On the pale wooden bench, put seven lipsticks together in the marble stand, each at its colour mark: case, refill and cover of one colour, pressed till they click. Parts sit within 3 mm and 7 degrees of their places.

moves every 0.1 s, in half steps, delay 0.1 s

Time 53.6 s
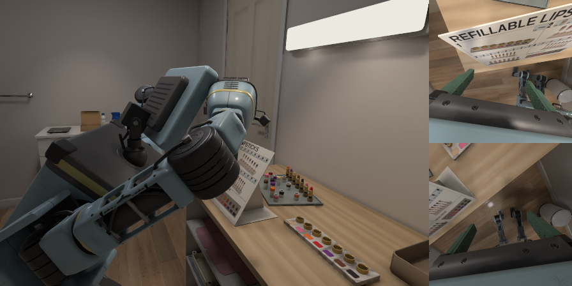C513 R513562423500600500498500400110e496535352 L500560533500600501498501400110e425523541

hold
R500496500 L500496500
R500486500e509504505 L498488499e503500513
R498474499e512502508 L498476499e504494518
R497466501e509490509 L499466502e503482515
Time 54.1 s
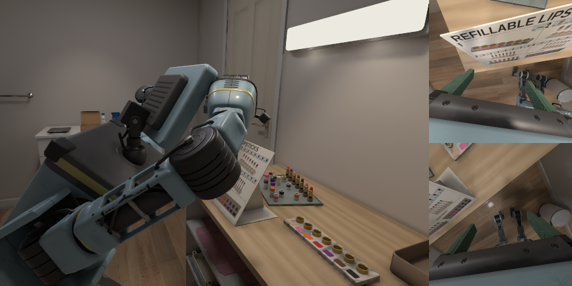C513 R513560423500600500498500400110e497536353 L500558533500600501498501400110e426523542

R498458499e504482511 L497458501e504474511
R500450500499500497500e500474513 L500448500e505468507
R500452500e497468510 L500450500e504466505
R500458500500500500500e495464504 L500458500e501466503
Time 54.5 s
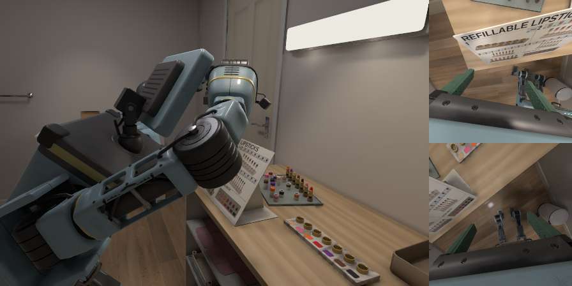C513 R513550423501600499498499400110e497532355 L500548534500600501499501400110e427518544

R500460500e494462504 L500460500501500498500e501466503
R500462500e495462502 L500462500e500466504
R500458500e492458503 L500458500e501462503
R500458500e493458501 L500460500e502462501
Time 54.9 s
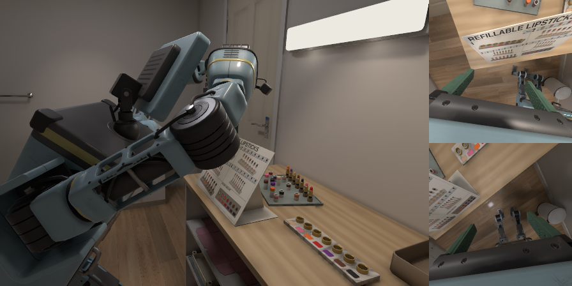C513 R513541423501600500498500400110e496523356 L499539533501600501499501400110e427510545

R500458500e493458501 L500460500e502464501
R500458500e492458503 L500458500e502464501
R500462500e493460501 L500460500e500464500
R500464500e493462501 L500462500e499464502
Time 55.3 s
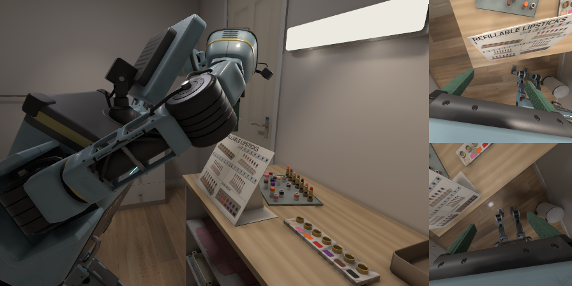C513 R513531423501600500498500400110e494514357 L499529534501600501499501400110e427502545

R500462500e493462501 L500462500e499462502
R500458500e492460503 L500460500e499460502
R500458500e492458503 L500458500e499460502
R500460500e492460503 L500460500e499458502
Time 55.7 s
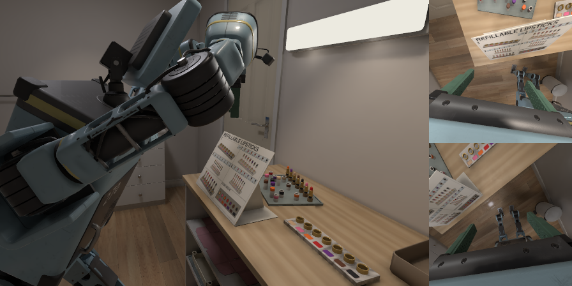C513 R513524423501600500498500400110e493505357 L499522534501600501499501400110e427493545

R500464500e493462501 L501462498e499458502
R502470501e494464499 L503468499e500460504
R504480500e495472497 L504480500499500502500e502468505
R504494500 Le504486505
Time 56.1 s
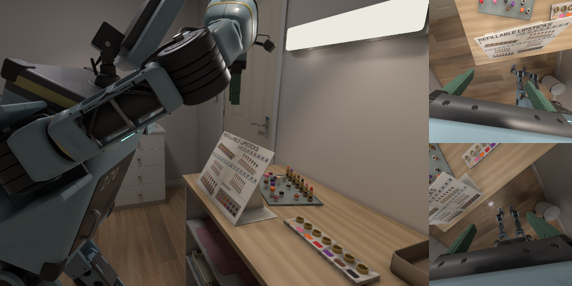C513 R513515423501600499498500400110e491497357 L500513533501600501499501400110e427484546

R503502499501500503500 L502502501
R500500500
hold
L498496499
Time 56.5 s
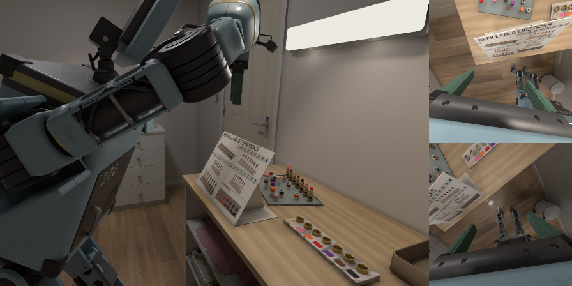C513 R514515423500600500498500400110e491495357 L500513534500600501499501400110e428482547

hold
B500500502
B502501507
B503501513
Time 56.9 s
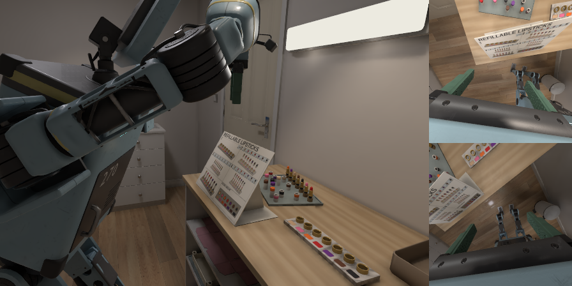C513 R513515423500600500499500400110e491495357 L500513534500600501499501400110e428482547

B505502520
B506502527
B507503534
B509503539
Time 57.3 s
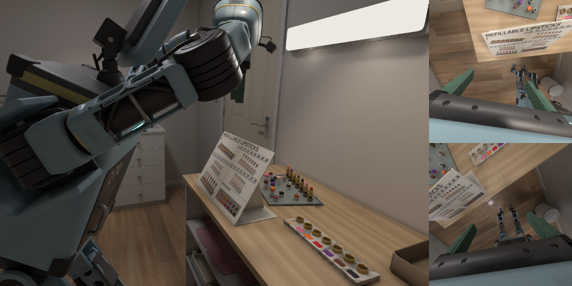C513 R515515432500600500506500400110e497495363 L494513541500600501506501400110e422482548

B510504545
B511505551
B513505556
B514505561
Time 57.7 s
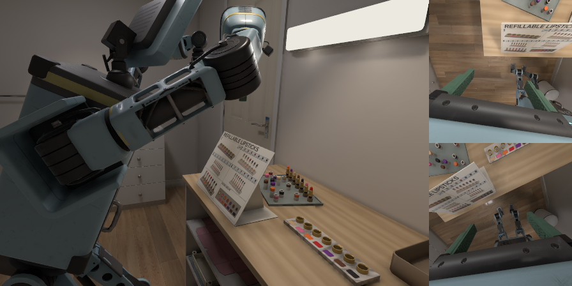C513 R517515449500600500520500402110e508495378 L480513554500600501520501402110e409482551

B514506565
B515507569
B516507573
B517507576
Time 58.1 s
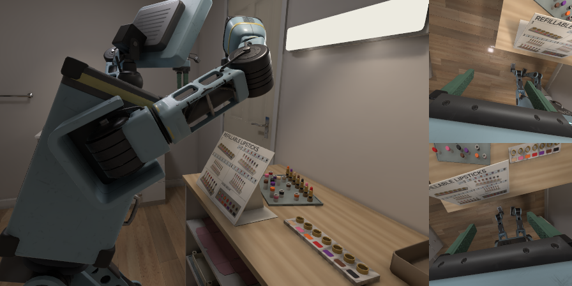C513 R516515471500600500537500407110e520495402 L461513568500600501537501407110e389482552

B518507578
B518508580
L500500500 B518508582
B518508583
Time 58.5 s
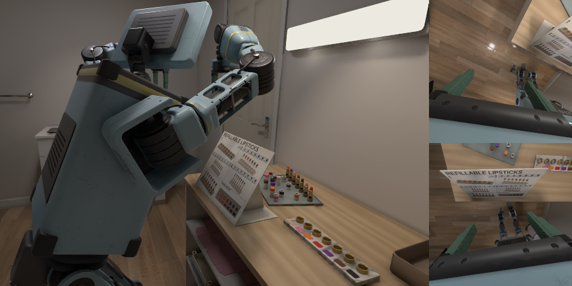C513 R508515499500600500558500419110e529495433 L431513580500600500558500419110e365482548

B518508584
B518508583
B518508582
B518508581
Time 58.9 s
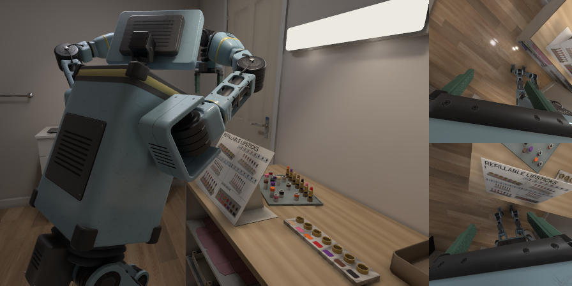C513 R490515530500600500579500438110e529495468 L393513585500600500579500439110e342482537

B518508580
B517507577
B516507574
B516507571
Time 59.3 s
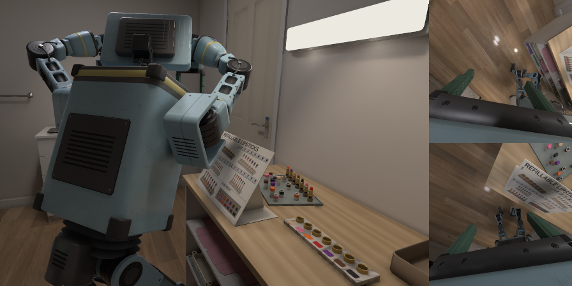C513 R471515548500600500590500457110e521495500 L365513582500600500590500457110e323482522

B515506567
B514506563
B513505558
B512505553
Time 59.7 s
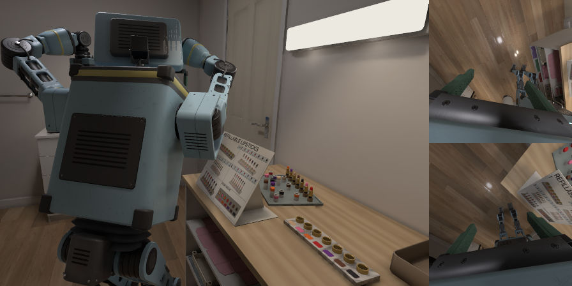C513 R449515562500600500597500476110e508495526 L338513573500600500597500477110e310482505

B510504548
B509504543
B508503536
B507502530
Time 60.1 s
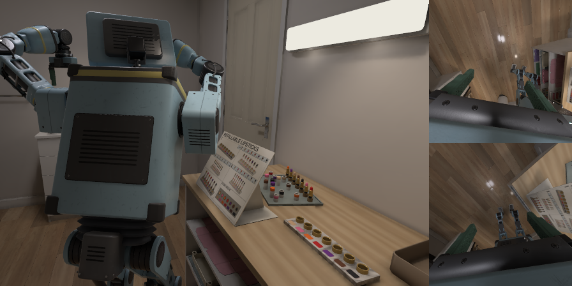C513 R430515569500600500600500493110e496495542 L319513562500600500600500493110e303482492

B505502523
B504502517
B502501510
hold
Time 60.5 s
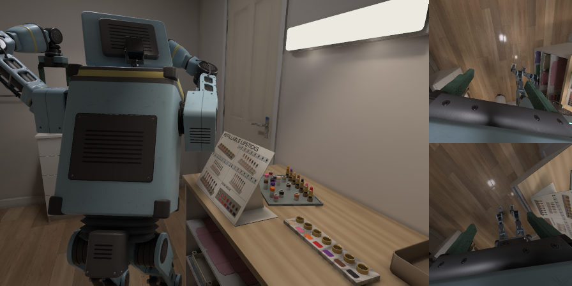C513 R423515571500600500600500499110e489495549 L312513557500600500600500500110e300482485

hold
hold
hold
hold
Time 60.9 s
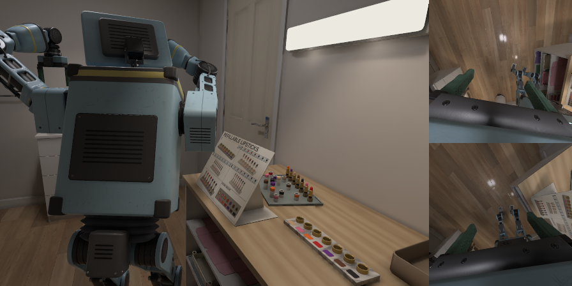C513 R423515571500600500600500499110e489495550 L312513556499600500600501500110e300482484

E498500
E486501
E464502
E436504
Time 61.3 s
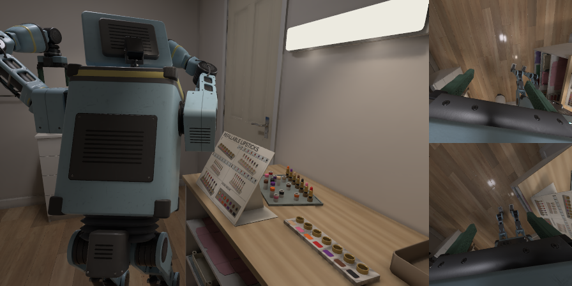C513 R422515571500600500600500499110e489495550 L312513557499600500600501500110e300482484

E408506
E382508
E361509
E345510
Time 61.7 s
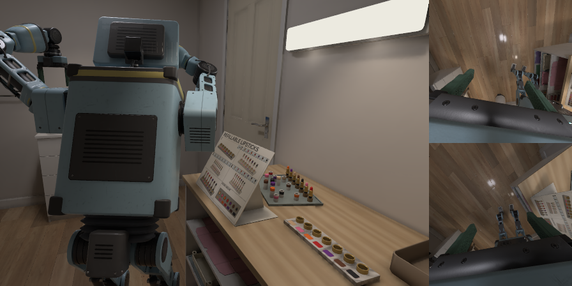C513 R422515571500600500600500499110e489495550 L312513557499600500600501500110e300482484

E336511
E333511
E338511
E349510
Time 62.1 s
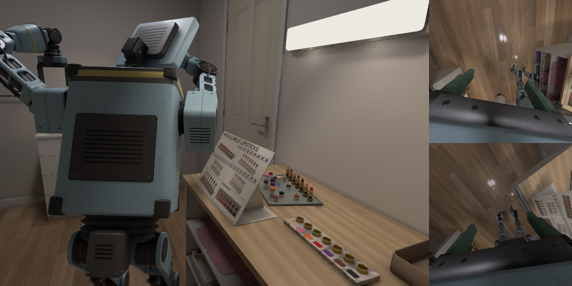C513 R422515571500600500600500499110e489495550 L312513557499600500600501500110e300482484

E366509
E389507
E416505
E446503
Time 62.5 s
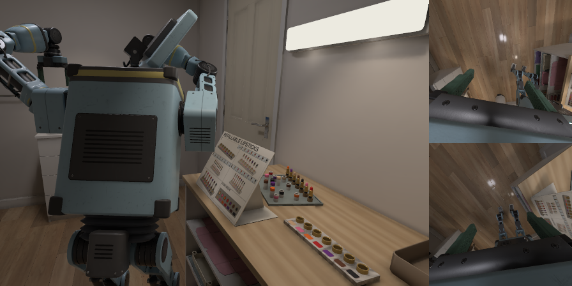C513 R422515571500600500600500499110e489495550 L312513557499600500600501500110e300482484

hold
hold
hold
hold
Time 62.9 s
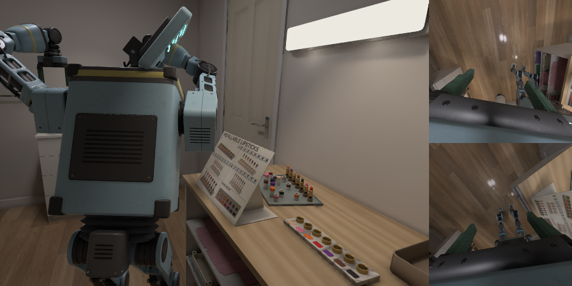C513 R422515571500600500600500499110e489495550 L312513557499600500600501500110e300482484

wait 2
R502502500500500500460
R517508507500496500460e518498499
R536516517500492500460e539496497
R558526527500490500460e561490491
R577536535500488500460e578486484
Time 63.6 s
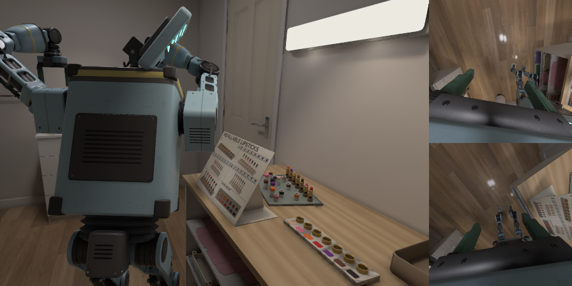C513 R426517573500600500600500503082e493495550 L312513557500600500600500500110e300482484

R587540536500490500464e583490481
R591542535500490500500e580506486
R593544534500490500500e579526492
R594544532500490500500e575532492
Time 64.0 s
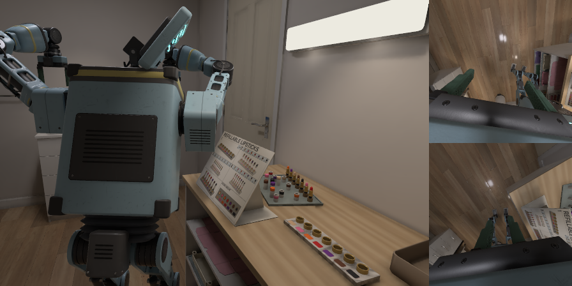C513 R442524580500600500600500510032e510494546 L312513556499600500600501500110e300482484

R595544528500490500500
R595542524500490500500
R596542520500490500500
R594544518500490500500
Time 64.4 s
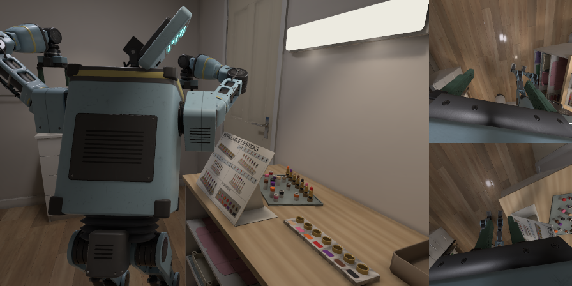C513 R463534587500600500598500518031e527502544 L312513557500600500600500500110e300482484

R595546514500490500500e562530471
R596546510500490498500
R597544506500490498500
R597544502500490500500
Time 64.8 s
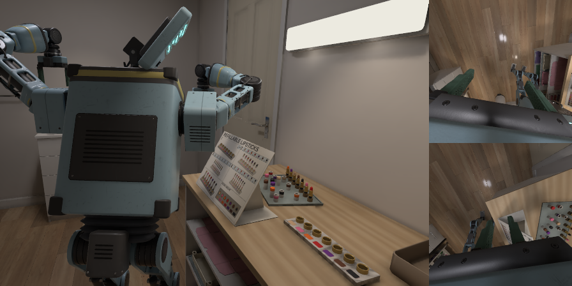C513 R484544590500600500597500525031e541510538 L312513557500600500600500500110e300482484

R598544496500490500500
R597544494500490500500
R596544487500490500500e550528450
R595546481500490500500e547522446
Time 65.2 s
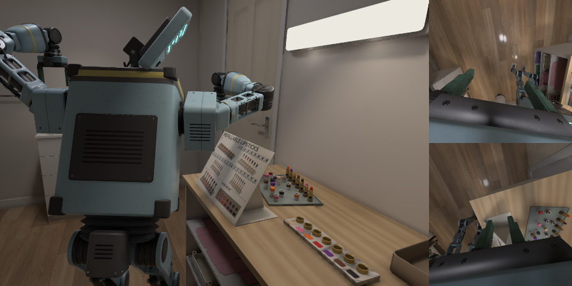C513 R509555590499600500594500534031e553518529 L312513557500600500600500500110e300482484

R594546477500490498500
R591544472500490498500
R590544466500488500500
R589544460500488500500
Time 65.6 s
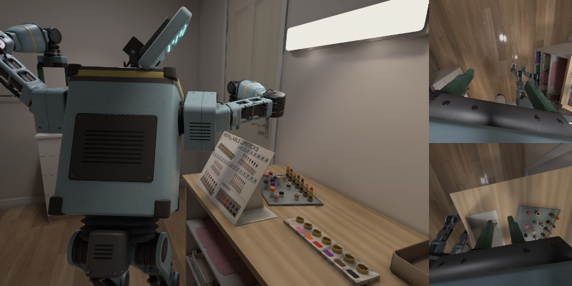C513 R529565585500600500591500541031e563524516 L312513557500600500600500500110e300482484

R586542451500490500500
R581542446500490500500
R578540441500490500500
R575540435500490498500
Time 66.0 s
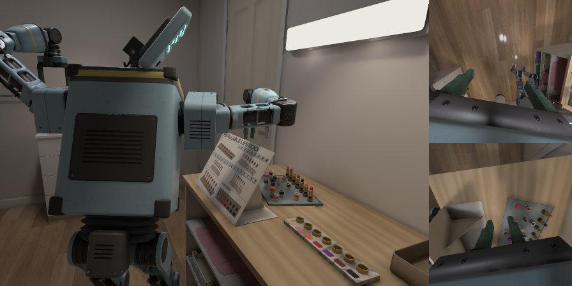C513 R549575575499600500587501549031e570530501 L312513557500600500600500500110e300482484

R570538428500490498500
R565536425500490500500
R560534420498490500500
R557534415498490500500
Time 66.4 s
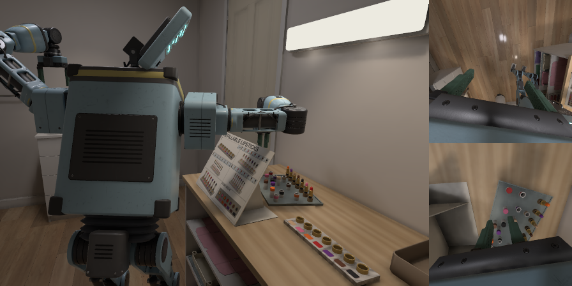C513 R564583560500600501583500556031e574535482 L312513557500600500600500500110e300482484

R551532412500490500500e496516410
R545530409500490500500e490520411
R542526408500490500500
R537524409500490500500
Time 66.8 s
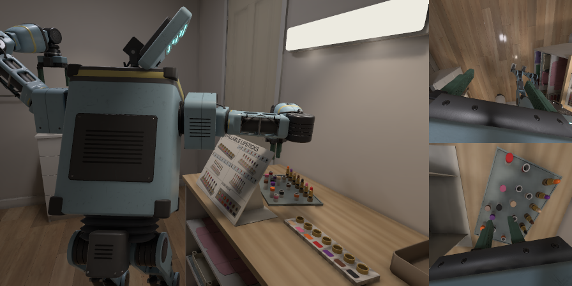C513 R576590540500600500578500562031e573538462 L312513557500600500600500500110e300482484

R528522418500490500500
R521516431500490500500e478510441
R516512448498490500500e482508454
R511508465498490500500e487502469
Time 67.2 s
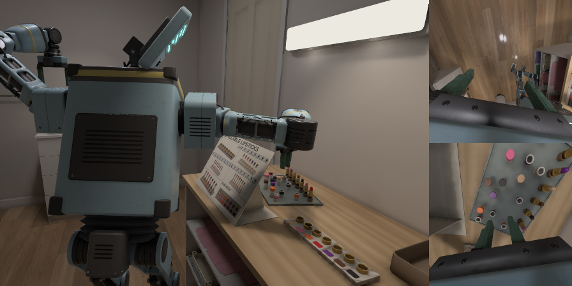C513 R582595524500600500574500568031e568540445 L312513556499600500600501500110e300482484

R503504482e493504484
Re498504498
hold
hold
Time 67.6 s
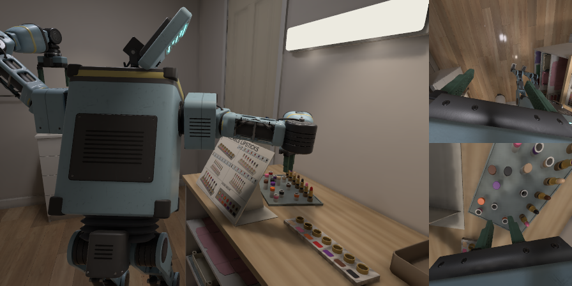C513 R584596517500600500570500572031e566541442 L312513557499600500600501500110e300482484

hold
hold
Re500486498
R502500500e501468496
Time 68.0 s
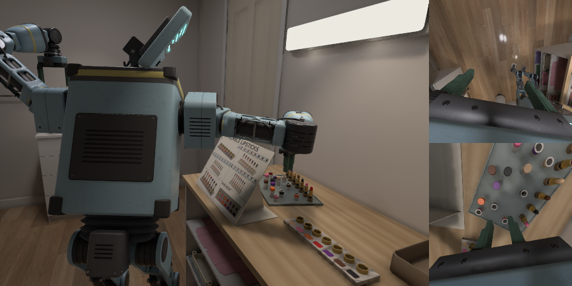C513 R584596517500600500570501572031e566541442 L312513557499600500600501500110e300482484

Re502460500
R500498500e500458500
Re500456502
Re499456504
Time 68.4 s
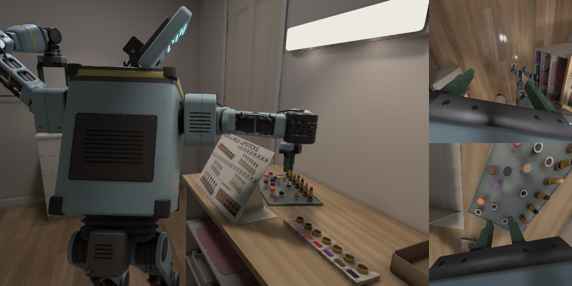C513 R584596517500600500570501572031e566533442 L312513557499600500600501500110e300482484

R502498502e499456506
Re499456508
Re498456510
R500498500e496456509
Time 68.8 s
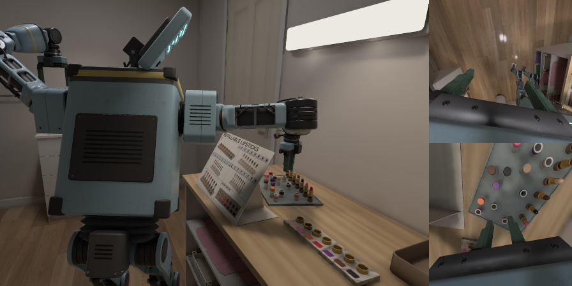C513 R584596517499600500570501571031e566523444 L312513557499600500600501500110e300482484

R500498500500500498500e496456511
Re495458515
Re495458517
Re494458519
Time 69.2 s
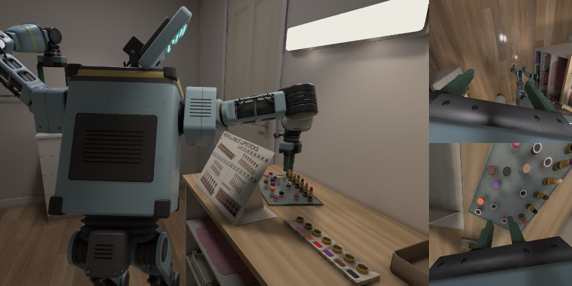C513 R584596517500600500570500571031e565514447 L312513557499600500600501500110e300482484

Re494458521
Re492458523
R500500502e491458527
Re491460529
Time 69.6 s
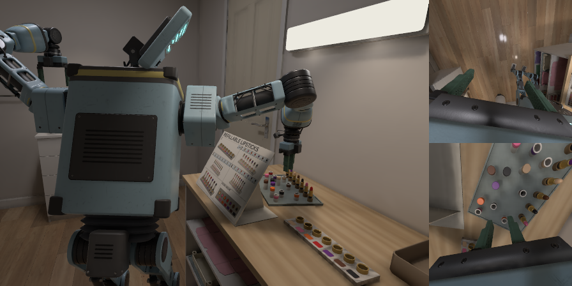C513 R584596517500600500570500571031e564505451 L312513557499600500600501500110e300482484

R500498502e489460528
Re488462530
Re488464532
R500500500500498500500e488464534
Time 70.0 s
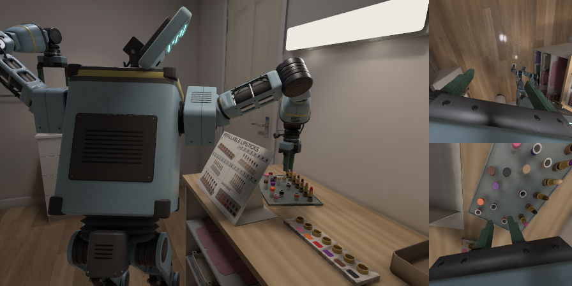C513 R584596517500600500570500571031e562496458 L312513557499600500600501500110e300482484

R500500502e487466536
Re485468536
Re485470538
Re485472538
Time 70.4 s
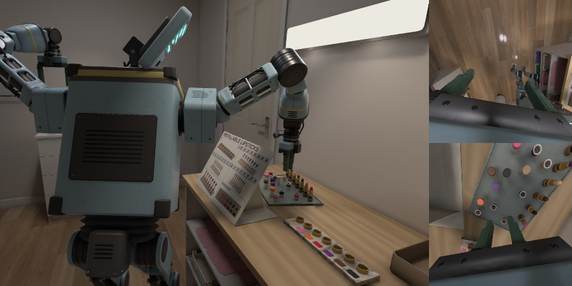C513 R584596517500600500570500572031e559488466 L312513557499600500600501500110e300482484

Re488478532
hold
hold
R500500500
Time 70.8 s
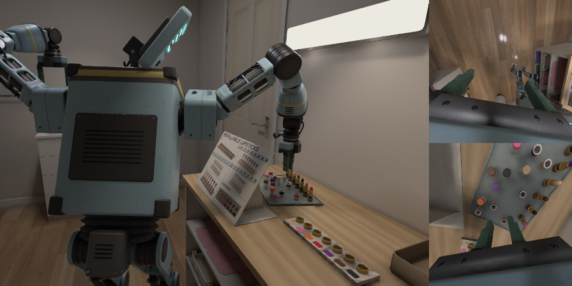C513 R584596517500600500570500572031e556484472 L312513557499600500600501500110e300482484

hold
hold
R492512499
R485526495
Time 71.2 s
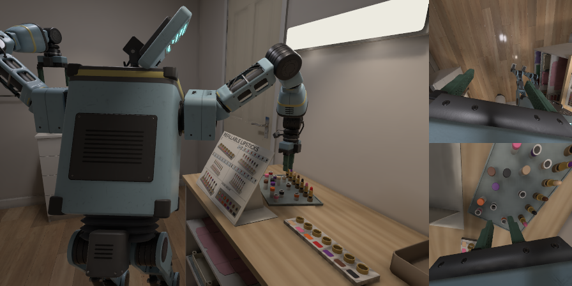C513 R584596517500600500570500572031e556484472 L312513557499600500600501500110e300482484

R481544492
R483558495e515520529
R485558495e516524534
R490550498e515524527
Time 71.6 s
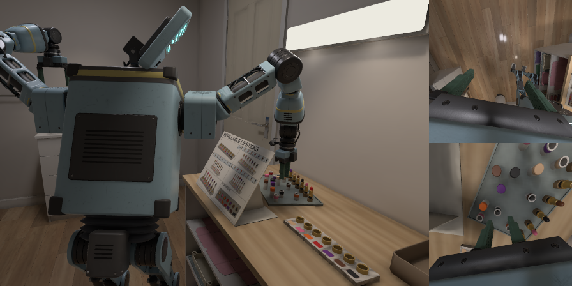C513 R580607516500600500570500572031e559487477 L312513556499600500600501500110e300482484

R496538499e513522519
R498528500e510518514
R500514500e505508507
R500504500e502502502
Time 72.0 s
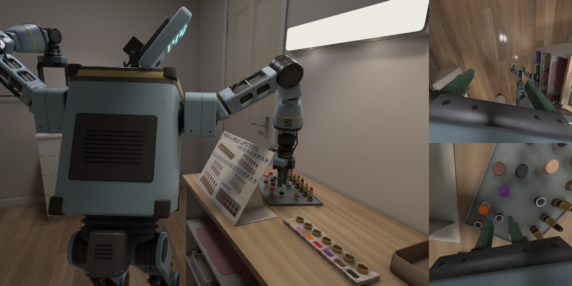C513 R579615516500600500570500572031e561492481 L312513557499600500600501500110e300482484

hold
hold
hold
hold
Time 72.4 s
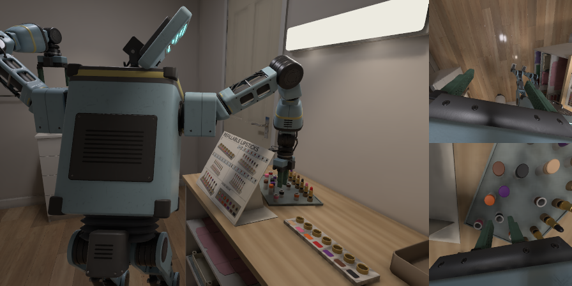C513 R579615516500600500570500572031e562492481 L312513557499600500600501500110e300482484

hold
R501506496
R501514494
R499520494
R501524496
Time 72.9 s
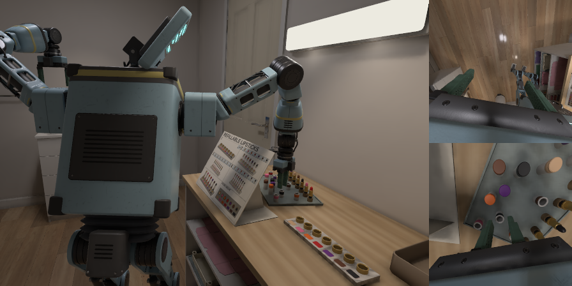C513 R579616515500600500570500572031e562493482 L312513557499600500600501500110e300482484

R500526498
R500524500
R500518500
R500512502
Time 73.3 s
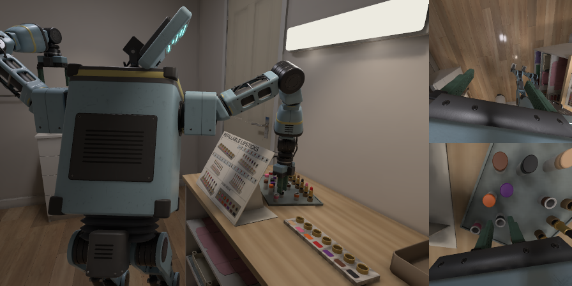C513 R579621514500600500570500571031e564496484 L312513557499600500600501500110e300482484

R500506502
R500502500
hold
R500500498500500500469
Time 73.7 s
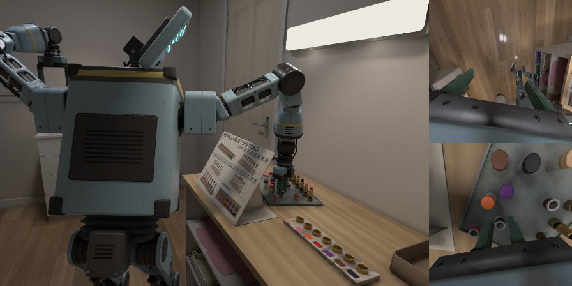C513 R579623515500600500570500572031e565498484 L312513557499600500600501500110e300482484

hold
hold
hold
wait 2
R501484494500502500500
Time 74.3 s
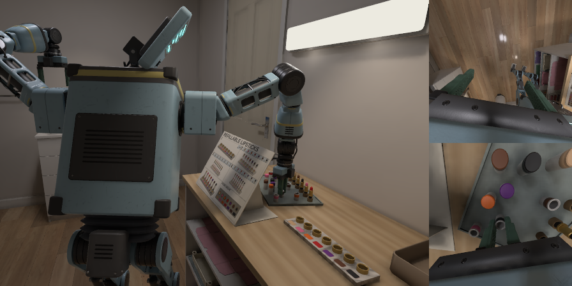C513 R579623514500600500570500572020e565498484 L312513557499600500600501500110e300482484

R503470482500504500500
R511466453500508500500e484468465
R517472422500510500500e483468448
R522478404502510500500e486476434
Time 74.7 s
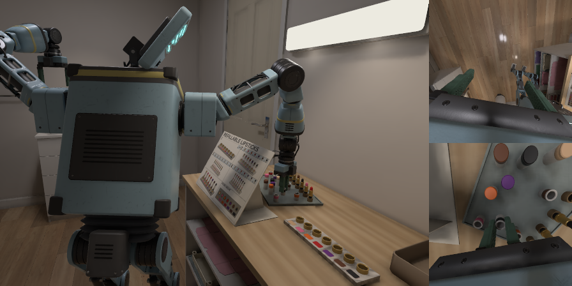C513 R580618509500600500572500569020e562493480 L312513557499600500600501500110e300482484

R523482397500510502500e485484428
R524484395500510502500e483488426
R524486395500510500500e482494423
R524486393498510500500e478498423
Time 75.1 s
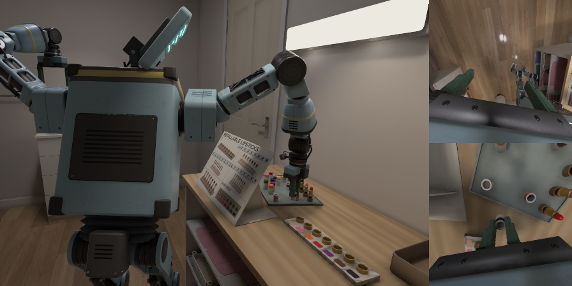C513 R585614487499600500577500564020e559489464 L312513557500600500600500500110e300482484

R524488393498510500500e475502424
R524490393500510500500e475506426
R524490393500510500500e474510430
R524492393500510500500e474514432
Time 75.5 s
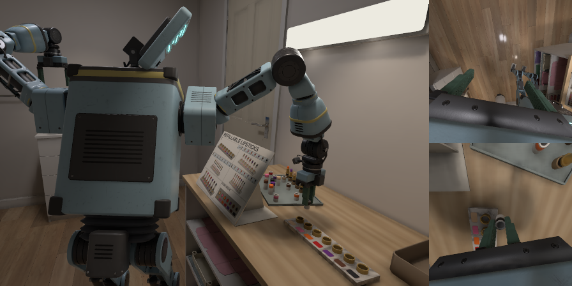C513 R590611467500600500581500558020e554489447 L312513557500600500600500500110e300482484

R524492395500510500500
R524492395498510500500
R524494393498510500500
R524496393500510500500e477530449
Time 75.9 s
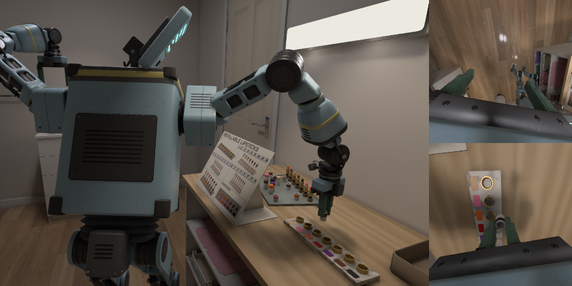C513 R596609440500600500586500551020e548494432 L312513556500600500600500500110e300482484

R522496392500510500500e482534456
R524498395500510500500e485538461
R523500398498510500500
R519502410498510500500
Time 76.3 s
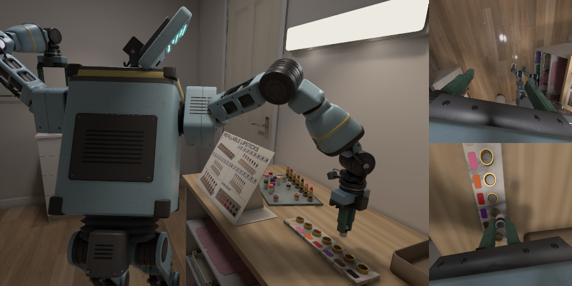C513 R601609417499600501589500545020e543502421 L312513557500600500600500500110e300482484

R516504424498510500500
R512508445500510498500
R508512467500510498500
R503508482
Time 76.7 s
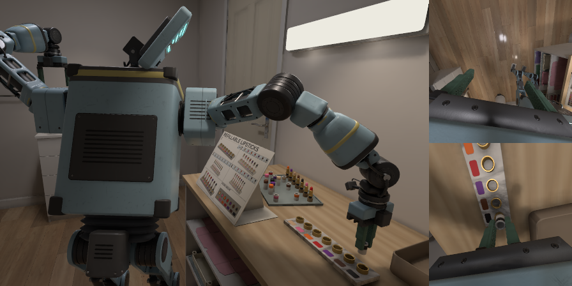C513 R604609401500600500592500539020e542511415 L312513556500600500600500500110e300482484

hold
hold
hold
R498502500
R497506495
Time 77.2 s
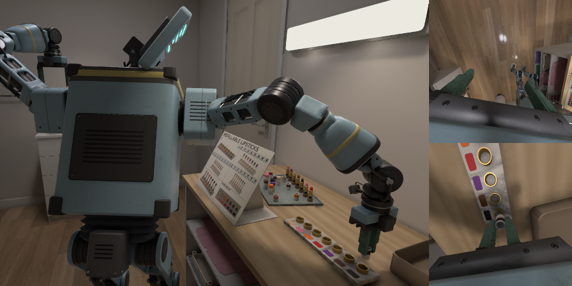C513 R605611398500600500593500536020e542513415 L312513557499600500600501500110e300482484

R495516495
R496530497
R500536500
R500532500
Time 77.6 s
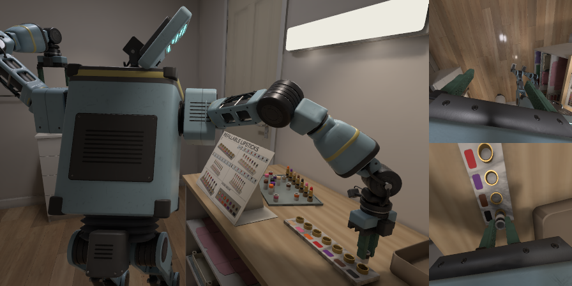C513 R604614397500600500593500536020e542515414 L312513557499600500600501500110e300482484

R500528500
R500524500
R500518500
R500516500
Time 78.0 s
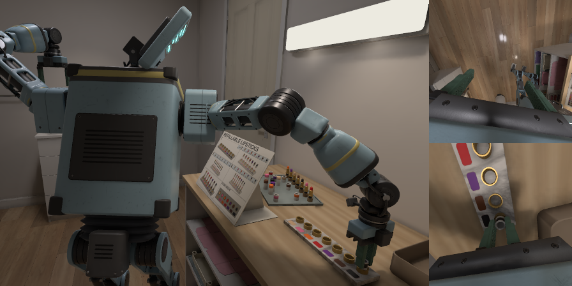C513 R604620397500600500593500536020e543520414 L312513557499600500600501500110e300482484

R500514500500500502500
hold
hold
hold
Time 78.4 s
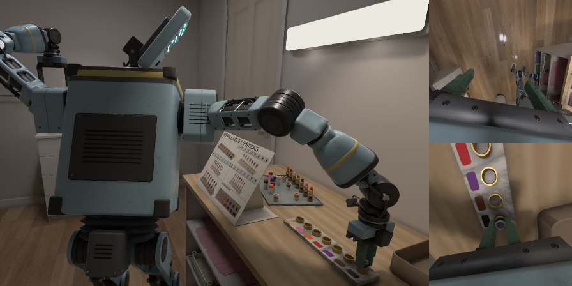C513 R604620397500600500594500535020e544520414 L312513557500600500600500500110e300482484

hold
hold
R500504498
R500504500500500500511
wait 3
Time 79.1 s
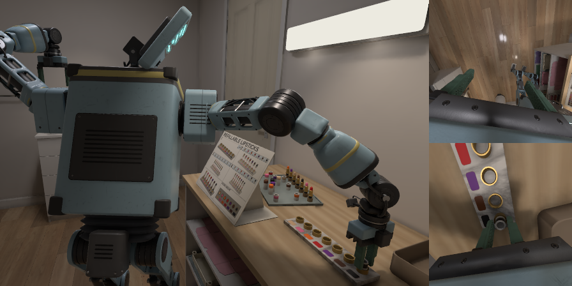C513 R604621397500600500594500535031e543520414 L312513557499600500600501500110e300482484

R500496500
R500480500
R500464502
R498456512
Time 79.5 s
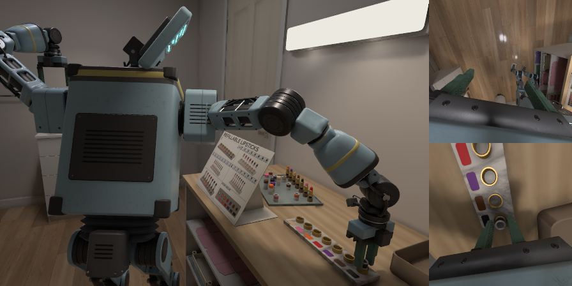C513 R604619397500600500594500535031e543519414 L312513557499600500600501500110e300482484

R497456526
R496466556e502450521
R494480584e512448533
R494490601e517452538
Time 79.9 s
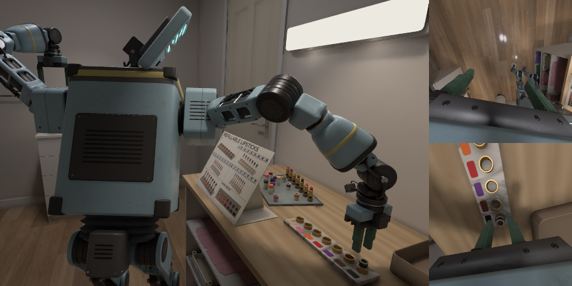C513 R604610403500600500594500535031e542510416 L312513556499600500600501500110e300482484

R493494602e519456540
R493496604e522462545
R491496604e523468549
R491498604
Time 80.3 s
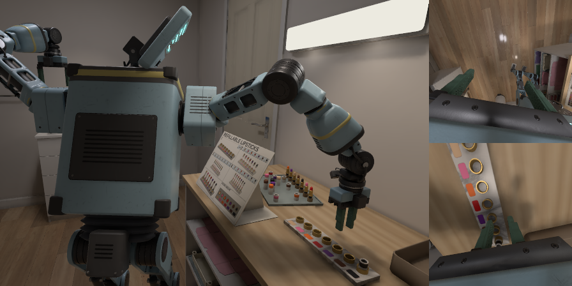C513 R602609426500600500594500535031e546499425 L312513557499600500600501500110e300482484

R493500604
R492500606
R491500604
R491500604500498500500e526484566
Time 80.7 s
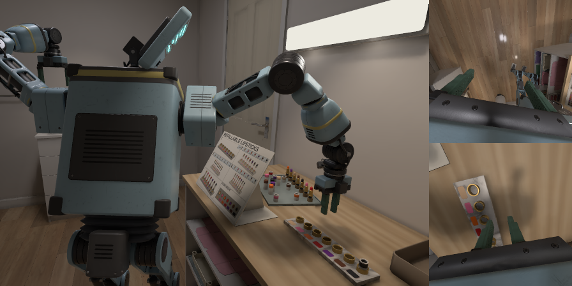C513 R600609449500600500594500535031e551494437 L312513557499600500600501500110e300482484

R491502604e528488570
R491504604
R493504604
R493504604
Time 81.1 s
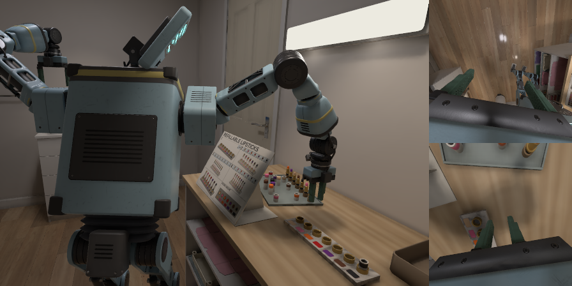C513 R598609472500600500593500536031e557491451 L312513557499600500600501500110e300482484

R491504604
R491504604500500500500e517508564
R493504604e517512564
R493506604e518518556
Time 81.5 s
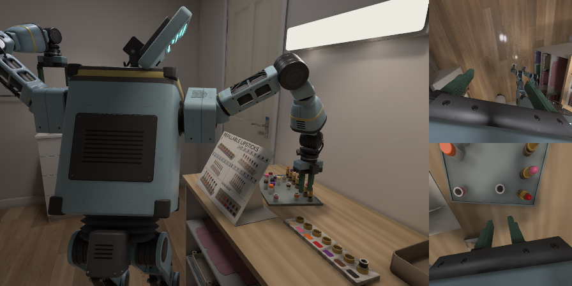C513 R596610492500600500594500535031e561492465 L312513557499600500600501500110e300482484

R491508604e517524552
R491510602e517530550
R490510598e516534546
R492508586e515534539
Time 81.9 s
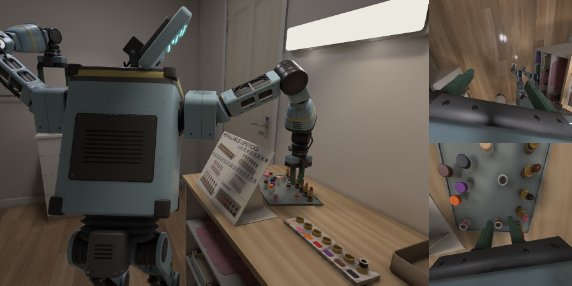C513 R594612515500600500594500535031e565497477 L312513557499600500600501500110e300482484

R493512570500498500500e513534531
R497512550
R498514532
R499506516
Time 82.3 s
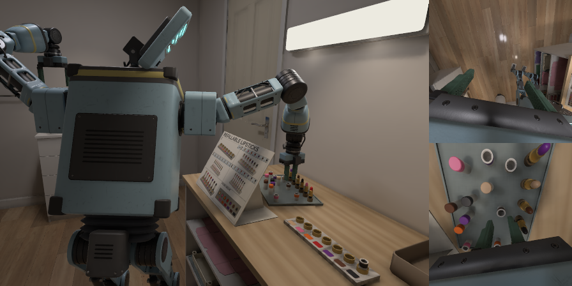C513 R593614534500600499593501535031e568505484 L312513557499600500600501500110e300482484

R499502504
hold
hold
R502514500
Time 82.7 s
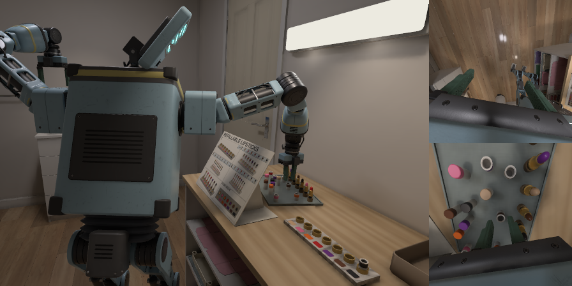C513 R593615536500600500593500536031e568507485 L312513557499600500600501500110e300482484

R502526498
R500532498
R500530500
R500524500
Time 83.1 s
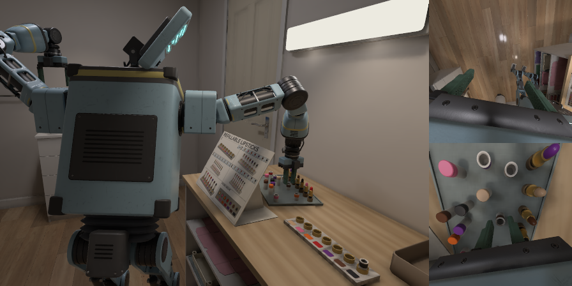C513 R593621535500600500593500536031e569510486 L312513557499600500600501500110e300482484

R500514500
R500506500
hold
hold
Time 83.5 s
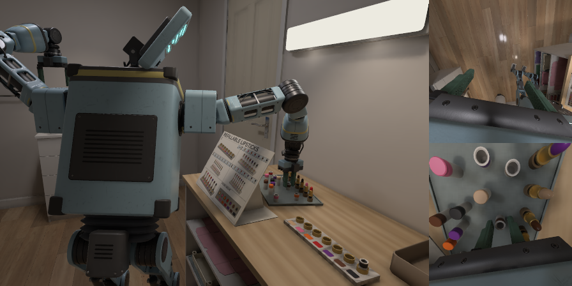C513 R593623536500600500593500536031e570513486 L312513557499600500600501500110e300482484

R500500500500500500469
hold
hold
hold
hold
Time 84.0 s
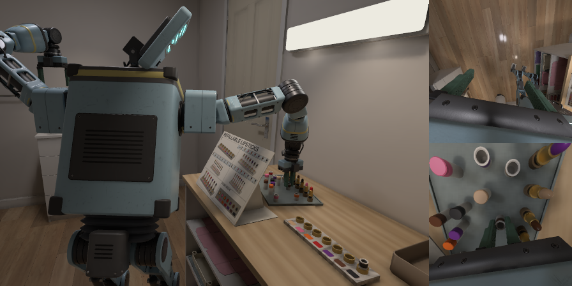C513 R593623536500600500593500536020e570513486 L312513557499600500600501500110e300482484

hold
R500482500
R501464496
R501458482
R501464462
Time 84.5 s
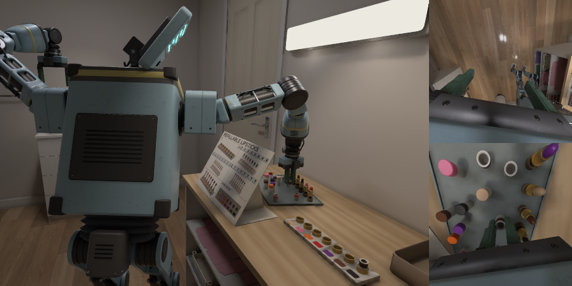C513 R593618535500600500593500536020e569510485 L312513557499600500600501500110e300482484

R504472434e482448474
R507480410e480450464
R507484398e480458454
R505488395e483466450
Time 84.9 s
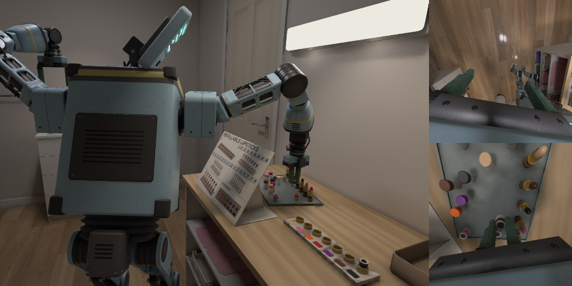C513 R594613522500600500593500536020e566499479 L312513557499600500600501500110e300482484

R507490398e483472448
R507492398e483478448
R505494397e482484446
R507492398500502500500e482486442
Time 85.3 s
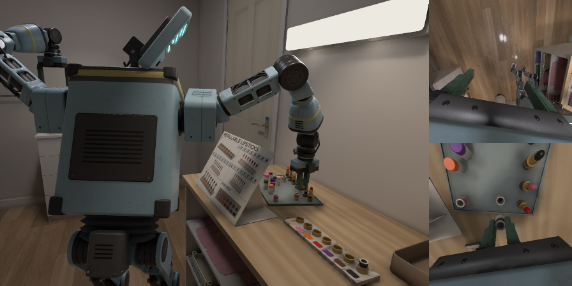C513 R595611496500600500593500536020e562493468 L312513557499600500600501500110e300482484

R505494395e481492439
R507496396e481496439
R505498397e479500439
R507496398e477502439
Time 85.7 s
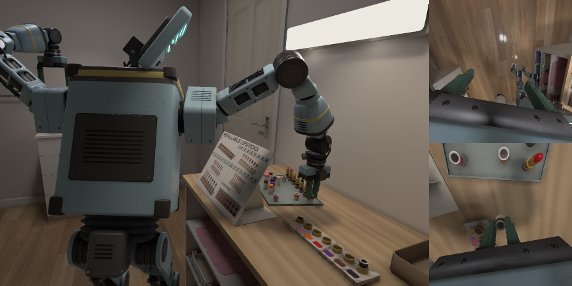C513 R596610476500600500594500535020e557491454 L312513557500600500600500500110e300482484

R507496398e477506439
R507498398e475510438
R505500397e474514440
R505500395e472518442
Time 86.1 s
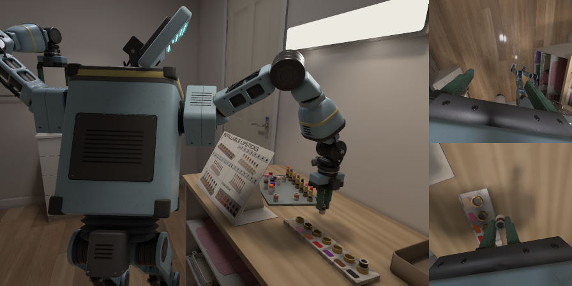C513 R598609450500600500593500536020e552492440 L312513557500600500600500500110e300482484

R507498396e472522444
R505500397e473526446
R505502399e477528451
R506504403e480532456
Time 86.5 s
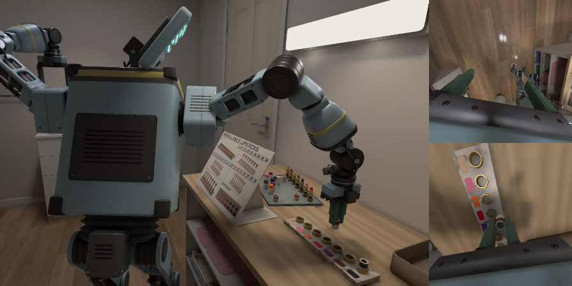C513 R599609428500600500593500536020e546497427 L312513556500600500600500500110e300482484

R506506416500502500500e482532464
R503508431e487530471
R503510452e493524480
R502512468e498518489
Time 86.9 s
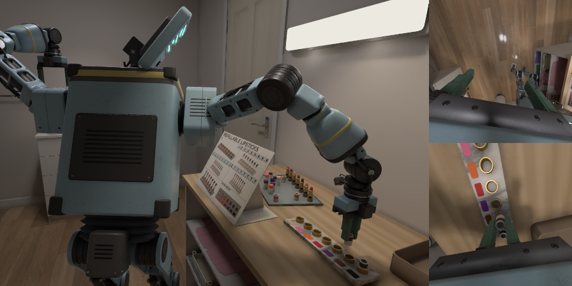C513 R600610410500600500594500535020e542504418 L312513556500600500600500500110e300482484

R501508484
hold
hold
hold
R500508500
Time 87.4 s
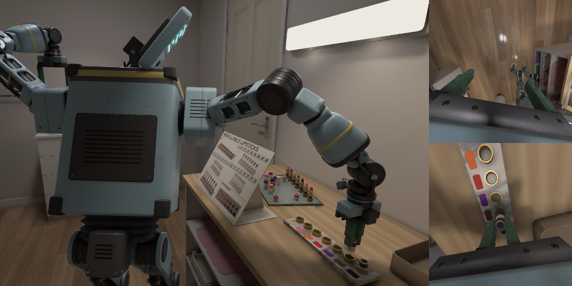C513 R601612407500600500594500535020e541507417 L312513557499600500600501500110e300482484

R500522500
R500530500
R500530500
R500526500
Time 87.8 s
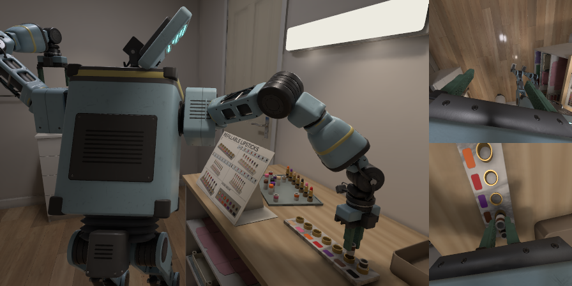C513 R600616407500600500594500535020e542510416 L312513557499600500600501500110e300482484

R498520500
R500516500
R500514500
R500512500
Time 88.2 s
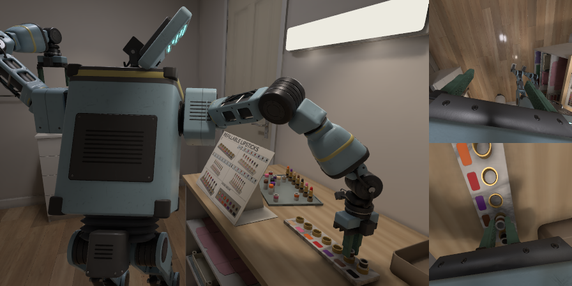C513 R600620407500600500594500535020e543513416 L312513557499600500600501500110e300482484

hold
hold
hold
Re507502505
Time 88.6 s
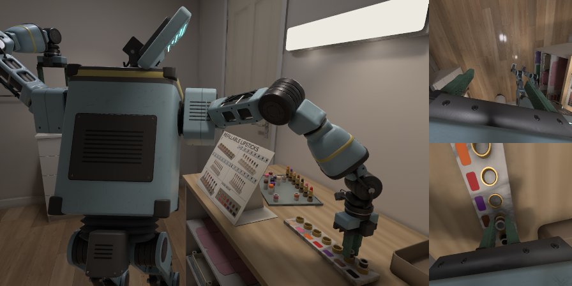C513 R600620407500600500594500535020e544513416 L312513557500600500600500500110e300482484

Re514496515
Re519492520
Re520492522
hold
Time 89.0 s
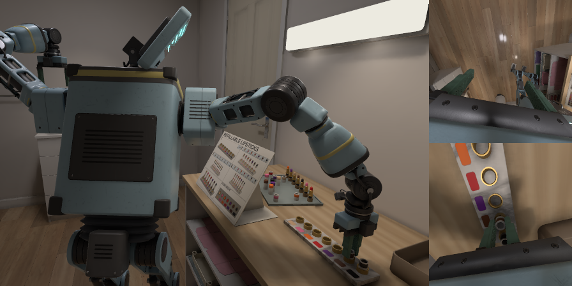C513 R600620407500600500594500535020e546512418 L312513557500600500600500500110e300482484

hold
hold
R500506502
R500502502500500500511
hold
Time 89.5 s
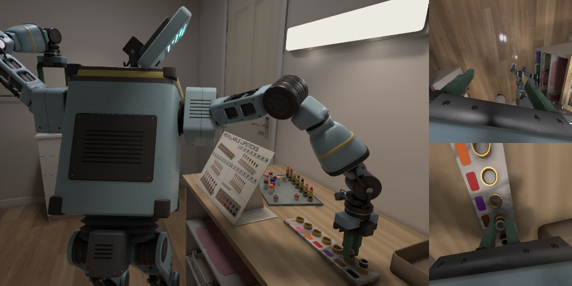C513 R600621407500600500594500535022e547510420 L312513557499600500600501500110e300482484

R500500500
hold
R500496500
R500480500
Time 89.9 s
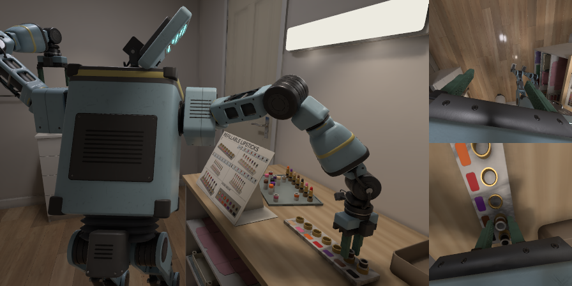C513 R600621408500600500594500535031e547510420 L312513557499600500600501500110e300482484

R500464502
R500456512
R499456528
R497468558
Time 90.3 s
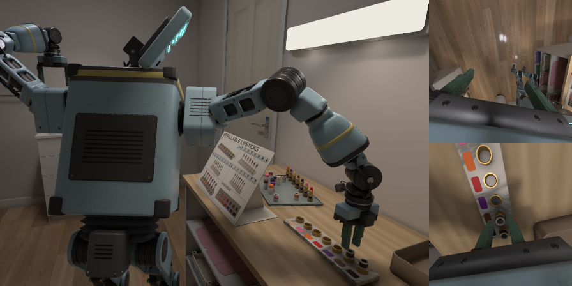C513 R600613409500600500594500535031e545505421 L312513556499600500600501500110e300482484

R498482585e514460543
R497490601e523462553
R496494607e524466555
R495496605e524472557
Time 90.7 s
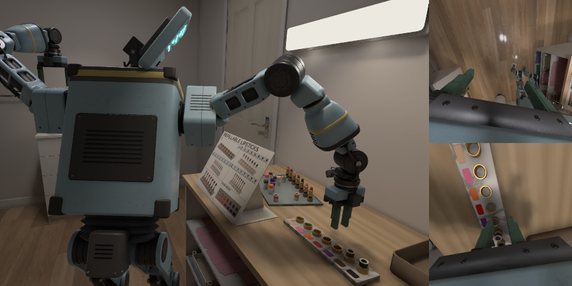C513 R600609425500600500594500535031e547496430 L312513557499600500600501500110e300482484

R495498605e523478561
R497498605500498500500e521484553
R497498605e518490544
R495500605e519492550
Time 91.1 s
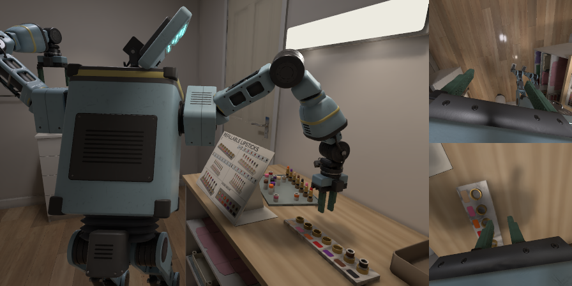C513 R599608452500600499594500535031e553491442 L312513557499600500600501500110e300482484

R495500605e519492561
R496500607e521496563
R496500607e519498563
R497502605e517502562
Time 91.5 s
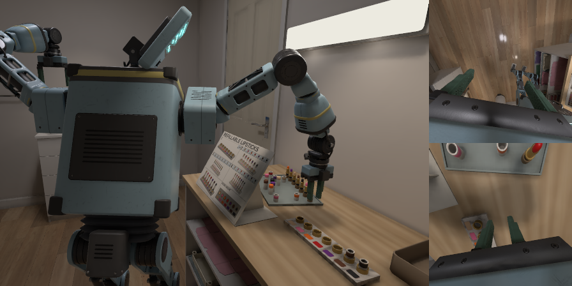C513 R598609472500600500594500535031e557489455 L312513557499600500600501500110e300482484

R495504605e515506562
R495502605e513508559
R495502605e514512557
R497504605e514516557
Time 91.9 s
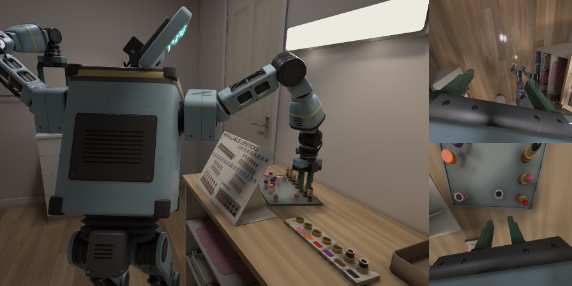C513 R596609498500600500594500535031e560490469 L312513557499600500600501500110e300482484

R495506605500498500500e514522556
R494506607e512526553
R494504607e511528553
R495506605e511534553
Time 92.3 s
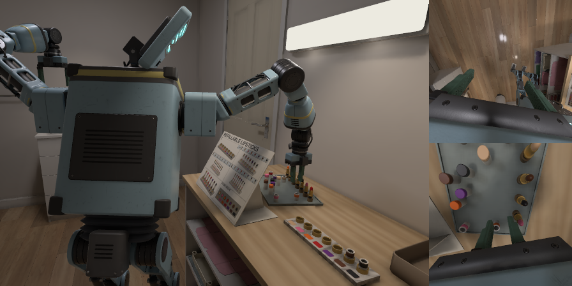C513 R596610519500600500593500535031e563495482 L312513557499600500600501500110e300482484

R495508605e511540553
R495510605e511544553
R494510601e506544554
R494510588e503542551
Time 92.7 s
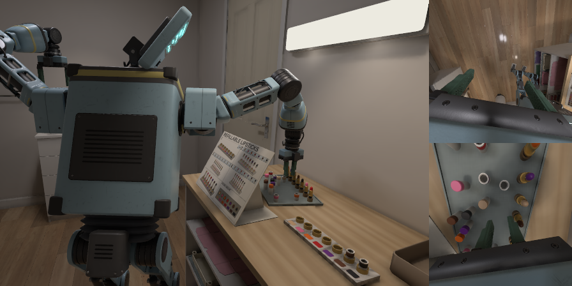C513 R595612544500600500594500535031e566503494 L312512556499600500600501500110e300482484

R494512574e497536546
R496510556502498500500e497528538
R496512534e497520528
R499508518
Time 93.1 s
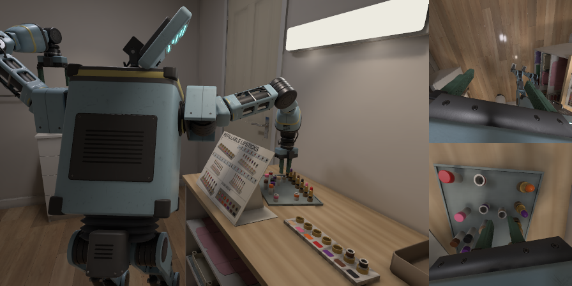C513 R594614558500600499594500535031e565511504 L312513557499600500600501500110e300482484

hold
hold
hold
R503506496
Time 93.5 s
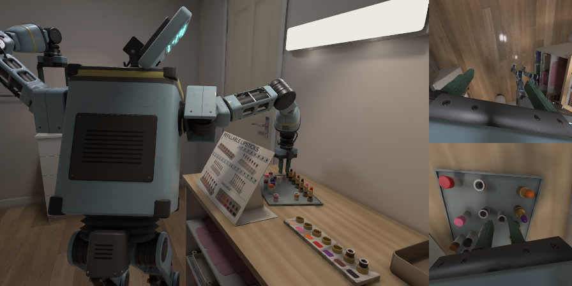C513 R594615560500600500594500535031e565513506 L312513557499600500600501500110e300482484

R505512497
R505516497
R502520498
R502524498
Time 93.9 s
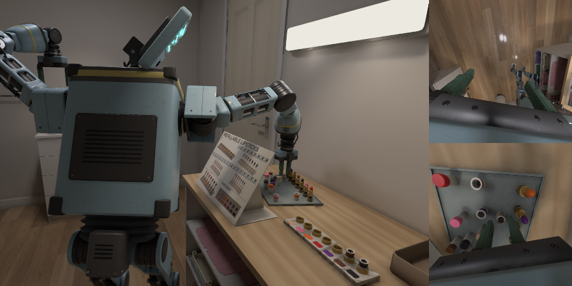C513 R595618559500600500593500535031e565514506 L312513557499600500600501500110e300482484

R500524500
R500520500
R500512502
R500506500
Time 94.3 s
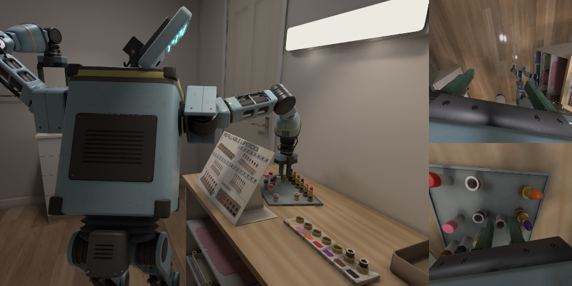C513 R595622559500600500594500535031e566517508 L312513557499600500600501500110e300482484

hold
hold
R500500500500500502469
hold
R500500500500500500500
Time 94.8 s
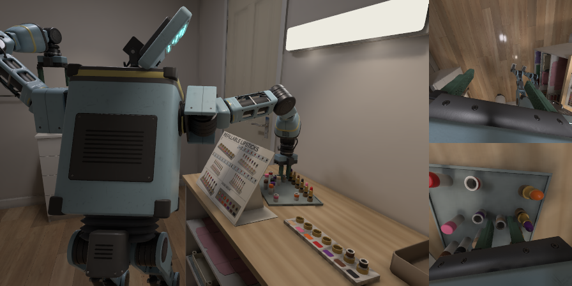C513 R595623559500600500594500535025e566518508 L312513557499600500600501500110e300482484

hold
hold
hold
R500482500
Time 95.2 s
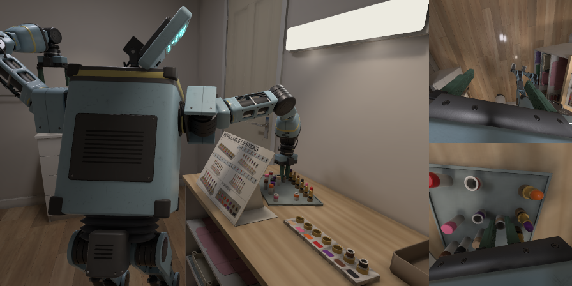C513 R595623559500600500594500535020e566518508 L312513557499600500600501500110e300482484

R500460500e496470489
R500434500e493454482
R502418498e494452477
R506422501e494460477
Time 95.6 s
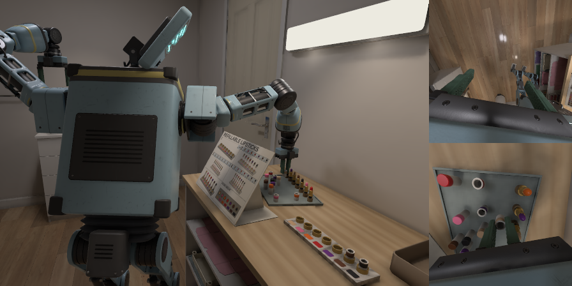C513 R595612559500600500593500536020e565512505 L312513557499600500600501500110e300482484

R512438500e494472487
R533458500
R552478495
R555490469
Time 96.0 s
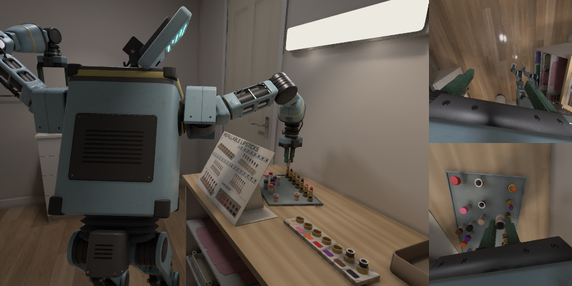C513 R600600559499600500593501536020e565507502 L312513557500600500600500500110e300482484

R549494442500500498500e514502458
R538496418e511486443
R524500403e504474436
R511506396500502500500e497466438
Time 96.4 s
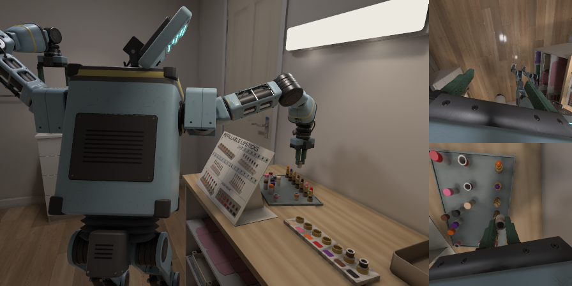C513 R609599545500600500593500536020e567508493 L312513557499600500600501500110e300482484

R505506395e492462446
R499508394e487462449
R493510395e487464451
R487512394e484468452
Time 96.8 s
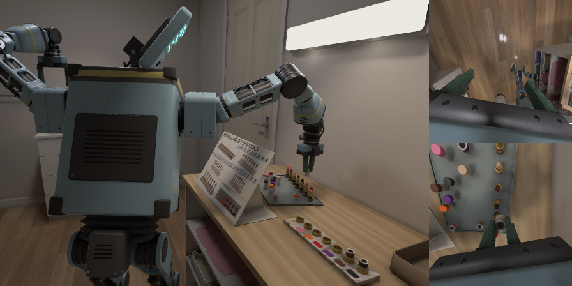C513 R610601525500600501593500536020e566500480 L312513557500600500600500500110e300482484

R485512395e482470454
R480512399e482474456
R478510400e482476454
R472514401e482480454
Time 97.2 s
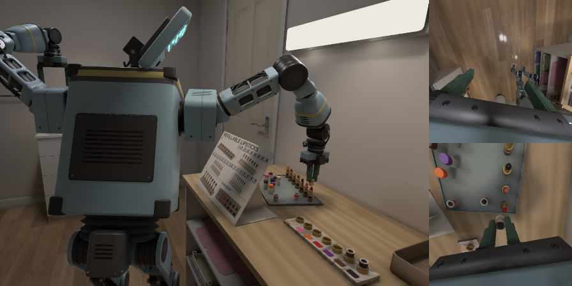C513 R606604500500600500593500536020e562493470 L312513557499600500600501500110e300482484

R467514402e480482454
R463514404e480484456
R458516407e479486458
R453516412
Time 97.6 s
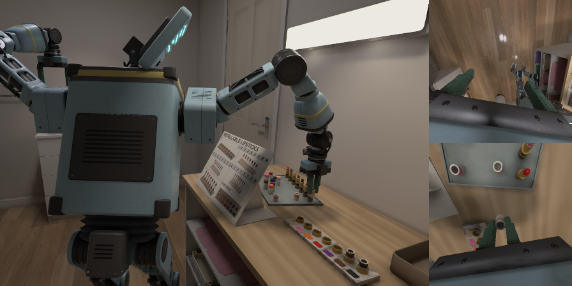C513 R598607478500600500593500536020e558489459 L312513557499600500600501500110e300482484

R448516421
R447514435
R452512452
R461510468
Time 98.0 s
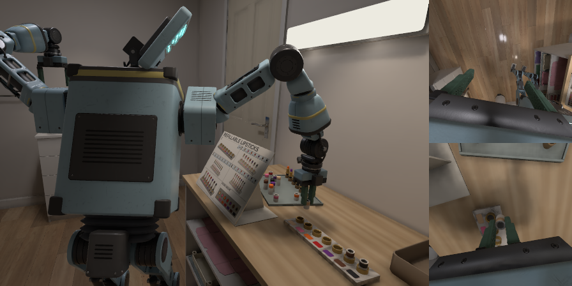C513 R587610462500600500593500536020e553486451 L312513556499600500600501500110e300482484

R471508480
R485504491
R496500499500502500500
hold
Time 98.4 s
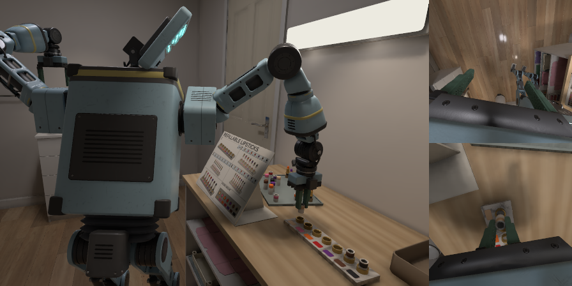C513 R581611459500600500593500536020e551485449 L312513557499600500600501500110e300482484

hold
R500502500
R500516498
R502528498
R502532500
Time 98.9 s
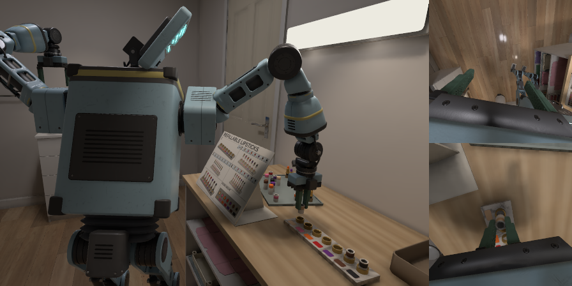C513 R581612459500600500594500535020e552486449 L312513557499600500600501500110e300482484

R500528500
R498524500
R500518500
R500512500
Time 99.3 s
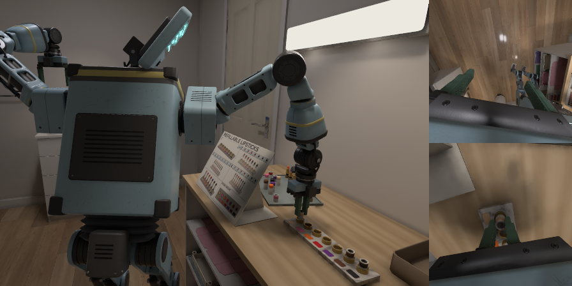C513 R581619459500600500594500535020e556490450 L312513557499600500600501500110e300482484

R502504500
R500504500
R500506500
hold
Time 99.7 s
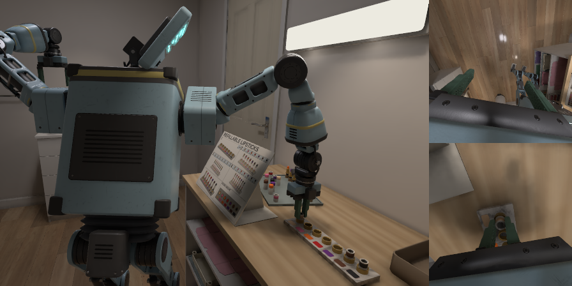C513 R582621459500600500594500535020e557492451 L312513557499600500600501500110e300482484

hold
R500500500500500500511
hold
hold
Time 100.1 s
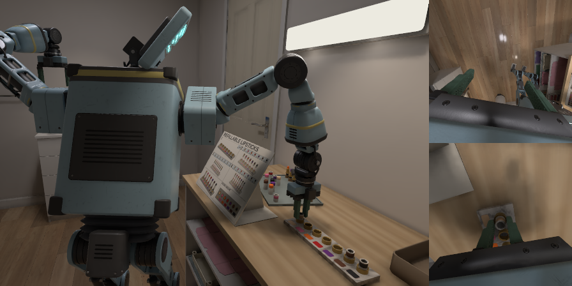C513 R582621459500600500594500535031e557492451 L312513557499600500600501500110e300482484

hold
R500498500
R500484500
R502468502
R506458509
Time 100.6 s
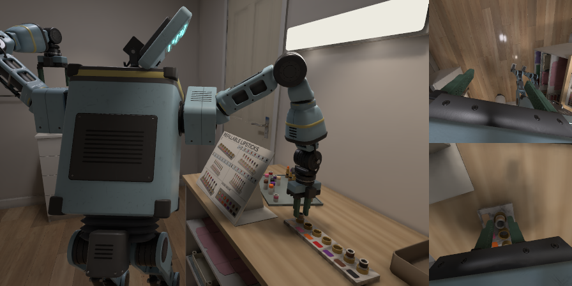C513 R582618459500600500594500535031e556491451 L312513557499600500600501500110e300482484

R510458522
R515468552
R518480579
R515490596e517496564
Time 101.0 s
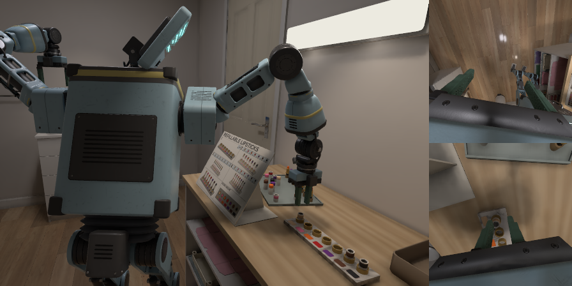C513 R584610467500600500594500535031e553485452 L312513556499600500600501500110e300482484

R512492602e517498570
R507496603
R507496605500498500500
R505500605
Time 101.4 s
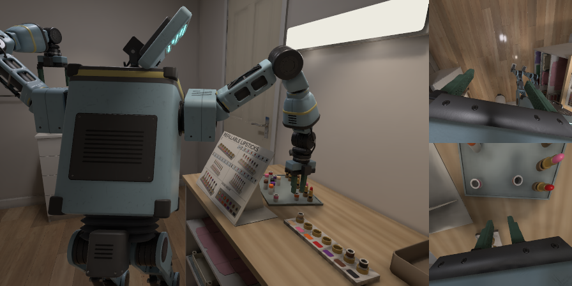C513 R587609487500600500594500535031e556485466 L312513557499600500600501500110e300482484

R503500604e511514561
R501502604e511516561
R501502604e512520557
R501504604e512524555
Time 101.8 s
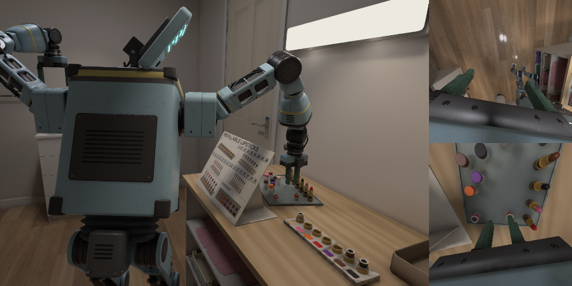C513 R587609513500600500594500535031e559488480 L312513557499600500600501500110e300482484

R499506604e510528555
R497506605e508532554
R495506605e508536554
R493508602e506538556
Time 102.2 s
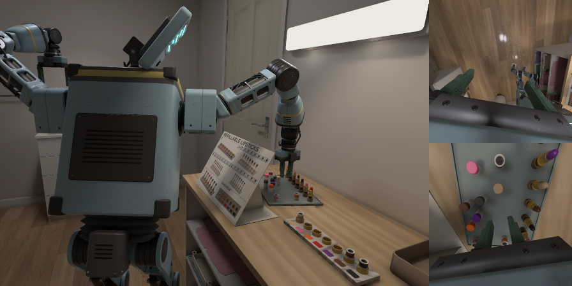C513 R587610536500600500594500535031e561494492 L312513557499600500600501500110e300482484

R492510598e502538557
R488514585e498536555
R485514570e496530546
R483514546502498500500e494518533
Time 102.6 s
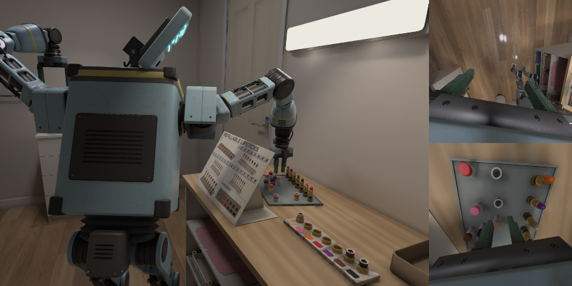C513 R585613555500600500594500535031e562502505 L312513557499600500600501500110e300482484

R485514526
R492508513
R498502502500500500500
R500498500
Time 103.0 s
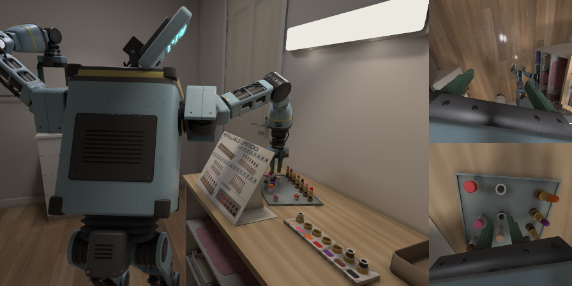C513 R583615560500600500593500535031e561506510 L312513557499600500600501500110e300482484

hold
R500502500
R502506502
R505512505
R503516505
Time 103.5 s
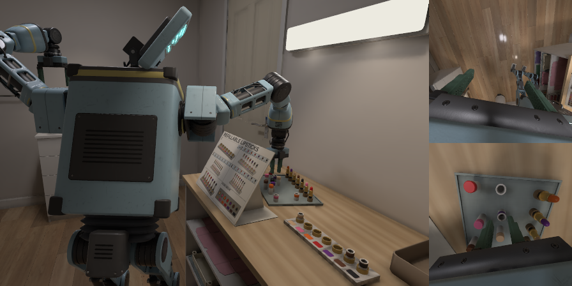C513 R583615561500600500594500535031e561506510 L312513557499600500600501500110e300482484

R502522502
R502524502
R500524500
R498520500
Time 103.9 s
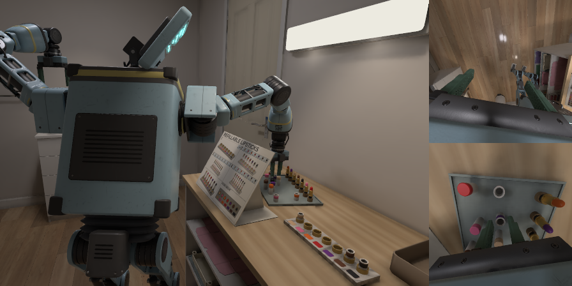C513 R584620561500600500594500535031e561510512 L312513557499600500600501500110e300482484

R500514500
R500506500
hold
hold
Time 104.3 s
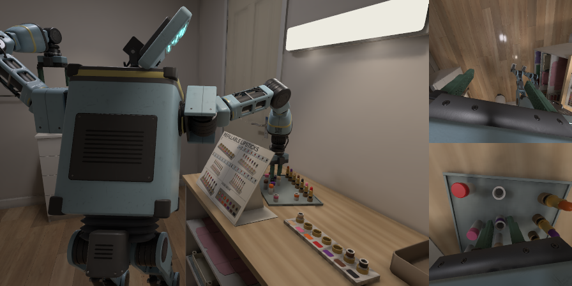C513 R584623561500600500594500535031e562512513 L312513557499600500600501500110e300482484

R500500500500500500469
hold
hold
hold
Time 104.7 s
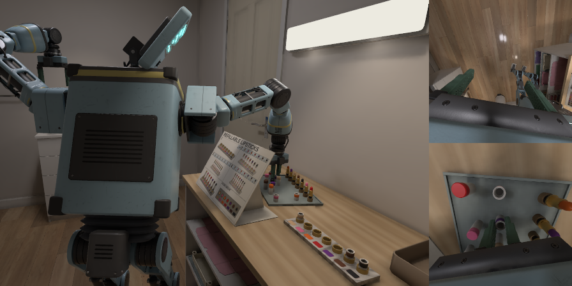C513 R584623561500600500594500535020e562512513 L312513557499600500600501500110e300482484

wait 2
R500480500
R500458500
R500438500e491456484
R501430494
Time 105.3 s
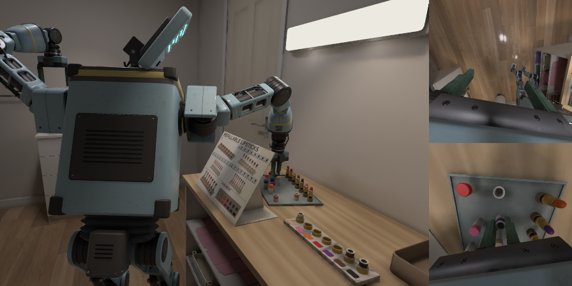C513 R584618561500600500593500535020e562509511 L312513557499600500600501500110e300482484

R504442478
R506462454
R510478427e502464447
R510488404e499460441
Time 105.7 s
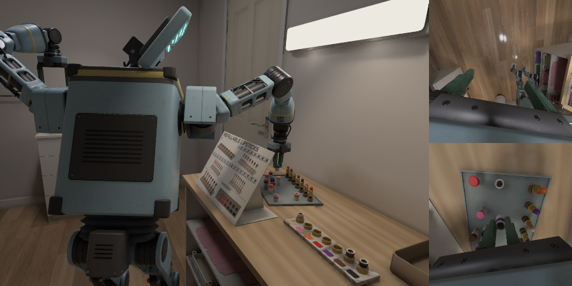C513 R584606556500600500593500536020e561500504 L312513557499600500600501500110e300482484

R509492396e498462436
R512494394e495466438
R511498394498502500500e493472440
R511500394e491474441
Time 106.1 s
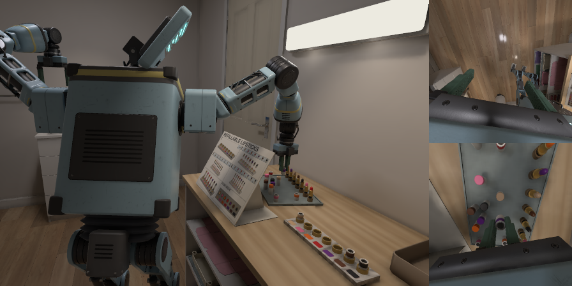C513 R586604535500600500593500536020e560491490 L312513556500600500600500500110e300482484

R510500394e488478443
R510500394500500500500e489480441
R510500394e489484441
R512500394e489488441
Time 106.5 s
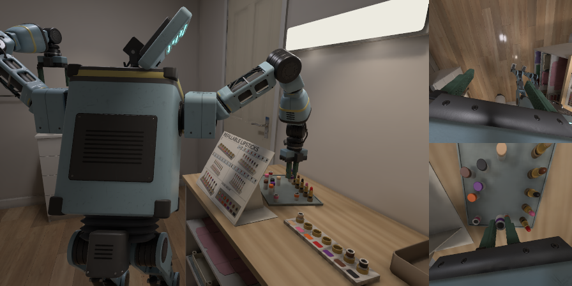C513 R588604511500600500594500535020e558486476 L312513557500600500600500500110e300482484

R510504394e489494439
R510504394e489498439
R510504394e487500439
R512504394e485504436
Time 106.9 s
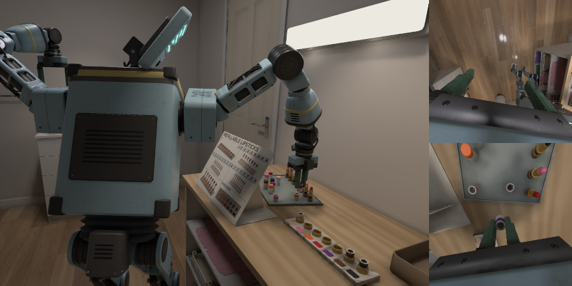C513 R590605488500600500593500536020e556485462 L312513557500600500600500500110e300482484

R512504394e483508436
R509506396500502500500e481510436
R509506396e480514435
R510506394e480518435
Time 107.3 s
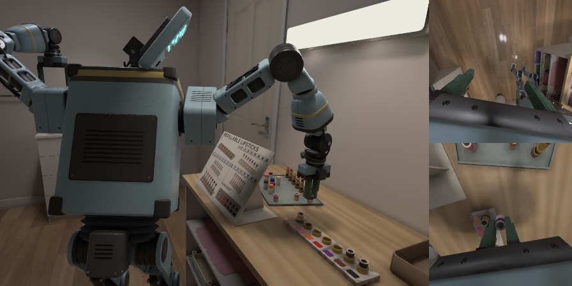C513 R592606465500600500594500535020e552487448 L312513557500600500600500500110e300482484

R510506394e479520437
R509508396e477524439
R509510396e478530443
R508512400e479532447
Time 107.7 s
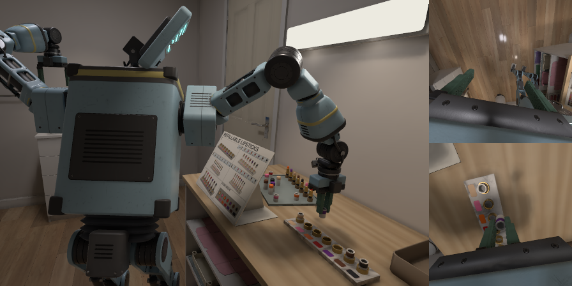C513 R595608441500600500594500535020e547491433 L312513557500600500600500500110e300482484

R506512414e482530456
R505512428e486528465
R506512448e492524476
R504512468e497518485
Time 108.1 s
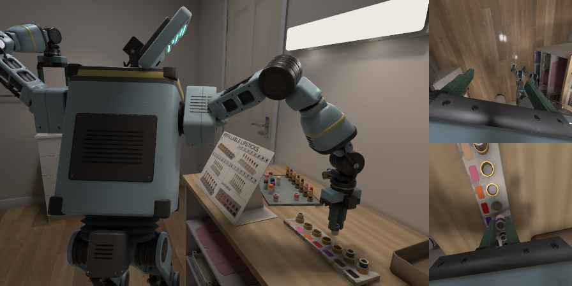C513 R596610422500600500594500535020e543499423 L312513556500600500600500500110e300482484

R501508484e501510494
Re500502500
hold
hold
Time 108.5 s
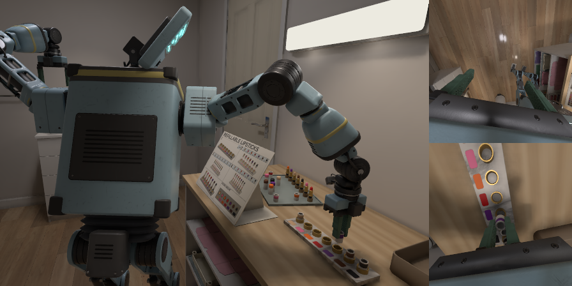C513 R596612417500600500594500535020e542501421 L312513557499600500600501500110e300482484

R502502500
R502514502
R501526504
R500530502
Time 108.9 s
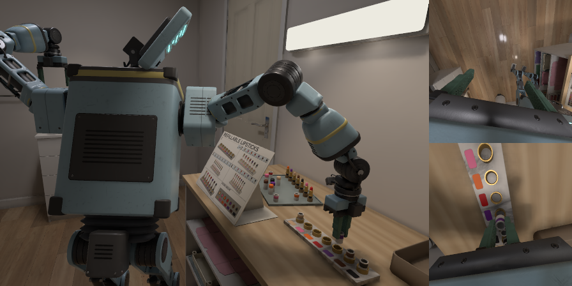C513 R597613418500600500594500535020e543502421 L312513557499600500600501500110e300482484

R500526500
R500522500
R500518500
hold
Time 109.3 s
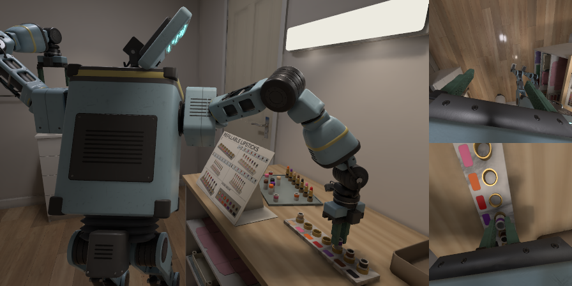C513 R597618418500600500594500535020e545506420 L312513557499600500600501500110e300482484

R500502500
R500504500
R500508500
hold
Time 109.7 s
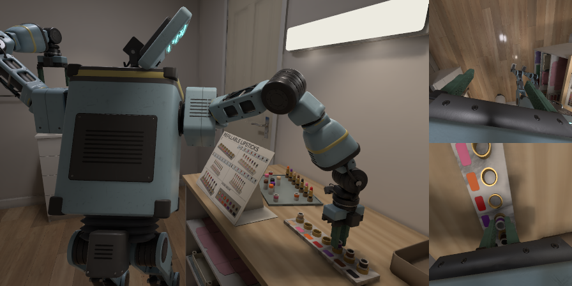C513 R597621418500600500593500535020e545507420 L312513557499600500600501500110e300482484

hold
hold
R500502500
R500502500500500500512
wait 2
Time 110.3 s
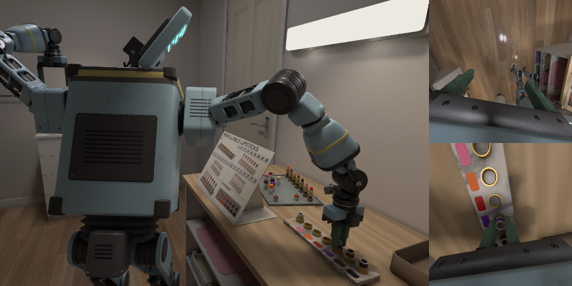C513 R597621418500600500593500535020e545507420 L312513557499600500600501500110e300482484

R500500500
R500496500
R500478500
R499462504
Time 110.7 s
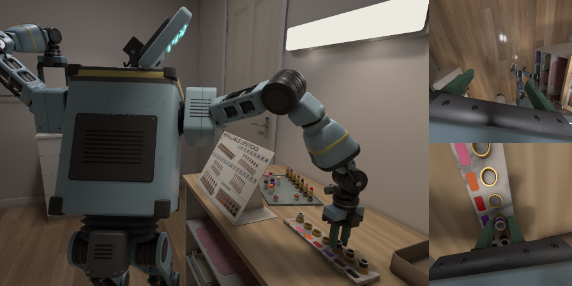C513 R597620418500600500593500535032e545507420 L312513557499600500600501500110e300482484

R499454516
R496458534
R494470564
R493482590e519460548
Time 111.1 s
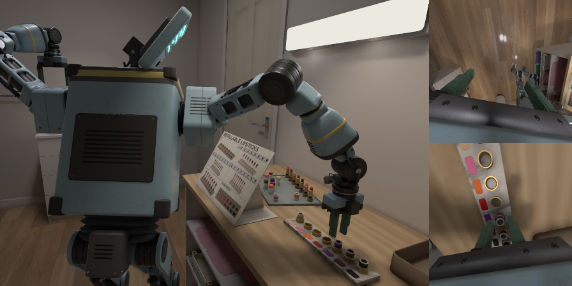C513 R596612422500600500594500535032e543500422 L312513556499600500600501500110e300482484

R490490606e527464560
R490494610e527470564
R490496610e526474566
R488496608e526478566
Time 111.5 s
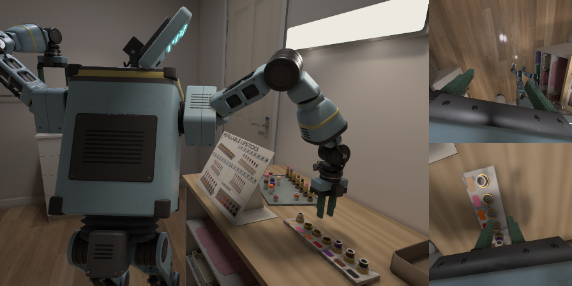C513 R594609443500600499594500535032e548492434 L312513557499600500600501500110e300482484

R488498608e526482568
R490500608e524488570
R490500610e522492569
R490500610e520496569
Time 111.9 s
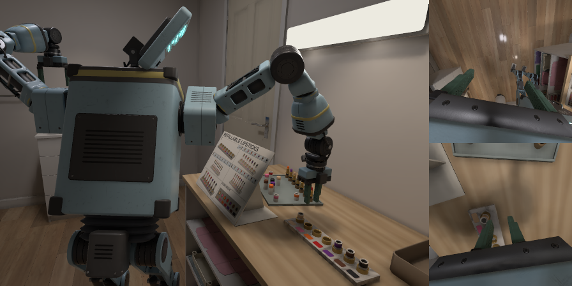C513 R592608467500600500594500535032e554487450 L312513557499600500600501500110e300482484

R490500608500498500500e518498568
R490500608e516502566
R488502610e515506564
R488502610e515510564
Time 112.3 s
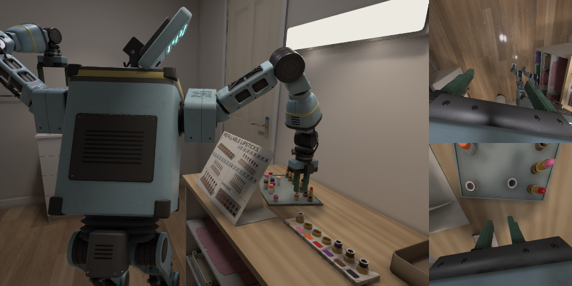C513 R589608491500600499594500535032e558487466 L312513557499600500600501500110e300482484

R490502608e513514561
R490504608e511520559
R488504608e511524559
R488504610e512526557
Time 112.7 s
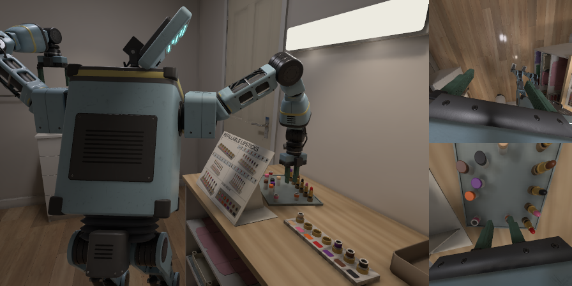C513 R587609515500600500594500535032e561490480 L312513557499600500600501500110e300482484

R490504610e512532557
R488506610e510538557
R488506610e505540560
R488506610502498500500e502542564
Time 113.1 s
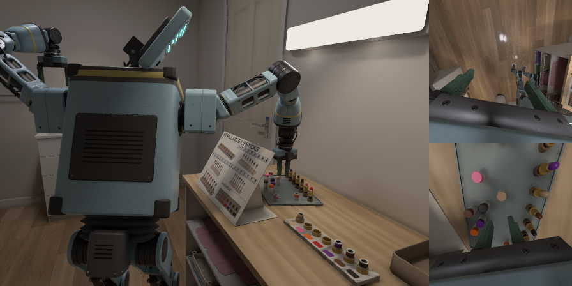C513 R585610539500600499594500535032e563497493 L312513557499600500600501500110e300482484

R486508609e499546569
R486510607e490542573
R487512593e485538568
R490512577e480530561
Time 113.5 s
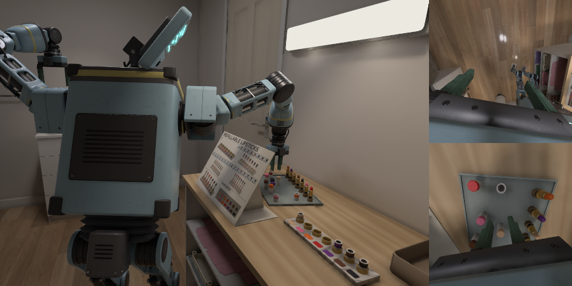C513 R582612563500600500594500535032e562507508 L312513556499600500600501500110e300482484

R491512557e485528548
R493512537e489518528
R497508518
hold
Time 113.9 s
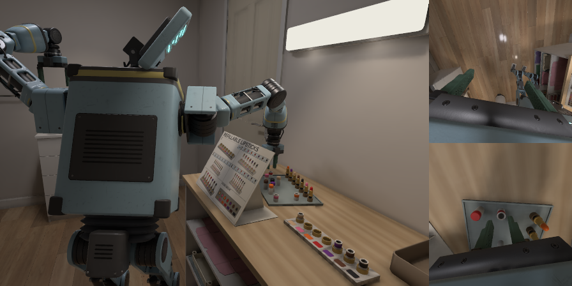C513 R581614576500600500594500535032e559513519 L312513557499600500600501500110e300482484

hold
hold
R504504499
R506512499
R504518499500500502500
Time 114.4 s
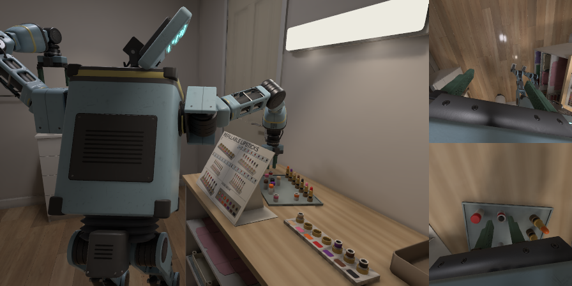C513 R581615576500600500594500535032e559513519 L312513557499600500600501500110e300482484

R502520498
R500522498
R498524500
R500520502
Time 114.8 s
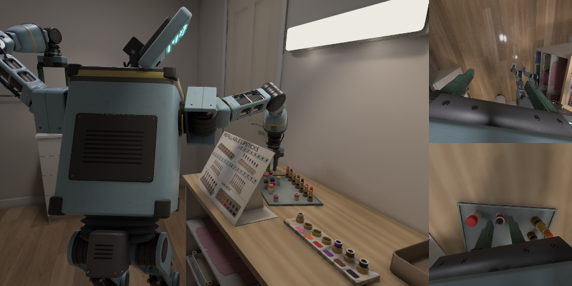C513 R582619576500600500594500535032e559516520 L312513557499600500600501500110e300482484

R500514500
R500506500
hold
hold
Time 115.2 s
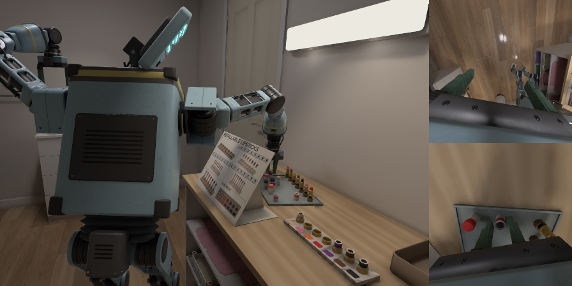C513 R582622576500600500594500535032e559519521 L312513557499600500600501500110e300482484

R500500500500500500469
hold
hold
hold
hold
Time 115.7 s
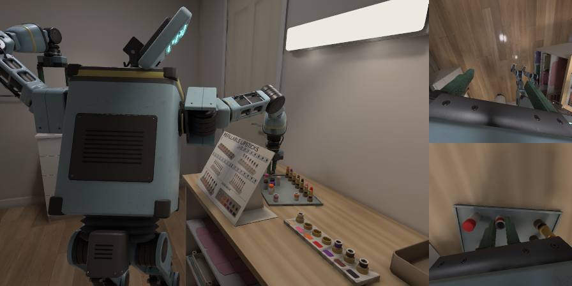C513 R582622576500600500594500535020e559519521 L312513557499600500600501500110e300482484

hold
R500482500
R502460498
R501448494e499462484
R501446482e500456476
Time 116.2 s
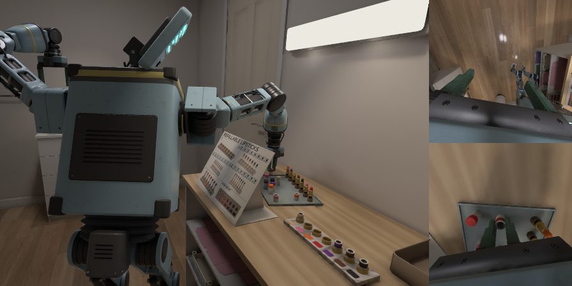C513 R582617576500600500594500535020e559516519 L312513557499600500600501500110e300482484

R506458456498500498500e513460454
R510474425e523466431
R512484405e519460420
R511490396e515462421
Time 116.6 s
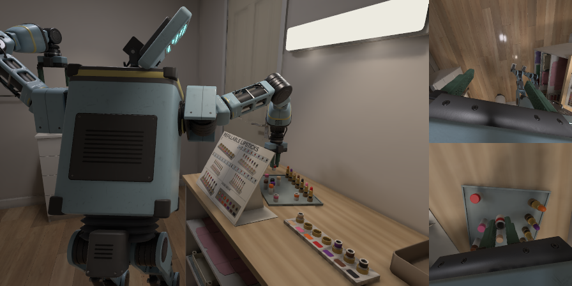C513 R583609567500600500594500535020e562507509 L312513557499600500600501500110e300482484

R510492394e506460426
R508494394e498460433
R510494394e493460440
R512494394e488460443
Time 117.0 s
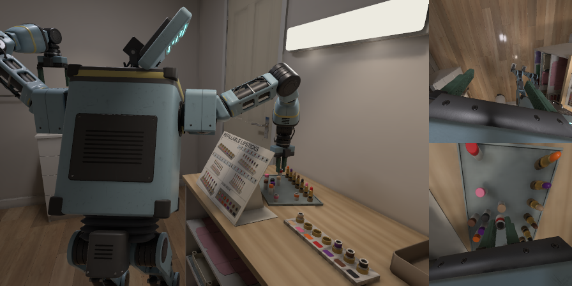C513 R584608541500600500593500536020e563498493 L312513557500600500600500500110e300482484

R510498394500502500500e488466445
R510498394e488470445
R510496394e486474446
R508498394e486480446
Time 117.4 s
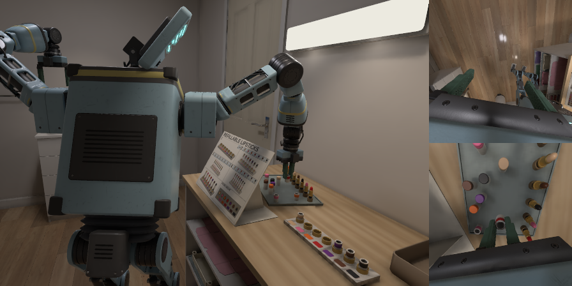C513 R586607518500600501594500535020e561490480 L312513557499600500600501500110e300482484

R507500396e486484444
R509498396e486488443
R509500396e487492441
R509500396e485496438
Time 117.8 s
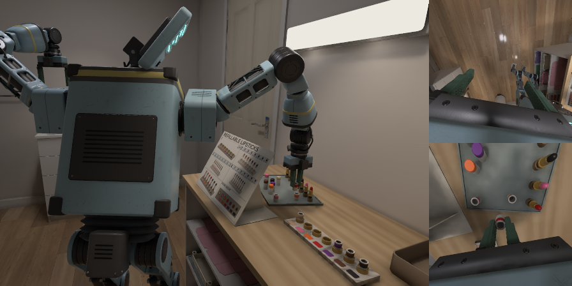C513 R588607495500600500593500535020e558487467 L312513557500600500600500500110e300482484

R507502396e483498438
R507502396e481502436
R509502396e480506435
R508504394e478510435
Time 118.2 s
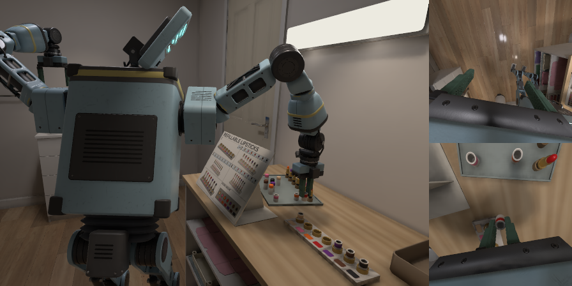C513 R590607472500600500593500536020e554486452 L312513557500600500600500500110e300482484

R508504394e476514434
R509504396500502500500e473516436
R509506398
R508506402
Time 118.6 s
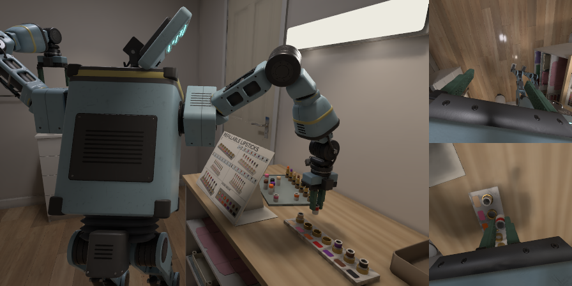C513 R591608448500600500594500535020e548489438 L312513557500600500600500500110e300482484

R506508414
R505510430
R503512450
R502510468e498512489
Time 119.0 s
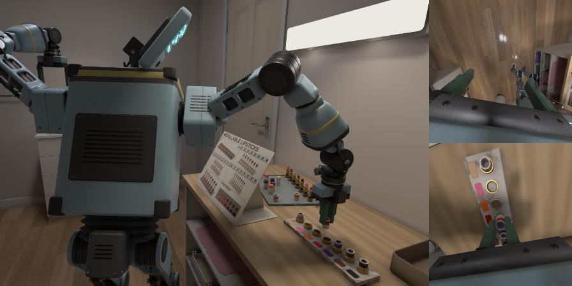C513 R593610431500600500594500535020e543495426 L312513556500600500600500500110e300482484

R503506484e502504498
hold
hold
hold
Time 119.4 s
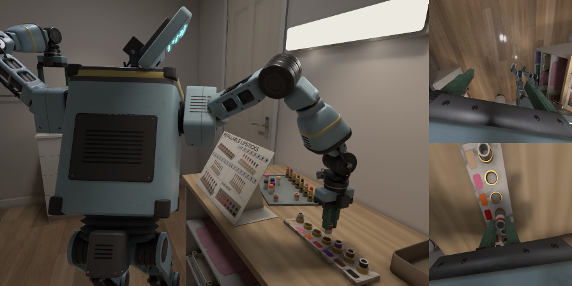C513 R593612428500600500594500535020e543497424 L312513557499600500600501500110e300482484

R500502502
R500514502
R498528502
R500532500
R500528498
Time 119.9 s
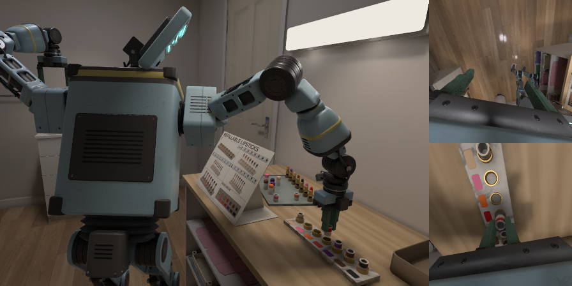C513 R593615428500600500594500535020e544499424 L312513557499600500600501500110e300482484

R500522500
R498516500
R500514500
R500512500
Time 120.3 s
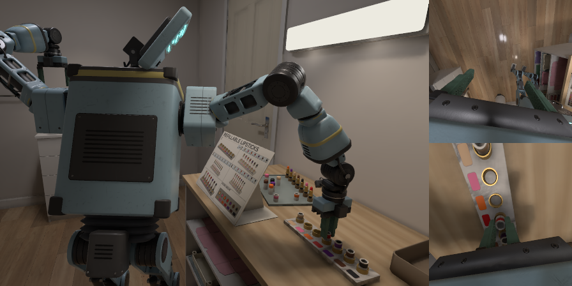C513 R593620428500600500594500535020e546502424 L312513557499600500600501500110e300482484

R500510500
R500510500
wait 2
R500502500
R500502500500500500512
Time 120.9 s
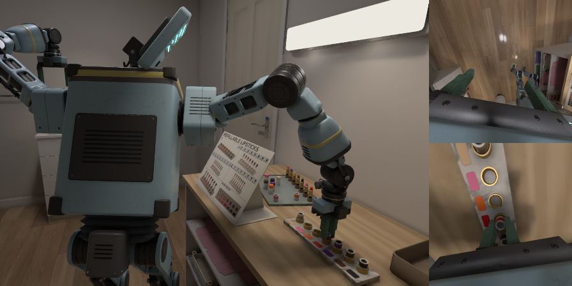C513 R593621428500600500594500535020e547503424 L312513557500600500600500500110e300482484

hold
hold
hold
R500496500
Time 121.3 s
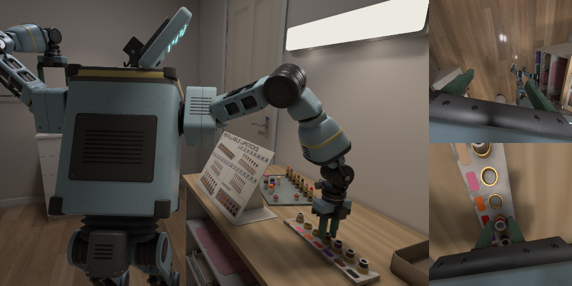C513 R593621428500600500594500535032e547503424 L312513557499600500600501500110e300482484

R500480500
R500464502
R500454510
R500454522
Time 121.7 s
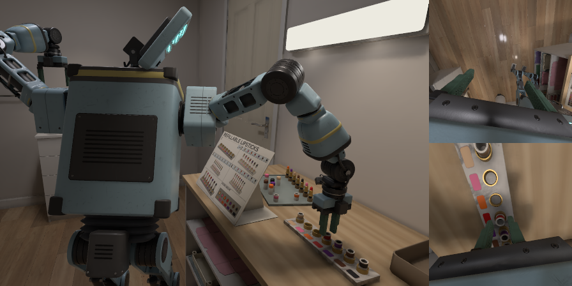C513 R593616428500600500594500535032e545500424 L312513556499600500600501500110e300482484

R500466553
R503480580e520470546
R502490596e530474558
R503494602e531480563
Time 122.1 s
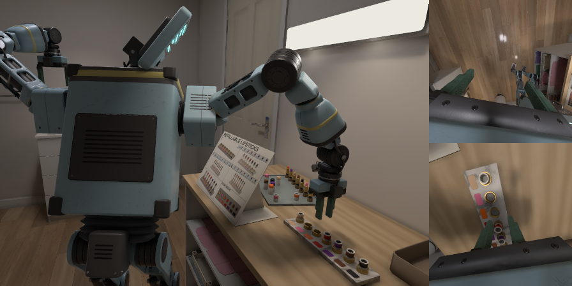C513 R593609442500600500594500535032e545493430 L312513556499600500600501500110e300482484

R503496604e531486563
R501500604e531492563
R501502604e531496563
R503504604500498500500e529500562
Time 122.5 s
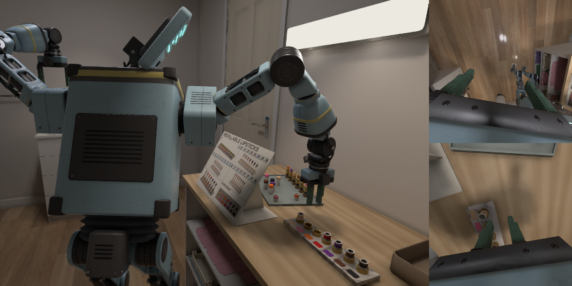C513 R593608465500600500594500535032e552489444 L312513556499600500600501500110e300482484

R503504604e527506562
R503506604e525510562
R502508600e526514560
R502512596e524518555
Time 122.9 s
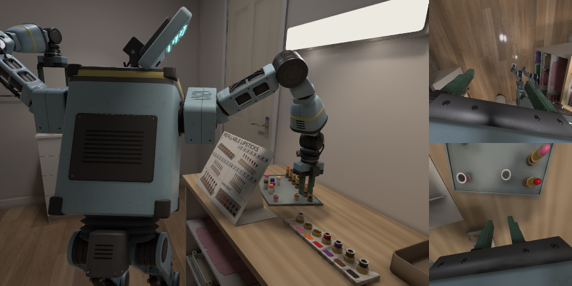C513 R594609485500600500593500535032e558490458 L312513557499600500600501500110e300482484

R503514584
R501514569
R501514549
R500514531
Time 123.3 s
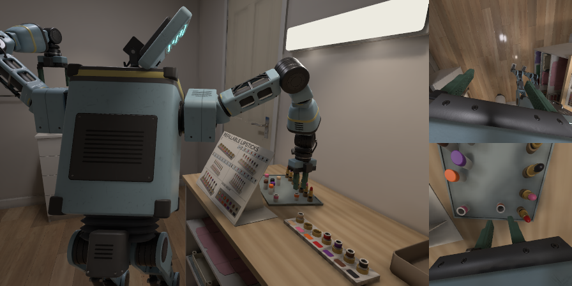C513 R594612503500600500594500535032e563495469 L312513557499600500600501500110e300482484

R499510514
hold
hold
hold
R500514502
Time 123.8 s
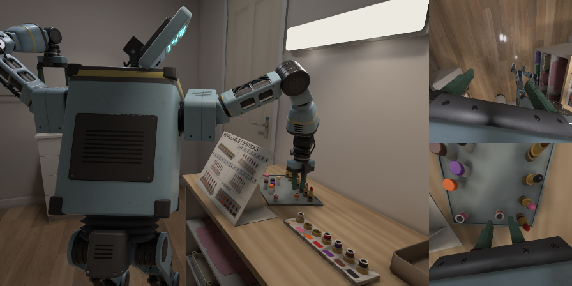C513 R594614507500600500594500535032e565497471 L312513557499600500600501500110e300482484

R497528504
R497536504
R500534502
R500524500
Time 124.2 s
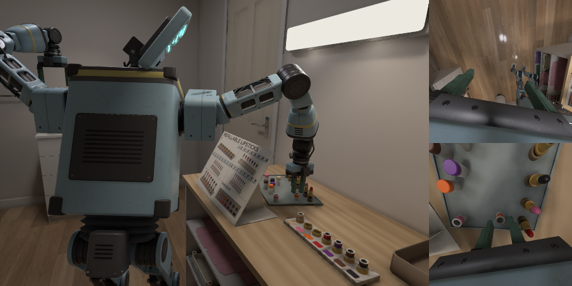C513 R594619508500600500594500535032e566501473 L312513557499600500600501500110e300482484

R500514500
hold
R500502500
R500500500500500500469
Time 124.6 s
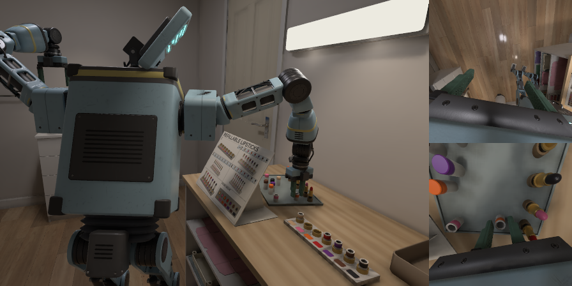C513 R594623508500600500594500535032e568503474 L312513557499600500600501500110e300482484

hold
hold
hold
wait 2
R499484494
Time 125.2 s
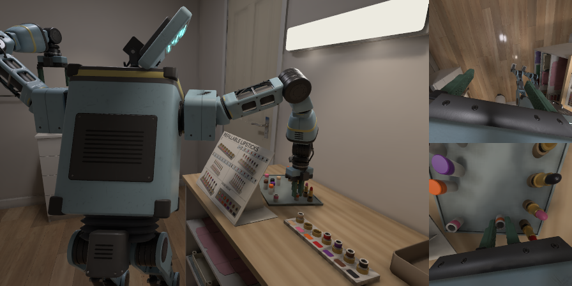C513 R594623508500600500594500535020e568503474 L312513557499600500600501500110e300482484

R499468484
R498462455
R493466426e475458461
R493472405e472460452
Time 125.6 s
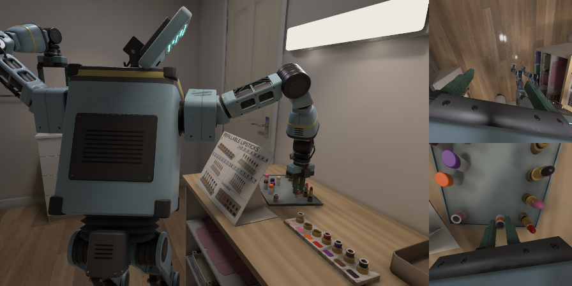C513 R594618503500600500594500535020e565498470 L312513557499600500600501500110e300482484

R493478395e470468442
R491480393e470476433
R492484391e470482431
R492486391e468488431
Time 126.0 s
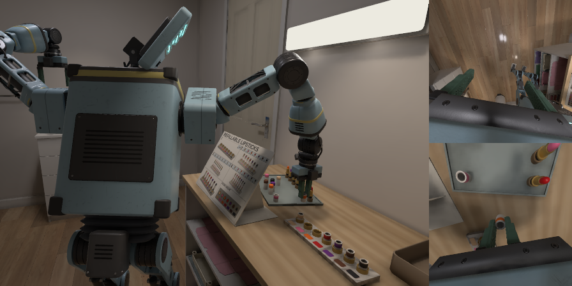C513 R592612481500600500593500536020e558491457 L312513557499600500600501500110e300482484

R492490391e466494431
R491494393e464500432
R493496397e465504435
R493500407e468508443
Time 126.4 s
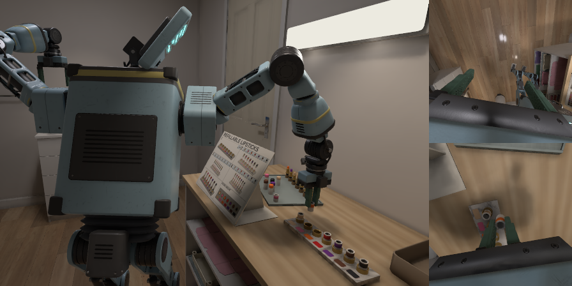C513 R590610457500600500593500536020e551489441 L312513557500600500600500500110e300482484

R494502424e474510452
R498508447500502500500e485512469
R500512467
R499508484
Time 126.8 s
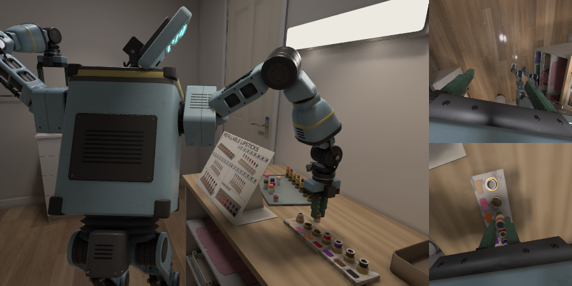C513 R589610440500600500594500535020e545492431 L312513556500600500600500500110e300482484

R499502494
hold
hold
R502508502
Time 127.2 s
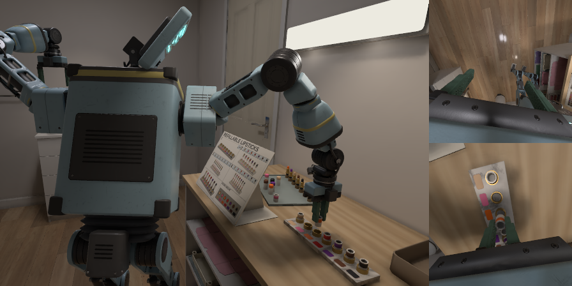C513 R589612438500600500594500535020e545493430 L312513557499600500600501500110e300482484

R502522502
R502530502
R500530500
R500524500
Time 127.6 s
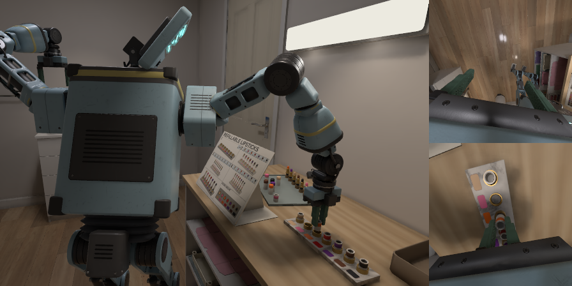C513 R589616439500600500594500535020e547495430 L312513557499600500600501500110e300482484

R500520500
R500516500
R500510500
R500506500
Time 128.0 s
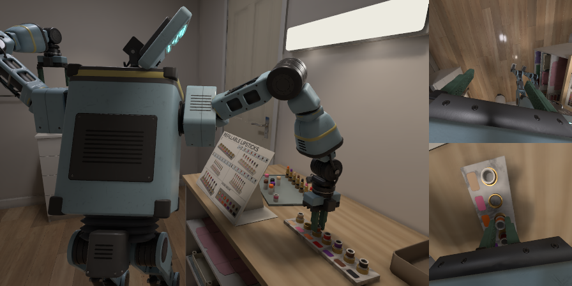C513 R589620438500600500594500535020e549498430 L312513557499600500600501500110e300482484

R500508500
hold
hold
R502502500
R500502500500500502511
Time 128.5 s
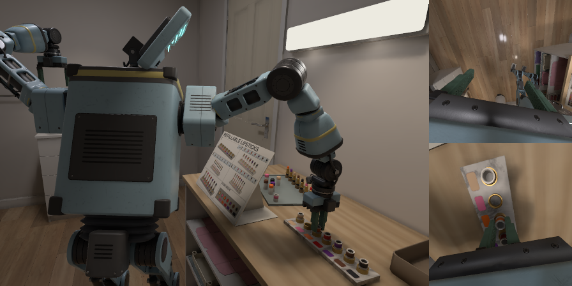C513 R589620438500600500594500535020e550499430 L312513557500600500600500500110e300482484

hold
hold
hold
R500496500
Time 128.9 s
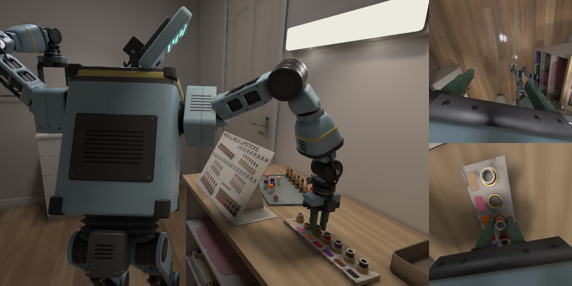C513 R589621438499600500594501535031e550499430 L312513557499600500600501500110e300482484

R500480500
R500462502
R504454511
R506456523
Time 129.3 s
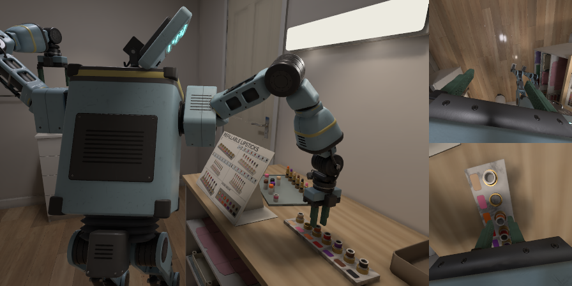C513 R589616439499600500594501535031e548496430 L312513557499600500600501500110e300482484

R503466551
R495480580e515470552
R486490597e524472568
R479496602
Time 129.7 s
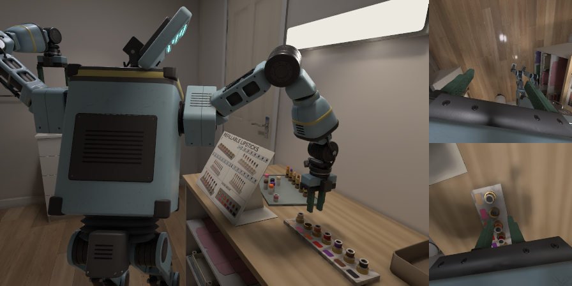C513 R589609452500600500594501535031e548490436 L312513556499600500600501500110e300482484

R475500603500498500500
R473502603
R471506602
R467508602e518490589
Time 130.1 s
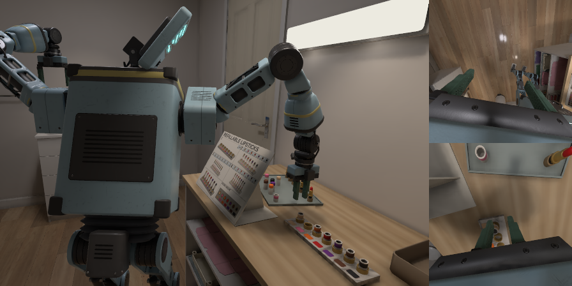C513 R583609475500600500593501536031e553485452 L312513556499600500600501500110e300482484

R466510597
R464514593
R465516579
R466518561
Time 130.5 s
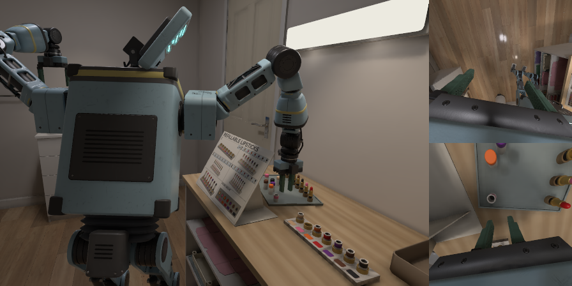C513 R576611496500600500594501535031e556484472 L312513557499600500600501500110e300482484

R470518539
R478516520
R488510508
hold
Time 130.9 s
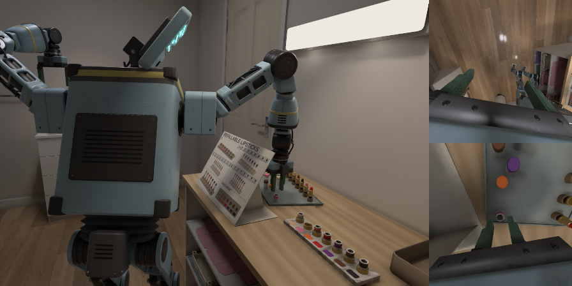C513 R570615503499600500594501535031e557485484 L312513557499600500600501500110e300482484

hold
hold
R500512500
R502526500
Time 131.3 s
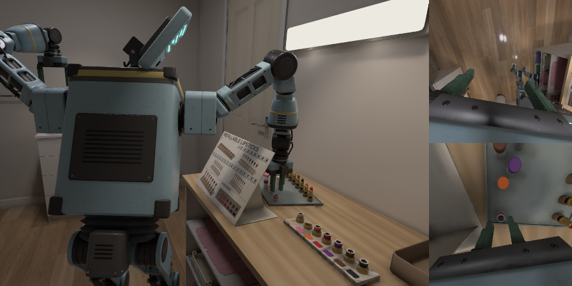C513 R570615503499600500594500535031e557485485 L312513556499600500600501500110e300482484

R502532500
R502530498
R500522500
R500512500
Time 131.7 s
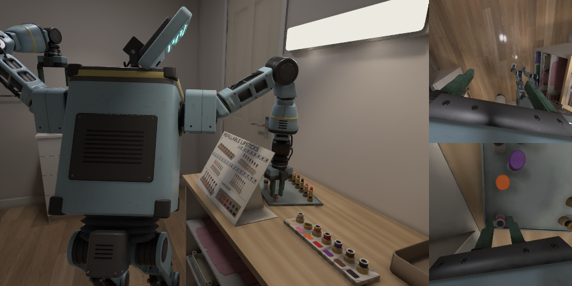C513 R570621503499600500594501535031e560490489 L312513557499600500600501500110e300482484

R500506500
hold
hold
R500500500500500500469
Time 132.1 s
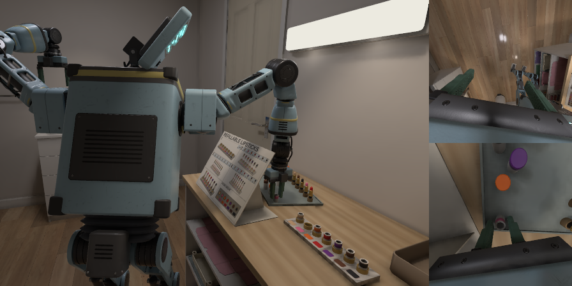C513 R570623503499600500594500535031e560492491 L312513557499600500600501500110e300482484

hold
hold
hold
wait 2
R501482496
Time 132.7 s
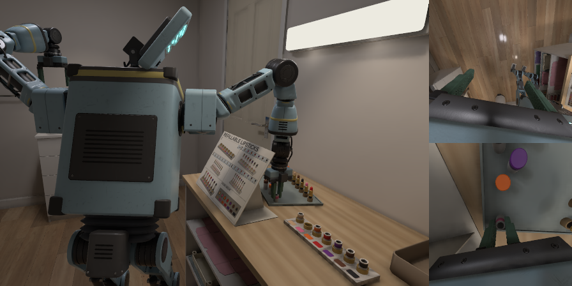C513 R570623503499600500594500535019e560492491 L312513557499600500600501500110e300482484

R505466487
R512460457500502498500e486468446
R521464429500504500500e486472424
R527468411500504500500e486480400
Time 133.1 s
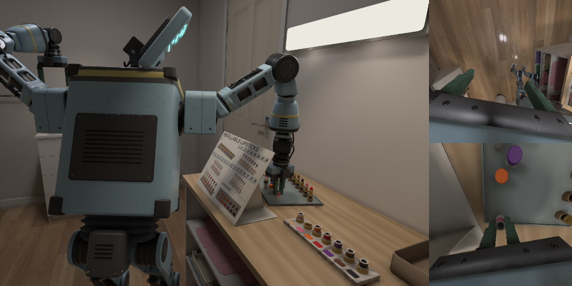C513 R571618501500600500594500535019e558487484 L312513557499600500600501500110e300482484

R528474402500504500500e483488393
R527480397498504500500e481494397
R528484395498504500500e478502400
R529488398500504500500e472506407
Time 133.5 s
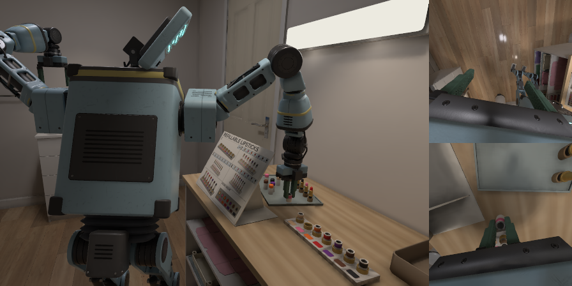C513 R577611478500600500595500532019e554484461 L312513556500600500600500500110e300482484

R527492399500504500500
R523498411500504500500
R518502426500504500500
R513510450498504500500
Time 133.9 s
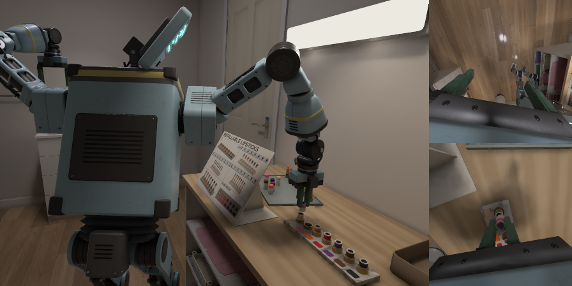C513 R583610457500600501596500530019e548487441 L312513556500600500600500500110e300482484

R510512469498504500500
R505508487
R501502496
hold
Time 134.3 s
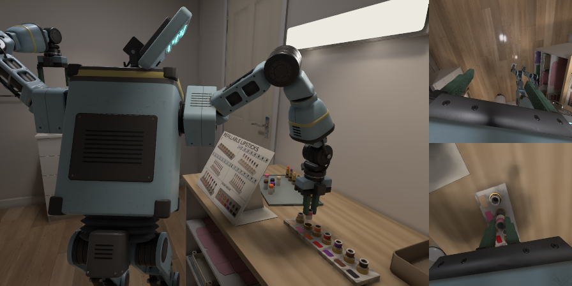C513 R585612449500600500596500527019e547490436 L312513557499600500600501500110e300482484

hold
R502508500
R502522500
R502530500
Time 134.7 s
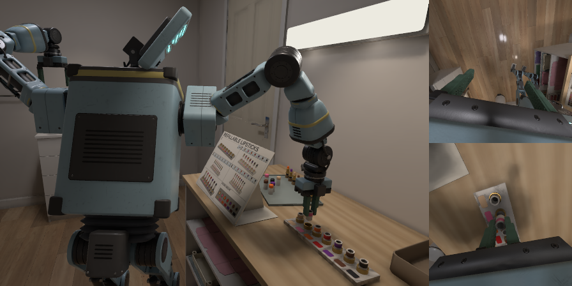C513 R585613449500600500596500527019e548490436 L312513557499600500600501500110e300482484

R502528500
R500524500
R498520500
R502516500
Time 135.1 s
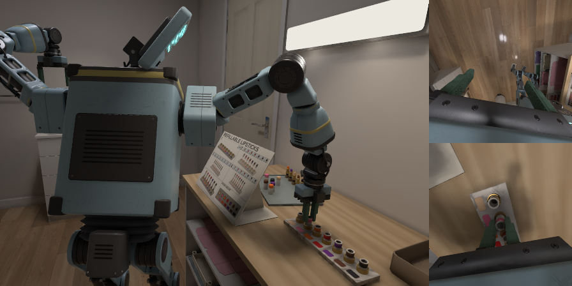C513 R585619449500600500596500527019e551494437 L312513557499600500600501500110e300482484

hold
R502502500
R502504500
R502506500
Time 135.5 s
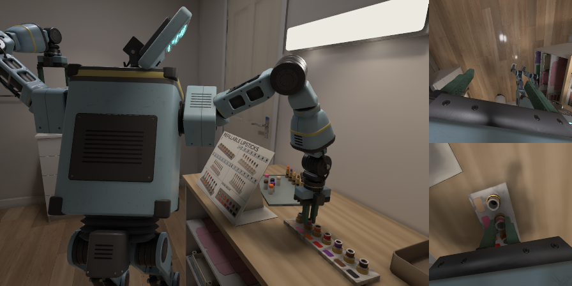C513 R585620449500600500596500527019e553496437 L312513557499600500600501500110e300482484

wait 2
R500500500
R502500500500500500512
hold
R500500500
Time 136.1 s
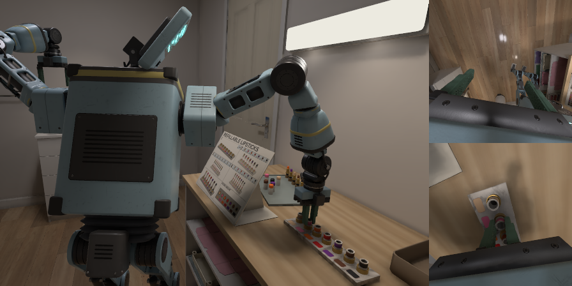C513 R585621449500600500596500527023e553496438 L312513557499600500600501500110e300482484

hold
R498496500
R500480500
R501466504
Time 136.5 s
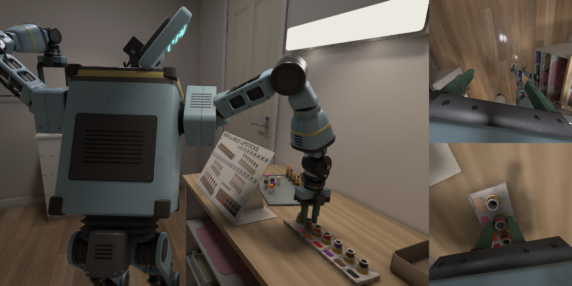C513 R585620449500600500596500527031e553496437 L312513557499600500600501500110e300482484

R507460528
R514464556500500500497
R522470579
R525474596e519488552
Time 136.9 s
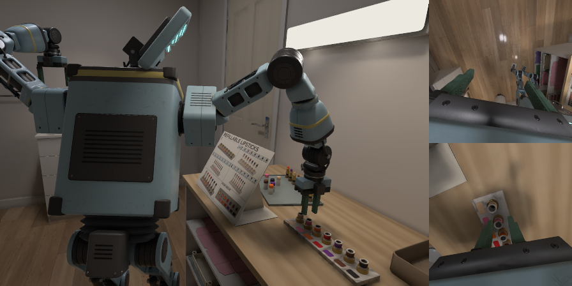C513 R587612455500600500596500527031e550490439 L312513556499600500600501500110e300482484

R526476600e522492557
R526480602
R528482603
R528484603
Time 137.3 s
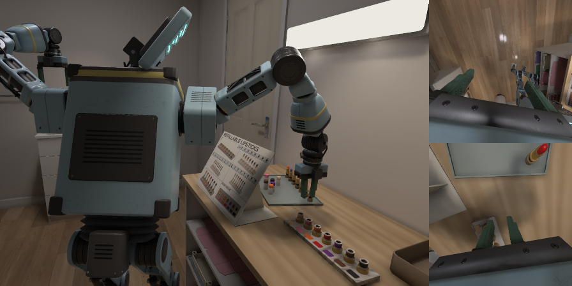C513 R593607477500600500596500527028e555489451 L312513557499600500600501500110e300482484

R528486603
R527488605e525518551
R527490605
R526492602
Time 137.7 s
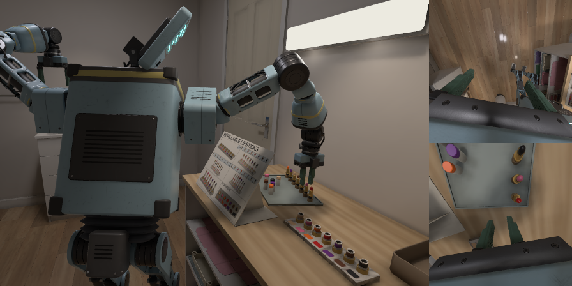C513 R599604499500600500596500527028e561492462 L312513556499600500600501500110e300482484

R526494600
R525496596
R522506581
R517516560
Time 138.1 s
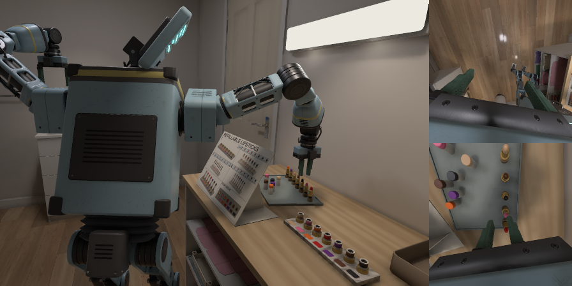C513 R604603522499600500596501527028e567501472 L312513557499600500600501500110e300482484

R508524532500498498500
R502526511
R502516502
R500506500
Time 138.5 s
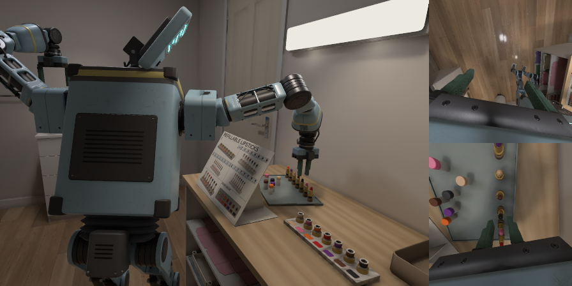C513 R607607530500600500596500527028e570509477 L312513557499600500600501500110e300482484

hold
R500500500
R502502500
R500518500e502508509
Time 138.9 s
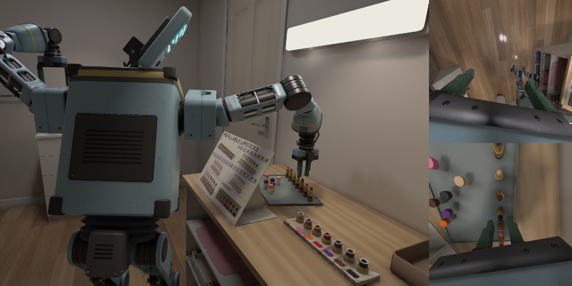C513 R607608530500600500596500527028e570509477 L312513557499600500600501500110e300482484

R500536498e506518511
R500546500
R502544500
R500534500
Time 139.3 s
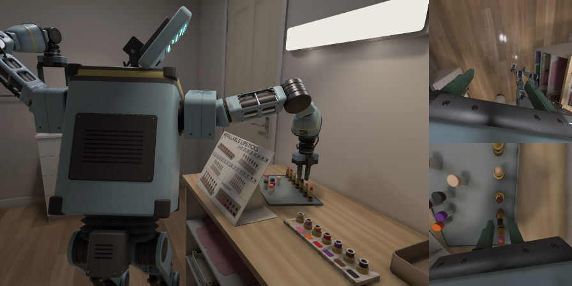C513 R607615530500600500596500527028e571513479 L312513557499600500600501500110e300482484

R500518500
R500508500
hold
hold
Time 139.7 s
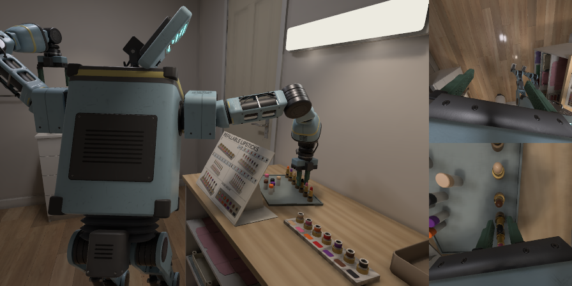C513 R607620530500600500596500527028e572517479 L312513557499600500600501500110e300482484

R500500500500500500472
hold
hold
hold
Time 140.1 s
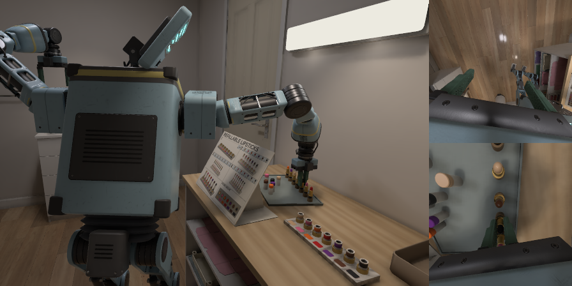C513 R607620530500600500596500527014e572517479 L312513557499600500600501500110e300482484

hold
hold
R500480500
R500456500
R500432500
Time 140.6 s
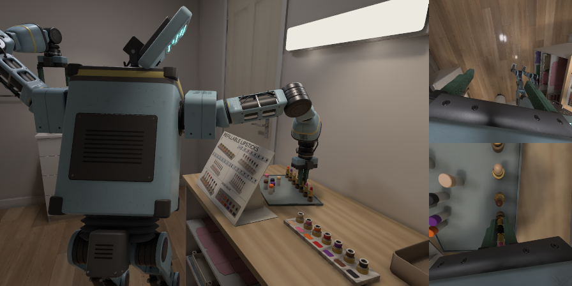C513 R607617530500600500596500527014e572516479 L312513557499600500600501500110e300482484

R498418498
R498424487
R498444475
R500466445e479456472
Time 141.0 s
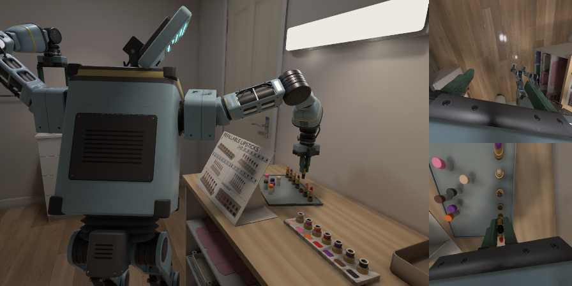C513 R607601528501600500596499527014e568505476 L312513557499600500600501500110e300482484

R500480414e475454459
R499488396e475460447
R498492392e474466442
R498498390e474474444
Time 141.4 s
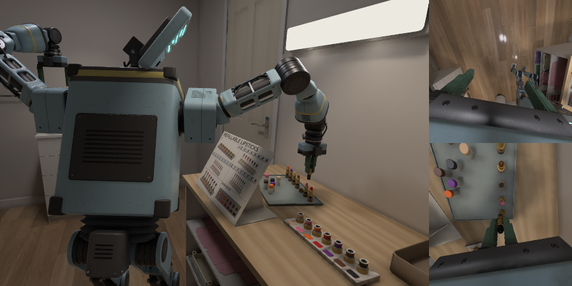C513 R606596509500600500596499527014e563495467 L312513556499600500600501500110e300482484

R498498392e474480444
R498498392500502502500e474484444
R498500390e474488444
R498502390e474494444
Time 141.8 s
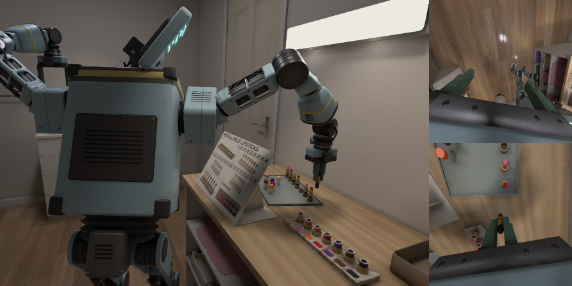C513 R606596485500600500596500527014e557491454 L312513557500600500600500500110e300482484

R498502392e474498444
R498502392e472502444
R498502392e471506446
R498504392e473510446
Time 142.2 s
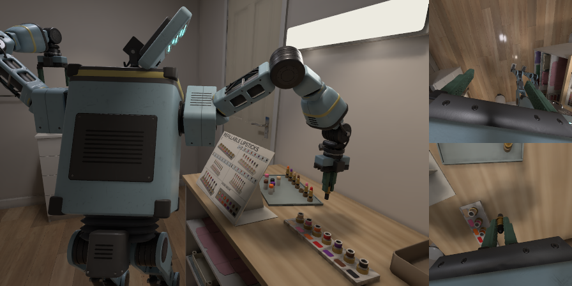C513 R605597461500600500596500527014e551490441 L312513557500600500600500500110e300482484

R498504390e473514446
R498504390e473518448
R498506392e472522452
R498506392e474526452
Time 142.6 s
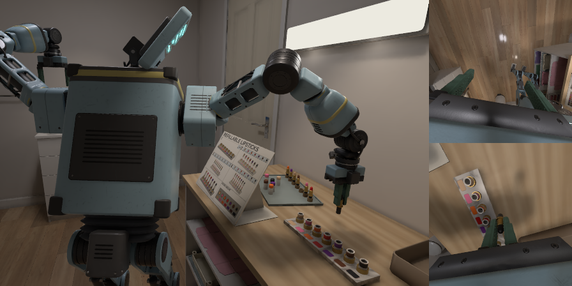C513 R605598437500600500596500527014e545494429 L312513557499600500600501500110e300482484

R498508392e478530455
R498510392e484528466
R497510396e492526478
R498510410e495526483
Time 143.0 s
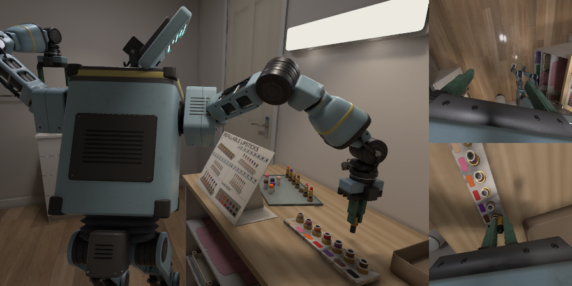C513 R604599413499600500596501527014e541500419 L312513556499600500600501500110e300482484

R499512427e499528484
R500514447500500500500e500526488
R500514465e499520492
R499508484
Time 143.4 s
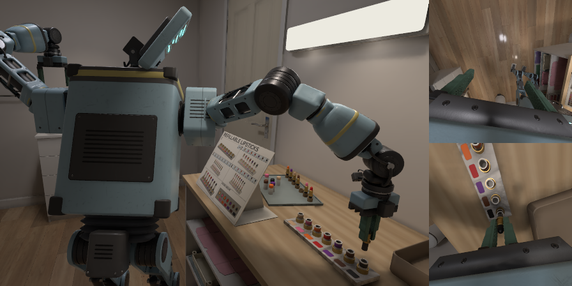C513 R604602398500600500596500527014e540507416 L312513556499600500600501500110e300482484

hold
R500500500
hold
R500504500
R500518500
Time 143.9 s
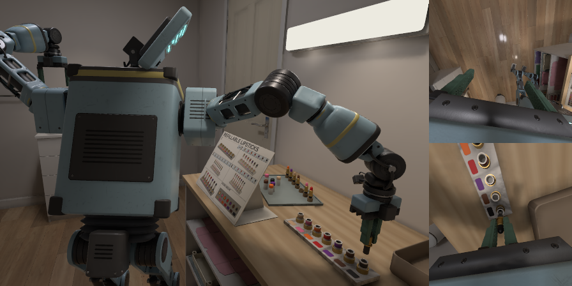C513 R604603397500600500596500527014e540508415 L312513557499600500600501500110e300482484

R500534500
R500538500
R502532500
R500528500
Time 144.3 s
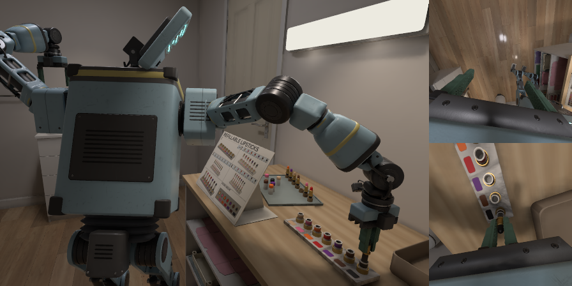C513 R604610397500600500596500527014e541512414 L312513557499600500600501500110e300482484

R500526500
R500524500
R500520500
R500518500
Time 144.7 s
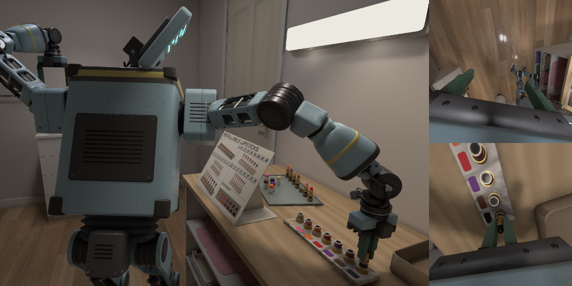C513 R604615397500600500596500527014e542516414 L312513557499600500600501500110e300482484

R500522500
hold
hold
hold
hold
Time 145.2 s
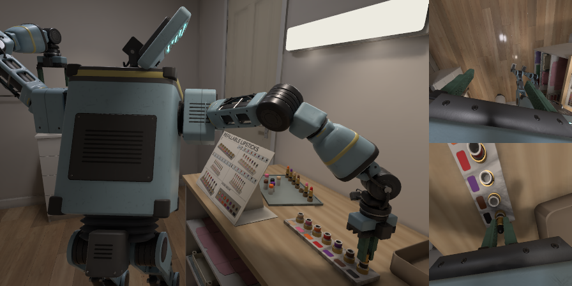C513 R604615397500600500596500527014e542517414 L312513557500600500600500500110e300482484

hold
R502504500
R500506500500500500514
hold
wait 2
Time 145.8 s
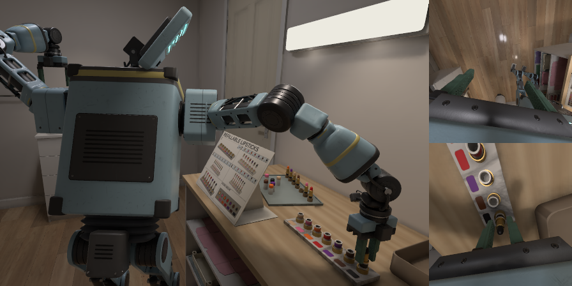C513 R604616397500600500596500527028e542517413 L312513556499600500600501500110e300482484

R500496500
R500480500
R500462502
R501450506
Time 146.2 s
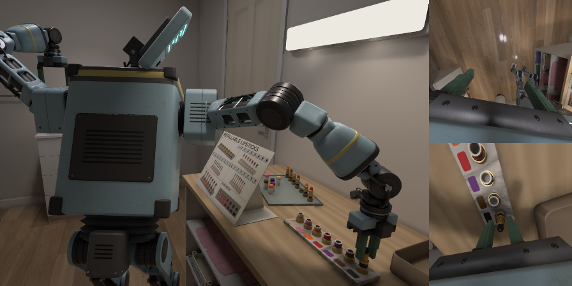C513 R604613397500600500596500527028e542516413 L312513556499600500600501500110e300482484

R501448518
R499460547e501454518
R502476576e511452530
R502486596e515456537
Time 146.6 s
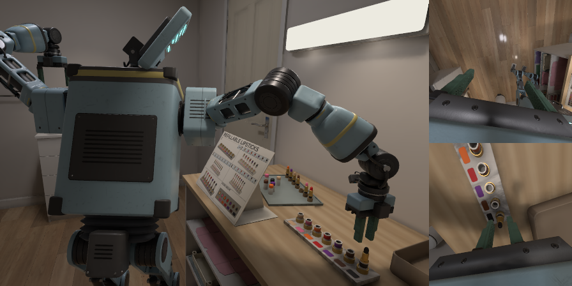C513 R604604404500600500596500527028e540507415 L312513556499600500600501500110e300482484

R501488602e517458540
R501490604e521464542
R501494604e522468547
R501496606e523474549
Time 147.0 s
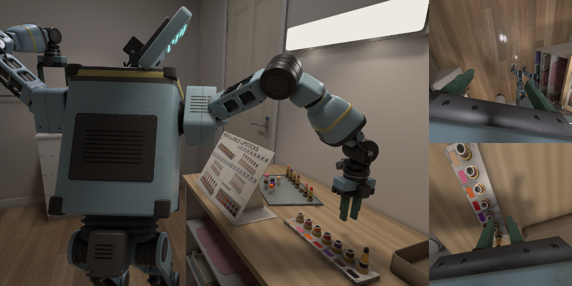C513 R605601427500600500596500527028e544497425 L312513557499600500600501500110e300482484

R503496606e525478549
R501496604e525480551
R501496604e525484553
R501498606e525488553
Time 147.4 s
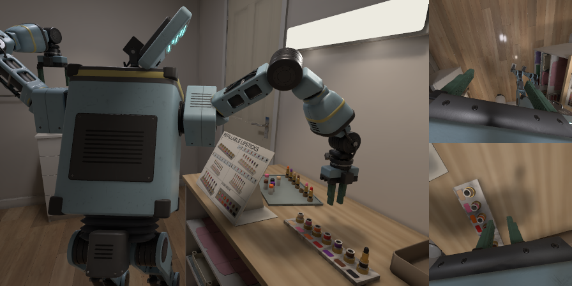C513 R605601450500600500596500527028e549492436 L312513557499600500600501500110e300482484

R501498606e524492555
R501500604500498500500
R501500604
R501500606
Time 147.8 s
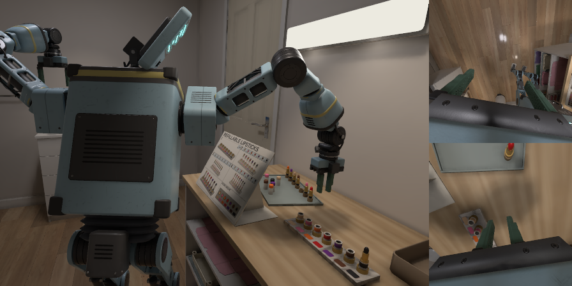C513 R605600473500600500596500527028e555490449 L312513557499600500600501500110e300482484

R501500606
R501502604e522510559
R501502604e522514559
R501502606e522520555
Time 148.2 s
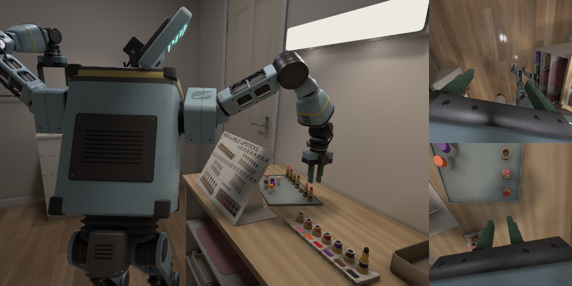C513 R605601496500600500596500527028e560491461 L312513557499600500600501500110e300482484

R501504606e523524553
R501506604e523532553
R503506604e521538553
R501506602
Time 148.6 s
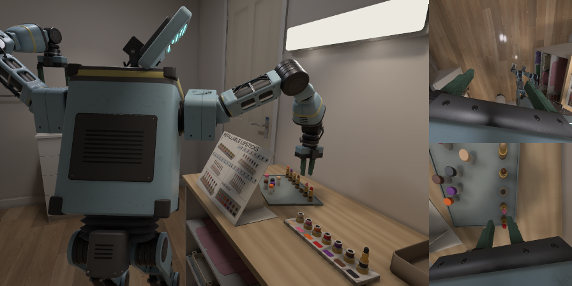C513 R605602520500600500596500527028e564497473 L312513557499600500600501500110e300482484

R500508598
R499514581
R500520563
R502524535
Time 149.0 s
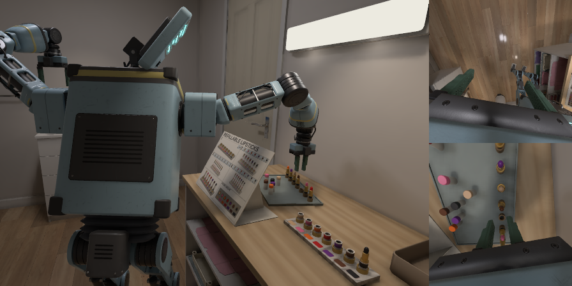C513 R605604539500600500596500527028e569507483 L312513557499600500600501500110e300482484

R500528510
R500518502
hold
hold
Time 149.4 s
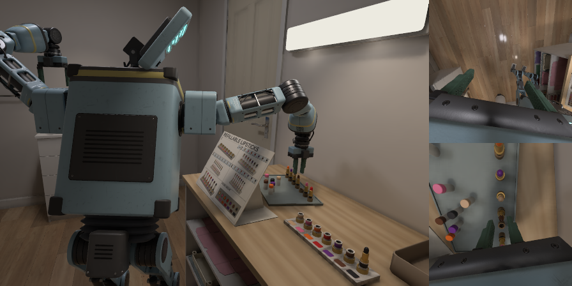C513 R605609542500600500596500527028e570513485 L312513556499600500600501500110e300482484

hold
R503506496
R503516493
R503536494
R502550498e507532507
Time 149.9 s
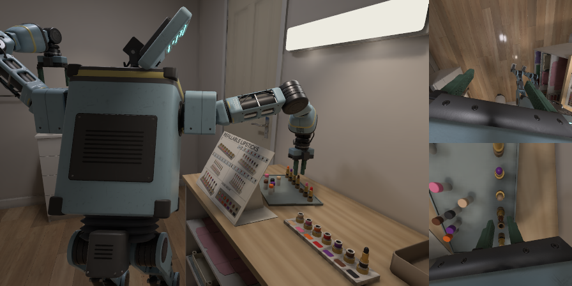C513 R606611541500600500596500527028e571514485 L312513557499600500600501500110e300482484

R500546500
R500530500
R500514500
hold
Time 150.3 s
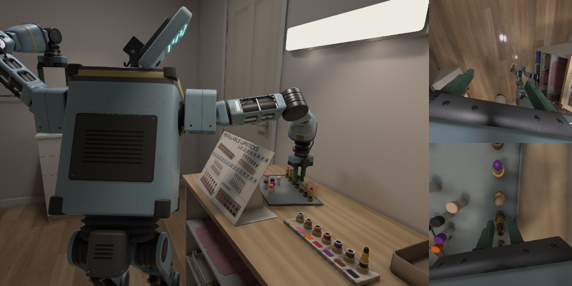C513 R606620541500600500596500527028e572521486 L312513557499600500600501500110e300482484

hold
R500500500500498500472
hold
R500500500
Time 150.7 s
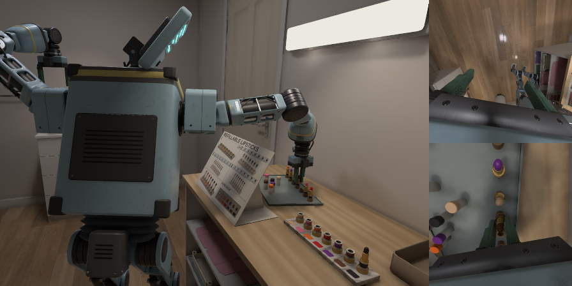C513 R606620541500600500596500527015e572521486 L312513557499600500600501500110e300482484

hold
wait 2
R500480500
R500458500
R498438500
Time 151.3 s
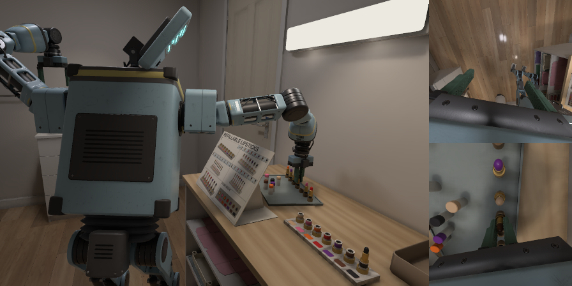C513 R606618541500600500596500527014e572520486 L312513557499600500600501500110e300482484

R499432496
R498442477
R499462451
R498476422e480442466
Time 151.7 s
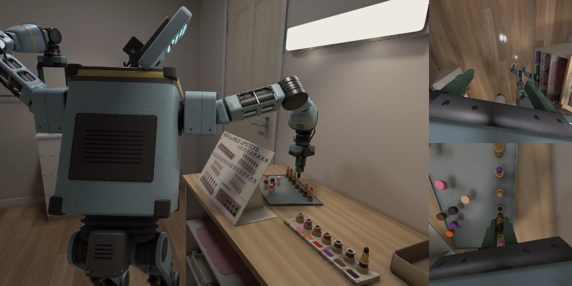C513 R606606540500600501596500527014e569509484 L312513557499600500600501500110e300482484

R498484404
R495488393
R495492393498502502500
R495494393e477466451
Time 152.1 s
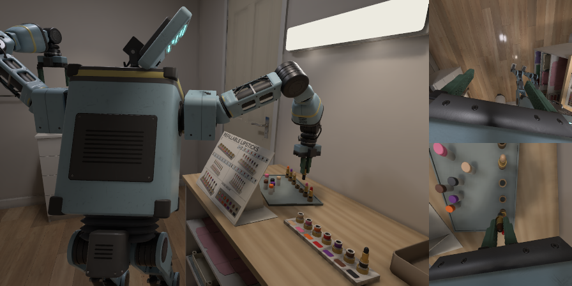C513 R605601519500600501596500528014e565497474 L312513557499600500600501500110e300482484

R495496393e475468451
R495496393500500500500e475474447
R497496394e476482443
R497496394e476486443
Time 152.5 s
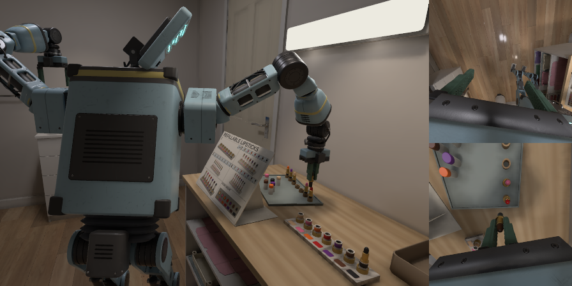C513 R604600499500600500596500527014e559490462 L312513557500600500600500500110e300482484

R495498395e476490445
R495498393e474494444
R495500393e474500442
R495500393e474502442
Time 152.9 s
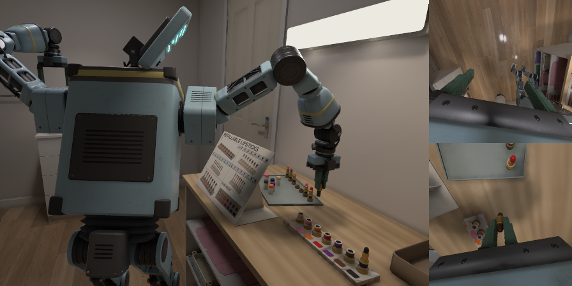C513 R603599472500600500596500527014e554488449 L312513557499600500600501500110e300482484

R495500393e472506444
R495500393e472510444
R495502395e471514446
R495502395500502500500e473518448
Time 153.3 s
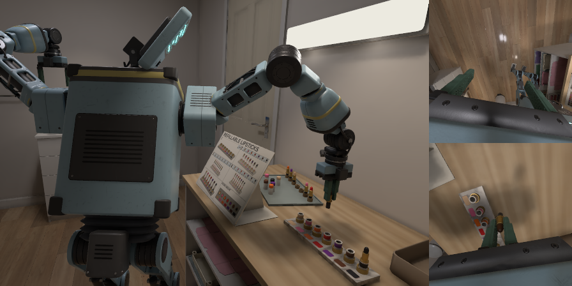C513 R602599449500600500596500527014e548490436 L312513557500600500600500500110e300482484

R495504393e473522450
R497504396e475526451
R496508400e479524459
R496510412e488520475
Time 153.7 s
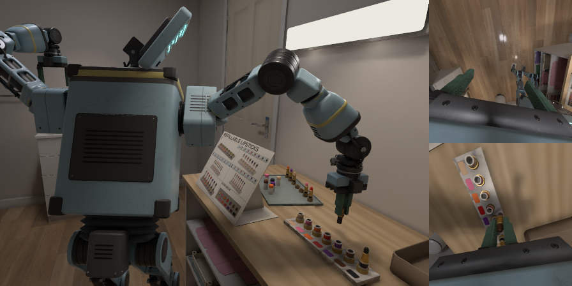C513 R601600425500600500596500527014e542495424 L312513557500600500600500500110e300482484

R497510428e495516485
R497510451e498516489
R498510467500500500500e500514490
R501508484
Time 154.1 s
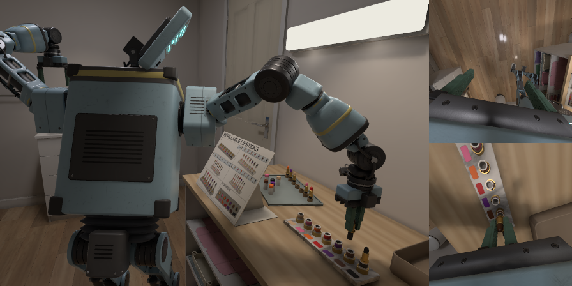C513 R600602409500600500596500527014e540499419 L312513557499600500600501500110e300482484

hold
R500500500
hold
R500502500
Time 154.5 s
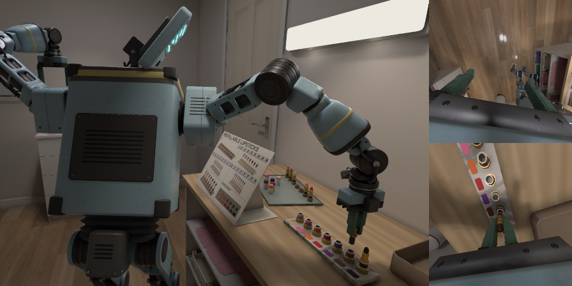C513 R600603407500600500596500527014e540501419 L312513557499600500600501500110e300482484

R500518498
R502532498
R502536498
R500534498
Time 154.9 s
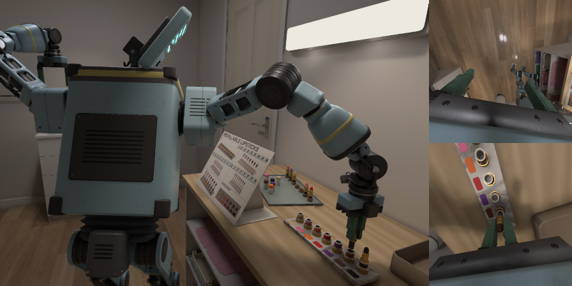C513 R601608407500600500596500527014e541503418 L312513557499600500600501500110e300482484

R500528500
R500524500
R500522500
R500522500
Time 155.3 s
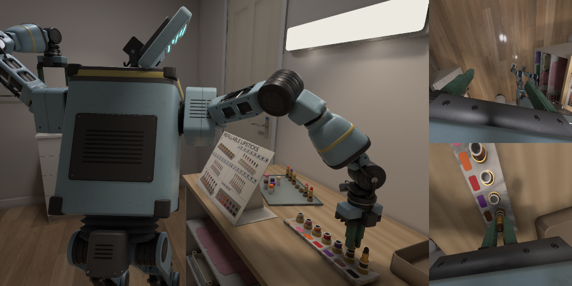C513 R601614407500600500596500527014e543508417 L312513557499600500600501500110e300482484

R500518500
R498520500
hold
hold
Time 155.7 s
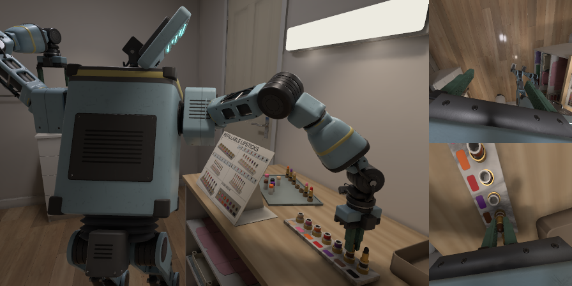C513 R601615407500600500596500527014e543510417 L311513557500600500600500500110e300482484

R500520500
hold
hold
R502504500
R500504502500500502514
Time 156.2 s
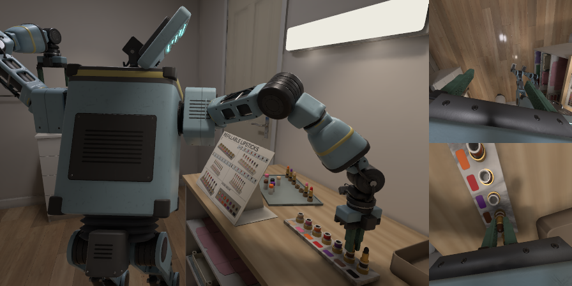C513 R601615407500600500596500527014e543510417 L312513557500600500600500500110e300482484

hold
hold
hold
R500496500
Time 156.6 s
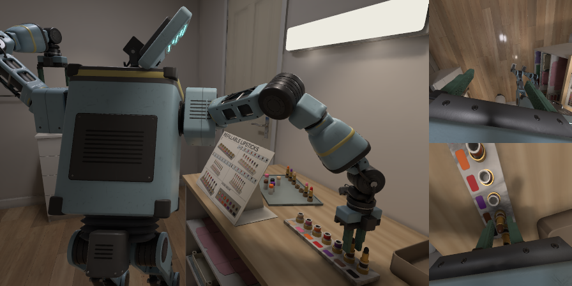C513 R601616407499600500596501527028e543510417 L312513557499600500600501500110e300482484

R500480500
R500462500
R500442500500502500500
R499432506500506500500e485452514
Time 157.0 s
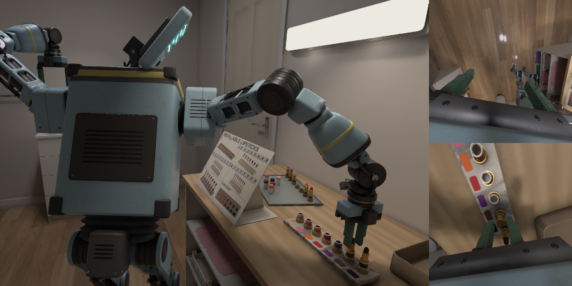C513 R601610407499600500596501527028e542507417 L312513557499600500600501500110e300482484

R501446529500508500500e497450526
R502468557500508500500e506458534
R503484582500508500500e515462541
R504492598500508500500e521464549
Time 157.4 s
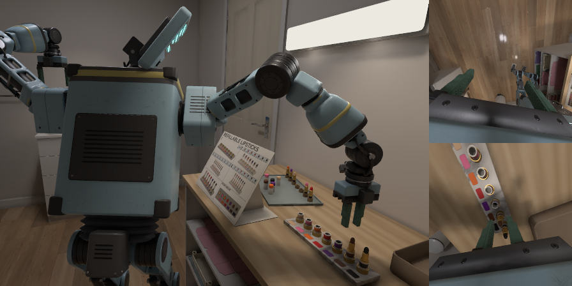C513 R601600415500600499598500521028e541497422 L312513557499600500600501500110e300482484

R503496606500508500500e525468553
R502498608502510500500e526474558
R503500606502510500500e526478560
R503500606500508500500e526482560
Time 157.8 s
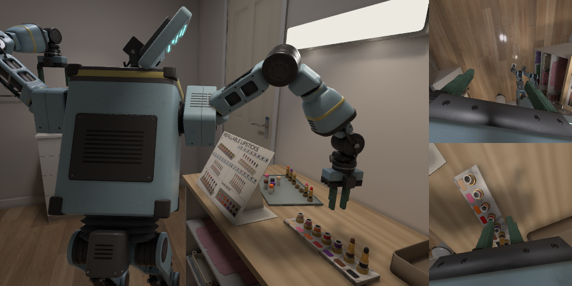C513 R601599439500600500599500514028e546489434 L312513557499600500600501500110e300482484

R503500606500508500500e524486557
R501502606500508500500e522496547
R503502606502508500500e522500545
R503504604502508500500e523504543
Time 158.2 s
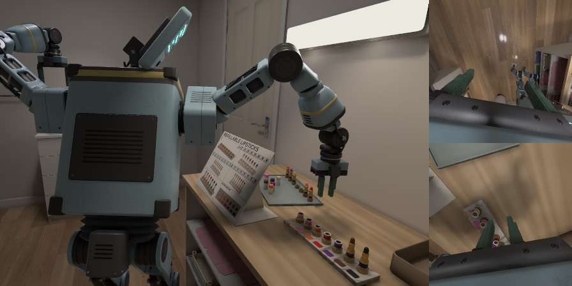C513 R602600462500600500600500507028e551486447 L312513557499600500600501500110e300482484

R503504604500508500500e523508543
R503504606500508500500
R503502606500508500500
R503504606500508500500
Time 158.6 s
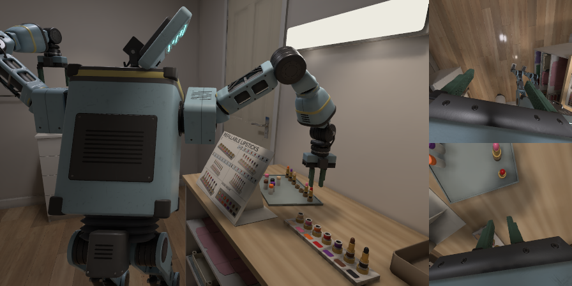C513 R602600486500600500600500501028e556488457 L312513557499600500600501500110e300482484

R503506606500508500500
R503506606502508500500e519518561
R501506606502508500500
R501506606500508500500
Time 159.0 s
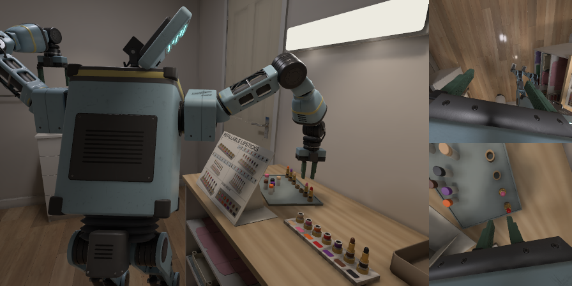C513 R603602509499600500600501494028e561491471 L312513557499600500600501500110e300482484

R503508606500508498500
R503508606500508498500e516536558
R501508606500508500500e515542560
R501510606502508500500e513548559
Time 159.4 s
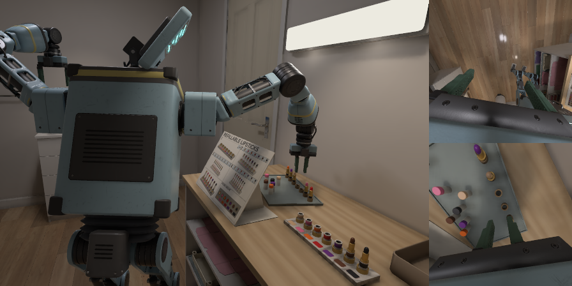C513 R603603529500600499599500489028e565498484 L312513556499600500600501500110e300482484

R500512600502506500500e508548556
R499510591502506500500e504546558
R501510584502506498500
R500512575500508500500
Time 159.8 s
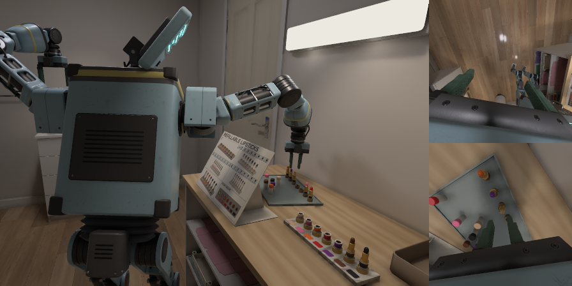C513 R604605553499600500598500482028e567509497 L312513557499600500600501500110e300482484

R497514562500508500500
R496516544502508500500
R498512524
hold
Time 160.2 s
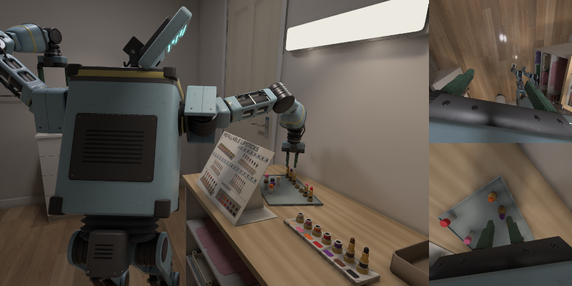C513 R604608564499600499597500476028e565516509 L312513557499600500600501500110e300482484

R500500502
hold
hold
R504504499
R509508496
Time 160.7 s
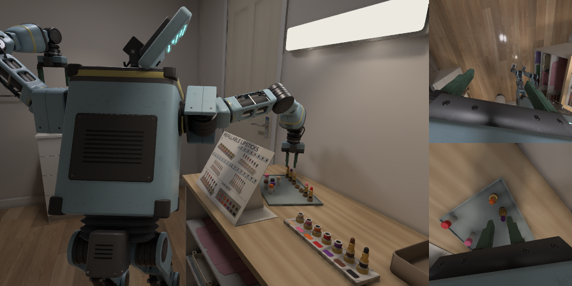C513 R604609565500600500597500476028e565517510 L312513557499600500600501500110e300482484

R507524493
R503548496
R500552500
R500538502
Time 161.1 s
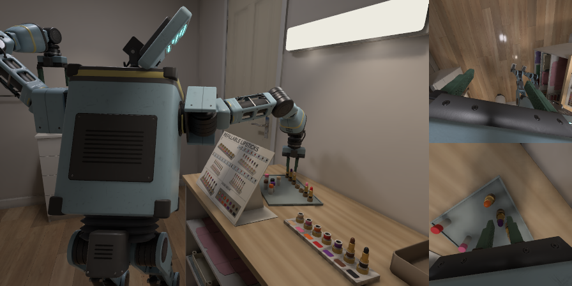C513 R605616564500600500597500476028e565521511 L312513556499600500600501500110e300482484

R500518502
R500506500
hold
R500500500500500500472
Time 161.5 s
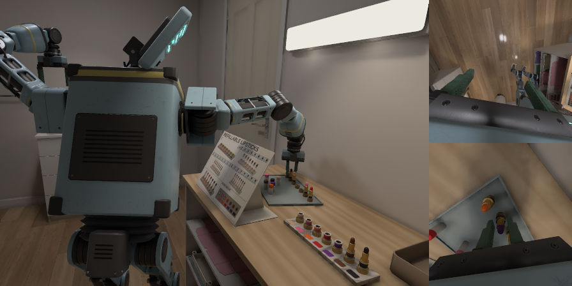C513 R605619564500600500597500476028e565524512 L312513556499600500600501500110e300482484

hold
hold
hold
hold
hold
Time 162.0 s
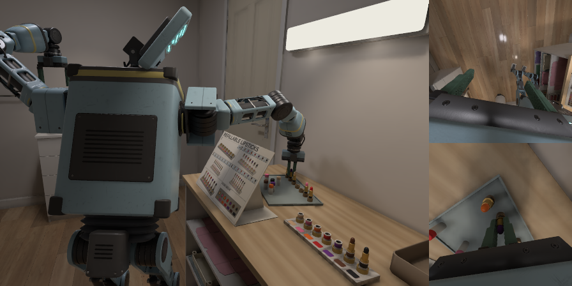C513 R605619564500600500597500476014e565524512 L312513557499600500600501500110e300482484

R500482500
R500458500e498470491
R500434498500502500500
R500420498
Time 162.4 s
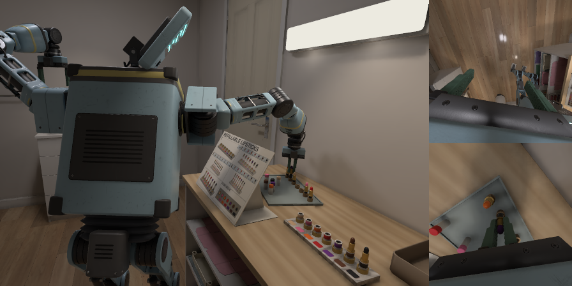C513 R605615564500600500597500476014e565521511 L312513557499600500600501500110e300482484

R501426492
R501440482498502500500
R502460458e504462454
R500478433500502500500e508462436
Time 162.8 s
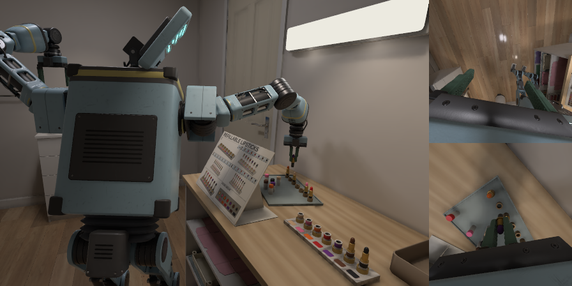C513 R605599561500600500597500474014e565512505 L312513557499600500600501500110e300482484

R497488416500502500500e506462426
R496492410e501462431
R497492406500502500500e492454435
R496496400e487452441
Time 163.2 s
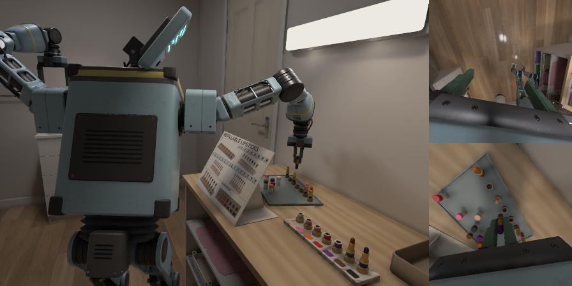C513 R604596543500600501596500474014e566503490 L312513556500600500600500500110e300482484

R495498395498502500500e482456442
R495498393e480460443
R495500393498502502500e480466445
R495498395e479470447
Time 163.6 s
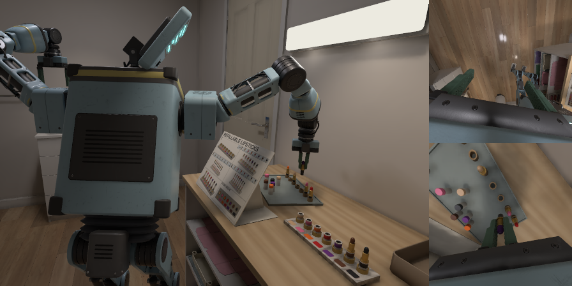C513 R603596520500600500596500473014e563493477 L312513557500600500600500500110e300482484

R495500397500502500500e479474447
R495502397500502500500e477478447
R493502397500502500500e477482447
R493502395e477486447
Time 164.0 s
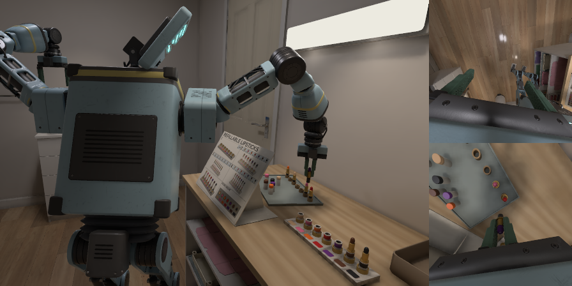C513 R601596498500600500596500472014e558487464 L312513557499600500600501500110e300482484

R495502397500502500500
R495504397
R495504397498502500500
R493504397
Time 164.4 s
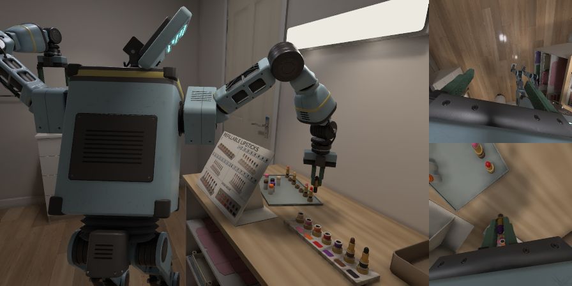C513 R600597475500600501596500471014e553485451 L312513557500600500600500500110e300482484

R495504397500502500500e477504449
R495506397
R495506397498502502500
R495506395498502500500
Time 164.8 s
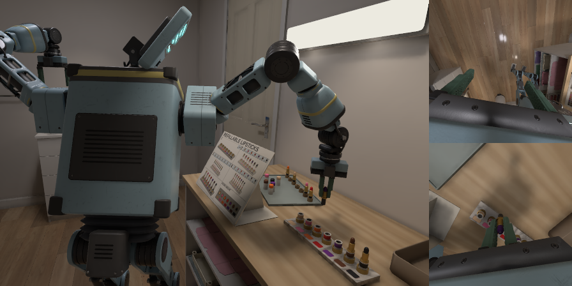C513 R599598452500600501595500469014e547486439 L312513557500600500600500500110e300482484

R495508397500502500500
R492510399500502500500e476522453
R494512409e483518468
R496512424e491514480
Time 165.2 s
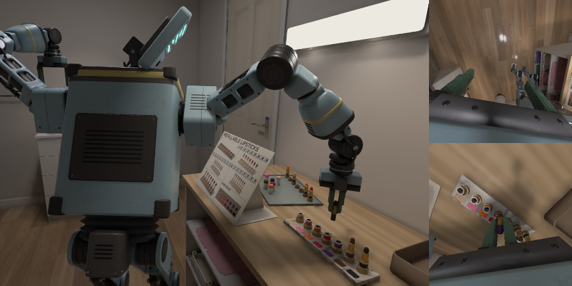C513 R597600430500600500595500468014e541491427 L312513556500600500600500500110e300482484

R496512442500502500500e498512487
R497512461
R498510477
R500504490
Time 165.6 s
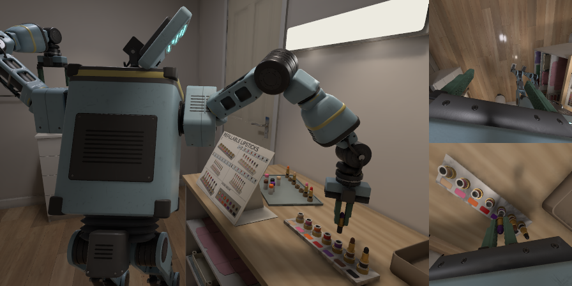C513 R597603418500600501595500467014e540494423 L312513557499600500600501500110e300482484

hold
hold
hold
hold
R500510500
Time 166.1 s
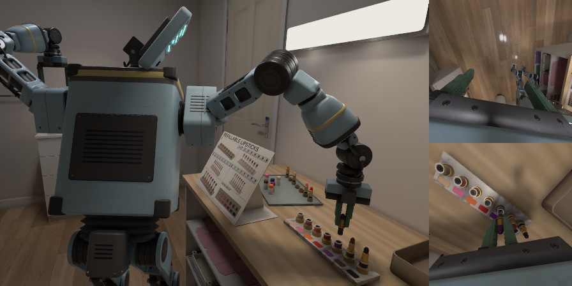C513 R597603418500600500595500467014e540495422 L312513557499600500600501500110e300482484

R500526500
R502536500
R502536500
R500532500498502500500
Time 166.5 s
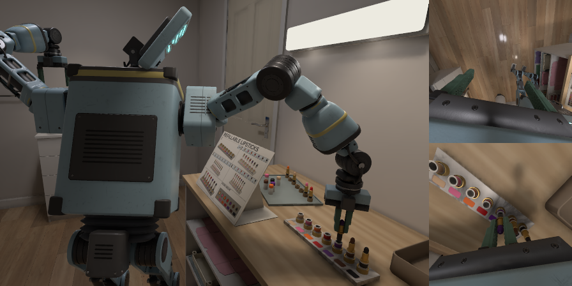C513 R597608418500600500595500467014e542498422 L312513557499600500600501500110e300482484

R498528498
R500520500500500500500
R500516500
R500516500
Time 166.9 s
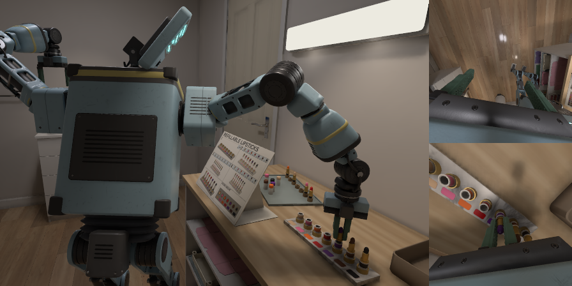C513 R597614418500600500594500467014e544502422 L312513557499600500600501500110e300482484

R500518500
R500518500
R500520500
hold
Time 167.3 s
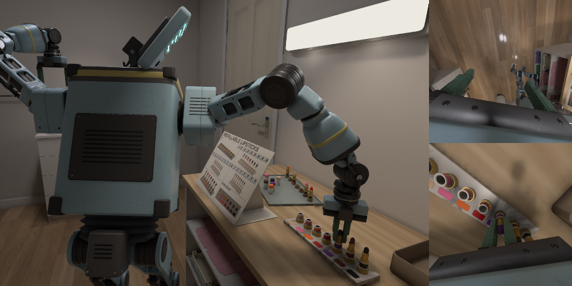C513 R597616418500600500594500467014e545504421 L312513557500600500600500500110e300482484

hold
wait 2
R502502500
R500502500500500500514
R500504500
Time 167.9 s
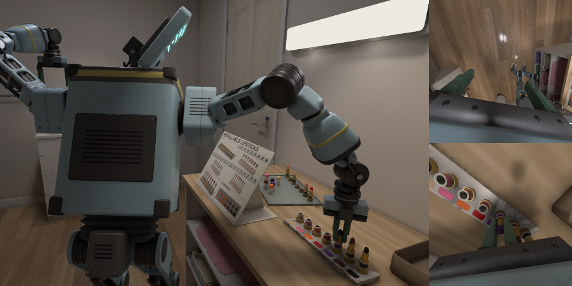C513 R597616418500600500594500467014e544503421 L312513557499600500600501500110e300482484

hold
hold
R500498500
R500482500
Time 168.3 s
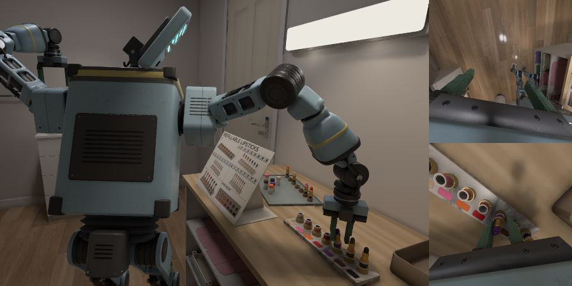C513 R597616418500600500594500467028e544503421 L312513557499600500600501500110e300482484

R502464500
R501450506
R499448516
R502460545
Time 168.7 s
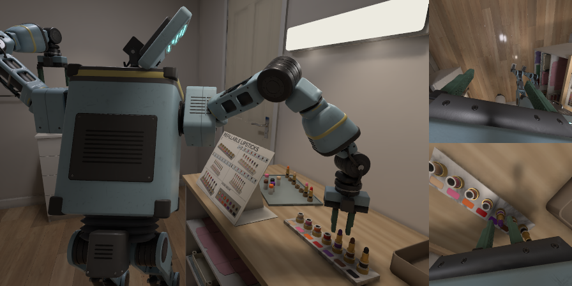C513 R597609418500600500594500467028e542499422 L312513556499600500600501500110e300482484

R504478576e516466544
R507488595
R505492603
R505494603
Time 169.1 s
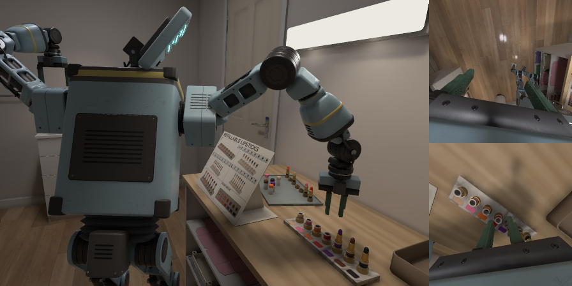C513 R598603436500600500594500467028e544491430 L312513557499600500600501500110e300482484

R505496603
R505498605e529486562
R505498605500498500500e528488566
R505498605e525494562
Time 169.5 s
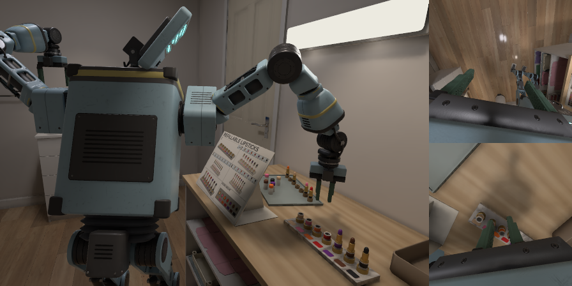C513 R599602458500600500594500467028e550487443 L312513556499600500600501500110e300482484

R503498602e524498557
R503500602e522502557
R505500603e522506559
R505500603
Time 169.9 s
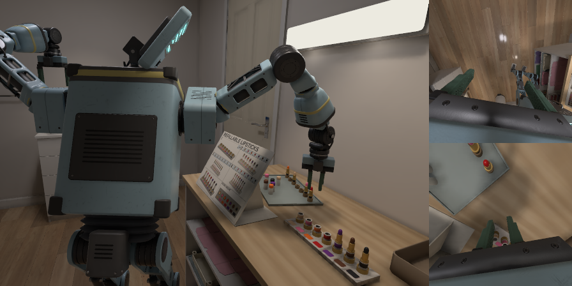C513 R600602481500600500594500467028e555486456 L312513557499600500600501500110e300482484

R505500605
R505502605500500500500
R505502603
R505502603e518524556
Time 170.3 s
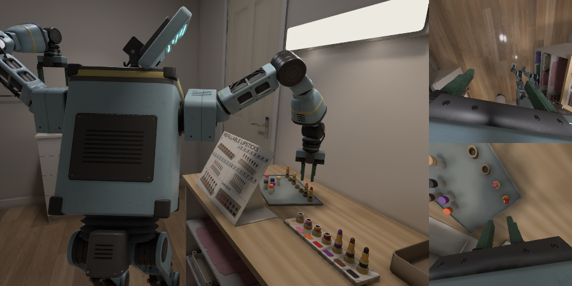C513 R601602504500600500594500467028e560489469 L312513557499600500600501500110e300482484

R505502605e516526558
R503504604e516532554
R505504605e517538552
R505504605e517544552
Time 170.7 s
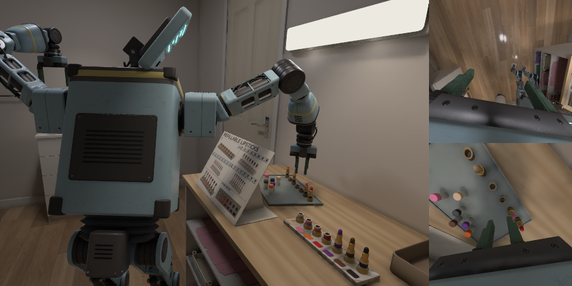C513 R602603527500600500594500467028e564496481 L312513557499600500600501500110e300482484

R503506604500498500500e515550552
R502506600e510550555
R502506596e503546560
R501506592e496542566
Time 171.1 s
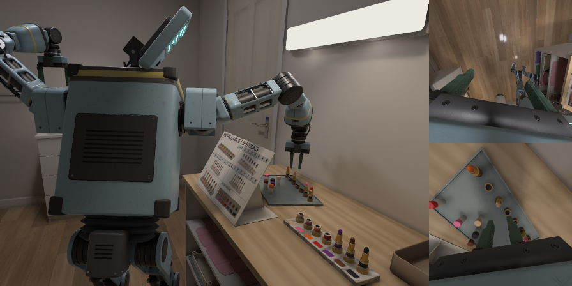C513 R603604549500600499594500467028e567506493 L312513557499600500600501500110e300482484

R500508587e489540569
R501510584e480536574
R500510577e476534575
R498514565502498500500
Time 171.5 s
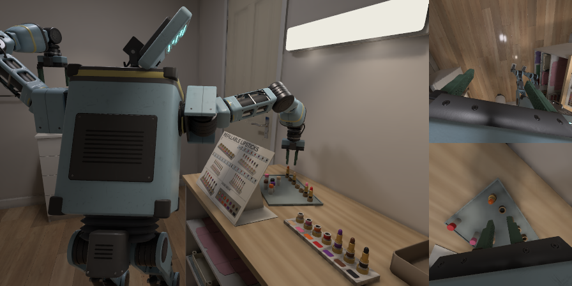C513 R604605567500600499594500466028e565515509 L312513557499600500600501500110e300482484

R497514546
R499514528e492530523 Le502500500
hold
hold
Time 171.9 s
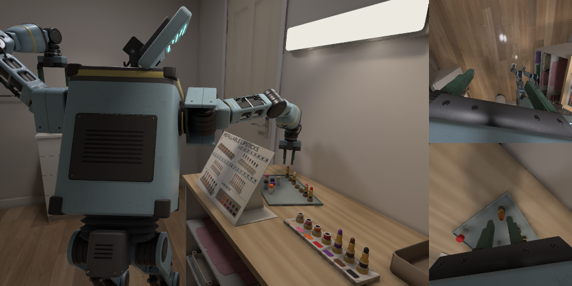C513 R604608576500600500594500467028e561523520 L312513557499600500600501500110e300482484

hold
R500500500
R502506500
R502524498
R502540498
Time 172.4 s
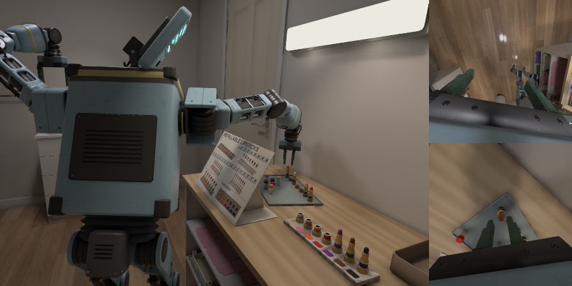C513 R604608576500600500594500467028e561524520 L312513557499600500600501500110e300482484

R502546498
R500540500500500502500
R500528500
R500516500
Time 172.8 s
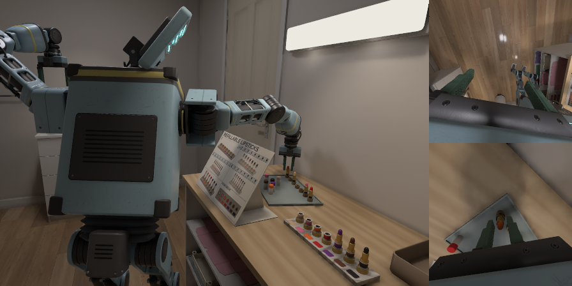C513 R605617575500600500594500467028e560530522 L312513557499600500600501500110e300482484

hold
hold
R500500500500500500472
hold
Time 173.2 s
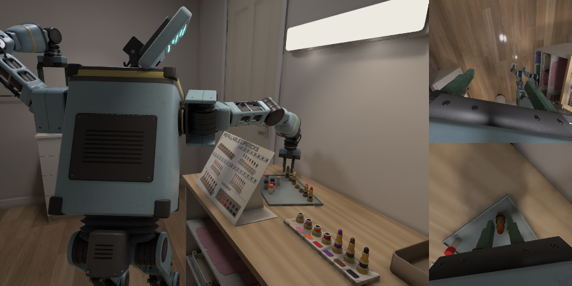C513 R605619576500600500594500467028e560531523 L312513557499600500600501500110e300482484

hold
hold
hold
hold
R500478500
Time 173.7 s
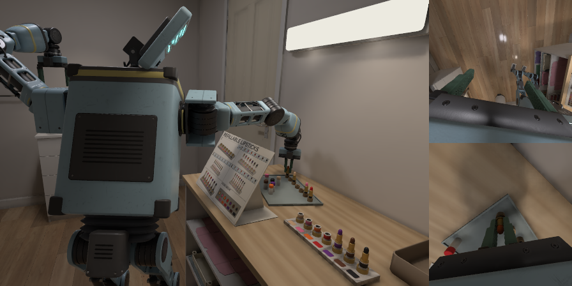C513 R605619575500600500594500467014e560532523 L312513557499600500600501500110e300482484

R500456500
R500436500
R501428494500500498500
R501440472
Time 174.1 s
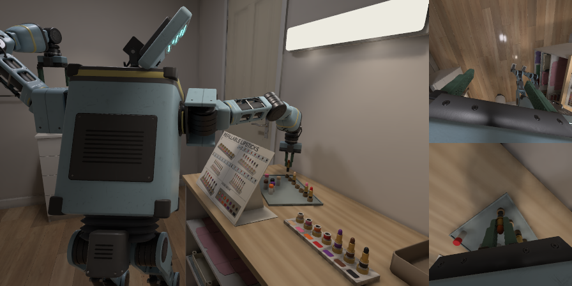C513 R605609576500600500594500467014e561526520 L312513557499600500600501500110e300482484

R498460447e524452435
R496478434e528468424
R496486432e523474421
R494490432e515472432
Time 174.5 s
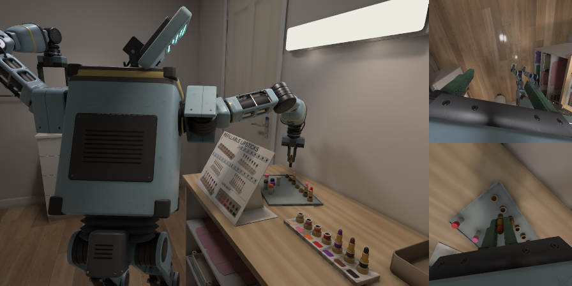C513 R604601564500600500594500467014e566516506 L312513556499600500600501500110e300482484

R493490429e505460440
R493492426498502500500e500458443
R494492424e496458444
R493496409e490452443
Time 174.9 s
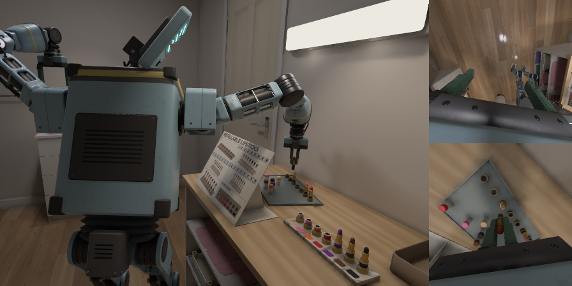C513 R602600549500600500594500467014e568508492 L312513557499600500600501500110e300482484

R491496395
R490494388
R488498388
R490498388
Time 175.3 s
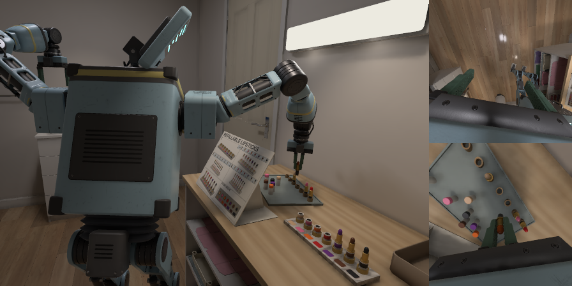C513 R599599527500600500595500467014e565497478 L312513556499600500600501500110e300482484

R488500390
R488500390
R488500390500502500500
R488500392e469476445
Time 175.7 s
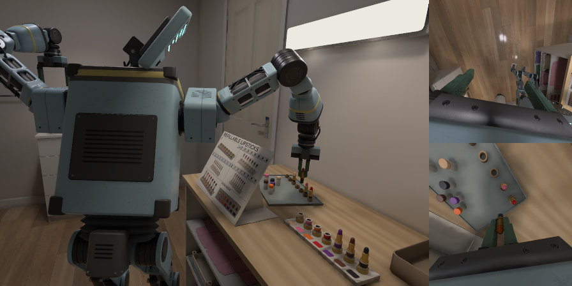C513 R596599502500600500595500467014e559489464 L312513557500600500600500500110e300482484

R488500392e469480449
R490500392
R490502392
R488504392
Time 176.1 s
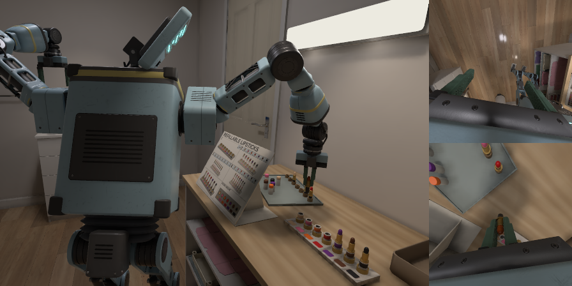C513 R594599479500600501594500467014e552485452 L312513557500600500600500500110e300482484

R488504392e471496450
R487504394e470498454
R489506396e471506450
R491508409e472512452
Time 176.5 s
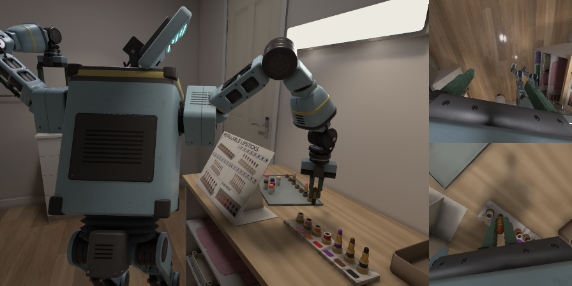C513 R591600455500600500594500467014e545484439 L312513557499600500600501500110e300482484

R492510423e479512461
R492512444e490510478
R497512463e496506489
R499508482e501504496
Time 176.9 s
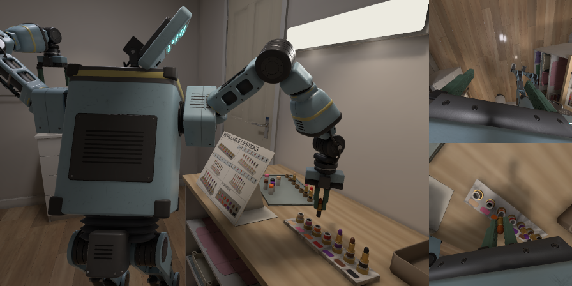C513 R589602440500600500594500467014e540487430 L312513556500600500600500500110e300482484

hold
hold
hold
R498508502
R498526502
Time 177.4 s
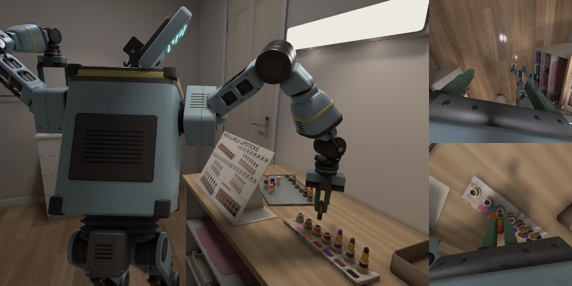C513 R589603438500600500594500467014e541488430 L312513557499600500600501500110e300482484

R500536500
R502536500
R500532500
R500528500
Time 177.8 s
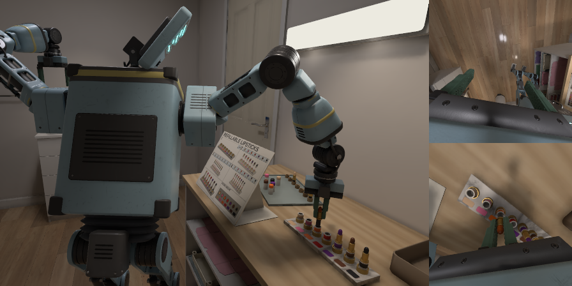C513 R589609438500600500594500467014e544491430 L312513557499600500600501500110e300482484

R500526500
R500522500
R500520500
R500518500
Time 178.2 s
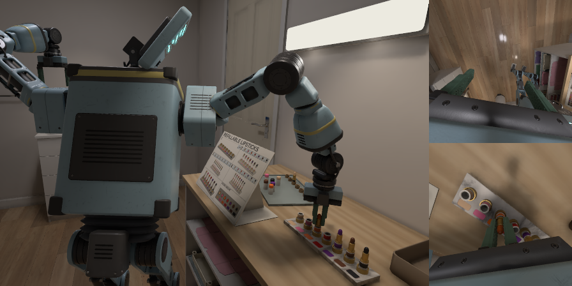C513 R589615438500600500594500467014e547495430 L312513557499600500600501500110e300482484

R500522500
R500518500
hold
hold
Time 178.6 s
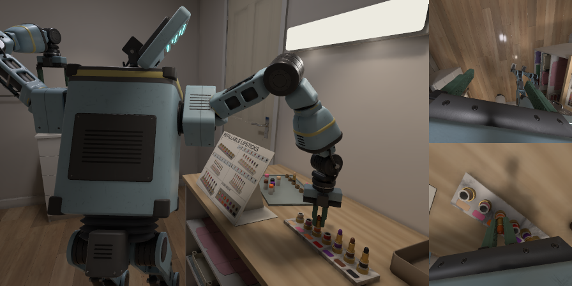C513 R589616438501600500594499467014e548496430 L311513557500600500600500500110e300482484

hold
hold
R502502500
R500504500500500502514
hold
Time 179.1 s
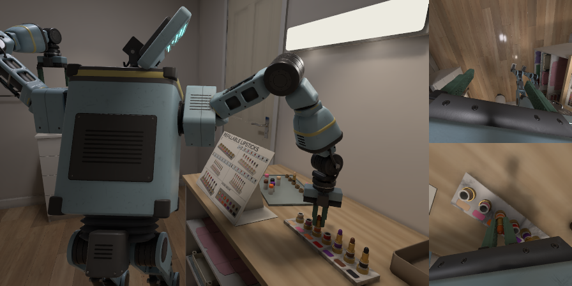C513 R589616438500600500594500467014e547496430 L312513557499600500600501500110e300482484

hold
hold
R500500502
R500482500
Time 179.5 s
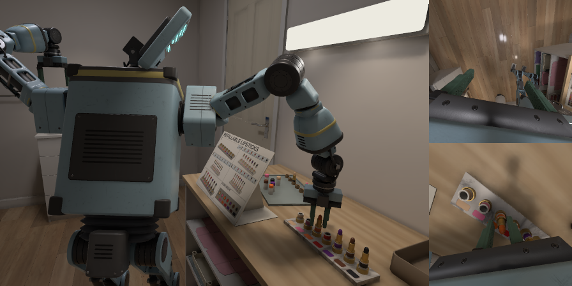C513 R589616438500600500594500467028e548496430 L312513557499600500600501500110e300482484

R500460500
R501446506
R505444517
R514458545
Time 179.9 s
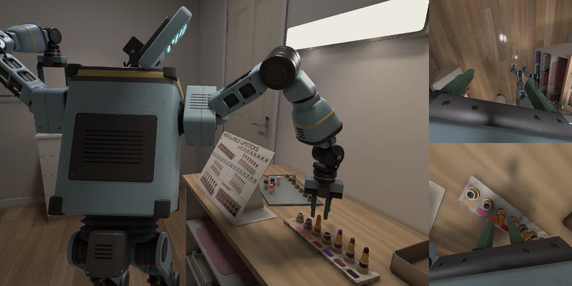C513 R589609439500600500594500467028e544491430 L312513556499600500600501500110e300482484

R523474575
R529488595e534490555
R532494602e539496562
R532496604e538504560
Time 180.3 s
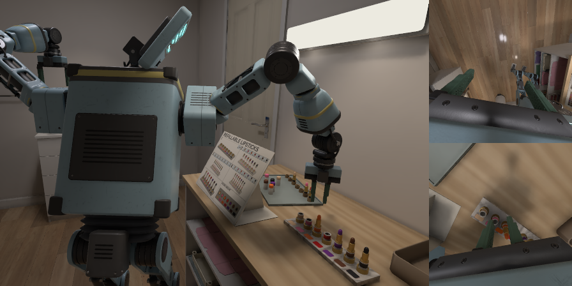C513 R594602456500600500594500467028e547487438 L312513557499600500600501500110e300482484

R532498604e536510558
R532502604e538514558
R532506604
R532508602
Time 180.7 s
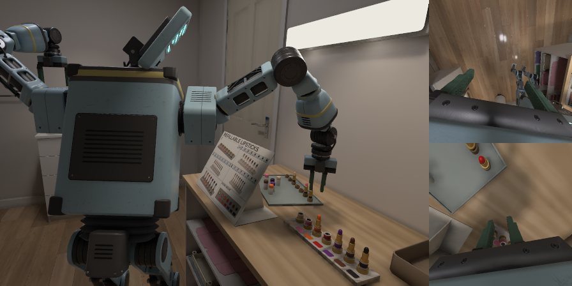C513 R601602479500600500594500467028e555489451 L312513556499600500600501500110e300482484

R528510599
R525512586
R521514571
R517516550
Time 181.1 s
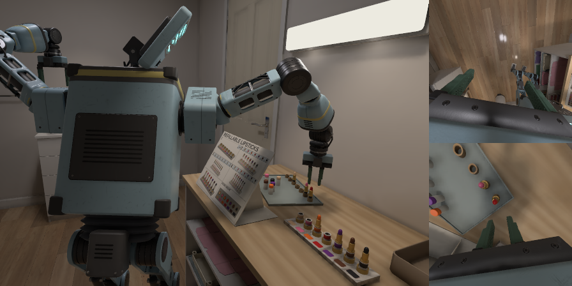C513 R607604498499600500594500467028e563496462 L312513557499600500600501500110e300482484

R511516530
R505510515
hold
hold
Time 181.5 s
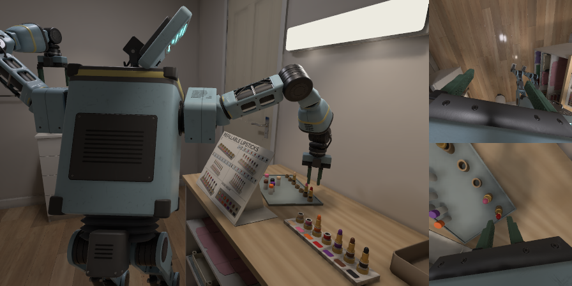C513 R609608506499600500594500467028e566501467 L312513557499600500600501500110e300482484

R496510501
R493524505
R495542503
R500554502
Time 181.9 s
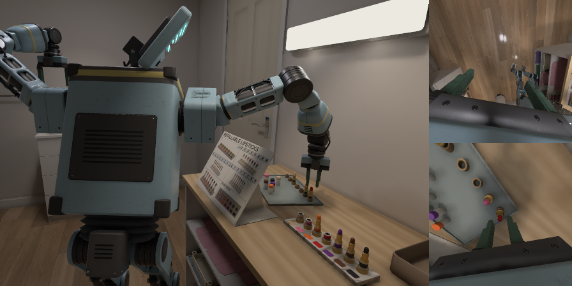C513 R608611506500600500594500467028e567502467 L312513557499600500600501500110e300482484

R500546500
R500528500
R500512500
hold
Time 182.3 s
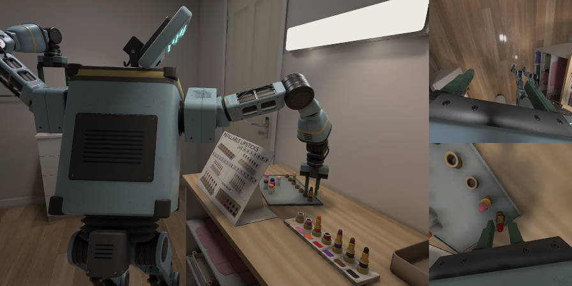C513 R608620506500600500594500467028e569508469 L312513557499600500600501500110e300482484

hold
R500500500500498500472
hold
R500500500500500500500
hold
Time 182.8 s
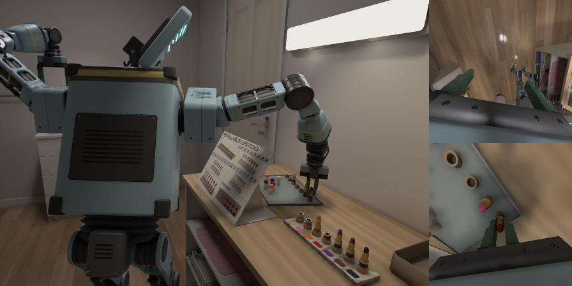C513 R608620506500600500595500467017e569508469 L312513557499600500600501500110e300482484

hold
hold
R500480500e493482503
R500458500
R502444498
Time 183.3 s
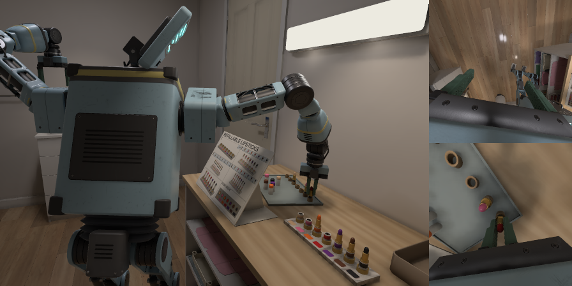C513 R608618506500600500594500467014e569507470 L312513557499600500600501500110e300482484

R506442491
R505452462
R501466431
R494476409
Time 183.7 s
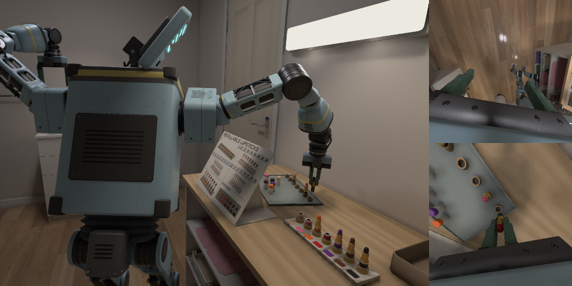C513 R609606503500600500594500467014e565499465 L312513557499600500600501500110e300482484

R488482398
R483486393
R481490393e467476447
R479492392e467480449
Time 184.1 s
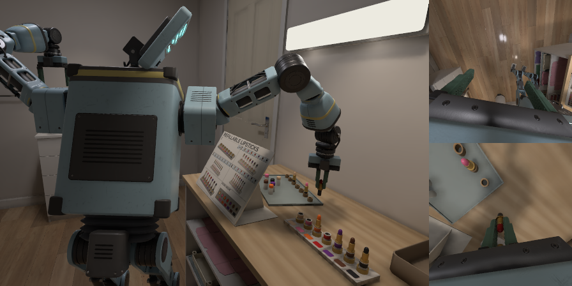C513 R607602481500600500594500467014e558493453 L312513557499600500600501500110e300482484

R479494392
R477496392
R475496394
R475498396
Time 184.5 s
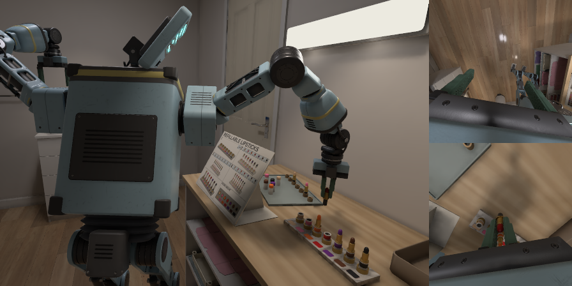C513 R603601460500600500595500467014e551490440 L312513557499600500600501500110e300482484

R472502399e462502450
R474506412e467504459
R475508428500502500500e475504471
R479510451e486500487
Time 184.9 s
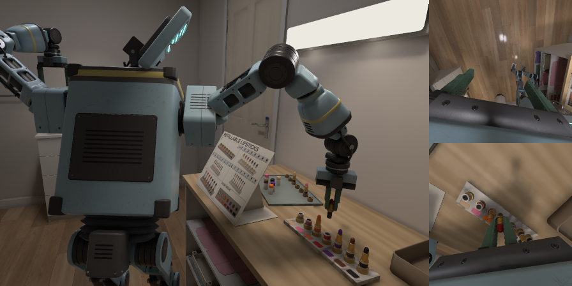C513 R597601436500600500595500467014e542491428 L312513556500600500600500500110e300482484

R483512470e496496497
R490508486e502498502
hold
hold
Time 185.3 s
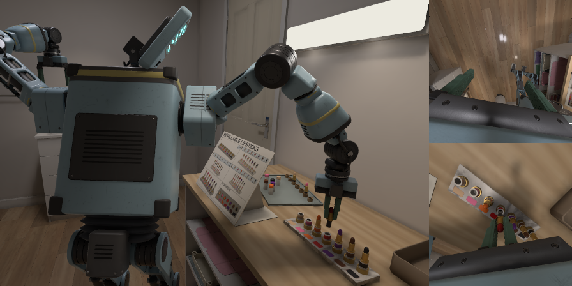C513 R593603428500600500594500467014e540490426 L312513557499600500600501500110e300482484

hold
R502502500
R502518500
R500534500
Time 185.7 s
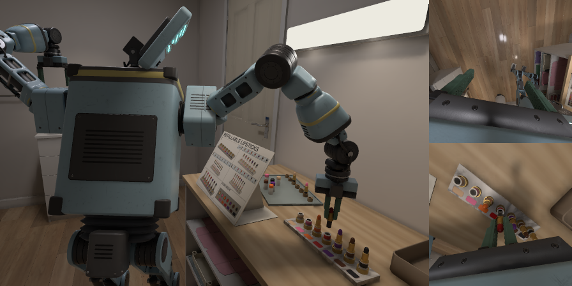C513 R593604428500600500594500467014e540491427 L312513557499600500600501500110e300482484

R500536498
R500532498
R500528500
R500526500
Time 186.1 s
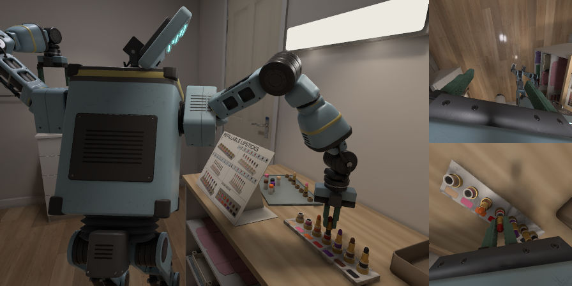C513 R593611428500600500594500467014e544495426 L312513557499600500600501500110e300482484

R500524500
R500520500
R500518500
R500520500
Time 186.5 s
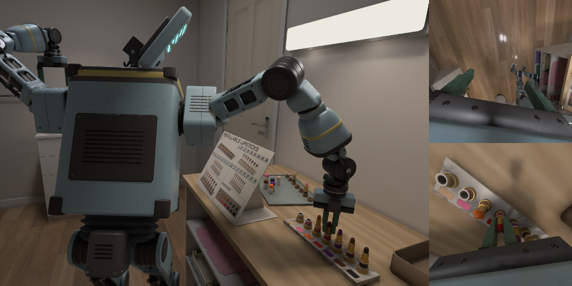C513 R593615428500600500594500467014e546498426 L312513557499600500600501500110e300482484

R500520500
hold
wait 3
R502504500
R500504500500500500514
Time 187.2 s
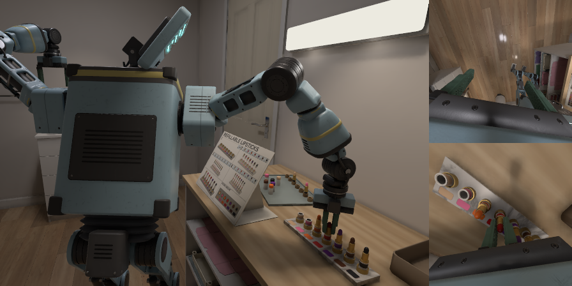C513 R593615428500600500594500467014e546499426 L312513557500600500600500500110e300482484

hold
hold
hold
R500496500
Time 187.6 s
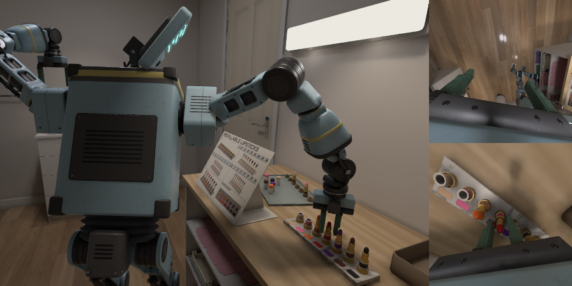C513 R593616427500600500594500467028e546499425 L312513557499600500600501500110e300482484

R500480500
R502462502
R501450506
R501448516
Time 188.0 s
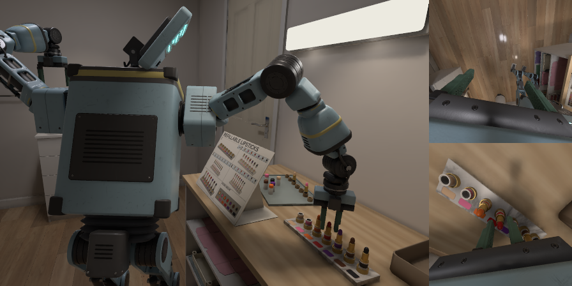C513 R593612428500600500594500467028e544496426 L312513556499600500600501500110e300482484

R504460545
R508478577e518472546
R510490598500498502500e529476560
R511494604
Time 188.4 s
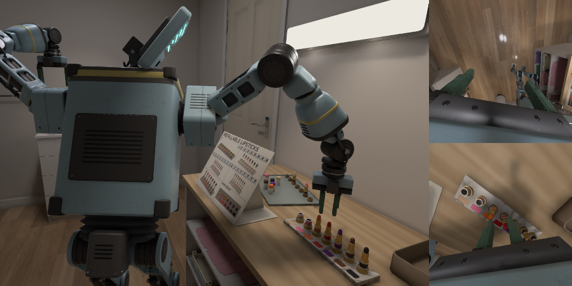C513 R594603437500600500594500466028e543489431 L312513556499600500600501500110e300482484

R509496605500500500500
R509496603
R509498603
R511500606e529498564
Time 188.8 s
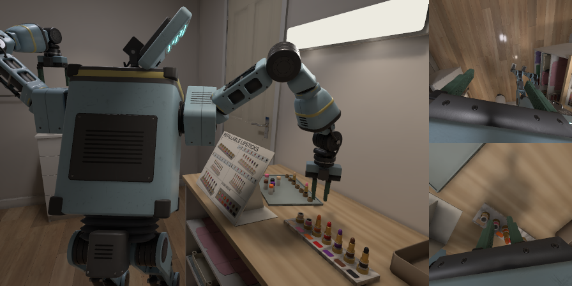C513 R596602460500600500594500467028e550486445 L312513557499600500600501500110e300482484

R511500606e528502566
R511500606e525506562
R509502605
R511502604
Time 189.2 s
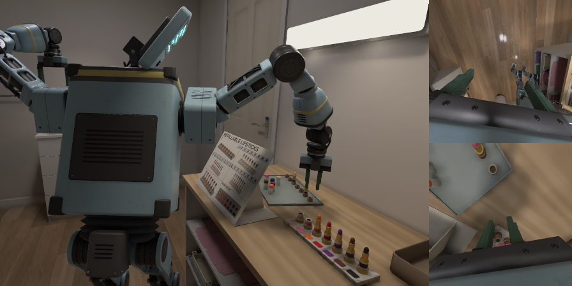C513 R598602484500600500594500467028e556486459 L312513557499600500600501500110e300482484

R511504604
R511504606
R509504605500498500500e520528559
R509506605e520532559
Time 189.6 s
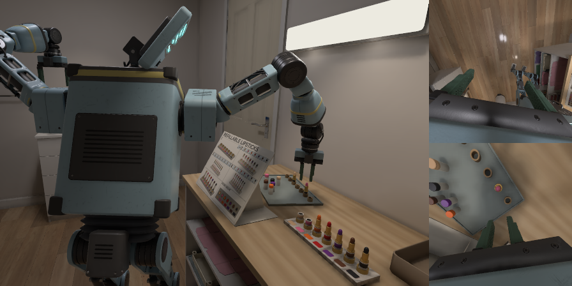C513 R601603507500600500594500467028e561491471 L312513557499600500600501500110e300482484

R509508605e520538555
R511506604
R509510603
R508510601
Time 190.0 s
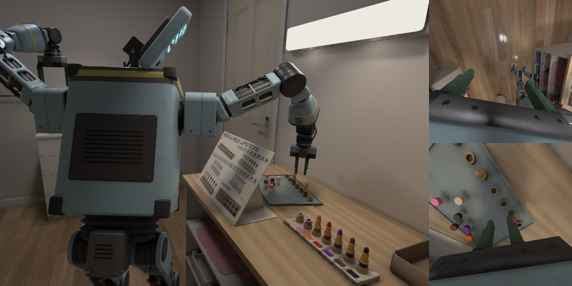C513 R603604530499600500594500467028e566500483 L312513557499600500600501500110e300482484

R506512589e511552549
R505512574
R504514554
R502512535
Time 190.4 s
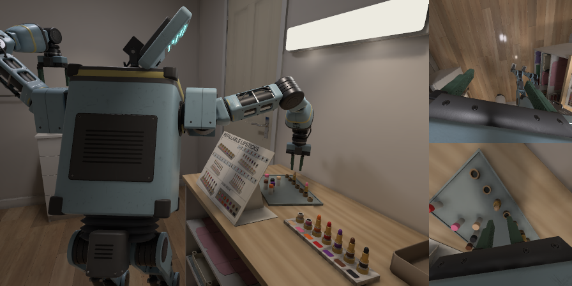C513 R604607549499600499594500467028e569512494 L312513557499600500600501500110e300482484

R501508516
R501502506
hold
hold
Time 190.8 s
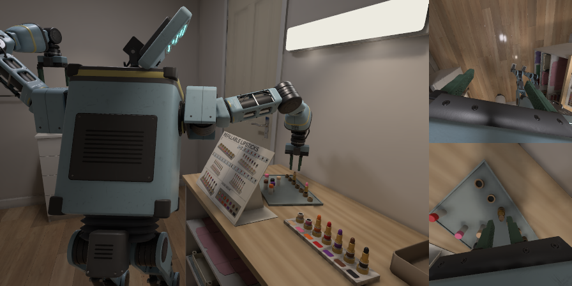C513 R605609553500600500594500466028e569515497 L312513557499600500600501500110e300482484

R500504498
R503514496
R503536496
R500552498
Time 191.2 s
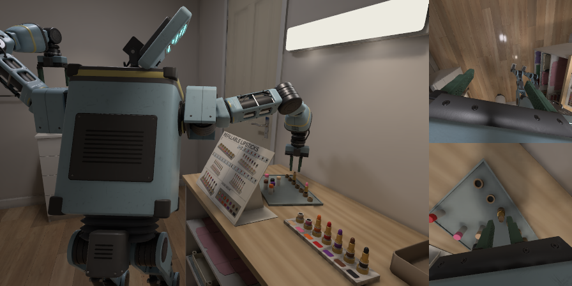C513 R605611553500600500594500467028e569516497 L312513557499600500600501500110e300482484

R500546500
R500530502
R500514502
hold
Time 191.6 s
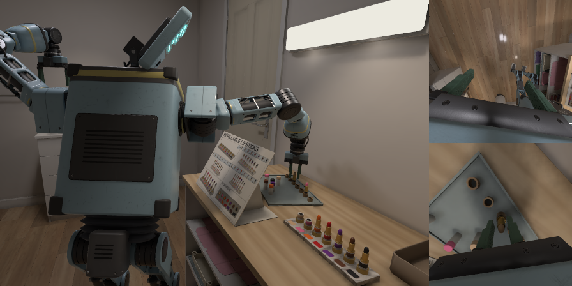C513 R605619553500600500594500466028e569521500 L312513557499600500600501500110e300482484

hold
R500500500500498500472
hold
R500500500500500500500
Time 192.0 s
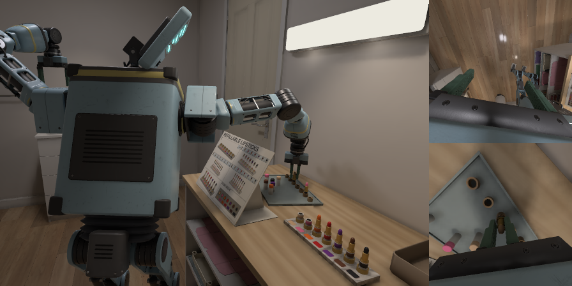C513 R606620553500600500594500467015e569522500 L312513557499600500600501500110e300482484

hold
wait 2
R498480500
R500460498
R501446496e497466485
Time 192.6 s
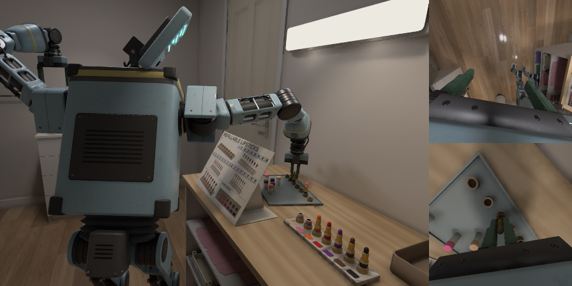C513 R606619553500600500594500467014e569521499 L312513557499600500600501500110e300482484

R498442489e494458487
R493452470e495452475
R488470445e494448458
R484480424e489440451
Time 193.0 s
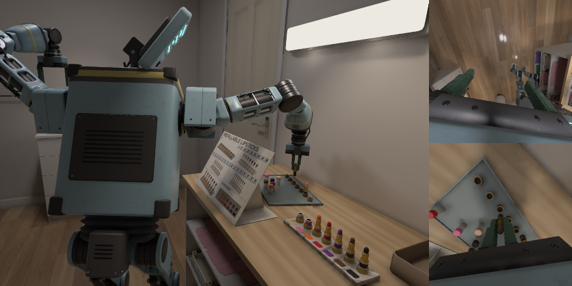C513 R605608551500600500594500467014e569512494 L312513557499600500600501500110e300482484

R479482407e481434448
R476484398498502500500e477434447
R474490398e475442449
R476492400e475450451
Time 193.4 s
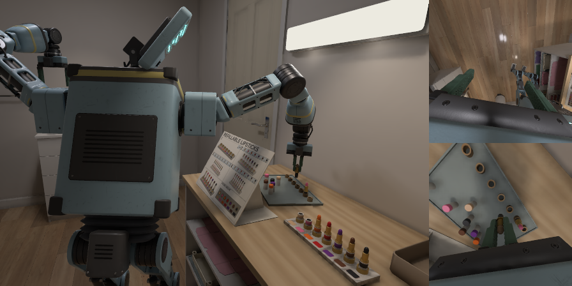C513 R600603531500600500594500467014e565498483 L312513557499600500600501500110e300482484

R476494398e473456450
R476492400e473460448
R476494402e473466448
R476496402e471470450
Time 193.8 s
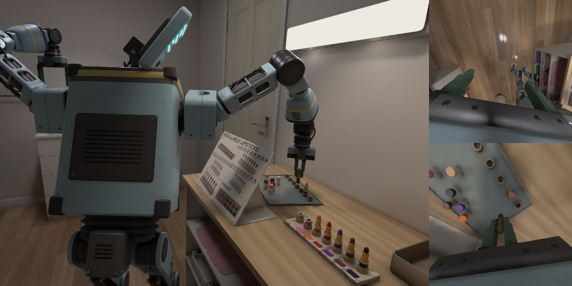C513 R595601512500600500594500467014e559488471 L312513557499600500600501500110e300482484

R476496400e471474448
R476498402e471478446
R476500402e471484446
R476502402e469488447
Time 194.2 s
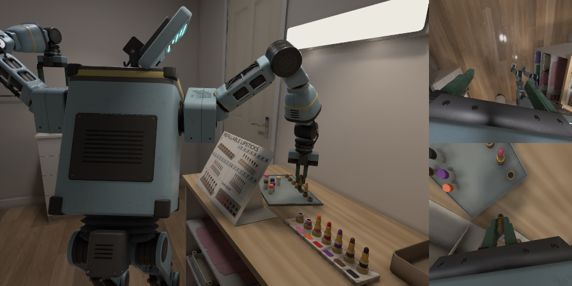C513 R589600487500600500594500467014e553482459 L312513557499600500600501500110e300482484

R475502406500502500500e469490447
R477504416e474496452
R482506432e482498468
R489510451e491500484
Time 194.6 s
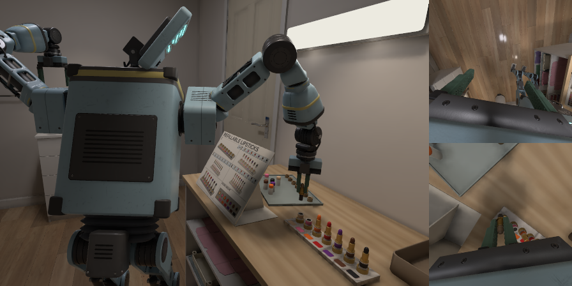C513 R584601469500600500594500467014e546480447 L312513557500600500600500500110e300482484

R494512468e498504489
R497508483e501504494
R499504494e502502498
Re502500502
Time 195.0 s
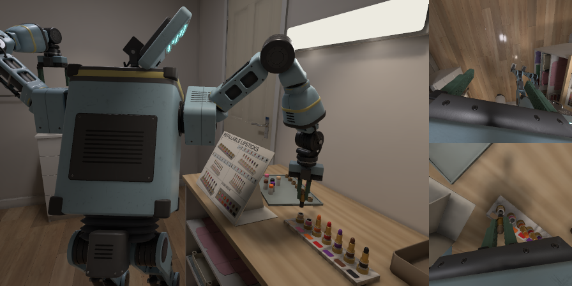C513 R581603459500600500594500467014e545481444 L312513557499600500600501500110e300482484

hold
hold
R502514502
R502530502
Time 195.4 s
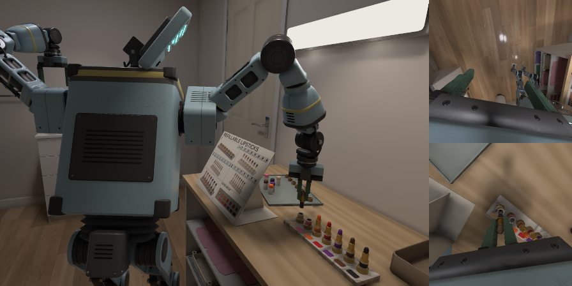C513 R581603459500600500594500467014e545481445 L312513557499600500600501500110e300482484

R502536502
R502534500
R500530498
R500526500
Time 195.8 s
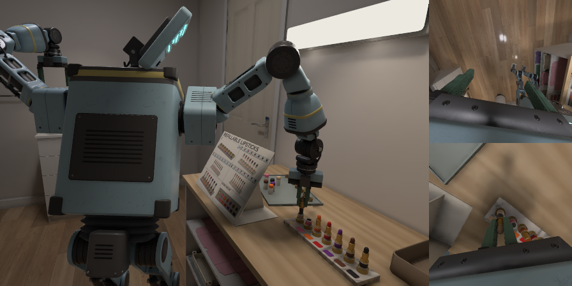C513 R582609459500600500594500467014e550485447 L312513557499600500600501500110e300482484

R500524500
R500522500
R500520500
R500518500
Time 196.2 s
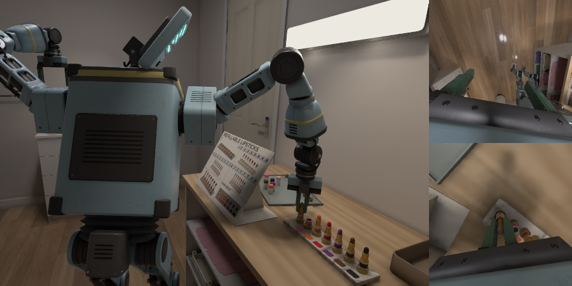C513 R582616459500600500594500467014e554489448 L312513557499600500600501500110e300482484

R502518500
hold
hold
hold
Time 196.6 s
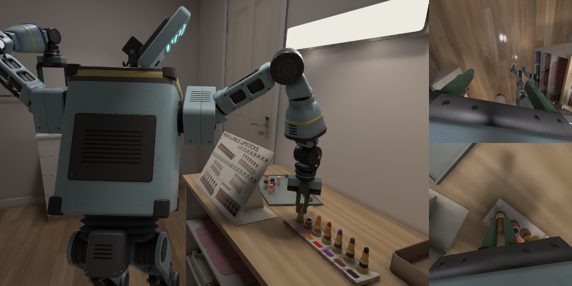C513 R582616459500600500594500467014e554489448 L311513557500600500600500500110e300482484

hold
R502502500
R502502500500500500514
hold
R500502500
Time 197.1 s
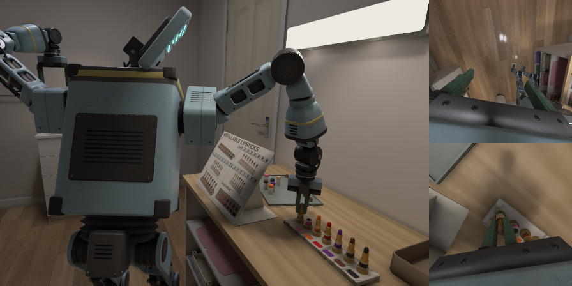C513 R582616459500600500594500467018e554489448 L312513557499600500600501500110e300482484

hold
R498496500
R500480500
R500464502
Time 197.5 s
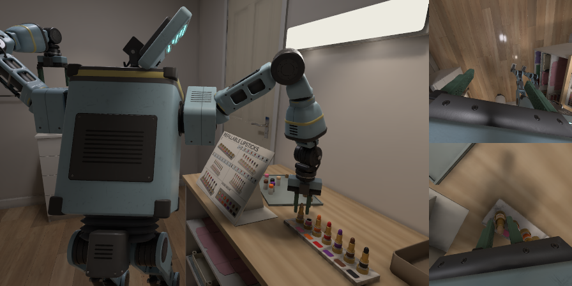C513 R582616459500600500594500467028e554489448 L312513557499600500600501500110e300482484

R501450504
R504446511
R516458535
R527474560
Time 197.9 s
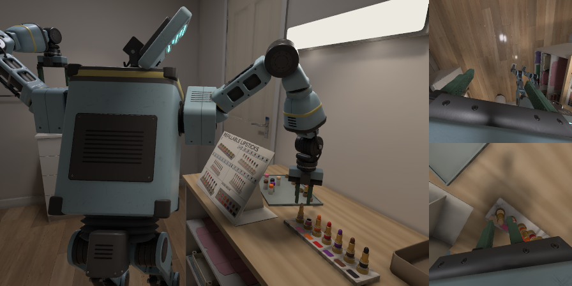C513 R582606460500600500594499467028e548483445 L312513556499600500600501500110e300482484

R536486580e523504541
R540492591e531510551
R542498593e535518551
R542500593500498500500e536524549
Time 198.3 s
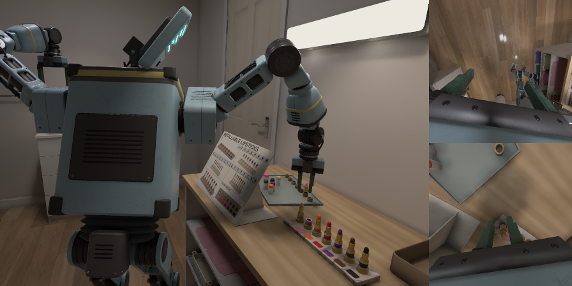C513 R588602474500600500594500467028e551483454 L312513557499600500600501500110e300482484

R541504595e534530549
R541506595e534534549
R542508591e534538547
R541510587e532542545
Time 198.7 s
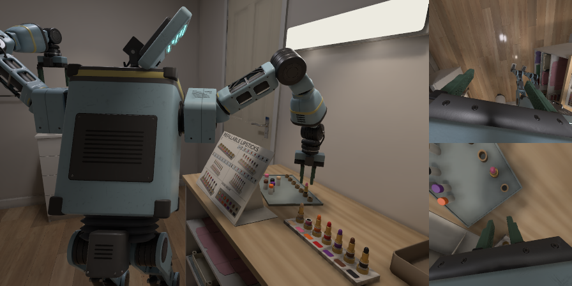C513 R599603497500600499594500467028e559489465 L312513557499600500600501500110e300482484

R533516575e527544540
R527516562e523540531
R520516544e516532521
R511516527e512524514
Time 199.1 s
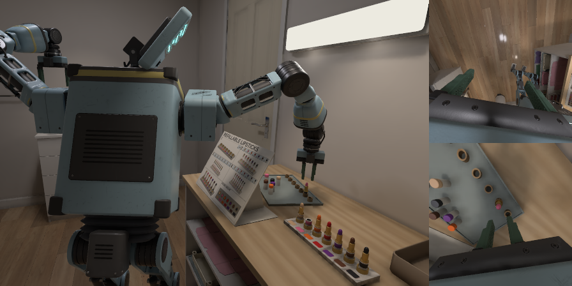C513 R606606514500600499594500467028e565499473 L312513557499600500600501500110e300482484

R504510511e505512507
R502502502e500500502
hold
hold
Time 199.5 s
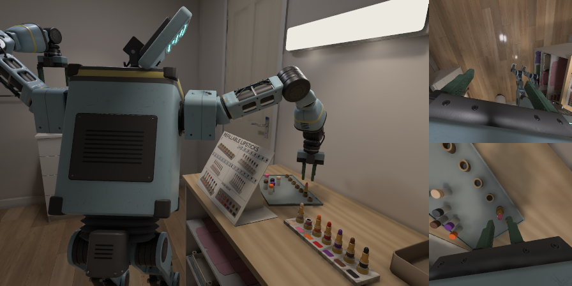C513 R608608518500600500594500467028e567502475 L312513557499600500600501500110e300482484

R500520500
R500538502
R500548502
R502544502
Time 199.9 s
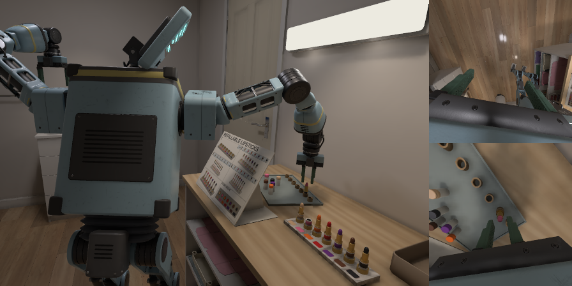C513 R608612518500600500594500467028e568505476 L312513557499600500600501500110e300482484

R500534500
R500520500
hold
R500502500
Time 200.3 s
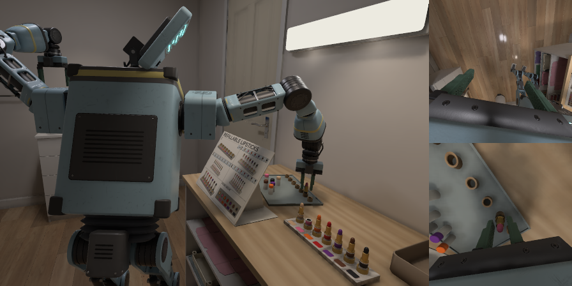C513 R608619518500600500594500467028e570510477 L312513557499600500600501500110e300482484

R500500500500500500472
hold
hold
hold
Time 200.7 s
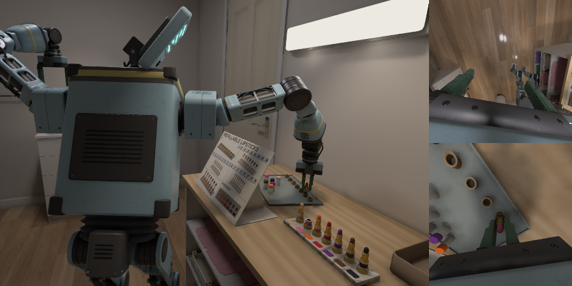C513 R608620518500600500594500467018e570510477 L312513557499600500600501500110e300482484

hold
hold
R500484500
R500466498
R503456493
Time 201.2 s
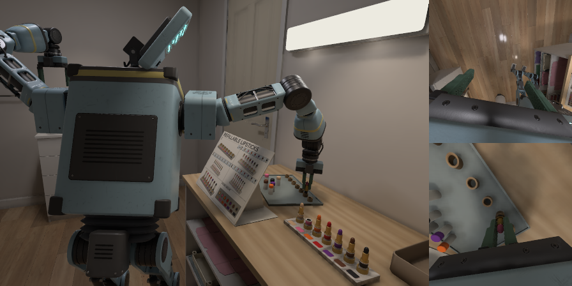C513 R608617518500600500594500467014e570509477 L312513557499600500600501500110e300482484

R506454481
R500460457
R490470433e478454467
R481476415e473452460
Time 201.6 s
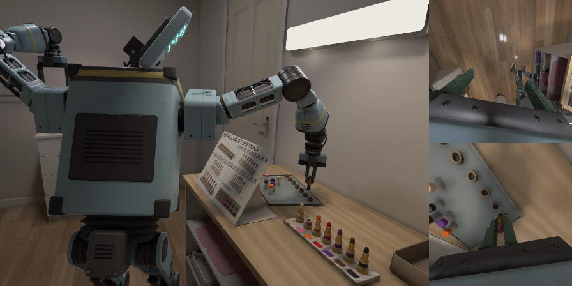C513 R608608511500600500594500467014e567501473 L312513557499600500600501500110e300482484

R478478409e472456454
R475482406e471460450
R473484405e469466449
R471488405e467470449
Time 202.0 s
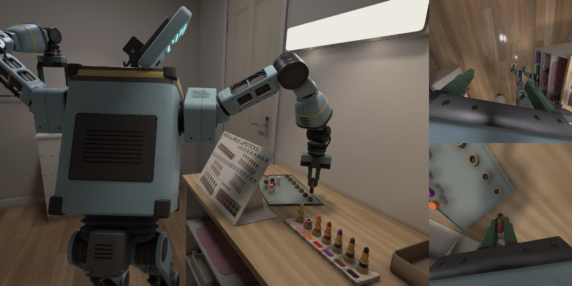C513 R603604491500600500594500467014e560492463 L312513556499600500600501500110e300482484

R469490407e467474447
R468490409e465478447
R466492408e465482449
R466496410e465486449
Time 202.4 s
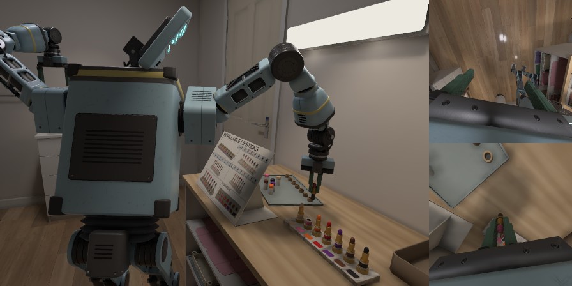C513 R596601470500600500595500467014e553486451 L312513557499600500600501500110e300482484

R465498414e466490451
R467502427e471494460
R472506442500502500500e477498469
R477510461e485500481
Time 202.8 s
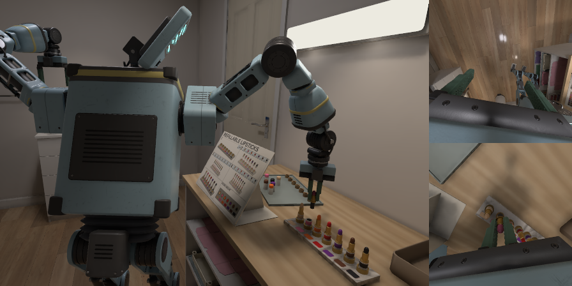C513 R589601455500600500595500467014e545483441 L312513556499600500600501500110e300482484

R482510476e494500491
Re497500495
R498502498
R500500500
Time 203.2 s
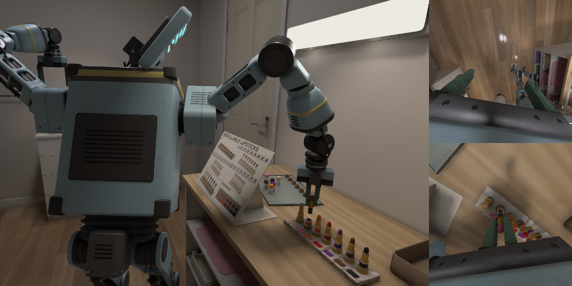C513 R585603449500600500594500467014e543483437 L312513557499600500600501500110e300482484

hold
R500502500
R500518500
R500534500
R500536500
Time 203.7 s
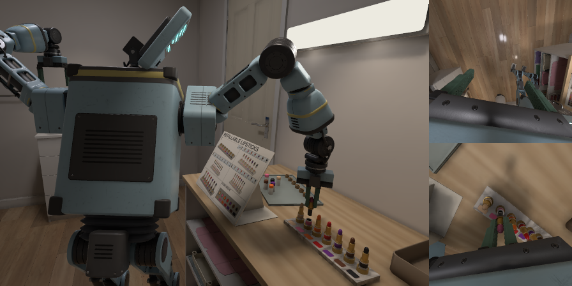C513 R585606449500600500594500467014e544484438 L312513557499600500600501500110e300482484

R500532500
R500528500
R500526500
R500524500
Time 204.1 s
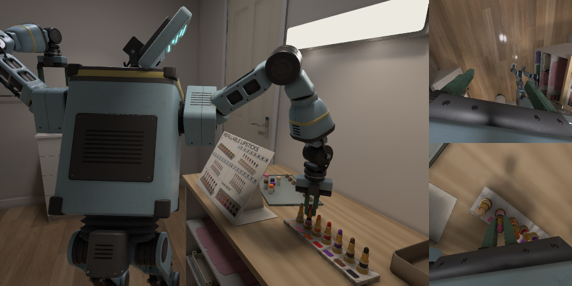C513 R585612448500600500594500467014e549489438 L312513557499600500600501500110e300482484

R500520500
R500518500
R500520500
hold
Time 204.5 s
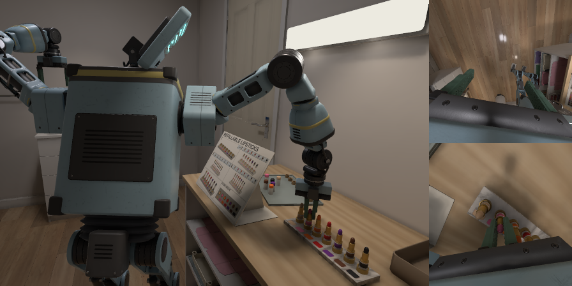C513 R585615448500600500594500467014e551491439 L312513557500600500600500500110e300482484

hold
hold
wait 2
R502502500
R502504500500500502514
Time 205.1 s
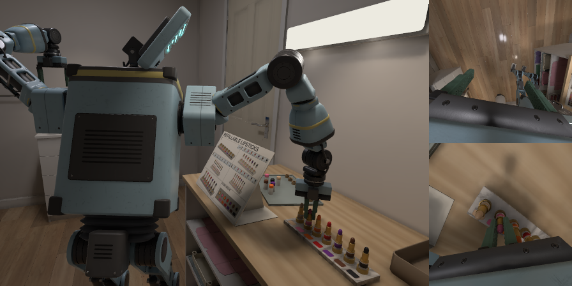C513 R585616448501600500594499467014e551492439 L312513557500600500600500500110e300482484

R500504500
hold
hold
R500496500
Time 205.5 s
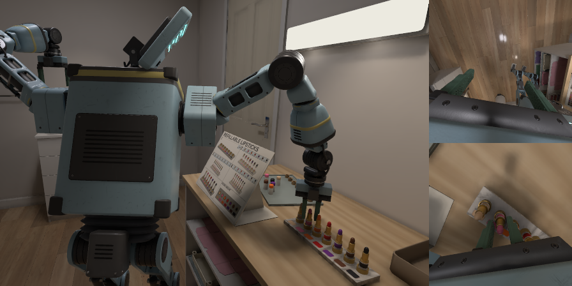C513 R585616448500600500594500467028e551492439 L312513557499600500600501500110e300482484

R500482500
R500462500
R500442502
R501434504500500500503
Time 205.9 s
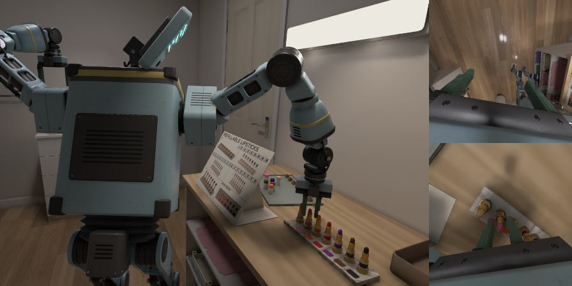C513 R585612449500600500594500467028e549489438 L312513557499600500600501500110e300482484

R506448521
R512470543
R513486572e518488544
R507496593e527488562
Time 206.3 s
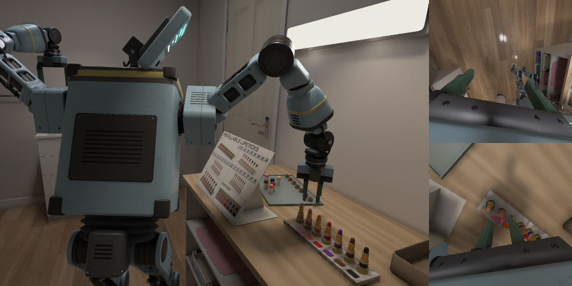C513 R587601453500600500594500467031e543483439 L312513556499600500600501500110e300482484

R499502604500498500500e530492569
R495506605e528496568
R493510602e526500568
R491510602e524504570
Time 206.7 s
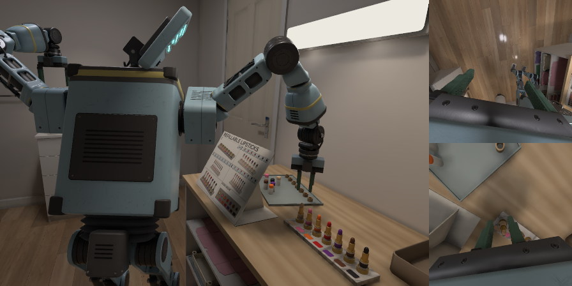C513 R587600472500600499594500467031e550481454 L312513557499600500600501500110e300482484

R489512604
R489512604
R487514601
R485516601
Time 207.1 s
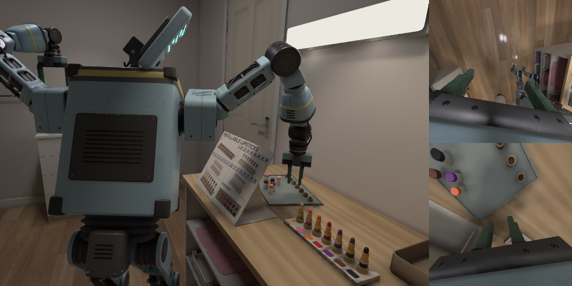C513 R585603498500600500594500467031e555482469 L312513557499600500600501500110e300482484

R483518601e513518574
R481518600
R477520600
R479520594
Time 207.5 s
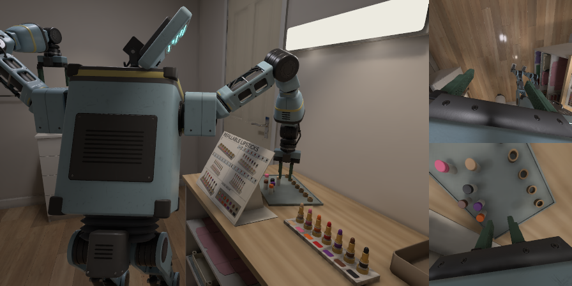C513 R582607517500600500594500467031e558487485 L312513556499600500600501500110e300482484

R477522579500498500500
R476522563
R478520541e497514540
R482516521
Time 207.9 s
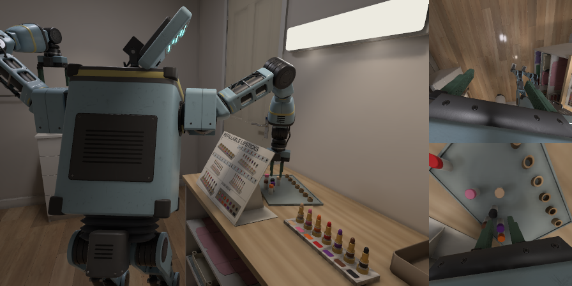C513 R576612538500600499594500467031e559493497 L312513557499600500600501500110e300482484

R488508510
hold
hold
hold
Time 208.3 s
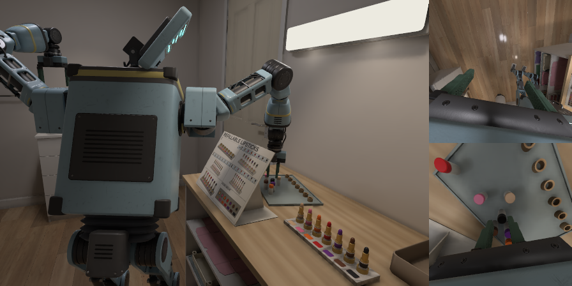C513 R574614541500600500594500467031e559494501 L312513557499600500600501500110e300482484

R505506497
R507514495
R505528497
R502538500
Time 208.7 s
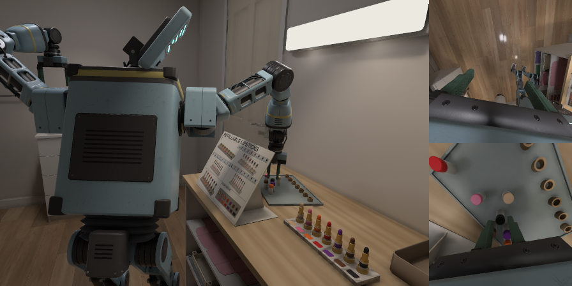C513 R574615540500600500594500467031e559495501 L312513557499600500600501500110e300482484

R502534502
R500522500
R500508500
R500502500
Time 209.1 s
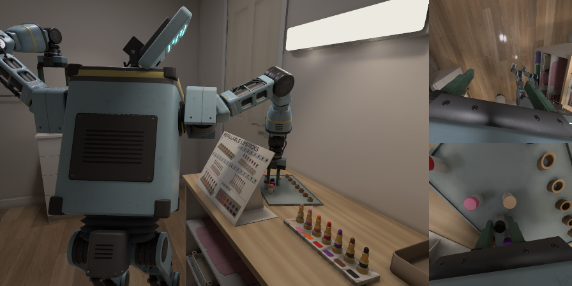C513 R575622540500600500594500467031e561500504 L312513557499600500600501500110e300482484

hold
R500500500500500500469
hold
hold
hold
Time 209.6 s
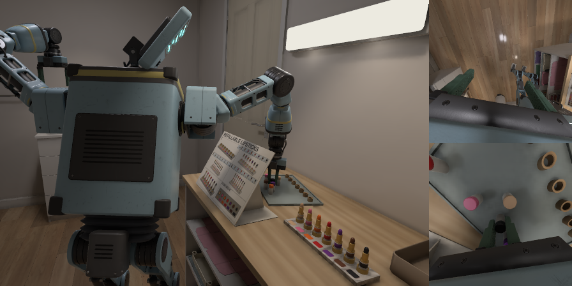C513 R575622540500600500594500467021e561500504 L312513557499600500600501500110e300482484

hold
hold
R504484499
R511468496
R524460478e498474467
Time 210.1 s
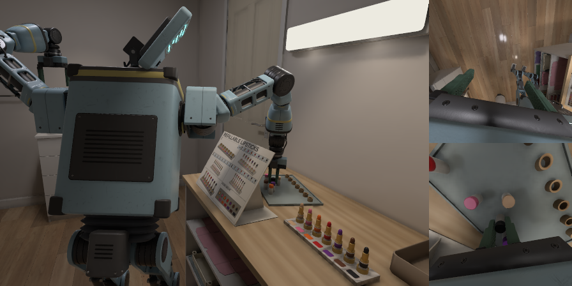C513 R576620540500600500594500467020e561499503 L312513557499600500600501500110e300482484

R535458456
R539460432
R538466414
R536470405500502500500e492470433
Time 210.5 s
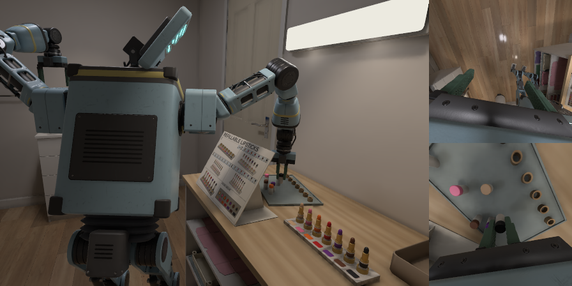C513 R582612531500600500595500467020e561493492 L312513557499600500600501500110e300482484

R532472404
R532474404
R528478402
R527480399
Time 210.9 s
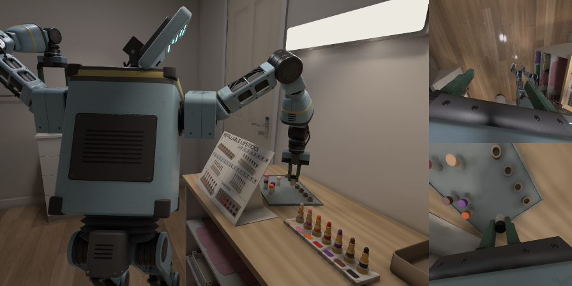C513 R590605508500600500594500467020e559488476 L312513557500600500600500500110e300482484

R525482399e483486440
R525482401
R525482401
R523484400
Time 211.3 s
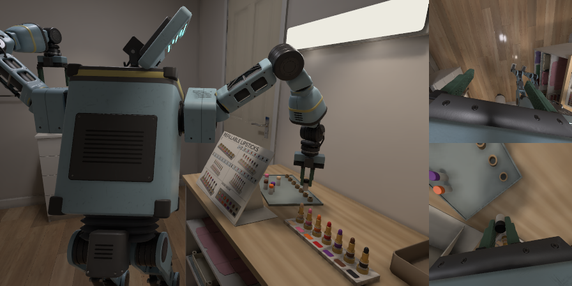C513 R595601485500600500594500467020e555485461 L312513557500600500600500500110e300482484

R521486398
R521486398e478504443
R519486400e477506447
R519486398e478510445
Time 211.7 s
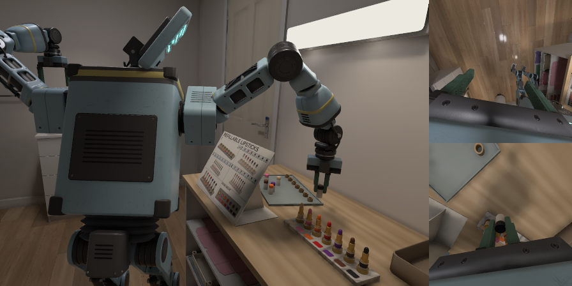C513 R599599466500600500594500467020e551486447 L312513556500600500600500500110e300482484

R519488398500502500500e478514445
R517490397e479518449
R515490397500500500500e481520452
R515490399e480524454
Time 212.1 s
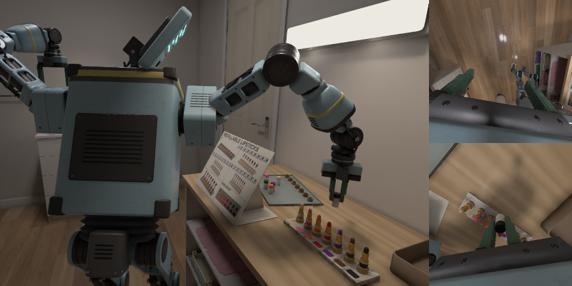C513 R603596443500600500594500467020e546489435 L312513556500600500600500500110e300482484

R513490397e482526456
R509494396e483530458
R507494396e485532461
R504498401e488534465
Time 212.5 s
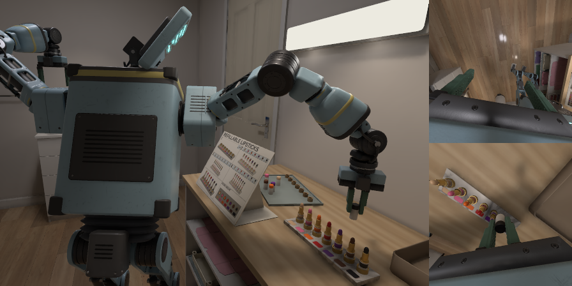C513 R606594417499600500594501467020e542495424 L312513557500600500600500500110e300482484

R499500408e491530474
R490506425e495518485
R484512446e499508494
R489520472e503508496
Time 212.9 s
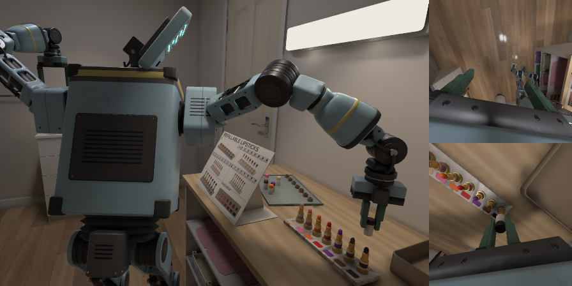C513 R606594400499600500594501467020e540502418 L312513556500600500600500500110e300482484

R498526491e506512499
R500518500
hold
R500500500
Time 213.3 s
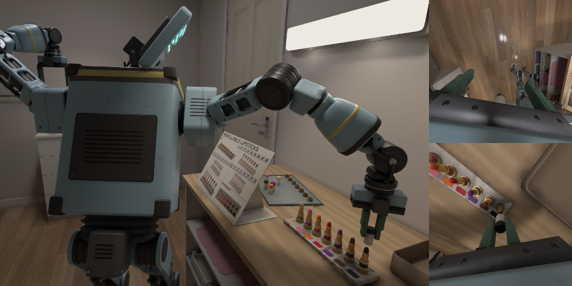C513 R604598397500600500594500467020e541504418 L312513557499600500600501500110e300482484

hold
R500504502
R500518500
R502532500
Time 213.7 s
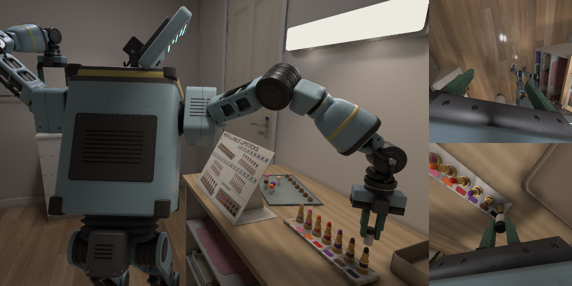C513 R604599397500600500594500467020e541504418 L312513557499600500600501500110e300482484

R502536500
R500536500
R500532500
R500528500
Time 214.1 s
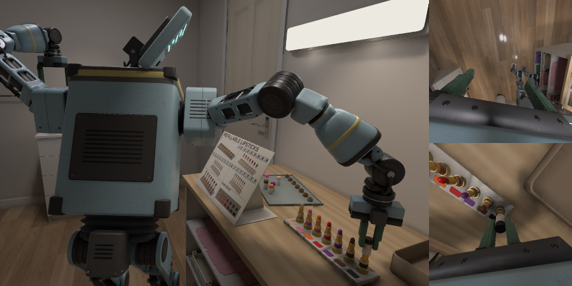C513 R604606397500600500594500467020e542509417 L312513557499600500600501500110e300482484

R500522498
R500516500
R500516500
R500518502
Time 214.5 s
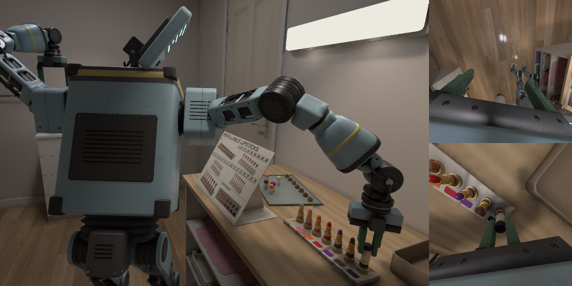C513 R604611397500600500594500467020e543512416 L312513557499600500600501500110e300482484

hold
hold
hold
R502504500
R502504500500500500511
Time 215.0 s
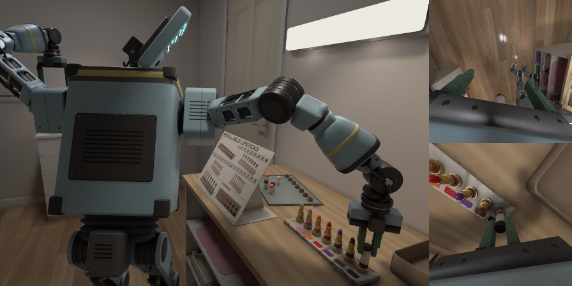C513 R604611397500600500594500467020e543512416 L312513557500600500600500500110e300482484

hold
hold
hold
R498496500
R500480500
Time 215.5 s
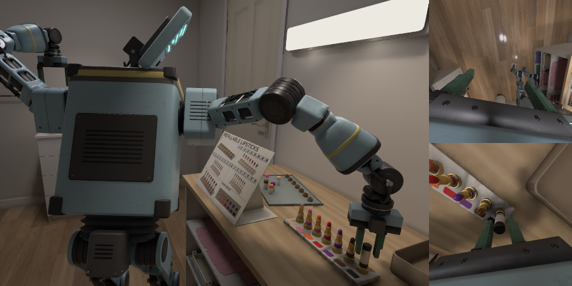C513 R605611397500600500594500467031e543513416 L312513557499600500600501500110e300482484

R500462502
R501448504500496500500
R502442511500494500500
R497458538500492500500e493458515
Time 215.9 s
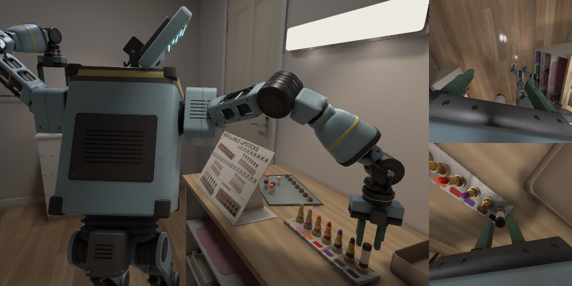C513 R605604397500600500595500468031e541508416 L312513557499600500600501500110e300482484

R492480566500492500500e500454524
R488494587500492500500e502452531
R482498598502492500500e504454535
R477502602502492500500
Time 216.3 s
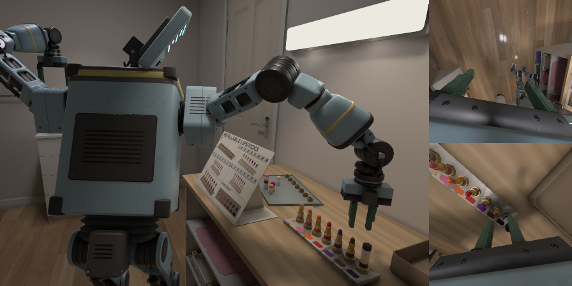C513 R603598407500600499596500473031e541498421 L312513556499600500600501500110e300482484

R477504602500492500500
R475504601500492500500
R475506601500492500500e516468548
R475508601502494500500e518472554
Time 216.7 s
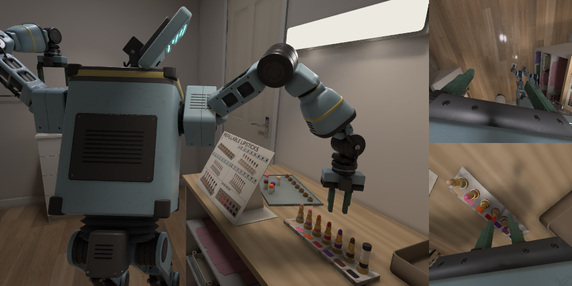C513 R598599432500600499598500480031e542489430 L312513557499600500600501500110e300482484

R473508601502494500500
R473508601500492500500
R473508599500492500500
R473510599500492500500
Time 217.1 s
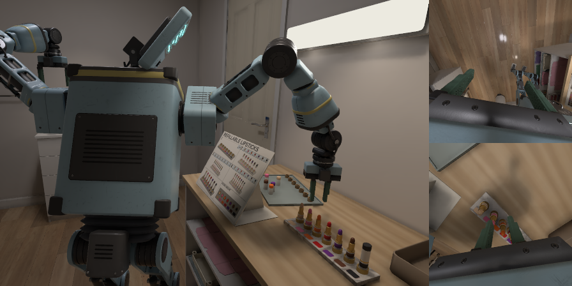C513 R592601455500600500599500485031e546483443 L312513557499600500600501500110e300482484

R473510601500492500500e522488569
R471510600502492502500e521492573
R472512598502492502500e517496572
R472512598500492500500e515500572
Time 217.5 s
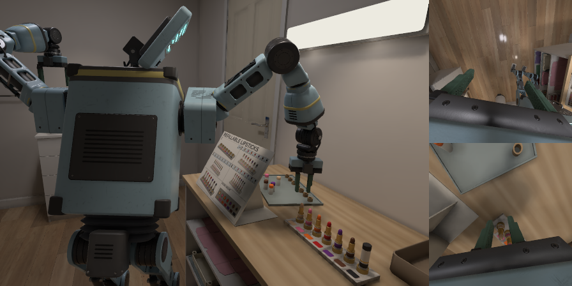C513 R586603477500600500600500491031e551480458 L312513557499600500600501500110e300482484

R472512598500492498500e513500574
R470512598500492500500e510504575
R470514598500492500500e506508576
R469516600502492500500e504512576
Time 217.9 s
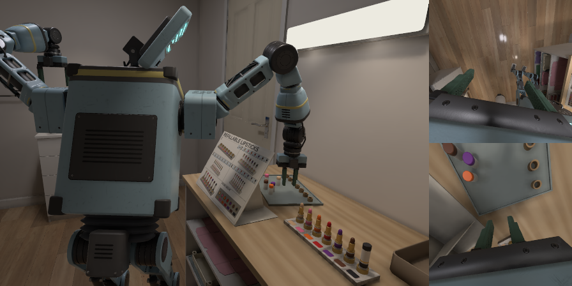C513 R579606498500600499600500496031e554481475 L312513556499600500600501500110e300482484

R468516598502492500500e506516566
R468516596500492500500e508520556
R469516590500492500500e504522558
R469518578500492500500e500520557
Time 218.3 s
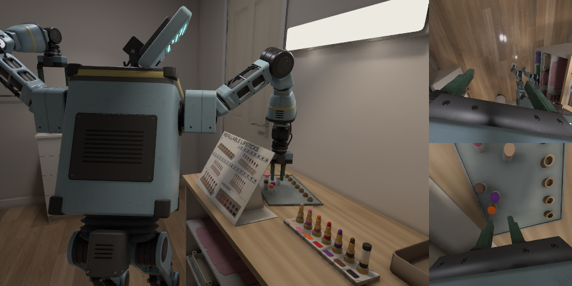C513 R572609520500600500600500502031e555484491 L312513557499600500600501500110e300482484

R474516564502492500500e497518550
R479516545502492500500
R485514526502494500500
R490508510500496500500
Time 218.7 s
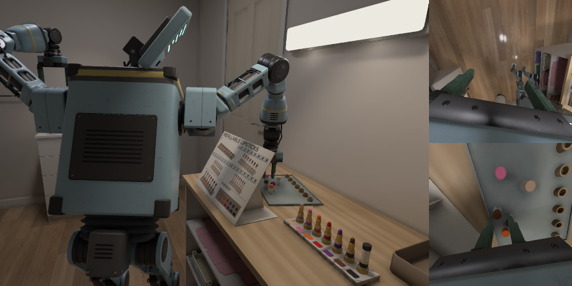C513 R567613534500600500600500508031e554488502 L312513557499600500600501500110e300482484

R497502504
hold
hold
R500514498
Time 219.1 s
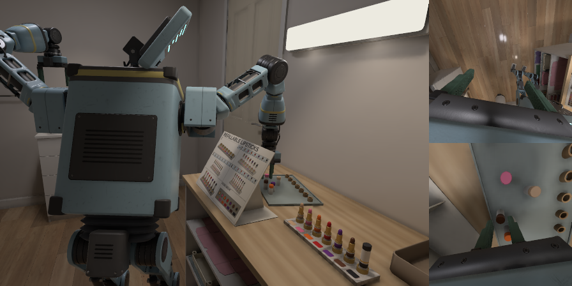C513 R566614536500600500600500510031e554489504 L312513557499600500600501500110e300482484

R500528498
R500534500
R500532502
R500524500
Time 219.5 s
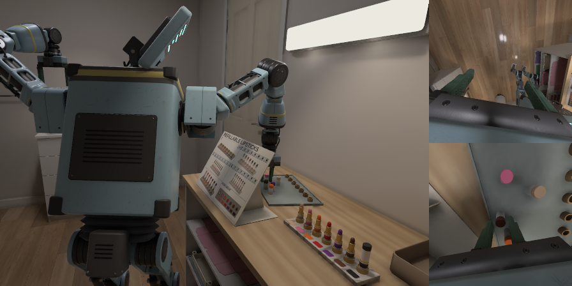C513 R566619536500600500600500510031e555492507 L312513557499600500600501500110e300482484

R500514500
hold
hold
R500500500502500500469
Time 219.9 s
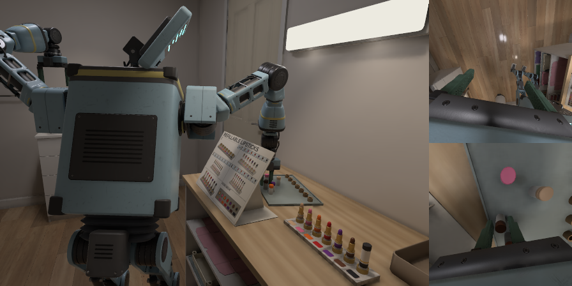C513 R566622536500600500600500510031e556495509 L312513557499600500600501500110e300482484

hold
hold
hold
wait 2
R500480500
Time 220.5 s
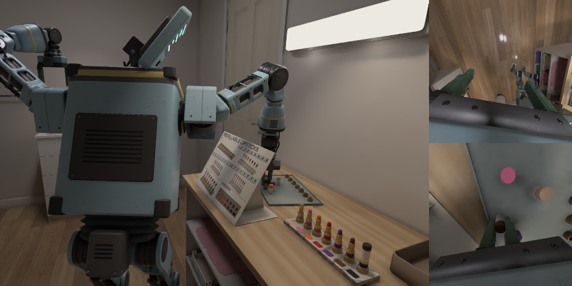C513 R566622536500600500600500510020e556495508 L312513557499600500600501500110e300482484

R500458500
R500438498e486458465
R503430494e483454458
R512440482e488462453
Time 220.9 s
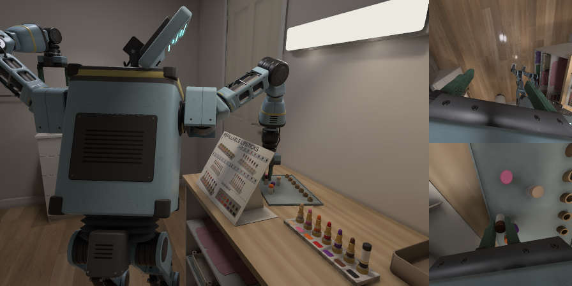C513 R566614536500600501600500510020e555489503 L312513557499600500600501500110e300482484

R523458462
R532472435
R536480413
R536484403
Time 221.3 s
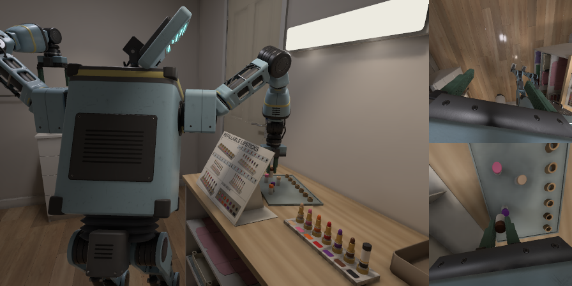C513 R570604527500600501600500510020e553482490 L312513557499600500600501500110e300482484

R535486399e493486428
R533488398e488488431
R531488398498502500500e487492426
R531488398e487496426
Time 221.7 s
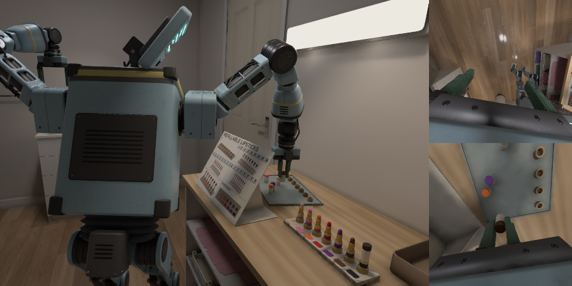C513 R578601505500600501599500510020e552479473 L312513557500600500600500500110e300482484

R531490398e485498426
R529492398e483504428
R529492398e479506429
R529492398500500500500e478510431
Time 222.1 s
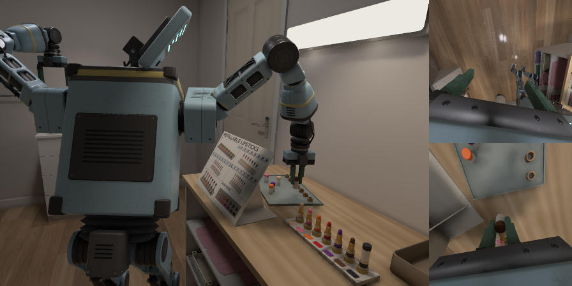C513 R583599486500600500600500510020e549479456 L312513556500600500600500500110e300482484

R528494395e478512433
R528494395
R527494397
R525496397
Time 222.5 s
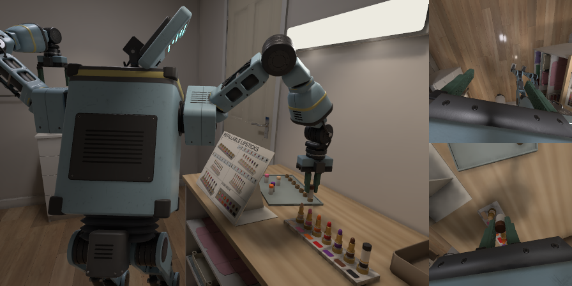C513 R590597460500600500599500510020e544483440 L312513556500600500600500500110e300482484

R525496397e485518461
R523498397e493512480
R523498397e497514483
R523500398e498522475
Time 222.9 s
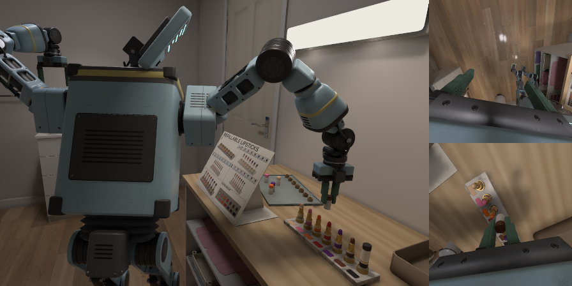C513 R596596437499600500599501510020e541487430 L312513556500600500600500500110e300482484

R521502400e499528471
R514506411e499530473
R509506428e498528477
R503508450500502500500e499522484
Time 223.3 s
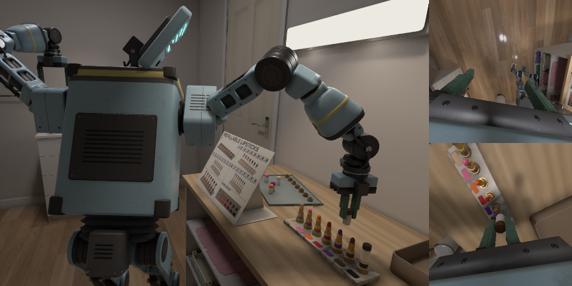C513 R600597415500600500599500510020e540493424 L312513556499600500600501500110e300482484

R498510467e500514490
R497506483e499506496
R499502494
hold
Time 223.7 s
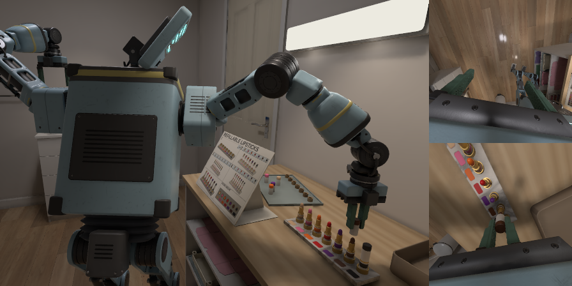C513 R600598407499600500600501510020e540497421 L312513556499600500600501500110e300482484

hold
R502502502
R502516500
R502532498
R502538500
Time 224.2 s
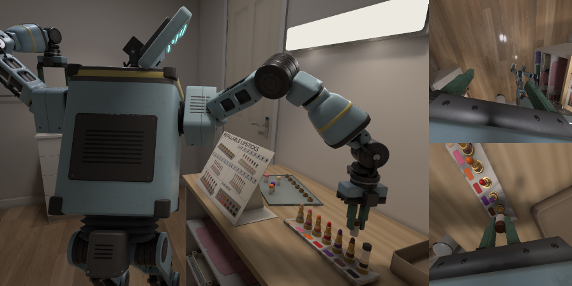C513 R600600407499600500600501510020e540498421 L312513557499600500600501500110e300482484

R500536500
R498532500
R500526500
R500518500
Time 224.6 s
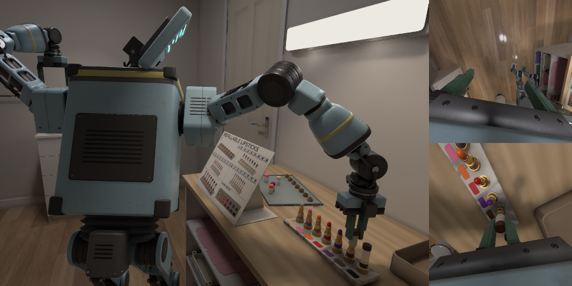C513 R601607407499600500600501510020e542503420 L312513557499600500600501500110e300482484

R500506498
R500506500
R500512500
R500516500
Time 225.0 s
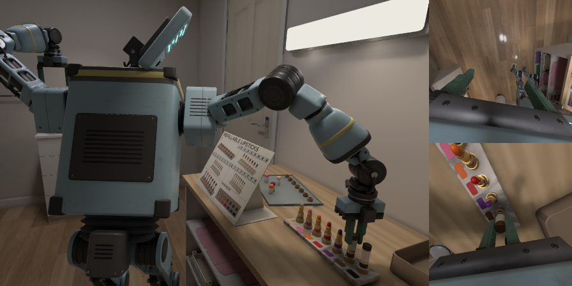C513 R601610407500600500600500510020e543504419 L312513557499600500600501500110e300482484

R500518500
hold
hold
hold
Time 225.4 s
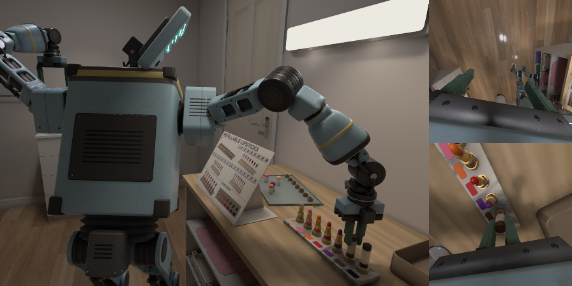C513 R600611407500600500600500509020e543505419 L312513557500600500600500500110e300482484

R502504500
R500504500500500500511
hold
hold
hold
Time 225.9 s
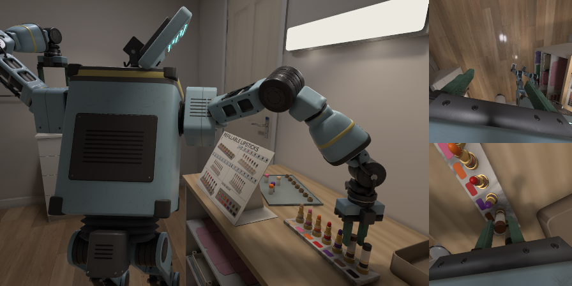C513 R601612407500600500600500509031e543505419 L312513556499600500600501500110e300482484

R500496500
R500482500
R500466502
R497458514
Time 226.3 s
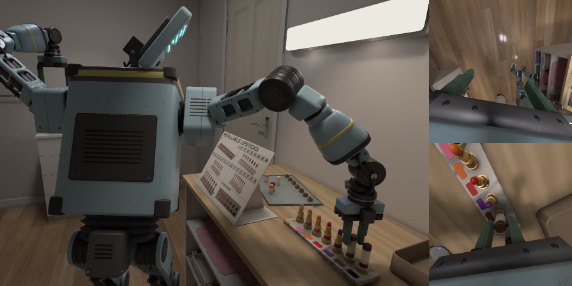C513 R601610407500600500600500509031e543504419 L312513557499600500600501500110e300482484

R492460531
R487474561500498500500e500454531
R482488584
R480496598
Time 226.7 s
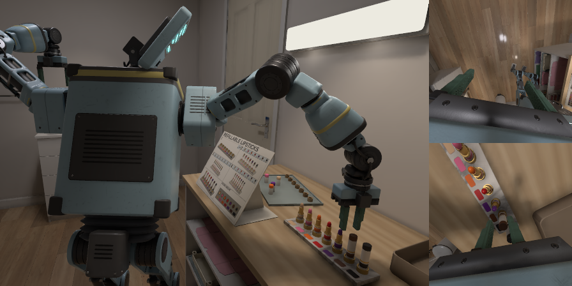C513 R599602414500600500600500510031e541496423 L312513556499600500600501500110e300482484

R479500600
R477502602e518466556
R477504602500500500500
R477504600
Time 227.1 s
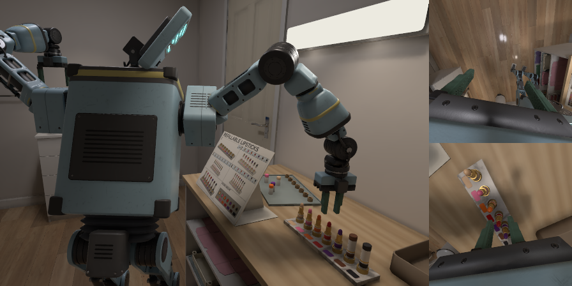C513 R594602436500600500599500510031e544487434 L312513556499600500600501500110e300482484

R477506600
R477506600e522482569
R477508602e520488565
R477508600e518494556
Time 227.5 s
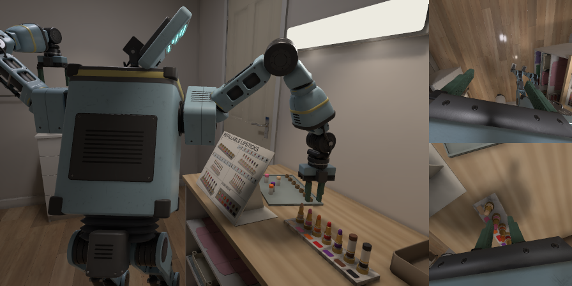C513 R589603458500600500600500510031e548482448 L312513556499600500600501500110e300482484

R477508600e517496562
R477508600e516498568
R475510599e515504562
R477510600500498500500e515506562
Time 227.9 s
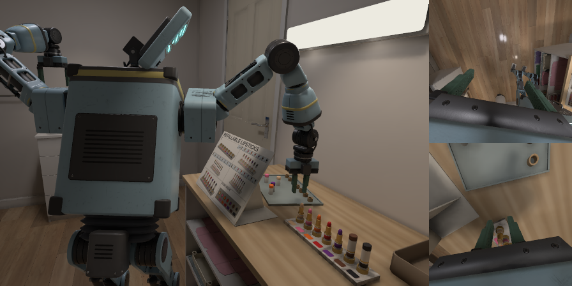C513 R584605480500600500600500509031e552481463 L312513556499600500600501500110e300482484

R477512600
R477512600
R477514600
R478514598
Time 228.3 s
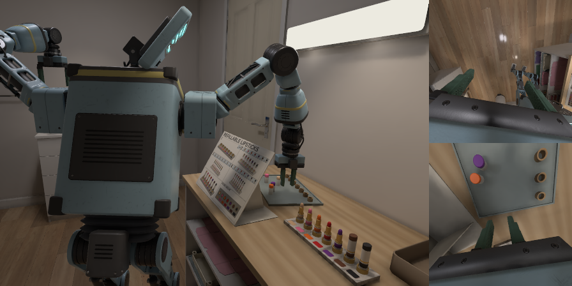C513 R579607499500600500599500510031e555482478 L312513556499600500600501500110e300482484

R479516594
R481516580
R484516564
R489516547500500500500
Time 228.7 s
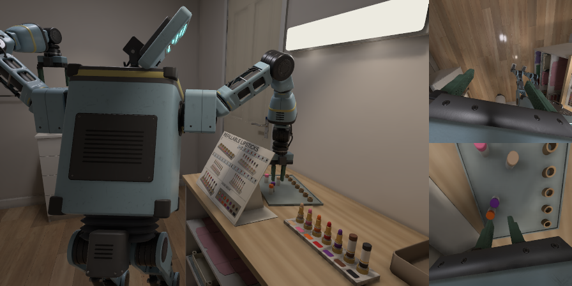C513 R574611522500600500600500510031e556486493 L312513557499600500600501500110e300482484

R493514529
R497508516
hold
hold
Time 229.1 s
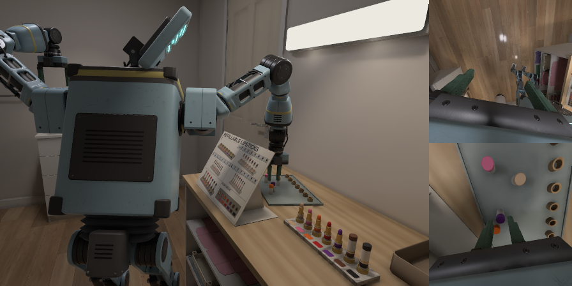C513 R573614530500600500600500510031e557489499 L312513557499600500600501500110e300482484

hold
R500514498
R501528496
R501534496
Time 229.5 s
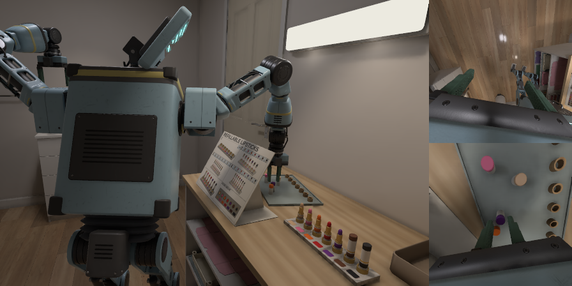C513 R573616529500600500600500510031e557490499 L312513556499600500600501500110e300482484

R500534500
R500526500
R500514500
hold
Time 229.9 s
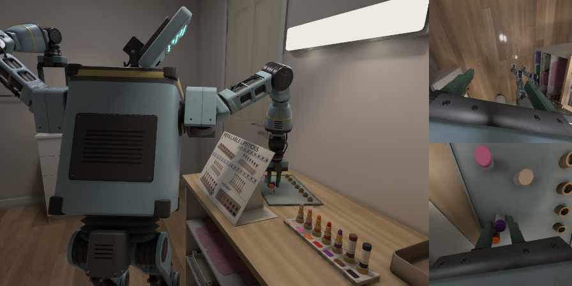C513 R573622529500600500600500510031e559495502 L312513557499600500600501500110e300482484

hold
R500500500500500500469
hold
hold
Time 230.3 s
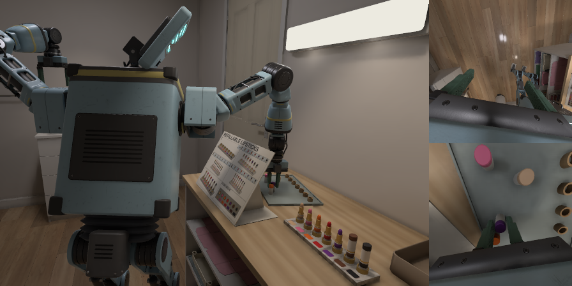C513 R573622529500600500600500510021e559496502 L312513557499600500600501500110e300482484

hold
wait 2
R500480500
R500460498
R505448497
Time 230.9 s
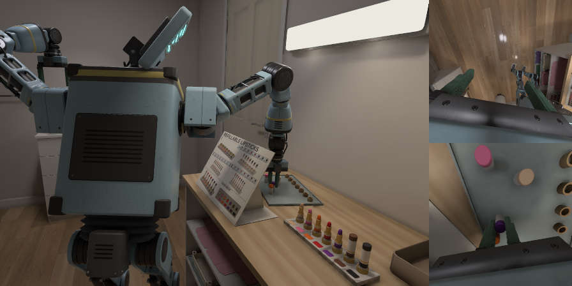C513 R573621529500600500600500510020e559494501 L312513557499600500600501500110e300482484

R512446488
R523454464
R532466437e495474438
R534472415e494478432
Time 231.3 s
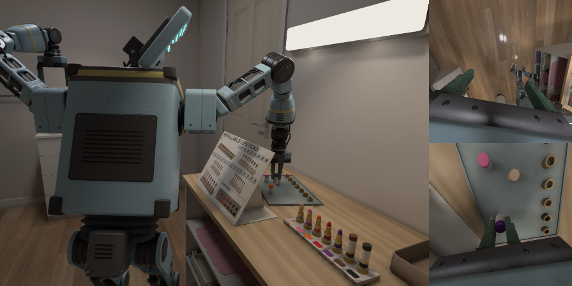C513 R575611527500600500600500510020e557487492 L312513557499600500600501500110e300482484

R534476403e492480423
R531480398e490484423
R527482397e488488424
R527482397e486490424
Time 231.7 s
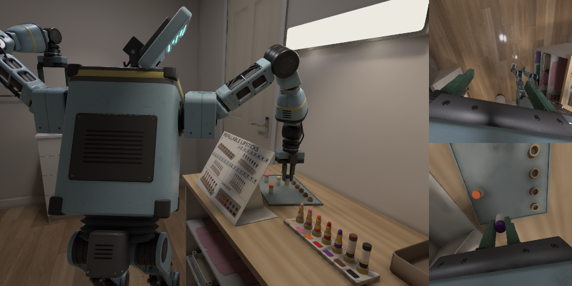C513 R582605508500600500599500510020e555483475 L312513557500600500600500500110e300482484

R527484397e483494426
R525486397e481498427
R524488395500502500500e479500429
R522488394e476504430
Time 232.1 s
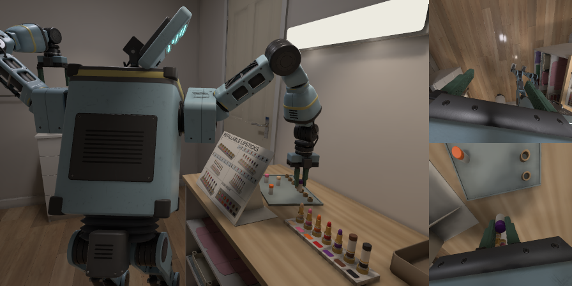C513 R588601482500600500599500510020e552482458 L312513557500600500600500500110e300482484

R521488396e476508432
R519490396e476512434
R519490396e475514436
R517492395e474518440
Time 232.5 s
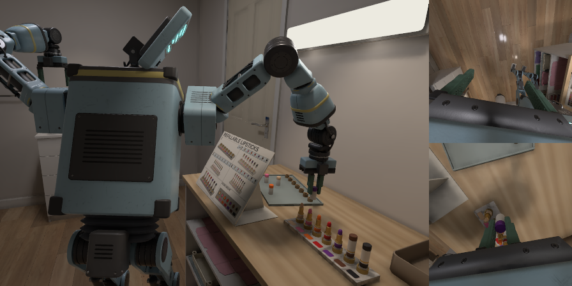C513 R593598459500600500600500510020e546483442 L312513557500600500600500500110e300482484

R518494393e476522445
R515496395500500500500e480520456
R511498398e489514473
R506500412e496508487
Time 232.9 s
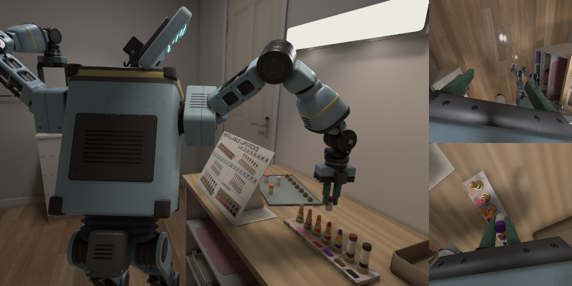C513 R597597436500600500600500510020e541488430 L312513556500600500600500500110e300482484

R503502427e498508489
R497506449e499508492
R494510466e499506496
R495506485e500502500
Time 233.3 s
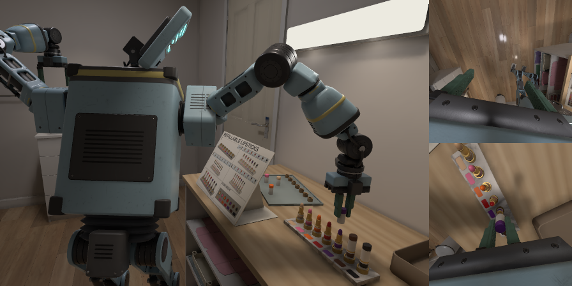C513 R597597420500600500600500510020e540490426 L312513557499600500600501500110e300482484

hold
R500500500
hold
R500504500
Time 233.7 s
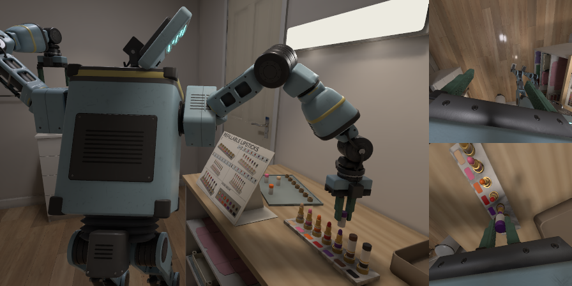C513 R597598417500600500600500510020e540490426 L312513557499600500600501500110e300482484

R502518502
R502532500
R502536500
R500534500
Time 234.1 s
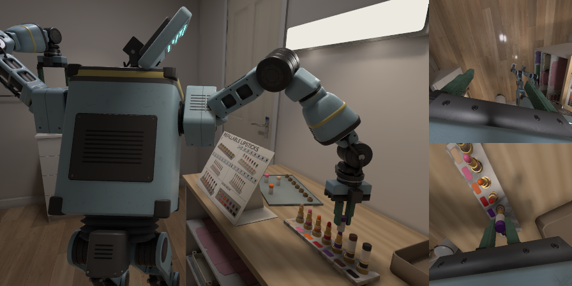C513 R597603417500600500600500510020e542493426 L312513557499600500600501500110e300482484

R500530500
R500526500
R500518500
R500512498
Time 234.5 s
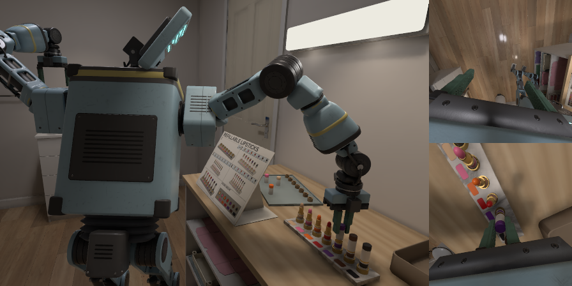C513 R597609418500600500599500510020e544497425 L312513557499600500600501500110e300482484

R500514498
R500516500
R500516502
hold
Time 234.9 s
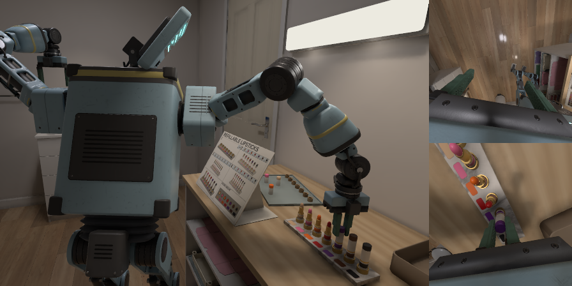C513 R597611417500600500600500510020e545499425 L312513557500600500600500500110e300482484

hold
R502504500
R502504500500500500511
hold
R500504502
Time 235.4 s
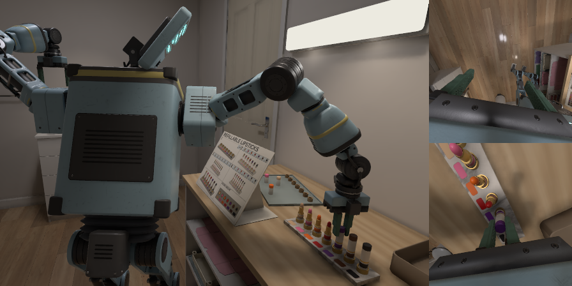C513 R597611417500600500600501510020e545499425 L312513557499600500600501500110e300482484

hold
hold
hold
R500496500
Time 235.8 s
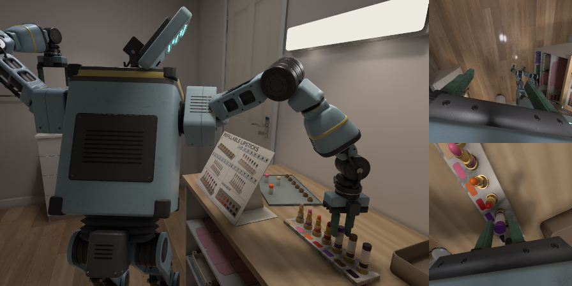C513 R597611417500600500600500510031e545499425 L312513557499600500600501500110e300482484

R500480500
R500462502
R496458520
R492464541
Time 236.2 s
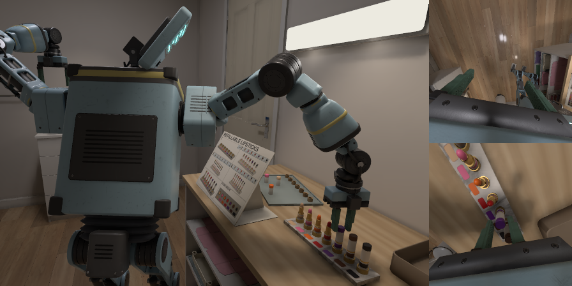C513 R597606418500600500600500510031e543496425 L312513556499600500600501500110e300482484

R487476571e503460539
R482488594e512460555
R480498608e517464562
R480500610e519470563
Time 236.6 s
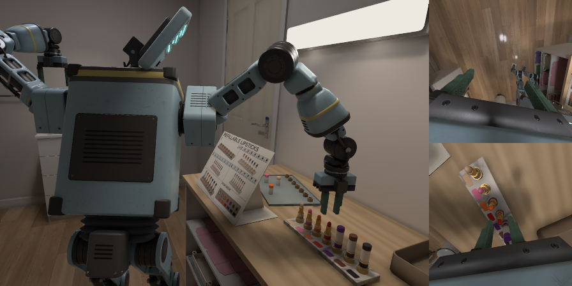C513 R593602435500600500600500510031e543487433 L312513557499600500600501500110e300482484

R480500608e520474565
R480502606
R478504608e516488556
R478504608500498500500e514492556
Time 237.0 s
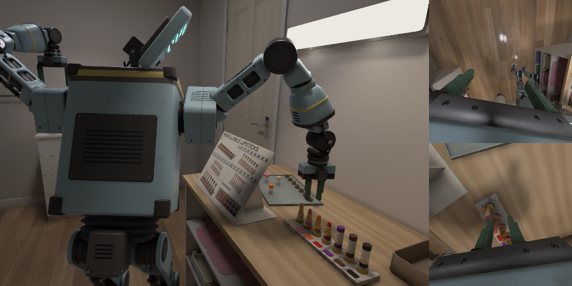C513 R589602459500600500600500509031e548481448 L312513557499600500600501500110e300482484

R480504606e516496554
R480506608
R480506608
R478508608e515506560
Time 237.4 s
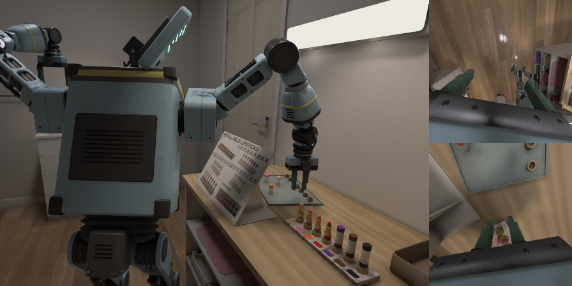C513 R584603483500600500600500510031e551480461 L312513556499600500600501500110e300482484

R478506608
R478506606
R480508606
R480510608
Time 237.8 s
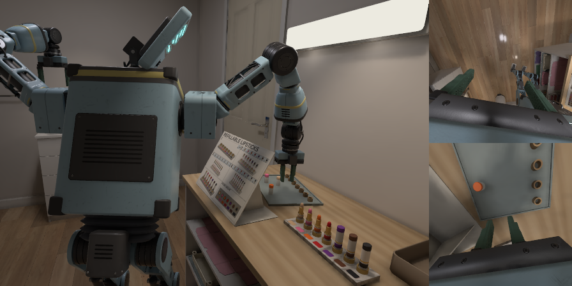C513 R579604507500600500600500510031e554481476 L312513556499600500600501500110e300482484

R480510608
R478508608
R478510608500498500500
R478510608
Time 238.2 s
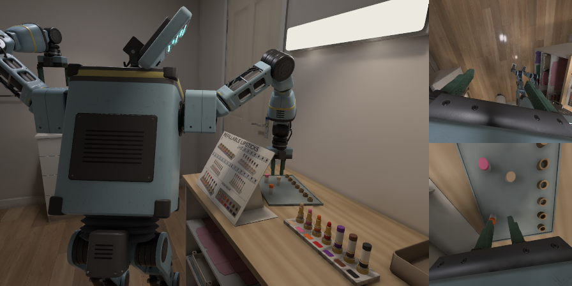C513 R575606530500600500600500510031e556486491 L312513557499600500600501500110e300482484

R478512608
R478512608
R476514605e491536570
R477514602e485536572
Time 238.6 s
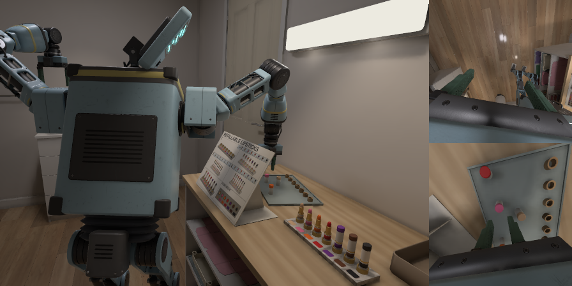C513 R570609554500600499600500510031e557493505 L312513557499600500600501500110e300482484

R479514592e489540561
R484514576e499542540
R490516553
R494514533
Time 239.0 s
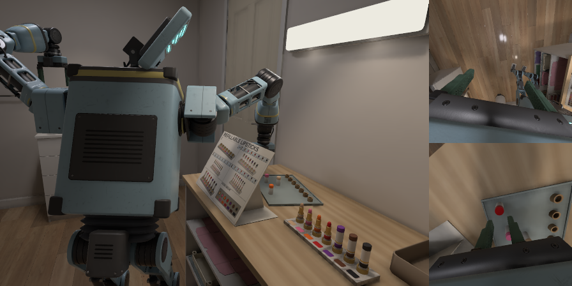C513 R567612571500600499600500510031e554502518 L312513557499600500600501500110e300482484

R495508517
hold
hold
hold
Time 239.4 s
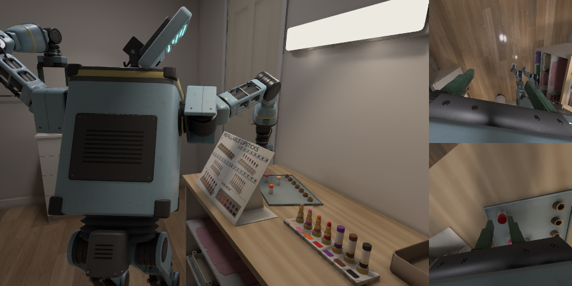C513 R566614576500600500600500510031e554505522 L312513557499600500600501500110e300482484

R504506499
R508514499
R506528499
R502538500
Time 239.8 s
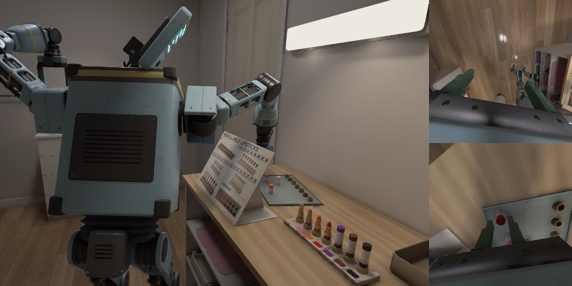C513 R567616576500600500600500510031e554506522 L312513557499600500600501500110e300482484

R500534500
R500522500
R500510500
hold
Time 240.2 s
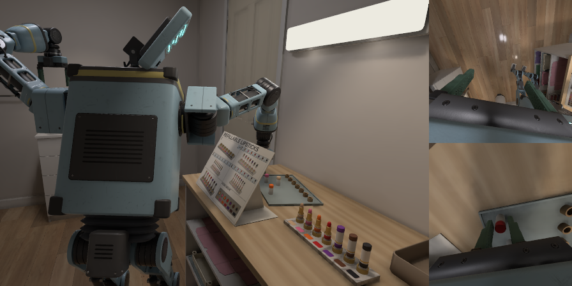C513 R567622576500600500600500510031e555511524 L312513557499600500600501500110e300482484

hold
R500500500500500502469
hold
R500500500500500500500
hold
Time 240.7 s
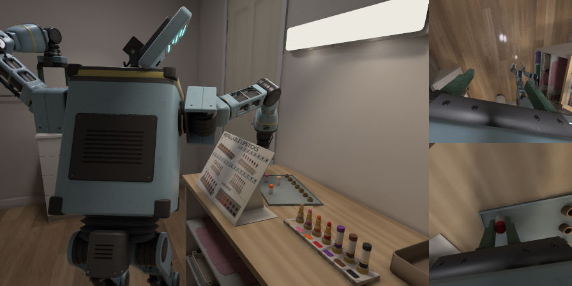C513 R567622576500600500600501510020e555512524 L312513557499600500600501500110e300482484

hold
hold
R500480500
R500460498
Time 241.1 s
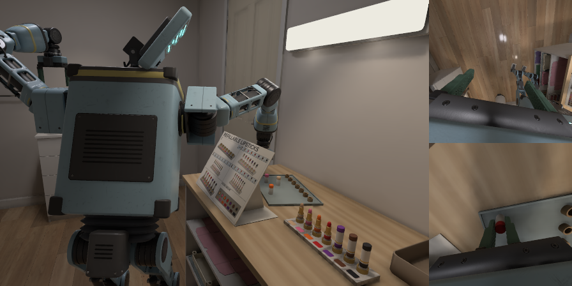C513 R567622576500600500600500510020e555511524 L312513557499600500600501500110e300482484

R503448494e497462481
R503446484
R508454455
R516468424
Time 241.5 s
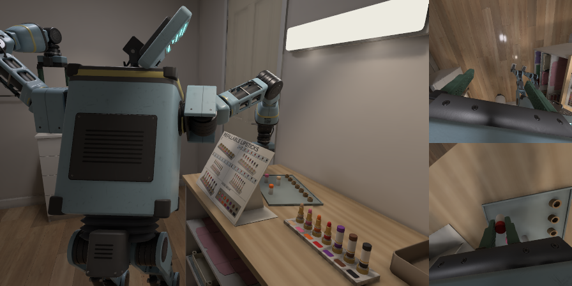C513 R568610573500600500600500510020e555504519 L312513557499600500600501500110e300482484

R520476406500500500500e514456427
R521480398e507456428
R519482396e503460427
R519484396e499462429
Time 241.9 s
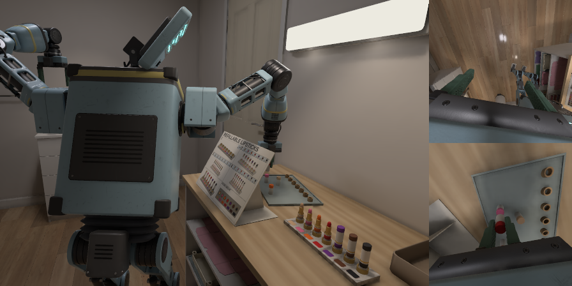C513 R571606552500600501599500510020e558494504 L312513556499600500600501500110e300482484

R520486394
R519486396
R519488396
R519488396498502500500e485470438
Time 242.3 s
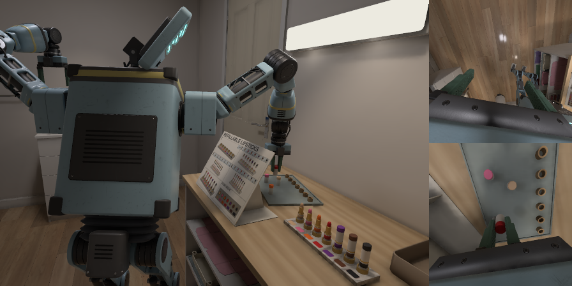C513 R575603532499600501599500510020e558487487 L312513557500600500600500500110e300482484

R519488396e482472442
R519490396e481478436
R519492396500500500500e482486432
R519490396
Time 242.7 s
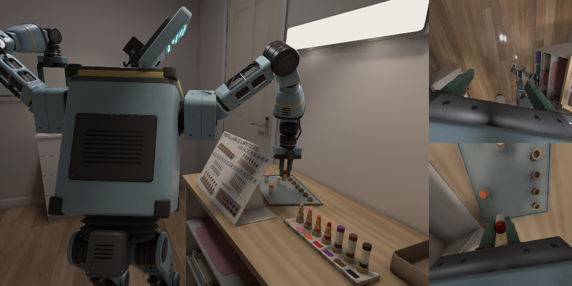C513 R579600506500600500600500510020e554481472 L312513557500600500600500500110e300482484

R517490395
R517492395
R517492395e476498434
R519492396
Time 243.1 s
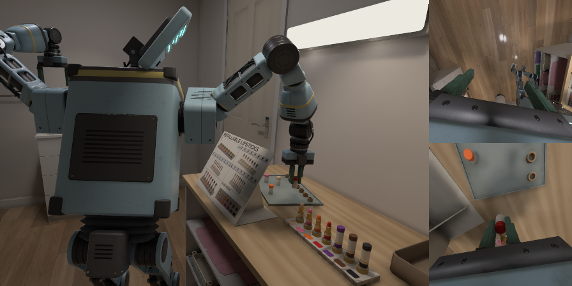C513 R583598483500600501599500510020e549480455 L312513557500600500600500500110e300482484

R519494396
R517496395
R517496395e471510446
R517496397e482498478
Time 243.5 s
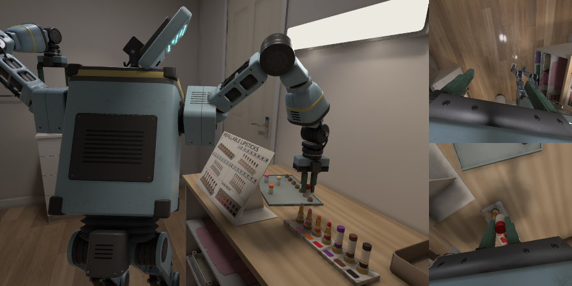C513 R587597460500600500599500510020e543482440 L312513556500600500600500500110e300482484

R519496400500502500500e492494499
R520498402e498500498
R516502413e500508488
R511504429e499514482
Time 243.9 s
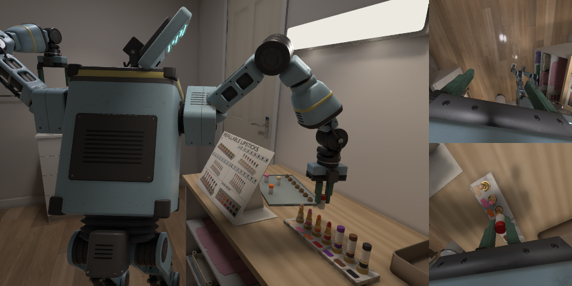C513 R591597438500600500600500509020e541482436 L312513557500600500600500500110e300482484

R510506449e499514482
R506508467e501514486
R503506484e501508494
Re500502500
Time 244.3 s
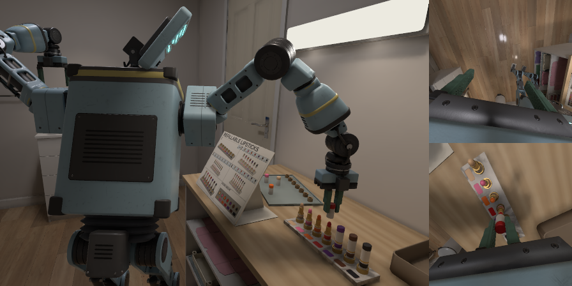C513 R593598428500600500600500510020e541485432 L312513557499600500600501500110e300482484

R500500500
hold
R500502500
R502518500
R502534502
R502538502
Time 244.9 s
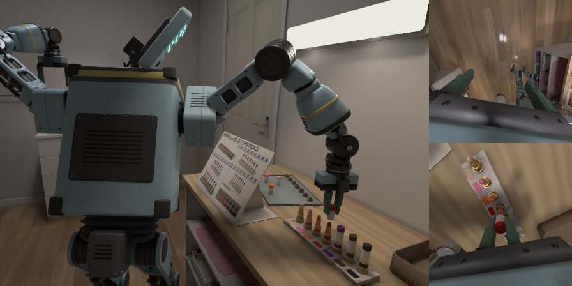C513 R593600428500600500600500510020e541487432 L312513557499600500600501500110e300482484

R502534500
R500530498
R498528498
R500520500
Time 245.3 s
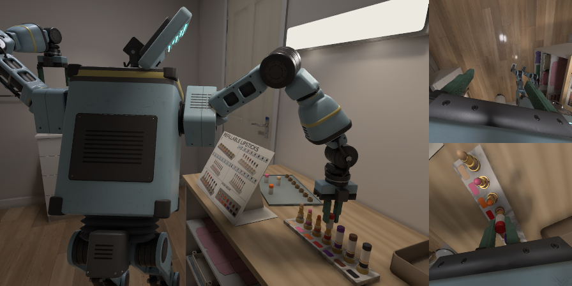C513 R593607428500600500600500510020e545491431 L312513557499600500600501500110e300482484

R500510500
R500508500
R500512500
R500514500
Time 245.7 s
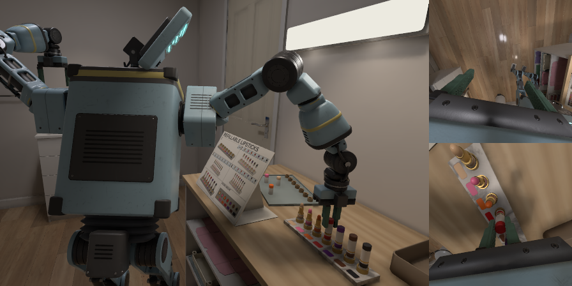C513 R593611428500600500600500510020e546494430 L312513557499600500600501500110e300482484

R500516500
R502516500
hold
hold
R502502500
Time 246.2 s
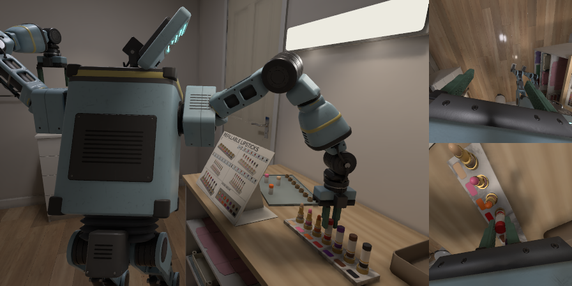C513 R593611428500600500600500510020e547494430 L312513557500600500600500500110e300482484

R502502500500500500511
hold
R500502500
hold
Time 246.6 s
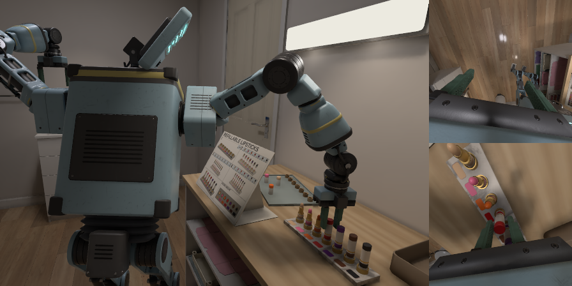C513 R593612428500600500600500510031e547494430 L312513557499600500600501500110e300482484

R500496500
R500480500
R500462502
R500448502
R502444511
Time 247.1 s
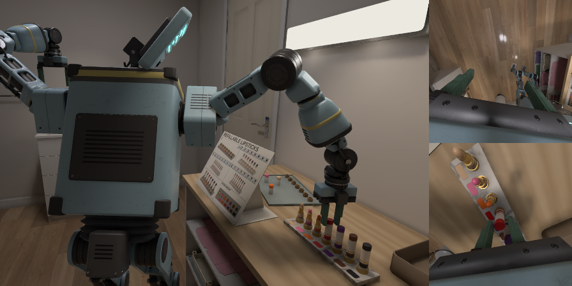C513 R593609428500600500600500509031e544491430 L312513557499600500600501500110e300482484

R499460536e491466525
R496480566e506470542
R490494588e515474552
R484502599500498500500e518476558
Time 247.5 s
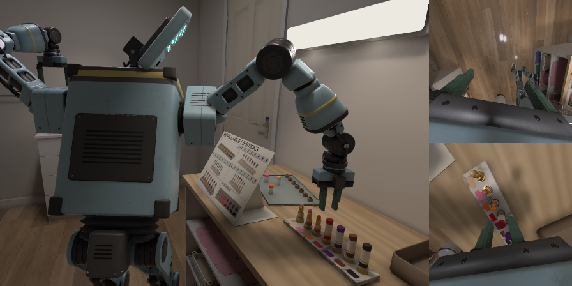C513 R593599436500600500600500509031e542484435 L312513556499600500600501500110e300482484

R479506602e519480563
R477508600e518486556
R477510600e517492550
R477512600e518496548
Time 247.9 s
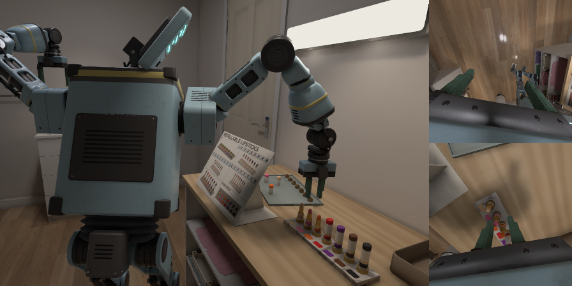C513 R589600458500600500599500510031e546480449 L312513557499600500600501500110e300482484

R475514601e519500552
R475514601500500500500e519500561
R474516599e519504561
R473516599
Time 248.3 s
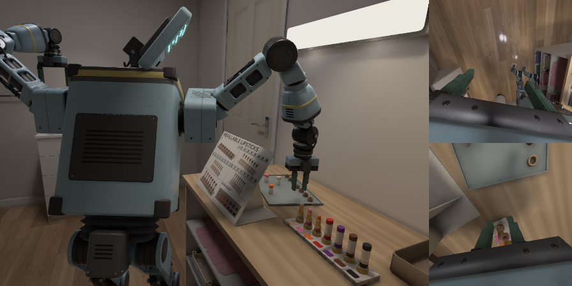C513 R584602477500600500600500510031e550479461 L312513557499600500600501500110e300482484

R473516599
R472518596
R470522594
R469522590
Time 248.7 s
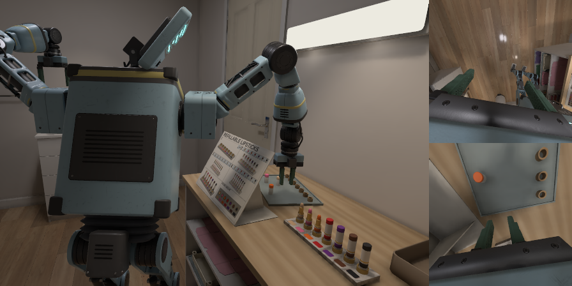C513 R577606501500600500600500510031e554481478 L312513557499600500600501500110e300482484

R471522578
R476520563
R480518543
R483516525500498500500
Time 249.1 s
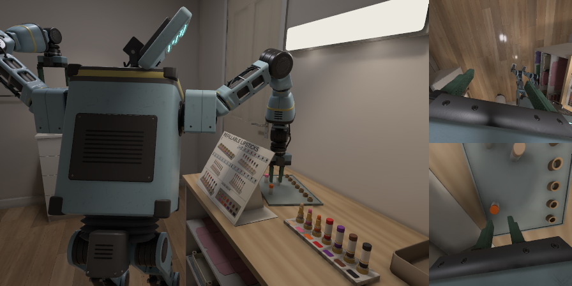C513 R571611519500600500600500509031e555484493 L312513557499600500600501500110e300482484

R492510511
hold
R500500500
hold
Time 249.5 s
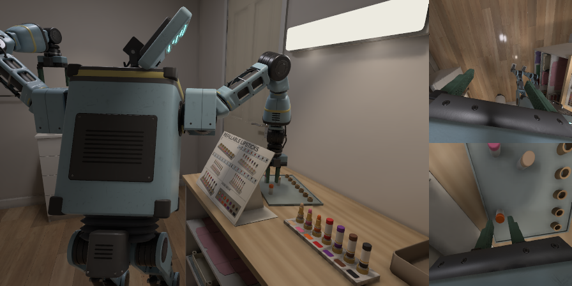C513 R569613522500600500599500510031e555486497 L312513557499600500600501500110e300482484

R500502500
R500514500
R498528500
R498536500
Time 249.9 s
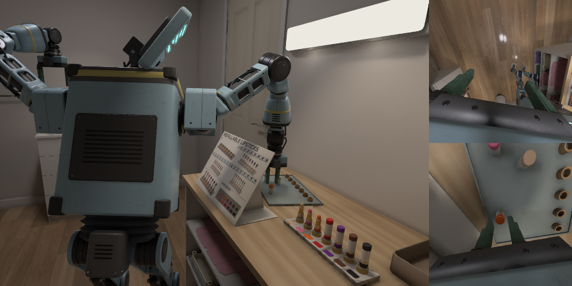C513 R569615522500600500599500510031e555487498 L312513556499600500600501500110e300482484

R500534500
R500524500
R500514500
R500508500
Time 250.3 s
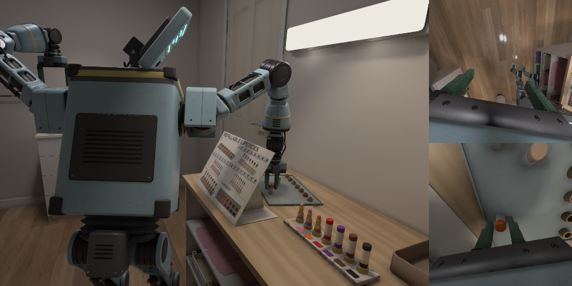C513 R569622522500600500599500510031e557492502 L312513557499600500600501500110e300482484

hold
hold
R500498500500500500469
hold
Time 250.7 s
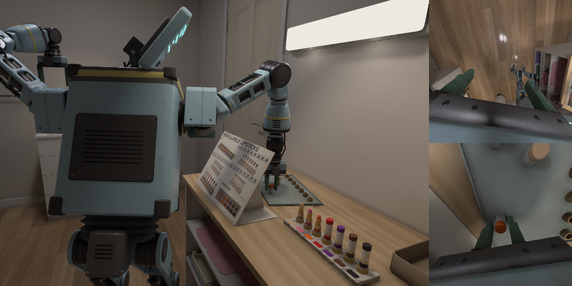C513 R569622522500600500599500510031e557493503 L312513557499600500600501500110e300482484

hold
hold
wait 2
R505484497
R510466492
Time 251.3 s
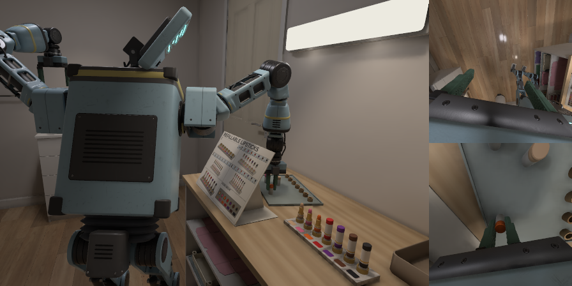C513 R569622522500600500599500510020e557493503 L312513557499600500600501500110e300482484

R518454471
R526452446
R530456424
R531462410500502500500
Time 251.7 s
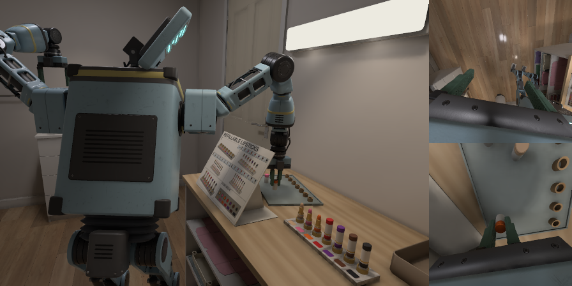C513 R572614518500600500599500510020e557486490 L312513557499600500600501500110e300482484

R530466404e486476412
R528470402e481480415
R526472401e477486416
R525476401e475492416
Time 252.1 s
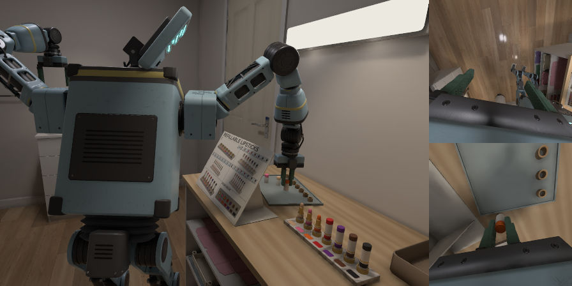C513 R579605495500600500600500510020e554481470 L312513557500600500600500500110e300482484

R525478399e475496418
R525478399e472498422
R523480398e469502425
R521484398e468508429
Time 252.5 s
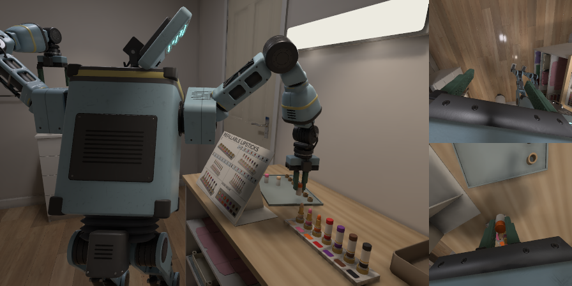C513 R584601476500600500600500510020e548480451 L312513556500600500600500500110e300482484

R519486398500500500500e470512433
R516490401e475506457
R514494413e488498488
R509498430e498496502
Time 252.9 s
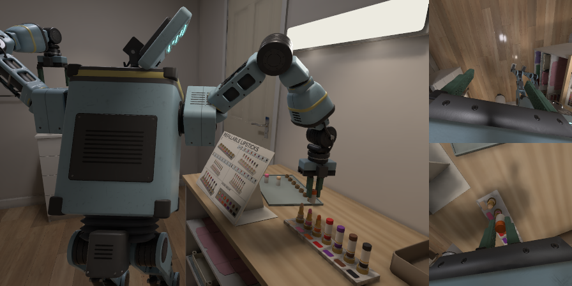C513 R588598453500600500599500510020e541482437 L312513556500600500600500500110e300482484

R501504449e500500498
R496508467e501504496
R497506485
R498502498
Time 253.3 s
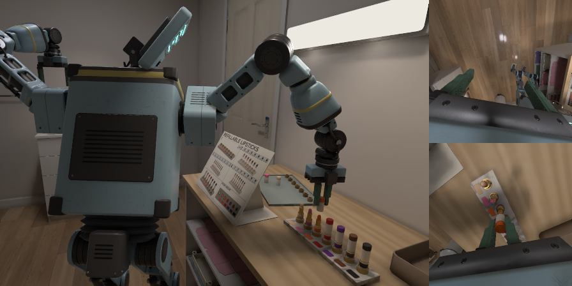C513 R589598439500600500599500510020e541482436 L312513557499600500600501500110e300482484

hold
hold
R500510500
R502526502
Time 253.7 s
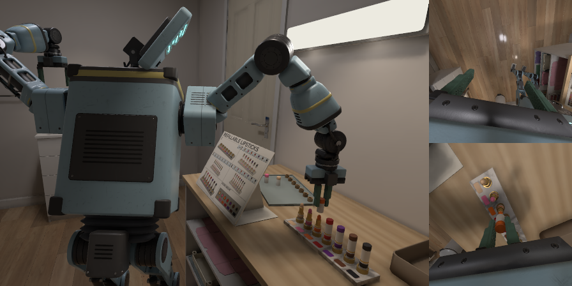C513 R589598438500600500599500510020e541482436 L312513557499600500600501500110e300482484

R504536503
R502538500
R500534500
R500528500
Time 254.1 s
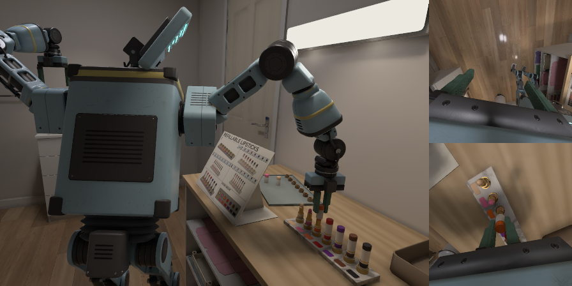C513 R589605438500600500599500510020e545486436 L312513557499600500600501500110e300482484

R500524500
R500518500
R500514500
R500514500
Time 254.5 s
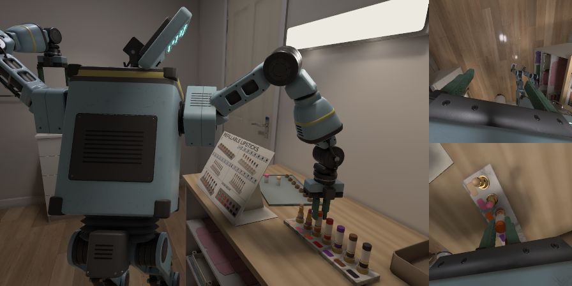C513 R589611438500600500599500510020e547490436 L312513557499600500600501500110e300482484

R500516500
hold
R502514502
hold
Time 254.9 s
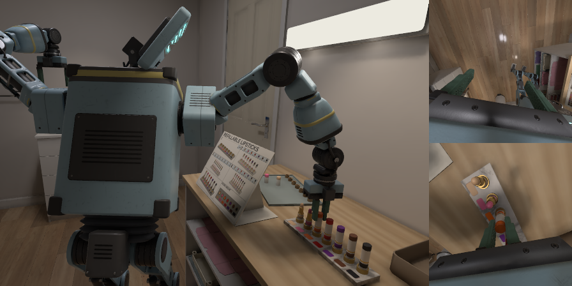C513 R589611438500600500599500510020e548490436 L312513557500600500600500500110e300482484

hold
R502502500
R502502502500500500511
hold
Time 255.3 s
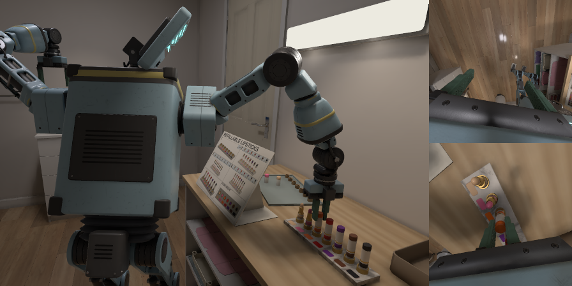C513 R589611438500600500599500510020e548490436 L312513557499600500600501500110e300482484

hold
hold
R500496500
R500480500
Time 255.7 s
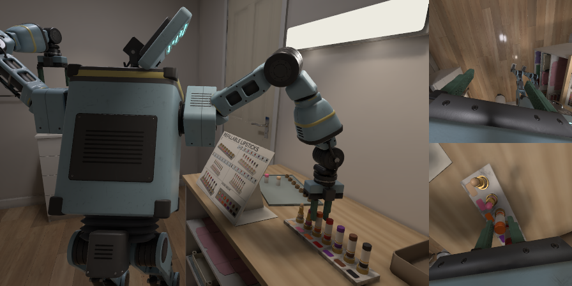C513 R589611438500600500599500510031e548490436 L312513557499600500600501500110e300482484

R500464502
R497458516
R493462535
R490476565
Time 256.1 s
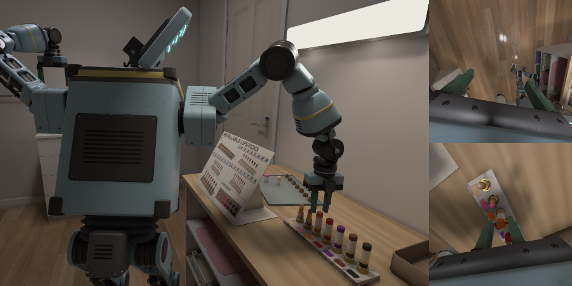C513 R589604441500600500600500510031e545486437 L312513556499600500600501500110e300482484

R489490590e513474559
R485498603e521480571
R485502605e519486564
R485504605e518494558
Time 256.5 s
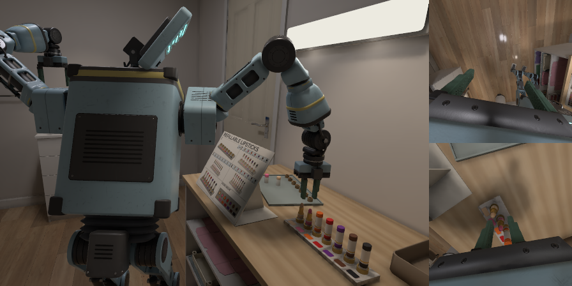C513 R586601461500600499600500510031e546480449 L312513557499600500600501500110e300482484

R483504605
R483506605e518500556
R483508605
R485508605
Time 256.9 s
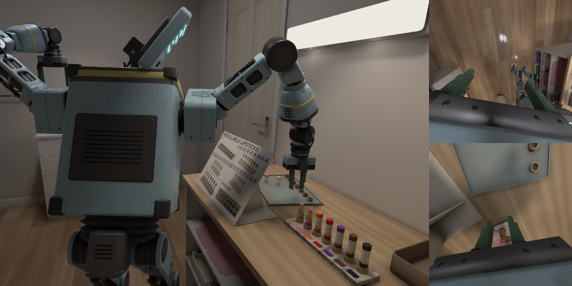C513 R583602481500600500600500510031e550479462 L312513556499600500600501500110e300482484

R483508605e516512556
R485508605e514514556
R485510603500498500500e512516565
R483512605e509516571
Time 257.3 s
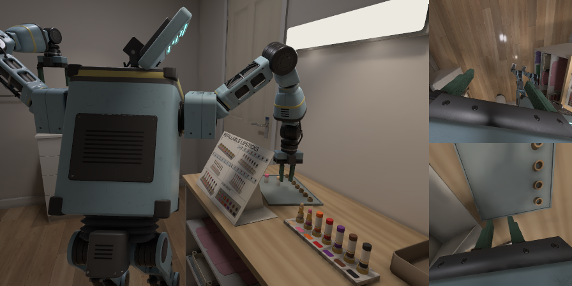C513 R579604507500600500600500509031e554481476 L312513556499600500600501500110e300482484

R483512605e508520569
R483512605e506522566
R481514604e506528566
R481516602e504530566
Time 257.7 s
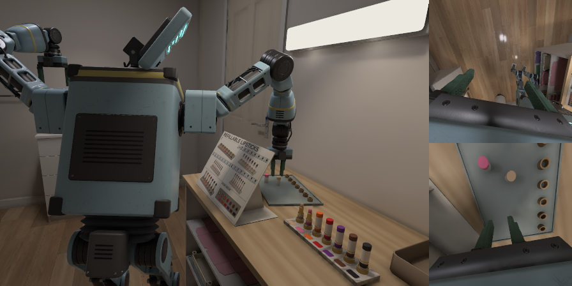C513 R575607530500600499600500510031e556486492 L312513557499600500600501500110e300482484

R482518598e500532563
R484518587e498532557
R487516571e497530546
R491516549e500526535
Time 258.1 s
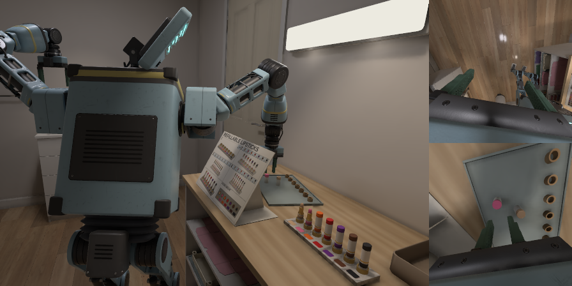C513 R572611550500600499600500510031e556493506 L312513557499600500600501500110e300482484

R494516531e500518524
R497510516
hold
hold
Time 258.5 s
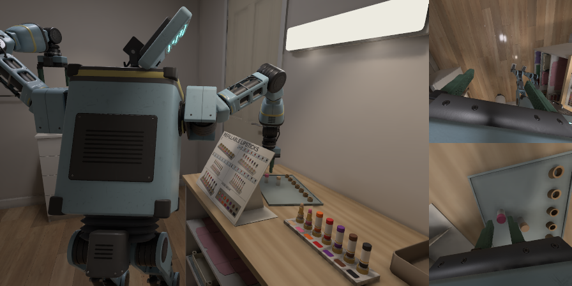C513 R571613556500600500600500510031e555497512 L312513557499600500600501500110e300482484

hold
R502514498
R504528499
R502534498
R500532500
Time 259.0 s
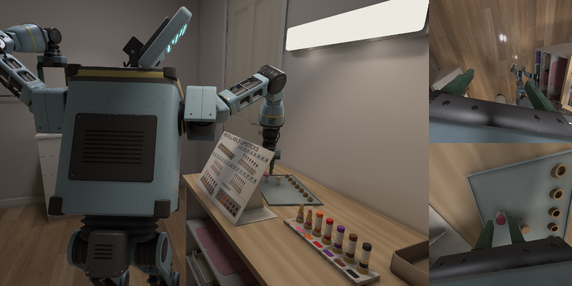C513 R571616556500600500600500510031e556499513 L312513557499600500600501500110e300482484

R500524500
R500514500
R500506500
R500502500
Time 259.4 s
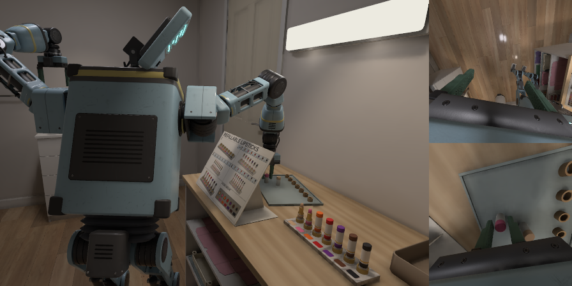C513 R571622556500600500600500509031e557503515 L312513557499600500600501500110e300482484

hold
R500500500500500500469
hold
hold
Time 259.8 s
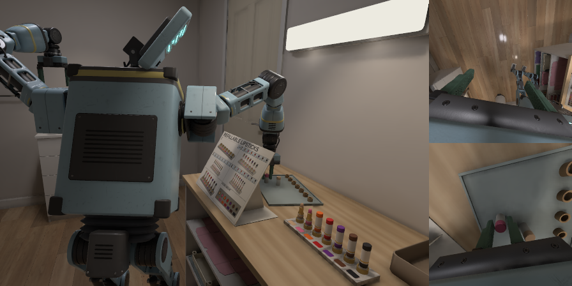C513 R571622556500600500600500509022e557503515 L312513557499600500600501500110e300482484

hold
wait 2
R502484498
R506466491e497476483
R510458467e498462465
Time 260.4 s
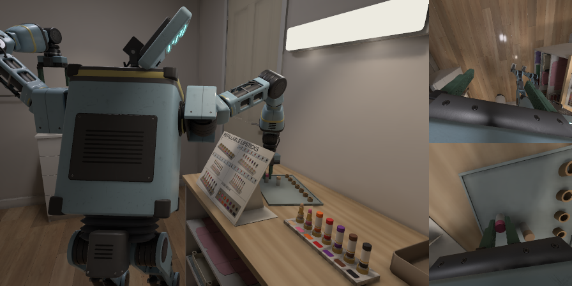C513 R571621556500600500600500509020e557502514 L312513557499600500600501500110e300482484

R515458440e501458449
R517460420e502456437
R518466406e499456431
R518470402e497460430
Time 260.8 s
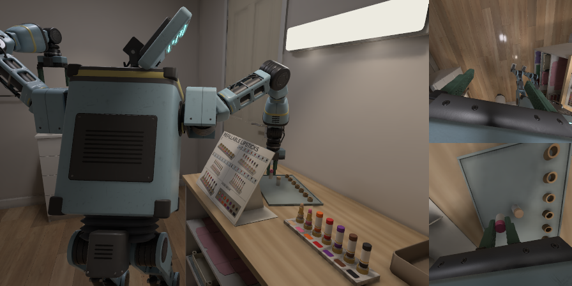C513 R574612544500600500600500510020e557493503 L312513557499600500600501500110e300482484

R517474399e492464431
R517476399e490466431
R515478399e488472431
R515478399e487474428
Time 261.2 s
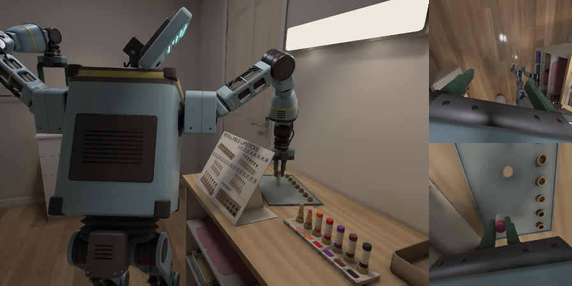C513 R577606522500600500599500510020e556485487 L312513557500600500600500500110e300482484

R515482399e485480428
R515482399e483482428
R513484399e481486427
R513484399500502500500e479488427
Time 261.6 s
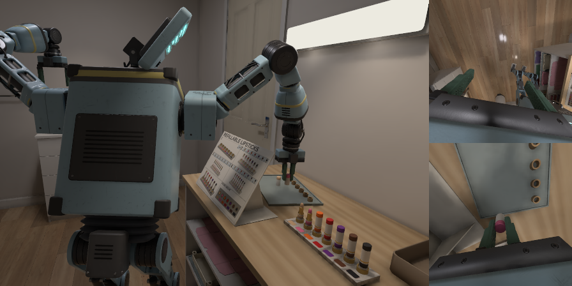C513 R581602500500600500599500510020e552480471 L312513557500600500600500500110e300482484

R513486397e477494429
R513488397e475498428
R511490398e472502430
R510490400e472504434
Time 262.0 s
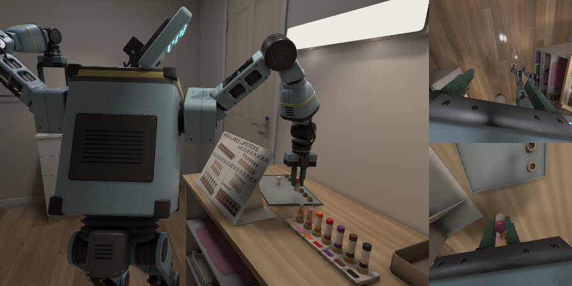C513 R583599477500600500600500510020e547478454 L312513557500600500600500500110e300482484

R510494402e471508438
R507498416e479504458
R505500432e490496488
R501504451e496496501
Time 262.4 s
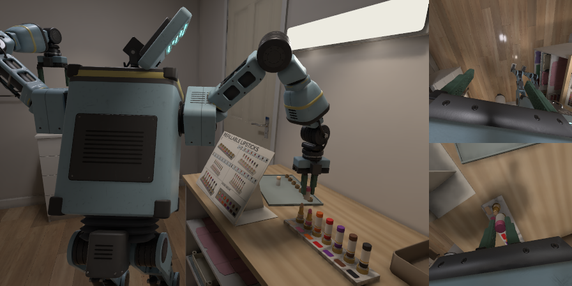C513 R585597456500600500600500510020e541480441 L312513556500600500600500500110e300482484

R498508467e498502498
R499506484e501504496
Re500500498
hold
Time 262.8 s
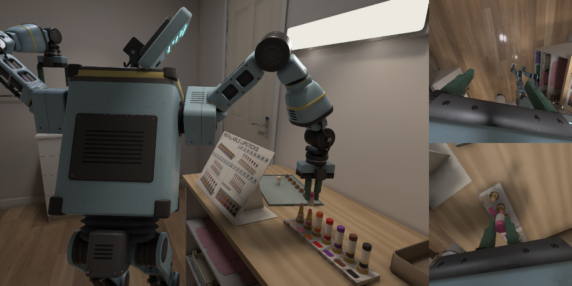C513 R585598448500600500600500510020e541480440 L312513557499600500600501500110e300482484

R500500502
hold
hold
R502510500
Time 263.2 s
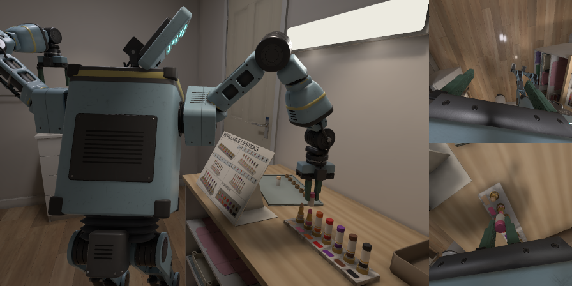C513 R585598448500600500600500510020e541480440 L312513557499600500600501500110e300482484

R504526501
R504536501
R502536500
R500532500
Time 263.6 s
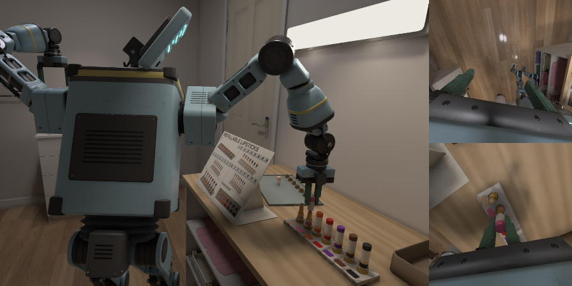C513 R586603449500600500600500510020e544483440 L312513557499600500600501500110e300482484

R500528500
R500526502
R502514500
R502502500
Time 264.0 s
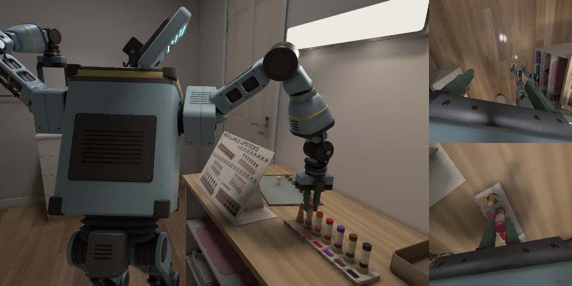C513 R585609449500600500599500510020e548486441 L312513557500600500600500500110e300482484

R500504500
R498510500
R500514500
R502510500
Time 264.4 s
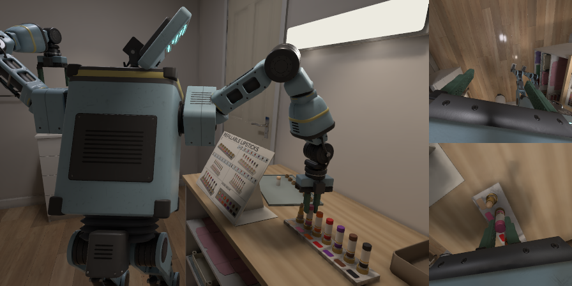C513 R586611449500600500600500510020e549487441 L312513557499600500600501500110e300482484

R502508500
hold
hold
R502502500
R502502502500500500511
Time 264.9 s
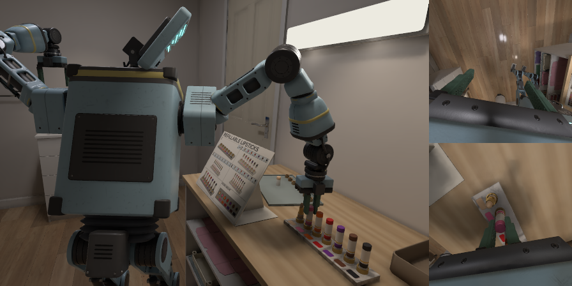C513 R585611448500600499600500510020e549488441 L312513557500600500600500500110e300482484

hold
hold
hold
R500496500
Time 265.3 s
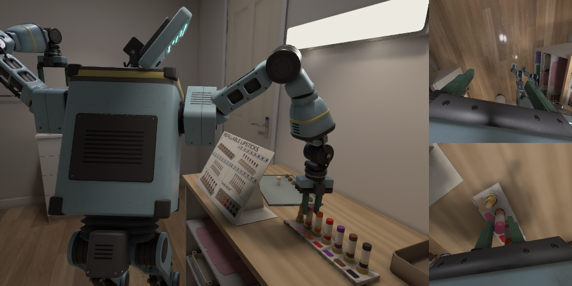C513 R586611449499600499600501510031e549488441 L312513557499600500600501500110e300482484

R500480500
R500462500
R500446502
R498442510
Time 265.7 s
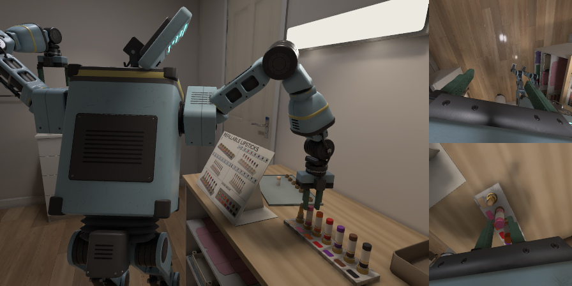C513 R586606449500600499600500510031e547485440 L312513557499600500600501500110e300482484

R499460538
R499482569e508480544
R499498591e523486563
R499504604e526492568
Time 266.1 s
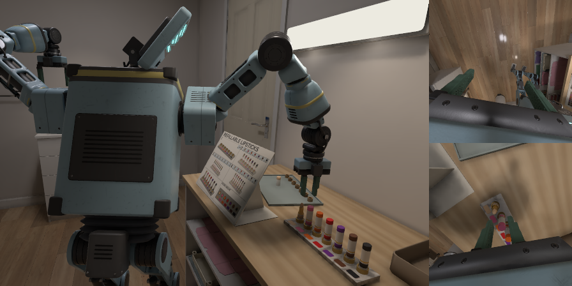C513 R586598457500600500600500510031e543479444 L312513556499600500600501500110e300482484

R499506606e528498570
R497510603e527506560
R499512604e527512552
R499512604
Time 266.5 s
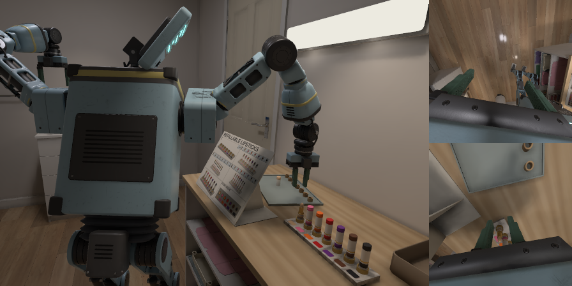C513 R585600482499600499600501509031e549478459 L312513557499600500600501500110e300482484

R499512604
R499514606
R499516606e520520569
R497516603500498500500e517524570
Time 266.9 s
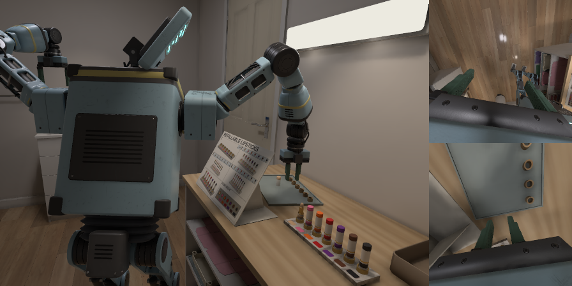C513 R585602503500600500600501509031e555482473 L312513557499600500600501500110e300482484

R497518603e516528566
R499520604e517534562
R497522601e515538560
R498522597e512538557
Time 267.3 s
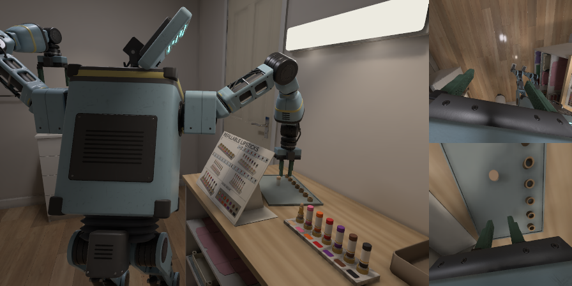C513 R585607528499600499600501510031e559489488 L312513557499600500600501500110e300482484

R498522585
R497520571
R497520548
R500516531
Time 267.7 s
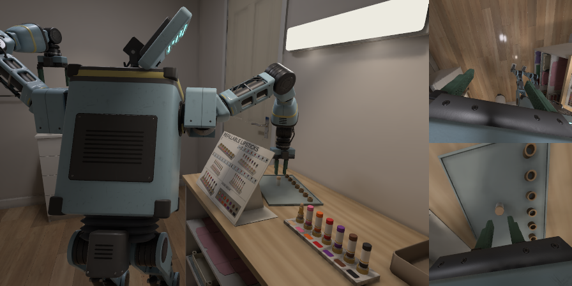C513 R584612546499600499600501509031e561497500 L312513557499600500600501500110e300482484

R499510514
hold
R500500500
hold
R500502500
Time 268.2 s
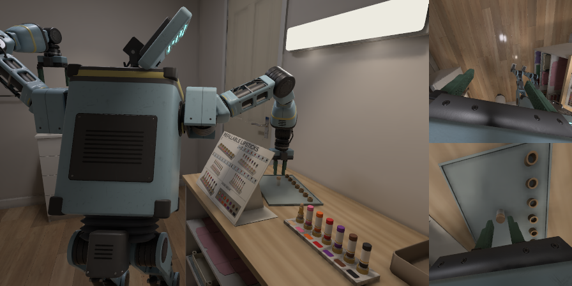C513 R584613548500600500600500509031e562500502 L312513557499600500600501500110e300482484

R500514500
R500528498
R502536500e504520513
R502534500
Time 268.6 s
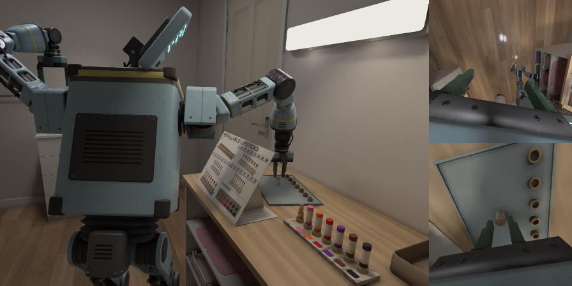C513 R584617548500600500600500509031e562503503 L312513557499600500600501500110e300482484

R500526500
R498514500
R500506500
hold
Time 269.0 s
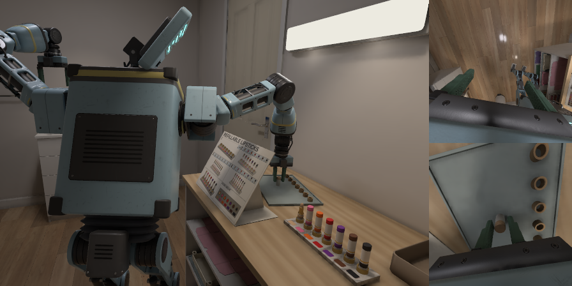C513 R584622548500600500600500509031e563506505 L312513557499600500600501500110e300482484

hold
R500500500500498500469
hold
hold
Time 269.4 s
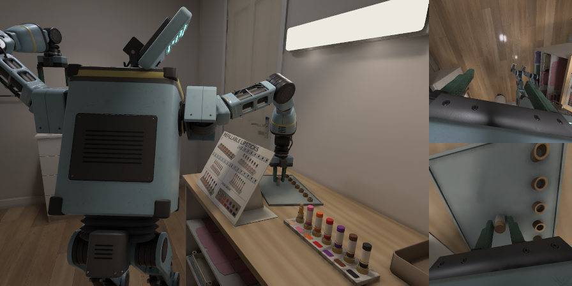C513 R585622548500600500599500510024e563507505 L312513557499600500600501500110e300482484

hold
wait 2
R500482498
R502462490
R501452464
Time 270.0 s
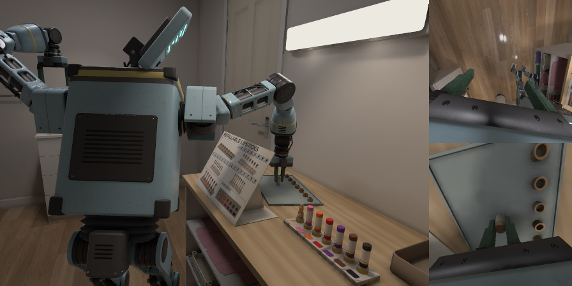C513 R585621548500600500599500510020e563506505 L312513557499600500600501500110e300482484

R502452435500502500500e488444455
R502456415e484440446
R500462402e483444438
R499468396e481450436
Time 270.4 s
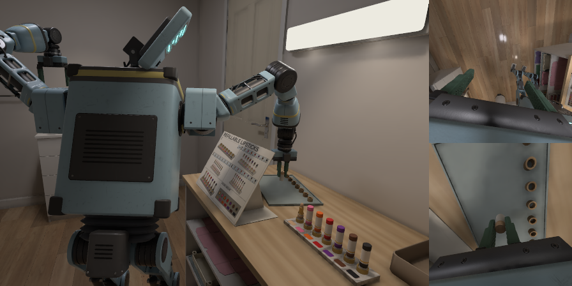C513 R585611536500600500600500510020e561494495 L312513557499600500600501500110e300482484

R499470396e480454435
R497474394e478462433
R497476394e476466430
R497478394e474470430
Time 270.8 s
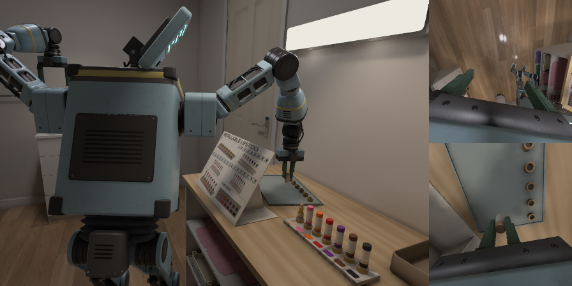C513 R584604513500600500600500510020e556484480 L312513557499600500600501500110e300482484

R497478394e472474430
R495482393e472480430
R495484393e470484429
R495486395500500500500e468488429
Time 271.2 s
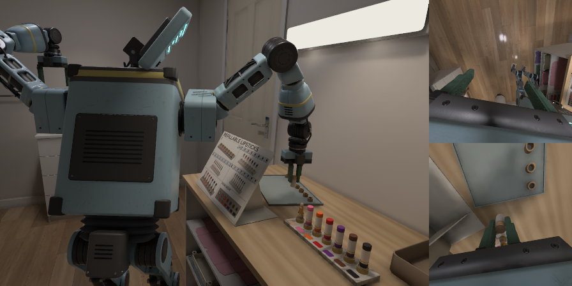C513 R583599489500600500599500510020e550479464 L312513557500600500600500500110e300482484

R495490397
R496494410
R495498426
R498504447
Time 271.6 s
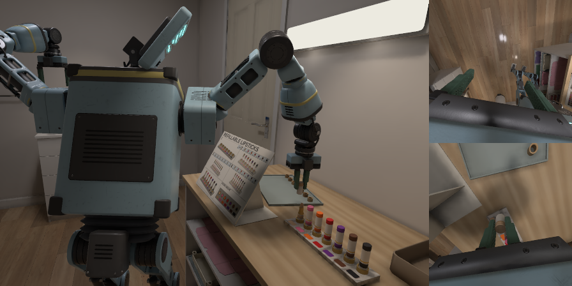C513 R582597467500600501599500510020e543477448 L312513556500600500600500500110e300482484

R498508467
R499506484
hold
hold
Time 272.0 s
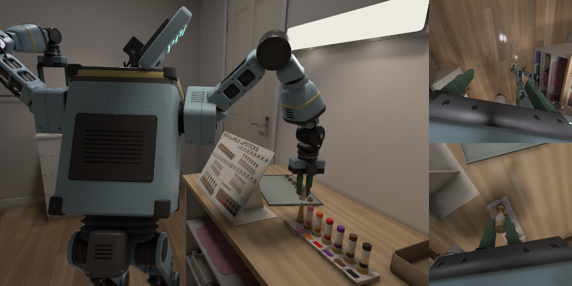C513 R582598459500600500599500510020e542478443 L312513557499600500600501500110e300482484

hold
R502510500
R504526501
R504536503500502500500
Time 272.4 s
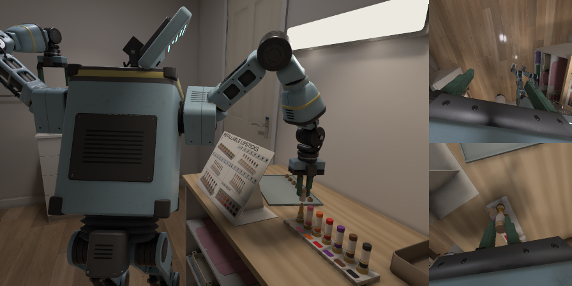C513 R582600459500600500599500510020e542479443 L312513557499600500600501500110e300482484

R502536502
R500532500
R498528500
R500526500
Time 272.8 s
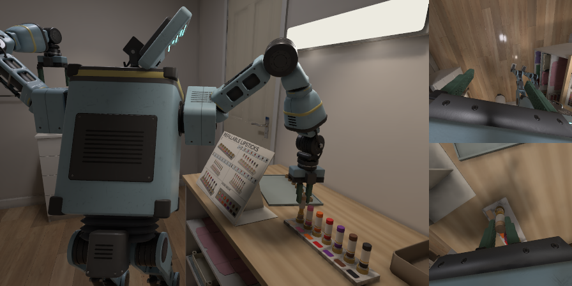C513 R582606459499600499600501509020e547483445 L312513557500600500600500500110e300482484

R502522502
hold
R500500500
R498506500
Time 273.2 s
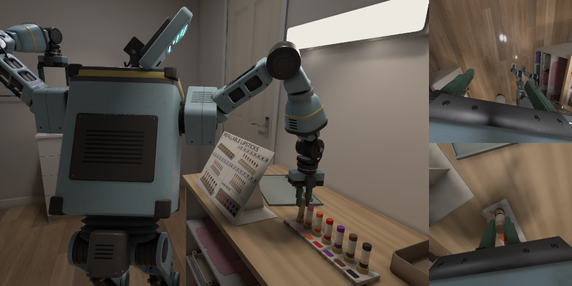C513 R582609459499600500600501510020e549485445 L312513557499600500600501500110e300482484

R500510500
R502510500
hold
hold
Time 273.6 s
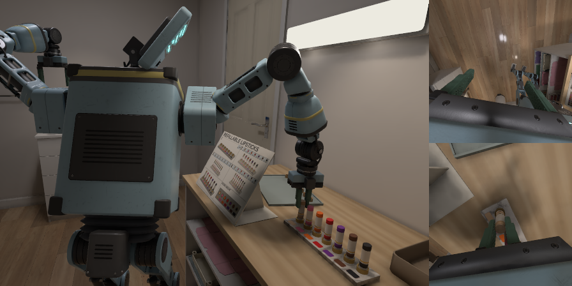C513 R582611459499600500600501509020e550486446 L312513557499600500600501500110e300482484

R500506500
R502512500
R502516500
R502516502
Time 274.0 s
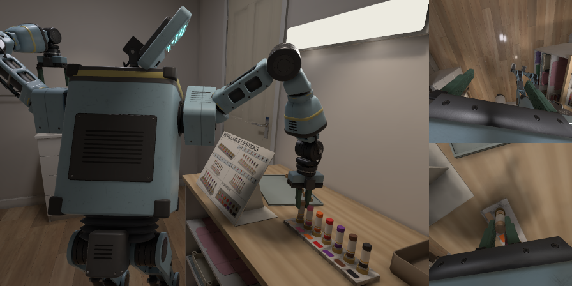C513 R582611459499600500600501509020e551486446 L312513557500600500600500500110e300482484

R502516502
hold
R502518502
hold
hold
R502516502
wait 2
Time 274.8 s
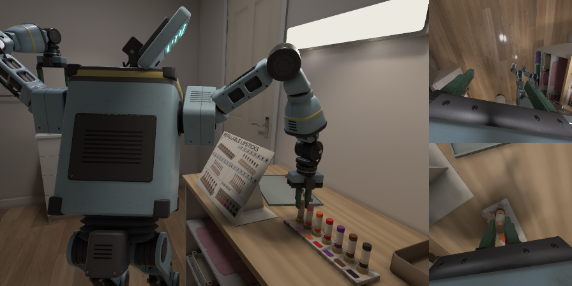C513 R582611459500600500600500509020e551486446 L312513557500600500600500500110e300482484

R502502500
R502504502500500500511
hold
hold
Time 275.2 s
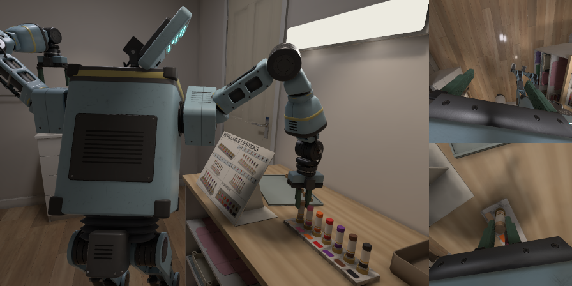C513 R582611459499600499600501509030e551486446 L312513556499600500600501500110e300482484

hold
R500494498
R500478498500496500500
R500462500502492500500
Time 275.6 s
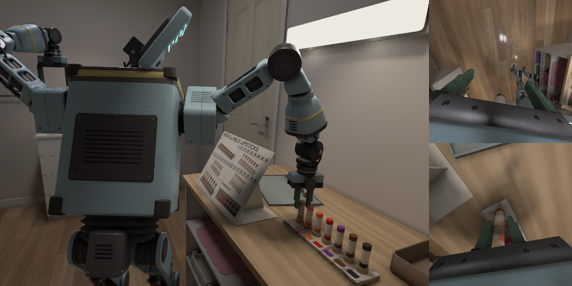C513 R582611459500600499600500510031e551486446 L312513557499600500600501500110e300482484

R505444495500482500500
R510436488500470500500e455472469
R520440477500468500500e469466504
R530448469500474500500e489462547
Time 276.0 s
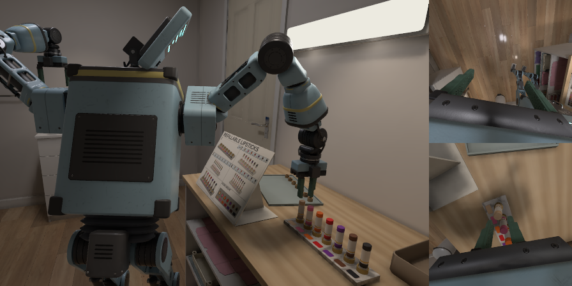C513 R583600458500600500597500523031e543481440 L312513556499600500600501500110e300482484

R539452465500474500540e499468561
R552452453500470500540e500486533
R562450440502464500540e501504494
R565454433502462500540e500520457
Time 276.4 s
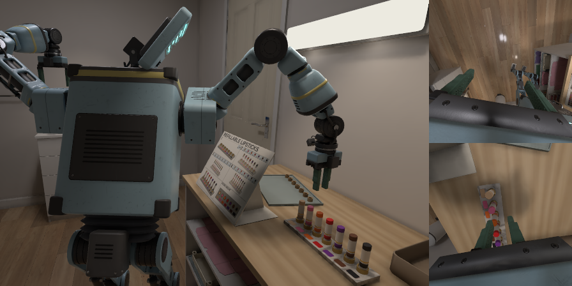C513 R594587448500600499589500546031e541475449 L312513557499600500600501500110e300482484

R565462433500462500540e501536439
R558474438500462500540e504546434
R551484446500464500540e508546445
R538498462498464498540e511538463
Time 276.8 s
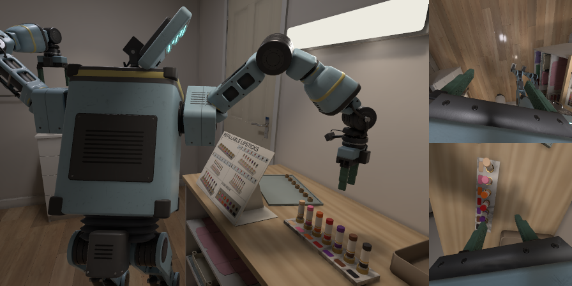C513 R607580434499600501572500570068e541482437 L312513556500600500600500500110e300482484

R523508476498466498535e508530479
R510508490498478500500
hold
hold
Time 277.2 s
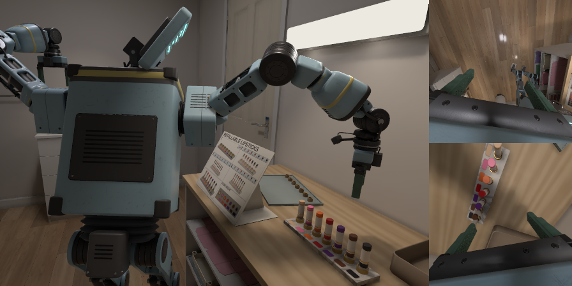C513 R612581429499600500556500583110e543488432 L312513557499600500600501500110e300482484

hold
hold
hold
hold
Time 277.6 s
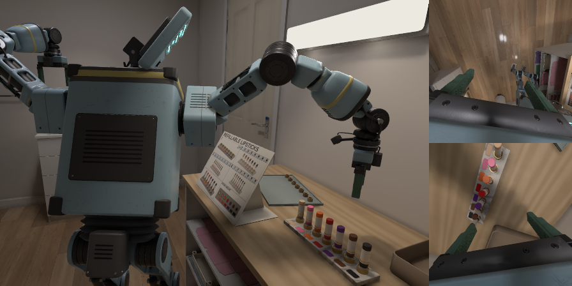C513 R612581429500600500556501583110e543488432 L312513557499600500600501500110e300482484

hold
hold
hold
hold
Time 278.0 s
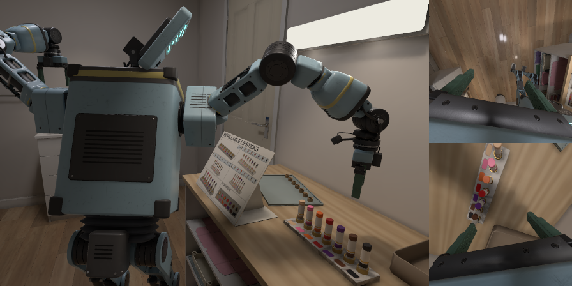C513 R612581429500600500556501583110e543488432 L312513557499600500600501500110e300482484

done
